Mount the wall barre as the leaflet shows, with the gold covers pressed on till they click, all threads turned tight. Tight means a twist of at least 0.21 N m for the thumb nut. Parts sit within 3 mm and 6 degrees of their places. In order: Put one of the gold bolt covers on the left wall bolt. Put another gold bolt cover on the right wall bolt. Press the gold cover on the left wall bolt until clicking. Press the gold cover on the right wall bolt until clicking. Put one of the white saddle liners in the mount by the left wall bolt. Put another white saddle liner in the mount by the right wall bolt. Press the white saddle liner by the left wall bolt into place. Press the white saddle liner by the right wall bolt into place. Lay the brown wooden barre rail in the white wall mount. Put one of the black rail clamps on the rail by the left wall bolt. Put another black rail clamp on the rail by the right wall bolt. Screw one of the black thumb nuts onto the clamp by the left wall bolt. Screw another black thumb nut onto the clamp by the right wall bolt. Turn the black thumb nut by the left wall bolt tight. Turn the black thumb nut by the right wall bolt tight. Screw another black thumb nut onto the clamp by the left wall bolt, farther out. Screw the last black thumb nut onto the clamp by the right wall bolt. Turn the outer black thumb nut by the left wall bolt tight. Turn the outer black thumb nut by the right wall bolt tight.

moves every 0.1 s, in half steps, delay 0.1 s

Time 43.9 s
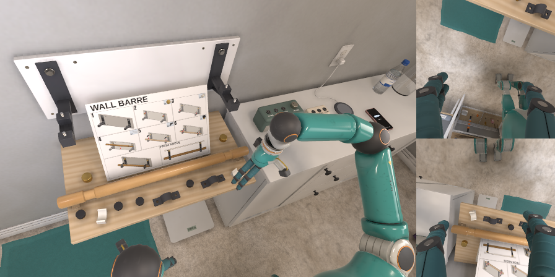C554 R560664338499600500421500439126t500425646i512574647m488574647e633622349 L486664262500600500579500561126t500575645i512426647m488426647e485634192

hold
B501501499
B505505497
B511510494
B517514491
B522518488
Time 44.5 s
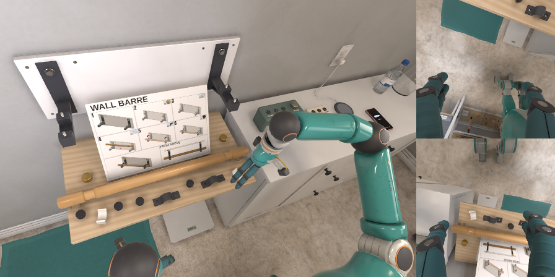C554 R558664339499600500420499440126t500425646i512574647m488574647e631622349 L484664264500600500580500560126t500575645i512426647m488426647e482634194

B527523486
B531526484
B534529482
B537531480
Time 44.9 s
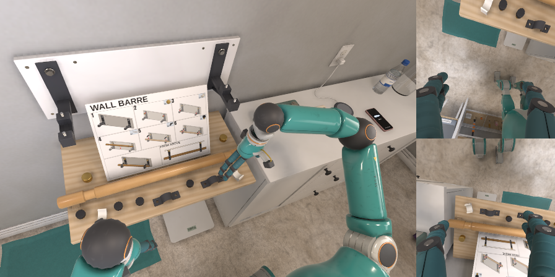C554 R548664345499600500418499443126t500425646i512574647m488574647e622622352 L471664273500600500582500557126t500575645i512426647m488426647e466634203

B539533478
B541535477
B543536477
B543536477
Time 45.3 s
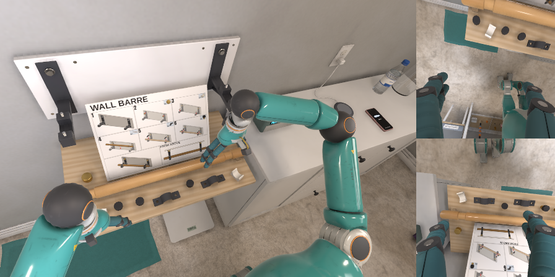C554 R534664354499600500414499449126t500425646i512574647m488574647e608622357 L453664288500600500586500551126t500575645i512426647m488426647e443634219

B542535477
B541535478
B539533479
B537531480
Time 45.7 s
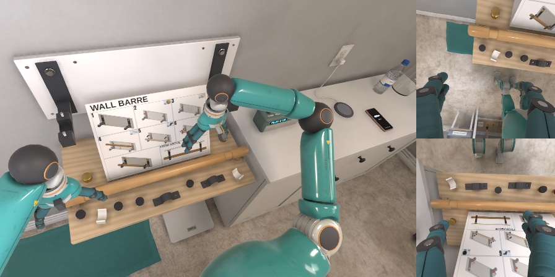C554 R520664366499600500411500455126t500425646i512574647m488574647e593622363 L433664305500600500589500545126t500575645i512426647m488426647e419634237

B534528482
B530525484
B525522486
B520518489
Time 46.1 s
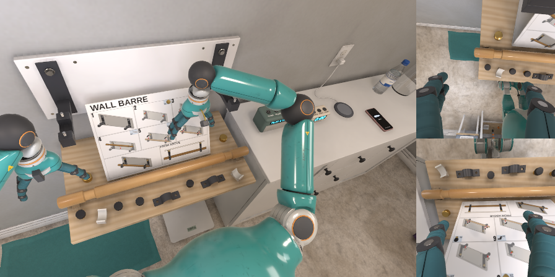C554 R508664376500600500408500460126t500425646i512574647m488574647e582622369 L419664320500600500592500540126t500575645i512426647m488426647e401634253

B515513492
B510508494
B505504497
hold
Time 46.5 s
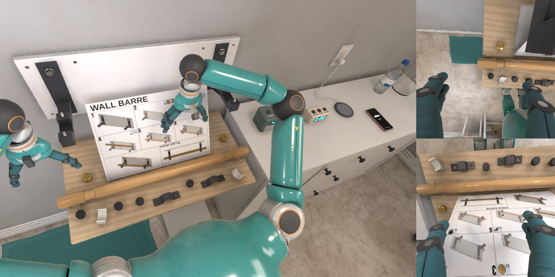C554 R503664381500600500407500463126t500425646i512574647m488574647e577622372 L412664328501600500593500538126t500575645i512426647m488426647e392634261

hold
hold
hold
R516508497500494500500t500501500i500499500m500499500 L496516501500494498500t500498500i500502500m500502500
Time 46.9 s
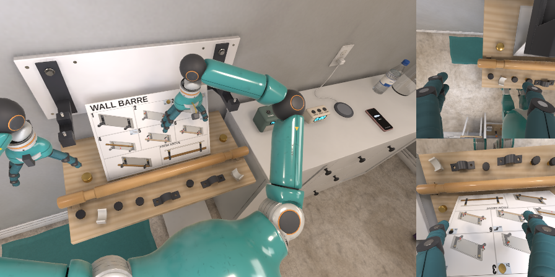C554 R503664381499600500407500463126t500425646i512574647m488574647e576622372 L412664328500600500593500538126t500575645i512426647m488426647e392634261

R537516492500486502500t500510500i500490500m500490500 L494536499499486496500t500490500i500510500m500510500
R563526487499476504500t500512500i500488500m500488500 L490558500501476494500t500488500i500512500m500512500
R582532481499466504500t500511499i500489499m500489499 L486572501501468494500t500489500i500511500m500511500
R590538479501464504500t500508499i500490499m500490499 L486564503498464492500t500492500i500511500m500511500
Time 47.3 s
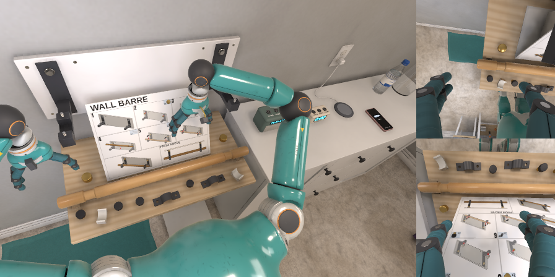C554 R511668379498600500412498453114t500433646i512565647m488565647e585624373 L411672328503600500588497547114t500567646i512435647m488435647e391637259

R592538479501464506500t500506500i500489500m500489500e604528480 L489546506498464492500t500494500i500511500m500511500
R592538481499464506500t500506500i500488500m500488500e604528470 L491532508498464492500t500495500i500511500m500511500
R592538481499462504500t500506500i500488500m500488500 L491526508498462492500t500494500i500511500m500511500
R588538492501462504500t500507500i500488500m500488500 L491526508498462492500t500493500i500511500m500511500
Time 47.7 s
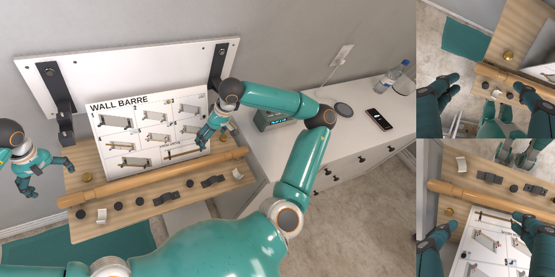C554 R531676375493600500428495431093t500442646i512552647m488552647e608631369 L408683329509600500572493569092t500558646i512448647m488448647e390640256

R583536507501464504500t500508500i500488500m500488500 L490526510498464490500t500492500i500511500m500511500
R576534529501464504500t500508500i500488500m500488500 L492526510496464491500t500492500i500511500m500511500
R568532551503464505500t500509500i500488500m500488500 L494526511494464493500t500491500i500512500m500512500
R566530562503462505500t500509500i500495500m500495500 L502528520494464493500t500491500i500505500m500505500
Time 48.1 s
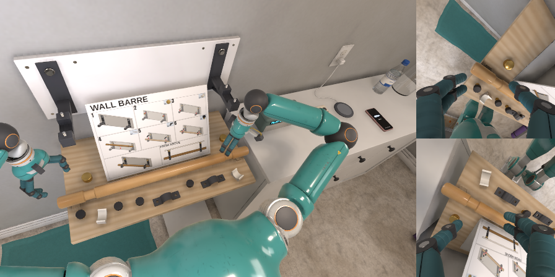C554 R547683375490600499447494415073t500450646i512540647m488540647e627639360 L406688331515599502552491585074t500550646i512459647m488459647e389642256

R564530564503462505500t500509500i500495500m500495500 L512530528496464491500t500491500i500505500m500505500
R552532565505464505500t500511500 L521532534494466491500t500490500i500504500m500504500
R534536564505464505500t500501500 L527534539494466491500t500500499i500502499m500502499
R499542564505462505500t500505499i500494499m500494499 L529534541494464491500t500496499i500506499m500506499
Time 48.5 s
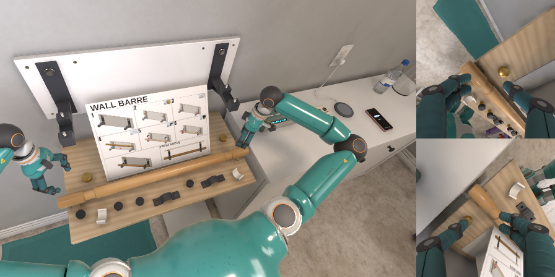C554 R562691390486599498476495403052t500462646i512531647m488531647e635643354 L409695337521598502523493597053t500538646i512468647m488468647e389642261

R464548561507462505500t500502500i500499500m500499500e463500540 L529534541492464491500t500496500i500501500m500501500
R446552556507466505500t500507499i500497499m500497499 L526536537492468491500t500495500
R449550547505472505500t500503500i500502500m500502500 L523536532494472491500t500495500
R465542530503482504500t500502500 L519530521497482495500t500496499i500503499m500503499
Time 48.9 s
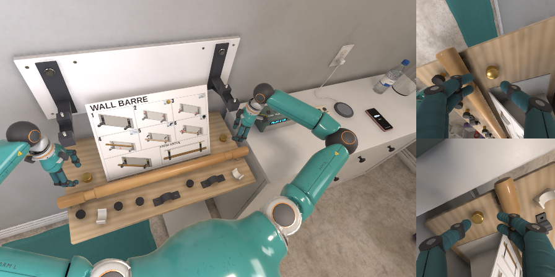C554 R557701404483598497504498400044t500467645i512528646m488528646e628644361 L415703346527596503496498600046t500534646i512471647m488471647e389642270

R482526512502492502500 L512522510500492498500t500498500i500499500m500499500
R493514504502498502500 L505512503i500499500m500499500
R498508500 L502506502
R500504500 L502504500
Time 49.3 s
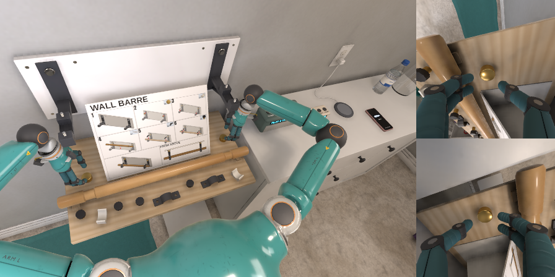C554 R552708408481598497513500401044t500468645i512529646m488529646e623646365 L418708349529596504487500599043t500531645i512471646m488471646e390643273

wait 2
R500500498
hold
R500500500
L498502500
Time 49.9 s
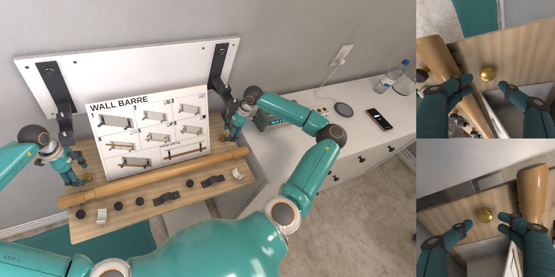C554 R552708408481598497513500401044t500468645i512529646m488529646e624646365 L418709349529596504488500599043t500531645i512470647m488470647e390643273

R496506503 L495508505
R493512504 L493514508
R493516504 L497516507
R494518501 L503518504
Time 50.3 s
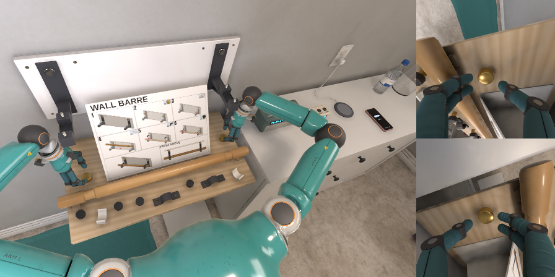C554 R551710408481598497513500401044t500468645i512529646m488529646e623647366 L417711350529596504488500599043t500531645i512470647m488470647e390644273

R496520499 L506518501
R496520499 L506518499
R496516501 L504518501
R498514500 L504516501
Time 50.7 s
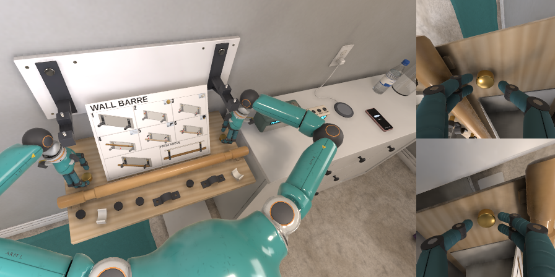C554 R550714408481598497513500401044t500468645i512529646m488529646e622648367 L418715350529596504488500599043t500531645i512470647m488470647e389645275

R498512500 L504510499
R498508498 L502506500
hold
R500500500
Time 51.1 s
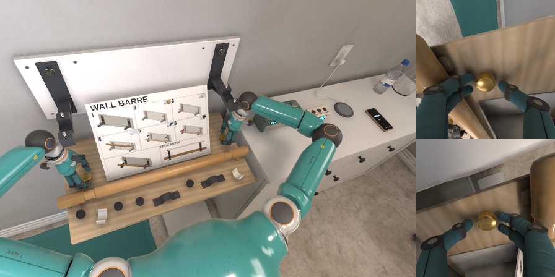C554 R549717408481598497513500401044t500468645i512529646m488529646e622649368 L419717350529596504488500599044t500531645i512470646m488470647e389646275

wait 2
Rt500508500i500492500m500492500 Lt500492500i500508500m500508500
Rt500511500i500489500m500489500 Lt500488500i500512500m500512500
Rt500511500i500489500m500489500 Lt500488500m500512500
Rt500501500i500499500m500499500 Lt500499500i500501500m500501500
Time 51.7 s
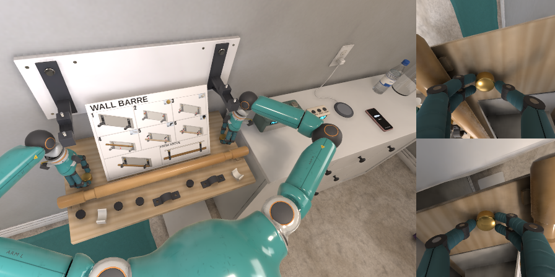C554 R550716408481598497513500401030t500476645i512522646m488522646e622649368 L419717350529596504488500599029t500523646i512476647m488477647e389646275

Rt500505498i500498499m500498499 Lt500496498i500502499m500502499
Rt500510496i500494498m500495498 Lt500490496i500506498m500506497
Rt500512495i500491497m500492497 Lt500491497i500505498m500506498
Rt500512496i500489497m500490497 Li500506498
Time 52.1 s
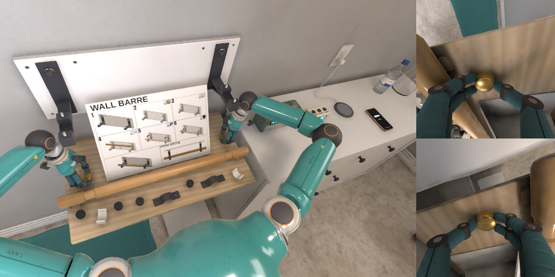C554 R550716408481598497513500401028t500477645i512522646m488522646e622649368 L419717350529596504488500599027t500522645i512477646m488478646e389646275

R500498500 L500500500
R500494500 L500496500t500493498
R500486500 L498488500i500505499
R502478500 L498478500
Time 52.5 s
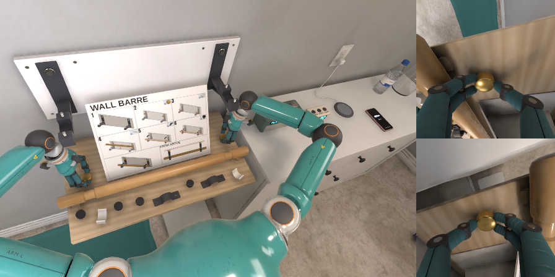C554 R549716408481598497513500401027t500478645i512522646m488521646e622649367 L419716350529596504488500599027t500522645i512477646m488478646e389646275

R504476501 L496474501
R504476501 L496476499
R502482500 L498482500
L498492500
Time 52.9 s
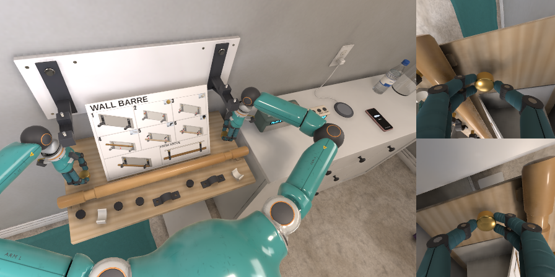C554 R550710408481598497513500401027t500478645i512522646m488521646e622648367 L418711350529596504488500599027t500522645i512477646m488478646e389645274

hold
L500500500
hold
R502494500502498502500 L498494492502502502500
R508486498509496502500 L494482481507504503500
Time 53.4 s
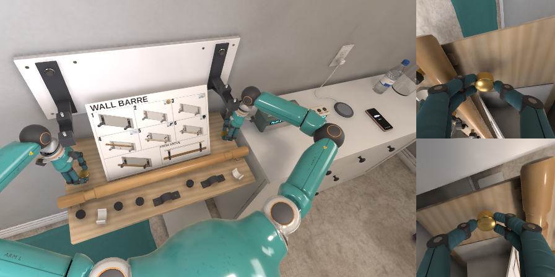C554 R550710408481598497513500401027t500478645i512522646m488521646e622647367 L418710350529596504488500599027t500522645i512477646m488478646e390644274

R515472495517492505500 L488464462512508508500
R521458492524486507500 L480446441519512512500
R527450490529484510500 L477436427523514514500
R529448492531484510500 L474434426525516513500
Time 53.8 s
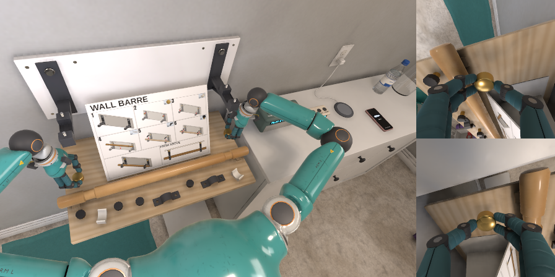C554 R553704408477597508519512403027t500478645i512522646m488521646e628646361 L415703342524596511494490599027t500522645i512477646m488478646e389643261

R525444495532484508500 L478434431524516516500
R518438498532484508500 L485430440522514518500m500506498
R509430506532484506500 L500426461522514518500t500492497i500506498m500507497e511520445
R501420516532484506500 L521420492520516516500t500491497i500507498m500508498
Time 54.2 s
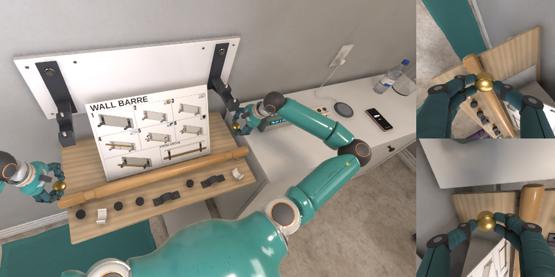C554 R558691407469591528529537412027t500478645i512522646m488521646e639644349 L410688327515595527507472596027t500522645i512477646m488478646e391646238

R496412521534486505500 L534416515520516516500t500492497m500507498
R495412524533486503500 L542414524520514518500t500494498i500505499m500506499
R494412522533486503500 L544412526520512518500
R494410522533488503500 L542412526518512519500
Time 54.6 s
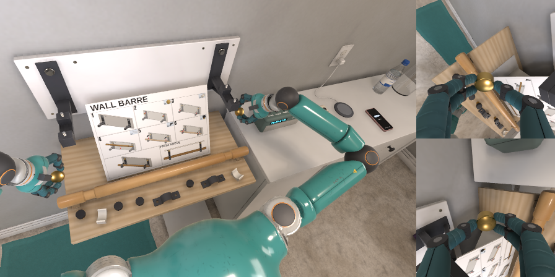C554 R558672411462580545536558428027t500478645i512522646m488521646e641643345 L417669329506591541523459588027t500522645i512477646m488478646e391645239

R494410522535488503500 L542412526518514519500m500506498
R492412522537488501500 L544412526521514520500
R492414522537490501500 L538418527521512520500e503470554
R490418520535490501500 L528428529519512523500e503476553
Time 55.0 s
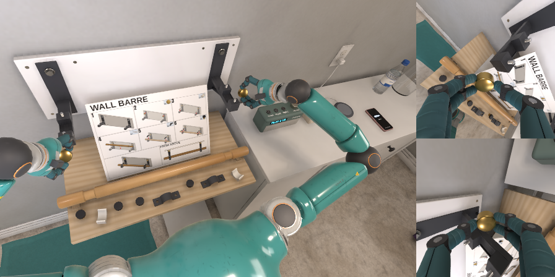C554 R556652416455565561541576449027t500478645i512522646m488521646e641642344 L426649334497584554538451578027t500522645i512477646m488478646e391638249

R483434516535492499500 L511446534519512523500
R471454510536492499500 L492464540521512524500
R464470505536494499500 L478480543522512528500
R462478504536494499500 L472486545520512528500
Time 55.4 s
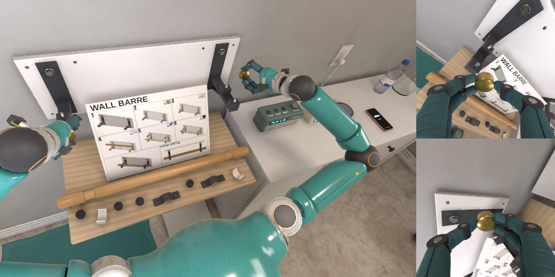C554 R552637420451547573545586474027t500478645i512522646m488521646e640642345 L429637342489574566554448567027t500522645i512477646m488478646e392634257

R462480502536494497500 L472486545520512528500
R460482502536496497500 L472486545520510528500
R460482504536498499500 L472488545521510530500
R461484508532498497500 L472486545521510530500
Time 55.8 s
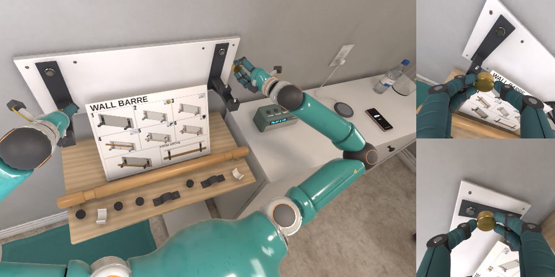C554 R544632421449527582547588500027t500478645i512522646m488521646e639642347 L423633352480559578570453554027t500522645i512477646m488478646e391636258

R468488511524498497500 L472486545519508531500t500492498
R478494513514500499500e488494513 L472486545519506531500t500493498
R488500513506500501500 L475488546519506531500
R493498508 L475490546516504527500
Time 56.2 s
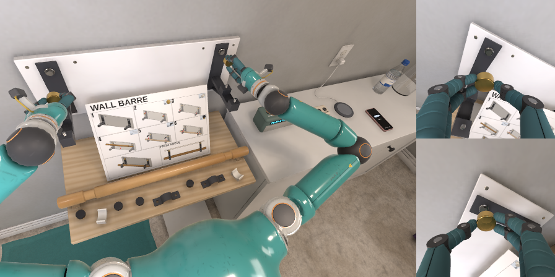C554 R537629423448513585548586517027t500478645i512522646m488521646e636641351 L416630363473542587583464543027t500522645i512477646m488478646e390638258

R497502507 L480494539512504520500
L486500530506502511500
L492502518503500505500
L496502509
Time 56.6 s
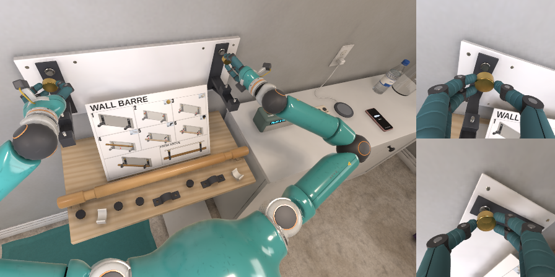C554 R536629425448512585548586518027t500478645i512522646m488521646e635641352 L411628372470530591589474538027t500522645i512477646m488478646e390639260

L499502504
hold
L500500502
hold
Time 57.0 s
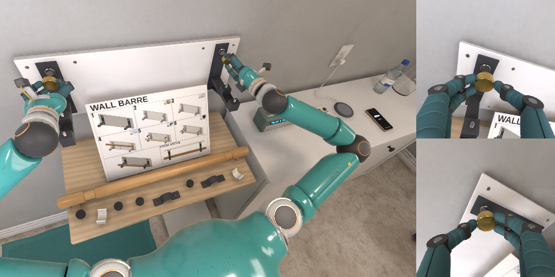C554 R536629424448512585548586518027t500478645i512522646m488521646e635641352 L411628373470529591589474538027t500522645i512477646m488478646e390639261

hold
hold
R496502503502498500500 L499504504504500501500
R493502506 L496508509506498501500
R490502512500498500500 L493508516e501496504
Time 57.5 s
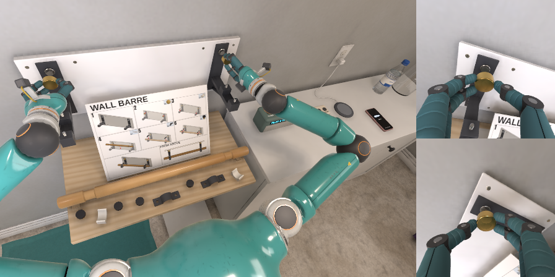C554 R535629425448511584548586519027t500478645i512522646m488521646e635641352 L411629374470527591589474537027t500522645i512477646m488478646e390639261

R490502519 L492504520
R492502520 L492498520
R493500518 L492500518
R495498513 L495500513500500502500
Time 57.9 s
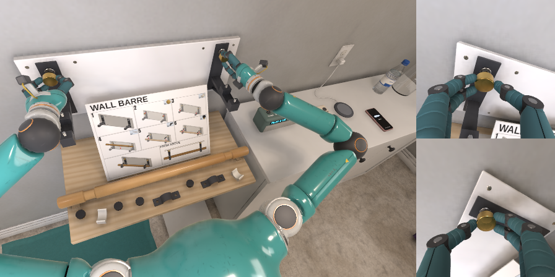C554 R533629429447511584548586519027t500478645i512522646m488521646e633641354 L409630378469527591589473538027t500522645i512477646m488478646e390639263

R496500509 L498500509
L499498504
R500500502 L498498502
hold
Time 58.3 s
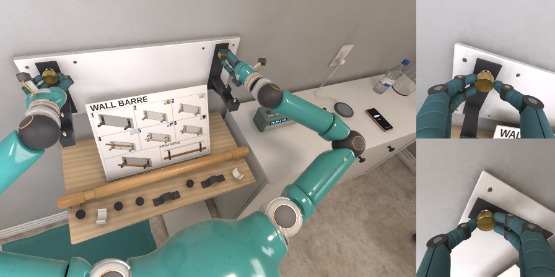C554 R532629430447511584548586519027t500478645i512522646m488521646e632641356 L408629380469526591589474538027t500522645i512477646m488478646e390639265

hold
L500500500500498500500
R502498500 L500500502500496500500
R500498502 L499500506
R499500506 L498498509
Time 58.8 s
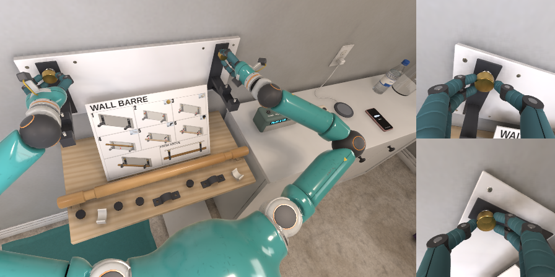C554 R532629430447511584548586519027t500478645i512522646m488521646e632641356 L408629380467526591588474539027t500522645i512477646m488478646e390639266

R496500509 L496500509
R496500509 L494500509
R496500509 L496500509
R496500509 L498500509
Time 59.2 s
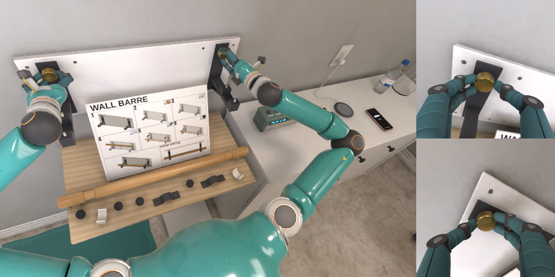C554 R532629432447511584548586519027t500478645i512522646m488521646e631641357 L407629382467526591588474539027t500522645i512477646m488478646e390639267

R498500509t500510497i500489496 L496500509i500506498
R497500507 L495500507i500505499
Li500506499
Lt500491497i500506498m500507498
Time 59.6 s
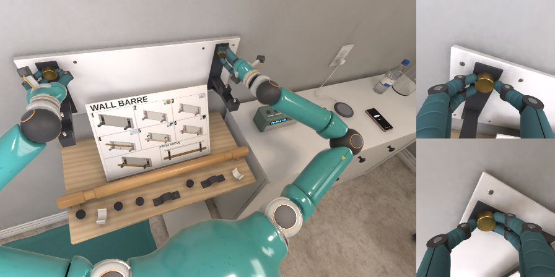C554 R531629433447511584548586519027t500477645i512521646m488521646e630641357 L407629383467526591588474539027t500522645i512477646m488478646e390639268

Lt500490497i500508498m500508498
Lm500509498
Rt500508498i500492498m500493498 Lt500492497i500506498m500507498
R499500504t500503499i500497499m500498499 L498500502t500497499i500502499m500502499
R498500502t500499500i500501500m500501500 Lt500501500i500499500m500499500
Rt500498500i500502500m500502500 Lt500502500i500498500m500498500
Rt500497500i500503500m500503500 Lt500503500i500497500m500497500
Rt500496500i500504500m500504500 L500500500t500504500i500496500m500496500
Li500496500
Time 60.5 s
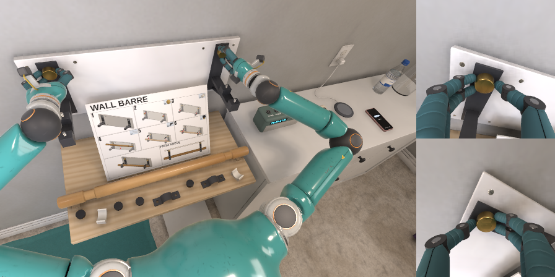C554 R531629433447511584548586519032t500474645i512524646m488524646e630640358 L407629384467526591588474539032t500525645i512475646m488475646e390639269

Ri500503500 Lt500504500
Ri500502500m500502500 Lm500498500
R502500498t500499500i500502500m500502500
R503500493 L501500496i500499501
R505500485t500499501i500501501 L505500487t500501501
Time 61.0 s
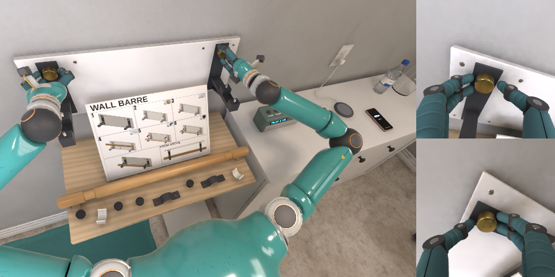C554 R531629433447511584548586519038t500472645i512527646m488527646e630640357 L407629383467526591588474539040t500529645i512472646m488472646e390639269

R508500478t500499501 L508500478
R512500477m500501501 L507502476
R512504481t500499500 L503502477
R517516492 L486506480
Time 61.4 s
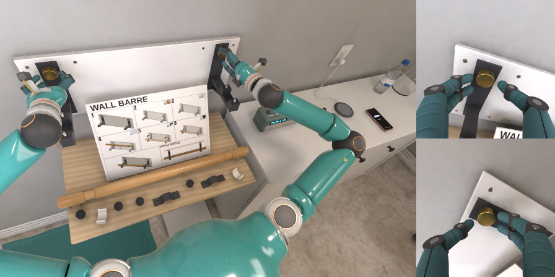C554 R533629429447511584548586519041t500470646i512529647m488528646e632641355 L408629379467526591588474539042t500530646i512471647m488471646e390639266

R519528502 L470508484
R518530508 L467508487
R514526509 L470506492
R507516513 L480502502
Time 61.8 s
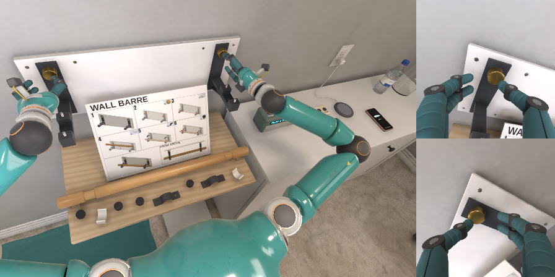C554 R537634429447511584548586519042t500470646i512528647m488529647e636642352 L403631376467526591588474539042t500530646i512471647m488471646e390640259

R497506515 L490502510
R493500516 L495502515
R493500518 L492502520t500501500
R490502522500502500500 L491502524
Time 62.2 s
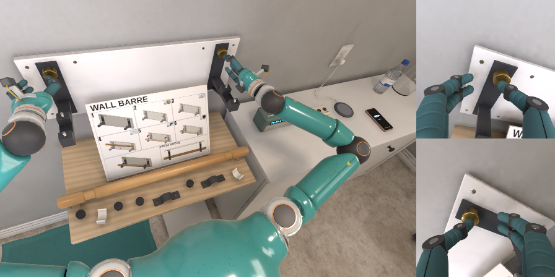C554 R537635431447511584548586519041t500471645i512528647m488529647e636643352 L401631376468526591589474539040t500529645i512471647m488471646e389641259

R489504527 L488504529
R491506526t500496502 Lt500504502
Rt500494503
Rt500492503 Lt500507503
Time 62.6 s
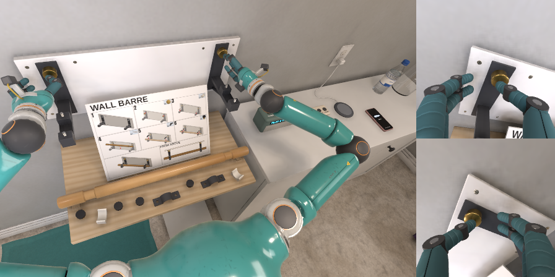C554 R536634431446509584547586521037t500475643i512528647m488529647e635643353 L401630377469526592589475537038t500526644i512471647m488471646e389641260

hold
Rt500494503i500499500m500499500 Lt500503503i500503500m500502501
R500506518t500499501i500497499m500496499 L489502517t500500501i500503499m500502500
R506506507t500504500i500494498m500493498 L493498506t500496500i500506499m500505499
R514502491t500509499i500491498m500491498 L500494488497494496500t500491498i500509498m500508498
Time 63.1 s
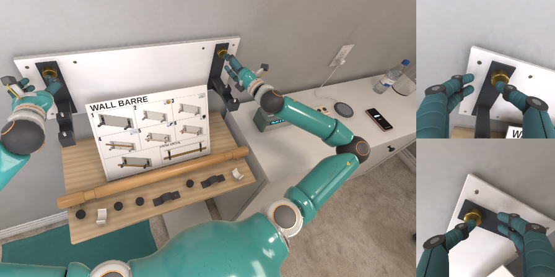C554 R537635431446509584547586521037t500474644i512528647m488528647e635643353 L401630377469526592589475537036t500526644i512472647m488472647e389641259

R526498476492504502500t500509498 L508492468495494497500t500490498
R528494466485502505500t500495501i500503501m500503501 L522496450488498500500t500504502i500497501m500498501
R528494470479504506500 L529504441480502500500
R528500480471506510500t500492502 L531512443471504500500t500508502
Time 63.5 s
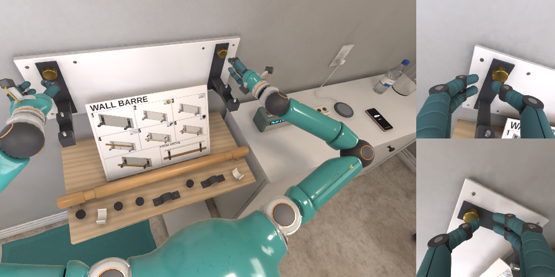C554 R541635427448513584546588515023t500480643i512521645m488521645e639643348 L403630371468530590588476540023t500519643i512479645m488479645e390640256

R527500484468506513500 L531518444465504499500
R530500486466506513500 L533518444463506499500
R529500484466508513500 L535518442463506499500
R527500484468510511500 L533518442463506498500e505484505
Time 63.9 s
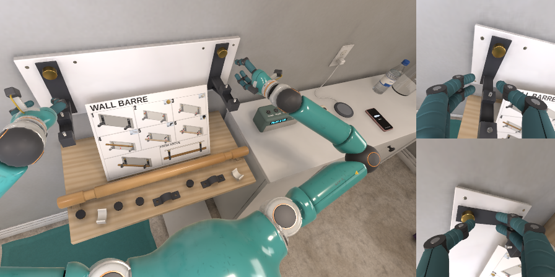C554 R548635423449528582538592492036t500473645i512526646m488526646e641642344 L410633358471551581590485541036t500527645i512474647m488474646e390639254

R528500486468510511500 L531518444465508497500
R528498486468512511500 L531520444465508497500
R528500486468514511500 L532526446465508497500
R525500485469514510500 L531542453467508497500
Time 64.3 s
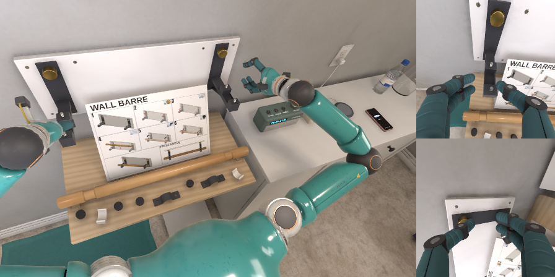C554 R553635420452542577530591470036t500473645i512526646m488526646e641642343 L417637346476569568592494539036t500527645i512474647m488474646e391636256

R527502484469514508500 L528560459466510495500
R523508483469516508500 L527576464466510495500
R518518478469518508500 L526584468466510495500
R512534471469518508500 L526588468468510492500
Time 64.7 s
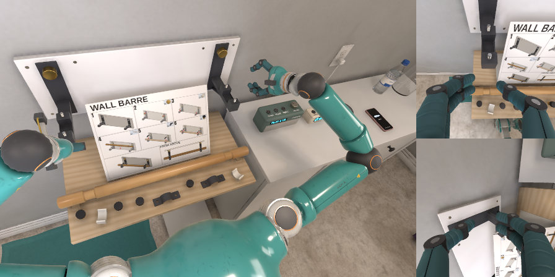C554 R560636416457558570517581444036t500473645i512526646m488526646e641642344 L425651334483586548595501532036t500527645i512474647m488474646e391636257

R507544466471520508500 L526588468468510492500
R503550465471520506500 L526588468468512492500
R503552465471520506500 L526588468468512492500
R503552465470522504500 L524588468469512490500
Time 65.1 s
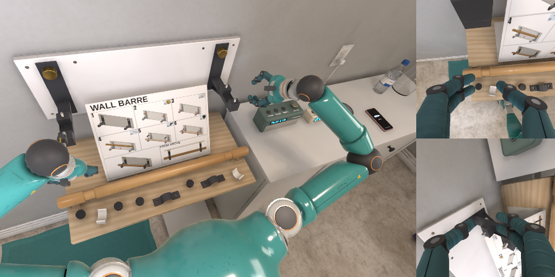C554 R562646408463570561503566425036t500473645i512526646m488526646e641642343 L431670327491596526597503523036t500527645i512474647m488474646e390639257

R502550463470522504500 L526588468469512490500e496508509
R503550465472522504500 L526588468474510493500e497508513
R505550466474524503500 L526584470480508494500e496510511
R504542471478520501500 L520570477
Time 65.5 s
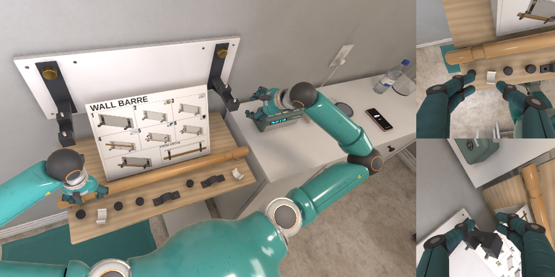C554 R563657400469581550487548413036t500473645i512526646m488526646e642642342 L437690319498600505599501515036t500527645i512474647m488474646e389641259

R501532477484514501500 L513550485498502498500
R500528480486512501500 L512542487
R502528481486514501500 L510536490e493524504
R500528482485514499500 L505526495498502502500e489538515
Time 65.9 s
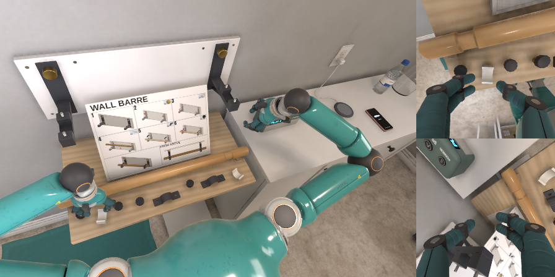C554 R563665394474587542475536410036t500473645i512526646m488526646e642642342 L440703315500600500599500512036t500527645i512474647m488474646e389643260

R500526482487512499500 L502518498e490546519
R500526482487512499500 L502514498500500500500e490554512
R503532477485516499500 L499512496502498498500e495548503
R502542471480522500500 L500508498e496532501
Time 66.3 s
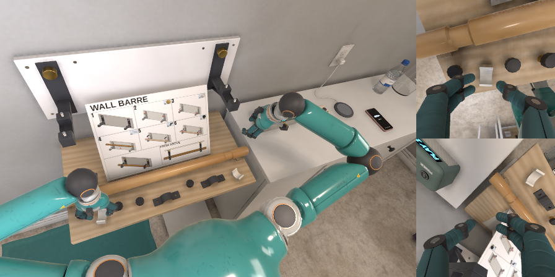C554 R564671390479591535466527410036t500473645i512526646m488526646e642643343 L441708314499600499599501512036t500527645i512474647m488474646e387653263

R502550463477526499500 L500504500e499520504
R499556457477528497500 L500504500
R496560452476528495500
R495562448478528494500
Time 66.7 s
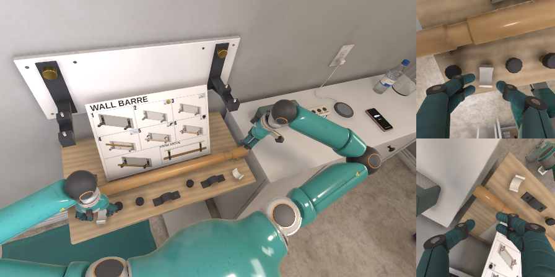C554 R564682382486596524449513415036t500473645i512526646m488526646e641643344 L441709314500600500599500512036t500527645i512474647m488474646e386658263

R495562446478528494500
R495562446478528492500
R495554454482524492500
R496534470491516494500
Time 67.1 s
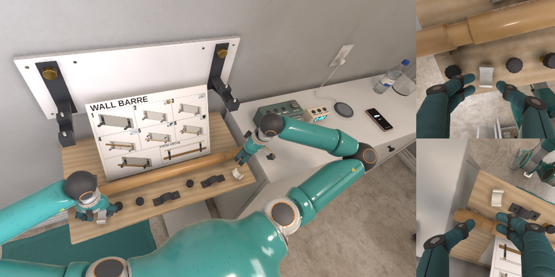C554 R563696370494599509432503426036t500473645i512526646m488526646e639644347 L441709314500600500599500512036t500527645i512474647m488474646e386658263

R499520484495510497500
R500516490496506499500
R500516490496506499500
R498516490496506499500
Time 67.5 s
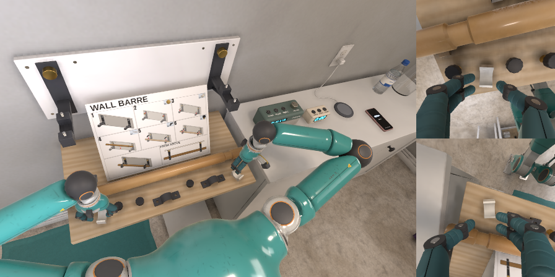C554 R563702365498600504426501433036t500473645i512526646m488526646e638644350 L441709314500600500599500512036t500527645i512474647m488474646e386658263

R498516490496506499500
R498516490496504499500e496514511
R498516492498504498500e495522513
R501520494498504498500e497530513
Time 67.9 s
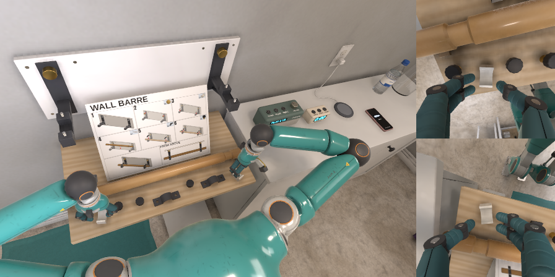C554 R562706362499600501423500436036t500473645i512526646m488526646e637645351 L441710314500600500599500512036t500527645i512474647m488474646e386658263

R501516496e498526509
R502510498
R500506498
hold
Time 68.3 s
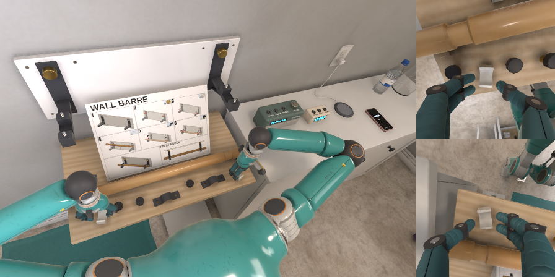C554 R563709361500600500422500437036t500473645i512526646m488526646e637650353 L441709314500600500599500512036t500527645i512474647m488474646e386658263

R500502500
hold
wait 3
Re499504504 Le501508504
R500502500 L500502500
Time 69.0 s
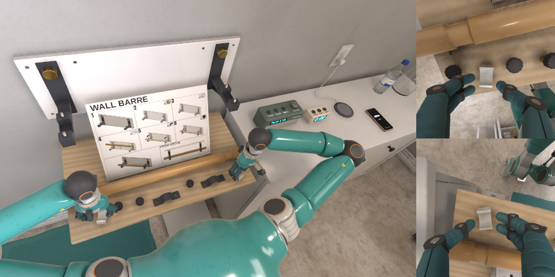C554 R563710361500600500422500437036t500473645i512526646m488526646e637650353 L441710314500600500599500512036t500527645i512474647m488474646e386658263

Re498496502 L500502502e500502502
Re500494502 Le499500504
Re499494504 Le500496502
Re499492504 Le500490500
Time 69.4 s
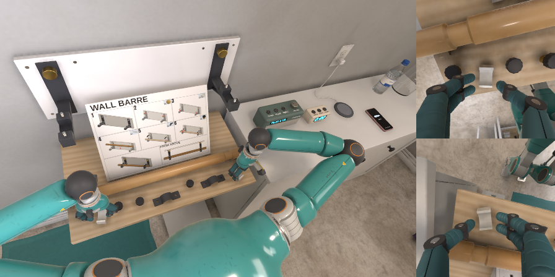C554 R562710361500600500422500437036t500473645i512526646m488526646e637650354 L441710314500600500599500512036t500527645i512474647m488474646e386659264

Re498488502 L500502500e502486498
Re498486502 Le502484498
R500502500e498484502 Le502482498
Re498484502 Le502482498
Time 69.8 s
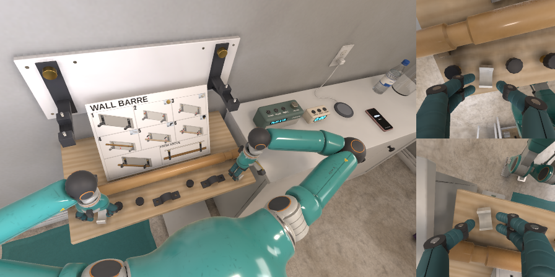C554 R562710361500600500422500437036t500473645i512526646m488526646e637647354 L441710314500600500599500513036t500527645i512474647m488474646e386656263

Re498488502 Le502484498
Re498490502 Le503486495
R500500500500500500500e498486502 Le504484497
Re498486500 Le504484497
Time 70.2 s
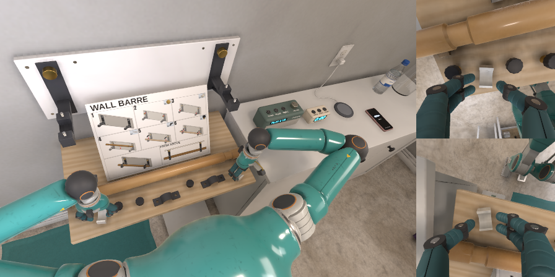C554 R562710361500600500422500437036t500473645i512526646m488526646e637645355 L441710314500600500599500513036t500527645i512474647m488474646e386652263

Re498490500 Le504488497
Re500490498 Le503486495
Re498488498 L502500500e505484495
Re497486496 Le507482494
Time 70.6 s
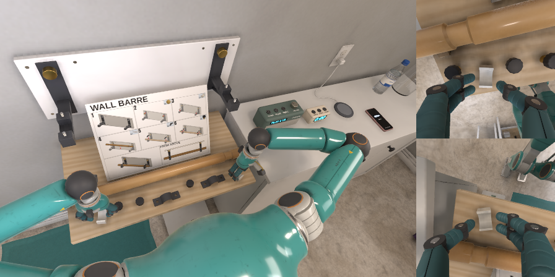C554 R562710361500600500422500437036t500473645i512526646m488526646e637642355 L441710314500600500599500513036t500527645i512474647m488474646e387649262

R502502498e497486495 L500500500e509480492
Re496486493 Le510480490
Re496484491 Le512478489
Re496482489 L500500500e514478489
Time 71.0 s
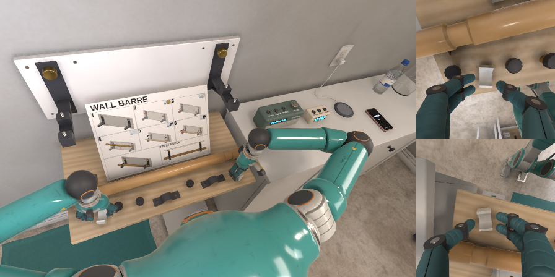C554 R563710361500600500422500437036t500473645i512526646m488526646e636639353 L441710314500600500599500513036t500527645i512474647m488474646e389645260

R500500500e495484487 L500500500e514478489
Re496488489 Le512482489
Re496490491 L500498500e510486490
R500498500e496492491 Le509488492
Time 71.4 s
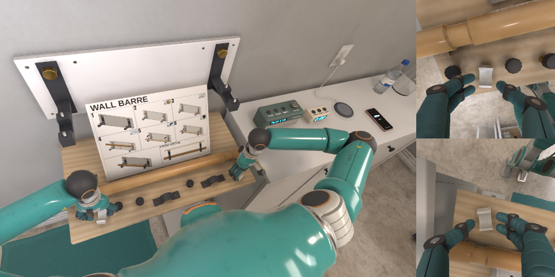C554 R563710361500600500422500437036t500473645i512526646m488526646e635635351 L441710314499600500599501513036t500527645i512474647m488474646e392640258

Re498490490 Le509488492
L500498500
R500496500 L500496500
R500498500e500498498 L500498500e502496498
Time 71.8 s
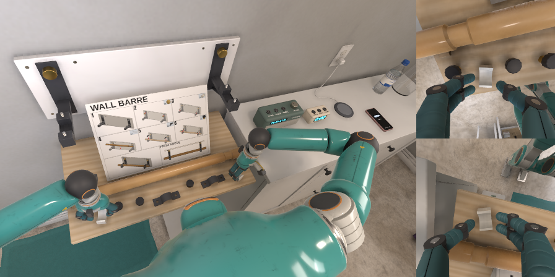C554 R563710361500600500422500437036t500473645i512526646m488526646e634633349 L441710314499600500599501512036t500527645i512474647m488474646e394638257

L498494502502500500500
hold
hold
hold
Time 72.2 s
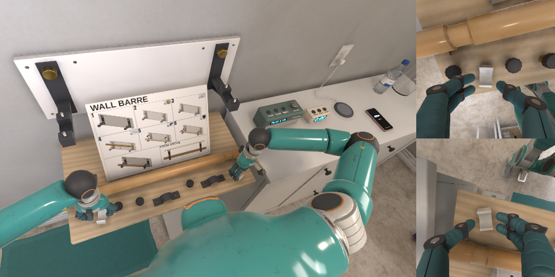C554 R563710361500600499422500437036t500473645i512526646m488526646e634633349 L441710313500600499599500512036t500527645i512474647m488474646e394638257

hold
hold
hold
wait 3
R497506507500494500500 L499514504500498500500
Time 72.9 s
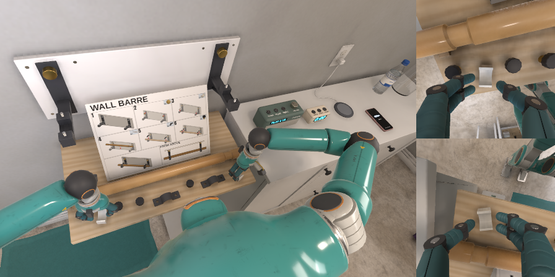C554 R563710361500600500422500437036t500473645i512526646m488526646e634633349 L441710314500600500599500512036t500527645i512474647m488474646e394638257

R494514511500488500500 L499530506
R496518509500490500500 L501532504
R499518504 L498524502
R500518500 L500518500
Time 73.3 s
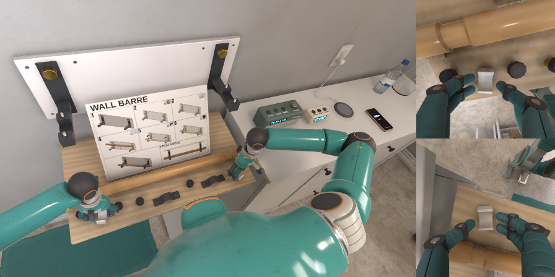C554 R562712363500600500426500433036t500473645i512526646m488526646e633635349 L441715315500600500599500513036t500527645i512474647m488474646e395641257

R500518500 L500516500
R500518500 L500510500
R500516500 L500506500
R500510500
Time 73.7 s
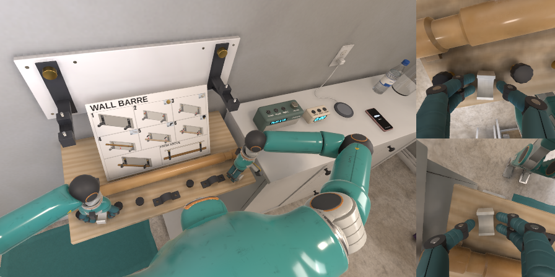C554 R562716363500600500426500433036t500473645i512526646m488526646e633637349 L441718314500600500599500513036t500527645i512474647m488474646e395643257

R500506500
Lm500499500
hold
Rm500501501
Ri500501501m500502501
Rt500503501i500497501m500497501 Lt500496500i500504500m500503500
Rt500511500i500490500m500490500 Lt500489500i500511500m500511500
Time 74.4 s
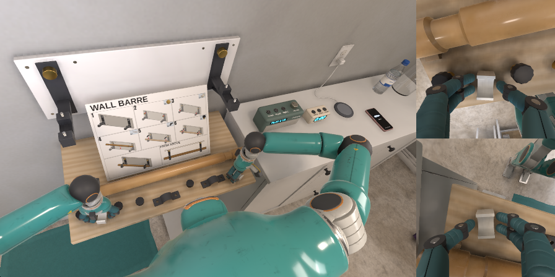C554 R562718363500600500426500433036t500473645i512526646m488526646e632638349 L441718314500600500599500513036t500527645i512474647m488474646e395643257

Rt500504499i500497499m500497499 Lt500496499i500503499m500503499
Rt500509497i500493498m500493498 Lt500492497i500507498m500506498
Rt500511496i500492497m500491497 Lt500490496i500508497m500507497
R500498500t500510497i500492498 L498496500i500508498m500508498
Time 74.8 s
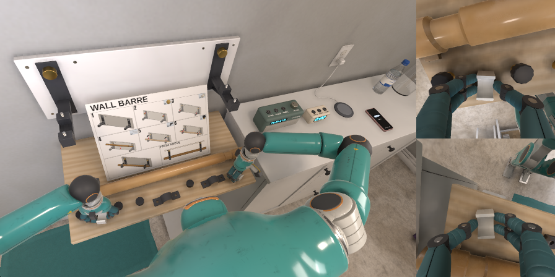C554 R562718363500600500426500433025t500479645i512521646m488521646e632638349 L441719314500600500599500513024t500521644i512479646m488479646e395643257

R500492500i500492498 L500490500t500492498
R500482500 L500482502
R500476500 L500476502
R500474500m500493498 L500474500
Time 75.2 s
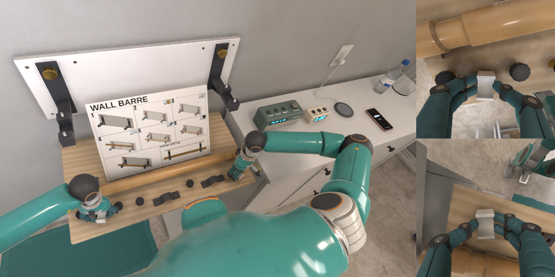C554 R562715363500600500426500433023t500479645i512520646m488520646e633637349 L441716315500600500599500513023t500521645i512480646m488480646e395642257

R500478500 L500478498
R500486500 L500488498
L500496500
hold
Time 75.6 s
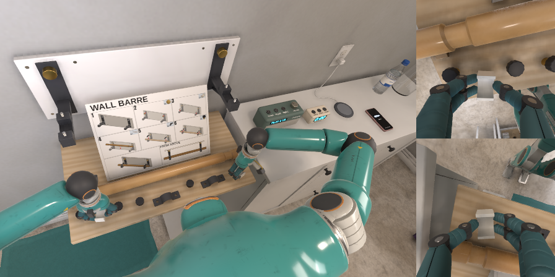C554 R562711363500600500426500433023t500479645i512520646m488520646e633635349 L441712314500600500599500513023t500521645i512480646m488480646e394639257

hold
R495484507 L498482502500498500500
R492464512500502500500 L495460505
R488438521500504500500 L493434508500496500500
R483418526500504500500 L492414510500496500500
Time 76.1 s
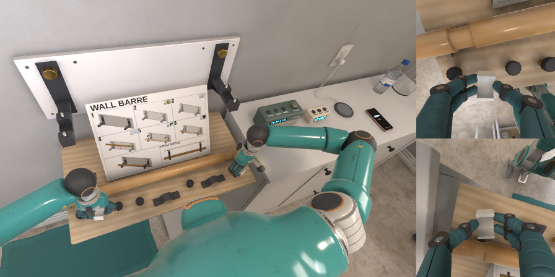C554 R561708364500600500426500433023t500479645i512520646m488520646e633633350 L441708315500600500599500514023t500521645i512480646m488480646e394637257

R482408532500506500500 L490402512500496500500
R484406532500510500500 L488400513500494500500
R487406533500512502500 L486402519498494500500
R487406535500514502500 L481406528498494500500
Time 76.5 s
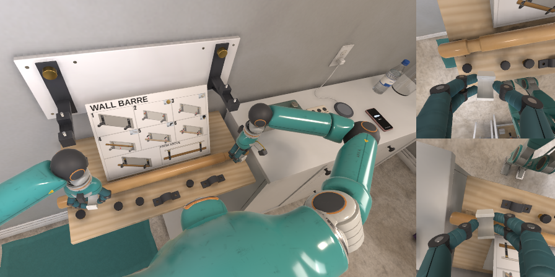C554 R557688371500600500422500437023t500479645i512520646m488520646e630625353 L439687318500600500598500518023t500521645i512480646m488480646e392627258

R487406535500516500500 L477408537500494500500
R487406533498514500500 L474410542500492500500
R487408533498514502500 L474412542500492500500
R487408535500514502500e475462515 L474410542500494500500e509460533
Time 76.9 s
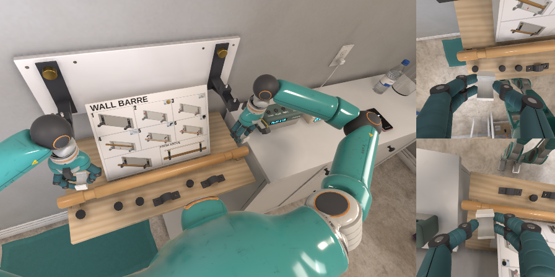C554 R555667378499600500416499446023t500479645i512520646m488520646e627617356 L434666325500600500597500523023t500521645i512480646m488480646e393618263

R487406535500514500500e471460516 L474410542498494500500e510442531
R487408535500514500500e468454513 L474414542498492500500e514432528
R485416538500514502500e468448511 L472420545500492502500e518436527
R482428542500512502500e465446509 L472432551500492502500e521440530
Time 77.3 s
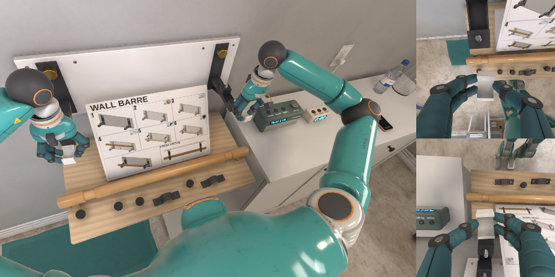C554 R552647386498600500411498455023t500479645i512520646m488520646e620608359 L428646334500600499596500528023t500521645i512480646m488480646e395607269

R473462559500508500500e453468518 L469464566500492500500e525462542
R466494574 L465494579502490500500e526488554
R463520575 L466520583500490500500
R467528566 L470528574500492502500
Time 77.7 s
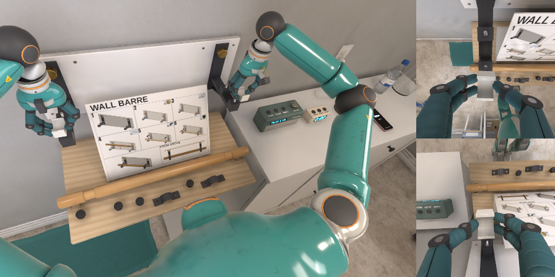C554 R546637398497600500408497461023t500479645i512520646m488520646e610602363 L421637348500600499594500535023t500521645i512480646m488480646e401598279

R480526543 L481524547502494502500
R492520518 L492520520
R497512505 L497516505
R500508500 L500510500
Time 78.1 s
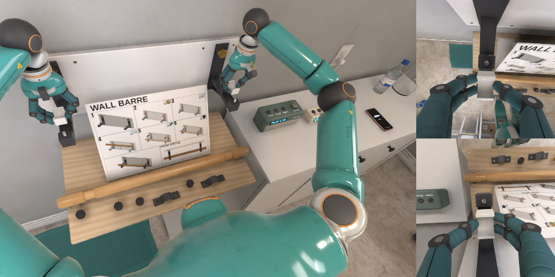C554 R541642408497600500408497461023t500479645i512520646m488520646e601604366 L417643359500600499592500539023t500521645i512480646m488480646e404601287

R500506500
L500502500
hold
hold
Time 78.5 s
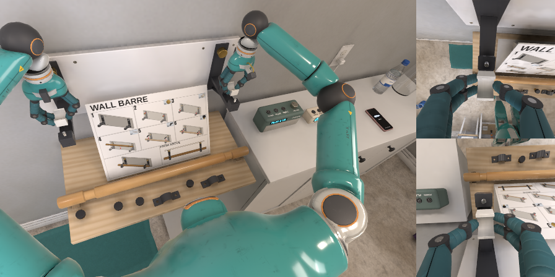C554 R541644408497600500408497461023t500479645i512520646m488520646e602605366 L417644359500600500592500539023t500521645i512480646m488480646e404602287

R500510502511502502500 L502506498
R501518504519504504500 L501510496500502498500
R502518502522502508500 L503512495507502503500
R504514497520500508500 L503510495516500507500
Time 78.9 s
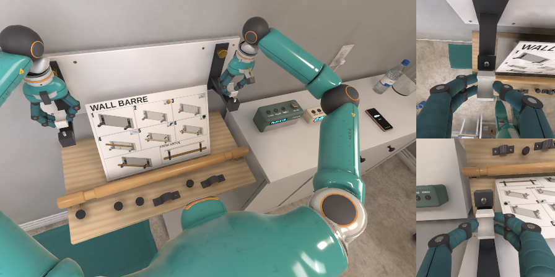C554 R541646409495599509407499462023t500479645i512520646m488520646e605606366 L417646359500600500593500538023t500521645i512480646m488480646e404602286

R501510496511500506500 L503512493520500508500
R500508498 L501512496520500506500
R502506498 L500512498513500503500
R503504495 L500508498
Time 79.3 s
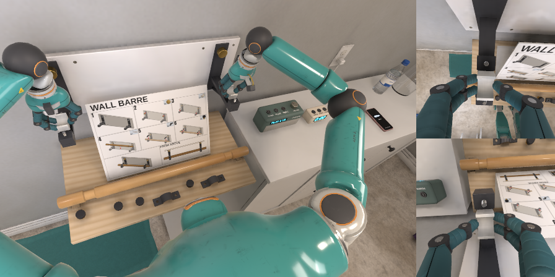C554 R541648409492598517407498462023t500479645i512520646m488520646e610607364 L417648358495599514592500538023t500521645i512480646m488480646e400603279

R502502498491500496500 L503504495
R500504500482500492500 L505502495498500500500
R498504502478500490500 L502502498491500496500
R498504502480500492500 L500504500482500492500
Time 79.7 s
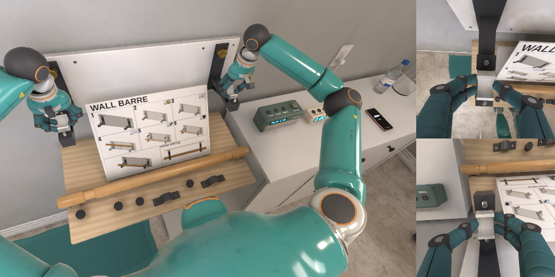C554 R541649409495600509407499462023t500479645i512520646m488520646e608608365 L418649358495599514592500538023t500521645i512480646m488480646e399604278

R500502498487500495500 L498504502478500492500
L500504502480500492500
L500502500487500495500
hold
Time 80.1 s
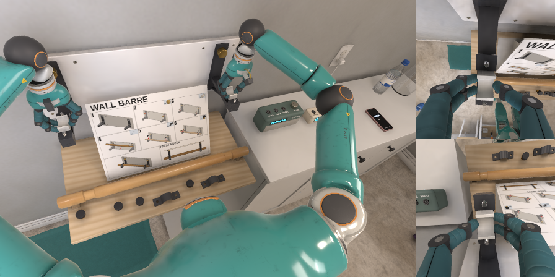C554 R541650409498600501407499463023t500479645i512520646m488520646e602608366 L417650358500600501592499538023t500521645i512480646m488480646e402605284

hold
R500500498 L500500498
R500500500 L500502500498500500500
R500502500500500502500 L500504500
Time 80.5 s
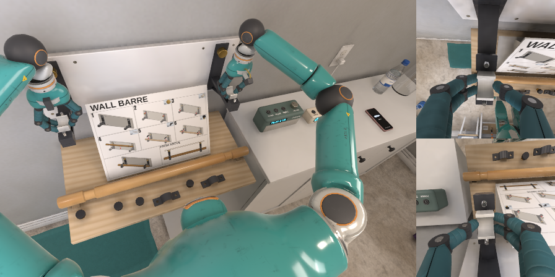C554 R541650409498600500407499463023t500479645i512520646m488520646e602608366 L417650358501600498592500538023t500521645i512480646m488480646e403605286

R500506500 L500506498
R502510500 L500510498
R500512500 L500514500
R500512500 L502514500
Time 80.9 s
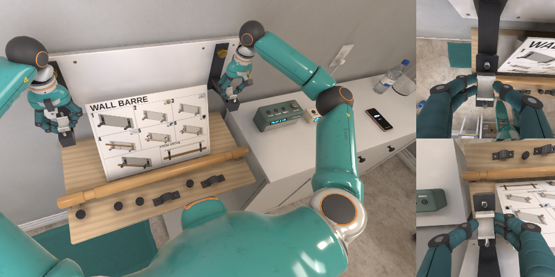C554 R541651409498600501407498462023t500479645i512520646m488520646e603608366 L417652358501600498592500538023t500521645i512480646m488480646e403605286

R500510498 L502510498
R502508500 L500506498
R502506500 L500506498
R500506500 L500508498
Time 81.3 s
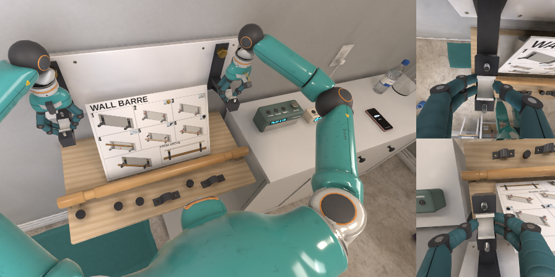C554 R541653409498600501407498463023t500479645i512520646m488520646e603610366 L417654358501600498593500538023t500521645i512480646m488480646e403606286

R500506500 L500508498
R500506498 L500508498
Re500494500
hold
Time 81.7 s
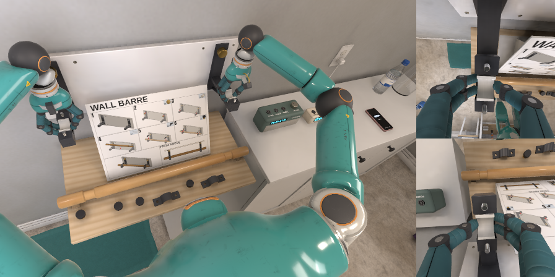C554 R541654409497600501407498463023t500479645i512520646m488520646e603610366 L417654358501600498592500538023t500521645i512480646m488480646e403606286

hold
Rt500507498i500495499m500494499 Lt500493498i500504499m500504499
Rt500502500i500498500m500498500 Lt500498499i500501500m500501500
Rt500499500i500501500m500501500 Lt500501500i500499500m500499500
Rt500498500i500502500m500502500 Lt500502500i500498500m500498500
Rt500497500i500504500m500504500 Lt500503500i500496500m500497500
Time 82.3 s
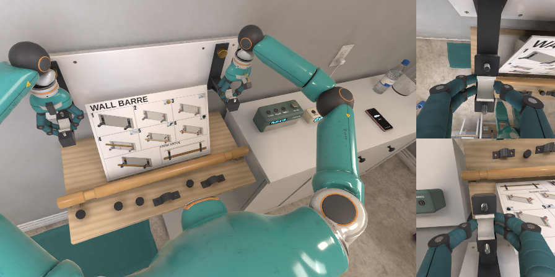C554 R541654409498600501407498463025t500478645i512520646m488520646e603609366 L417654358501600498592500538025t500522645i512480645m488479646e403606286

Rm500503500 Lm500497500
Lt500502500
hold
R500498500
R500494500499500496500t500499500m500501500 L500494502502500502500
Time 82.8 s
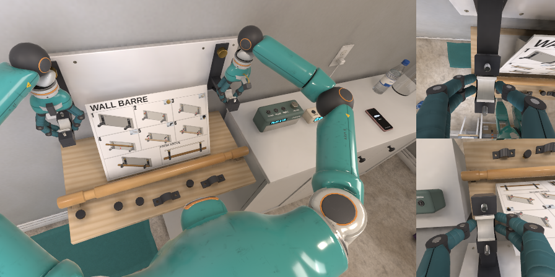C554 R541654409498600501407498463031t500475645i512524646m488524646e603609366 L417655358501600498592500538032t500525645i512476646m488476646e403607286

R498488500t500498500i500501500 L500486502504500501500
R494482499500500498500m500502500 L496480499504500501500t500501500m500499500
R491482498i500502500 L489482496i500499501m500499501
R480488494i500501501m500501501 L480488492m500498501
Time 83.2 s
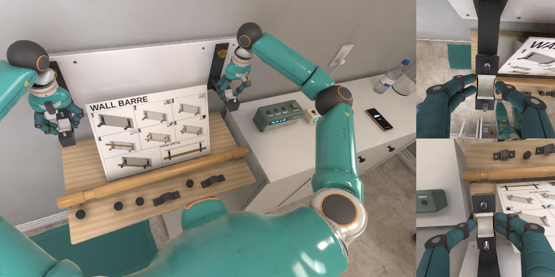C554 R541652409499600500407500463034t500474645i512525646m488525646e602608367 L417652358500600500592500538032t500525645i512476646m488476646e402605285

R471496490 L473496489t500501501i500499501
R471500488 L473502489
R478502490 L478504490
R489506494 L487506495
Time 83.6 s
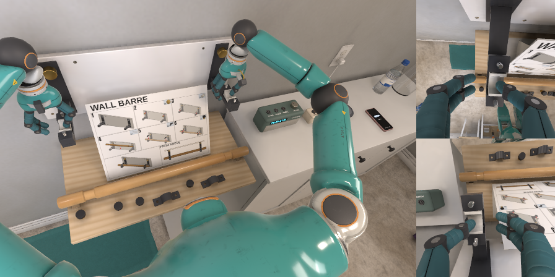C554 R536650407500600500407500463035t500474645i512526647m488526647e598607367 L412651356500600500592500538035t500527646i512474647m488474647e401605282

R498512498 L495510497
R500516502 L500518498
R500520502t500499501 L500526500
R500528502t500498501 L500532500
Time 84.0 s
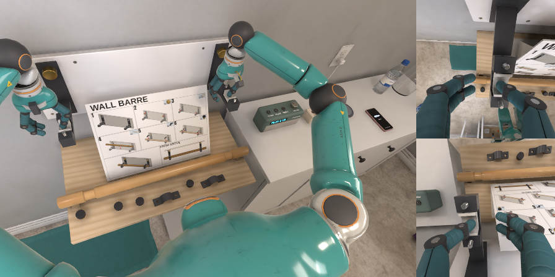C554 R535651406500600501407500463034t500474645i512526647m488526647e597608367 L410651355501600501592499538035t500527645i512474647m488474647e400605281

R500532502498500498500 L500538498
R500530502t500496502 L500536498t500503501
hold
Rt500494504 Lt500505502
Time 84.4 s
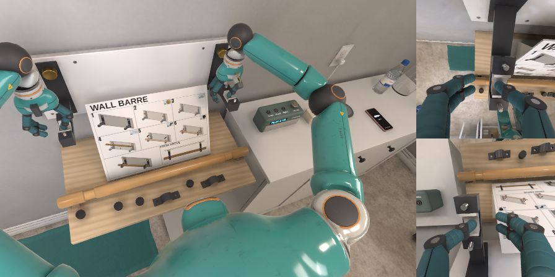C554 R535652406501600502407502463032t500476643i512526647m488526647e597608368 L411653356502600503592497538032t500524644i512474647m488474647e400606281

Lt500505503
Rt500488504i500505500m500504500 L497524496t500511504i500495500m500495500
R500516502t500483503i500508500m500508500 L497516496t500516504i500492500m500492500
R500504502t500481503 L498506498t500518503
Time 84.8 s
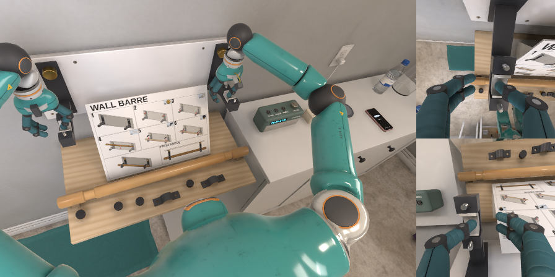C554 R535652406501600502407502463034t500476644i512526647m488526647e597608368 L411653356502600503592497538034t500525643i512474647m488474647e400606281

R503484504t500480503 L502486500t500518503i500495500
R507462503t500483502 L508464498t500517502m500498500
R505448495499506504500t500497500 L512446491499506504500t500507501
R501452485500512502500t500507499 L518450478500512502500t500495499
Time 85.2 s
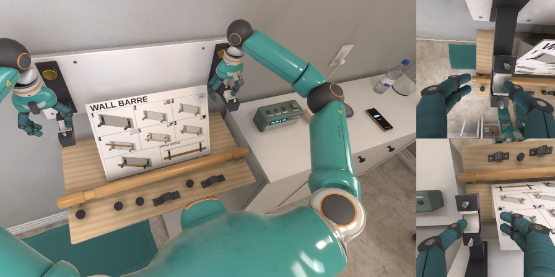C554 R535649406501600500407501463060t500456647i512533647m488533647e597607368 L411649355501600500592499538058t500543647i512467647m488467647e400605282

R501470475500520500500t500509499e512470491 L532466459500522500500t500491499
R503482467500530500500t500507499e522466489 L547476443498530500500
R506488460498536500500e524476489 L556478435498534500500
R508492458498536500500t500502499 L560480434498536500500
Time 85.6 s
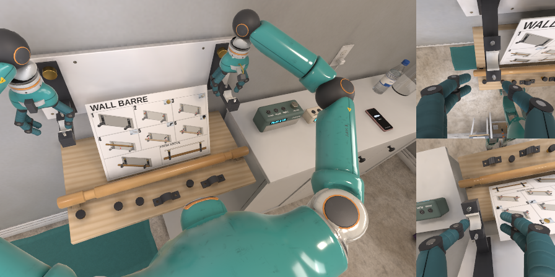C554 R535640401500600501403500478053t500463646i512533647m488534647e599600366 L418640347500600501597500523053t500537646i512466647m488467647e399600276

R508500460500536500500 L556484435498538498500
R506516462500536500500 L551496440498536498500e491490467
R506540468498536500500 L540526459498536498500e494498479
R505562473498536500500 L530558477498536498500
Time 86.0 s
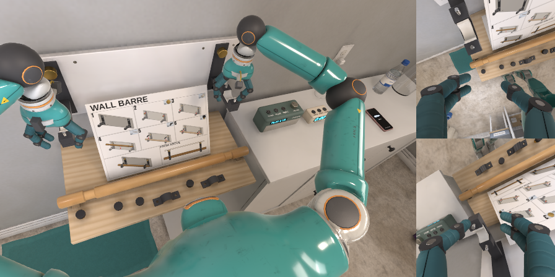C554 R537640392500600501400500505051t500465645i512533647m488534647e605599364 L430636333499600501600501496052t500536646i512466647m488467647e397597268

R505574474500538500500 L520584490498536498500
R505576474500538500500 L514596497500538498500
R507576474498536500500 L512602500500538500500
R507576474498536500500 L512600500500536500500
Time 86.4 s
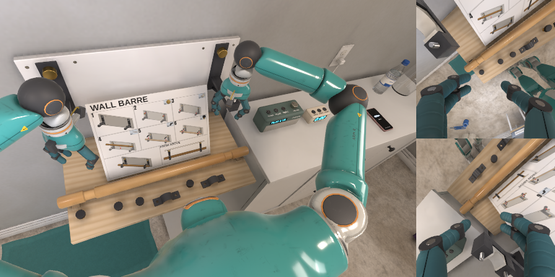C554 R538655386500600501406500533051t500465645i512533647m488534647e609605364 L435652330500600500595500468052t500536646i512466647m488467647e395603266

R505576474500536500500 L514600499500536500500
R505576474500536500500 L512600500500536498500
R505576474500536500500 L513596501500536498500
R505574476500536500500 L509590502500536500500
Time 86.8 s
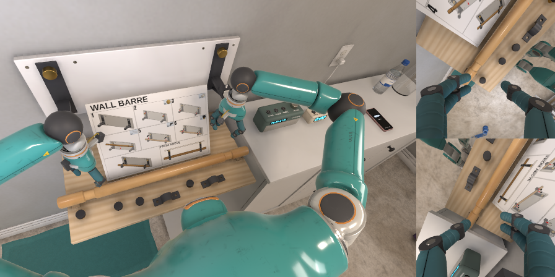C554 R539671380500600500418500557051t500465645i512533647m488534647e613611363 L438674329500600500582500443052t500536646i512466647m488466647e394613268

R507570484500538500500 L506572507500536500500e504530511
R509564494500538500500 L501554514502536500500
R508560500500536500500 L498542519502538500500
R507560505500536500500 L498542519500536500500
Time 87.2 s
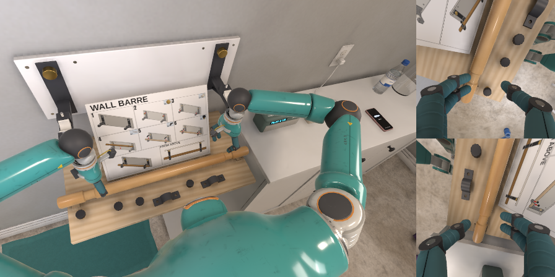C554 R541686377500600501438500578051t500465645i512533647m488534647e614618363 L439690331500600500563500422052t500536646i512466647m488466647e395621271

R505556505500532500500 L498540519500532500500
R505554503500528500500 L497538515500528500500
R505542503500518500500 L498530509500518500500
R502528502500508500500 L499522504500508500500
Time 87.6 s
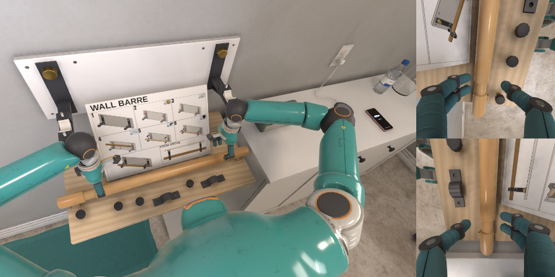C554 R542699378500600500459500591051t500465645i512533647m488534647e614625363 L438699335500600500542500409052t500536646i512466647m488466647e397626274

R500514500 L500514502
R500508500 L500510500
R500506500
hold
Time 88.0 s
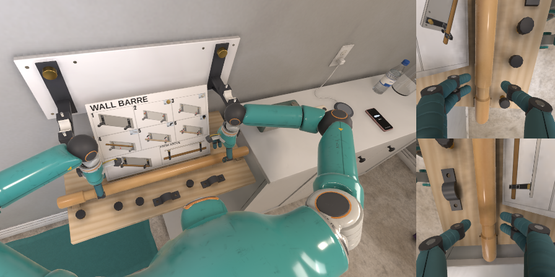C554 R542703378500600500462500593051t500465645i512533647m488534647e614627362 L438703336500600500538500408052t500536646i512466647m488466647e397628275

L500502500
hold
hold
hold
R498512500 L500514502
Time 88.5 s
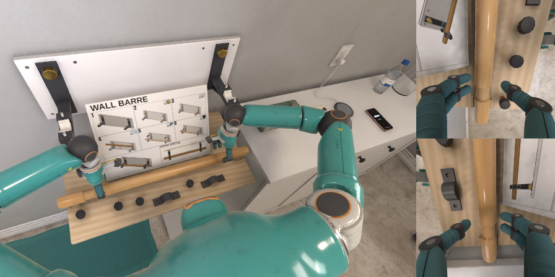C554 R542703378500600500462500593051t500465645i512533647m488534647e613627362 L438703336500600500538500408052t500536646i512466647m488466647e397628274

R494522501 L499526506
R494530501 L499534504
R498532500 L498532502
R502534500 L500534500
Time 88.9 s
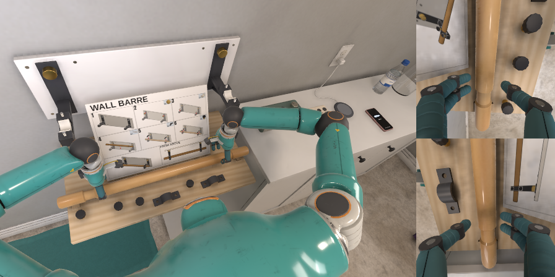C554 R541707378500600500462500593051t500465645i512533647m488534647e612630363 L438708336500600500538500408052t500536646i512466647m488466647e398630275

R502532500 L500532500
R500526500 L500524500
R500520500 L500518500
R500512500 L500512500
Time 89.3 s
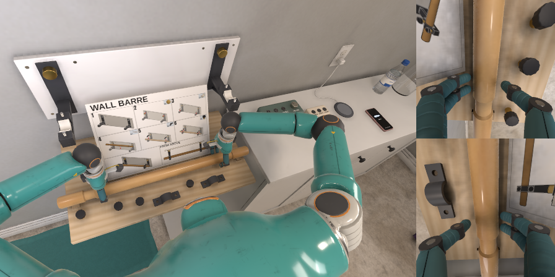C554 R542714378500600500462500593051t500465645i512533647m488534647e611634362 L438714336500600500538500408052t500536646i512466647m488466647e399634276

R500506500 L500508500
R500502500 L500504500
hold
hold
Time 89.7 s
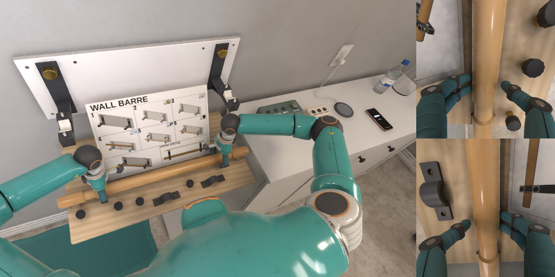C554 R542716378500600500462500593051t500465645i512533647m488534647e611635362 L438716336500600500538500408052t500536646i512466647m488466647e399635276

Rt500504500i500495500m500495500 Lt500495500i500504500m500504500
Rt500512500i500488500m500487500 Lt500488500i500512500m500512500
Rt500512500 Lt500487500i500512500m500512500
Rt500502499i500498499m500498499 Lt500492498i500506499m500506499
Rt500509496i500492496m500492496 Lt500484494i500512496m500512496
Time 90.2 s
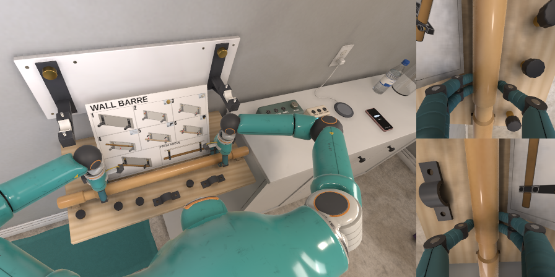C554 R541716378500600500462500593037t500473646i512527648m488527648e611635362 L438716337500600500538500408037t500527646i512473647m488473647e399635276

Rt500521491i500483493m500483493 Lt500473487i500521492m500521492
Rt500527488i500477492m500477492 Lt500471486i500523491m500523491
R500494498 L500494500t500469486i500526491m500526491
R500490500t500528488i500475492m500475492 L500488500t500470487
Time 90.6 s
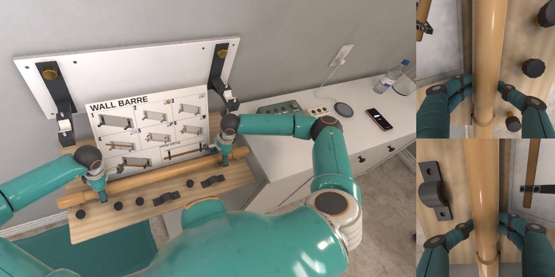C554 R542716378500600500462500593034t500475644i512526646m488526646e611635362 L438717336500600500538500408034t500525645i512474646m488474646e399635276

R498480500 L500480500
R500474500i500476492m500476492 L500474500
R500472500e503478504 L500470500
R500478500 L502474500
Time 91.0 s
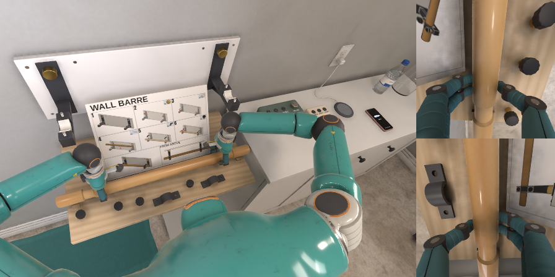C554 R541712378500600500462500593034t500475644i512526646m488526646e612633362 L438713336500600500538500408034t500525645i512474646m488474646e399633276

R500486500 L500486500
R500492498 L500494500
hold
hold
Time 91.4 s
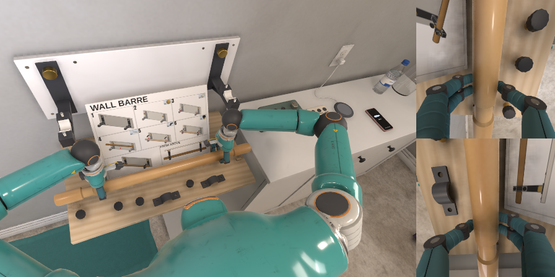C554 R541709378500600500462500593034t500475644i512526646m488526646e612630363 L438710336500600500538500408034t500525645i512474646m488474646e398632275

R500482500 L500482502
R498462502 L500464502
R499434504 L500436502
R499416504 L500416502
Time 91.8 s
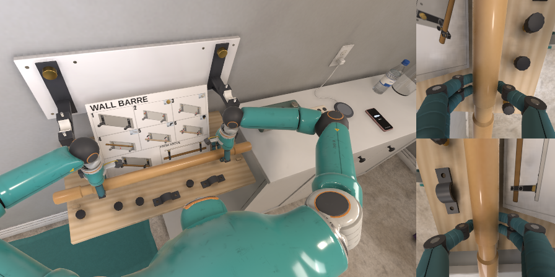C554 R541705379500600500462500593034t500475644i512526646m488526646e612628363 L438706337500600500538500408034t500525645i512474646m488474646e398630275

R497404505 L499404504
R497404505 L498404502
R499402506 L499404504e498448500
R499402506 L499402506
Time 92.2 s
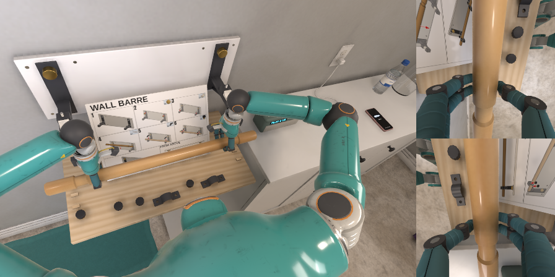C554 R541686380500600500462500592034t500475644i512526646m488526646e614619363 L438686337500600500539500408034t500525645i512474646m488474646e397620274

R498402509e496452501 L498404509500500502500
R494402511e490452500 L494404511
R492404518e486458501 L493406516
R491406524e480460502 L491406524
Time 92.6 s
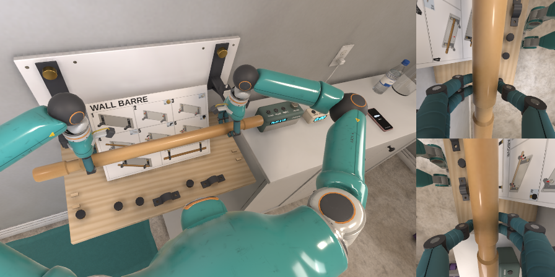C554 R541667381500600500462500592034t500475644i512526646m488526646e613609363 L437668339500600500538500408034t500525645i512474646m488474646e397610275

R490416531 L488418531
R485422538 L484422540
R480438549 L480436549
R476454560 L475454558
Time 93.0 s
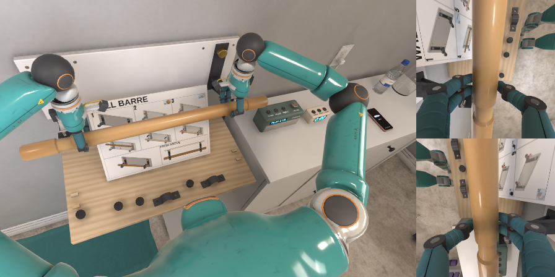C554 R538645388500600500462500592034t500475644i512526646m488526646e607602364 L435646346500600500538500408034t500525645i512474646m488474646e400603280

R476472562 L474474563
R477486558 L475488558
R484498542 L482496542
R489502527 L489500527
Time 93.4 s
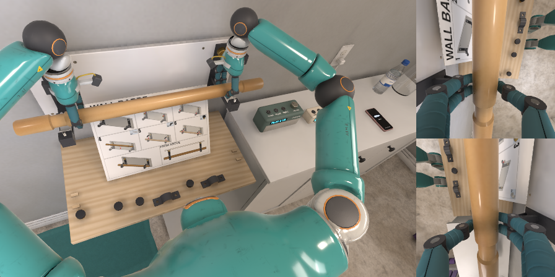C554 R533639400500600500462501592034t500475644i512526646m488526646e596600367 L430640357501600500538499408034t500525645i512474646m488474646e406601290

R497508513 L496508511
R498512502 L498514502
R500510498 L500510498
L500504498
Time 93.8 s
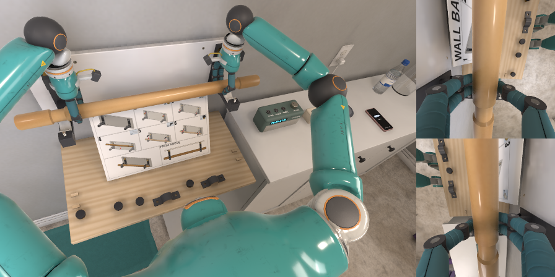C554 R531641405500600500462500592034t500475644i512526646m488526646e593601367 L428642363500600500538500408034t500525645i512474646m488474646e408602292

R502498500 L500498500
hold
hold
hold
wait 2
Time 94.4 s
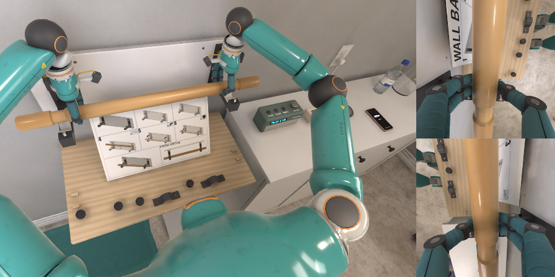C554 R531642405500600500462500592034t500475644i512526646m488526646e593601367 L428643363500600500538500408034t500525645i512474646m488474646e408602292

L500498498
R502498498
L500498498
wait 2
R502506498 L500502498t500471488i500526490m500527490
R501518496 L499508496
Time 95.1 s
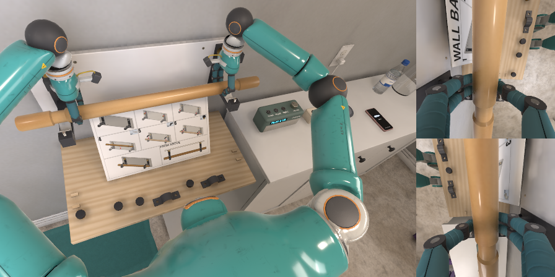C554 R531642405500600500462500592034t500475644i512526646m488526646e594601367 L428643363500600500538500408034t500525645i512474646m488474646e408602292

R502524498 L499518496
R502526500 L500524498
R502524500 L500524500
R502520500e508504498 L500520500
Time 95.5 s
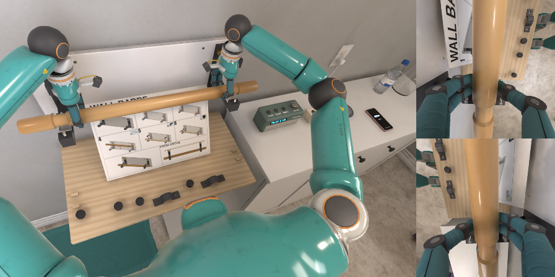C554 R531647404500600500462500592034t500475644i512526646m488526646e595604367 L428647362500600500538500408034t500525645i512474646m488474646e407604291

R502516500e504500499 L500516498
R502510498 L500512498
R500508498 L498508498
R500508500 L500508500
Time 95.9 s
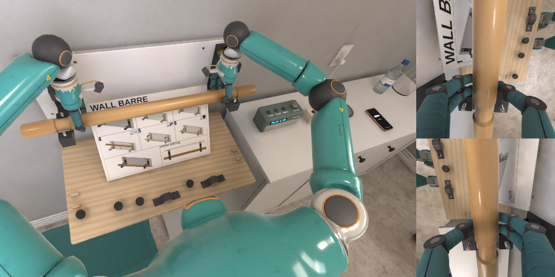C554 R531651404500600500462500592034t500475644i512526646m488526646e596605367 L428651362500600500538500408034t500525645i512474646m488474646e406606291

R502506500 L500504500
hold
hold
R502506500t500514496i500487497m500487497 L500502498t500485495i500514496m500514496
Rt500499500i500499500m500499500 Lt500501500i500501500m500501500
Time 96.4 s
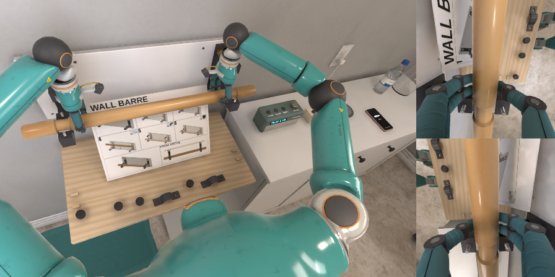C554 R531652404500600501462499592033t500475644i512526646m488526646e596605367 L428652362500600500538500408034t500525645i512474646m488474646e406606291

Rt500499500i500501500m500501500 Lt500502500i500499500m500499500
R502502498t500497500i500503500m500503500 Lt500503500i500498500m500498500
Rt500496500i500504500m500504500 Lt500503500i500497500m500497500
Rt500493500i500507500m500507500 Lt500507500i500493500m500493500
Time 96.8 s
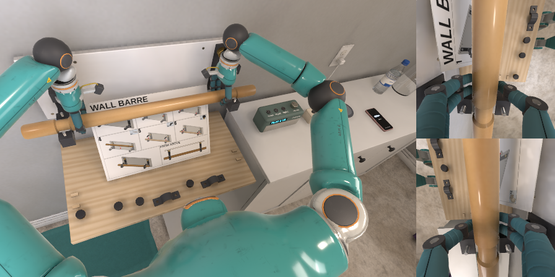C554 R531653404500600500462500593037t500473644i512527646m488527646e596606368 L428652362500600500538500408038t500528645i512472646m488472647e406607291

Rt500493501 Lt500507501i500493500
Li500495500
Rt500497501 Li500498500
Rt500498501
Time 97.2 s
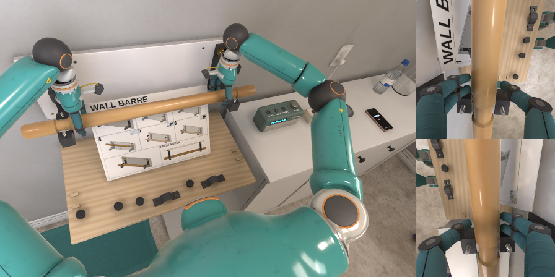C554 R531652404500600500462500592050t500466645i512533646m488534646e596606368 L428652362500600500538500408051t500535645i512465646m488466647e406607291

R500494500m500501500 L500494500t500501500
R500484500 L500486500
R500472500 L500472500
R500460500i500501501 L500458500
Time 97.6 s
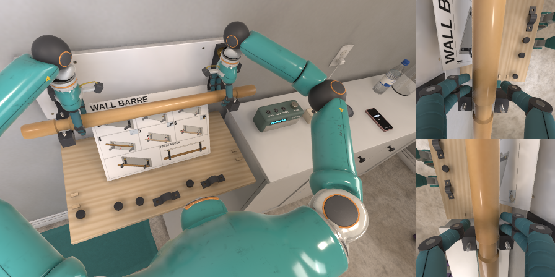C554 R531650404500600500462500592053t500464646i512534646m488534646e596605367 L428650362500600500538500408053t500536646i512465646m488465647e406606291

R500458500 L500458500
R500466500 L502468500
R500482500 L500482500
hold
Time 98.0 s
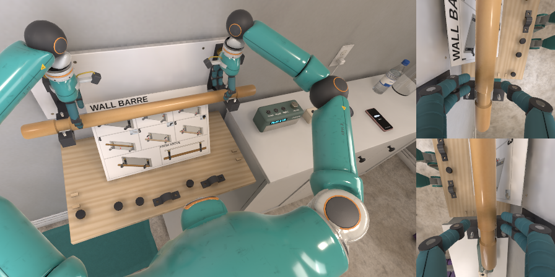C554 R532643404500600500462500592054t500464646i512535647m488535646e594601367 L428643362500600500538500408053t500536646i512465646m488465647e407602292

R500498500
R500498500
hold
hold
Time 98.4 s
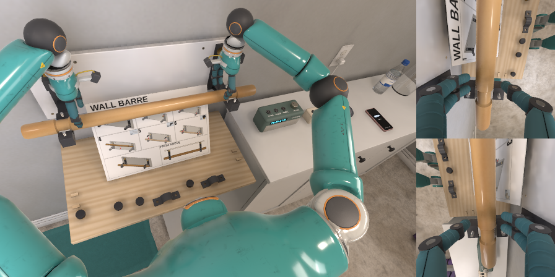C554 R531642404500600500462500592054t500464646i512535647m488535646e594601367 L428642362500600500538500408053t500536646i512465646m488465647e407602292

hold
R498500500
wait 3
Rt500498501i500502500m500502501
Rt500488503i500511502m500512503
Rt500478503i500525502m500525503
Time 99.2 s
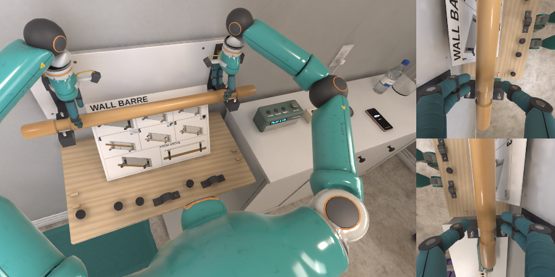C554 R531642404500600500462500592054t500464646i512535647m488535646e594601367 L428642362500600500538500408053t500536646i512465646m488465647e407602292

Rt500469500i500532500m500532500
Rt500472497i500528497m500528497
Ri500517497m500517497
Rt500491498
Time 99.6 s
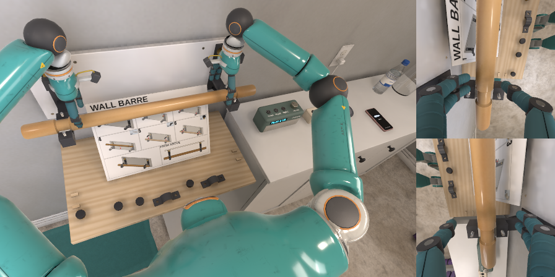C554 R531642404500600500462500592116t500434648i512566648m488566648e594601367 L428642362500600500538500408053t500536646i512465646m488465647e407602292

hold
hold
Lt500502501i500498501m500498501
Lt500512503i500489503m500488503
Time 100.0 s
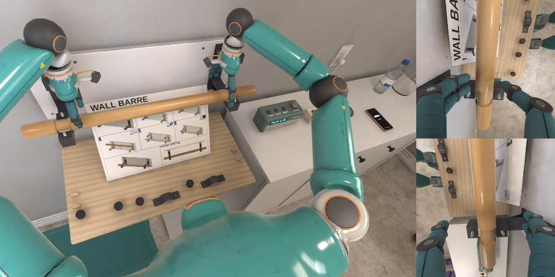C554 R531642404500600500462500592126t500425646i512574646m488574647e594601367 L428642362500600500538500408053t500536646i512465646m488465647e407602292

Lt500522503i500475503m500475503
Lt500531500i500468500m500468500
Lt500527497i500472497m500472497
Lt500519497
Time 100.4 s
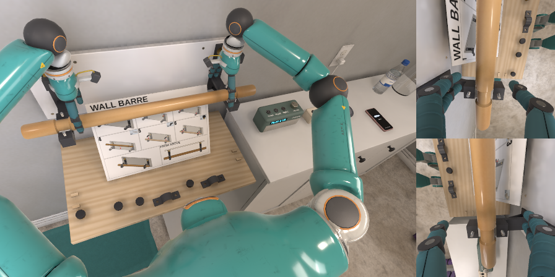C554 R531642404500600500462500592126t500424646i512574646m488574647e594601367 L428642362500600500538500408096t500557649i512443650m488443650e407602292

Lt500509498
hold
hold
R501494487500494500500t500509500i500491500m500492500 L511492492500494500500t500492500i500508500m500508500
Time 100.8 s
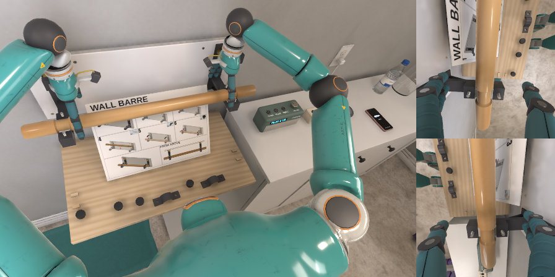C554 R531642404500600500462500592126t500424646i512574646m488574647e594601367 L428642362500600500538500408126t500575646i512427647m488426647e407602292

R503484473500486500500t500512500i500488500m500488500 L521484481500486500500t500488500i500512500m500512500e496484491
R506470452500476500500i500489500m500489500 L534474468500476500500t500489499i500511499e494466481
R507462437500468500500t500509499i500489499m500490499e530470488 L544470458500468498500t500491499i500510499m500510499e495464477
R507464433498464500500t500507500i500489500m500489500e531460483 L549466453500464498500t500494500i500511500m500510500e496470478
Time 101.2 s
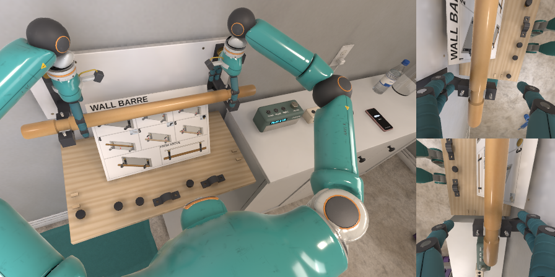C554 R532638398500600500453500588110t500435646i512563647m488563647e597600366 L432639358500600500548500412109t500564646i512438647m488437647e407598290

R507478435498462500500t500506500i500489500m500489500 L552472455500462500500t500494500i500512500m500511500
R507516443498462500500t500506500i500488500m500488500 L551504461498462500500t500494500i500513500m500512500
R507548454498464500500t500507499i500488496m500489497 L549532469500464498500t500493500i500512496m500511499
R506574458498464500500t500507500i500488492m500488493 L548562476500464498500t500493500i500512491m500511494
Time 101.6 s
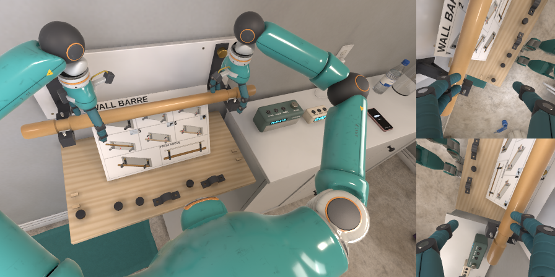C554 R533635384500600501430500571090t500443646i512550647m488550647e603595364 L443634349499600500570501429089t500556646i512451647m488449647e406594286

R506584460500462500500t500508500i500487485m500487487 L549578480500462498500t500492500i500513485m500512488
R504586462500462500500t500509498i500495493 L551584481500462500500t500491497i500504493m500511485
R504586462500464500500t500509494i500496493m500496493e516532499 L551584479500462500500t500491494i500503493m500504493
R506586462500464500500t500509490i500498496m500498495 L549586480500464498500t500491491i500501497m500502495
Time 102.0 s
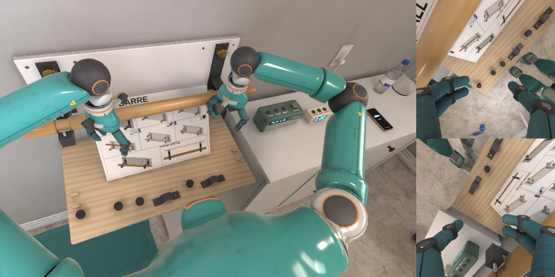C554 R535653375500600500412500548064t500453645i512534635m488534635e608603364 L454650344500600500587501451063t500547645i512467634m488466636e405599287

R506586462498464500500t500510487 L549584480500464498500t500491489
R506590462498464500500t500504493e509554502 L549586480500462498500t500496494
R506588462500462500500t500503496 L549584482500462500500t500497495
R506586460500462500500t500502497 L551584481500462500500t500498496i500500499
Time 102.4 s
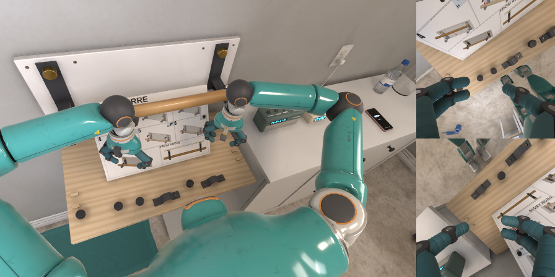C554 R536672367500600500403500522050t500465633i512532631m488532631e611612364 L465669339500600500597500477050t500535634i512468631m488468631e407607292

R504584462500464500500t500502501i500499500m500499500 L551582481502462498500t500498500i500502499m500502499
R505582466500464500500t500504502i500496499m500496499 L549586480502464498500t500496501i500504498m500504498
R505574473500462500500t500500499i500501500m500501500 L549584480500464500500t500499499i500499500m500500499
R503566477500462500500t500500497i500501500m500501500 L554578487500462500500t500500498i500499500m500499500
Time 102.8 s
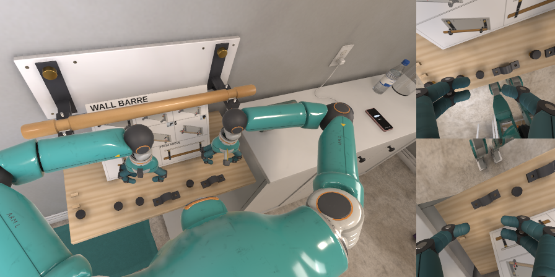C554 R537691359500600500400500494047t500467633i512531631m488531630e611623364 L476688335500600500600500505047t500533633i512469630m488469630e411619298

R502560481500464500500 L558574492500462498500t500501498i500498501m500498501
R503558485498468500500 L559568498500466498500t500501499
R501556487498472500500 L555558501500470500500t500500499
R502544491500482500500 L537542502500480500500
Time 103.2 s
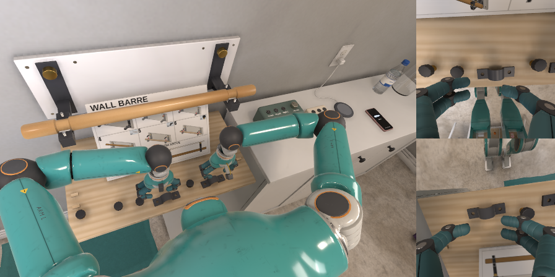C554 R538705354500600500406500467047t500467630i512531630m488531630e610631363 L489705333500600500595500532047t500533630i512468631m488468630e420632305

R501528496500492500500 L516528501
R500514498 L504516501502498500500
R498508500 L500510500
hold
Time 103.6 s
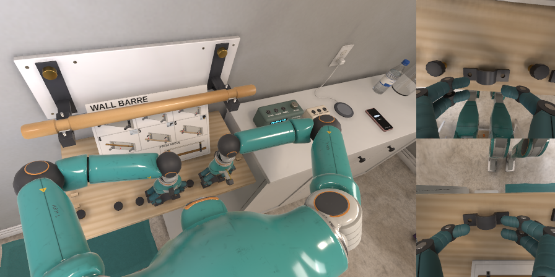C554 R538712353500600500409500459047t500467630i512531630m488532630e610635363 L494712333500600500591500541047t500533630i512468631m488468631e425637307

R500502500 L500502500
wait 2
R500500500
hold
R500502502 L500502500
R497506507500498500500 L499508504
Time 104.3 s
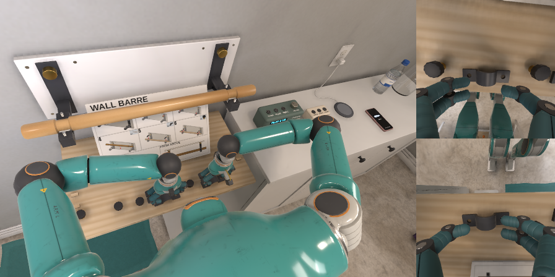C554 R538712353500600500409500459047t500467630i512531630m488532630e610635363 L494712333500600500591500541047t500533630i512468631m488468631e425638307

R494512511500496500500 L497516507500498500500
R495516507 L499520504
R500518502 L500520502
R502520500 L500518500
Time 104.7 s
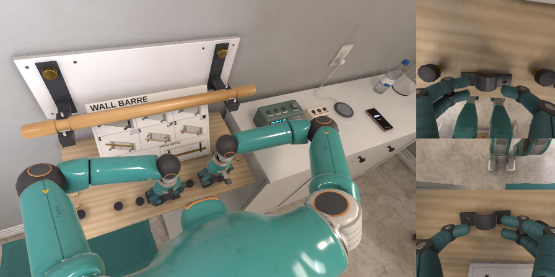C554 R537715355500600500410500457047t500467630i512531630m488532630e609636363 L494716334500600500591500542047t500533630i512468631m488468631e425640307

R500520500 L500518500
R500518500e496504501 L500518500
R500516500 L500516500
R500510500 L500512500
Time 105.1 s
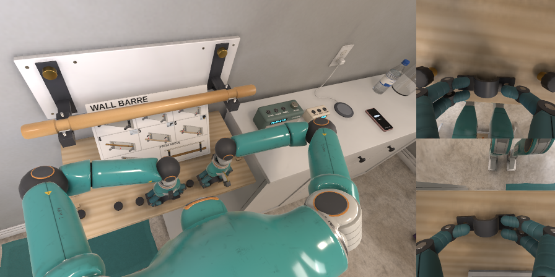C554 R537719355500600500410500457047t500467630i512531630m488532630e608638362 L494720334500600500591500542047t500533630i512468631m488468631e426642307

R500506500 L500506500
L500502500
hold
R500502500
Ri500501501m500501501
Rt500504500i500496501m500496501 Lt500497500i500504500m500504500
Rt500511500i500489501m500489501 Lt500489500i500512500m500512500
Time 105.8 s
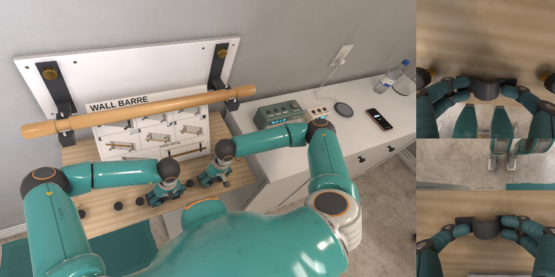C554 R537720355500600500410500457047t500467630i512531630m488531630e608639362 L493721334500600500591500542047t500533630i512468630m488468630e426643307

Ri500489500
Rt500505500i500495500m500495500 Lt500497500i500505500m500505500
Rt500502498i500498499m500499499 Lt500498498i500501499m500501499
Rt500506496i500495497m500495497 Lt500494496i500504497m500504497
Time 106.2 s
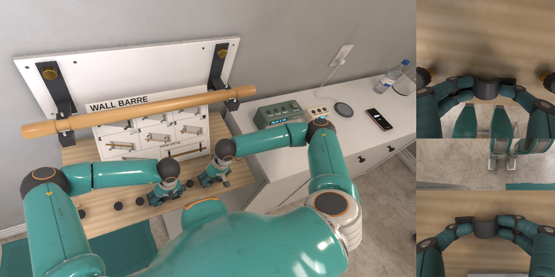C554 R537720355500600500410500457037t500472631i512526632m488526632e608638362 L494721334500600501591500542037t500529631i512474631m488474631e426643307

Rt500509495i500492496m500492496 Lt500490495i500507497m500507497
Rt500510495 Lt500489495m500508497
Rt500511495i500491497m500491497 Li500508497m500509497
R500498500 L500498500
R500492500 L500492500
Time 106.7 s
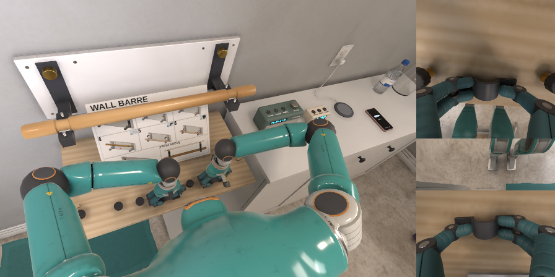C554 R537720355500600500410500457037t500471630i512526631m488526631e608639362 L494721334500600500591500542037t500528630i512474630m488474630e426643307

R500482500 L500482502
R500476500 L500474500
R500476500 L500474500
R500476500 L500478500
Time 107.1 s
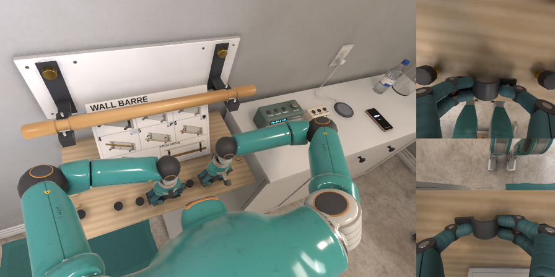C554 R537717355500600500410500457037t500471630i512526631m488526631e608637363 L493717334500600501591500542037t500528630i512474630m488474630e425641307

R500484500 L500486500
hold
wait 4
L500500502
hold
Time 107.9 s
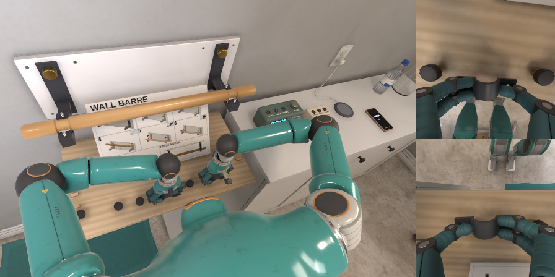C554 R537714355500600500410500457037t500471630i512526631m488526631e609635363 L493715334500600500591500542037t500528630i512474630m488474630e425639307

L502500500
R500500500
hold
R501492504500498500500 L496492499500496500500
R504480509500492500500 L490476500500490500500
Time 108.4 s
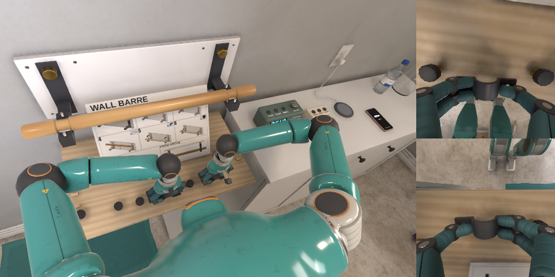C554 R537714355500600500410500457037t500471630i512526631m488526631e609635363 L494715334500600500591500542037t500528630i512474630m488474630e425639307

R504458518500484500500 L480452502500482500500
R505432523500474500500 L468428503500472500500
R506414527500468500500 L460414502500468500500
R504408528500466500500 L456412503500466500500
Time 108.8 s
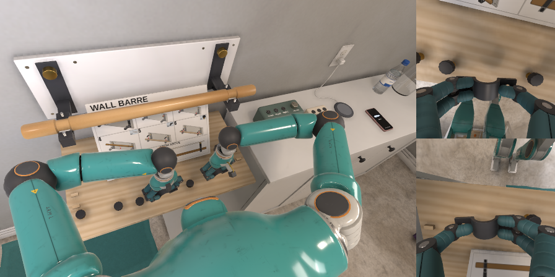C554 R538705358500600500415500447037t500471630i512526631m488526631e611629364 L489705335500600501584500554037t500528630i512474630m488474630e421634305

R504406528500464500500 L450416506498464500500e464442475
R504406530500464500500 L443420512498464500500
R504406530500466500500 L438422515500464500500
R504406528500466500500 L435426513500464500500
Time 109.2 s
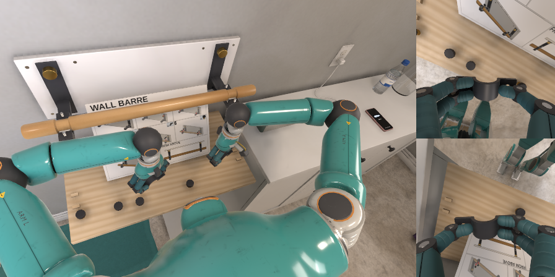C554 R539684365500600501433500426037t500471630i512526631m488526631e613616363 L478686336500600501567500574037t500528630i512474630m488474630e412622300

R502404530500464500500e503450495 L435424513500464500500
R504406530500464498500e499452496 L436426515500464500500
R504406530500464498500e497462496 L436426515500464500500
R504406530500464500500e495464495 L436424515500464502500
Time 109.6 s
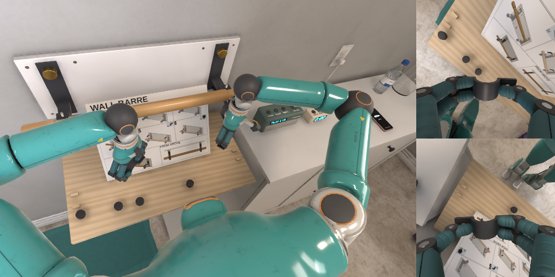C554 R540663371500600500455500411037t500471630i512526631m488526631e614606362 L464669339500600501544499590037t500528630i512474630m488474630e405612291

R504406530500464500500e493464495 L436424515500464502500
R504406530500466500500e485468499 L436424515500466500500
R502412530500464500500e484470499 L435426513500466500500
R503416532502464500500 L436424515500464500500
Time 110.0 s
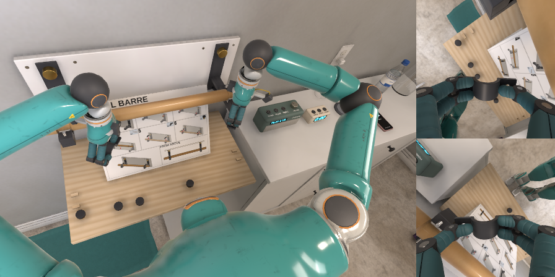C554 R541642378499600500480500402037t500471630i512526631m488526631e613598361 L450652343500600501518499598037t500528630i512474630m488474630e402603284

R503440542502464500500e482474500 L436428517500464500500
R504484558500466498500e480486504 L435440520500464500500
R502518571500466500500e481502508 L432462528500464500500
R500538580502464500500e478518513 L430496539500464500500
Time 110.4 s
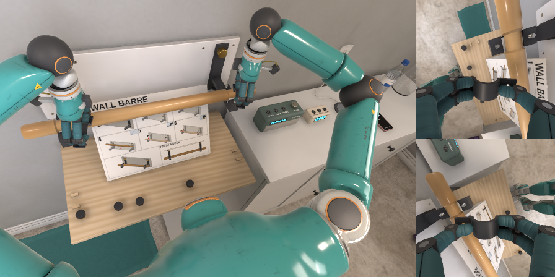C554 R541630387500600500507500400037t500471630i512526631m488526631e609593361 L435637346501600501490499600037t500528630i512474630m488474630e402597280

R502546579502466500500e477526515 L432524545500468502500
R502550571500470500500e477528515 L438540546502470502500
R500542551502476500500 L454538534502478502500
R499528527502486500500 L475526519502488500500
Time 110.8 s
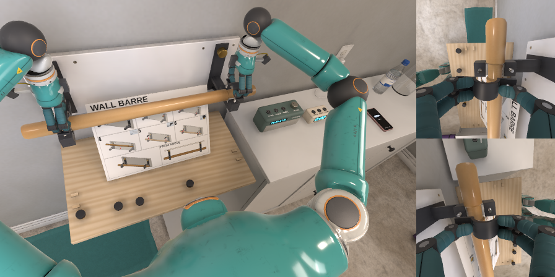C554 R542640404500600500532500405037t500471630i512526631m488526631e604598364 L421640355500600501466499594037t500528630i512474630m488474630e403599283

R500518510 L491516506
R500510502 L498510500
R500506500 L502506500500500502500
L500504500
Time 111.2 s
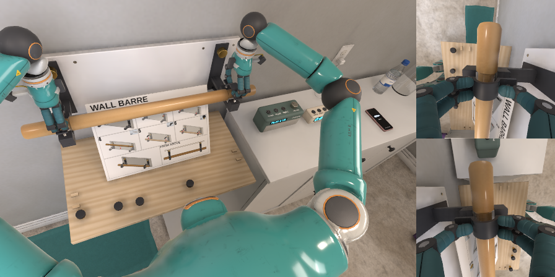C554 R542645408500600501538501407037t500471630i512526631m488526631e602600365 L417645358501600502461499592037t500528630i512474630m488474630e403601284

hold
R502500498
hold
hold
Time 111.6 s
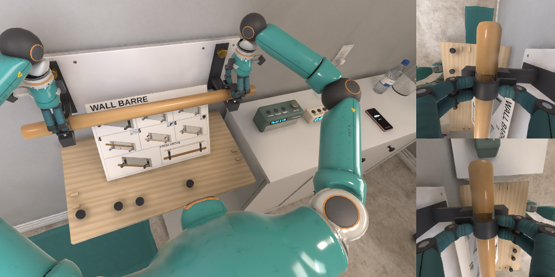C554 R542645408500600501538501407037t500471630i512526631m488526631e602601365 L417645358500600502460498592037t500528630i512474630m488474630e403601284

hold
R498502502502500502500 L500502502498502500500
R497506505 L502506502498504498500
R497508505 L502510502
R498510502 L500510500
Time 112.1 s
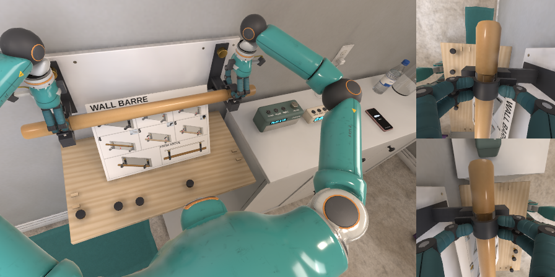C554 R541646408499600502538502407037t500471630i512526631m488526631e603601365 L417646358500600501462499592037t500528630i512474630m488474630e403601285

R500510500 L500510500
R502508500 L500508500
R502506500 L500508500
R500506500 L500506500
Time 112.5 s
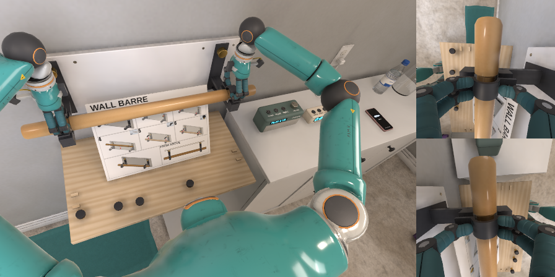C554 R541648409499600502538502407037t500471630i512526631m488526631e603602365 L417648358501600501462500592037t500528630i512474630m488474630e403602285

R500506500 L500506500
R500506500 L500504500
hold
hold
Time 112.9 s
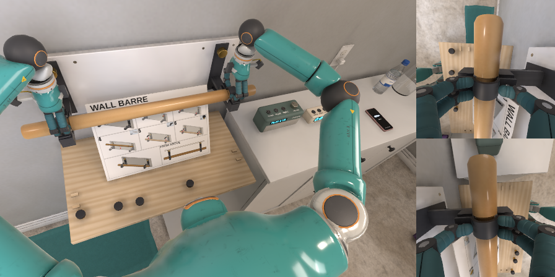C554 R541649409499600502538502407037t500471630i512526631m488526631e603603366 L417650358500600501462499592037t500528630i512474630m488474630e403603285

R500502500t500506498i500495499m500495499 L500502500t500494498i500504499m500505499
Rt500500501i500499500m500499500 Lt500500501i500501500m500501500
Rt500498500i500501500m500501500 Lt500502500i500498500m500499500
Rt500497500i500503500m500503500 Lt500503500i500497500m500497500
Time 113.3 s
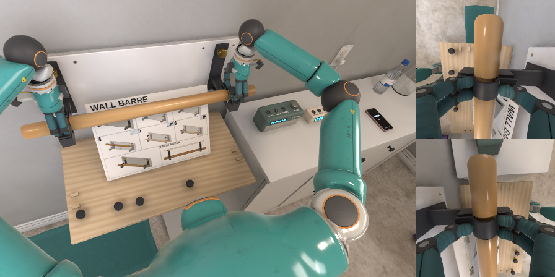C554 R541649409499600502538502407037t500471630i512526631m488526631e603603365 L417650358500600501462499592037t500529630i512474631m488474631e403603285

Rt500495500i500505500m500505500 Lt500505500i500495500m500495500
Rt500494501i500506500m500506500 Lt500506501i500495500m500495500
Rt500494501 Lt500506501
Lt500505501
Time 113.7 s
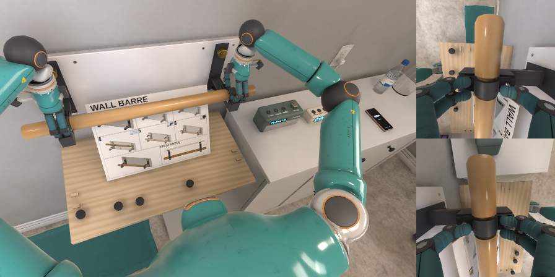C554 R541649408499600502538502407045t500469629i512531631m488531631e603603365 L418650358500600501462499592045t500531629i512469631m488470631e403603285

Lt500505501
R498502502t500496502 Lt500505501
R498498502 L498496502
R498488502t500496502 L498488502t500504502
R498476502 L500476502
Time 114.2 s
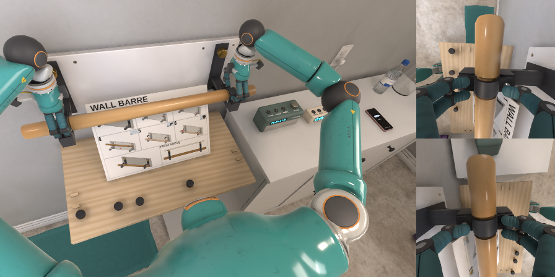C554 R541649408499600502538502407049t500467630i512532631m488532631e603603365 L417649358500600501462499592050t500536630i512468631m488469631e403603285

R500464500t500501499 L502464500t500498500
R500462498t500503499 L502464498t500496499
R500470498t500503499 L500472500
R500482500 L498482502
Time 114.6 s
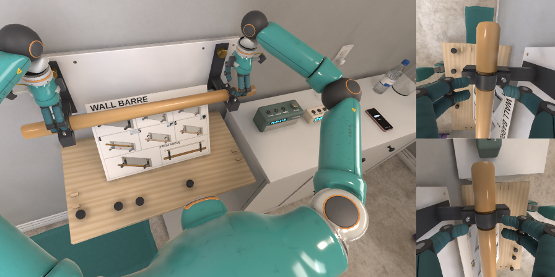C554 R541643408499600502538502407050t500465630i512532631m488532631e602600365 L418643358501600501462499592050t500536630i512468631m488469631e403600285

hold
L500498500
R500500500
hold
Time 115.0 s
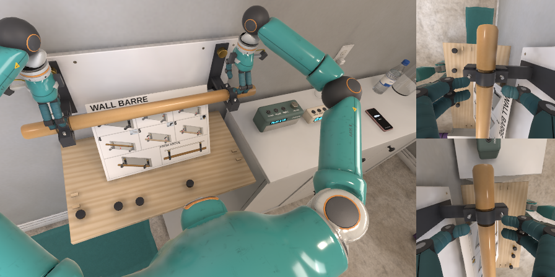C554 R541640408499600502538502407048t500467630i512532631m488532631e601599365 L418641358501600501462500593048t500534630i512468631m488469631e404599286

R500498500 L500498500
R500494500 L500494500
R500490500 L500490500
R500488500 L500488500
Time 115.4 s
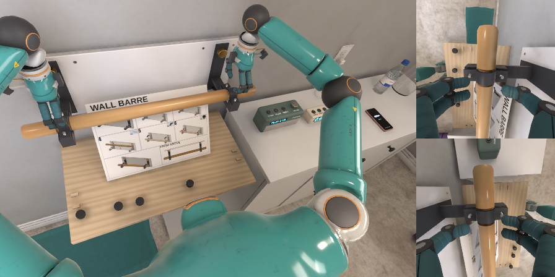C554 R541639409499600502538502407048t500467630i512532631m488532631e601599365 L418640358501600501462499592048t500534630i512468631m488469631e404599286

R500492500 L500492500
R500496500 L500496500
hold
R500500500500500502500
hold
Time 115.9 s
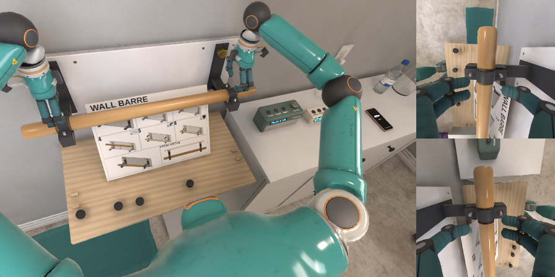C554 R541638408499600502538502407048t500467630i512532631m488532631e601598365 L417638358501600501462499593048t500534630i512468631m488469631e404598286

hold
Lt500501502i500498502m500498502
Lt500509510i500489510m500489510
Lt500522516i500474516m500474516
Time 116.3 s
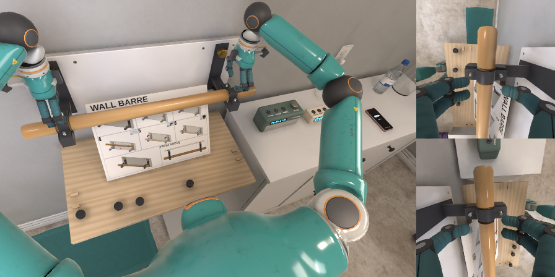C554 R541638408498600502538502407048t500467630i512532631m488532631e601598365 L418638358501600501462499593050t500534631i512467632m488467632e404598286

R500500500 Lt500535513i500469513m500469513
Lt500529507i500474507m500474507
Lt500520500i500484501m500484501
Li500491500m500490500
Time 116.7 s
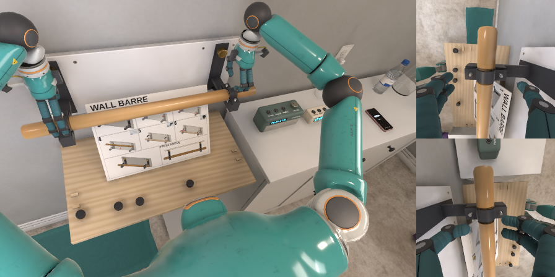C554 R541638408498600502538502407048t500467630i512532631m488532631e601598365 L418638358501600501462499593120t500570647i512432647m488433647e404598286

Lm500495499
hold
Rt500499502i500501502m500501502
Rt500490510i500510509m500510509
Rt500478515i500525515m500525515
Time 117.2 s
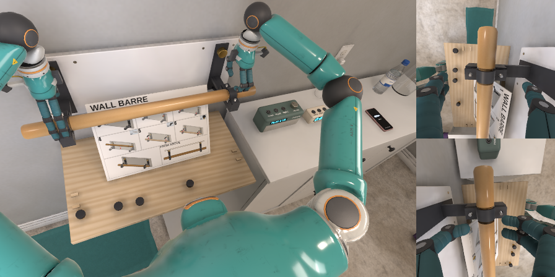C554 R541638408498600502538502407050t500466631i512533632m488533632e601598365 L418638358501600501462499593126t500575645i512426647m488426647e404598286

Rt500464513i500531513m500531513
Ri500526507m500526507
Rt500480501i500516502m500515502
Rt500492499i500510500m500510500
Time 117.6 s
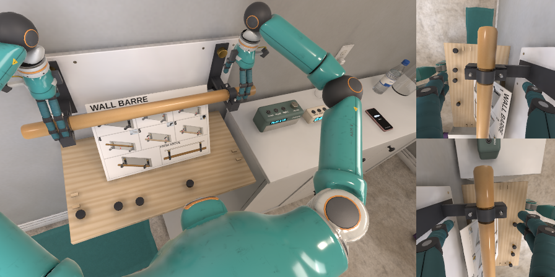C554 R541638408498600502538502407119t500430646i512567647m488567647e601598365 L418638358501600501462499593126t500575645i512426647m488426646e404598286

hold
hold
R495498485t500508500i500491500m500491500 L505496485500494500500t500491500i500508499m500509500
R490496463t500512500i500488500m500488500e509490496 L513492467500486500500t500488500i500512499m500512500
R485492436t500511499i500490499m500490499e519486492 L521486445500478500500t500488500i500510499m500512500
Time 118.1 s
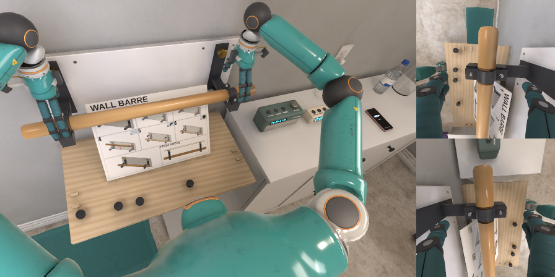C554 R541638408498600502538502407126t500426646i512574647m488574647e602598365 L418638358501600501461499592126t500575645i512426647m488426646e404598285

R479488417t500508499i500491499m500490499e519488492 L528482427500470500500t500491500i500511500m500511500
R473492408t500507499i500490499m500489499e511492494 L532482420500468500500t500493500i500512500m500511500
R470500412t500506500i500489500m500488500e502492498 L531486422500466498500t500494500i500512500m500511500
R460522425t500506500i500488500m500488500 L525508432498466498500t500494500i500512500m500511500
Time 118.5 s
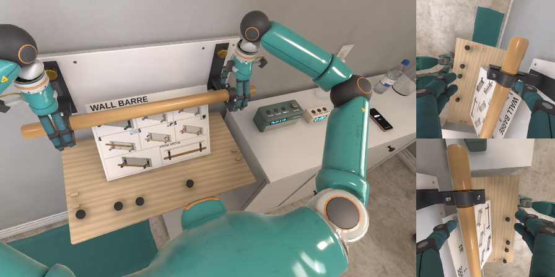C554 R536636390498600503538503407100t500440645i512558647m488557647e605596363 L424634343500600501443499582098t500559646i512443647m488444647e399595273

R452546436498500498500t500506500i500488500m500487500 L515536444498466498500t500494500i500512500m500512500e486500454
R446554446t500507500i500488500m500488500 L506556458500466498500t500493500i500512500m500512500e489504455
R443562451t500508500i500488500m500488500 L499574467498466498500t500492500i500512500m500512500
R441566451t500509500i500488500m500488500 L496586472498466498500t500491500i500512500m500512500
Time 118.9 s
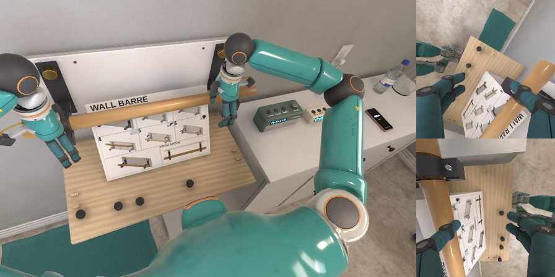C554 R526644376499600502538502407078t500448645i512544647m488542646e600597365 L427641330500600501423499564077t500552646i512458647m488458647e396595262

R443568451t500509500i500488500m500489500 L497592474500466498500t500491500i500511500m500511500
R443564453498500500500t500509500i500495500m500495500 L495590477500466500500t500491500i500505500m500505500
R443562453t500511500i500495500m500496500 L495590477500466500500t500489500i500504500m500504500
R443566451t500512500 L495590477500466500500t500488500
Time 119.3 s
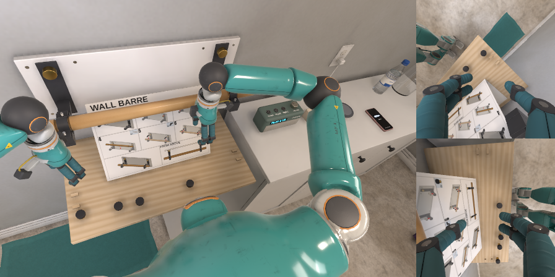C554 R514658365499600501538502407055t500458645i512531647m488530647e589604368 L426660324500600500409500542054t500541646i512470647m488470647e393601256

R442566449t500504499i500495499m500495499 L497590476500466500500t500495499i500506499m500506499
R441564451t500519495i500483496m500483496 L497590478500466500500t500481495i500516496m500517496
R443564451t500503500i500498500m500498500e432532496 L496590480500468500500t500493498i500504499m500504499e496524493
R441562451t500518495i500489497m500489497e429530492 L496590480500468498500t500500501i500496501m500496501e497524496
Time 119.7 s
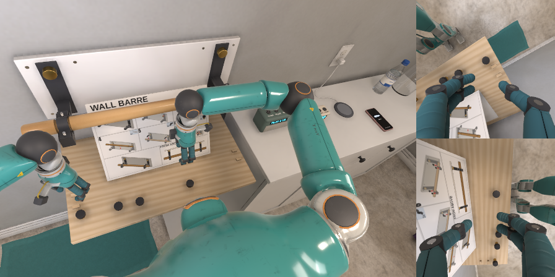C554 R501673354499600501538501407037t500470644i512525646m488524645e574612369 L425680319500600500401500517035t500529645i512476646m488476646e392607253

R439560451500500500500t500495502i500508502m500509502 L497588484502468500500
R439560451 L495580487500472500500
R439560451m500509502 L496568491500478500500
R439560451 L499548494500488500500
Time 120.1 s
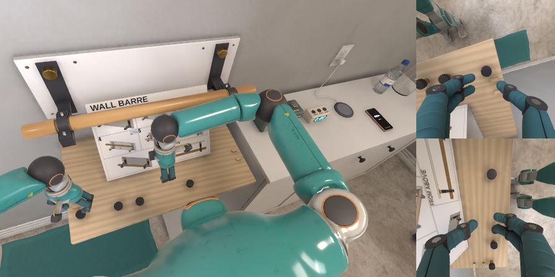C554 R487686343500600501538501407032t500475644i512524646m488524646e558620366 L424700315500600500400500493038t500528646i512473646m488473647e391614254

R441562451498500500500 L499530496500494500500i500499500
R444558455 L500514498
R453556461 L500508500
R470542476
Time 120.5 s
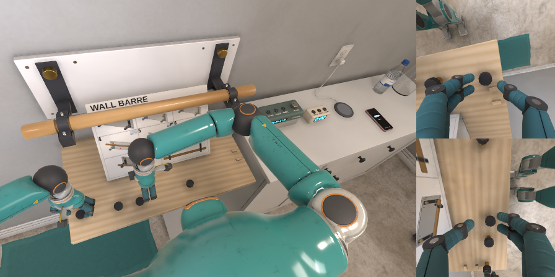C554 R474700332500600500538500407039t500471645i512528647m488528646e543629359 L424708314500600499401500487039t500529646i512472647m488473647e391618254

R488528490 L500502500
R498516498
R500508500
R500504500
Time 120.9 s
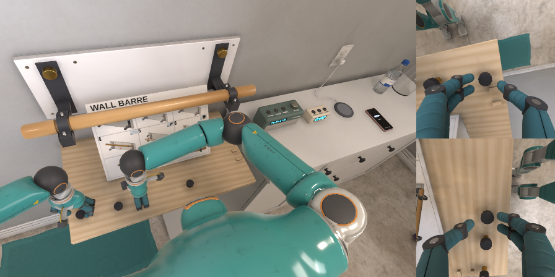C554 R470707329500600500538500407039t500471645i512528647m488528646e539634355 L424708314500600500401500487039t500529646i512472647m488473647e391618254

hold
hold
hold
R498508498 L498506502
R495516495 L499514504
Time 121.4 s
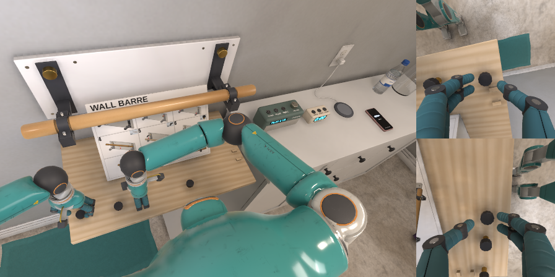C554 R470707329500600500538500407039t500471645i512528647m488528646e539634355 L424708314500600500401500487039t500529646i512472647m488473647e391618254

R495522495 L498522502
R498522498 L500524500
R500520500 L502520500
R502516500 L500514502
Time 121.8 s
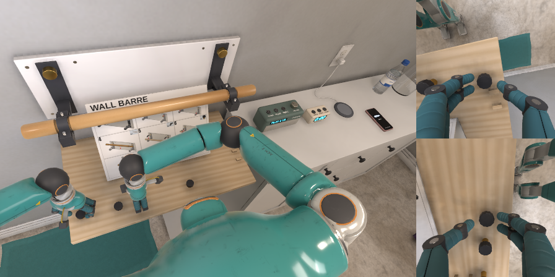C554 R469711328500600500538500407039t500471645i512528647m488528646e538637354 L424712315500600499401500487039t500529646i512472647m488473647e391620256

R500510500 L498510500
R500506500 L500508500
R500504500
hold
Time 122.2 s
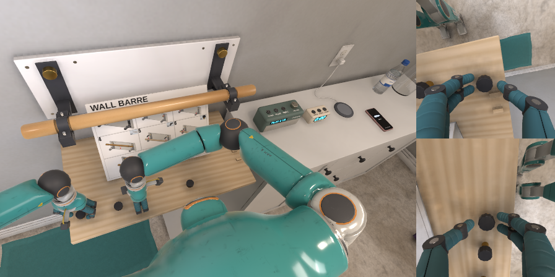C554 R470714328500600500538500407039t500471645i512528647m488528646e538638353 L424715315500600500401500487039t500529646i512472647m488473647e392622256

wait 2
Rt500507500i500491500m500492500 Lt500491500i500508500m500509500
Rt500511500i500488500m500488500 Lt500487500i500512500m500512500
Rt500511500i500489500m500488500 Li500512500m500511500
Rt500505499i500495499m500496499 Lt500488496i500510497m500510497
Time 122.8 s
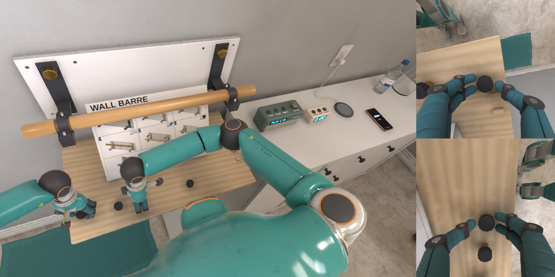C554 R470714328500600500538500407028t500477645i512522647m488522647e538638353 L424715315500600500401500487027t500522646i512478647m488479647e392622256

Rt500521490i500483492m500485493 Lt500472485i500521490m500521490
Rt500536478i500470485m500473486 Lt500461474i500530484m500530484
R500498502t500541472i500465481m500468483 L500498500t500465478i500528486m500527486
R500494500t500540474 L500494500t500463476i500532485m500531485
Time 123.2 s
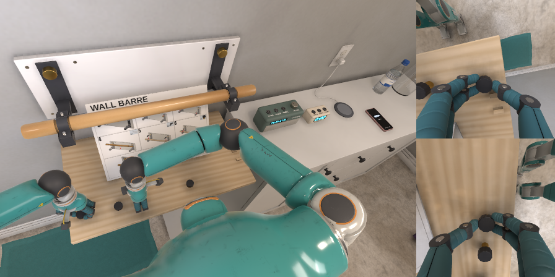C554 R470714328500600500538500407019t500481644i512518646m488517645e538638353 L424715315500600500401500487018t500517645i512481646m488482646e392622256

R500486500t500534480i500469485m500472487e496484503 L500488500t500461474i500534483m500534483
R500478500t500529485i500473488m500476490 L500480498t500460472i500536481m500535481
R500474500t500529484 L500474500
R500476500m500476489 L500474500t500461473i500535481
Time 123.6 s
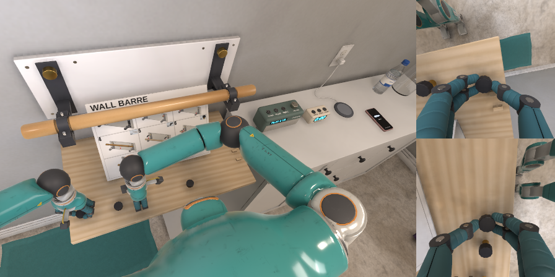C554 R470712328500600500538500407018t500482644i512518646m488517645e538636354 L424712315500600500401500487017t500517644i512481646m488482646e391621256

R500482500 L500482500
L500492500
hold
R500500500
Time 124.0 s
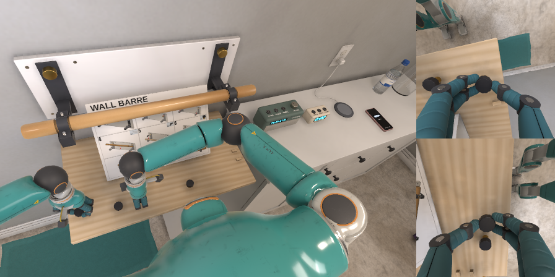C554 R470708328500600500538500407018t500482644i512518646m488517646e538634355 L424708315500600500401500487017t500517644i512481646m488482646e391619255

hold
R503492504 L500492500
R510480510 L504474501
R521460520 L509448502
R533438532 L515422505e501458494
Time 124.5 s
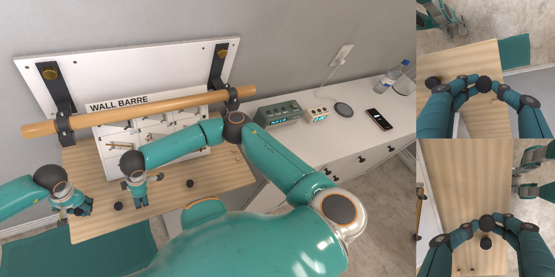C554 R471706329500600500538500407018t500482644i512518646m488517646e539632356 L424706315500600500401500487017t500517644i512481646m488482646e391617254

R539424539 L516406507e504452497
R541422540 L516402507
R544426544 L512406510500494500500
R547426548 L504406522500482500500
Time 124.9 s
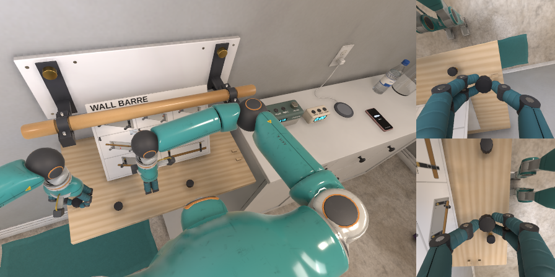C554 R479691337499600500538500407018t500482644i512518646m488517646e549623362 L428686316500600500401500487017t500517644i512481646m488482646e392608253

R550432553 L497408533500474498500
R551436557500500498500 L492408540500468498500
R551440559 L489408545500466500500
R551440559 L489410545500464500500
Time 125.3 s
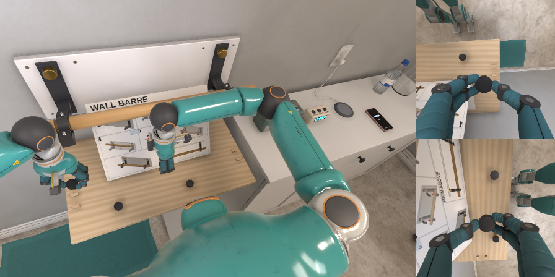C554 R489675348500600500538500407018t500482644i512518646m488517646e562615367 L427666323501600500405501469017t500517644i512481646m488482646e393602255

R551440559 L489410543500464498500e513468532
R551440557498500498500 L489410543502464498500e515466534
R551438559e551464500 L489410545502464500500e516474538
R551438559e551464498 L489412545500464500500
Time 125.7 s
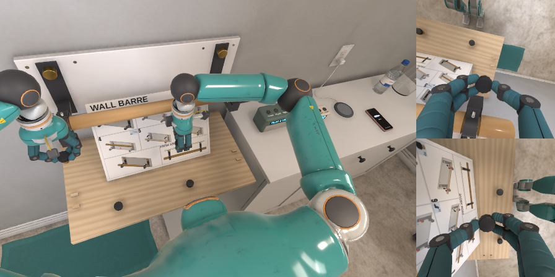C554 R501662361500600499538499407018t500482644i512518646m488517646e575608369 L425645332502600501417502445017t500517644i512481646m488482646e396596262

R551438559e546468497 L484426552500466498500
R553442558e542474495 L480456561500468498500
R551438559e537472492 L475486575500468500500
R549438559 L469512586500470500500
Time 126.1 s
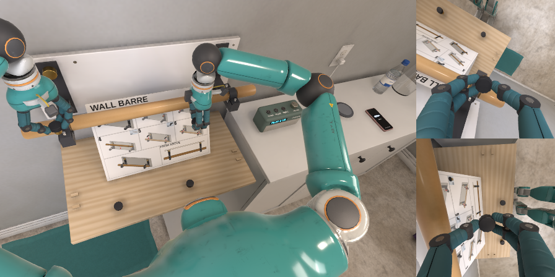C554 R511650373500600499538499407018t500482644i512518646m488517646e586601368 L422631342503600501432503427017t500517644i512481646m488482646e400592274

R551442559 L467528587502474500500
R551442559500500498500 L468534580502476500500
R550450563e516464489 L476530560502482500500
R545470570t500529485i500472487e510470490 L487526533502492502500
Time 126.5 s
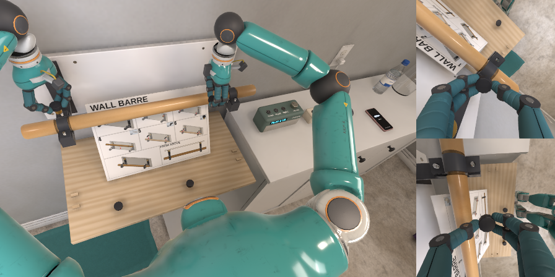C554 R523635387500600498538498408018t500482644i512518646m488517646e592596366 L415634362504600501451503413017t500517644i512481646m488482646e407594288

R541488579500498500500e498490498 L495520513500496502500
R536508586t500531483i500470485m500474488e485506505 L498514502
R532520585500500498500
R528522578t500535479i500467483m500470485 L498500500
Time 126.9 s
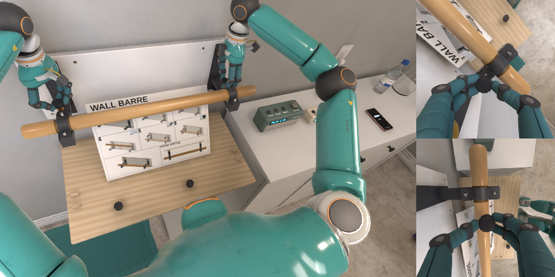C554 R533632405501600497539497408018t500482644i512518646m488517646e592593365 L414639367503600501456503410017t500517644i512481646m488482646e409596292

R522524555t500538475i500464480m500467483 L500502500
R512522528500500500500t500540474i500463479m500466482
R504516511t500538475i500464480m500468483
R501510504t500534480i500468483m500472486 Lt500461474i500536480
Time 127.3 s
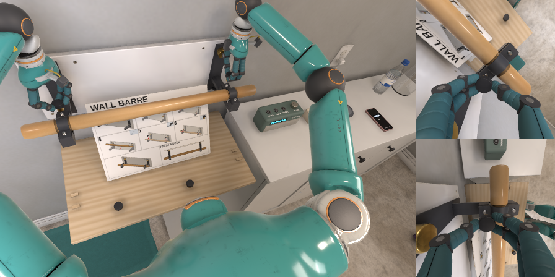C554 R538637417501600497539497408018t500482644i512518646m488517646e588596367 L413639367503600502456503410017t500517644i512481646m488482646e409596292

R498506500502500500500t500529485i500472487m500476489
hold
hold
hold
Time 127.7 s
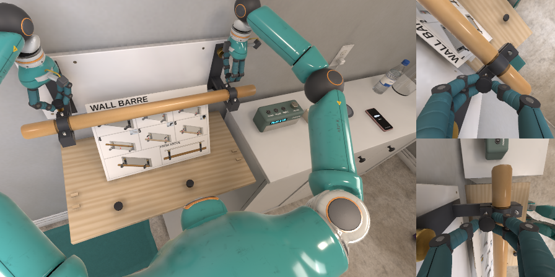C554 R537638418501600498539497408018t500482644i512518646m488517646e588596367 L413639367503600502456503410017t500517644i512481646m488482646e409596292

R500506498500500498500 L500506498502500500500
R500512498502500498500 L499512494504500499500
R500516500 L499512496
R500516500 L500510498
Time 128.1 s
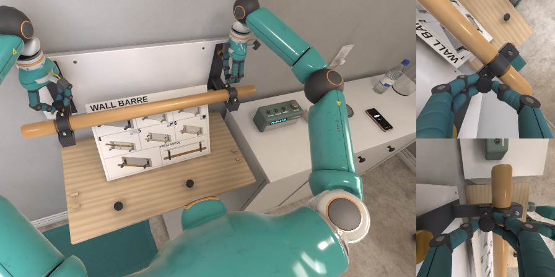C554 R537640417502600498539497408018t500482644i512518646m488517646e588597367 L413640366503600503456504411017t500517644i512481646m488482646e408597291

R500514500 L500510500t500462475
R500510500500502500500 L500508500500504500500
R502506500502514502500 L500506502497514505500
R502504500503530505500t500531483i500471485m500474488 L503504504493530508500
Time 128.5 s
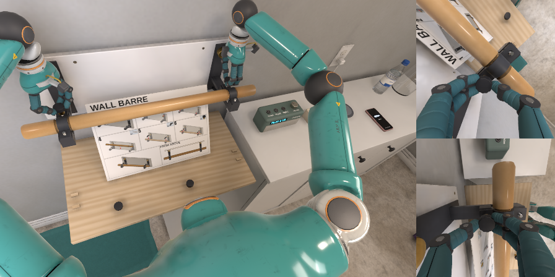C554 R537643417502600498538497408018t500482644i512518646m488517646e589598367 L413642366504600503455505411017t500517644i512481646m488482646e407598290

R502504500503562504500t500535479i500468483m500471486e516496497 L503502504495562505500
R502504498502590502500t500539475i500465480m500468483 L502502502498592502500t500461474m500536480
R500504498502602500500t500540473i500464479m500467482 L500502502498606502500
R500504498500606500500 L500502502498610502500t500459473i500536481
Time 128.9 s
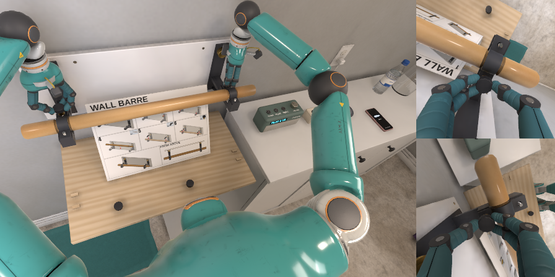C554 R538643417500600500495500400018t500482644i512517646m488516645e592598367 L413643366501600501421501439017t500517644i512482645m488483646e409598292

R500504498500606500500i500464480e500494498 L502502502498610500500
R497504496500606500500 L502502500498608500500
R497504496500606500500 L502502500500608502500
R497504496500604500500 L502502500500610502500
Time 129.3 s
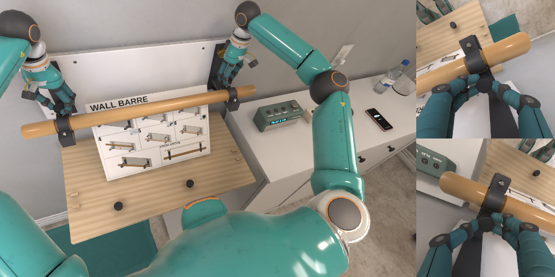C554 R538643417500600500425500433018t500482644i512517645m488516645e592597366 L413643367501600500401501516017t500517645i512482645m488483646e409599293

R495504497500604498500e498492498 L500502500498610500500
R495504497500606498500 L500502500498608500500t500460474i500534482m500535481
R495504497500606500500 L500502500500608502500
R494504499500606500500 L500502500502610502500
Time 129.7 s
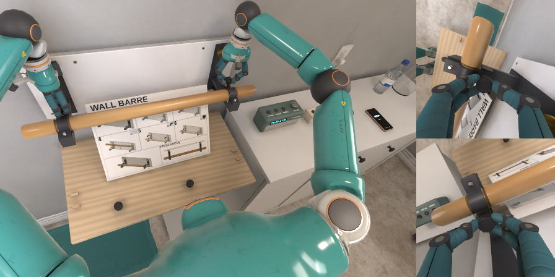C554 R538643417500600500400500506018t500482644i512517645m488516645e592596366 L414643367501600499444501583017t500517645i512482645m488483646e409600294

R494504499500606500500e496492499 L500502500500608500500
R494504499500606498500 L498502500500608500500
R492504502500606498500 L498502500500608500500
R492504502500604500500 L498502500500608502500
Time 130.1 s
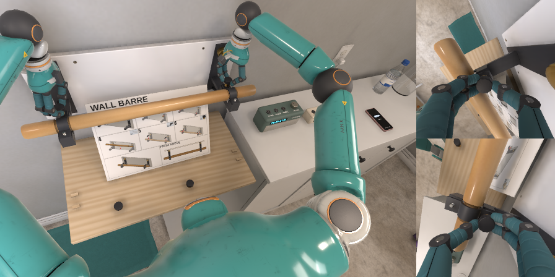C554 R538643417500600500435500576018t500482644i512517645m488516645e592595366 L414643367500600500523500597017t500517645i512482645m488483646e409601294

R492504502502604500500e498492498 L498502500500608502500
R493504504500606500500e495490497 L498500500500608500500
R493504504500606500500e494494499 L498500500500608498500
R495504505500606500500e494494499 L498500500500608500500
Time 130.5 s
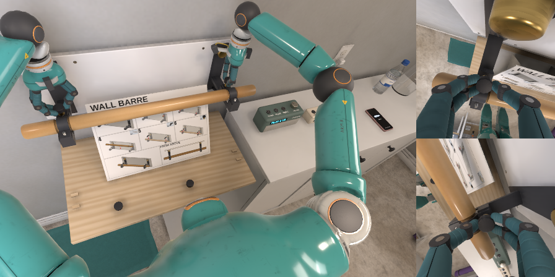C554 R538643417500600500508500600018t500482644i512517645m488516645e591593366 L414643367499600500586501550017t500517645i512482645m488483646e409601294

R495502505500606500500 L498500500500608500500
R495502505500606500500 L498500500500608500500
R497500505500606500500 L498498500500606498500
R497498505502606500500e496490499 L498496502500606498500
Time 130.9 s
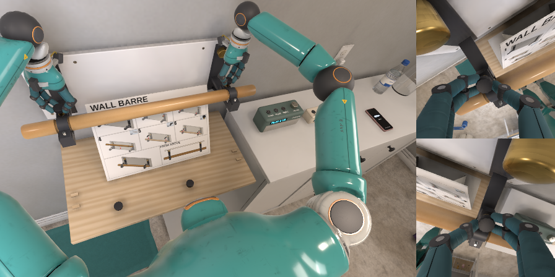C554 R538643417500600500577500564018t500482644i512517645m488516645e591592365 L414643366499600500596501471017t500517645i512482645m488483646e409602293

R497498505502606500500 L498494502500608500500
R499496504500606500500 L498492502500610500500
R499494504500606500500e495488495 L498492502500608500500t500461474m500534481
R501492504502598500500 L498490502500600500500
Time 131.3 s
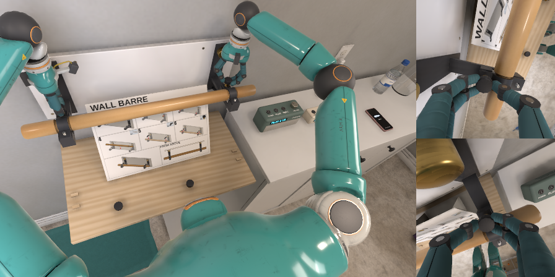C554 R537643417500600500600500500018t500482644i512517646m488516645e591591365 L414643366500600500554500416017t500518645i512482645m488483646e408602293

R501492504502562502500 L500490502500562500500t500461475i500533483m500533482
L500490502500522500500
hold
L500490502502500500500
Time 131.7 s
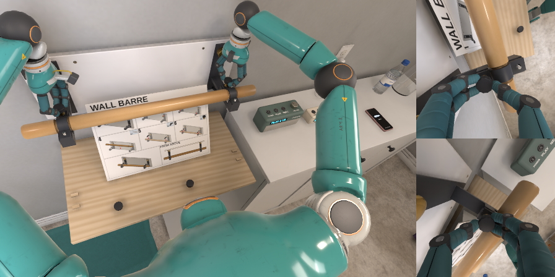C554 R537643417500600500584500447018t500482644i512517646m488516645e591590365 L414643366500600499498499400017t500518645i512482645m488483646e408602293

hold
hold
R500490502500498500500t500532482i500472486m500474488 L500490502500496500500t500469483i500526488m500526487
R498488500500490500500t500512496i500490497m500491497 L500488502500488500500t500489496i500509497m500509497
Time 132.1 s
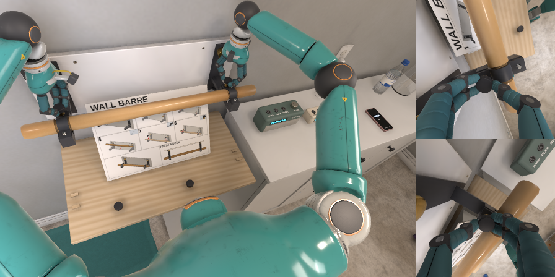C554 R537643417500600500584500447018t500482644i512517646m488516645e591590365 L414643366500600500498500400017t500518645i512482646m488483646e408602293

R498488500500468502500t500499500i500501500m500501500e497490496 L500488502500466500500t500501500i500499500m500499500
R498488500500442502500t500498500i500502500m500502500 L500490502502442500500t500502500i500498500m500498500
R500490500502418502500t500497499i500502499m500502499 L500492500502416500500t500502499i500497500m500497500
R500502498500400500500i500502499m500501499 L502502500500400500500t500502499i500496500m500496500
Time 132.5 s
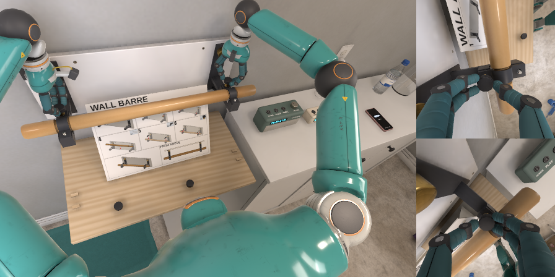C554 R537641417500600500595500468023t500480644i512520647m488519646e590588364 L414641366500600500522500402022t500521646i512481646m488482646e409602293

R500504500498392500500t500499500 L503506504498394500500i500496500
R498500500500392500500i500501500m500501500e500506502 L501500504500392500500t500502500i500498500m500497500
R500498500500392500500 L500498500502390500500t500502500m500498500
R500498498500390500500 L500498498502392500500m500498500
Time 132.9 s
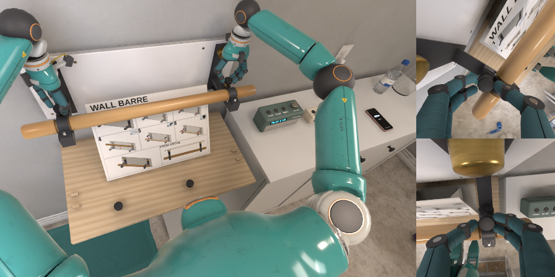C554 R537641417500600500590500544026t500478644i512522646m488521646e591591365 L414642367500600500584500446028t500523645i512477646m488478646e409602294

R500502498500390500500e502504502 L500502500500392498500
R500500500500392500500 L500500502500392500500i500499500e500490500
R500496500500392500500 L500498500500392500500t500501500m500499500
R502498500498392500500 L500496500502392500500
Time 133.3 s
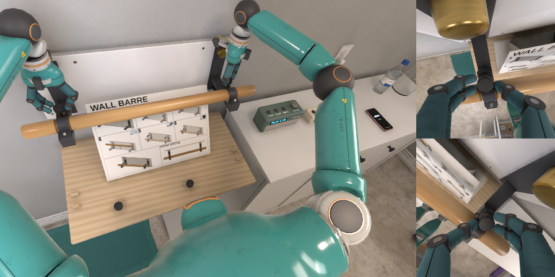C554 R537641417500600500529500596026t500478644i512522646m488521646e591592365 L414642367500600500597500525030t500525645i512477646m488476646e409601294

R502498500498392500500 L500496500502392500500
R500500500500390500500e502502500 L500500500500392500500
R500500502500390502500 L500500500500392500500
R500498502500392500500 L500498500500392500500
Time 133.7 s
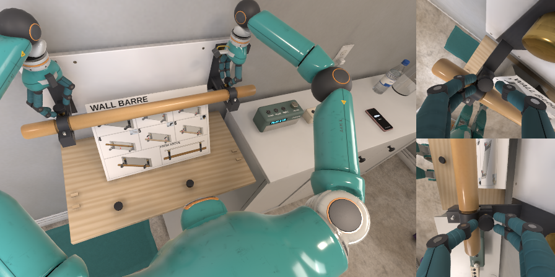C554 R537641417500600500449500586026t500478644i512522646m488521646e591594366 L414642367500600500548500588032t500525645i512476646m488476646e409600293

R502500502500392500500 L498498500500390500500
R500498500498390500500e500500500 L498500500500390500500
R500498502498392500500 L500500500502392500500
R498498502500392500500 L500498500502392500500
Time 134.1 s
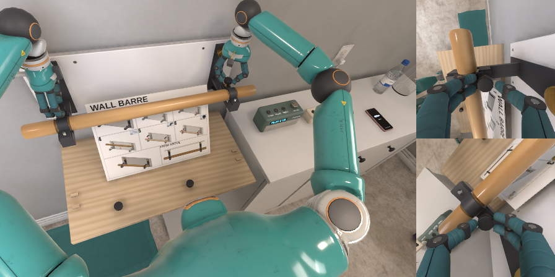C554 R538641417500600500402500521027t500478644i512522646m488521646e592595366 L414641367500600500468500595032t500525645i512476646m488476646e409599294

R498500500500390500500 L500498500500392500500
R500500500500390500500e500502500 L500500500500392500500
R500500500500392500500t500502499 L500500500500392500500
R498498500500392500500 L500498498502392500500
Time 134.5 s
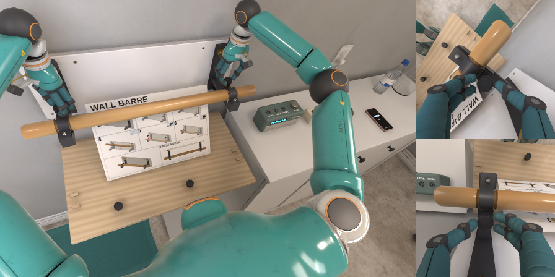C554 R538641417500600500413500451027t500477644i512522646m488521646e591596367 L414641367500600500414500550032t500525645i512476646m488476646e409599293

R498502500498390500500t500501499 L500502498502392498500
R498500500498390500500e500500498 L500500498500392498500
R500500498500392500500 L498500498500390500500
R500498498500392500500 L500500500500392500500
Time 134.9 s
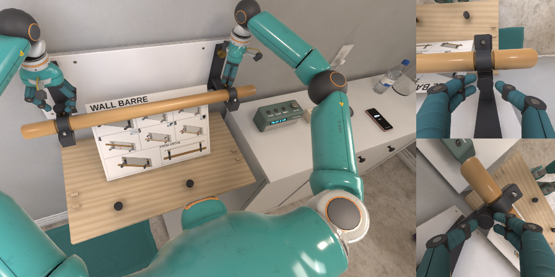C554 R537641417500600500487500401026t500478643i512522646m488521646e591597367 L414642366500600500408500462032t500525645i512476646m488476646e409598293

R500502500500392500500t500500501 L500502500500392500500
R498502500498398500500e500502500 L500502500500398500500e501484496
R500502500500436500500 L500502500500436500500
Rt500499500i500501500m500502500
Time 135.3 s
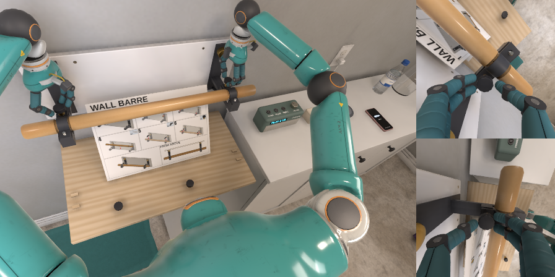C554 R537642417500600500562500421026t500478644i512522646m488521646e591598367 L414642366500600500463500407032t500525645i512476646m488476646e409597293

Rt500499500 L502498500
R500500500500500500500t500498500i500502500
Rt500498501i500502501m500502501
Rt500502501i500497501m500498501 Lt500497500i500503500m500504500
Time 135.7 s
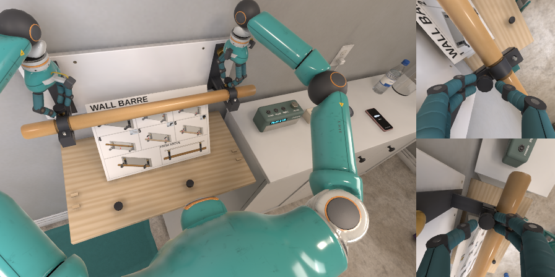C554 R537642417500600500569500428029t500477644i512523646m488523646e591598367 L414642366500600500472500404032t500525645i512476646m488476646e409596292

R500502500500506500500m500497501 L500502500500506500500t500491500i500509500
R500504500500516500500t500504500i500495500m500495500 L500504500500514500500m500505500
R500504500500536500500t500504500i500494500m500495500 L500504500500534500500t500496500i500504500m500505500
R500502500500556500500t500499500i500499500m500495500 L500502500500558500500t500502500i500498500
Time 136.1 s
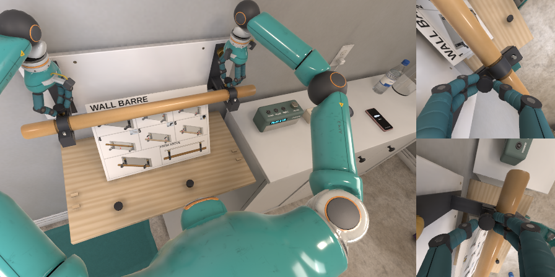C554 R537642417500600500562500422024t500479645i512520647m488520647e591598367 L414642366500600500464500407022t500520645i512481647m488480646e409596292

R500502502500580500500t500508497i500493498m500494498 L498502500500582500500t500492497i500507498m500505498
R500502502500598500500t500527487i500479491m500481492e500494498 L498502502500600500500t500474488i500521492m500518493
R500500500500606500500t500541474i500467483m500470484 L500502500500606500500t500465481i500528488m500525489
R502498500500608500500t500542470i500464480m500467481 L500500500500608500500
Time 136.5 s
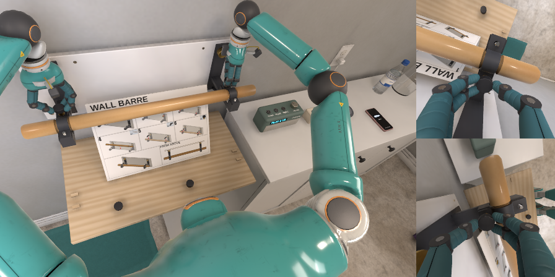C554 R537642417500600500503500400019t500481645i512518646m488516646e591598367 L413642366500600500415500447019t500519645i512482646m488483646e409597292

R500498498500608500500t500539474i500467483m500470484 L500500500500608500500
R499498496502608500500t500542471i500464480m500467482e502490498 L502500500500608502500t500468482
R499498496502608500500 L502500500500608502500
R499498496500608500500 L502500500500610500500t500466481i500528487m500525489
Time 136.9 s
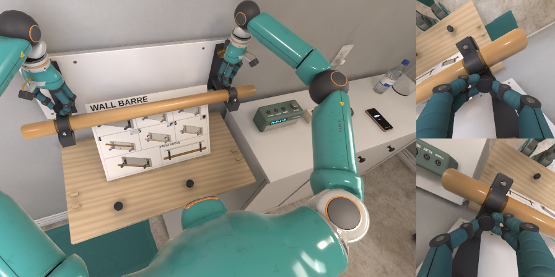C554 R538643418500600500437500423018t500482644i512518646m488516645e591597367 L413643367500600500401500516018t500518645i512482646m488483646e409598293

R499498496500608500500m500468482 L502500500498610500500t500463476i500531484m500528486
R497498495500606500500e500490498 L502498500500608502500t500460473i500534482m500531484
R497498495502606500500 L502498498500608500500t500459471i500535481m500532483
R495496495502608500500 L502498498500608500500
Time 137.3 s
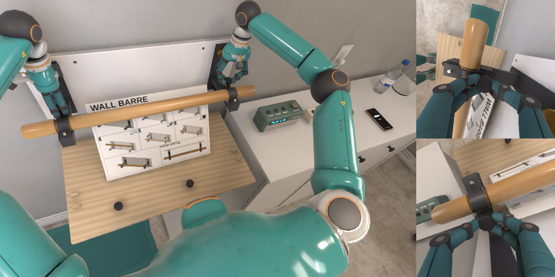C554 R538643417500600500400500503018t500482644i512518646m488515645e592596366 L414643367500600500453500588017t500518644i512483646m488483646e409599293

R495496495500608500500 L500498498500608502500
R493496497500606500500e495490497 L500498498500610502500t500459471m500533482
R493496497500608500500 L500498498500610500500
R493496497502608500500 L500498498500608500500
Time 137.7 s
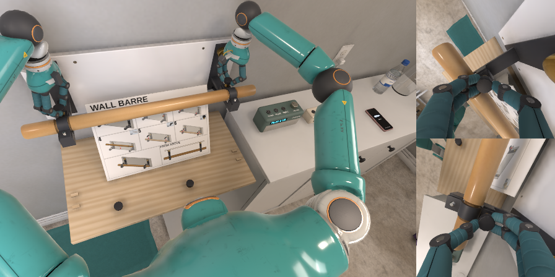C554 R538643417500600500434500575018t500482644i512518646m488515645e592595366 L414643367500600500533500594017t500518644i512483646m488483646e409600293

R494496499500608500500 L500498498500608500500
R492496500500608500500e493490497 L498498498500608500500
R492496502500608500500e493486497 L498498498500608500500
R492496502502606500500e493490497 L498498498500608500500
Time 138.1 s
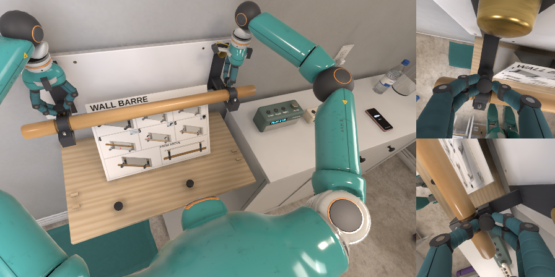C554 R538643417500600500509500600018t500482644i512518646m488516645e592593366 L414643367500600500591500541017t500518644i512483646m488483646e409601294

R492496502502606500500e493492497 L496498499500608500500t500460473i500534481m500531483
R495496503500608500500e493492497 L496498499500610500500
R495496503500608500500 L496498499500610500500t500458471i500536480m500533482
R495496503502608500500 L496498501500608500500
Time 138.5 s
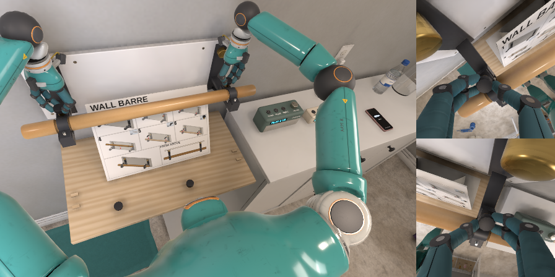C554 R538643416500600499579500562018t500482644i512518646m488516645e591592365 L414643366500600500592500461017t500518644i512483646m488483646e409601293

R497496505502608500500e497488496 L496498501500608500500
R497496505502608502500 L496498501500608500500
R499496504502608502500 L496496501500608500500
R499496504500602500500 L496496503500600500500
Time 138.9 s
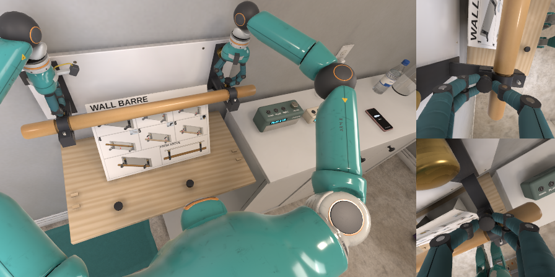C554 R537643417500600500599500485018t500482644i512518646m488516645e591590365 L414643366500600500534500406017t500518644i512483646m488483646e408602293

R498496502500564500500 L498496502500562500500
R500496502 L498496502500522502500
R500496502t500540473i500465481m500469483
Rt500536479i500469485m500473487
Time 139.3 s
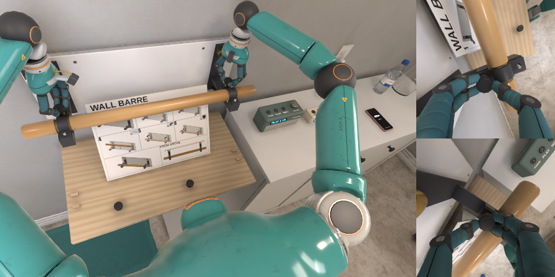C554 R537643417500600500586500449018t500482644i512518646m488516645e591590365 L414643366500600500496500400017t500518644i512483646m488483646e408602293

Rt500527486i500476490m500480491 Lt500467481i500528487m500526488
R500494502500496500500t500510497i500491498m500493498 L498494502500496500500t500488495i500510497m500509497
R500492502500488500500t500499500i500501500m500501500 L498492502500488500500t500501500i500499500m500499500
R500490502500468502500t500498500i500502500m500502500e499490496 L500490502500466500500t500502500i500498500m500498500
R500490502500444502500t500497499i500502499m500502499e500494498 L500490500502442500500t500502500i500497500m500497500
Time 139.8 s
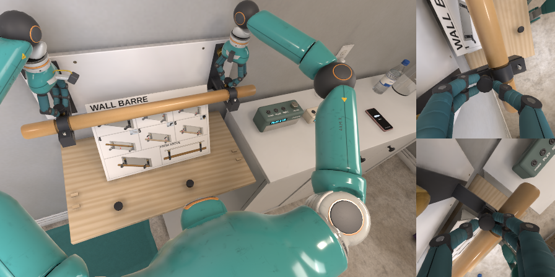C554 R537642417500600499589500455022t500480645i512520647m488518646e590590365 L414642366500600500503500400021t500520645i512481647m488482646e408602293

R500494500500418500500t500497499i500502499m500502499e500504500 L500496500502418500500t500502500i500497500m500496500
R500504498500400498500t500499500 L500504502500400498500
R498500500500392500500i500502500 L500500502500392498500
R500500500498392500500 L502500500500392500500i500498500
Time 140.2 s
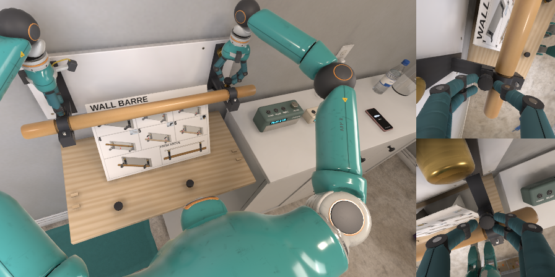C554 R537641417500600500598500518027t500478644i512522646m488521646e590590365 L414641366500600500563500422027t500523645i512478647m488478646e409601293

R500500498498392500500e502504500 L500498500500392500500
R500498500500392502500 L500498502500392500500t500501500m500499500
R500498500500392502500 L500500502500392500500t500502500i500499500
R502500500500390500500 L500500502502392500500m500499500
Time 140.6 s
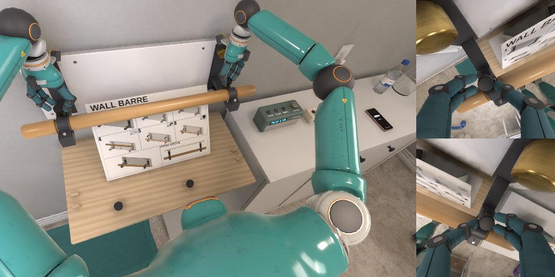C554 R537641417500600500554500584027t500478644i512523646m488521646e591591365 L414641367500600500600500493029t500523645i512477647m488477646e409601294

R502500500500390500500e500502502 L500498500502390500500m500499500
R500498500500392500500 L500498500500390500500
R500498500500392500500 L500498500500392500500t500501500
R500500500498392500500 L500500500500392500500i500499500m500499500
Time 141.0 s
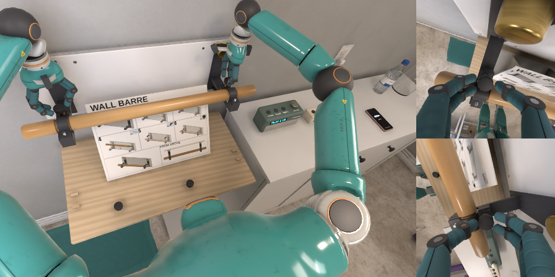C554 R537641417500600500475500597027t500478644i512523646m488521646e591593366 L414641367500600500573500569031t500525645i512476647m488476646e409601294

R502500502498392500500e500502500 L498500500500392500500
R500500502500392500500 L498500500500392500500
R500498500500392500500 L500500500502392500500
R500500500500392500500t500500499 L500500500502392500500
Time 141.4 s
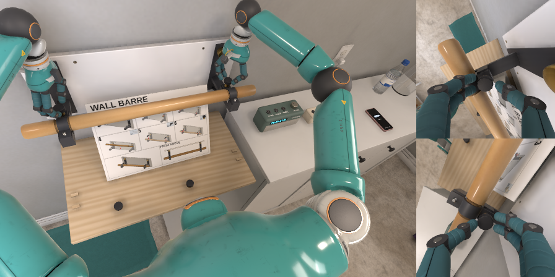C554 R538641417500600500412500548027t500478645i512523646m488521646e591594366 L414641367500600500500500600032t500525645i512475647m488476646e409600294

R500500502500392500500e500502500 L498500500500392500500
R500500502500392500500 L500500500500392498500
R498498500498392500500t500501500 L500500500500390498500
R500502500498392500500 L500500498500390500500
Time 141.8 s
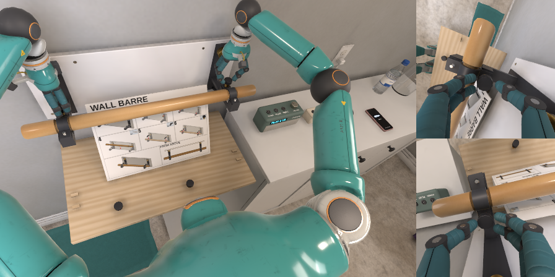C554 R538641417500600500405500468027t500477644i512523646m488521646e591595366 L414641367500600500426500568033t500525645i512475647m488476646e409600293

R498500500500392500500e502500500 L500498498500392500500
R500500500500392500500 L500498498500392500500
R500498500500392500500 L500500500500392500500
R498498500500392502500 L500498500502392500500
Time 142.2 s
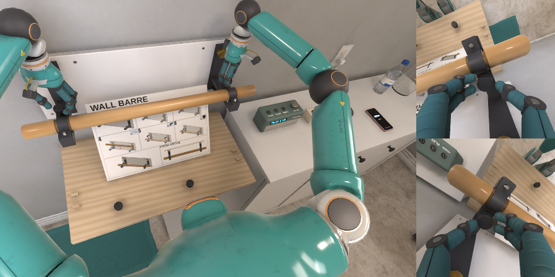C554 R538641417500600500458500409027t500478644i512523646m488521646e591596367 L413641366500600500400500492033t500525645i512475647m488476646e409599293

R498500500498392500500e498502500 L500500500502392500500
R500502500498392500500t500498501m500502501 L500500498500392500500
R500502500500394500500t500497501i500501500m500503501 L500502500500392500500
R500502500500400500500 L500500500500400500500e501490496
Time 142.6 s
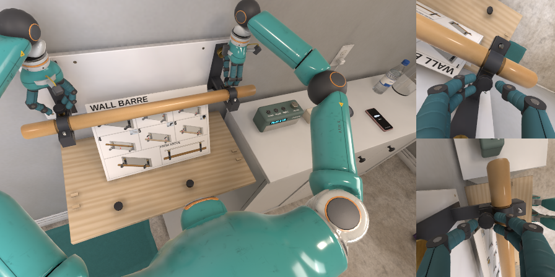C554 R537641417500600500537500407028t500477644i512523646m488522646e591598367 L413641366500600500437500422033t500525645i512475647m488476646e409599293

R500502500500436500500m500502500 L500502500500436498500
R500500500500476500500 L500500498500476500500
Rm500501500 L500502500500496500500
L500500500
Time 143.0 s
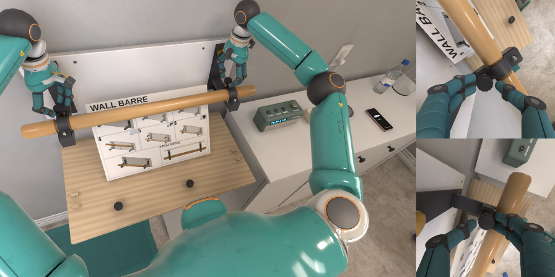C554 R537642417500600500570500429031t500475645i512524646m488524646e591599367 L414642366500600500472500404033t500525645i512475647m488476646e409598293

Rt500502500i500498500m500497500 Lt500498500i500504500m500503500
R500502500500506500500t500504500i500496500m500495500 L500502500500506500500t500491500i500505500m500509500
R500504500500514500500 L500504500500514500500i500505500m500506501
R500504500500532500500t500504500i500496500m500495500e502494498 L500504500500532500500t500496500i500505500m500504500
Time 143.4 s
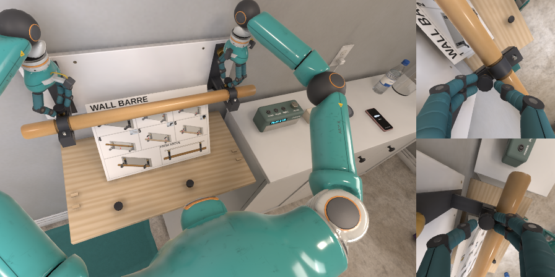C554 R537642417500600500568500426026t500478645i512522646m488521646e591599367 L414642366500600500469500405024t500521645i512479647m488480646e409598293

R500500500500554500500t500504500i500496500m500495500 L500502500500554500500t500502500i500505500m500499500
R500500500502578500500t500505499i500496499m500496499 L500502502500580500500t500493498i500506498m500506498
R500502500500598500500t500523490i500483494m500482493 L500502500500598500500t500474488i500518492m500520492
R500500500500606500500t500537477i500470486m500471485 L498500500500606500500t500464480i500525488m500527488
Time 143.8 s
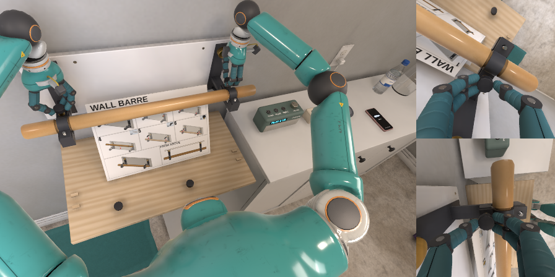C554 R537642417500600500526500404021t500480645i512519646m488518646e591598367 L414642366500600500428500430021t500520645i512482647m488482646e409599293

R500500500500608500500t500542470i500466481m500467481e502492498 L500500500500608500500t500467481
R502500498502608500500t500542470i500464481m500467482 L500500502500608500500t500469483i500523490
R502500498500608500500 L500500502500608500500t500466480i500526488m500528487
R499498496500608500500i500465481 L502500500500610502500t500465479i500527487m500529486
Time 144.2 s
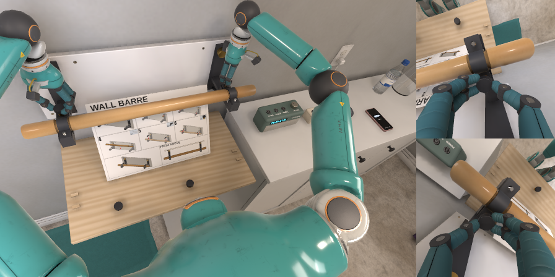C554 R538642418500600500448500415017t500482644i512518646m488515645e592597367 L413643367501600500400501504018t500518645i512482646m488483646e409600293

R499498496500608500500e500490498 L502500500500610502500t500463477i500529486m500531485
R499498496500608500500 L502500500500608500500t500462475i500530485m500532484
R497498495502608500500 L502500500500608500500t500461474i500531484m500533483
R497498495502608500500 L502500500500610502500
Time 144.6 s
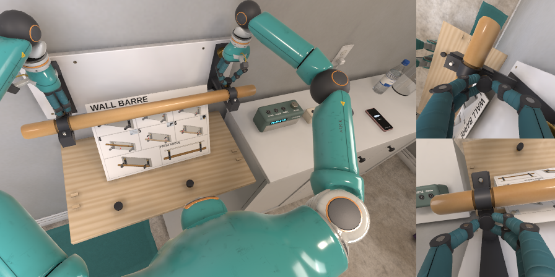C554 R538642418500600500402500480017t500482644i512518646m488515645e592596366 L413643367501600500435500576017t500518645i512483646m488483646e409600293

R495498495500608500500e498490498 L502498498500610502500
R495498495500608500500 L502498498500608500500
R495498497500608500500 L500498498500608500500
R493498497500608500500 L500498498500608502500
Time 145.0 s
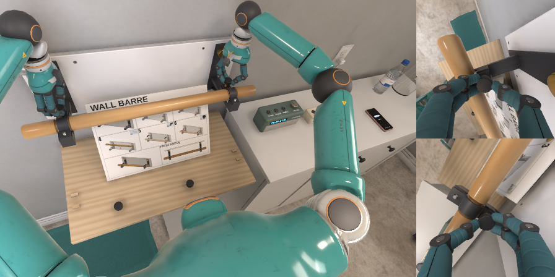C554 R538642417500600500419500558017t500482644i512518646m488515645e592595366 L414643367500600500511500599017t500518645i512483646m488483646e409601294

R493498497500608500500e493490497 L500498498500608502500
R493498497500608500500 L500498498500610500500
R492498500502608500500 L498498498500610500500
R492500500500608500500 L498498498500608500500
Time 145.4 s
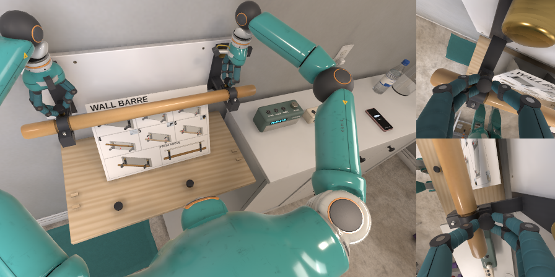C554 R538642417500600500477500597017t500482644i512518646m488515645e592594366 L414643367500600500574500567017t500518644i512483646m488483646e409601294

R492498502500608500500e494490499 L498498498500608500500
R492498502500608500500e493486497 L498500498500608500500
R495498503502608500500e494490499 L496498499500608500500
R495498503500608500500 L496498499500608500500
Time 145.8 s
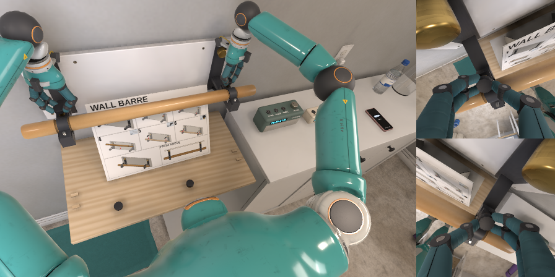C554 R538643416500600500563500577017t500482644i512518646m488515645e592592365 L414643366500600500598500482017t500518644i512483646m488483646e409602294

R495498505500608500500 L496498499500608500500
R497498505502608500500e495490497 L496498501500608500500
R497498505502608500500 L496498501500608500500
R497500505502608502500 L496498501500608500500
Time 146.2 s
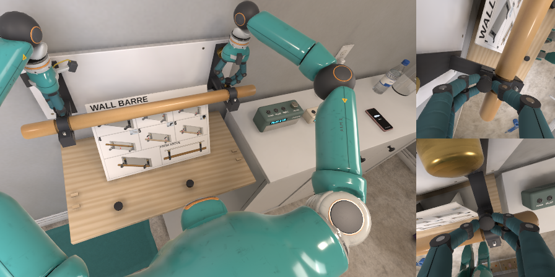C554 R537643417501600500600499507017t500482644i512518646m488515645e591591365 L414643366500600500554500416017t500518644i512483646m488483646e408603293

R499500504502604502500 L496498501500602500500
R499498504500568500500e495490497 L498498502500566500500
R500498502500526500500t500540472m500469483 L498498502
R500498502t500540474i500466482 L498498502500504500500
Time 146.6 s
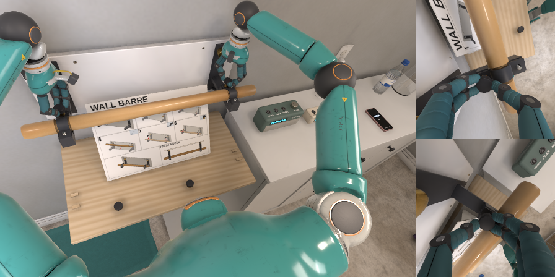C554 R537643417501600500586499449017t500483644i512518646m488515645e590589365 L414643366501600500497500400017t500518644i512483646m488483646e408603293

Rt500540472i500465481
Rt500536478i500469485m500472487
Rt500529485i500476490m500478491 Lt500467481i500525488m500527487
R500496502500496500500t500512496i500490497m500491497 L498496502500496502500t500486495i500510497m500511497
R500494502500490500500t500499500i500501500m500500499 L498494502500488502500t500501500i500499500m500499500
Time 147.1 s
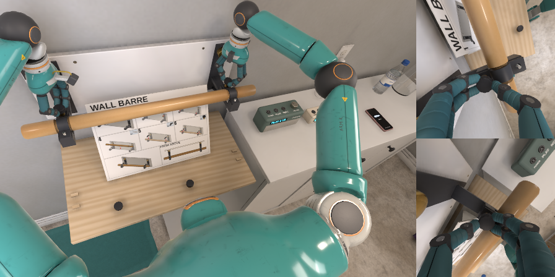C554 R537643417500600500586500449018t500482644i512518646m488516646e590589365 L414643366501600500496500400017t500518645i512483646m488483646e408603293

R500494502500470502500t500498500i500502500m500502500 L498492502500468500500t500502500i500498500m500498500
R500494502500446502500t500497499i500502499m500502499 L500492502500444500500t500502500i500497500m500497500
R500494500500420500500t500497499i500502499m500502499 L500494500500420500500t500502500i500497500m500496500
R500498500498402500500 L500500500500402500500t500502499i500497500
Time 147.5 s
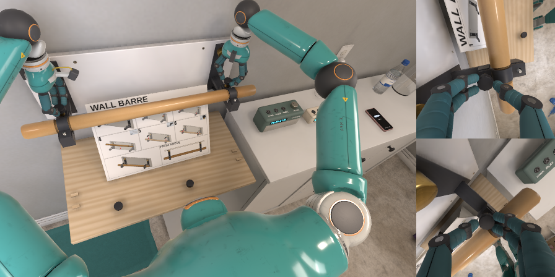C554 R537641417500600500595500469024t500479644i512521646m488519646e591589365 L414641366500600500519500402023t500521645i512480646m488481646e409602294

R500500500498394500500t500499500m500501500e500504502 L500500502500392498500
R500500498500392500500 L500500502500392500500t500501500i500498500m500498500
R500498498500392500500t500501500 L500500500500392500500t500502501i500498500m500498500e502492498
R500498500500390500500 L502498500502392500500
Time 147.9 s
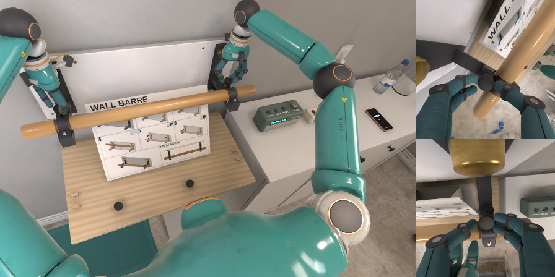C554 R537641417500600500590500544027t500477644i512523646m488520646e591591365 L414642367500600499583500444028t500523645i512477646m488477647e409602294

R500500500500390500500 L500498500502390500500
R500504500498392500500t500499501i500501501m500502501 L500504500500390500500t500501500
R500500500498392500500t500498501m500503501e502502500 L500500502500392500500
R502498500500392500500 L500498502502392500500
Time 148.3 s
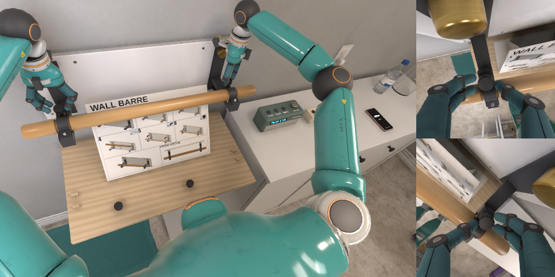C554 R537641417500600500528500596027t500478644i512523646m488521646e591593366 L414642366500600500597500523031t500525646i512476647m488476647e409601294

R502498500500392502500t500498501m500502500 L500498500502392500500
R500500500498392500500 L500498500500392500500
R500500500500392500500i500501500m500501500e498502502 L500500500500392500500
R500500500500392500500t500499500 L500500500500392500500
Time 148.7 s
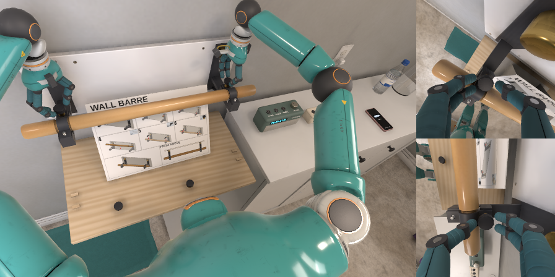C554 R538641417500600500449500586031t500476645i512524647m488523646e591594366 L414641367500600500550500587032t500525645i512476647m488476647e409601294

R502498500500392500500 L498500500500390500500
R500500500498392500500 L500500500502390500500
R500500502498392500500e498502500 L500500500502392500500
R500500502500390500500 L498500498500392498500
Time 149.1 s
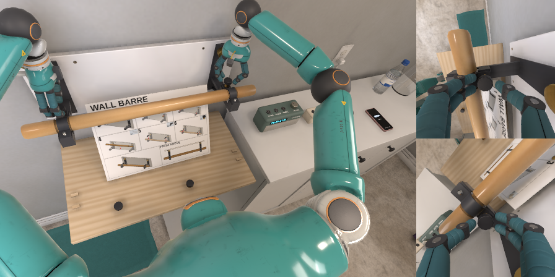C554 R538641417500600500402500522032t500475645i512525647m488524646e591595366 L414641367500600500470500596032t500525645i512476647m488476647e409600294

R500498500500392500500 L500500498500392498500
R500500500500392500500 L500500500500390500500
R498500502500392500500e498502500 L500500500500390500500
R498500500500392500500 L500500500500392500500
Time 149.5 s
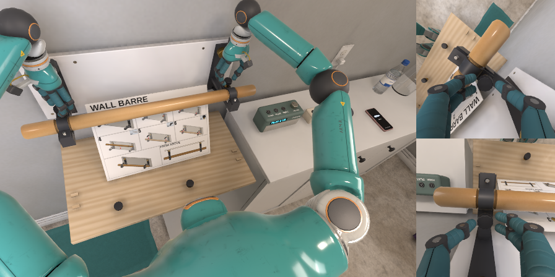C554 R538641417500600500417500444032t500475645i512525647m488524646e591597367 L413641367500600500410500543032t500525645i512476647m488476647e409600293

R500500500498392500500 L500500498500392500500
R500500500498390500500e498502500 L500500500500392500500
R500500500500390500500 L500500500502392500500
R500500500500394500500 L502500500502394500500e499490494
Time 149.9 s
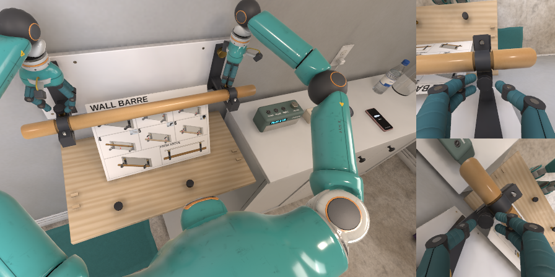C554 R537641417500600500485500401032t500475645i512525647m488524646e591597367 L413642366500600499407500464032t500525645i512476647m488476647e409599293

R500504500500416500500 L500502498500414500500
R498502500500440500500 L500500500500440500500
R500502500500454500500 L500502500500452500500
R498500500500456500500 L500502500500454500500
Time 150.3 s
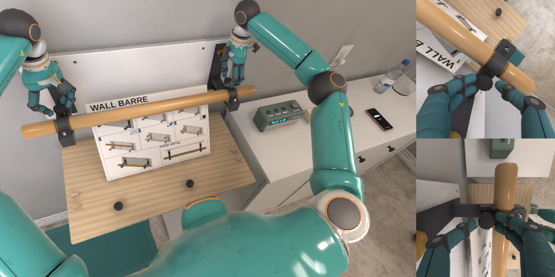C554 R537642417500600500547500412032t500475645i512525647m488524646e591598367 L414642366500600500447500415032t500525645i512476647m488476647e409598293

R500500500500460500500 L500502500500460498500e503476493
R500502498498476500500 L500502500500476498500
hold
hold
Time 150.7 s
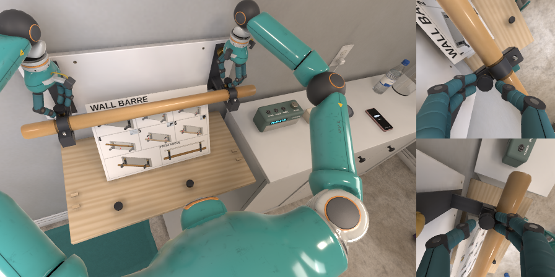C554 R537642417500600500569500428032t500475645i512525647m488524646e591599367 L414642366500600500473500404032t500525645i512476647m488476647e410595292

hold
R500502500500506500500t500505500i500495500m500495500 L500502498500506500500t500495500i500505500m500505500
R500504500500516500500e502494498 L502504500500516500500
R500504502502534500500i500495500m500495500 L500504500500536500500t500495500i500505500m500505500
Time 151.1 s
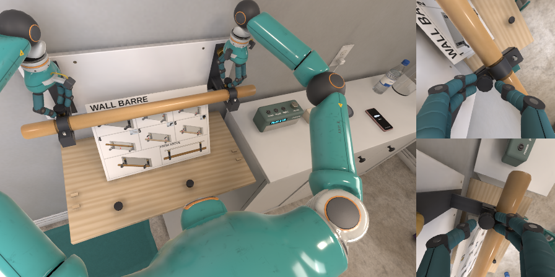C554 R537642417500600499568500427031t500475645i512524647m488523647e591599367 L414642366500600500472500404031t500525645i512477647m488477647e409595292

R500500502502556500500t500505500i500495500m500495500 L500502500500558500500t500495500i500505500m500505500
R500502500500582500500t500505500i500499500m500495500 L500502500500580500500t500499500i500502500m500502500
R500500500500600500500t500508497i500494498m500494498 L500500502500598502500t500482493i500513495m500514495
R502500500500606500500t500526487i500480491m500481491e502492498 L498500502500608502500t500466481i500526488m500526488
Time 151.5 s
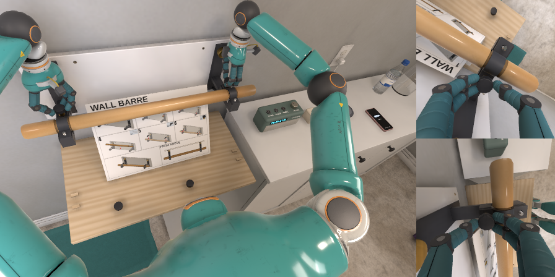C554 R537642417500600500524500403022t500480646i512520647m488518647e591598367 L414643366500600500428500430022t500521646i512481647m488481647e409596292

R502500500500608500500t500539475i500468484m500470484 L500500500500610500500t500463477i500529486m500529486
R502500498500608500500t500539474i500468484 L500498500500608500500t500464477i500529486m500529486
R502498498500608500500t500541471i500465482m500469483 L500498500500608500500t500462474i500531484m500532483
R499498496500608500500t500542471m500468483e502492498 L502498500500608500500t500462474
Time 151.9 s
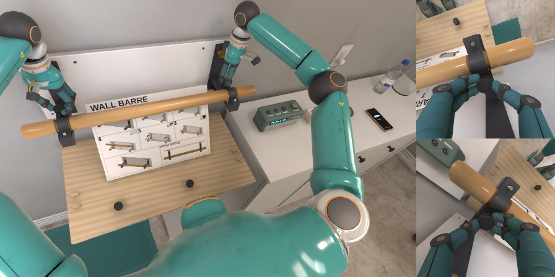C554 R538643418500600500446500416017t500482644i512518646m488515645e591598367 L413643367500600500400500505018t500518644i512483646m488483646e409597292

R499498496500608500500t500542470i500464481m500468482 L502498500500608500500t500461474i500532483
R499498494500608500500 L502498500500610502500t500461473i500533482m500533482
R497498495500608500500 L502498500500610502500
R497498495500608500500e500490498 L502498500500608500500
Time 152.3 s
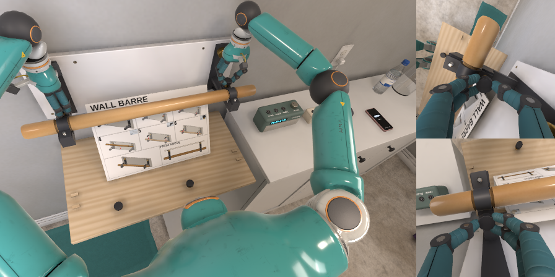C554 R538643418500600500401500483017t500482644i512518646m488515645e592597367 L413643367500600500436500577017t500518644i512483646m488483646e409598293

R495498495502606500500 L502498498500608500500
R495498495502606498500 L502498498500608502500t500460472m500534482
R493498495500608500500 L502498498500610502500
R493498497500608500500e494492499 L502498498500610500500
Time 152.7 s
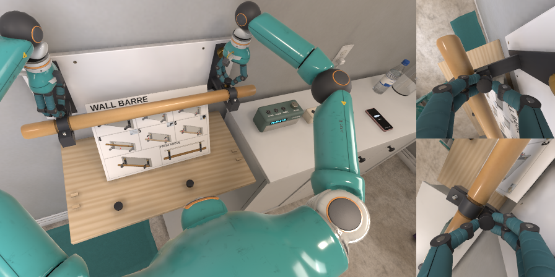C554 R538643417500600500414500551017t500482644i512518646m488515645e592596366 L414643367500600500502500600017t500518644i512483646m488483646e409599293

R493498497500608500500 L500498498500608500500
R491498498502608500500 L499498496500608500500
R492498500502608500500e495490497 L499498496500608500500e499494496
R492498500500608500500e493488497 L497498496500608500500
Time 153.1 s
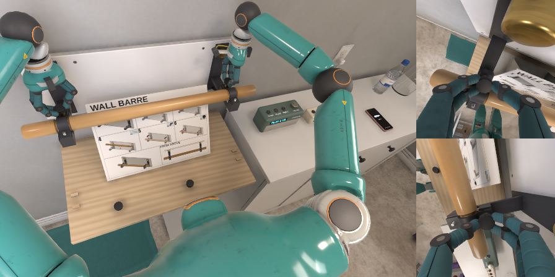C554 R538643417501600500489500599017t500482644i512518646m488515645e592595366 L414643367500600500581500558017t500518644i512483646m488483646e409600293

R492498502500608502500e494490499 L498498498500608500500
R493498504502608502500 L498498498500608500500
R493498504502608500500 L498498498500608500500
R495498503500608500500 L496498499500608500500
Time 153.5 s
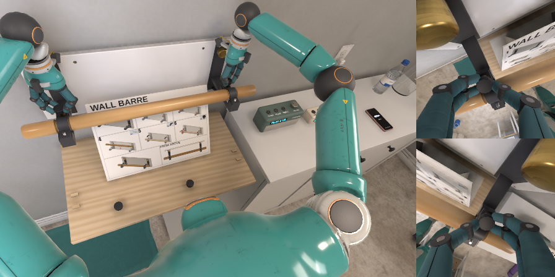C554 R538643416500600500565500576017t500482644i512518646m488515645e592592365 L414643367500600500598500481017t500517644i512483646m488483646e409600293

R495498505500608500500e493490497 L496498499500610500500
R495498505502608500500 L496498499500610500500
R497498505502608500500 L496498501500608500500
R499498504502608502500 L496498501498608500500
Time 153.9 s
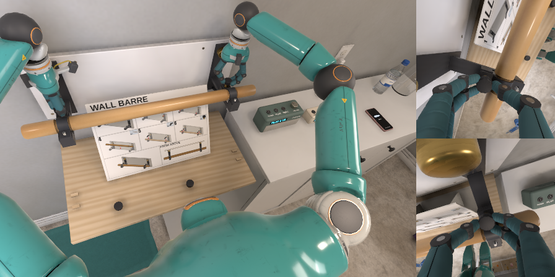C554 R537643416501600500600499505017t500483644i512519646m488515645e591591365 L414643366500600500552500415017t500518644i512483646m488483646e408601293

R499498504500600502500e497488496 L496498501500600500500
R501498504500564500500 L498496500500562500500
L498496502500522502500
hold
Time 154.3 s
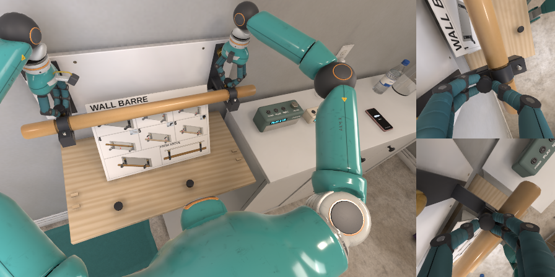C554 R537643417500600500587500450017t500483644i512519646m488515645e590589365 L414643366501600500498500400017t500517644i512483646m488483646e408602293

hold
R500496502500496502500t500524488i500480492m500483493 L498494502500496500500t500477489i500518493m500518493
R500494502500488502500t500501500i500499500m500499500 L498492502500488500500t500501500i500501500m500501500
R500492502500468500500t500499500i500501500m500501500 L498490502500466500500t500501500i500499500m500499500
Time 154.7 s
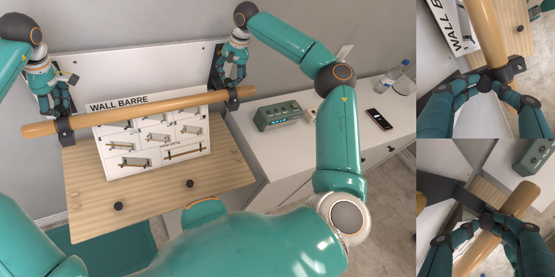C554 R537643417500600500586500449017t500482644i512519646m488515645e590589365 L414643366500600500497500400018t500518644i512483646m488483646e408601293

R500490502500444500500t500498500i500502500m500502500 L498490500500442500500t500502500i500497500m500497500
R500492502500418502500t500497499i500503499m500503499 L500492500500418500500t500502499i500496499m500496499
R500496500500398502500 L502498502500400500500m500496500
R500498500500392500500i500502500e500504502 L502500502500392500500t500502500i500497500m500497500
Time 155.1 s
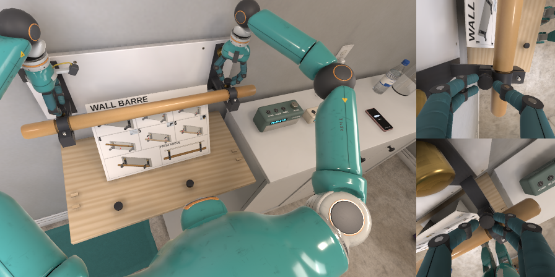C554 R537641417500600500600500497025t500479644i512522646m488519646e590590365 L414641366500600500546500411025t500522645i512479646m488479646e409600293

R500498500500392500500m500501500 L500500500502390500500t500502501m500497501
R500498498500392500500 L500498500502392500500t500502501i500498501
R500500498500392500500 L500500500500392498500t500502501
R500500500500390500500e500502500 L500500502500392498500m500499500
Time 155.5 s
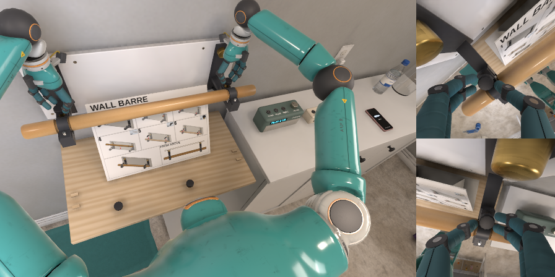C554 R537641417500600500570500571027t500478644i512524646m488521645e591592365 L414641366500600500596500473030t500524645i512477646m488476647e409600293

R500500502498390500500 L500500502500392500500i500499500
R500498500498392500500 L500498500500392500500t500501500
R502502500500392500500t500499501m500502501 L500502500500392500500
R502498500500392502500t500498501m500503501e504502501 L500500500500392500500
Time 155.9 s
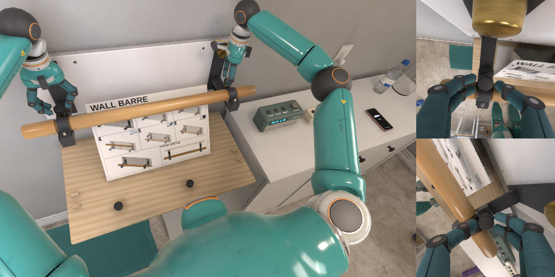C554 R537641417500600500496500600027t500478644i512524646m488521646e591593366 L414642367500600500585500552032t500525646i512476646m488476647e409599293

R502498500500392500500t500498501i500501500 L500498500502390500500
R500498500500392500500m500502500 L500498500502390500500
R500500500498392500500t500499500 L498500500500392500500
R500500502498392500500m500501500e500500500 L498500500500392500500
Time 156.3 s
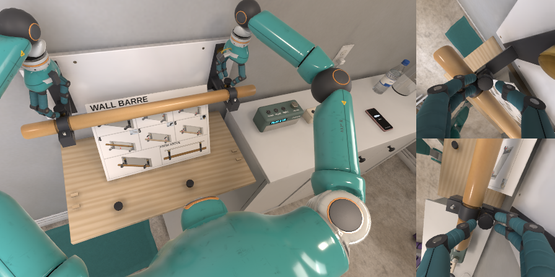C554 R538641417500600500431500572031t500476645i512524646m488523646e591595366 L414641367500600500529500596032t500526646i512476646m488476647e409599293

R500500502500392500500t500499500 L500500500500392500500
R500498500500392500500 L500498500500392500500
R500498500500392500500 L500496500500392500500e502488498
R500502500500392500500 L500500498500392500500
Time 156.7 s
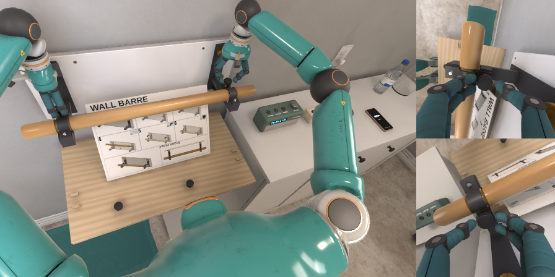C554 R538641417500600500401500489032t500475645i512524646m488524646e591595366 L414641367500600500442500581032t500526646i512476646m488476647e409599293

R500502500498392500500e500502500 L500500498500390500500
R500498502500392500500 L500498500502390500500
R498498500500390502500 L500500500502392500500
R498502500498390500500 L500502498500392498500
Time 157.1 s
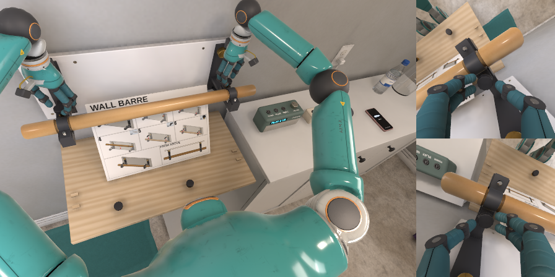C554 R538641417500600500440500420032t500475645i512524646m488524646e591596367 L414641367500600500401500512032t500526646i512476646m488476647e409597293

R500500500500392500500e498500500 L500500500500392498500
R500502500500392500500 L500502500500392500500
R500502500500392500500 L502504500500392500500
R500506500498392500500 L500506498500390500500
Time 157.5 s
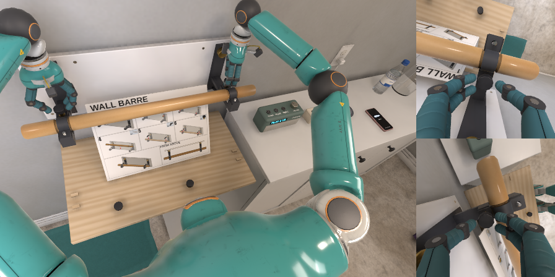C554 R537641417500600500518500402032t500475645i512524646m488524646e591597367 L414641367500600500423500436032t500526646i512476646m488476647e409596292

R498502500500398500500e500500500 L500504500500398500500
R498502500500436500500 L500500500500438500500
L500500500500478500500
L500500500
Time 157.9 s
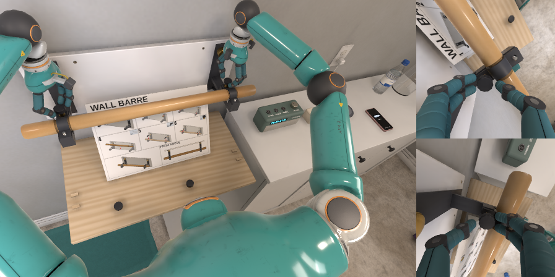C554 R537642417500600500570500428032t500475645i512524646m488524646e591598367 L414642366500600500471500404032t500526646i512476646m488476647e409596292

hold
Rt500503500i500497500m500496500 Lt500496500i500504500m500504500
R500502500500506500500t500509500i500491500 L500502500502506500500t500495500i500505500m500505500
R500504500500514500500t500504500m500496500 L500504500500516500500t500495500m500505500
R500504500500534500500t500504500i500496500m500496500 L500504500500536500500t500495500i500505500m500505500
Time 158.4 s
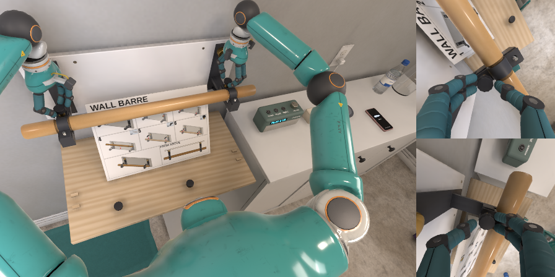C554 R537642417500600500568500427027t500478645i512522646m488522646e591598367 L414643366500600500471500404027t500523646i512478646m488478647e409596292

R500502500500558500500t500499500i500502500m500496500 L500502500500558500500t500495500i500505500m500505500
R500502500500580500500m500496500 L498502500500580500500t500500499m500501500
R500502500502594500500t500509497i500492498m500494498e504494499 L498502500500596500500t500482492i500513495m500514495
R500500500502600500500t500525489i500480493m500484493 L500502500498604500500t500467481i500525488m500526487
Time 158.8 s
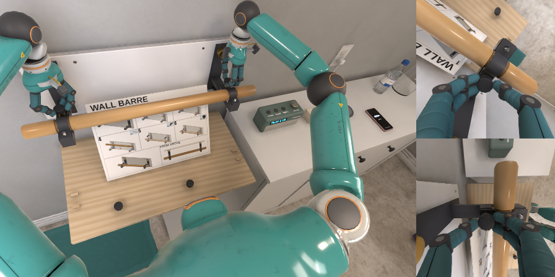C554 R537643417500600500533500406024t500479645i512521647m488518647e591599367 L414643366500600500434500425022t500521646i512481647m488481647e409597292

R502498500500602500500t500535480i500471487m500475488 L500500500498606500500t500459474i500531483m500532483
R502498500500604500500t500533481i500474488m500477489 L500498502500608500500t500459473i500532483m500533482
R502498498500604500500t500536478i500470486m500475488e502492498 L500498500500608500500t500458471i500533482m500535481
R499498496500602500500t500539474i500467483m500472485 L500498500500606500500
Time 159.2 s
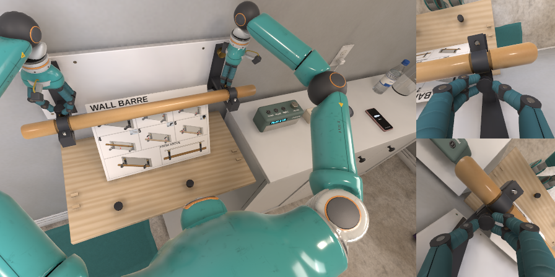C554 R537643418500600500459500409018t500482644i512519646m488515645e591598367 L413643367500600499400500494018t500518644i512483646m488483646e409598293

R499498496500602500500t500542470i500464480m500469483 L502498500500606500500t500458470i500534481
R499498496500602500500 L502498500502608502500
R499498494500602500500e502490498 L502498500500608502500
R497498495502602500500m500470484 L502498500500606500500
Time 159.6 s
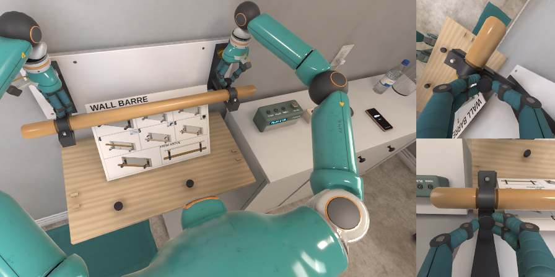C554 R538643418500600500407500464017t500482644i512518646m488515645e592597367 L413643367500600500427500568017t500518644i512483646m488483646e409599293

R497498495502602500500 L502498500500606500500
R495496495500602500500 L502498498500608500500
R495496495500602500500e496490499 L502498498500608502500
R493496495500602500500 L500498498500608502500
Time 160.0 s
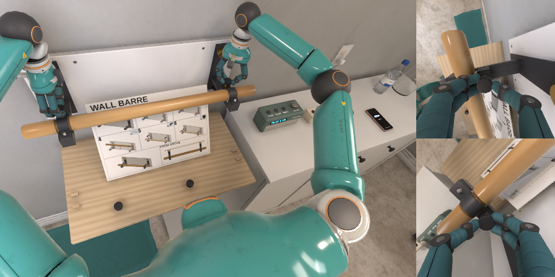C554 R538643417500600500408500540017t500482644i512518646m488515645e592596366 L414643367500600500499500600017t500518644i512483646m488483646e409600293

R493496497500602500500 L500498498500608500500
R493496497500602500500 L500498498500608500500
R491496498502604500500e495490497 L500498498500608500500
R492496500502604500500e493486497 L498498498500608500500
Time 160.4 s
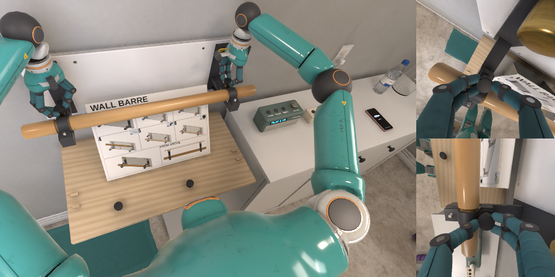C554 R538643417500600500462500592017t500482644i512518646m488515645e592595366 L414643367500600500571501570017t500518644i512483646m488483646e409601293

R492496500500604500500e493490497 L498498498500608500500
R492496502500604500500e494494499 L498498498500608500500
R492496502500604500500e494492499 L496498501500602500500
R493496504502604502500e496492499 L497498505502566500500t500459472i500538479m500530483
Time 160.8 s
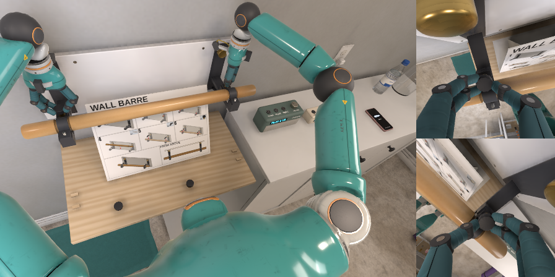C554 R538643416501600500537500593017t500482644i512518646m488515645e592593366 L414643366500600499600500499016t500517644i512481646m488486645e408601293

R493496504500598502500e496494499 L498498509502526500500t500460473i500540478m500525485
R495498503500564500500e494494499 Lt500461474i500540478m500521487
Rt500539473i500465481m500464480 Lt500462474i500536482m500523485
Rm500462479
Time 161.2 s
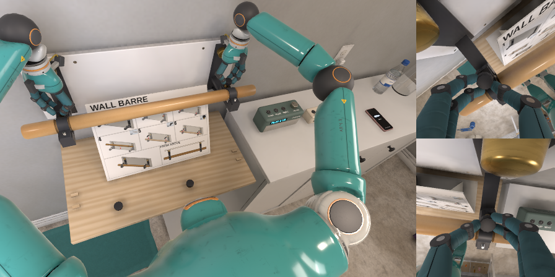C554 R537643417500600500585500553017t500484643i512517646m488520646e591592365 L414643365500600499596500470013t500516643i512480646m488492644e408601292

R502498500498504500500 Lt500463476i500535483m500522486
hold
hold
Rt500531482i500474487m500470486 Lt500471484i500527489m500517490
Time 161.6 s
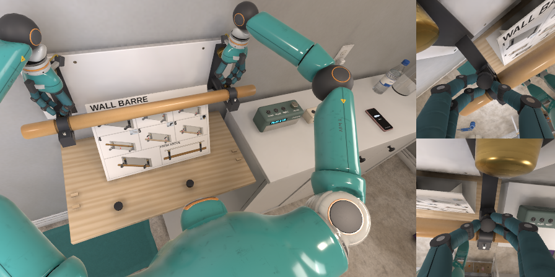C554 R537643417500600500586500551017t500484643i512517646m488520646e591592366 L414643365500600499595500470014t500517643i512479646m488492644e408601292

Rt500511496i500490497m500489497 Lt500489496i500510497m500506497
Rt500499500i500501500m500501500 Lt500501500i500499500m500499500
Rt500498500i500502500m500502500 Lt500502500i500498500m500498500
Rt500497500i500503500m500502500 Lt500502500i500497500m500496500
Rt500497500i500503500m500503500 Lt500503500i500496500m500495500
Rt500491501i500508499m500506500 Lt500509501i500493500m500482501
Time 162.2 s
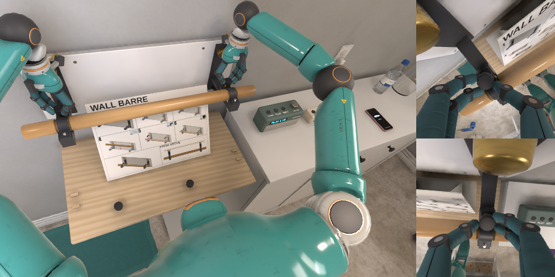C554 R537643417500600500587500550024t500480644i512521647m488523647e591592365 L413643365500600499595500470020t500521644i512477647m488490644e408601293

Ri500509499m500505500 Lt500511501i500496500m500479501
Ri500506500 Lm500480501
Rt500497501 Lt500502501m500492501
L500498498m500500501
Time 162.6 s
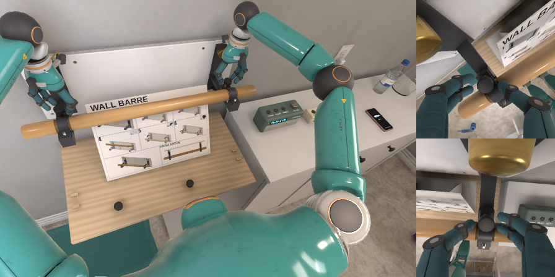C554 R537643417500600500587500550039t500472645i512528646m488528647e591592365 L414643367500600500595500470043t500531645i512472647m488469646e409601293

R500490500i500499500 L500490500m500504500
R500480498500498500500 L500480498500498500500t500499500
R499466484500492500500 L501468487500492500500m500502500
R499454464500486500500 L500464471500484500500
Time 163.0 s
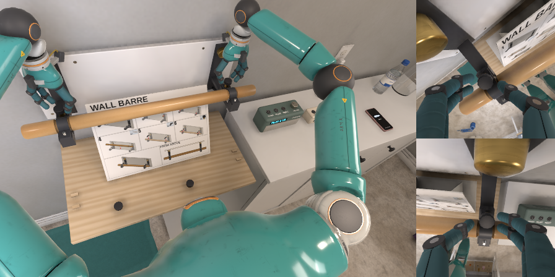C554 R537640416500600500586500551040t500471645i512528647m488528647e591591365 L414640366500600500596500471040t500529646i512472647m488471646e409600293

R500450441500476500500 L503466454500474500500
R501454424500468500500 L504470442500466500500
R497462417500464500500 L503474438500464500500e474476444
R495476419498464500500 L503476438500464498500e477466439
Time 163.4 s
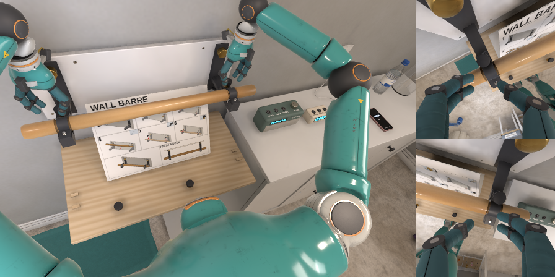C554 R537630403500600500574499567040t500471645i512528647m488528647e597586362 L415633356500600500600500492040t500529645i512472647m488472646e405597286

R487508427498464500500e527492490 L506478440500462498500e482470442
R480542435498464500500 L508488441498462498500
R475558438498464500500 L522508450500464500500
R475570440498464500500 L536538458500464500500
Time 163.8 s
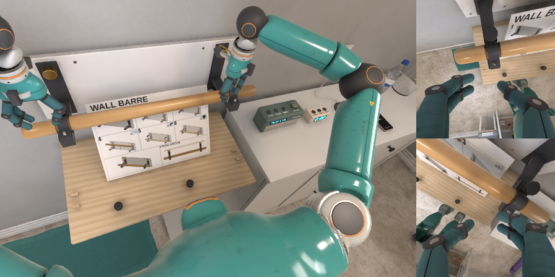C554 R534634387500600500553500585040t500471645i512528647m488528647e603584360 L416629343500600500598500520040t500529645i512472647m488472646e400591273

R473570440500464500500 L548560464500462498500
R473568440500466500500 L552570467500462498500
R473570440498464500500 L553574469500464500500
R473570440498464500500 L553574469500464500500
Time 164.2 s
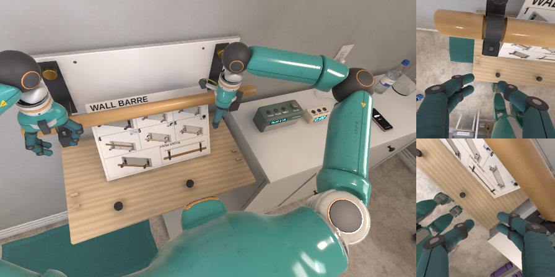C554 R528649373501600500528500596040t500471645i512528647m488528647e602590362 L427643335500600500589500546040t500529645i512472647m488472646e397594266

R474570442500464500500e476522513 L554574466500462498500
R473570440500464502500 L554572466500462498500
R473570440498466502500 L553572469500462498500
R474570442498466500500 L553574469500462498500
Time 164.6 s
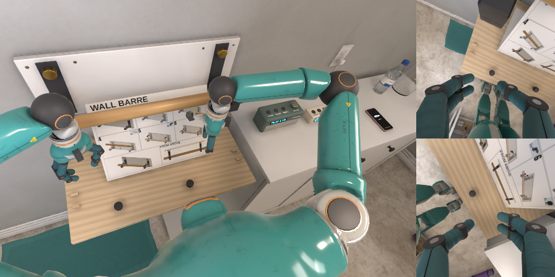C554 R522665360500600500501500600040t500471645i512528647m488528647e597596366 L439659327500600500572500569040t500529645i512472647m488472646e396598265

R475570448500464500500 L551574471500464500500
R478570455500464500500 L544574477500464500500
R484572471500464500500 L532578487500462498500
R487574488500464500500e475540505 L522582497500462498500
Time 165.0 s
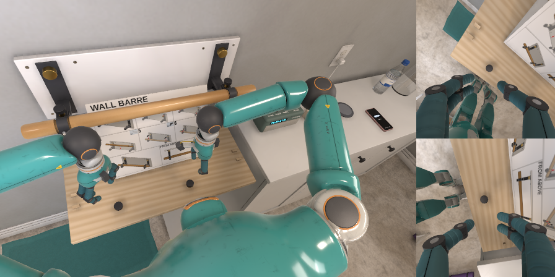C554 R517681349501600500473500596040t500471645i512528647m488528647e588604369 L449676322500600500550500586040t500529645i512472647m488472646e396605269

R491572498500464500500e480538502 L515584503500462500500
R492570500500466502500e484540501 L511582506502464500500
R494570501500468502500e486542503 L509582504502466500500
R496564501500472500500e486538501 L507576505500472500500
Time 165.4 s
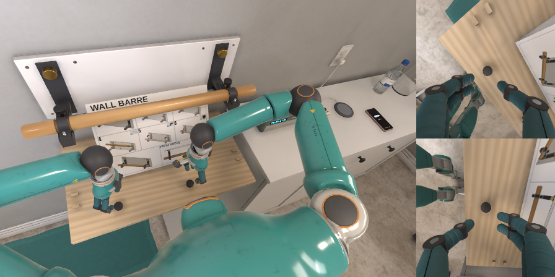C554 R515697348500600500449500586040t500471645i512528647m488528647e583614369 L452695322500600500524500597040t500529645i512472647m488472646e397615275

R496548501500484500500 L505554505500482500500
R498530500500492500500 L502530502502492500500
R500516500 L500518498
R500508498 L500508500500500500500
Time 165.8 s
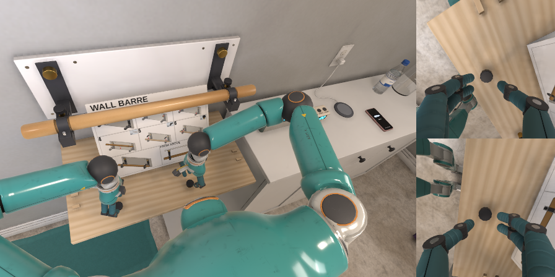C554 R514706349500600500439500579040t500471645i512528647m488528647e581620369 L453706323500600500513500599040t500529645i512472647m488472646e398623277

L500504502
R500502500
hold
hold
R500508498 L500512502
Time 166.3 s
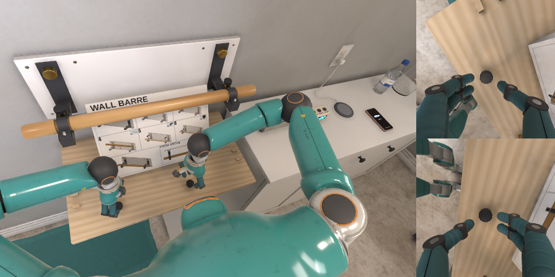C554 R514707348500600500439500579040t500471645i512528647m488528647e580621369 L453706323500600500513500599040t500529645i512472647m488472646e398624277

R499516496 L499524506
R499522496 L499528504
R500522498 L500524502
R500520500 L500520500
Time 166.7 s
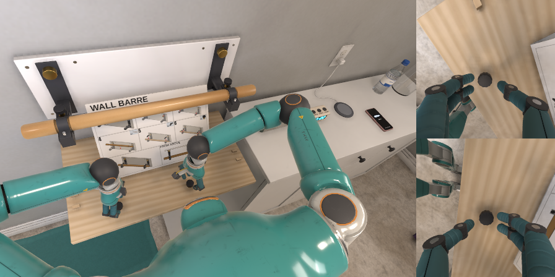C554 R514710348500600500439500579040t500471645i512528647m488528647e580623369 L453710324500600500513500599040t500529645i512472647m488472646e399626278

R500516500 L500516500
R500512500 L500510500
R500508500 L500506500
hold
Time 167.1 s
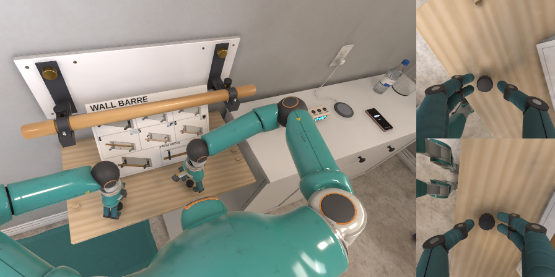C554 R514714348500600500439500579040t500471645i512528647m488528647e579626369 L453714324500600500513500599040t500529645i512472647m488472646e399629278

hold
L500500500
hold
Rt500504500i500496500m500495500 Lt500496500i500504500m500504500
Rt500512500i500488500m500488500 Lt500488500i500512500m500512500
Ri500488500m500488500 Lt500488500i500512500
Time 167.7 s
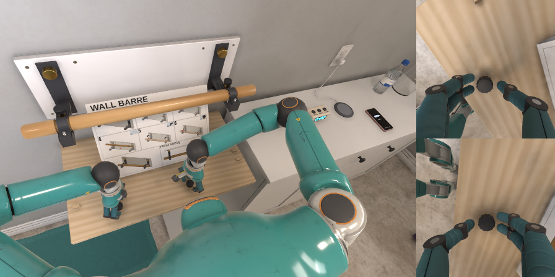C554 R514714348500600500439500579036t500473645i512526647m488526647e579626369 L453714324500600500513500599036t500527645i512474647m488474646e399629278

Rt500505499i500496499m500496499 Lt500495499i500504499m500504499
Rt500519492i500485495m500484494 Lt500480491i500515494m500515494
Rt500535479i500473487m500472486 Lt500465479i500527487m500528487
Rt500542471i500465481m500465481 Lt500458470i500535481m500536481
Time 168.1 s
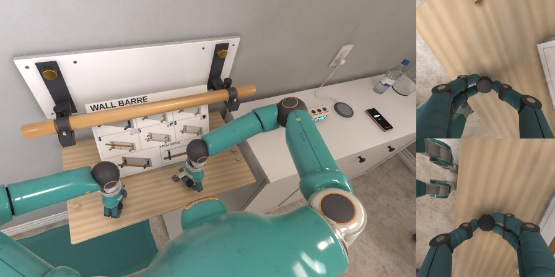C554 R514714348500600500439500579020t500481645i512519646m488518646e579626369 L453714324500600500513500599019t500518644i512482646m488481646e399629278

R500496500i500465481 L500496500t500460471
R500490500i500464480m500464480 L500492500t500461472i500535481m500536481
R500482500 L500482500t500461473
R500476498 L500476500
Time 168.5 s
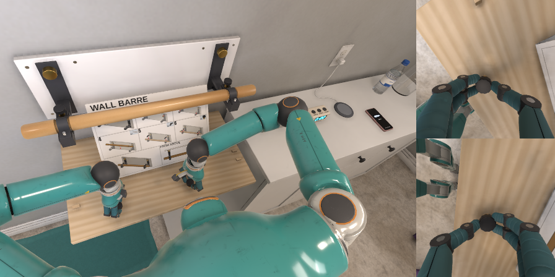C554 R514713348500600500439500579018t500484643i512519646m488518646e580625369 L453713324500600500513500599017t500516643i512482646m488481646e399628278

R500474498 L500476500
R500478500 L500478500
R500488502 L500486500
R500496500
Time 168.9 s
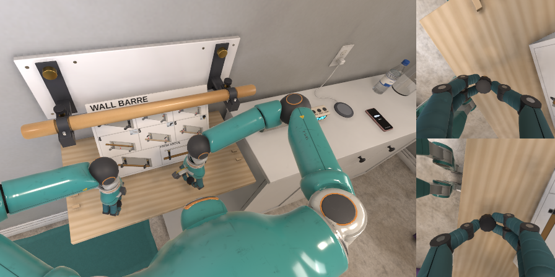C554 R514708348500600500439500579018t500484643i512519646m488518646e580622369 L453708324500600500513500599017t500516643i512482646m488481646e398626278

hold
hold
R500496502500494500500 L498498500500492500500
R501494504500486500500 L498494500500484500500
R501490506500476500500 L496490501500476498500e497490496
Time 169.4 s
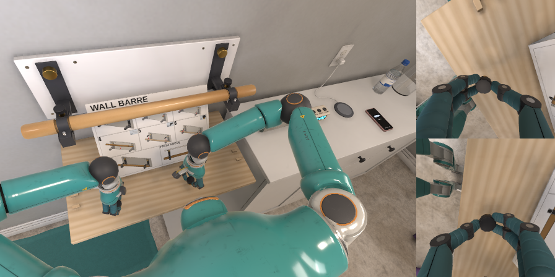C554 R514707348500600500438500578018t500484643i512519646m488518646e580622369 L453708324500600500510500599017t500516643i512482646m488481646e398625278

R501486506498468500500e500480502 L494486501500468498500t500462474m500536480e497488496
R502482508498466500500 L494484501500462500500e497492495
R502482508500464500500 L494484501500462500500e496494493
R500482508500464500500 L494486501500462498500e496494493
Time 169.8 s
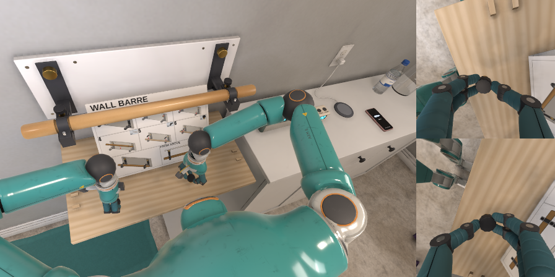C554 R514705349500600500425500566018t500484643i512519646m488518646e581618370 L452705324501600500491500600017t500516643i512482646m488481646e397623277

R502484508500464500500 L494486501500462498500
R502484508500464500500 L494484501500464500500
R502482508500464500500 L494484501500464500500
R502484508500464498500 L494486501500464498500
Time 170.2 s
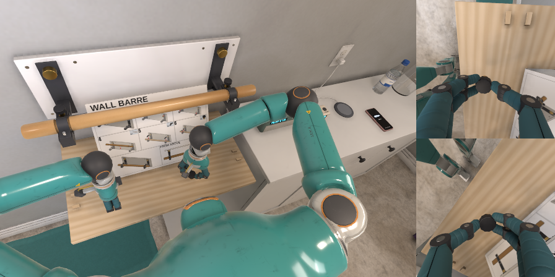C554 R515701351500600500408500539018t500484643i512519646m488518646e582615370 L450702324501600500460500592017t500516643i512482646m488481646e397622275

R502484508500464498500 L494486501500464498500
R500482508500464500500t500539474i500463480 L494484501500462500500
R500482508498464500500 L493480504500462500500
R502484508498464500500 L487464507498464498500
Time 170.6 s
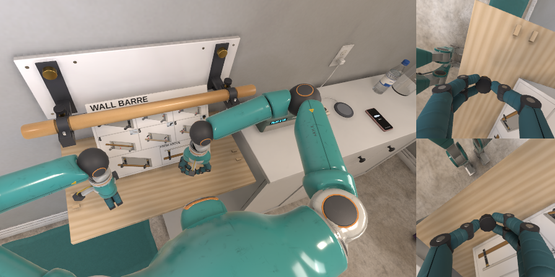C554 R515697353501600500401501513018t500483643i512519646m488518646e583612370 L449698325502600501436500576017t500516643i512482646m488481646e396621273

R502484508500466500500 L482448512498464498500
R502482508500466500500e504482497 L479432515500462500500e498458488
R502484508500464500500 L475422517500462500500
R502484508500464500500 L475418519500464498500
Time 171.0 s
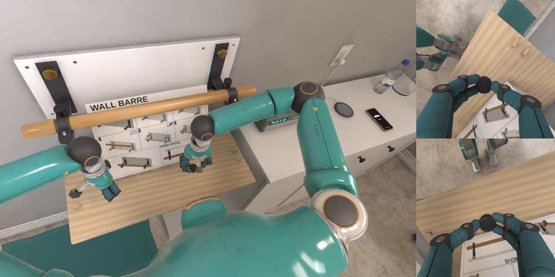C554 R515693354501600500401501486018t500483643i512519646m488518646e584610369 L446687327502600501416501555017t500516643i512482646m488481646e395615271

R502484508498464500500 L475420517498464498500
R502482510500464500500 L473418520498462500500
R502482510500464500500 L473418520500462500500
R502480510500464500500 L473418518500464498500t500462475i500536480m500537480
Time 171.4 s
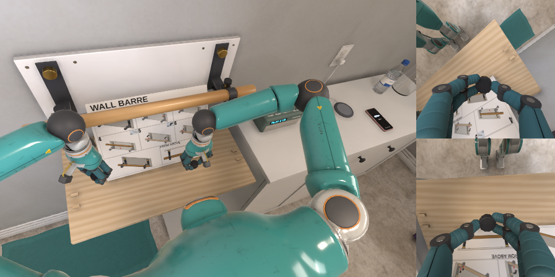C554 R516689356500600500409500459018t500483643i512519646m488518646e586608369 L440669331503600501404503529017t500516643i512482646m488481646e395607269

R505474515500464500500 L473418518498464498500
R514462526500464500500 L475420519498462498500
R521450534498464500500 L475420519500462500500
R525442540498464500500e533466491 L475418519500464500500e509464506
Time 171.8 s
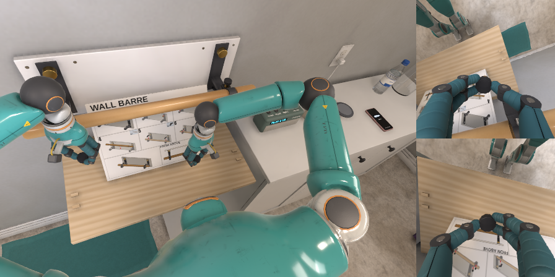C554 R517683360500600500424500435018t500483643i512519646m488518646e589605368 L434651335504600501400504501017t500516643i512482646m488481646e396600269

R527440541500464498500 L473422520498464498500e512466510
R527438541500464498500 L467442527498462498500
R525438542500464500500 L461464539500462500500
R527442541498464500500 L458496545498466500500
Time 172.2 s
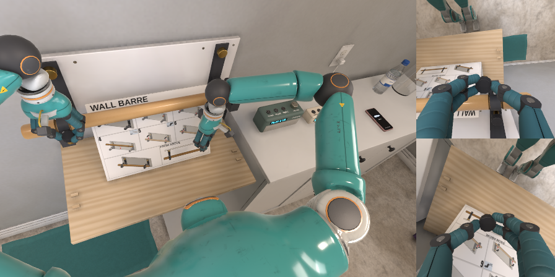C554 R523670369501600499444500417018t500483643i512519646m488518646e596597366 L428634340505600501404505473017t500516643i512482646m488481646e399593271

R527438543500464500500 L460516545498472500500
R527438543500464500500t500538475i500463479 L474524532500482500500
R525438542500464500500 L489520515502492500500
R527438541500464500500 L497514505
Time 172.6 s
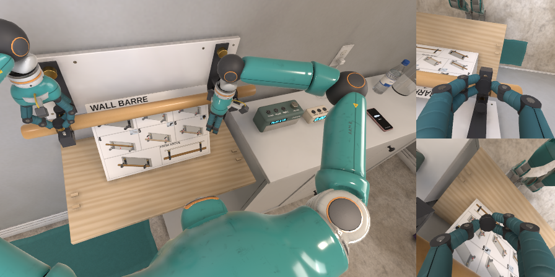C554 R529657378501600499468499405018t500483643i512519646m488518646e602594364 L420636349505600501412505453017t500516643i512482646m488481646e401595277

R527438541500462500500 L498508500
R527440543500462500500 L500506500
R525442544500464498500e501480494
R527448543500464498500 L500502500500498500500
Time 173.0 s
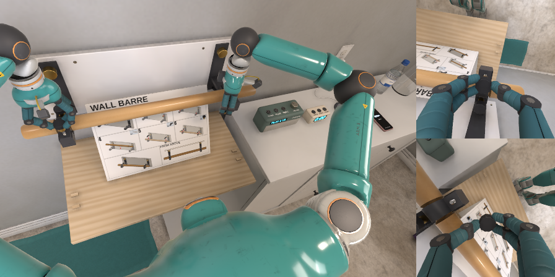C554 R535643388500600499496499400018t500483643i512519646m488518646e605591362 L420638349505600502412505452017t500516643i512482646m488481646e400596276

R529458543500464500500
R531482543500468500500 L502496500500500500500t500463476m500537479
R530510539500472500500
R520520527500482500500
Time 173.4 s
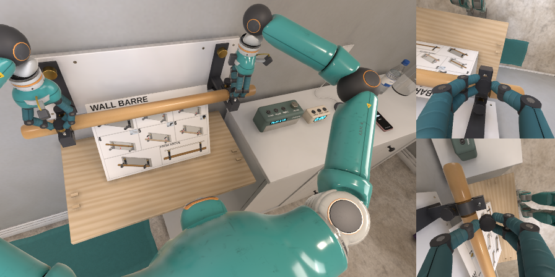C554 R540634396501600499519499402018t500483643i512519646m488518646e605589361 L420638349505600502413505452017t500516643i512482646m488481646e400596277

R509518512500492500500
R501512504
R500508500
R500506498
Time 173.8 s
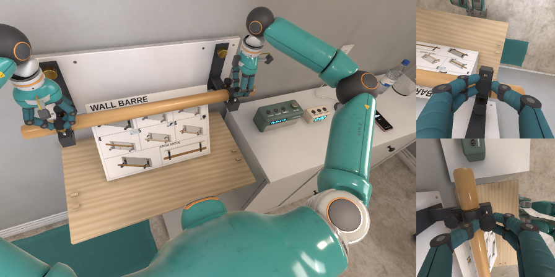C554 R544638401501600499531498405018t500483643i512519646m488518646e606591362 L420638349505600502413505452017t500516643i512482646m488481646e400596277

hold
R500502500
hold
hold
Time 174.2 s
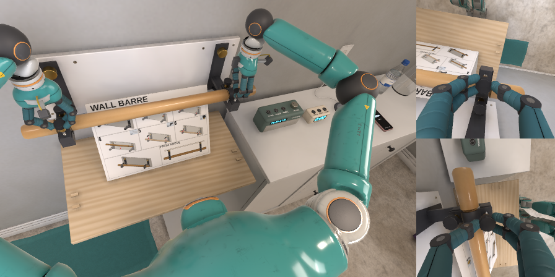C554 R544639401501600499530499405018t500483643i512519646m488518646e606591362 L420638349505600502413505452017t500516643i512482646m488481646e400596277

hold
R502506502 L498506500
R502510502498500500500 L496512501
R502510502 L498516500
R500506500 L500514500
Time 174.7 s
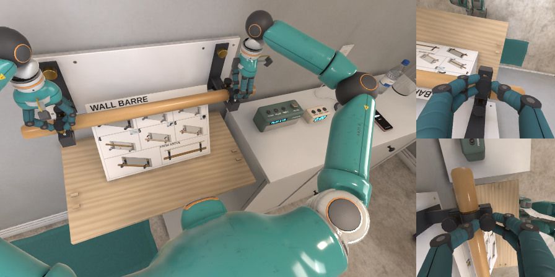C554 R544640401501600498530498405018t500483643i512519646m488518646e606592362 L420640349505600502413505452017t500516643i512482646m488481646e400597277

R500506500t500538476i500462478 L500512500
R500508500500502502500 L500508502500502502500
R500506500502512502500 L502506502497514507500
R500504500504530501500e507492494 L502504502498532509500
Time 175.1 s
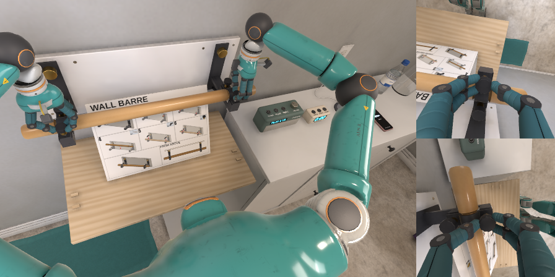C554 R544642401500600498529498404018t500483643i512518646m488518646e607593362 L420642350504600502412504453017t500516643i512482646m488481646e400598276

R500504500504562499500 L500504502497562507500
R502500500502592500500 L500504502499592504500
R500502500500604500500 L498504502498606502500
R500502500500606500500e501488496 L498504502500608502500
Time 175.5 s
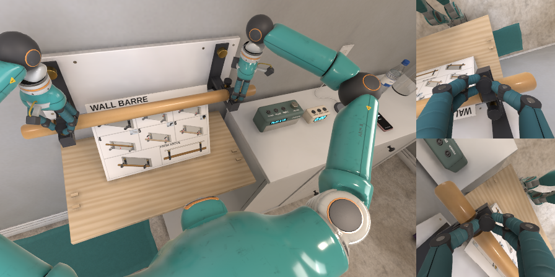C554 R545642401500600500476500403018t500482644i512518645m488517646e608592361 L420642350500600500400500505017t500517644i512483645m488482645e400598278

R500500500502606500500 L498504502500608502500
R500502500502606500500 L500504502498610502500
R500502500500606500500 L500504502498608502500e500500502
R498500500500606498500t500540474i500464479e497488496 L500504502500608500500
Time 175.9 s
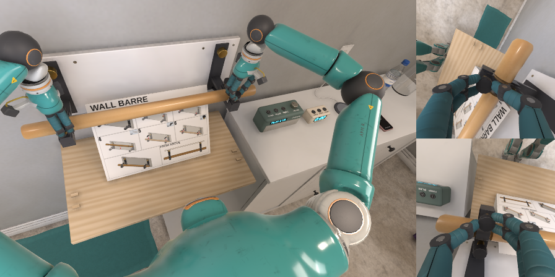C554 R545642401499600500414500449018t500482644i512518645m488517646e608590361 L420642350500600500435500576017t500517644i512483645m488482645e400600279

R498500498502606498500 L500504502500608500500
R496502499502608500500 L500504500500610502500
R496502501500608500500e495488497 L500504500500610502500
R496500501500606500500 L500504500500608500500
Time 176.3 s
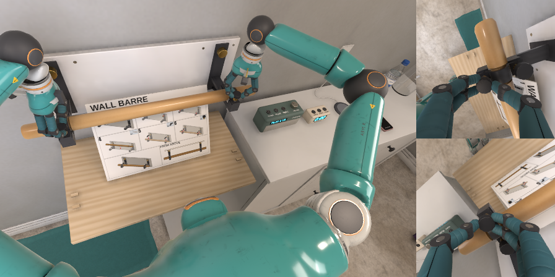C554 R545642400500600500402500518018t500482644i512517645m488517646e608588360 L420642351500600500501500600017t500517644i512483645m488482645e401600280

R496502501500606500500 L498504500500608500500
R496502501500606500500e495488497 L498504500500608500500
R496502501500606498500 L498504500500608500500
R495502503500606498500 L498504500500608500500
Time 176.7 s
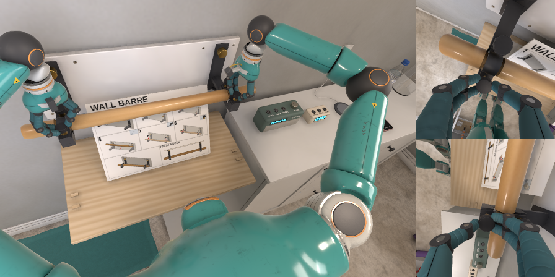C554 R545642400500600500453500588018t500482644i512517645m488517646e608585359 L421642351500600500580500560017t500517644i512483645m488482645e401602280

R495502503500606500500 L498504500500608502500
R496500503502608500500e493486497 L498504500500610500500
R497500505500608500500 L498504500500610500500
R497500505500606500500 L498502500500608500500
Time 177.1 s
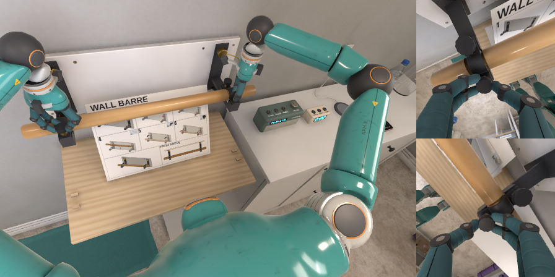C554 R545642400500600500531500595018t500482644i512517645m488517646e607583358 L421643350500600500599500483017t500517644i512483645m488482645e400603280

R497498505500606500500e495486495 L496500501498608500500
R497496505500606500500 L496500501498608500500
R497494505502606500500 L496498501500608500500
R497494505502608500500e492482493 L498496500500608500500
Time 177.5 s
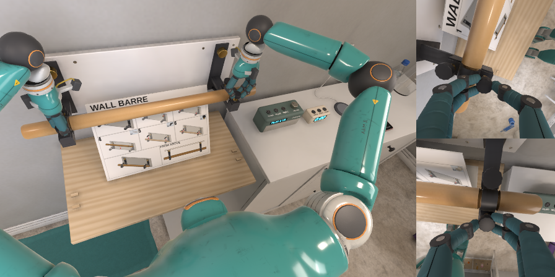C554 R544642400500600499590500544018t500482644i512517645m488517646e606581358 L421643350500600500555500417017t500518644i512484645m488482645e400604281

R499492504500608500500 L496494501500608500500
R499490504500600500500 L496494501500602500500
R499490504502562500500 L498492500500562500500
L498492500500522500500
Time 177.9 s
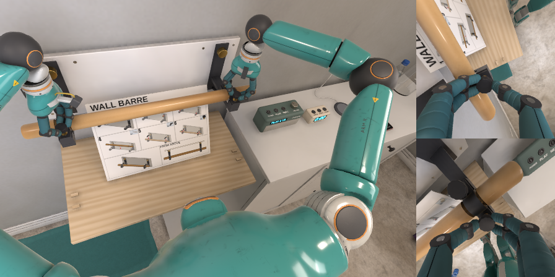C554 R544642400500600499596500471018t500482644i512517645m488517646e604578357 L421643350500600500483500401017t500518644i512484645m488482645e400605280

hold
hold
R500490502500496502500t500532483i500472486m500473487 L498492502500494500500t500469483i500527486m500528486
R500488502500488502500t500512496i500490497m500490497 L498490502502486500500t500489496i500510497m500510497
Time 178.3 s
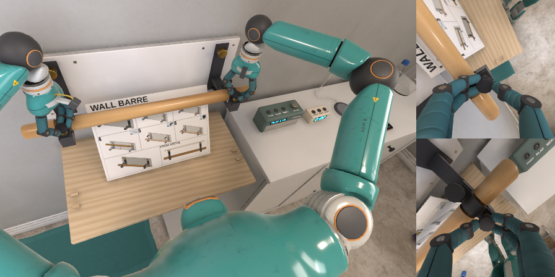C554 R544642400500600499595500468018t500482644i512517645m488517646e604578357 L421642350500600499479500402017t500518644i512484645m488482645e400605280

R500488500500466500500t500499500i500501500m500501500 L498490502502466502500t500501500i500499500m500499500
R500490500502442500500t500498500i500502500m500502500e500498500 L498492500500444502500t500502500i500498500m500498500e502486500
R500492500500418502500t500498499i500503499m500503499e502502500 L498494500500418500500t500502500i500497500m500497500e501472494
R500500500500402500500t500498499m500502499e503512505 L500500500500400498500t500501499i500497500m500497500
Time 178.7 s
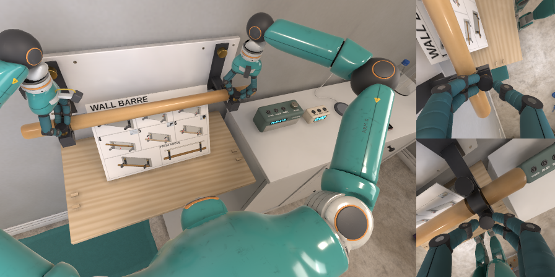C554 R544640400500600500600500499023t500480645i512520646m488520646e605578356 L420641350500600500511500401023t500521645i512481646m488481645e400604280

R500504502500394500500i500502500 L500502502500392498500m500498500
R500502500500394500500 L500502502502392500500
R502502500500394500500m500502500e503510504 L500502500502392500500e499490496
R502498498500392500500t500498501i500501501 L500498500500392500500
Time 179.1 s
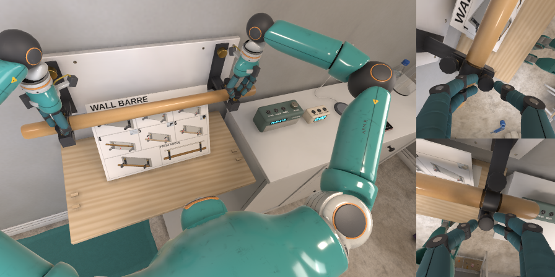C554 R544641400500600500571500570026t500478644i512522646m488521646e606581358 L420642350500600500579500439026t500523644i512479646m488479646e400601280

R500498498500392500500i500502501m500502501 L500498500500392500500
R500500500498394500500t500498501m500502501 L500500502500394500500
R502500502498394500500t500498501e501508504 L500500500500394500500
R500498502500394500500i500501500 L500500500502392500500
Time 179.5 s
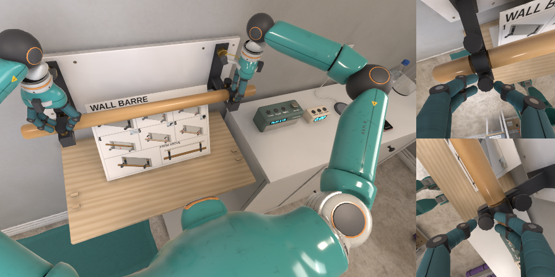C554 R544641400500600500498500600030t500476645i512523647m488524647e607584359 L420641350500600500599500516026t500522644i512479646m488479646e401599279

R500498500500392500500 L500498500502392500500
R500500498500392500500e502508502 L500498500500392500500e502488498
R500500500500394500500 L500500500500392500500
R500500500500394500500 L498500500500392500500i500499500
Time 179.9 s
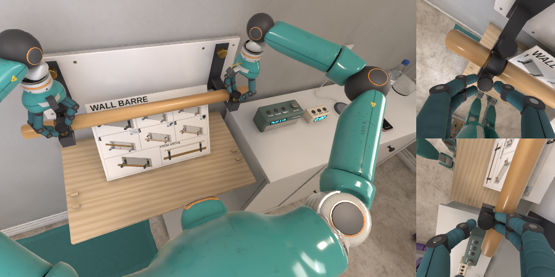C554 R545641400500600500433500574032t500475646i512524647m488524647e607585359 L421641350500600500564500577026t500522644i512479646m488479646e401598279

R500500500498392500500 L498500500500392500500
R500498502498392500500e500506502 L500500500502392500500
R500500502500394500500 L500498500502392500500
R500500500500394500500 L500498498500394500500t500501501i500499500m500499500
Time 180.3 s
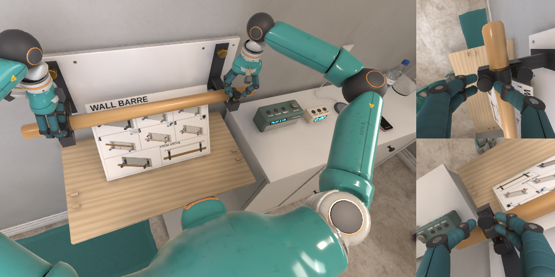C554 R545641401500600500400500493032t500475646i512524647m488524647e607588360 L420641350500600500478500598027t500522644i512478646m488479646e401597279

R500500500500392500500e502508502 L500500500500394498500t500502501i500498500m500498501e504488497
R500500500500392500500 L500500500500392498500t500503501
R498498500500394502500 L500498500500392500500m500498501
R500502500498394500500e499508504 L500502498500392500500
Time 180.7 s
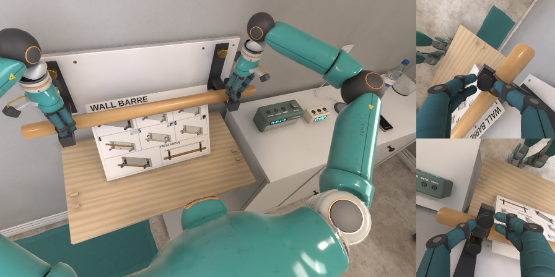C554 R545641401500600500437500423032t500475646i512524647m488524647e608589360 L420641350500600500414500551030t500524645i512476646m488477646e401594278

R500500502500392500500 L500500500500392500500
R500500500500392500500 L500500500500392500500m500499500
R500498500500394500500e498506502 L500498500500392500500e503486495
R498500500500394500500 L500500498500392500500
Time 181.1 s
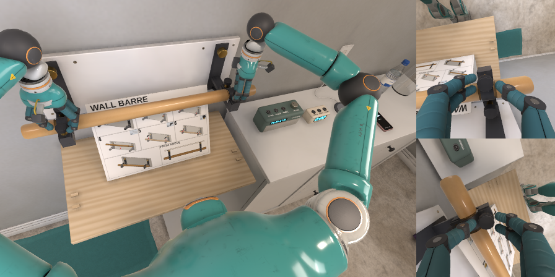C554 R545641401500600500503500400032t500475646i512524647m488524647e608592361 L420641350500600500402500482032t500525645i512476646m488476647e401594278

R498500498500394500500 L500500498502392500500
R500504498498400500500e500506502 L502504498500400500500
R500502500500438500500 L500502500500438500500
R500500502500478500500
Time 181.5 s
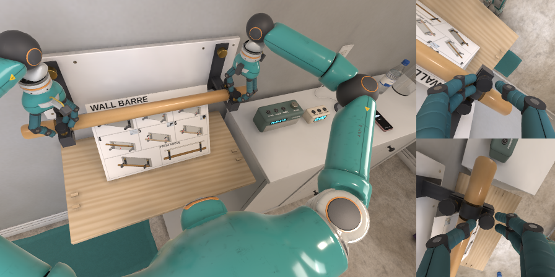C554 R544641401500600500576500435032t500475646i512524647m488524647e608593362 L420642350500600500449500414032t500525645i512476646m488476647e402591277

hold
L500500500500500500500
hold
Rt500505500i500496500m500496500 Lt500497501i500503501m500504500
R500502500500506500500i500495500m500495500 L500502500500506500500t500491501i500504501m500505500
R500504500500516500500t500505500i500495500m500495500 L500504500500516500500t500495500i500504500m500505500
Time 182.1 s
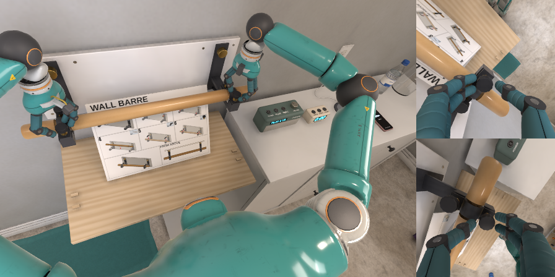C554 R544641401500600500579500439031t500476646i512524647m488523647e607593362 L420642350500600500452500412031t500525645i512476646m488476647e402591277

R500504500500536500500t500505500i500495500m500495500 L500504500500536500500t500494500i500506500m500505500
R500502500502556500500t500501500i500499500m500499500 L500502502500556500500t500499500i500506500m500505500
R500502500502580500500t500518492i500486495m500486495 L500500502500580500500t500481492i500513495m500513495
R500500500500598500500t500534480i500474487m500473487e501490496 L500500500500598500500t500465480i500525488m500524488
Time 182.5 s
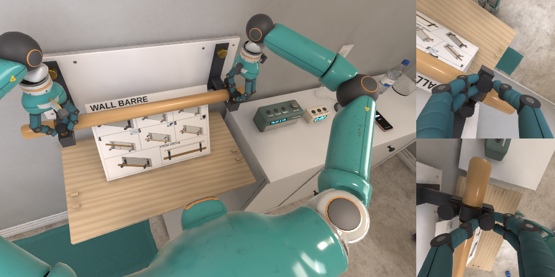C554 R544642401500600500560500420022t500480646i512519647m488519647e608593362 L420642350500600500431500428022t500520646i512481647m488481647e402592277

R500500500500604500500t500534479i500473487m500473487 L500500500500606500500t500460474i500528485m500528485
R500498500500606500500t500533481i500474488m500475488 L500500500500608500500t500463477i500526487m500526487
R500498498500608500500t500536478i500471486m500472486e499488496 L500498502500608500500t500463477i500527487m500527487
R500498498500608500500t500540473i500467483m500468483 L502498502500608500500t500462476i500529486m500529486
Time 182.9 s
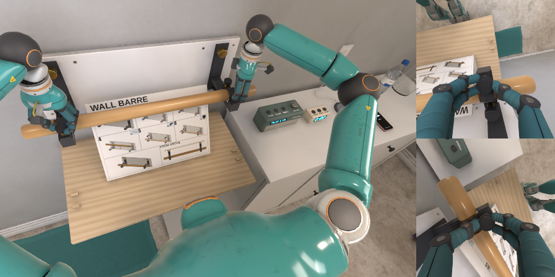C554 R545642401500600500488500401018t500482644i512518646m488517646e608592361 L420643350500600500400500496018t500518645i512483646m488483646e401594278

R500498498502606500500t500541470i500466481m500466481 L502498500500608502500t500461475i500530485m500530485
R500498498502606500500 L502498500500608502500e500500502
R498498498502608500500t500541471e499488496 L502498500500608500500
R498498498500608500500 L502498500500608500500
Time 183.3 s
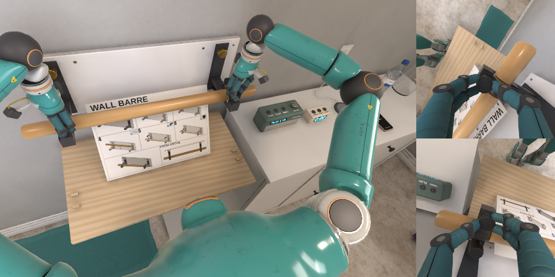C554 R545642401500600500426500432018t500483644i512518646m488517646e608590361 L420643350500600500422500563018t500518645i512483646m488483646e401596278

R498498498500606500500 L502498498500608502500
R496496499502606500500e497488496 L502498498500608502500
R496496499502608500500 L500498498500608500500
R496498499502608500500e495482495 L500498498500608500500
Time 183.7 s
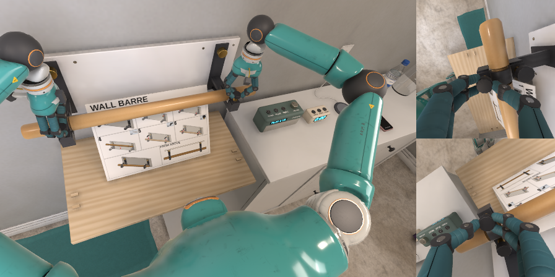C554 R545642400500600500401500517017t500483644i512518646m488517646e608588360 L420643351500600500502500600018t500518645i512483646m488483646e401597279

R496496501502606500500 L500498498500608502500
R496496501500606500500 L500498498500608502500
R496496501500608500500 L498496498500608500500
R494496501502608500500e491486498 L498496498498608500500
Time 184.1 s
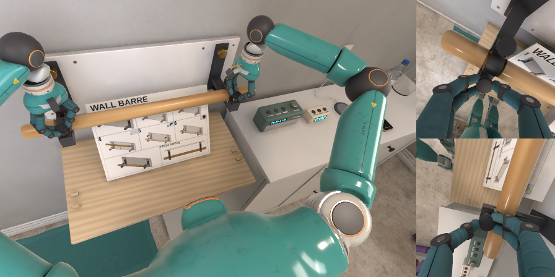C554 R545642400500600500444500583017t500483644i512518645m488517646e608586359 L421643350500600500575500566018t500518645i512483646m488483646e401599279

R496496503502606500500 L498496498500608500500
R496496503500606500500 L498496498500608500500e499498496
R496496503500608500500 L496496499500606500500
R497496505500608500500e491484496 L496496499500606500500
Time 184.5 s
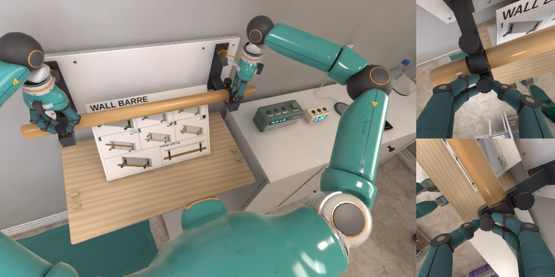C554 R545642400500600500521500598017t500483644i512518645m488517646e607583358 L421643350500600500600500491018t500518645i512483646m488483646e400600279

R497496505500606500500 L496496499500608500500
R499496504502606500500 L496496501500608502500
R499496504502608500500 L496496501500608502500
R499496504500608500500e493484495 L496496501500608500500
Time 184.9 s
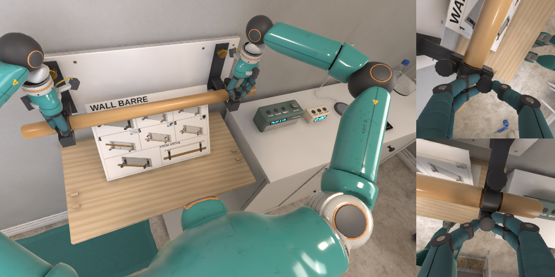C554 R544642400500600500585500552017t500483644i512518645m488517646e606581358 L421643350500600500562500421018t500518645i512483646m488483646e400601279

R501496504500608500500 L496496501500608500500
R500496502500600500500 L496496503500600500500
R500496502500562500500 L498496502500562500500
R500496502500522500500
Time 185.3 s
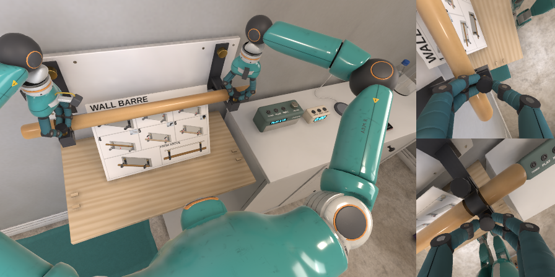C554 R544642400500600500597500476017t500483644i512518645m488517646e605578357 L420643350500600500487500401018t500518645i512483646m488483646e400603279

hold
L498496502500500502500
hold
Rt500533480i500473487m500474487 L498496502500498500500t500470484i500523490m500522490
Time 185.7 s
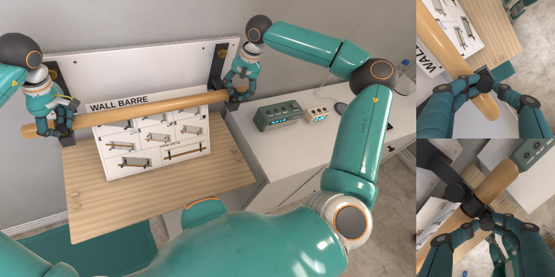C554 R544642401500600500594500466017t500483644i512518645m488517646e605578357 L420643350500600500477500403018t500518645i512483646m488483646e400603280

R502494500500496500500t500512495i500490497m500490497 L498494502500494500500t500489496i500508497m500508497
R502492500500488500500t500499500i500501500m500501500 L498490502500488500500t500501500i500499500m500499500
R500490500500468500500t500498500i500502500m500502500 L500490502500466500500t500502500i500498500m500498500
R500490500500444500500t500498500i500503500m500503500e500498498 L500490500502442500500t500502500i500497500m500497500e502486498
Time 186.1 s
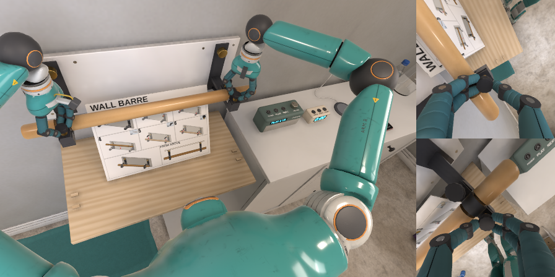C554 R544642400500600499595500470020t500481645i512519646m488518646e605578357 L420643350500600499481499402020t500520646i512482646m488482646e400603280

R500498500500420500500t500498500i500503500m500503500e500502502 L500496500500418500500t500503499i500496500m500496500e502488498
R500502500500402500500t500498500i500502500m500502500 L500500502500400500500t500504499i500496500m500496500
R502502500498394500500 L502502502500394500500t500503500i500497500
R500498498498392500500t500498500i500501500m500502500 L502498500502392500500i500498500m500498500
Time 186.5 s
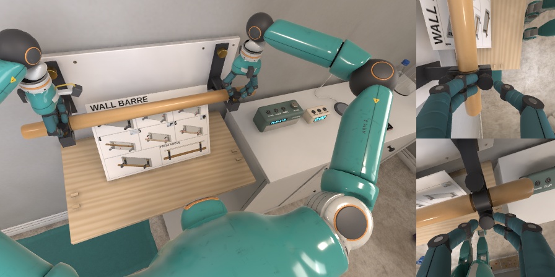C554 R544641401500600500597500526026t500478645i512522646m488522646e605579357 L420641350500600500538500408028t500523645i512478646m488478646e400601280

R502498498500392500500t500498500i500502500e505510503 L500498500502392500500
R500500498500394502500t500497500m500502500 L500500500500392500500t500501500
R500498500500394502500e504506501 L500500500500392500500
R502500502500392500500 L500500500500392500500
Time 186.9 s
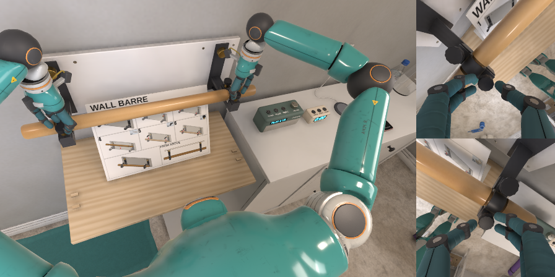C554 R544641400500600500547500588030t500476645i512523646m488523646e606582358 L420641350500600500594500465031t500525645i512476646m488476646e400600279

R500498500500392500500 L500498500502392500500e501488496
R500500500500392500500t500500501 L500500500502392500500
R500500500500392500500 L500498500500392500500
R502500500498394500500e501508504 L500500500500392498500
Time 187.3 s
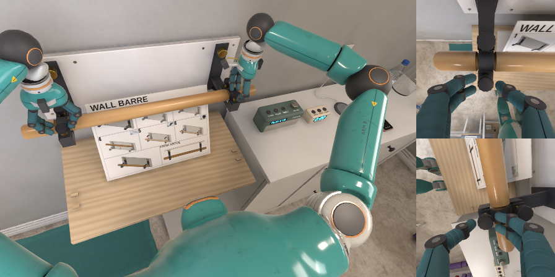C554 R544641400500600500468500595032t500475645i512524646m488524646e607585359 L420641350500600500590500544032t500526645i512476646m488476646e401598279

R502498500498394500500 L500500502500392500500
R500498500500392500500 L498498500500392500500
R500498500500392500500e500506502 L500496500502392500500e501486496
R500500500500394500500 L500500500502392500500
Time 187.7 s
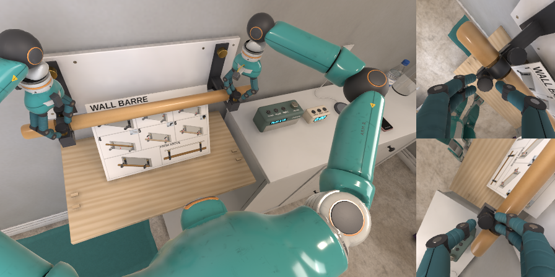C554 R545641400500600500409500542032t500475646i512524646m488524646e608587360 L420641350500600500529500596032t500526645i512476646m488476646e401598279

R498498500500392502500 L500500500500392500500
R500500502500392500500e500506502 L500500500500392500500
R500500502500394500500 L500498500500392500500
R498500500500394500500 L500500498500392500500
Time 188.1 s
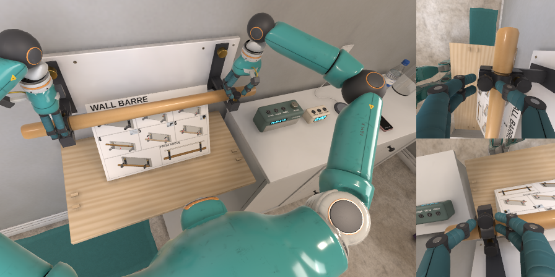C554 R545641401500600500407500463032t500475646i512524646m488524646e608589360 L420641350500600500450500587032t500526645i512476646m488476646e401595278

R500502500500392500500 L500502498500392500500
R500500500500392500500e500506502 L500500500502392500500
R500498500500392500500 L500498500502392500500
R500498500500392500500 L500498498500392498500e504486497
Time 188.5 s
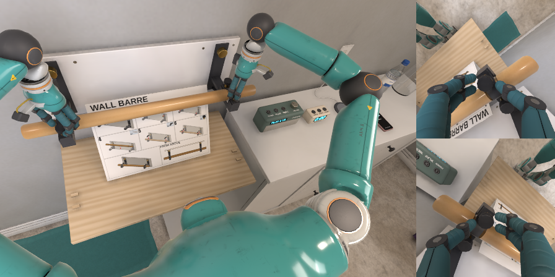C554 R545641401500600500463500407032t500475646i512524646m488524646e608591361 L420641350500600500403500523032t500526645i512476646m488476646e401594278

R500502500498394500500 L500500498500392498500
R498500500498394500500 L500500500500392500500
R500504500500392500500e497506505 L500504500500392500500
R500502500500400500500 L500502500500398500500
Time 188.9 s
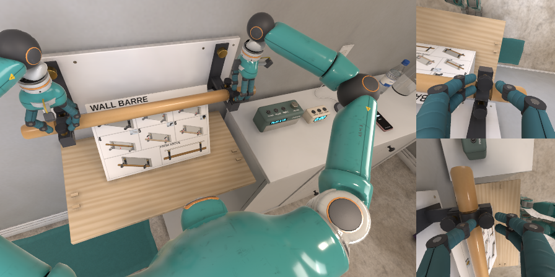C554 R544641401500600499541500409032t500475646i512524646m488524646e607593362 L420641350500600500417500445032t500526645i512476646m488476646e402592277

R500500498500438500500 L500500498500436500500
hold
R500500500 L500500500
R500502500500500500500
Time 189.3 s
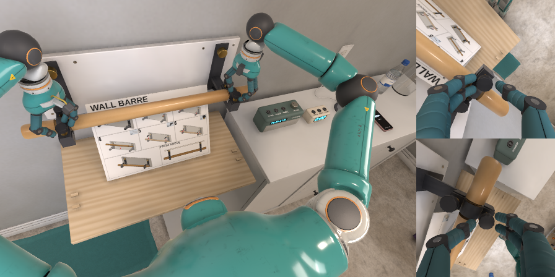C554 R544641401500600500579500439032t500475646i512524646m488524646e608594362 L420642350500600500453500412032t500526645i512476646m488476646e402591277

hold
Rt500505500i500497501m500496501 Lt500496500i500504500m500503500
R500502500500506500500i500496501 L500502500500506500500t500490500i500505500m500504500
R500504500500516500500t500506500i500496500m500495500 L500504500500514500500t500496500
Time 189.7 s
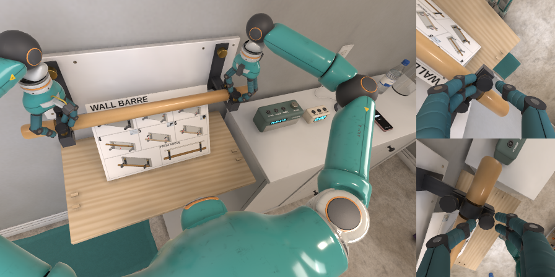C554 R544641401500600500579500439031t500476646i512524646m488524647e608594362 L420642350500600500452500412031t500525645i512476646m488477646e402591277

R500504500500536500500t500506500i500494500m500494500 L500504500500534500500t500496500i500505500m500504500
R500502502500556500500t500501500i500494500m500494500 L500502500500558500500t500501500i500505500m500504500
R502500502500580500500t500518492i500486495m500486495e501488496 L500502502500582500500t500499500i500501500m500499500e500500500
R502500502502598500500t500533481i500474488m500474488 L500500502500598500500t500482493i500513495m500512496
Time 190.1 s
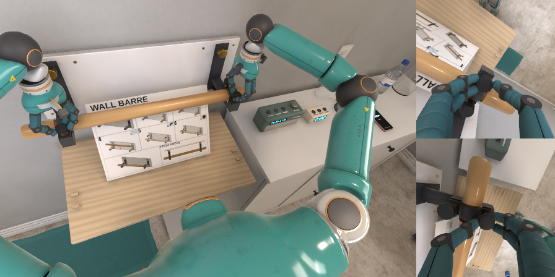C554 R544642401500600500561500420022t500480646i512520647m488519648e608594362 L420642350500600500431500427023t500521646i512481647m488481646e402592277

R500500502502606500500t500537477i500471485m500472485 L500498500500606500500t500465481i500526488m500525489
R502500500500606500500t500533480i500474487m500475487 L500500500500608500500t500456468i500535480m500534482
R502498500500608500500t500533481i500473488m500475488e499488496 L500500502500608500500t500458470
R502498498500608500500t500532483i500475489m500477490 L502498502500608500500i500535481m500534482
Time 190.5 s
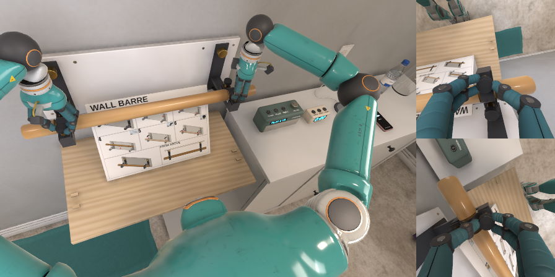C554 R544642401500600500488500401018t500482645i512518646m488516646e608592361 L420643350500600500400500496018t500518645i512483646m488482646e401594277

R500498498500606500500t500526487i500479491m500481492 L502498500500608502500
R500498498500606500500t500528486i500478491m500479491e499488496 L502498500500608502500t500458471
R500498498502606500500t500531483i500475489m500477489 L502498500500608502500
R499498496502606500500m500477490 L502498500500608500500
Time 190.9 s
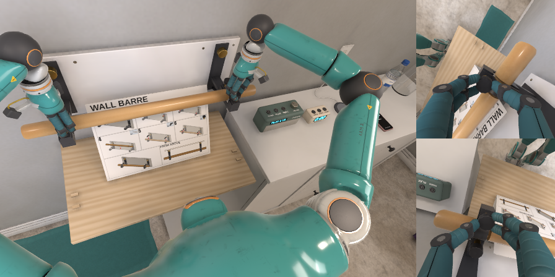C554 R545642401500600500420500440018t500482645i512518646m488516646e608590361 L420643350500600500429500570017t500517644i512483646m488482645e401596278

R497498496500608500500t500528486i500478491m500480491e499488496 L502498498500608500500
R497498496500608500500t500531483i500475489m500477489 L502498498500608502500
R498498498500606500500t500534480i500473487m500475488 L502498498500608502500e500500500
R496498499500606500500t500535479i500472486m500474487 L502498498500608500500
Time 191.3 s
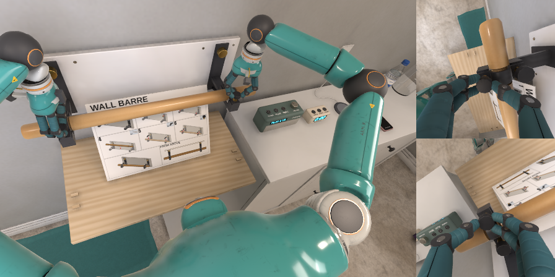C554 R545642401500600500401500517018t500482645i512518646m488516646e608588360 L420643351500600500502500600017t500517644i512483646m488482645e401598279

R496498499500608500500 L499498496500608500500
R496498499502608500500i500472487e493486497 L499498496500608500500
R496498499502606500500 L499498496500608500500
R494498501500606500500 L497498496500608500500
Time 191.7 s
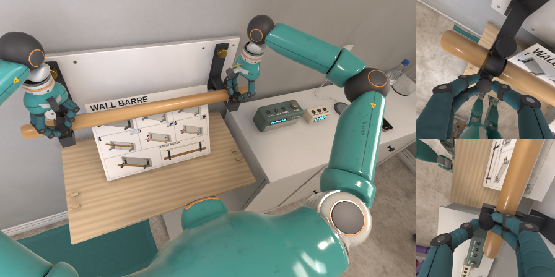C554 R545642400500600500444500583018t500482645i512518646m488516646e608586359 L421643350500600500574500567017t500517644i512483646m488482645e401598279

R494498501500606500500e491486498 L497498496500608500500
R494498501502606500500 L498498498500608500500
R495498503502606500500 L496498499500608500500
R496498503500608500500 L496498499500608500500e499498496
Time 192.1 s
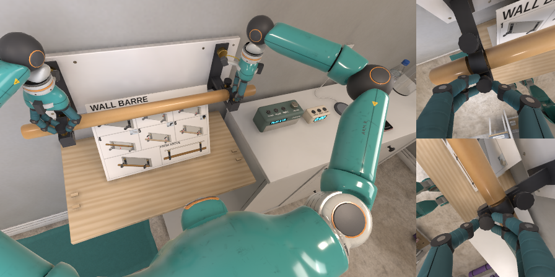C554 R545642400500600500521500598018t500482645i512518646m488516646e607583358 L421643350500600500600500491017t500517644i512483646m488482645e400600279

R496498503500608500500 L496498499500606500500
R497498505500606500500e493484495 L496498501500606500500
R497498505502606500500 L496498501500608500500
R497498505502608500500 L496498501500608500500
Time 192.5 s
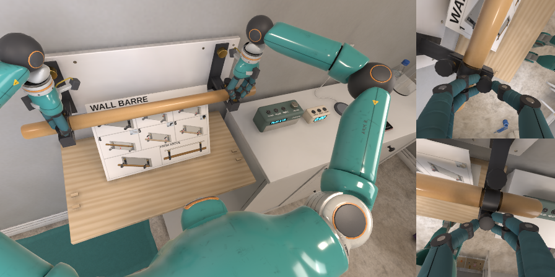C554 R544642400500600499585500553018t500482645i512518646m488516646e606581358 L421643350500600500562500422017t500517644i512483646m488482645e400601279

R499498504500608500500 L496498501500608500500
R499498504500600500500e494484493 L496498503500600500500
R501498504500562500500 L496496503500562500500
R500498502500522500500 L498496502500522500500
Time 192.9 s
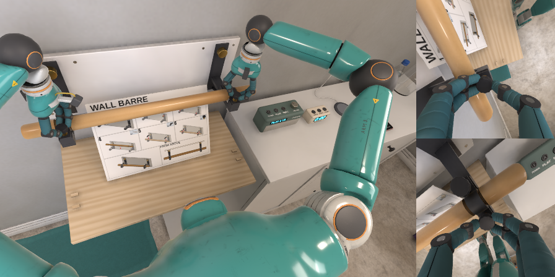C554 R544642400500600500597500476018t500482645i512518646m488516646e605578357 L420643349500600500487500401017t500517644i512483646m488482645e400603279

Rt500532482i500474488m500476489
Rt500535479i500471486m500473487
R500498502t500526487i500479491m500481492 Lt500466480i500528487m500527487
R500496502500496500500t500509497i500492498m500493498 L498494502500496502500t500488495i500510497m500510497
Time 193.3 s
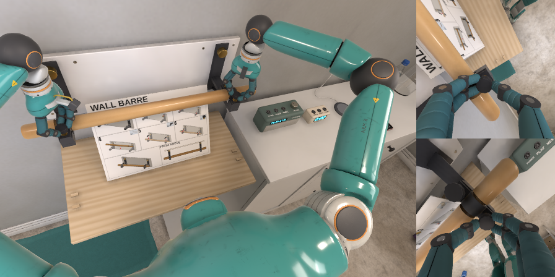C554 R544642400500600500594500467018t500482645i512518646m488516646e605578357 L420643349501600500477500403017t500517644i512483646m488482646e400603279

R500494502500488500500t500499500i500501500m500501500 L498492502500488502500t500501500i500499500m500499500
R500492502500468500500t500498500i500502500m500502500 L498492502500466500500t500502500i500498500m500498500
R500492502500444500500t500497499i500503499m500503499 L498492502500442500500t500502500i500497500m500497500
R500496500500418500500t500497499i500503499m500503499 L500494502500418500500t500502500i500497500m500496500
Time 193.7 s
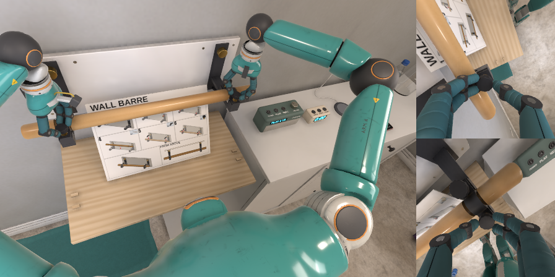C554 R544641401500600500599500484023t500480645i512520647m488519647e605578357 L420642350500600500495500400023t500521645i512480646m488481646e400602279

R500500500500400500500t500496500i500504500m500505499e505510503 L502498502500400500500m500497500e502488498
R502500500500394500500 L502498500500392500500t500502500
R502500498500394500500t500497501m500503501 L500498500502392500500t500501499
R502500498498394500500m500501501e505510503 L500500500502392500500i500499500
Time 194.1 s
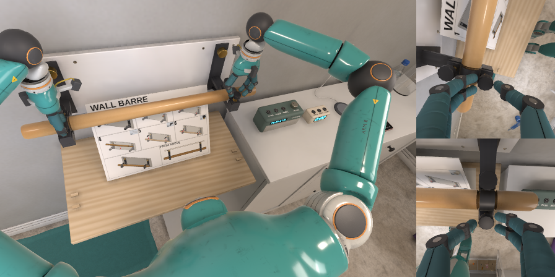C554 R544641401500600500584499555031t500476645i512524646m488524646e606580358 L421641350500600500564500423028t500523645i512478647m488478646e400600279

R500498500498392500500 L500500500500392498500t500501500i500498500m500499500
R500498500500392502500 L500500500500392498500t500502501
R502500500500394502500e503508504 L500500500500392500500m500498501
R502500500500394500500 L500500500500392500500
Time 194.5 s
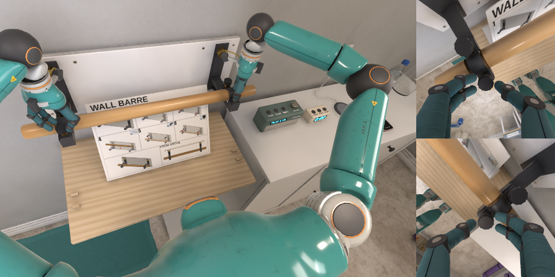C554 R544641400500600500518500598033t500474646i512524646m488524647e607583359 L420641350500600500600500494030t500525645i512476647m488477646e401600279

R500500500500392500500 L500498500502392500500
R500502500498392500500 L500500500502392500500e501488496
R500498500498394500500 L500500502500392500500
R500498502500394500500e500504502 L500498500500390500500
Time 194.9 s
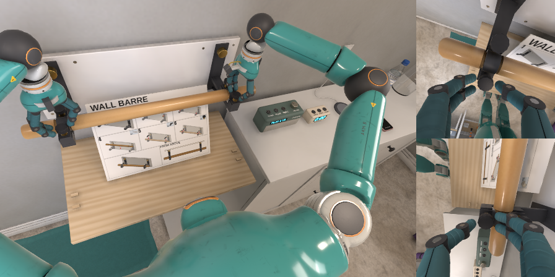C554 R545641400500600500441500581033t500474646i512524646m488524647e607586359 L420641350500600500572500569032t500525645i512476647m488475647e401598279

R500502502500392500500 L500502500500392500500
R500500500500392500500 L498500500500392500500
R500496500500394500500 L498496500500392500500e504486497
R500500500500394500500 L500500500500392500500
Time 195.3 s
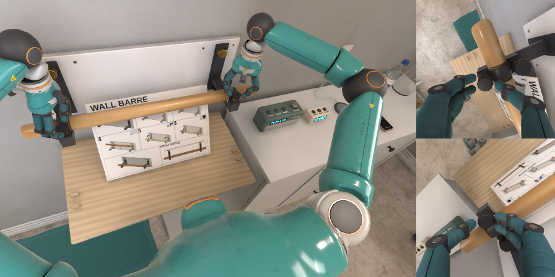C554 R545641401500600500403500523033t500474646i512524646m488524647e608588360 L420641350500600500509500600032t500525645i512476647m488475647e401597279

R500500500500392500500e500506502 L500500500500392500500
R500502500498392500500 L500502500500392500500
R498498500498394500500 L500500500502392500500
R500500502500394500500e500506502 L500498498502392500500
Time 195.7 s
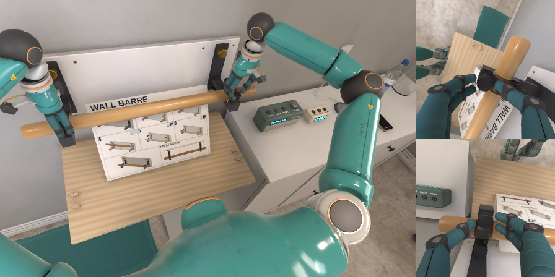C554 R545641401500600500422500437033t500474646i512524646m488524647e608590361 L420641350500600500426500567032t500525645i512476647m488475647e401595278

R500500500500392500500 L500500498500392500500
R500500500500392500500 L500500498500392500500
R498500500500394500500e500506502 L500500500500392498500e504486497
R498500500498394500500 L500500500500392498500
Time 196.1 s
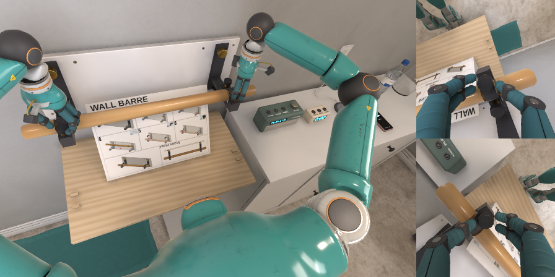C554 R545641401500600500492500400033t500474646i512524646m488524647e608592361 L420641350500600500400500492032t500525645i512476647m488475647e401594278

R500500500498392502500 L500500500500392500500
R500504500500392502500e502508502 L500504498500392500500
R500504500500400500500 L502504500500398500500
R500502500500438500500 L500500500500438500500
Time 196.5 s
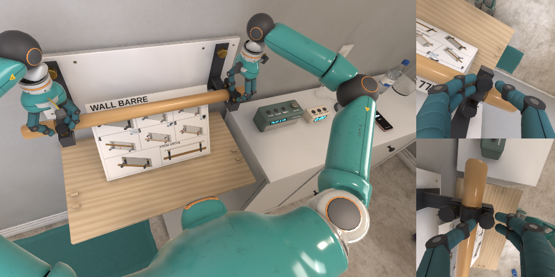C554 R544641401500600500567500425033t500474646i512524646m488524647e608594362 L420642350500600500437500422032t500525645i512476647m488475647e402591277

R500502500500478500500 L500502500500478500500
L500500500
hold
hold
hold
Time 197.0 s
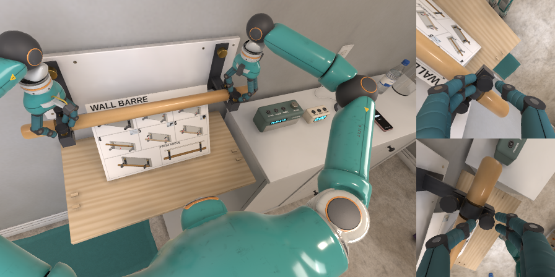C554 R544641401500600500579500439033t500474646i512524646m488524647e608594362 L420642350500600500453500412032t500525645i512476647m488475647e402591277

R500502500500506500500t500505500i500495500m500494500 L500502500500506500500t500495500i500505500m500506500
R500506500500516500500 L500504500500516500500
R500504500500536500500t500505500m500494500 L500504500500536500500t500495500i500505500m500506500
R500502500500558500500t500505500i500495500m500494500 L500502500500558500500t500495500i500505500m500506500
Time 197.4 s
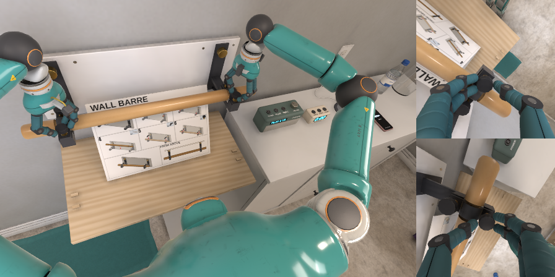C554 R544642401500600500573500432025t500478646i512521646m488520647e608594362 L420642350500600500445500416024t500521645i512480647m488480647e402591277

R500500500500580500500t500501500i500499500m500499500e501488496 L500500500500580500500t500492497i500506498m500507498
R500500500500596500500t500518492i500487495m500485494 L500500502500598500500t500474488i500520492m500520492
R500500500500604500500t500534481i500474488m500473487 L500500502500606500500t500461475i500531484m500532483
R500500500500608500500t500540473i500468483m500467482 L500500500500608500500t500460473i500531483m500532482
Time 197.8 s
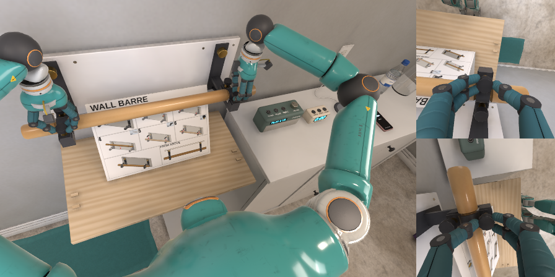C554 R544642401500600500519500402020t500481645i512518646m488517646e608593362 L420643350500600500406500466019t500519645i512483646m488483647e402593277

R500498500502608500500t500540473i500468483e501488496 L500500500500608500500i500531484m500533483
R500498498502606500500t500540472i500467482m500467482 L500498500500608500500m500533483
R500498498500606500500t500541471i500465482m500466481 L502498500500608500500t500459472i500533482m500534481e500500502
R500498498500608500500m500465481e499488496 L502498500500608502500m500535481
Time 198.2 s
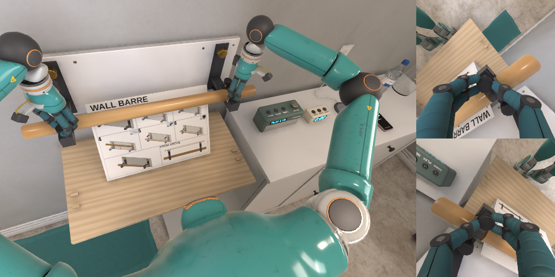C554 R545642401500600500450500413017t500482644i512518645m488516646e608591361 L420643350501600500407501536017t500518644i512483646m488483646e401595278

R500498498500608500500 L502498500500608502500
R498498498500606500500 L502498500500608500500
R498498498500606498500e495488497 L502498500500608500500
R498498498502608498500 L502498498500608502500
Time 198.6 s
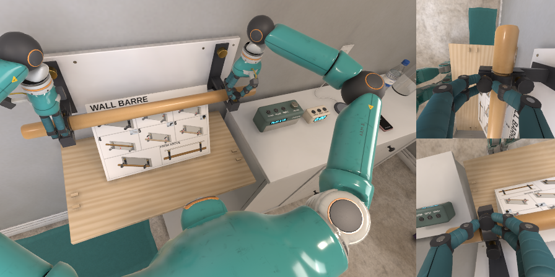C554 R545643401500600500403500477017t500482644i512517646m488516646e608590360 L420643350500600500462500593017t500518644i512483646m488483646e401596278

R496498499502608500500 L502498498500610502500
R496498499502606500500e497488496 L500498498500608500500
R496498499500606500500 L500498498500608500500
R496498499500608500500 L500498498500608500500
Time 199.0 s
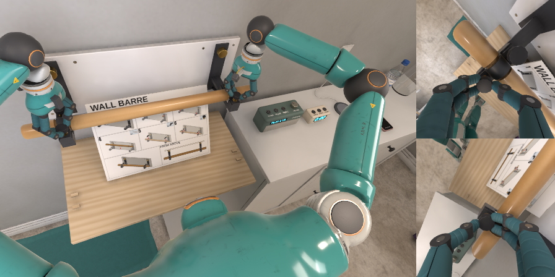C554 R545643400500600500422500562017t500482644i512517646m488516646e608587360 L421643350500600500551500586017t500518644i512483646m488483646e401598279

R496498501500608500500e493488497 L500498498500608500500
R496498501500606498500i500467482m500467482 L498498498500608500500
R496498501502606498500 L498498498500608500500
R496498503502606500500e493486497 L498498498500608500500
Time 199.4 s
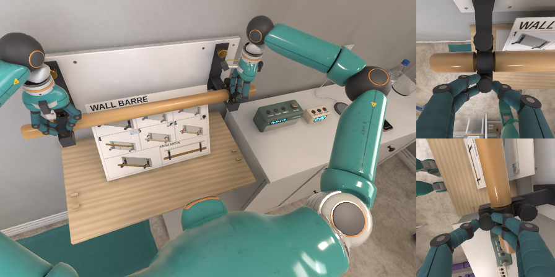C554 R545643400500600500491500600017t500482644i512517645m488516646e607585359 L421643350500600500598500522017t500518644i512483646m488483646e401599279

R496498503500608500500 L498498498500608500500e498500498
R496498503500608500500 L498498498500608500500
R496498503500606500500 L496498499500608500500
R496498503502606500500e495486495 L496498499500608500500
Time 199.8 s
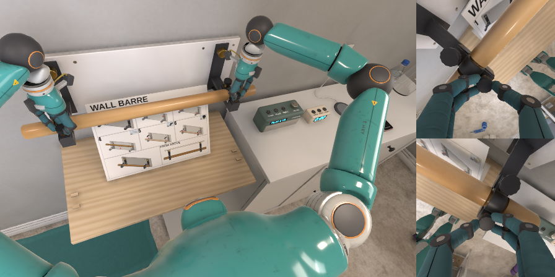C554 R545643400500600500566500575017t500482644i512517645m488516646e606583358 L421643350500600500583500444017t500518644i512483646m488483646e400600279

R499498504502608500500 L496498501500608500500
R499498504500608500500 L496498501500606500500
R499498504500608500500e493486495 L496498501500608502500
R501498504500600500500 L498498500500600502500
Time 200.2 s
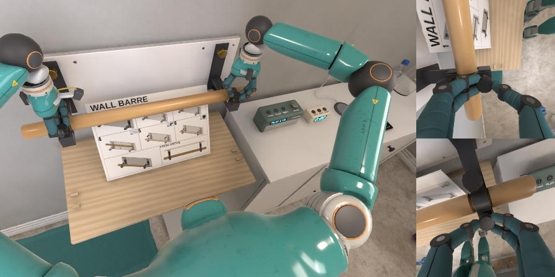C554 R544643400500600500600500504017t500482644i512517646m488516646e606580358 L421643350500600500516500401017t500518644i512483646m488483646e400602279

R500498502500562500500 L498498502500562500500
R500498502500522500500 L498498502498522500500
hold
L498498502500500500500
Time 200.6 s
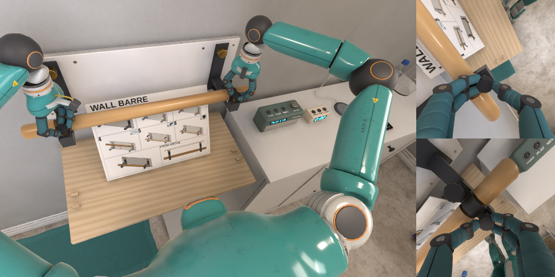C554 R544643400500600499594500467017t500482644i512517646m488516646e605579357 L420643350500600500477500403017t500518644i512483646m488483646e400603279

hold
hold
R500496502500496500500t500533481i500473488m500474488 L498494502500494500500t500467481i500526488m500527487
R500494502500488500500t500512495i500490497m500490497 L498492502500486500500t500488495i500509497m500510497
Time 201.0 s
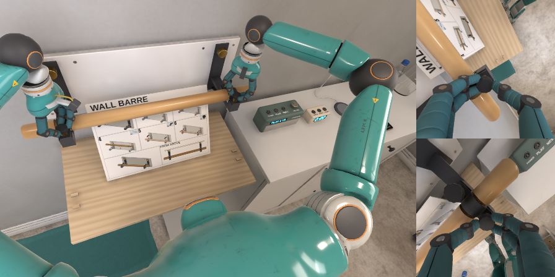C554 R544643400500600500594500467017t500482644i512517646m488516646e605579357 L420643350500600500477500403017t500518644i512483646m488483646e400603279

R500492502500468500500t500499500i500501500m500501500 L498492502500466500500t500501500i500499500m500499500
R500490502500444502500t500498500i500502500m500502500 L500490502500442500500t500502500i500498500m500498500
R500490500500418502500t500497500i500503500m500503500e504502499 L500490500500418500500t500502500i500497500m500497500e502484498
R500496500500400500500t500497499i500503499m500502499e502506502 L500494500500400500500t500503500i500497500m500496500
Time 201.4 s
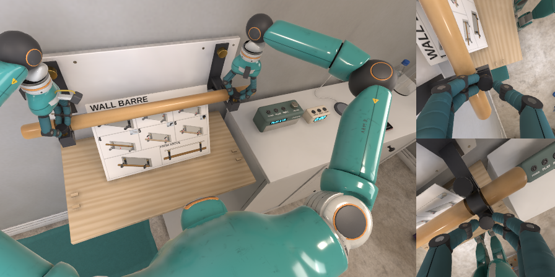C554 R544641401500600500600500498023t500480645i512520646m488520647e605579357 L420642350500600500509500400023t500521645i512481646m488481647e400602280

R500500500500394500500t500498500m500502499 L500500500500392500500
R500498500500392500500 L500498502502392500500t500501500i500497500m500497500
R502502498498394500500t500499500i500502500m500503500e505510503 L502502500500392500500t500501500m500498500
R502498498498394500500t500498501i500502501 L502498500500392500500t500501500i500498500m500498500
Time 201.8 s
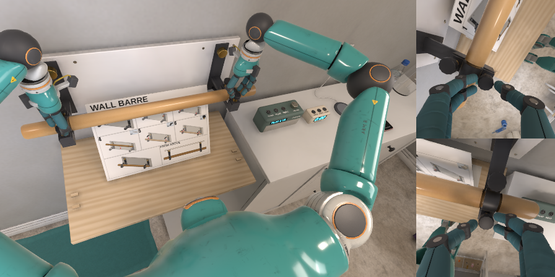C554 R544641401500600500571500570027t500478644i512522645m488521646e606582358 L420641350500600500578500438028t500523645i512478646m488477647e400600279

R502498500500392500500 L500498500500392500500t500502500i500498500
R500500500500392500500t500498501m500502501 L500500500502392500500
R500500500500392500500e502506502 L500500502502392500500
R500500500500392500500t500499500m500501500 L500500500500390500500
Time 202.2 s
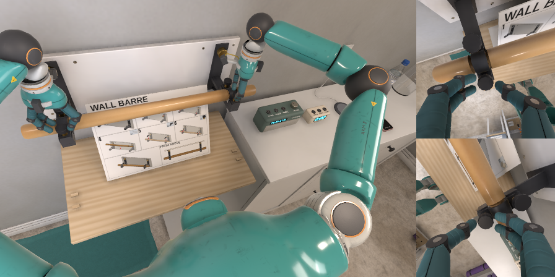C554 R544641400501600500498500600031t500475645i512524646m488524647e607584359 L421641350500600500599500514032t500525645i512476646m488476647e401599279

R500498500498394500500 L500498500500392500500
R502500500498394500500 L500500500500392500500
R500500502500392502500e504506501 L500500502500392500500e502488498
R500500500500392500500 L498500500500392500500
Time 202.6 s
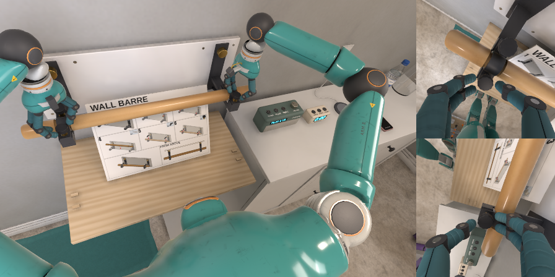C554 R545641400500600500426500567032t500475645i512524646m488524646e607587360 L421641350500600500557500582032t500525645i512476646m488476647e401598279

R500498500500392500500 L498498500502390500500
R500500500498392500500 L500498500502390500500
R500500502500394500500e500506502 L500500500500392500500
R500500500500394500500 L500500500500392500500
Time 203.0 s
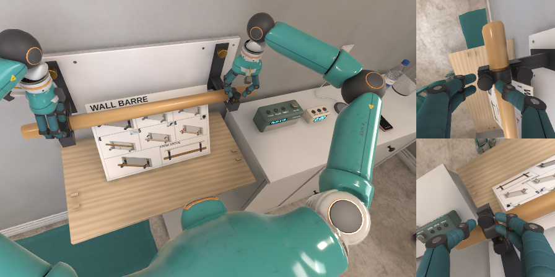C554 R545641401500600500400500492032t500475645i512524646m488524646e608589360 L420641350500600500478500598032t500525645i512476646m488476647e401596278

R500498500500392500500 L500500500500392500500
R500500500500392500500e498506502 L500500498500392500500e501488496
R498500500500394500500 L500500500502392500500
R500498500500394500500 L500498500502392500500
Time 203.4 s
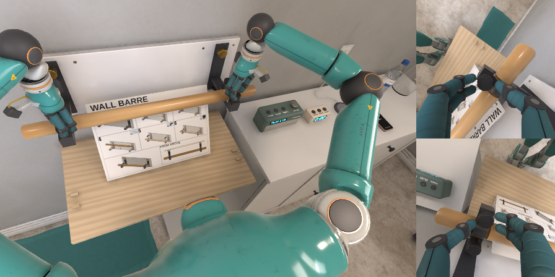C554 R545641401500600500437500422032t500475645i512524646m488524646e608590361 L420641350499600500414500551032t500525645i512476646m488476647e401594278

R500500500498392500500 L500502498500392498500
R500500500498392500500e498506502 L500500498500392498500
R498502500500392500500 L500502500500392500500
R500504500500392500500 L500502500500392500500
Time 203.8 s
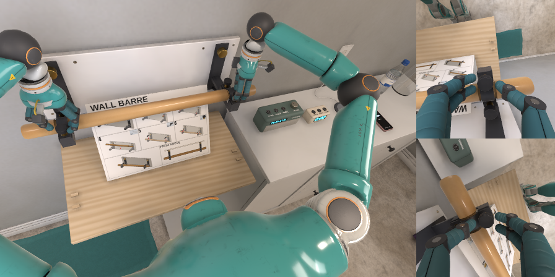C554 R544641401500600500513500401032t500475645i512524646m488524646e608592362 L420641350500600500404500472032t500525645i512476646m488476647e402593278

R500506500500392500500e500508502 L500504498500392500500
R500502500500400500500 L500502500500398500500
R500500498500438500500 L500502500500436500500
hold
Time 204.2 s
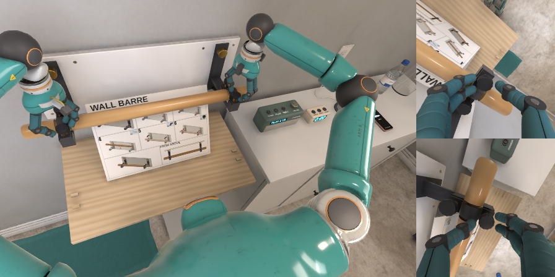C554 R544641401500600500577500436032t500475645i512524646m488524646e608594362 L420642350500600500450500414032t500525645i512476646m488476647e402591277

R498500500
hold
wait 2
R500502500500506500500t500505500i500496500m500496500 L500502500500506500500t500493501i500508501m500505500
R500504500500514500500 L500504500500514500500t500491501i500509501
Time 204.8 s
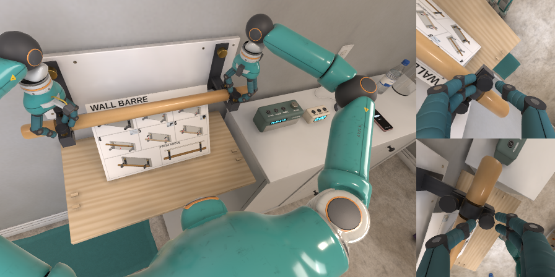C554 R544642401500600500579500439032t500475645i512524646m488524646e608595362 L420642350500600500453500412032t500525645i512476646m488476647e402591277

R500504500500534500500i500496500m500496500 L500504500500534500500t500496500i500505500m500505500
R502502502500558500500t500505500i500496500m500496500 L500502500500558500500m500505500e500498498
R502502502500580500500i500499500m500496500e502490498 L500502500500582500500t500491497i500508497m500505498
R500500500500596500500t500499500i500501500m500496500 L500500500500598500500t500475489i500520492m500516493
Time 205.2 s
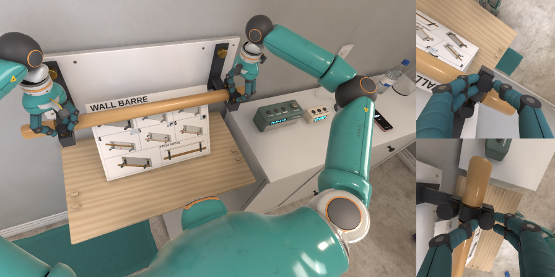C554 R544642401500600500561500420024t500479645i512520646m488520646e608595362 L420643350500600500432500427023t500521646i512480647m488481647e402592277

R500498500500602500500t500509497i500493498m500493498 L500500500500606500500t500466482i500527488m500523489
R502500500502604500500t500527487i500479492m500481492e501490496 L500500500500610500500t500469483i500525489m500522490
R502500500502606500500t500541473i500466483m500470484 L502498502500610500500t500469483i500526488m500523490
R502500498500606500500t500543469i500464480m500468482 L502498500500608500500t500466481i500529487m500525489
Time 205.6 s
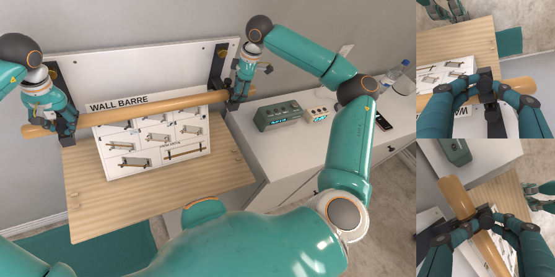C554 R544643401500600500490500400019t500481645i512519646m488517646e608593362 L420643350500600500400500496018t500518645i512482646m488482646e401593277

R502500498500604500500t500542471i500464481m500469484e500490498 L502498500500610500500t500467481i500528487
R501498496500604500500t500541472 L502498500500610502500
R499498496500604500500m500469484 L502498500500608502500t500464478i500530485m500527487
R499498496500604500500e499488496 L502498500500608500500t500463477i500531485m500528487e500500500
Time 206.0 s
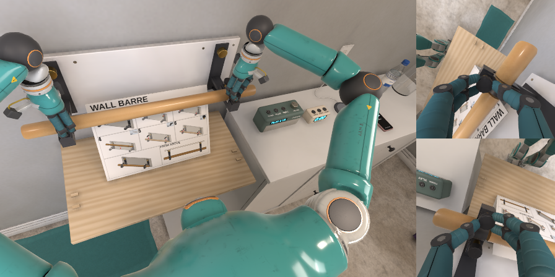C554 R545643401500600500422500437017t500483644i512519646m488516645e608591361 L420643350500600500429500571018t500518645i512483646m488483646e401596278

R499498494500604500500 L502498498500610500500
R497498495500604500500 L502498498500610500500t500466481i500528487m500525489
R495498497500606500500 L502498498500608500500t500464478i500530485m500527487
R495498497502606500500e493486497 L500498498500608500500
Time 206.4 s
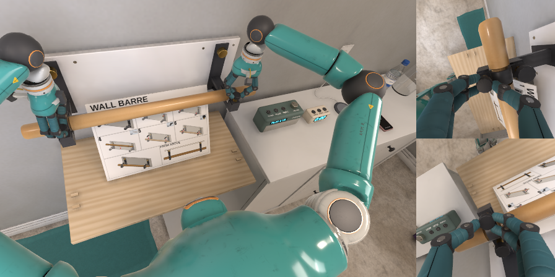C554 R545643401500600500401500511017t500483644i512519646m488515645e608589360 L420643351500600500504500600018t500518645i512483646m488483646e401597279

R495498497502604500500 L500498498500610500500
R493498497500604500500i500465482m500471485 L500498498500610500500
R494498499500604500500e493488497 L500498498500608500500
R494498499500604500500 L498498498500608500500t500468483i500526489m500523490
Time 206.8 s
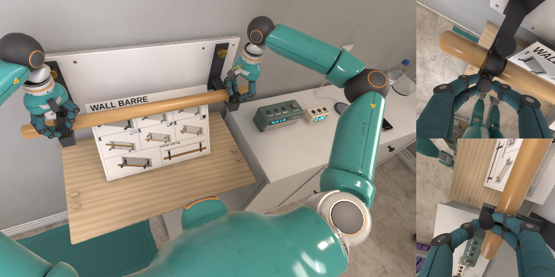C554 R545643400500600500439500579017t500483645i512518646m488515645e608587360 L421643350500600500576500565018t500518645i512483646m488483646e401598279

R492498502502604500500 L498498498500608500500t500470484i500525489m500521490
R492498502502604500500e491486498 L498498498500608500500t500467481i500527487m500524489
R495498503500604500500e489484498 L498498498500610500500t500464478i500530485m500527487
R495498503500604500500t500540473 L496498499500610500500
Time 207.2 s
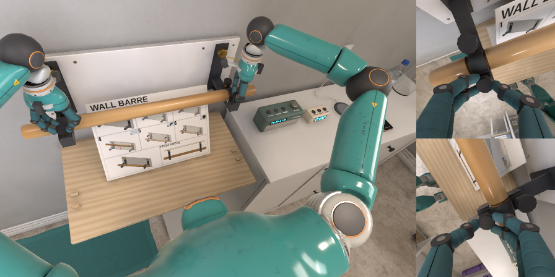C554 R545643400500600500503500600017t500483645i512518646m488515645e607584359 L421643350500600500600500499018t500518645i512483647m488483646e400600279

R495498505502606500500 L496498501500610502500e500498500
R495498505502606500500 L496498501500602502500
R497498505500606500500 L496496501500564500500
R497498507500598500500e493486495 L501498504500526500500t500465479i500532484m500523488
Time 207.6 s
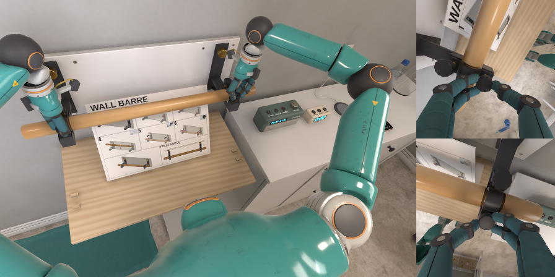C554 R544643400500600500579500561017t500483644i512518646m488516646e606582358 L420643349500600500562500422017t500518645i512481647m488485646e400601279

R499498504500562500500 Li500533484m500521490
R500498502500524502500t500539474i500467483m500468484
Lt500466480m500520490
R500498502500504500500
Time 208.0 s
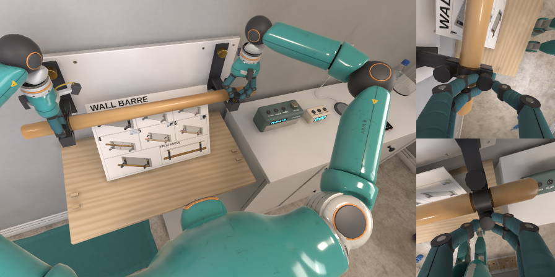C554 R544643400500600500598500519017t500483644i512518646m488517646e606581358 L420643349500600500553500415017t500518645i512481647m488486645e400601278

R500498502500510500500t500538475m500469484 Lt500467481i500532485m500519490
R500498502500536500500i500468483
R500498502500558500500
R500500502500544500500
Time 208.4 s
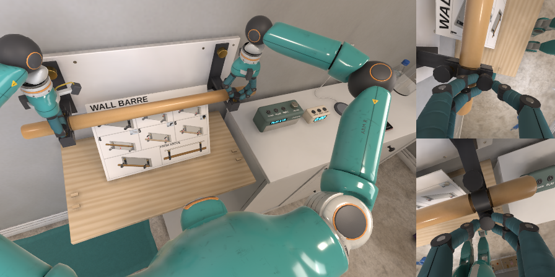C554 R544643400500600500600500509017t500483644i512518646m488517646e605580358 L420643349500600500553500415017t500518645i512481647m488486645e400601279

Ri500469484m500467483
Rt500538475i500469483m500465482
hold
Rt500531482i500475488m500472487 Lt500474488i500525490m500515494
Rt500511496i500491497m500490497 Lt500491497i500509498m500505498
Rt500499500i500501500m500501500 Lt500501500i500499500m500499500
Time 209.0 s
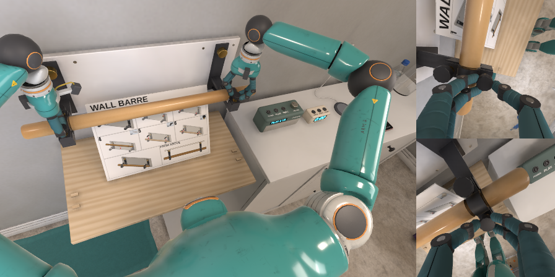C554 R544643401500600500600500491018t500483644i512516646m488519646e605580358 L420643349500600500553500415017t500518645i512481647m488486646e400601279

R502500498t500498500i500502500m500502500 Lt500502500i500498500m500498500
Rt500497500i500503500m500502500 Lt500502500i500497500m500497500
Rt500497500i500504500m500503500 Lt500503500i500496500m500496500
Rt500487500i500514500m500511500 Lt500512500i500489500m500485500
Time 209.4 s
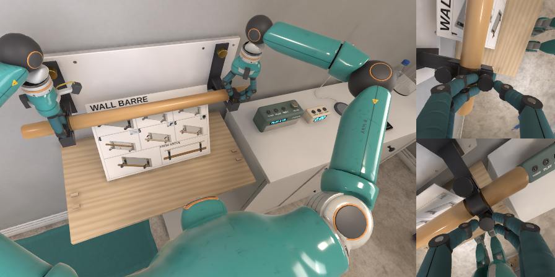C554 R544643401500600500600500490024t500479645i512520646m488522647e605580357 L420643350500600500553500415024t500522645i512478647m488483646e400601279

Rt500486501i500516500 Lt500516499i500488499m500481499
Rt500490501i500511500 L500500500t500510500i500487499m500486500
Ri500504500m500504500 Lt500503500i500488500m500495500
R500498500t500499500 Li500489500m500498501
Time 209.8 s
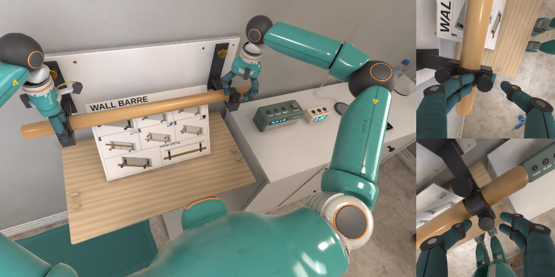C554 R544643400500600500599500490049t500467646i512534646m488532647e605580357 L421643350500600500552500415049t500535645i512471646m488468646e400601279

R500490500 L498494502i500490501
R500480498 L500484498m500498501
R505468487 L505468485i500501501m500499501
R513460467 L512458467i500505500
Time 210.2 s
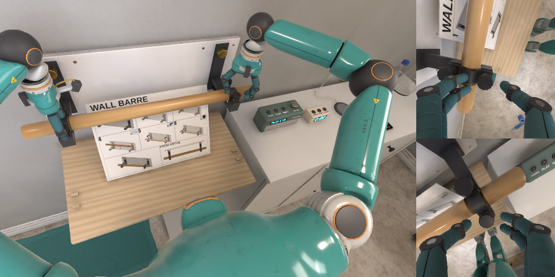C554 R544640400500600500600500490050t500466646i512533646m488533647e605579357 L421640349500600500553500415053t500534645i512461646m488466647e400600279

R522456440 L525456442m500501500
R531458422e555476462 L533458422i500504500
R535460415e559480457 L535460413
R534464417e553488460 L534462417e494482462
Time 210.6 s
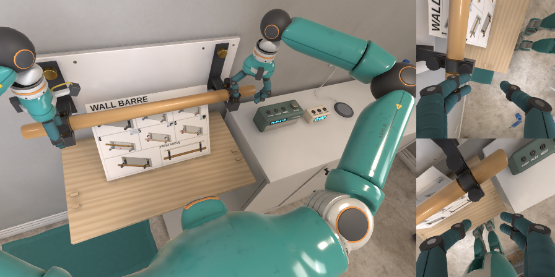C554 R550631386500600500600500490050t500466646i512533646m488533647e614575351 L426631336500600501553501415050t500534645i512466646m488467647e398596271

R525470435 L525470435e494484460
R518488458 L515490456e496488472
R508484480 L508486480e500486482
hold
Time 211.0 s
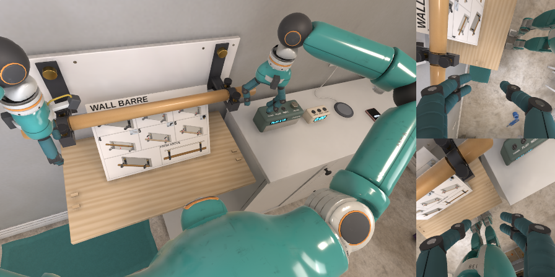C554 R555625374500600500600500490050t500466646i512533646m488533647e623573344 L431625323499600501553501415050t500534645i512467647m488467647e396592261

hold
hold
hold
hold
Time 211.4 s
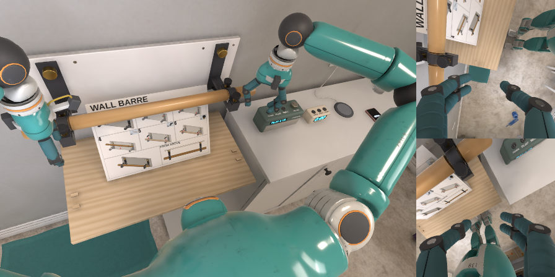C554 R555625374500600500600500490050t500466646i512533646m488533647e624573344 L431625323500600500553500415050t500534645i512467647m488467647e396591261

L500500500
hold
hold
hold
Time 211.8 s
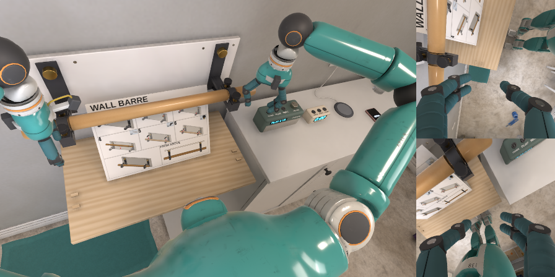C554 R555625374500600500600500490050t500466646i512533646m488533647e624573344 L431625323500600500553500415050t500534645i512467647m488467647e396591261

hold
hold
hold
hold
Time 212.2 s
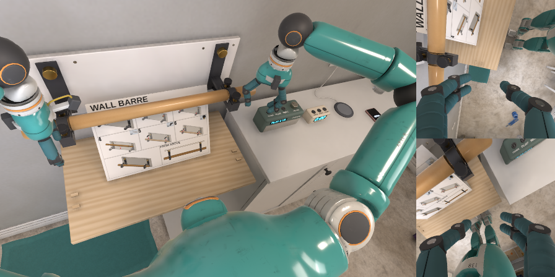C554 R555625374500600500600500490050t500466646i512533646m488533647e624573344 L431625323500600500553500415050t500534645i512467647m488467647e396591261

done
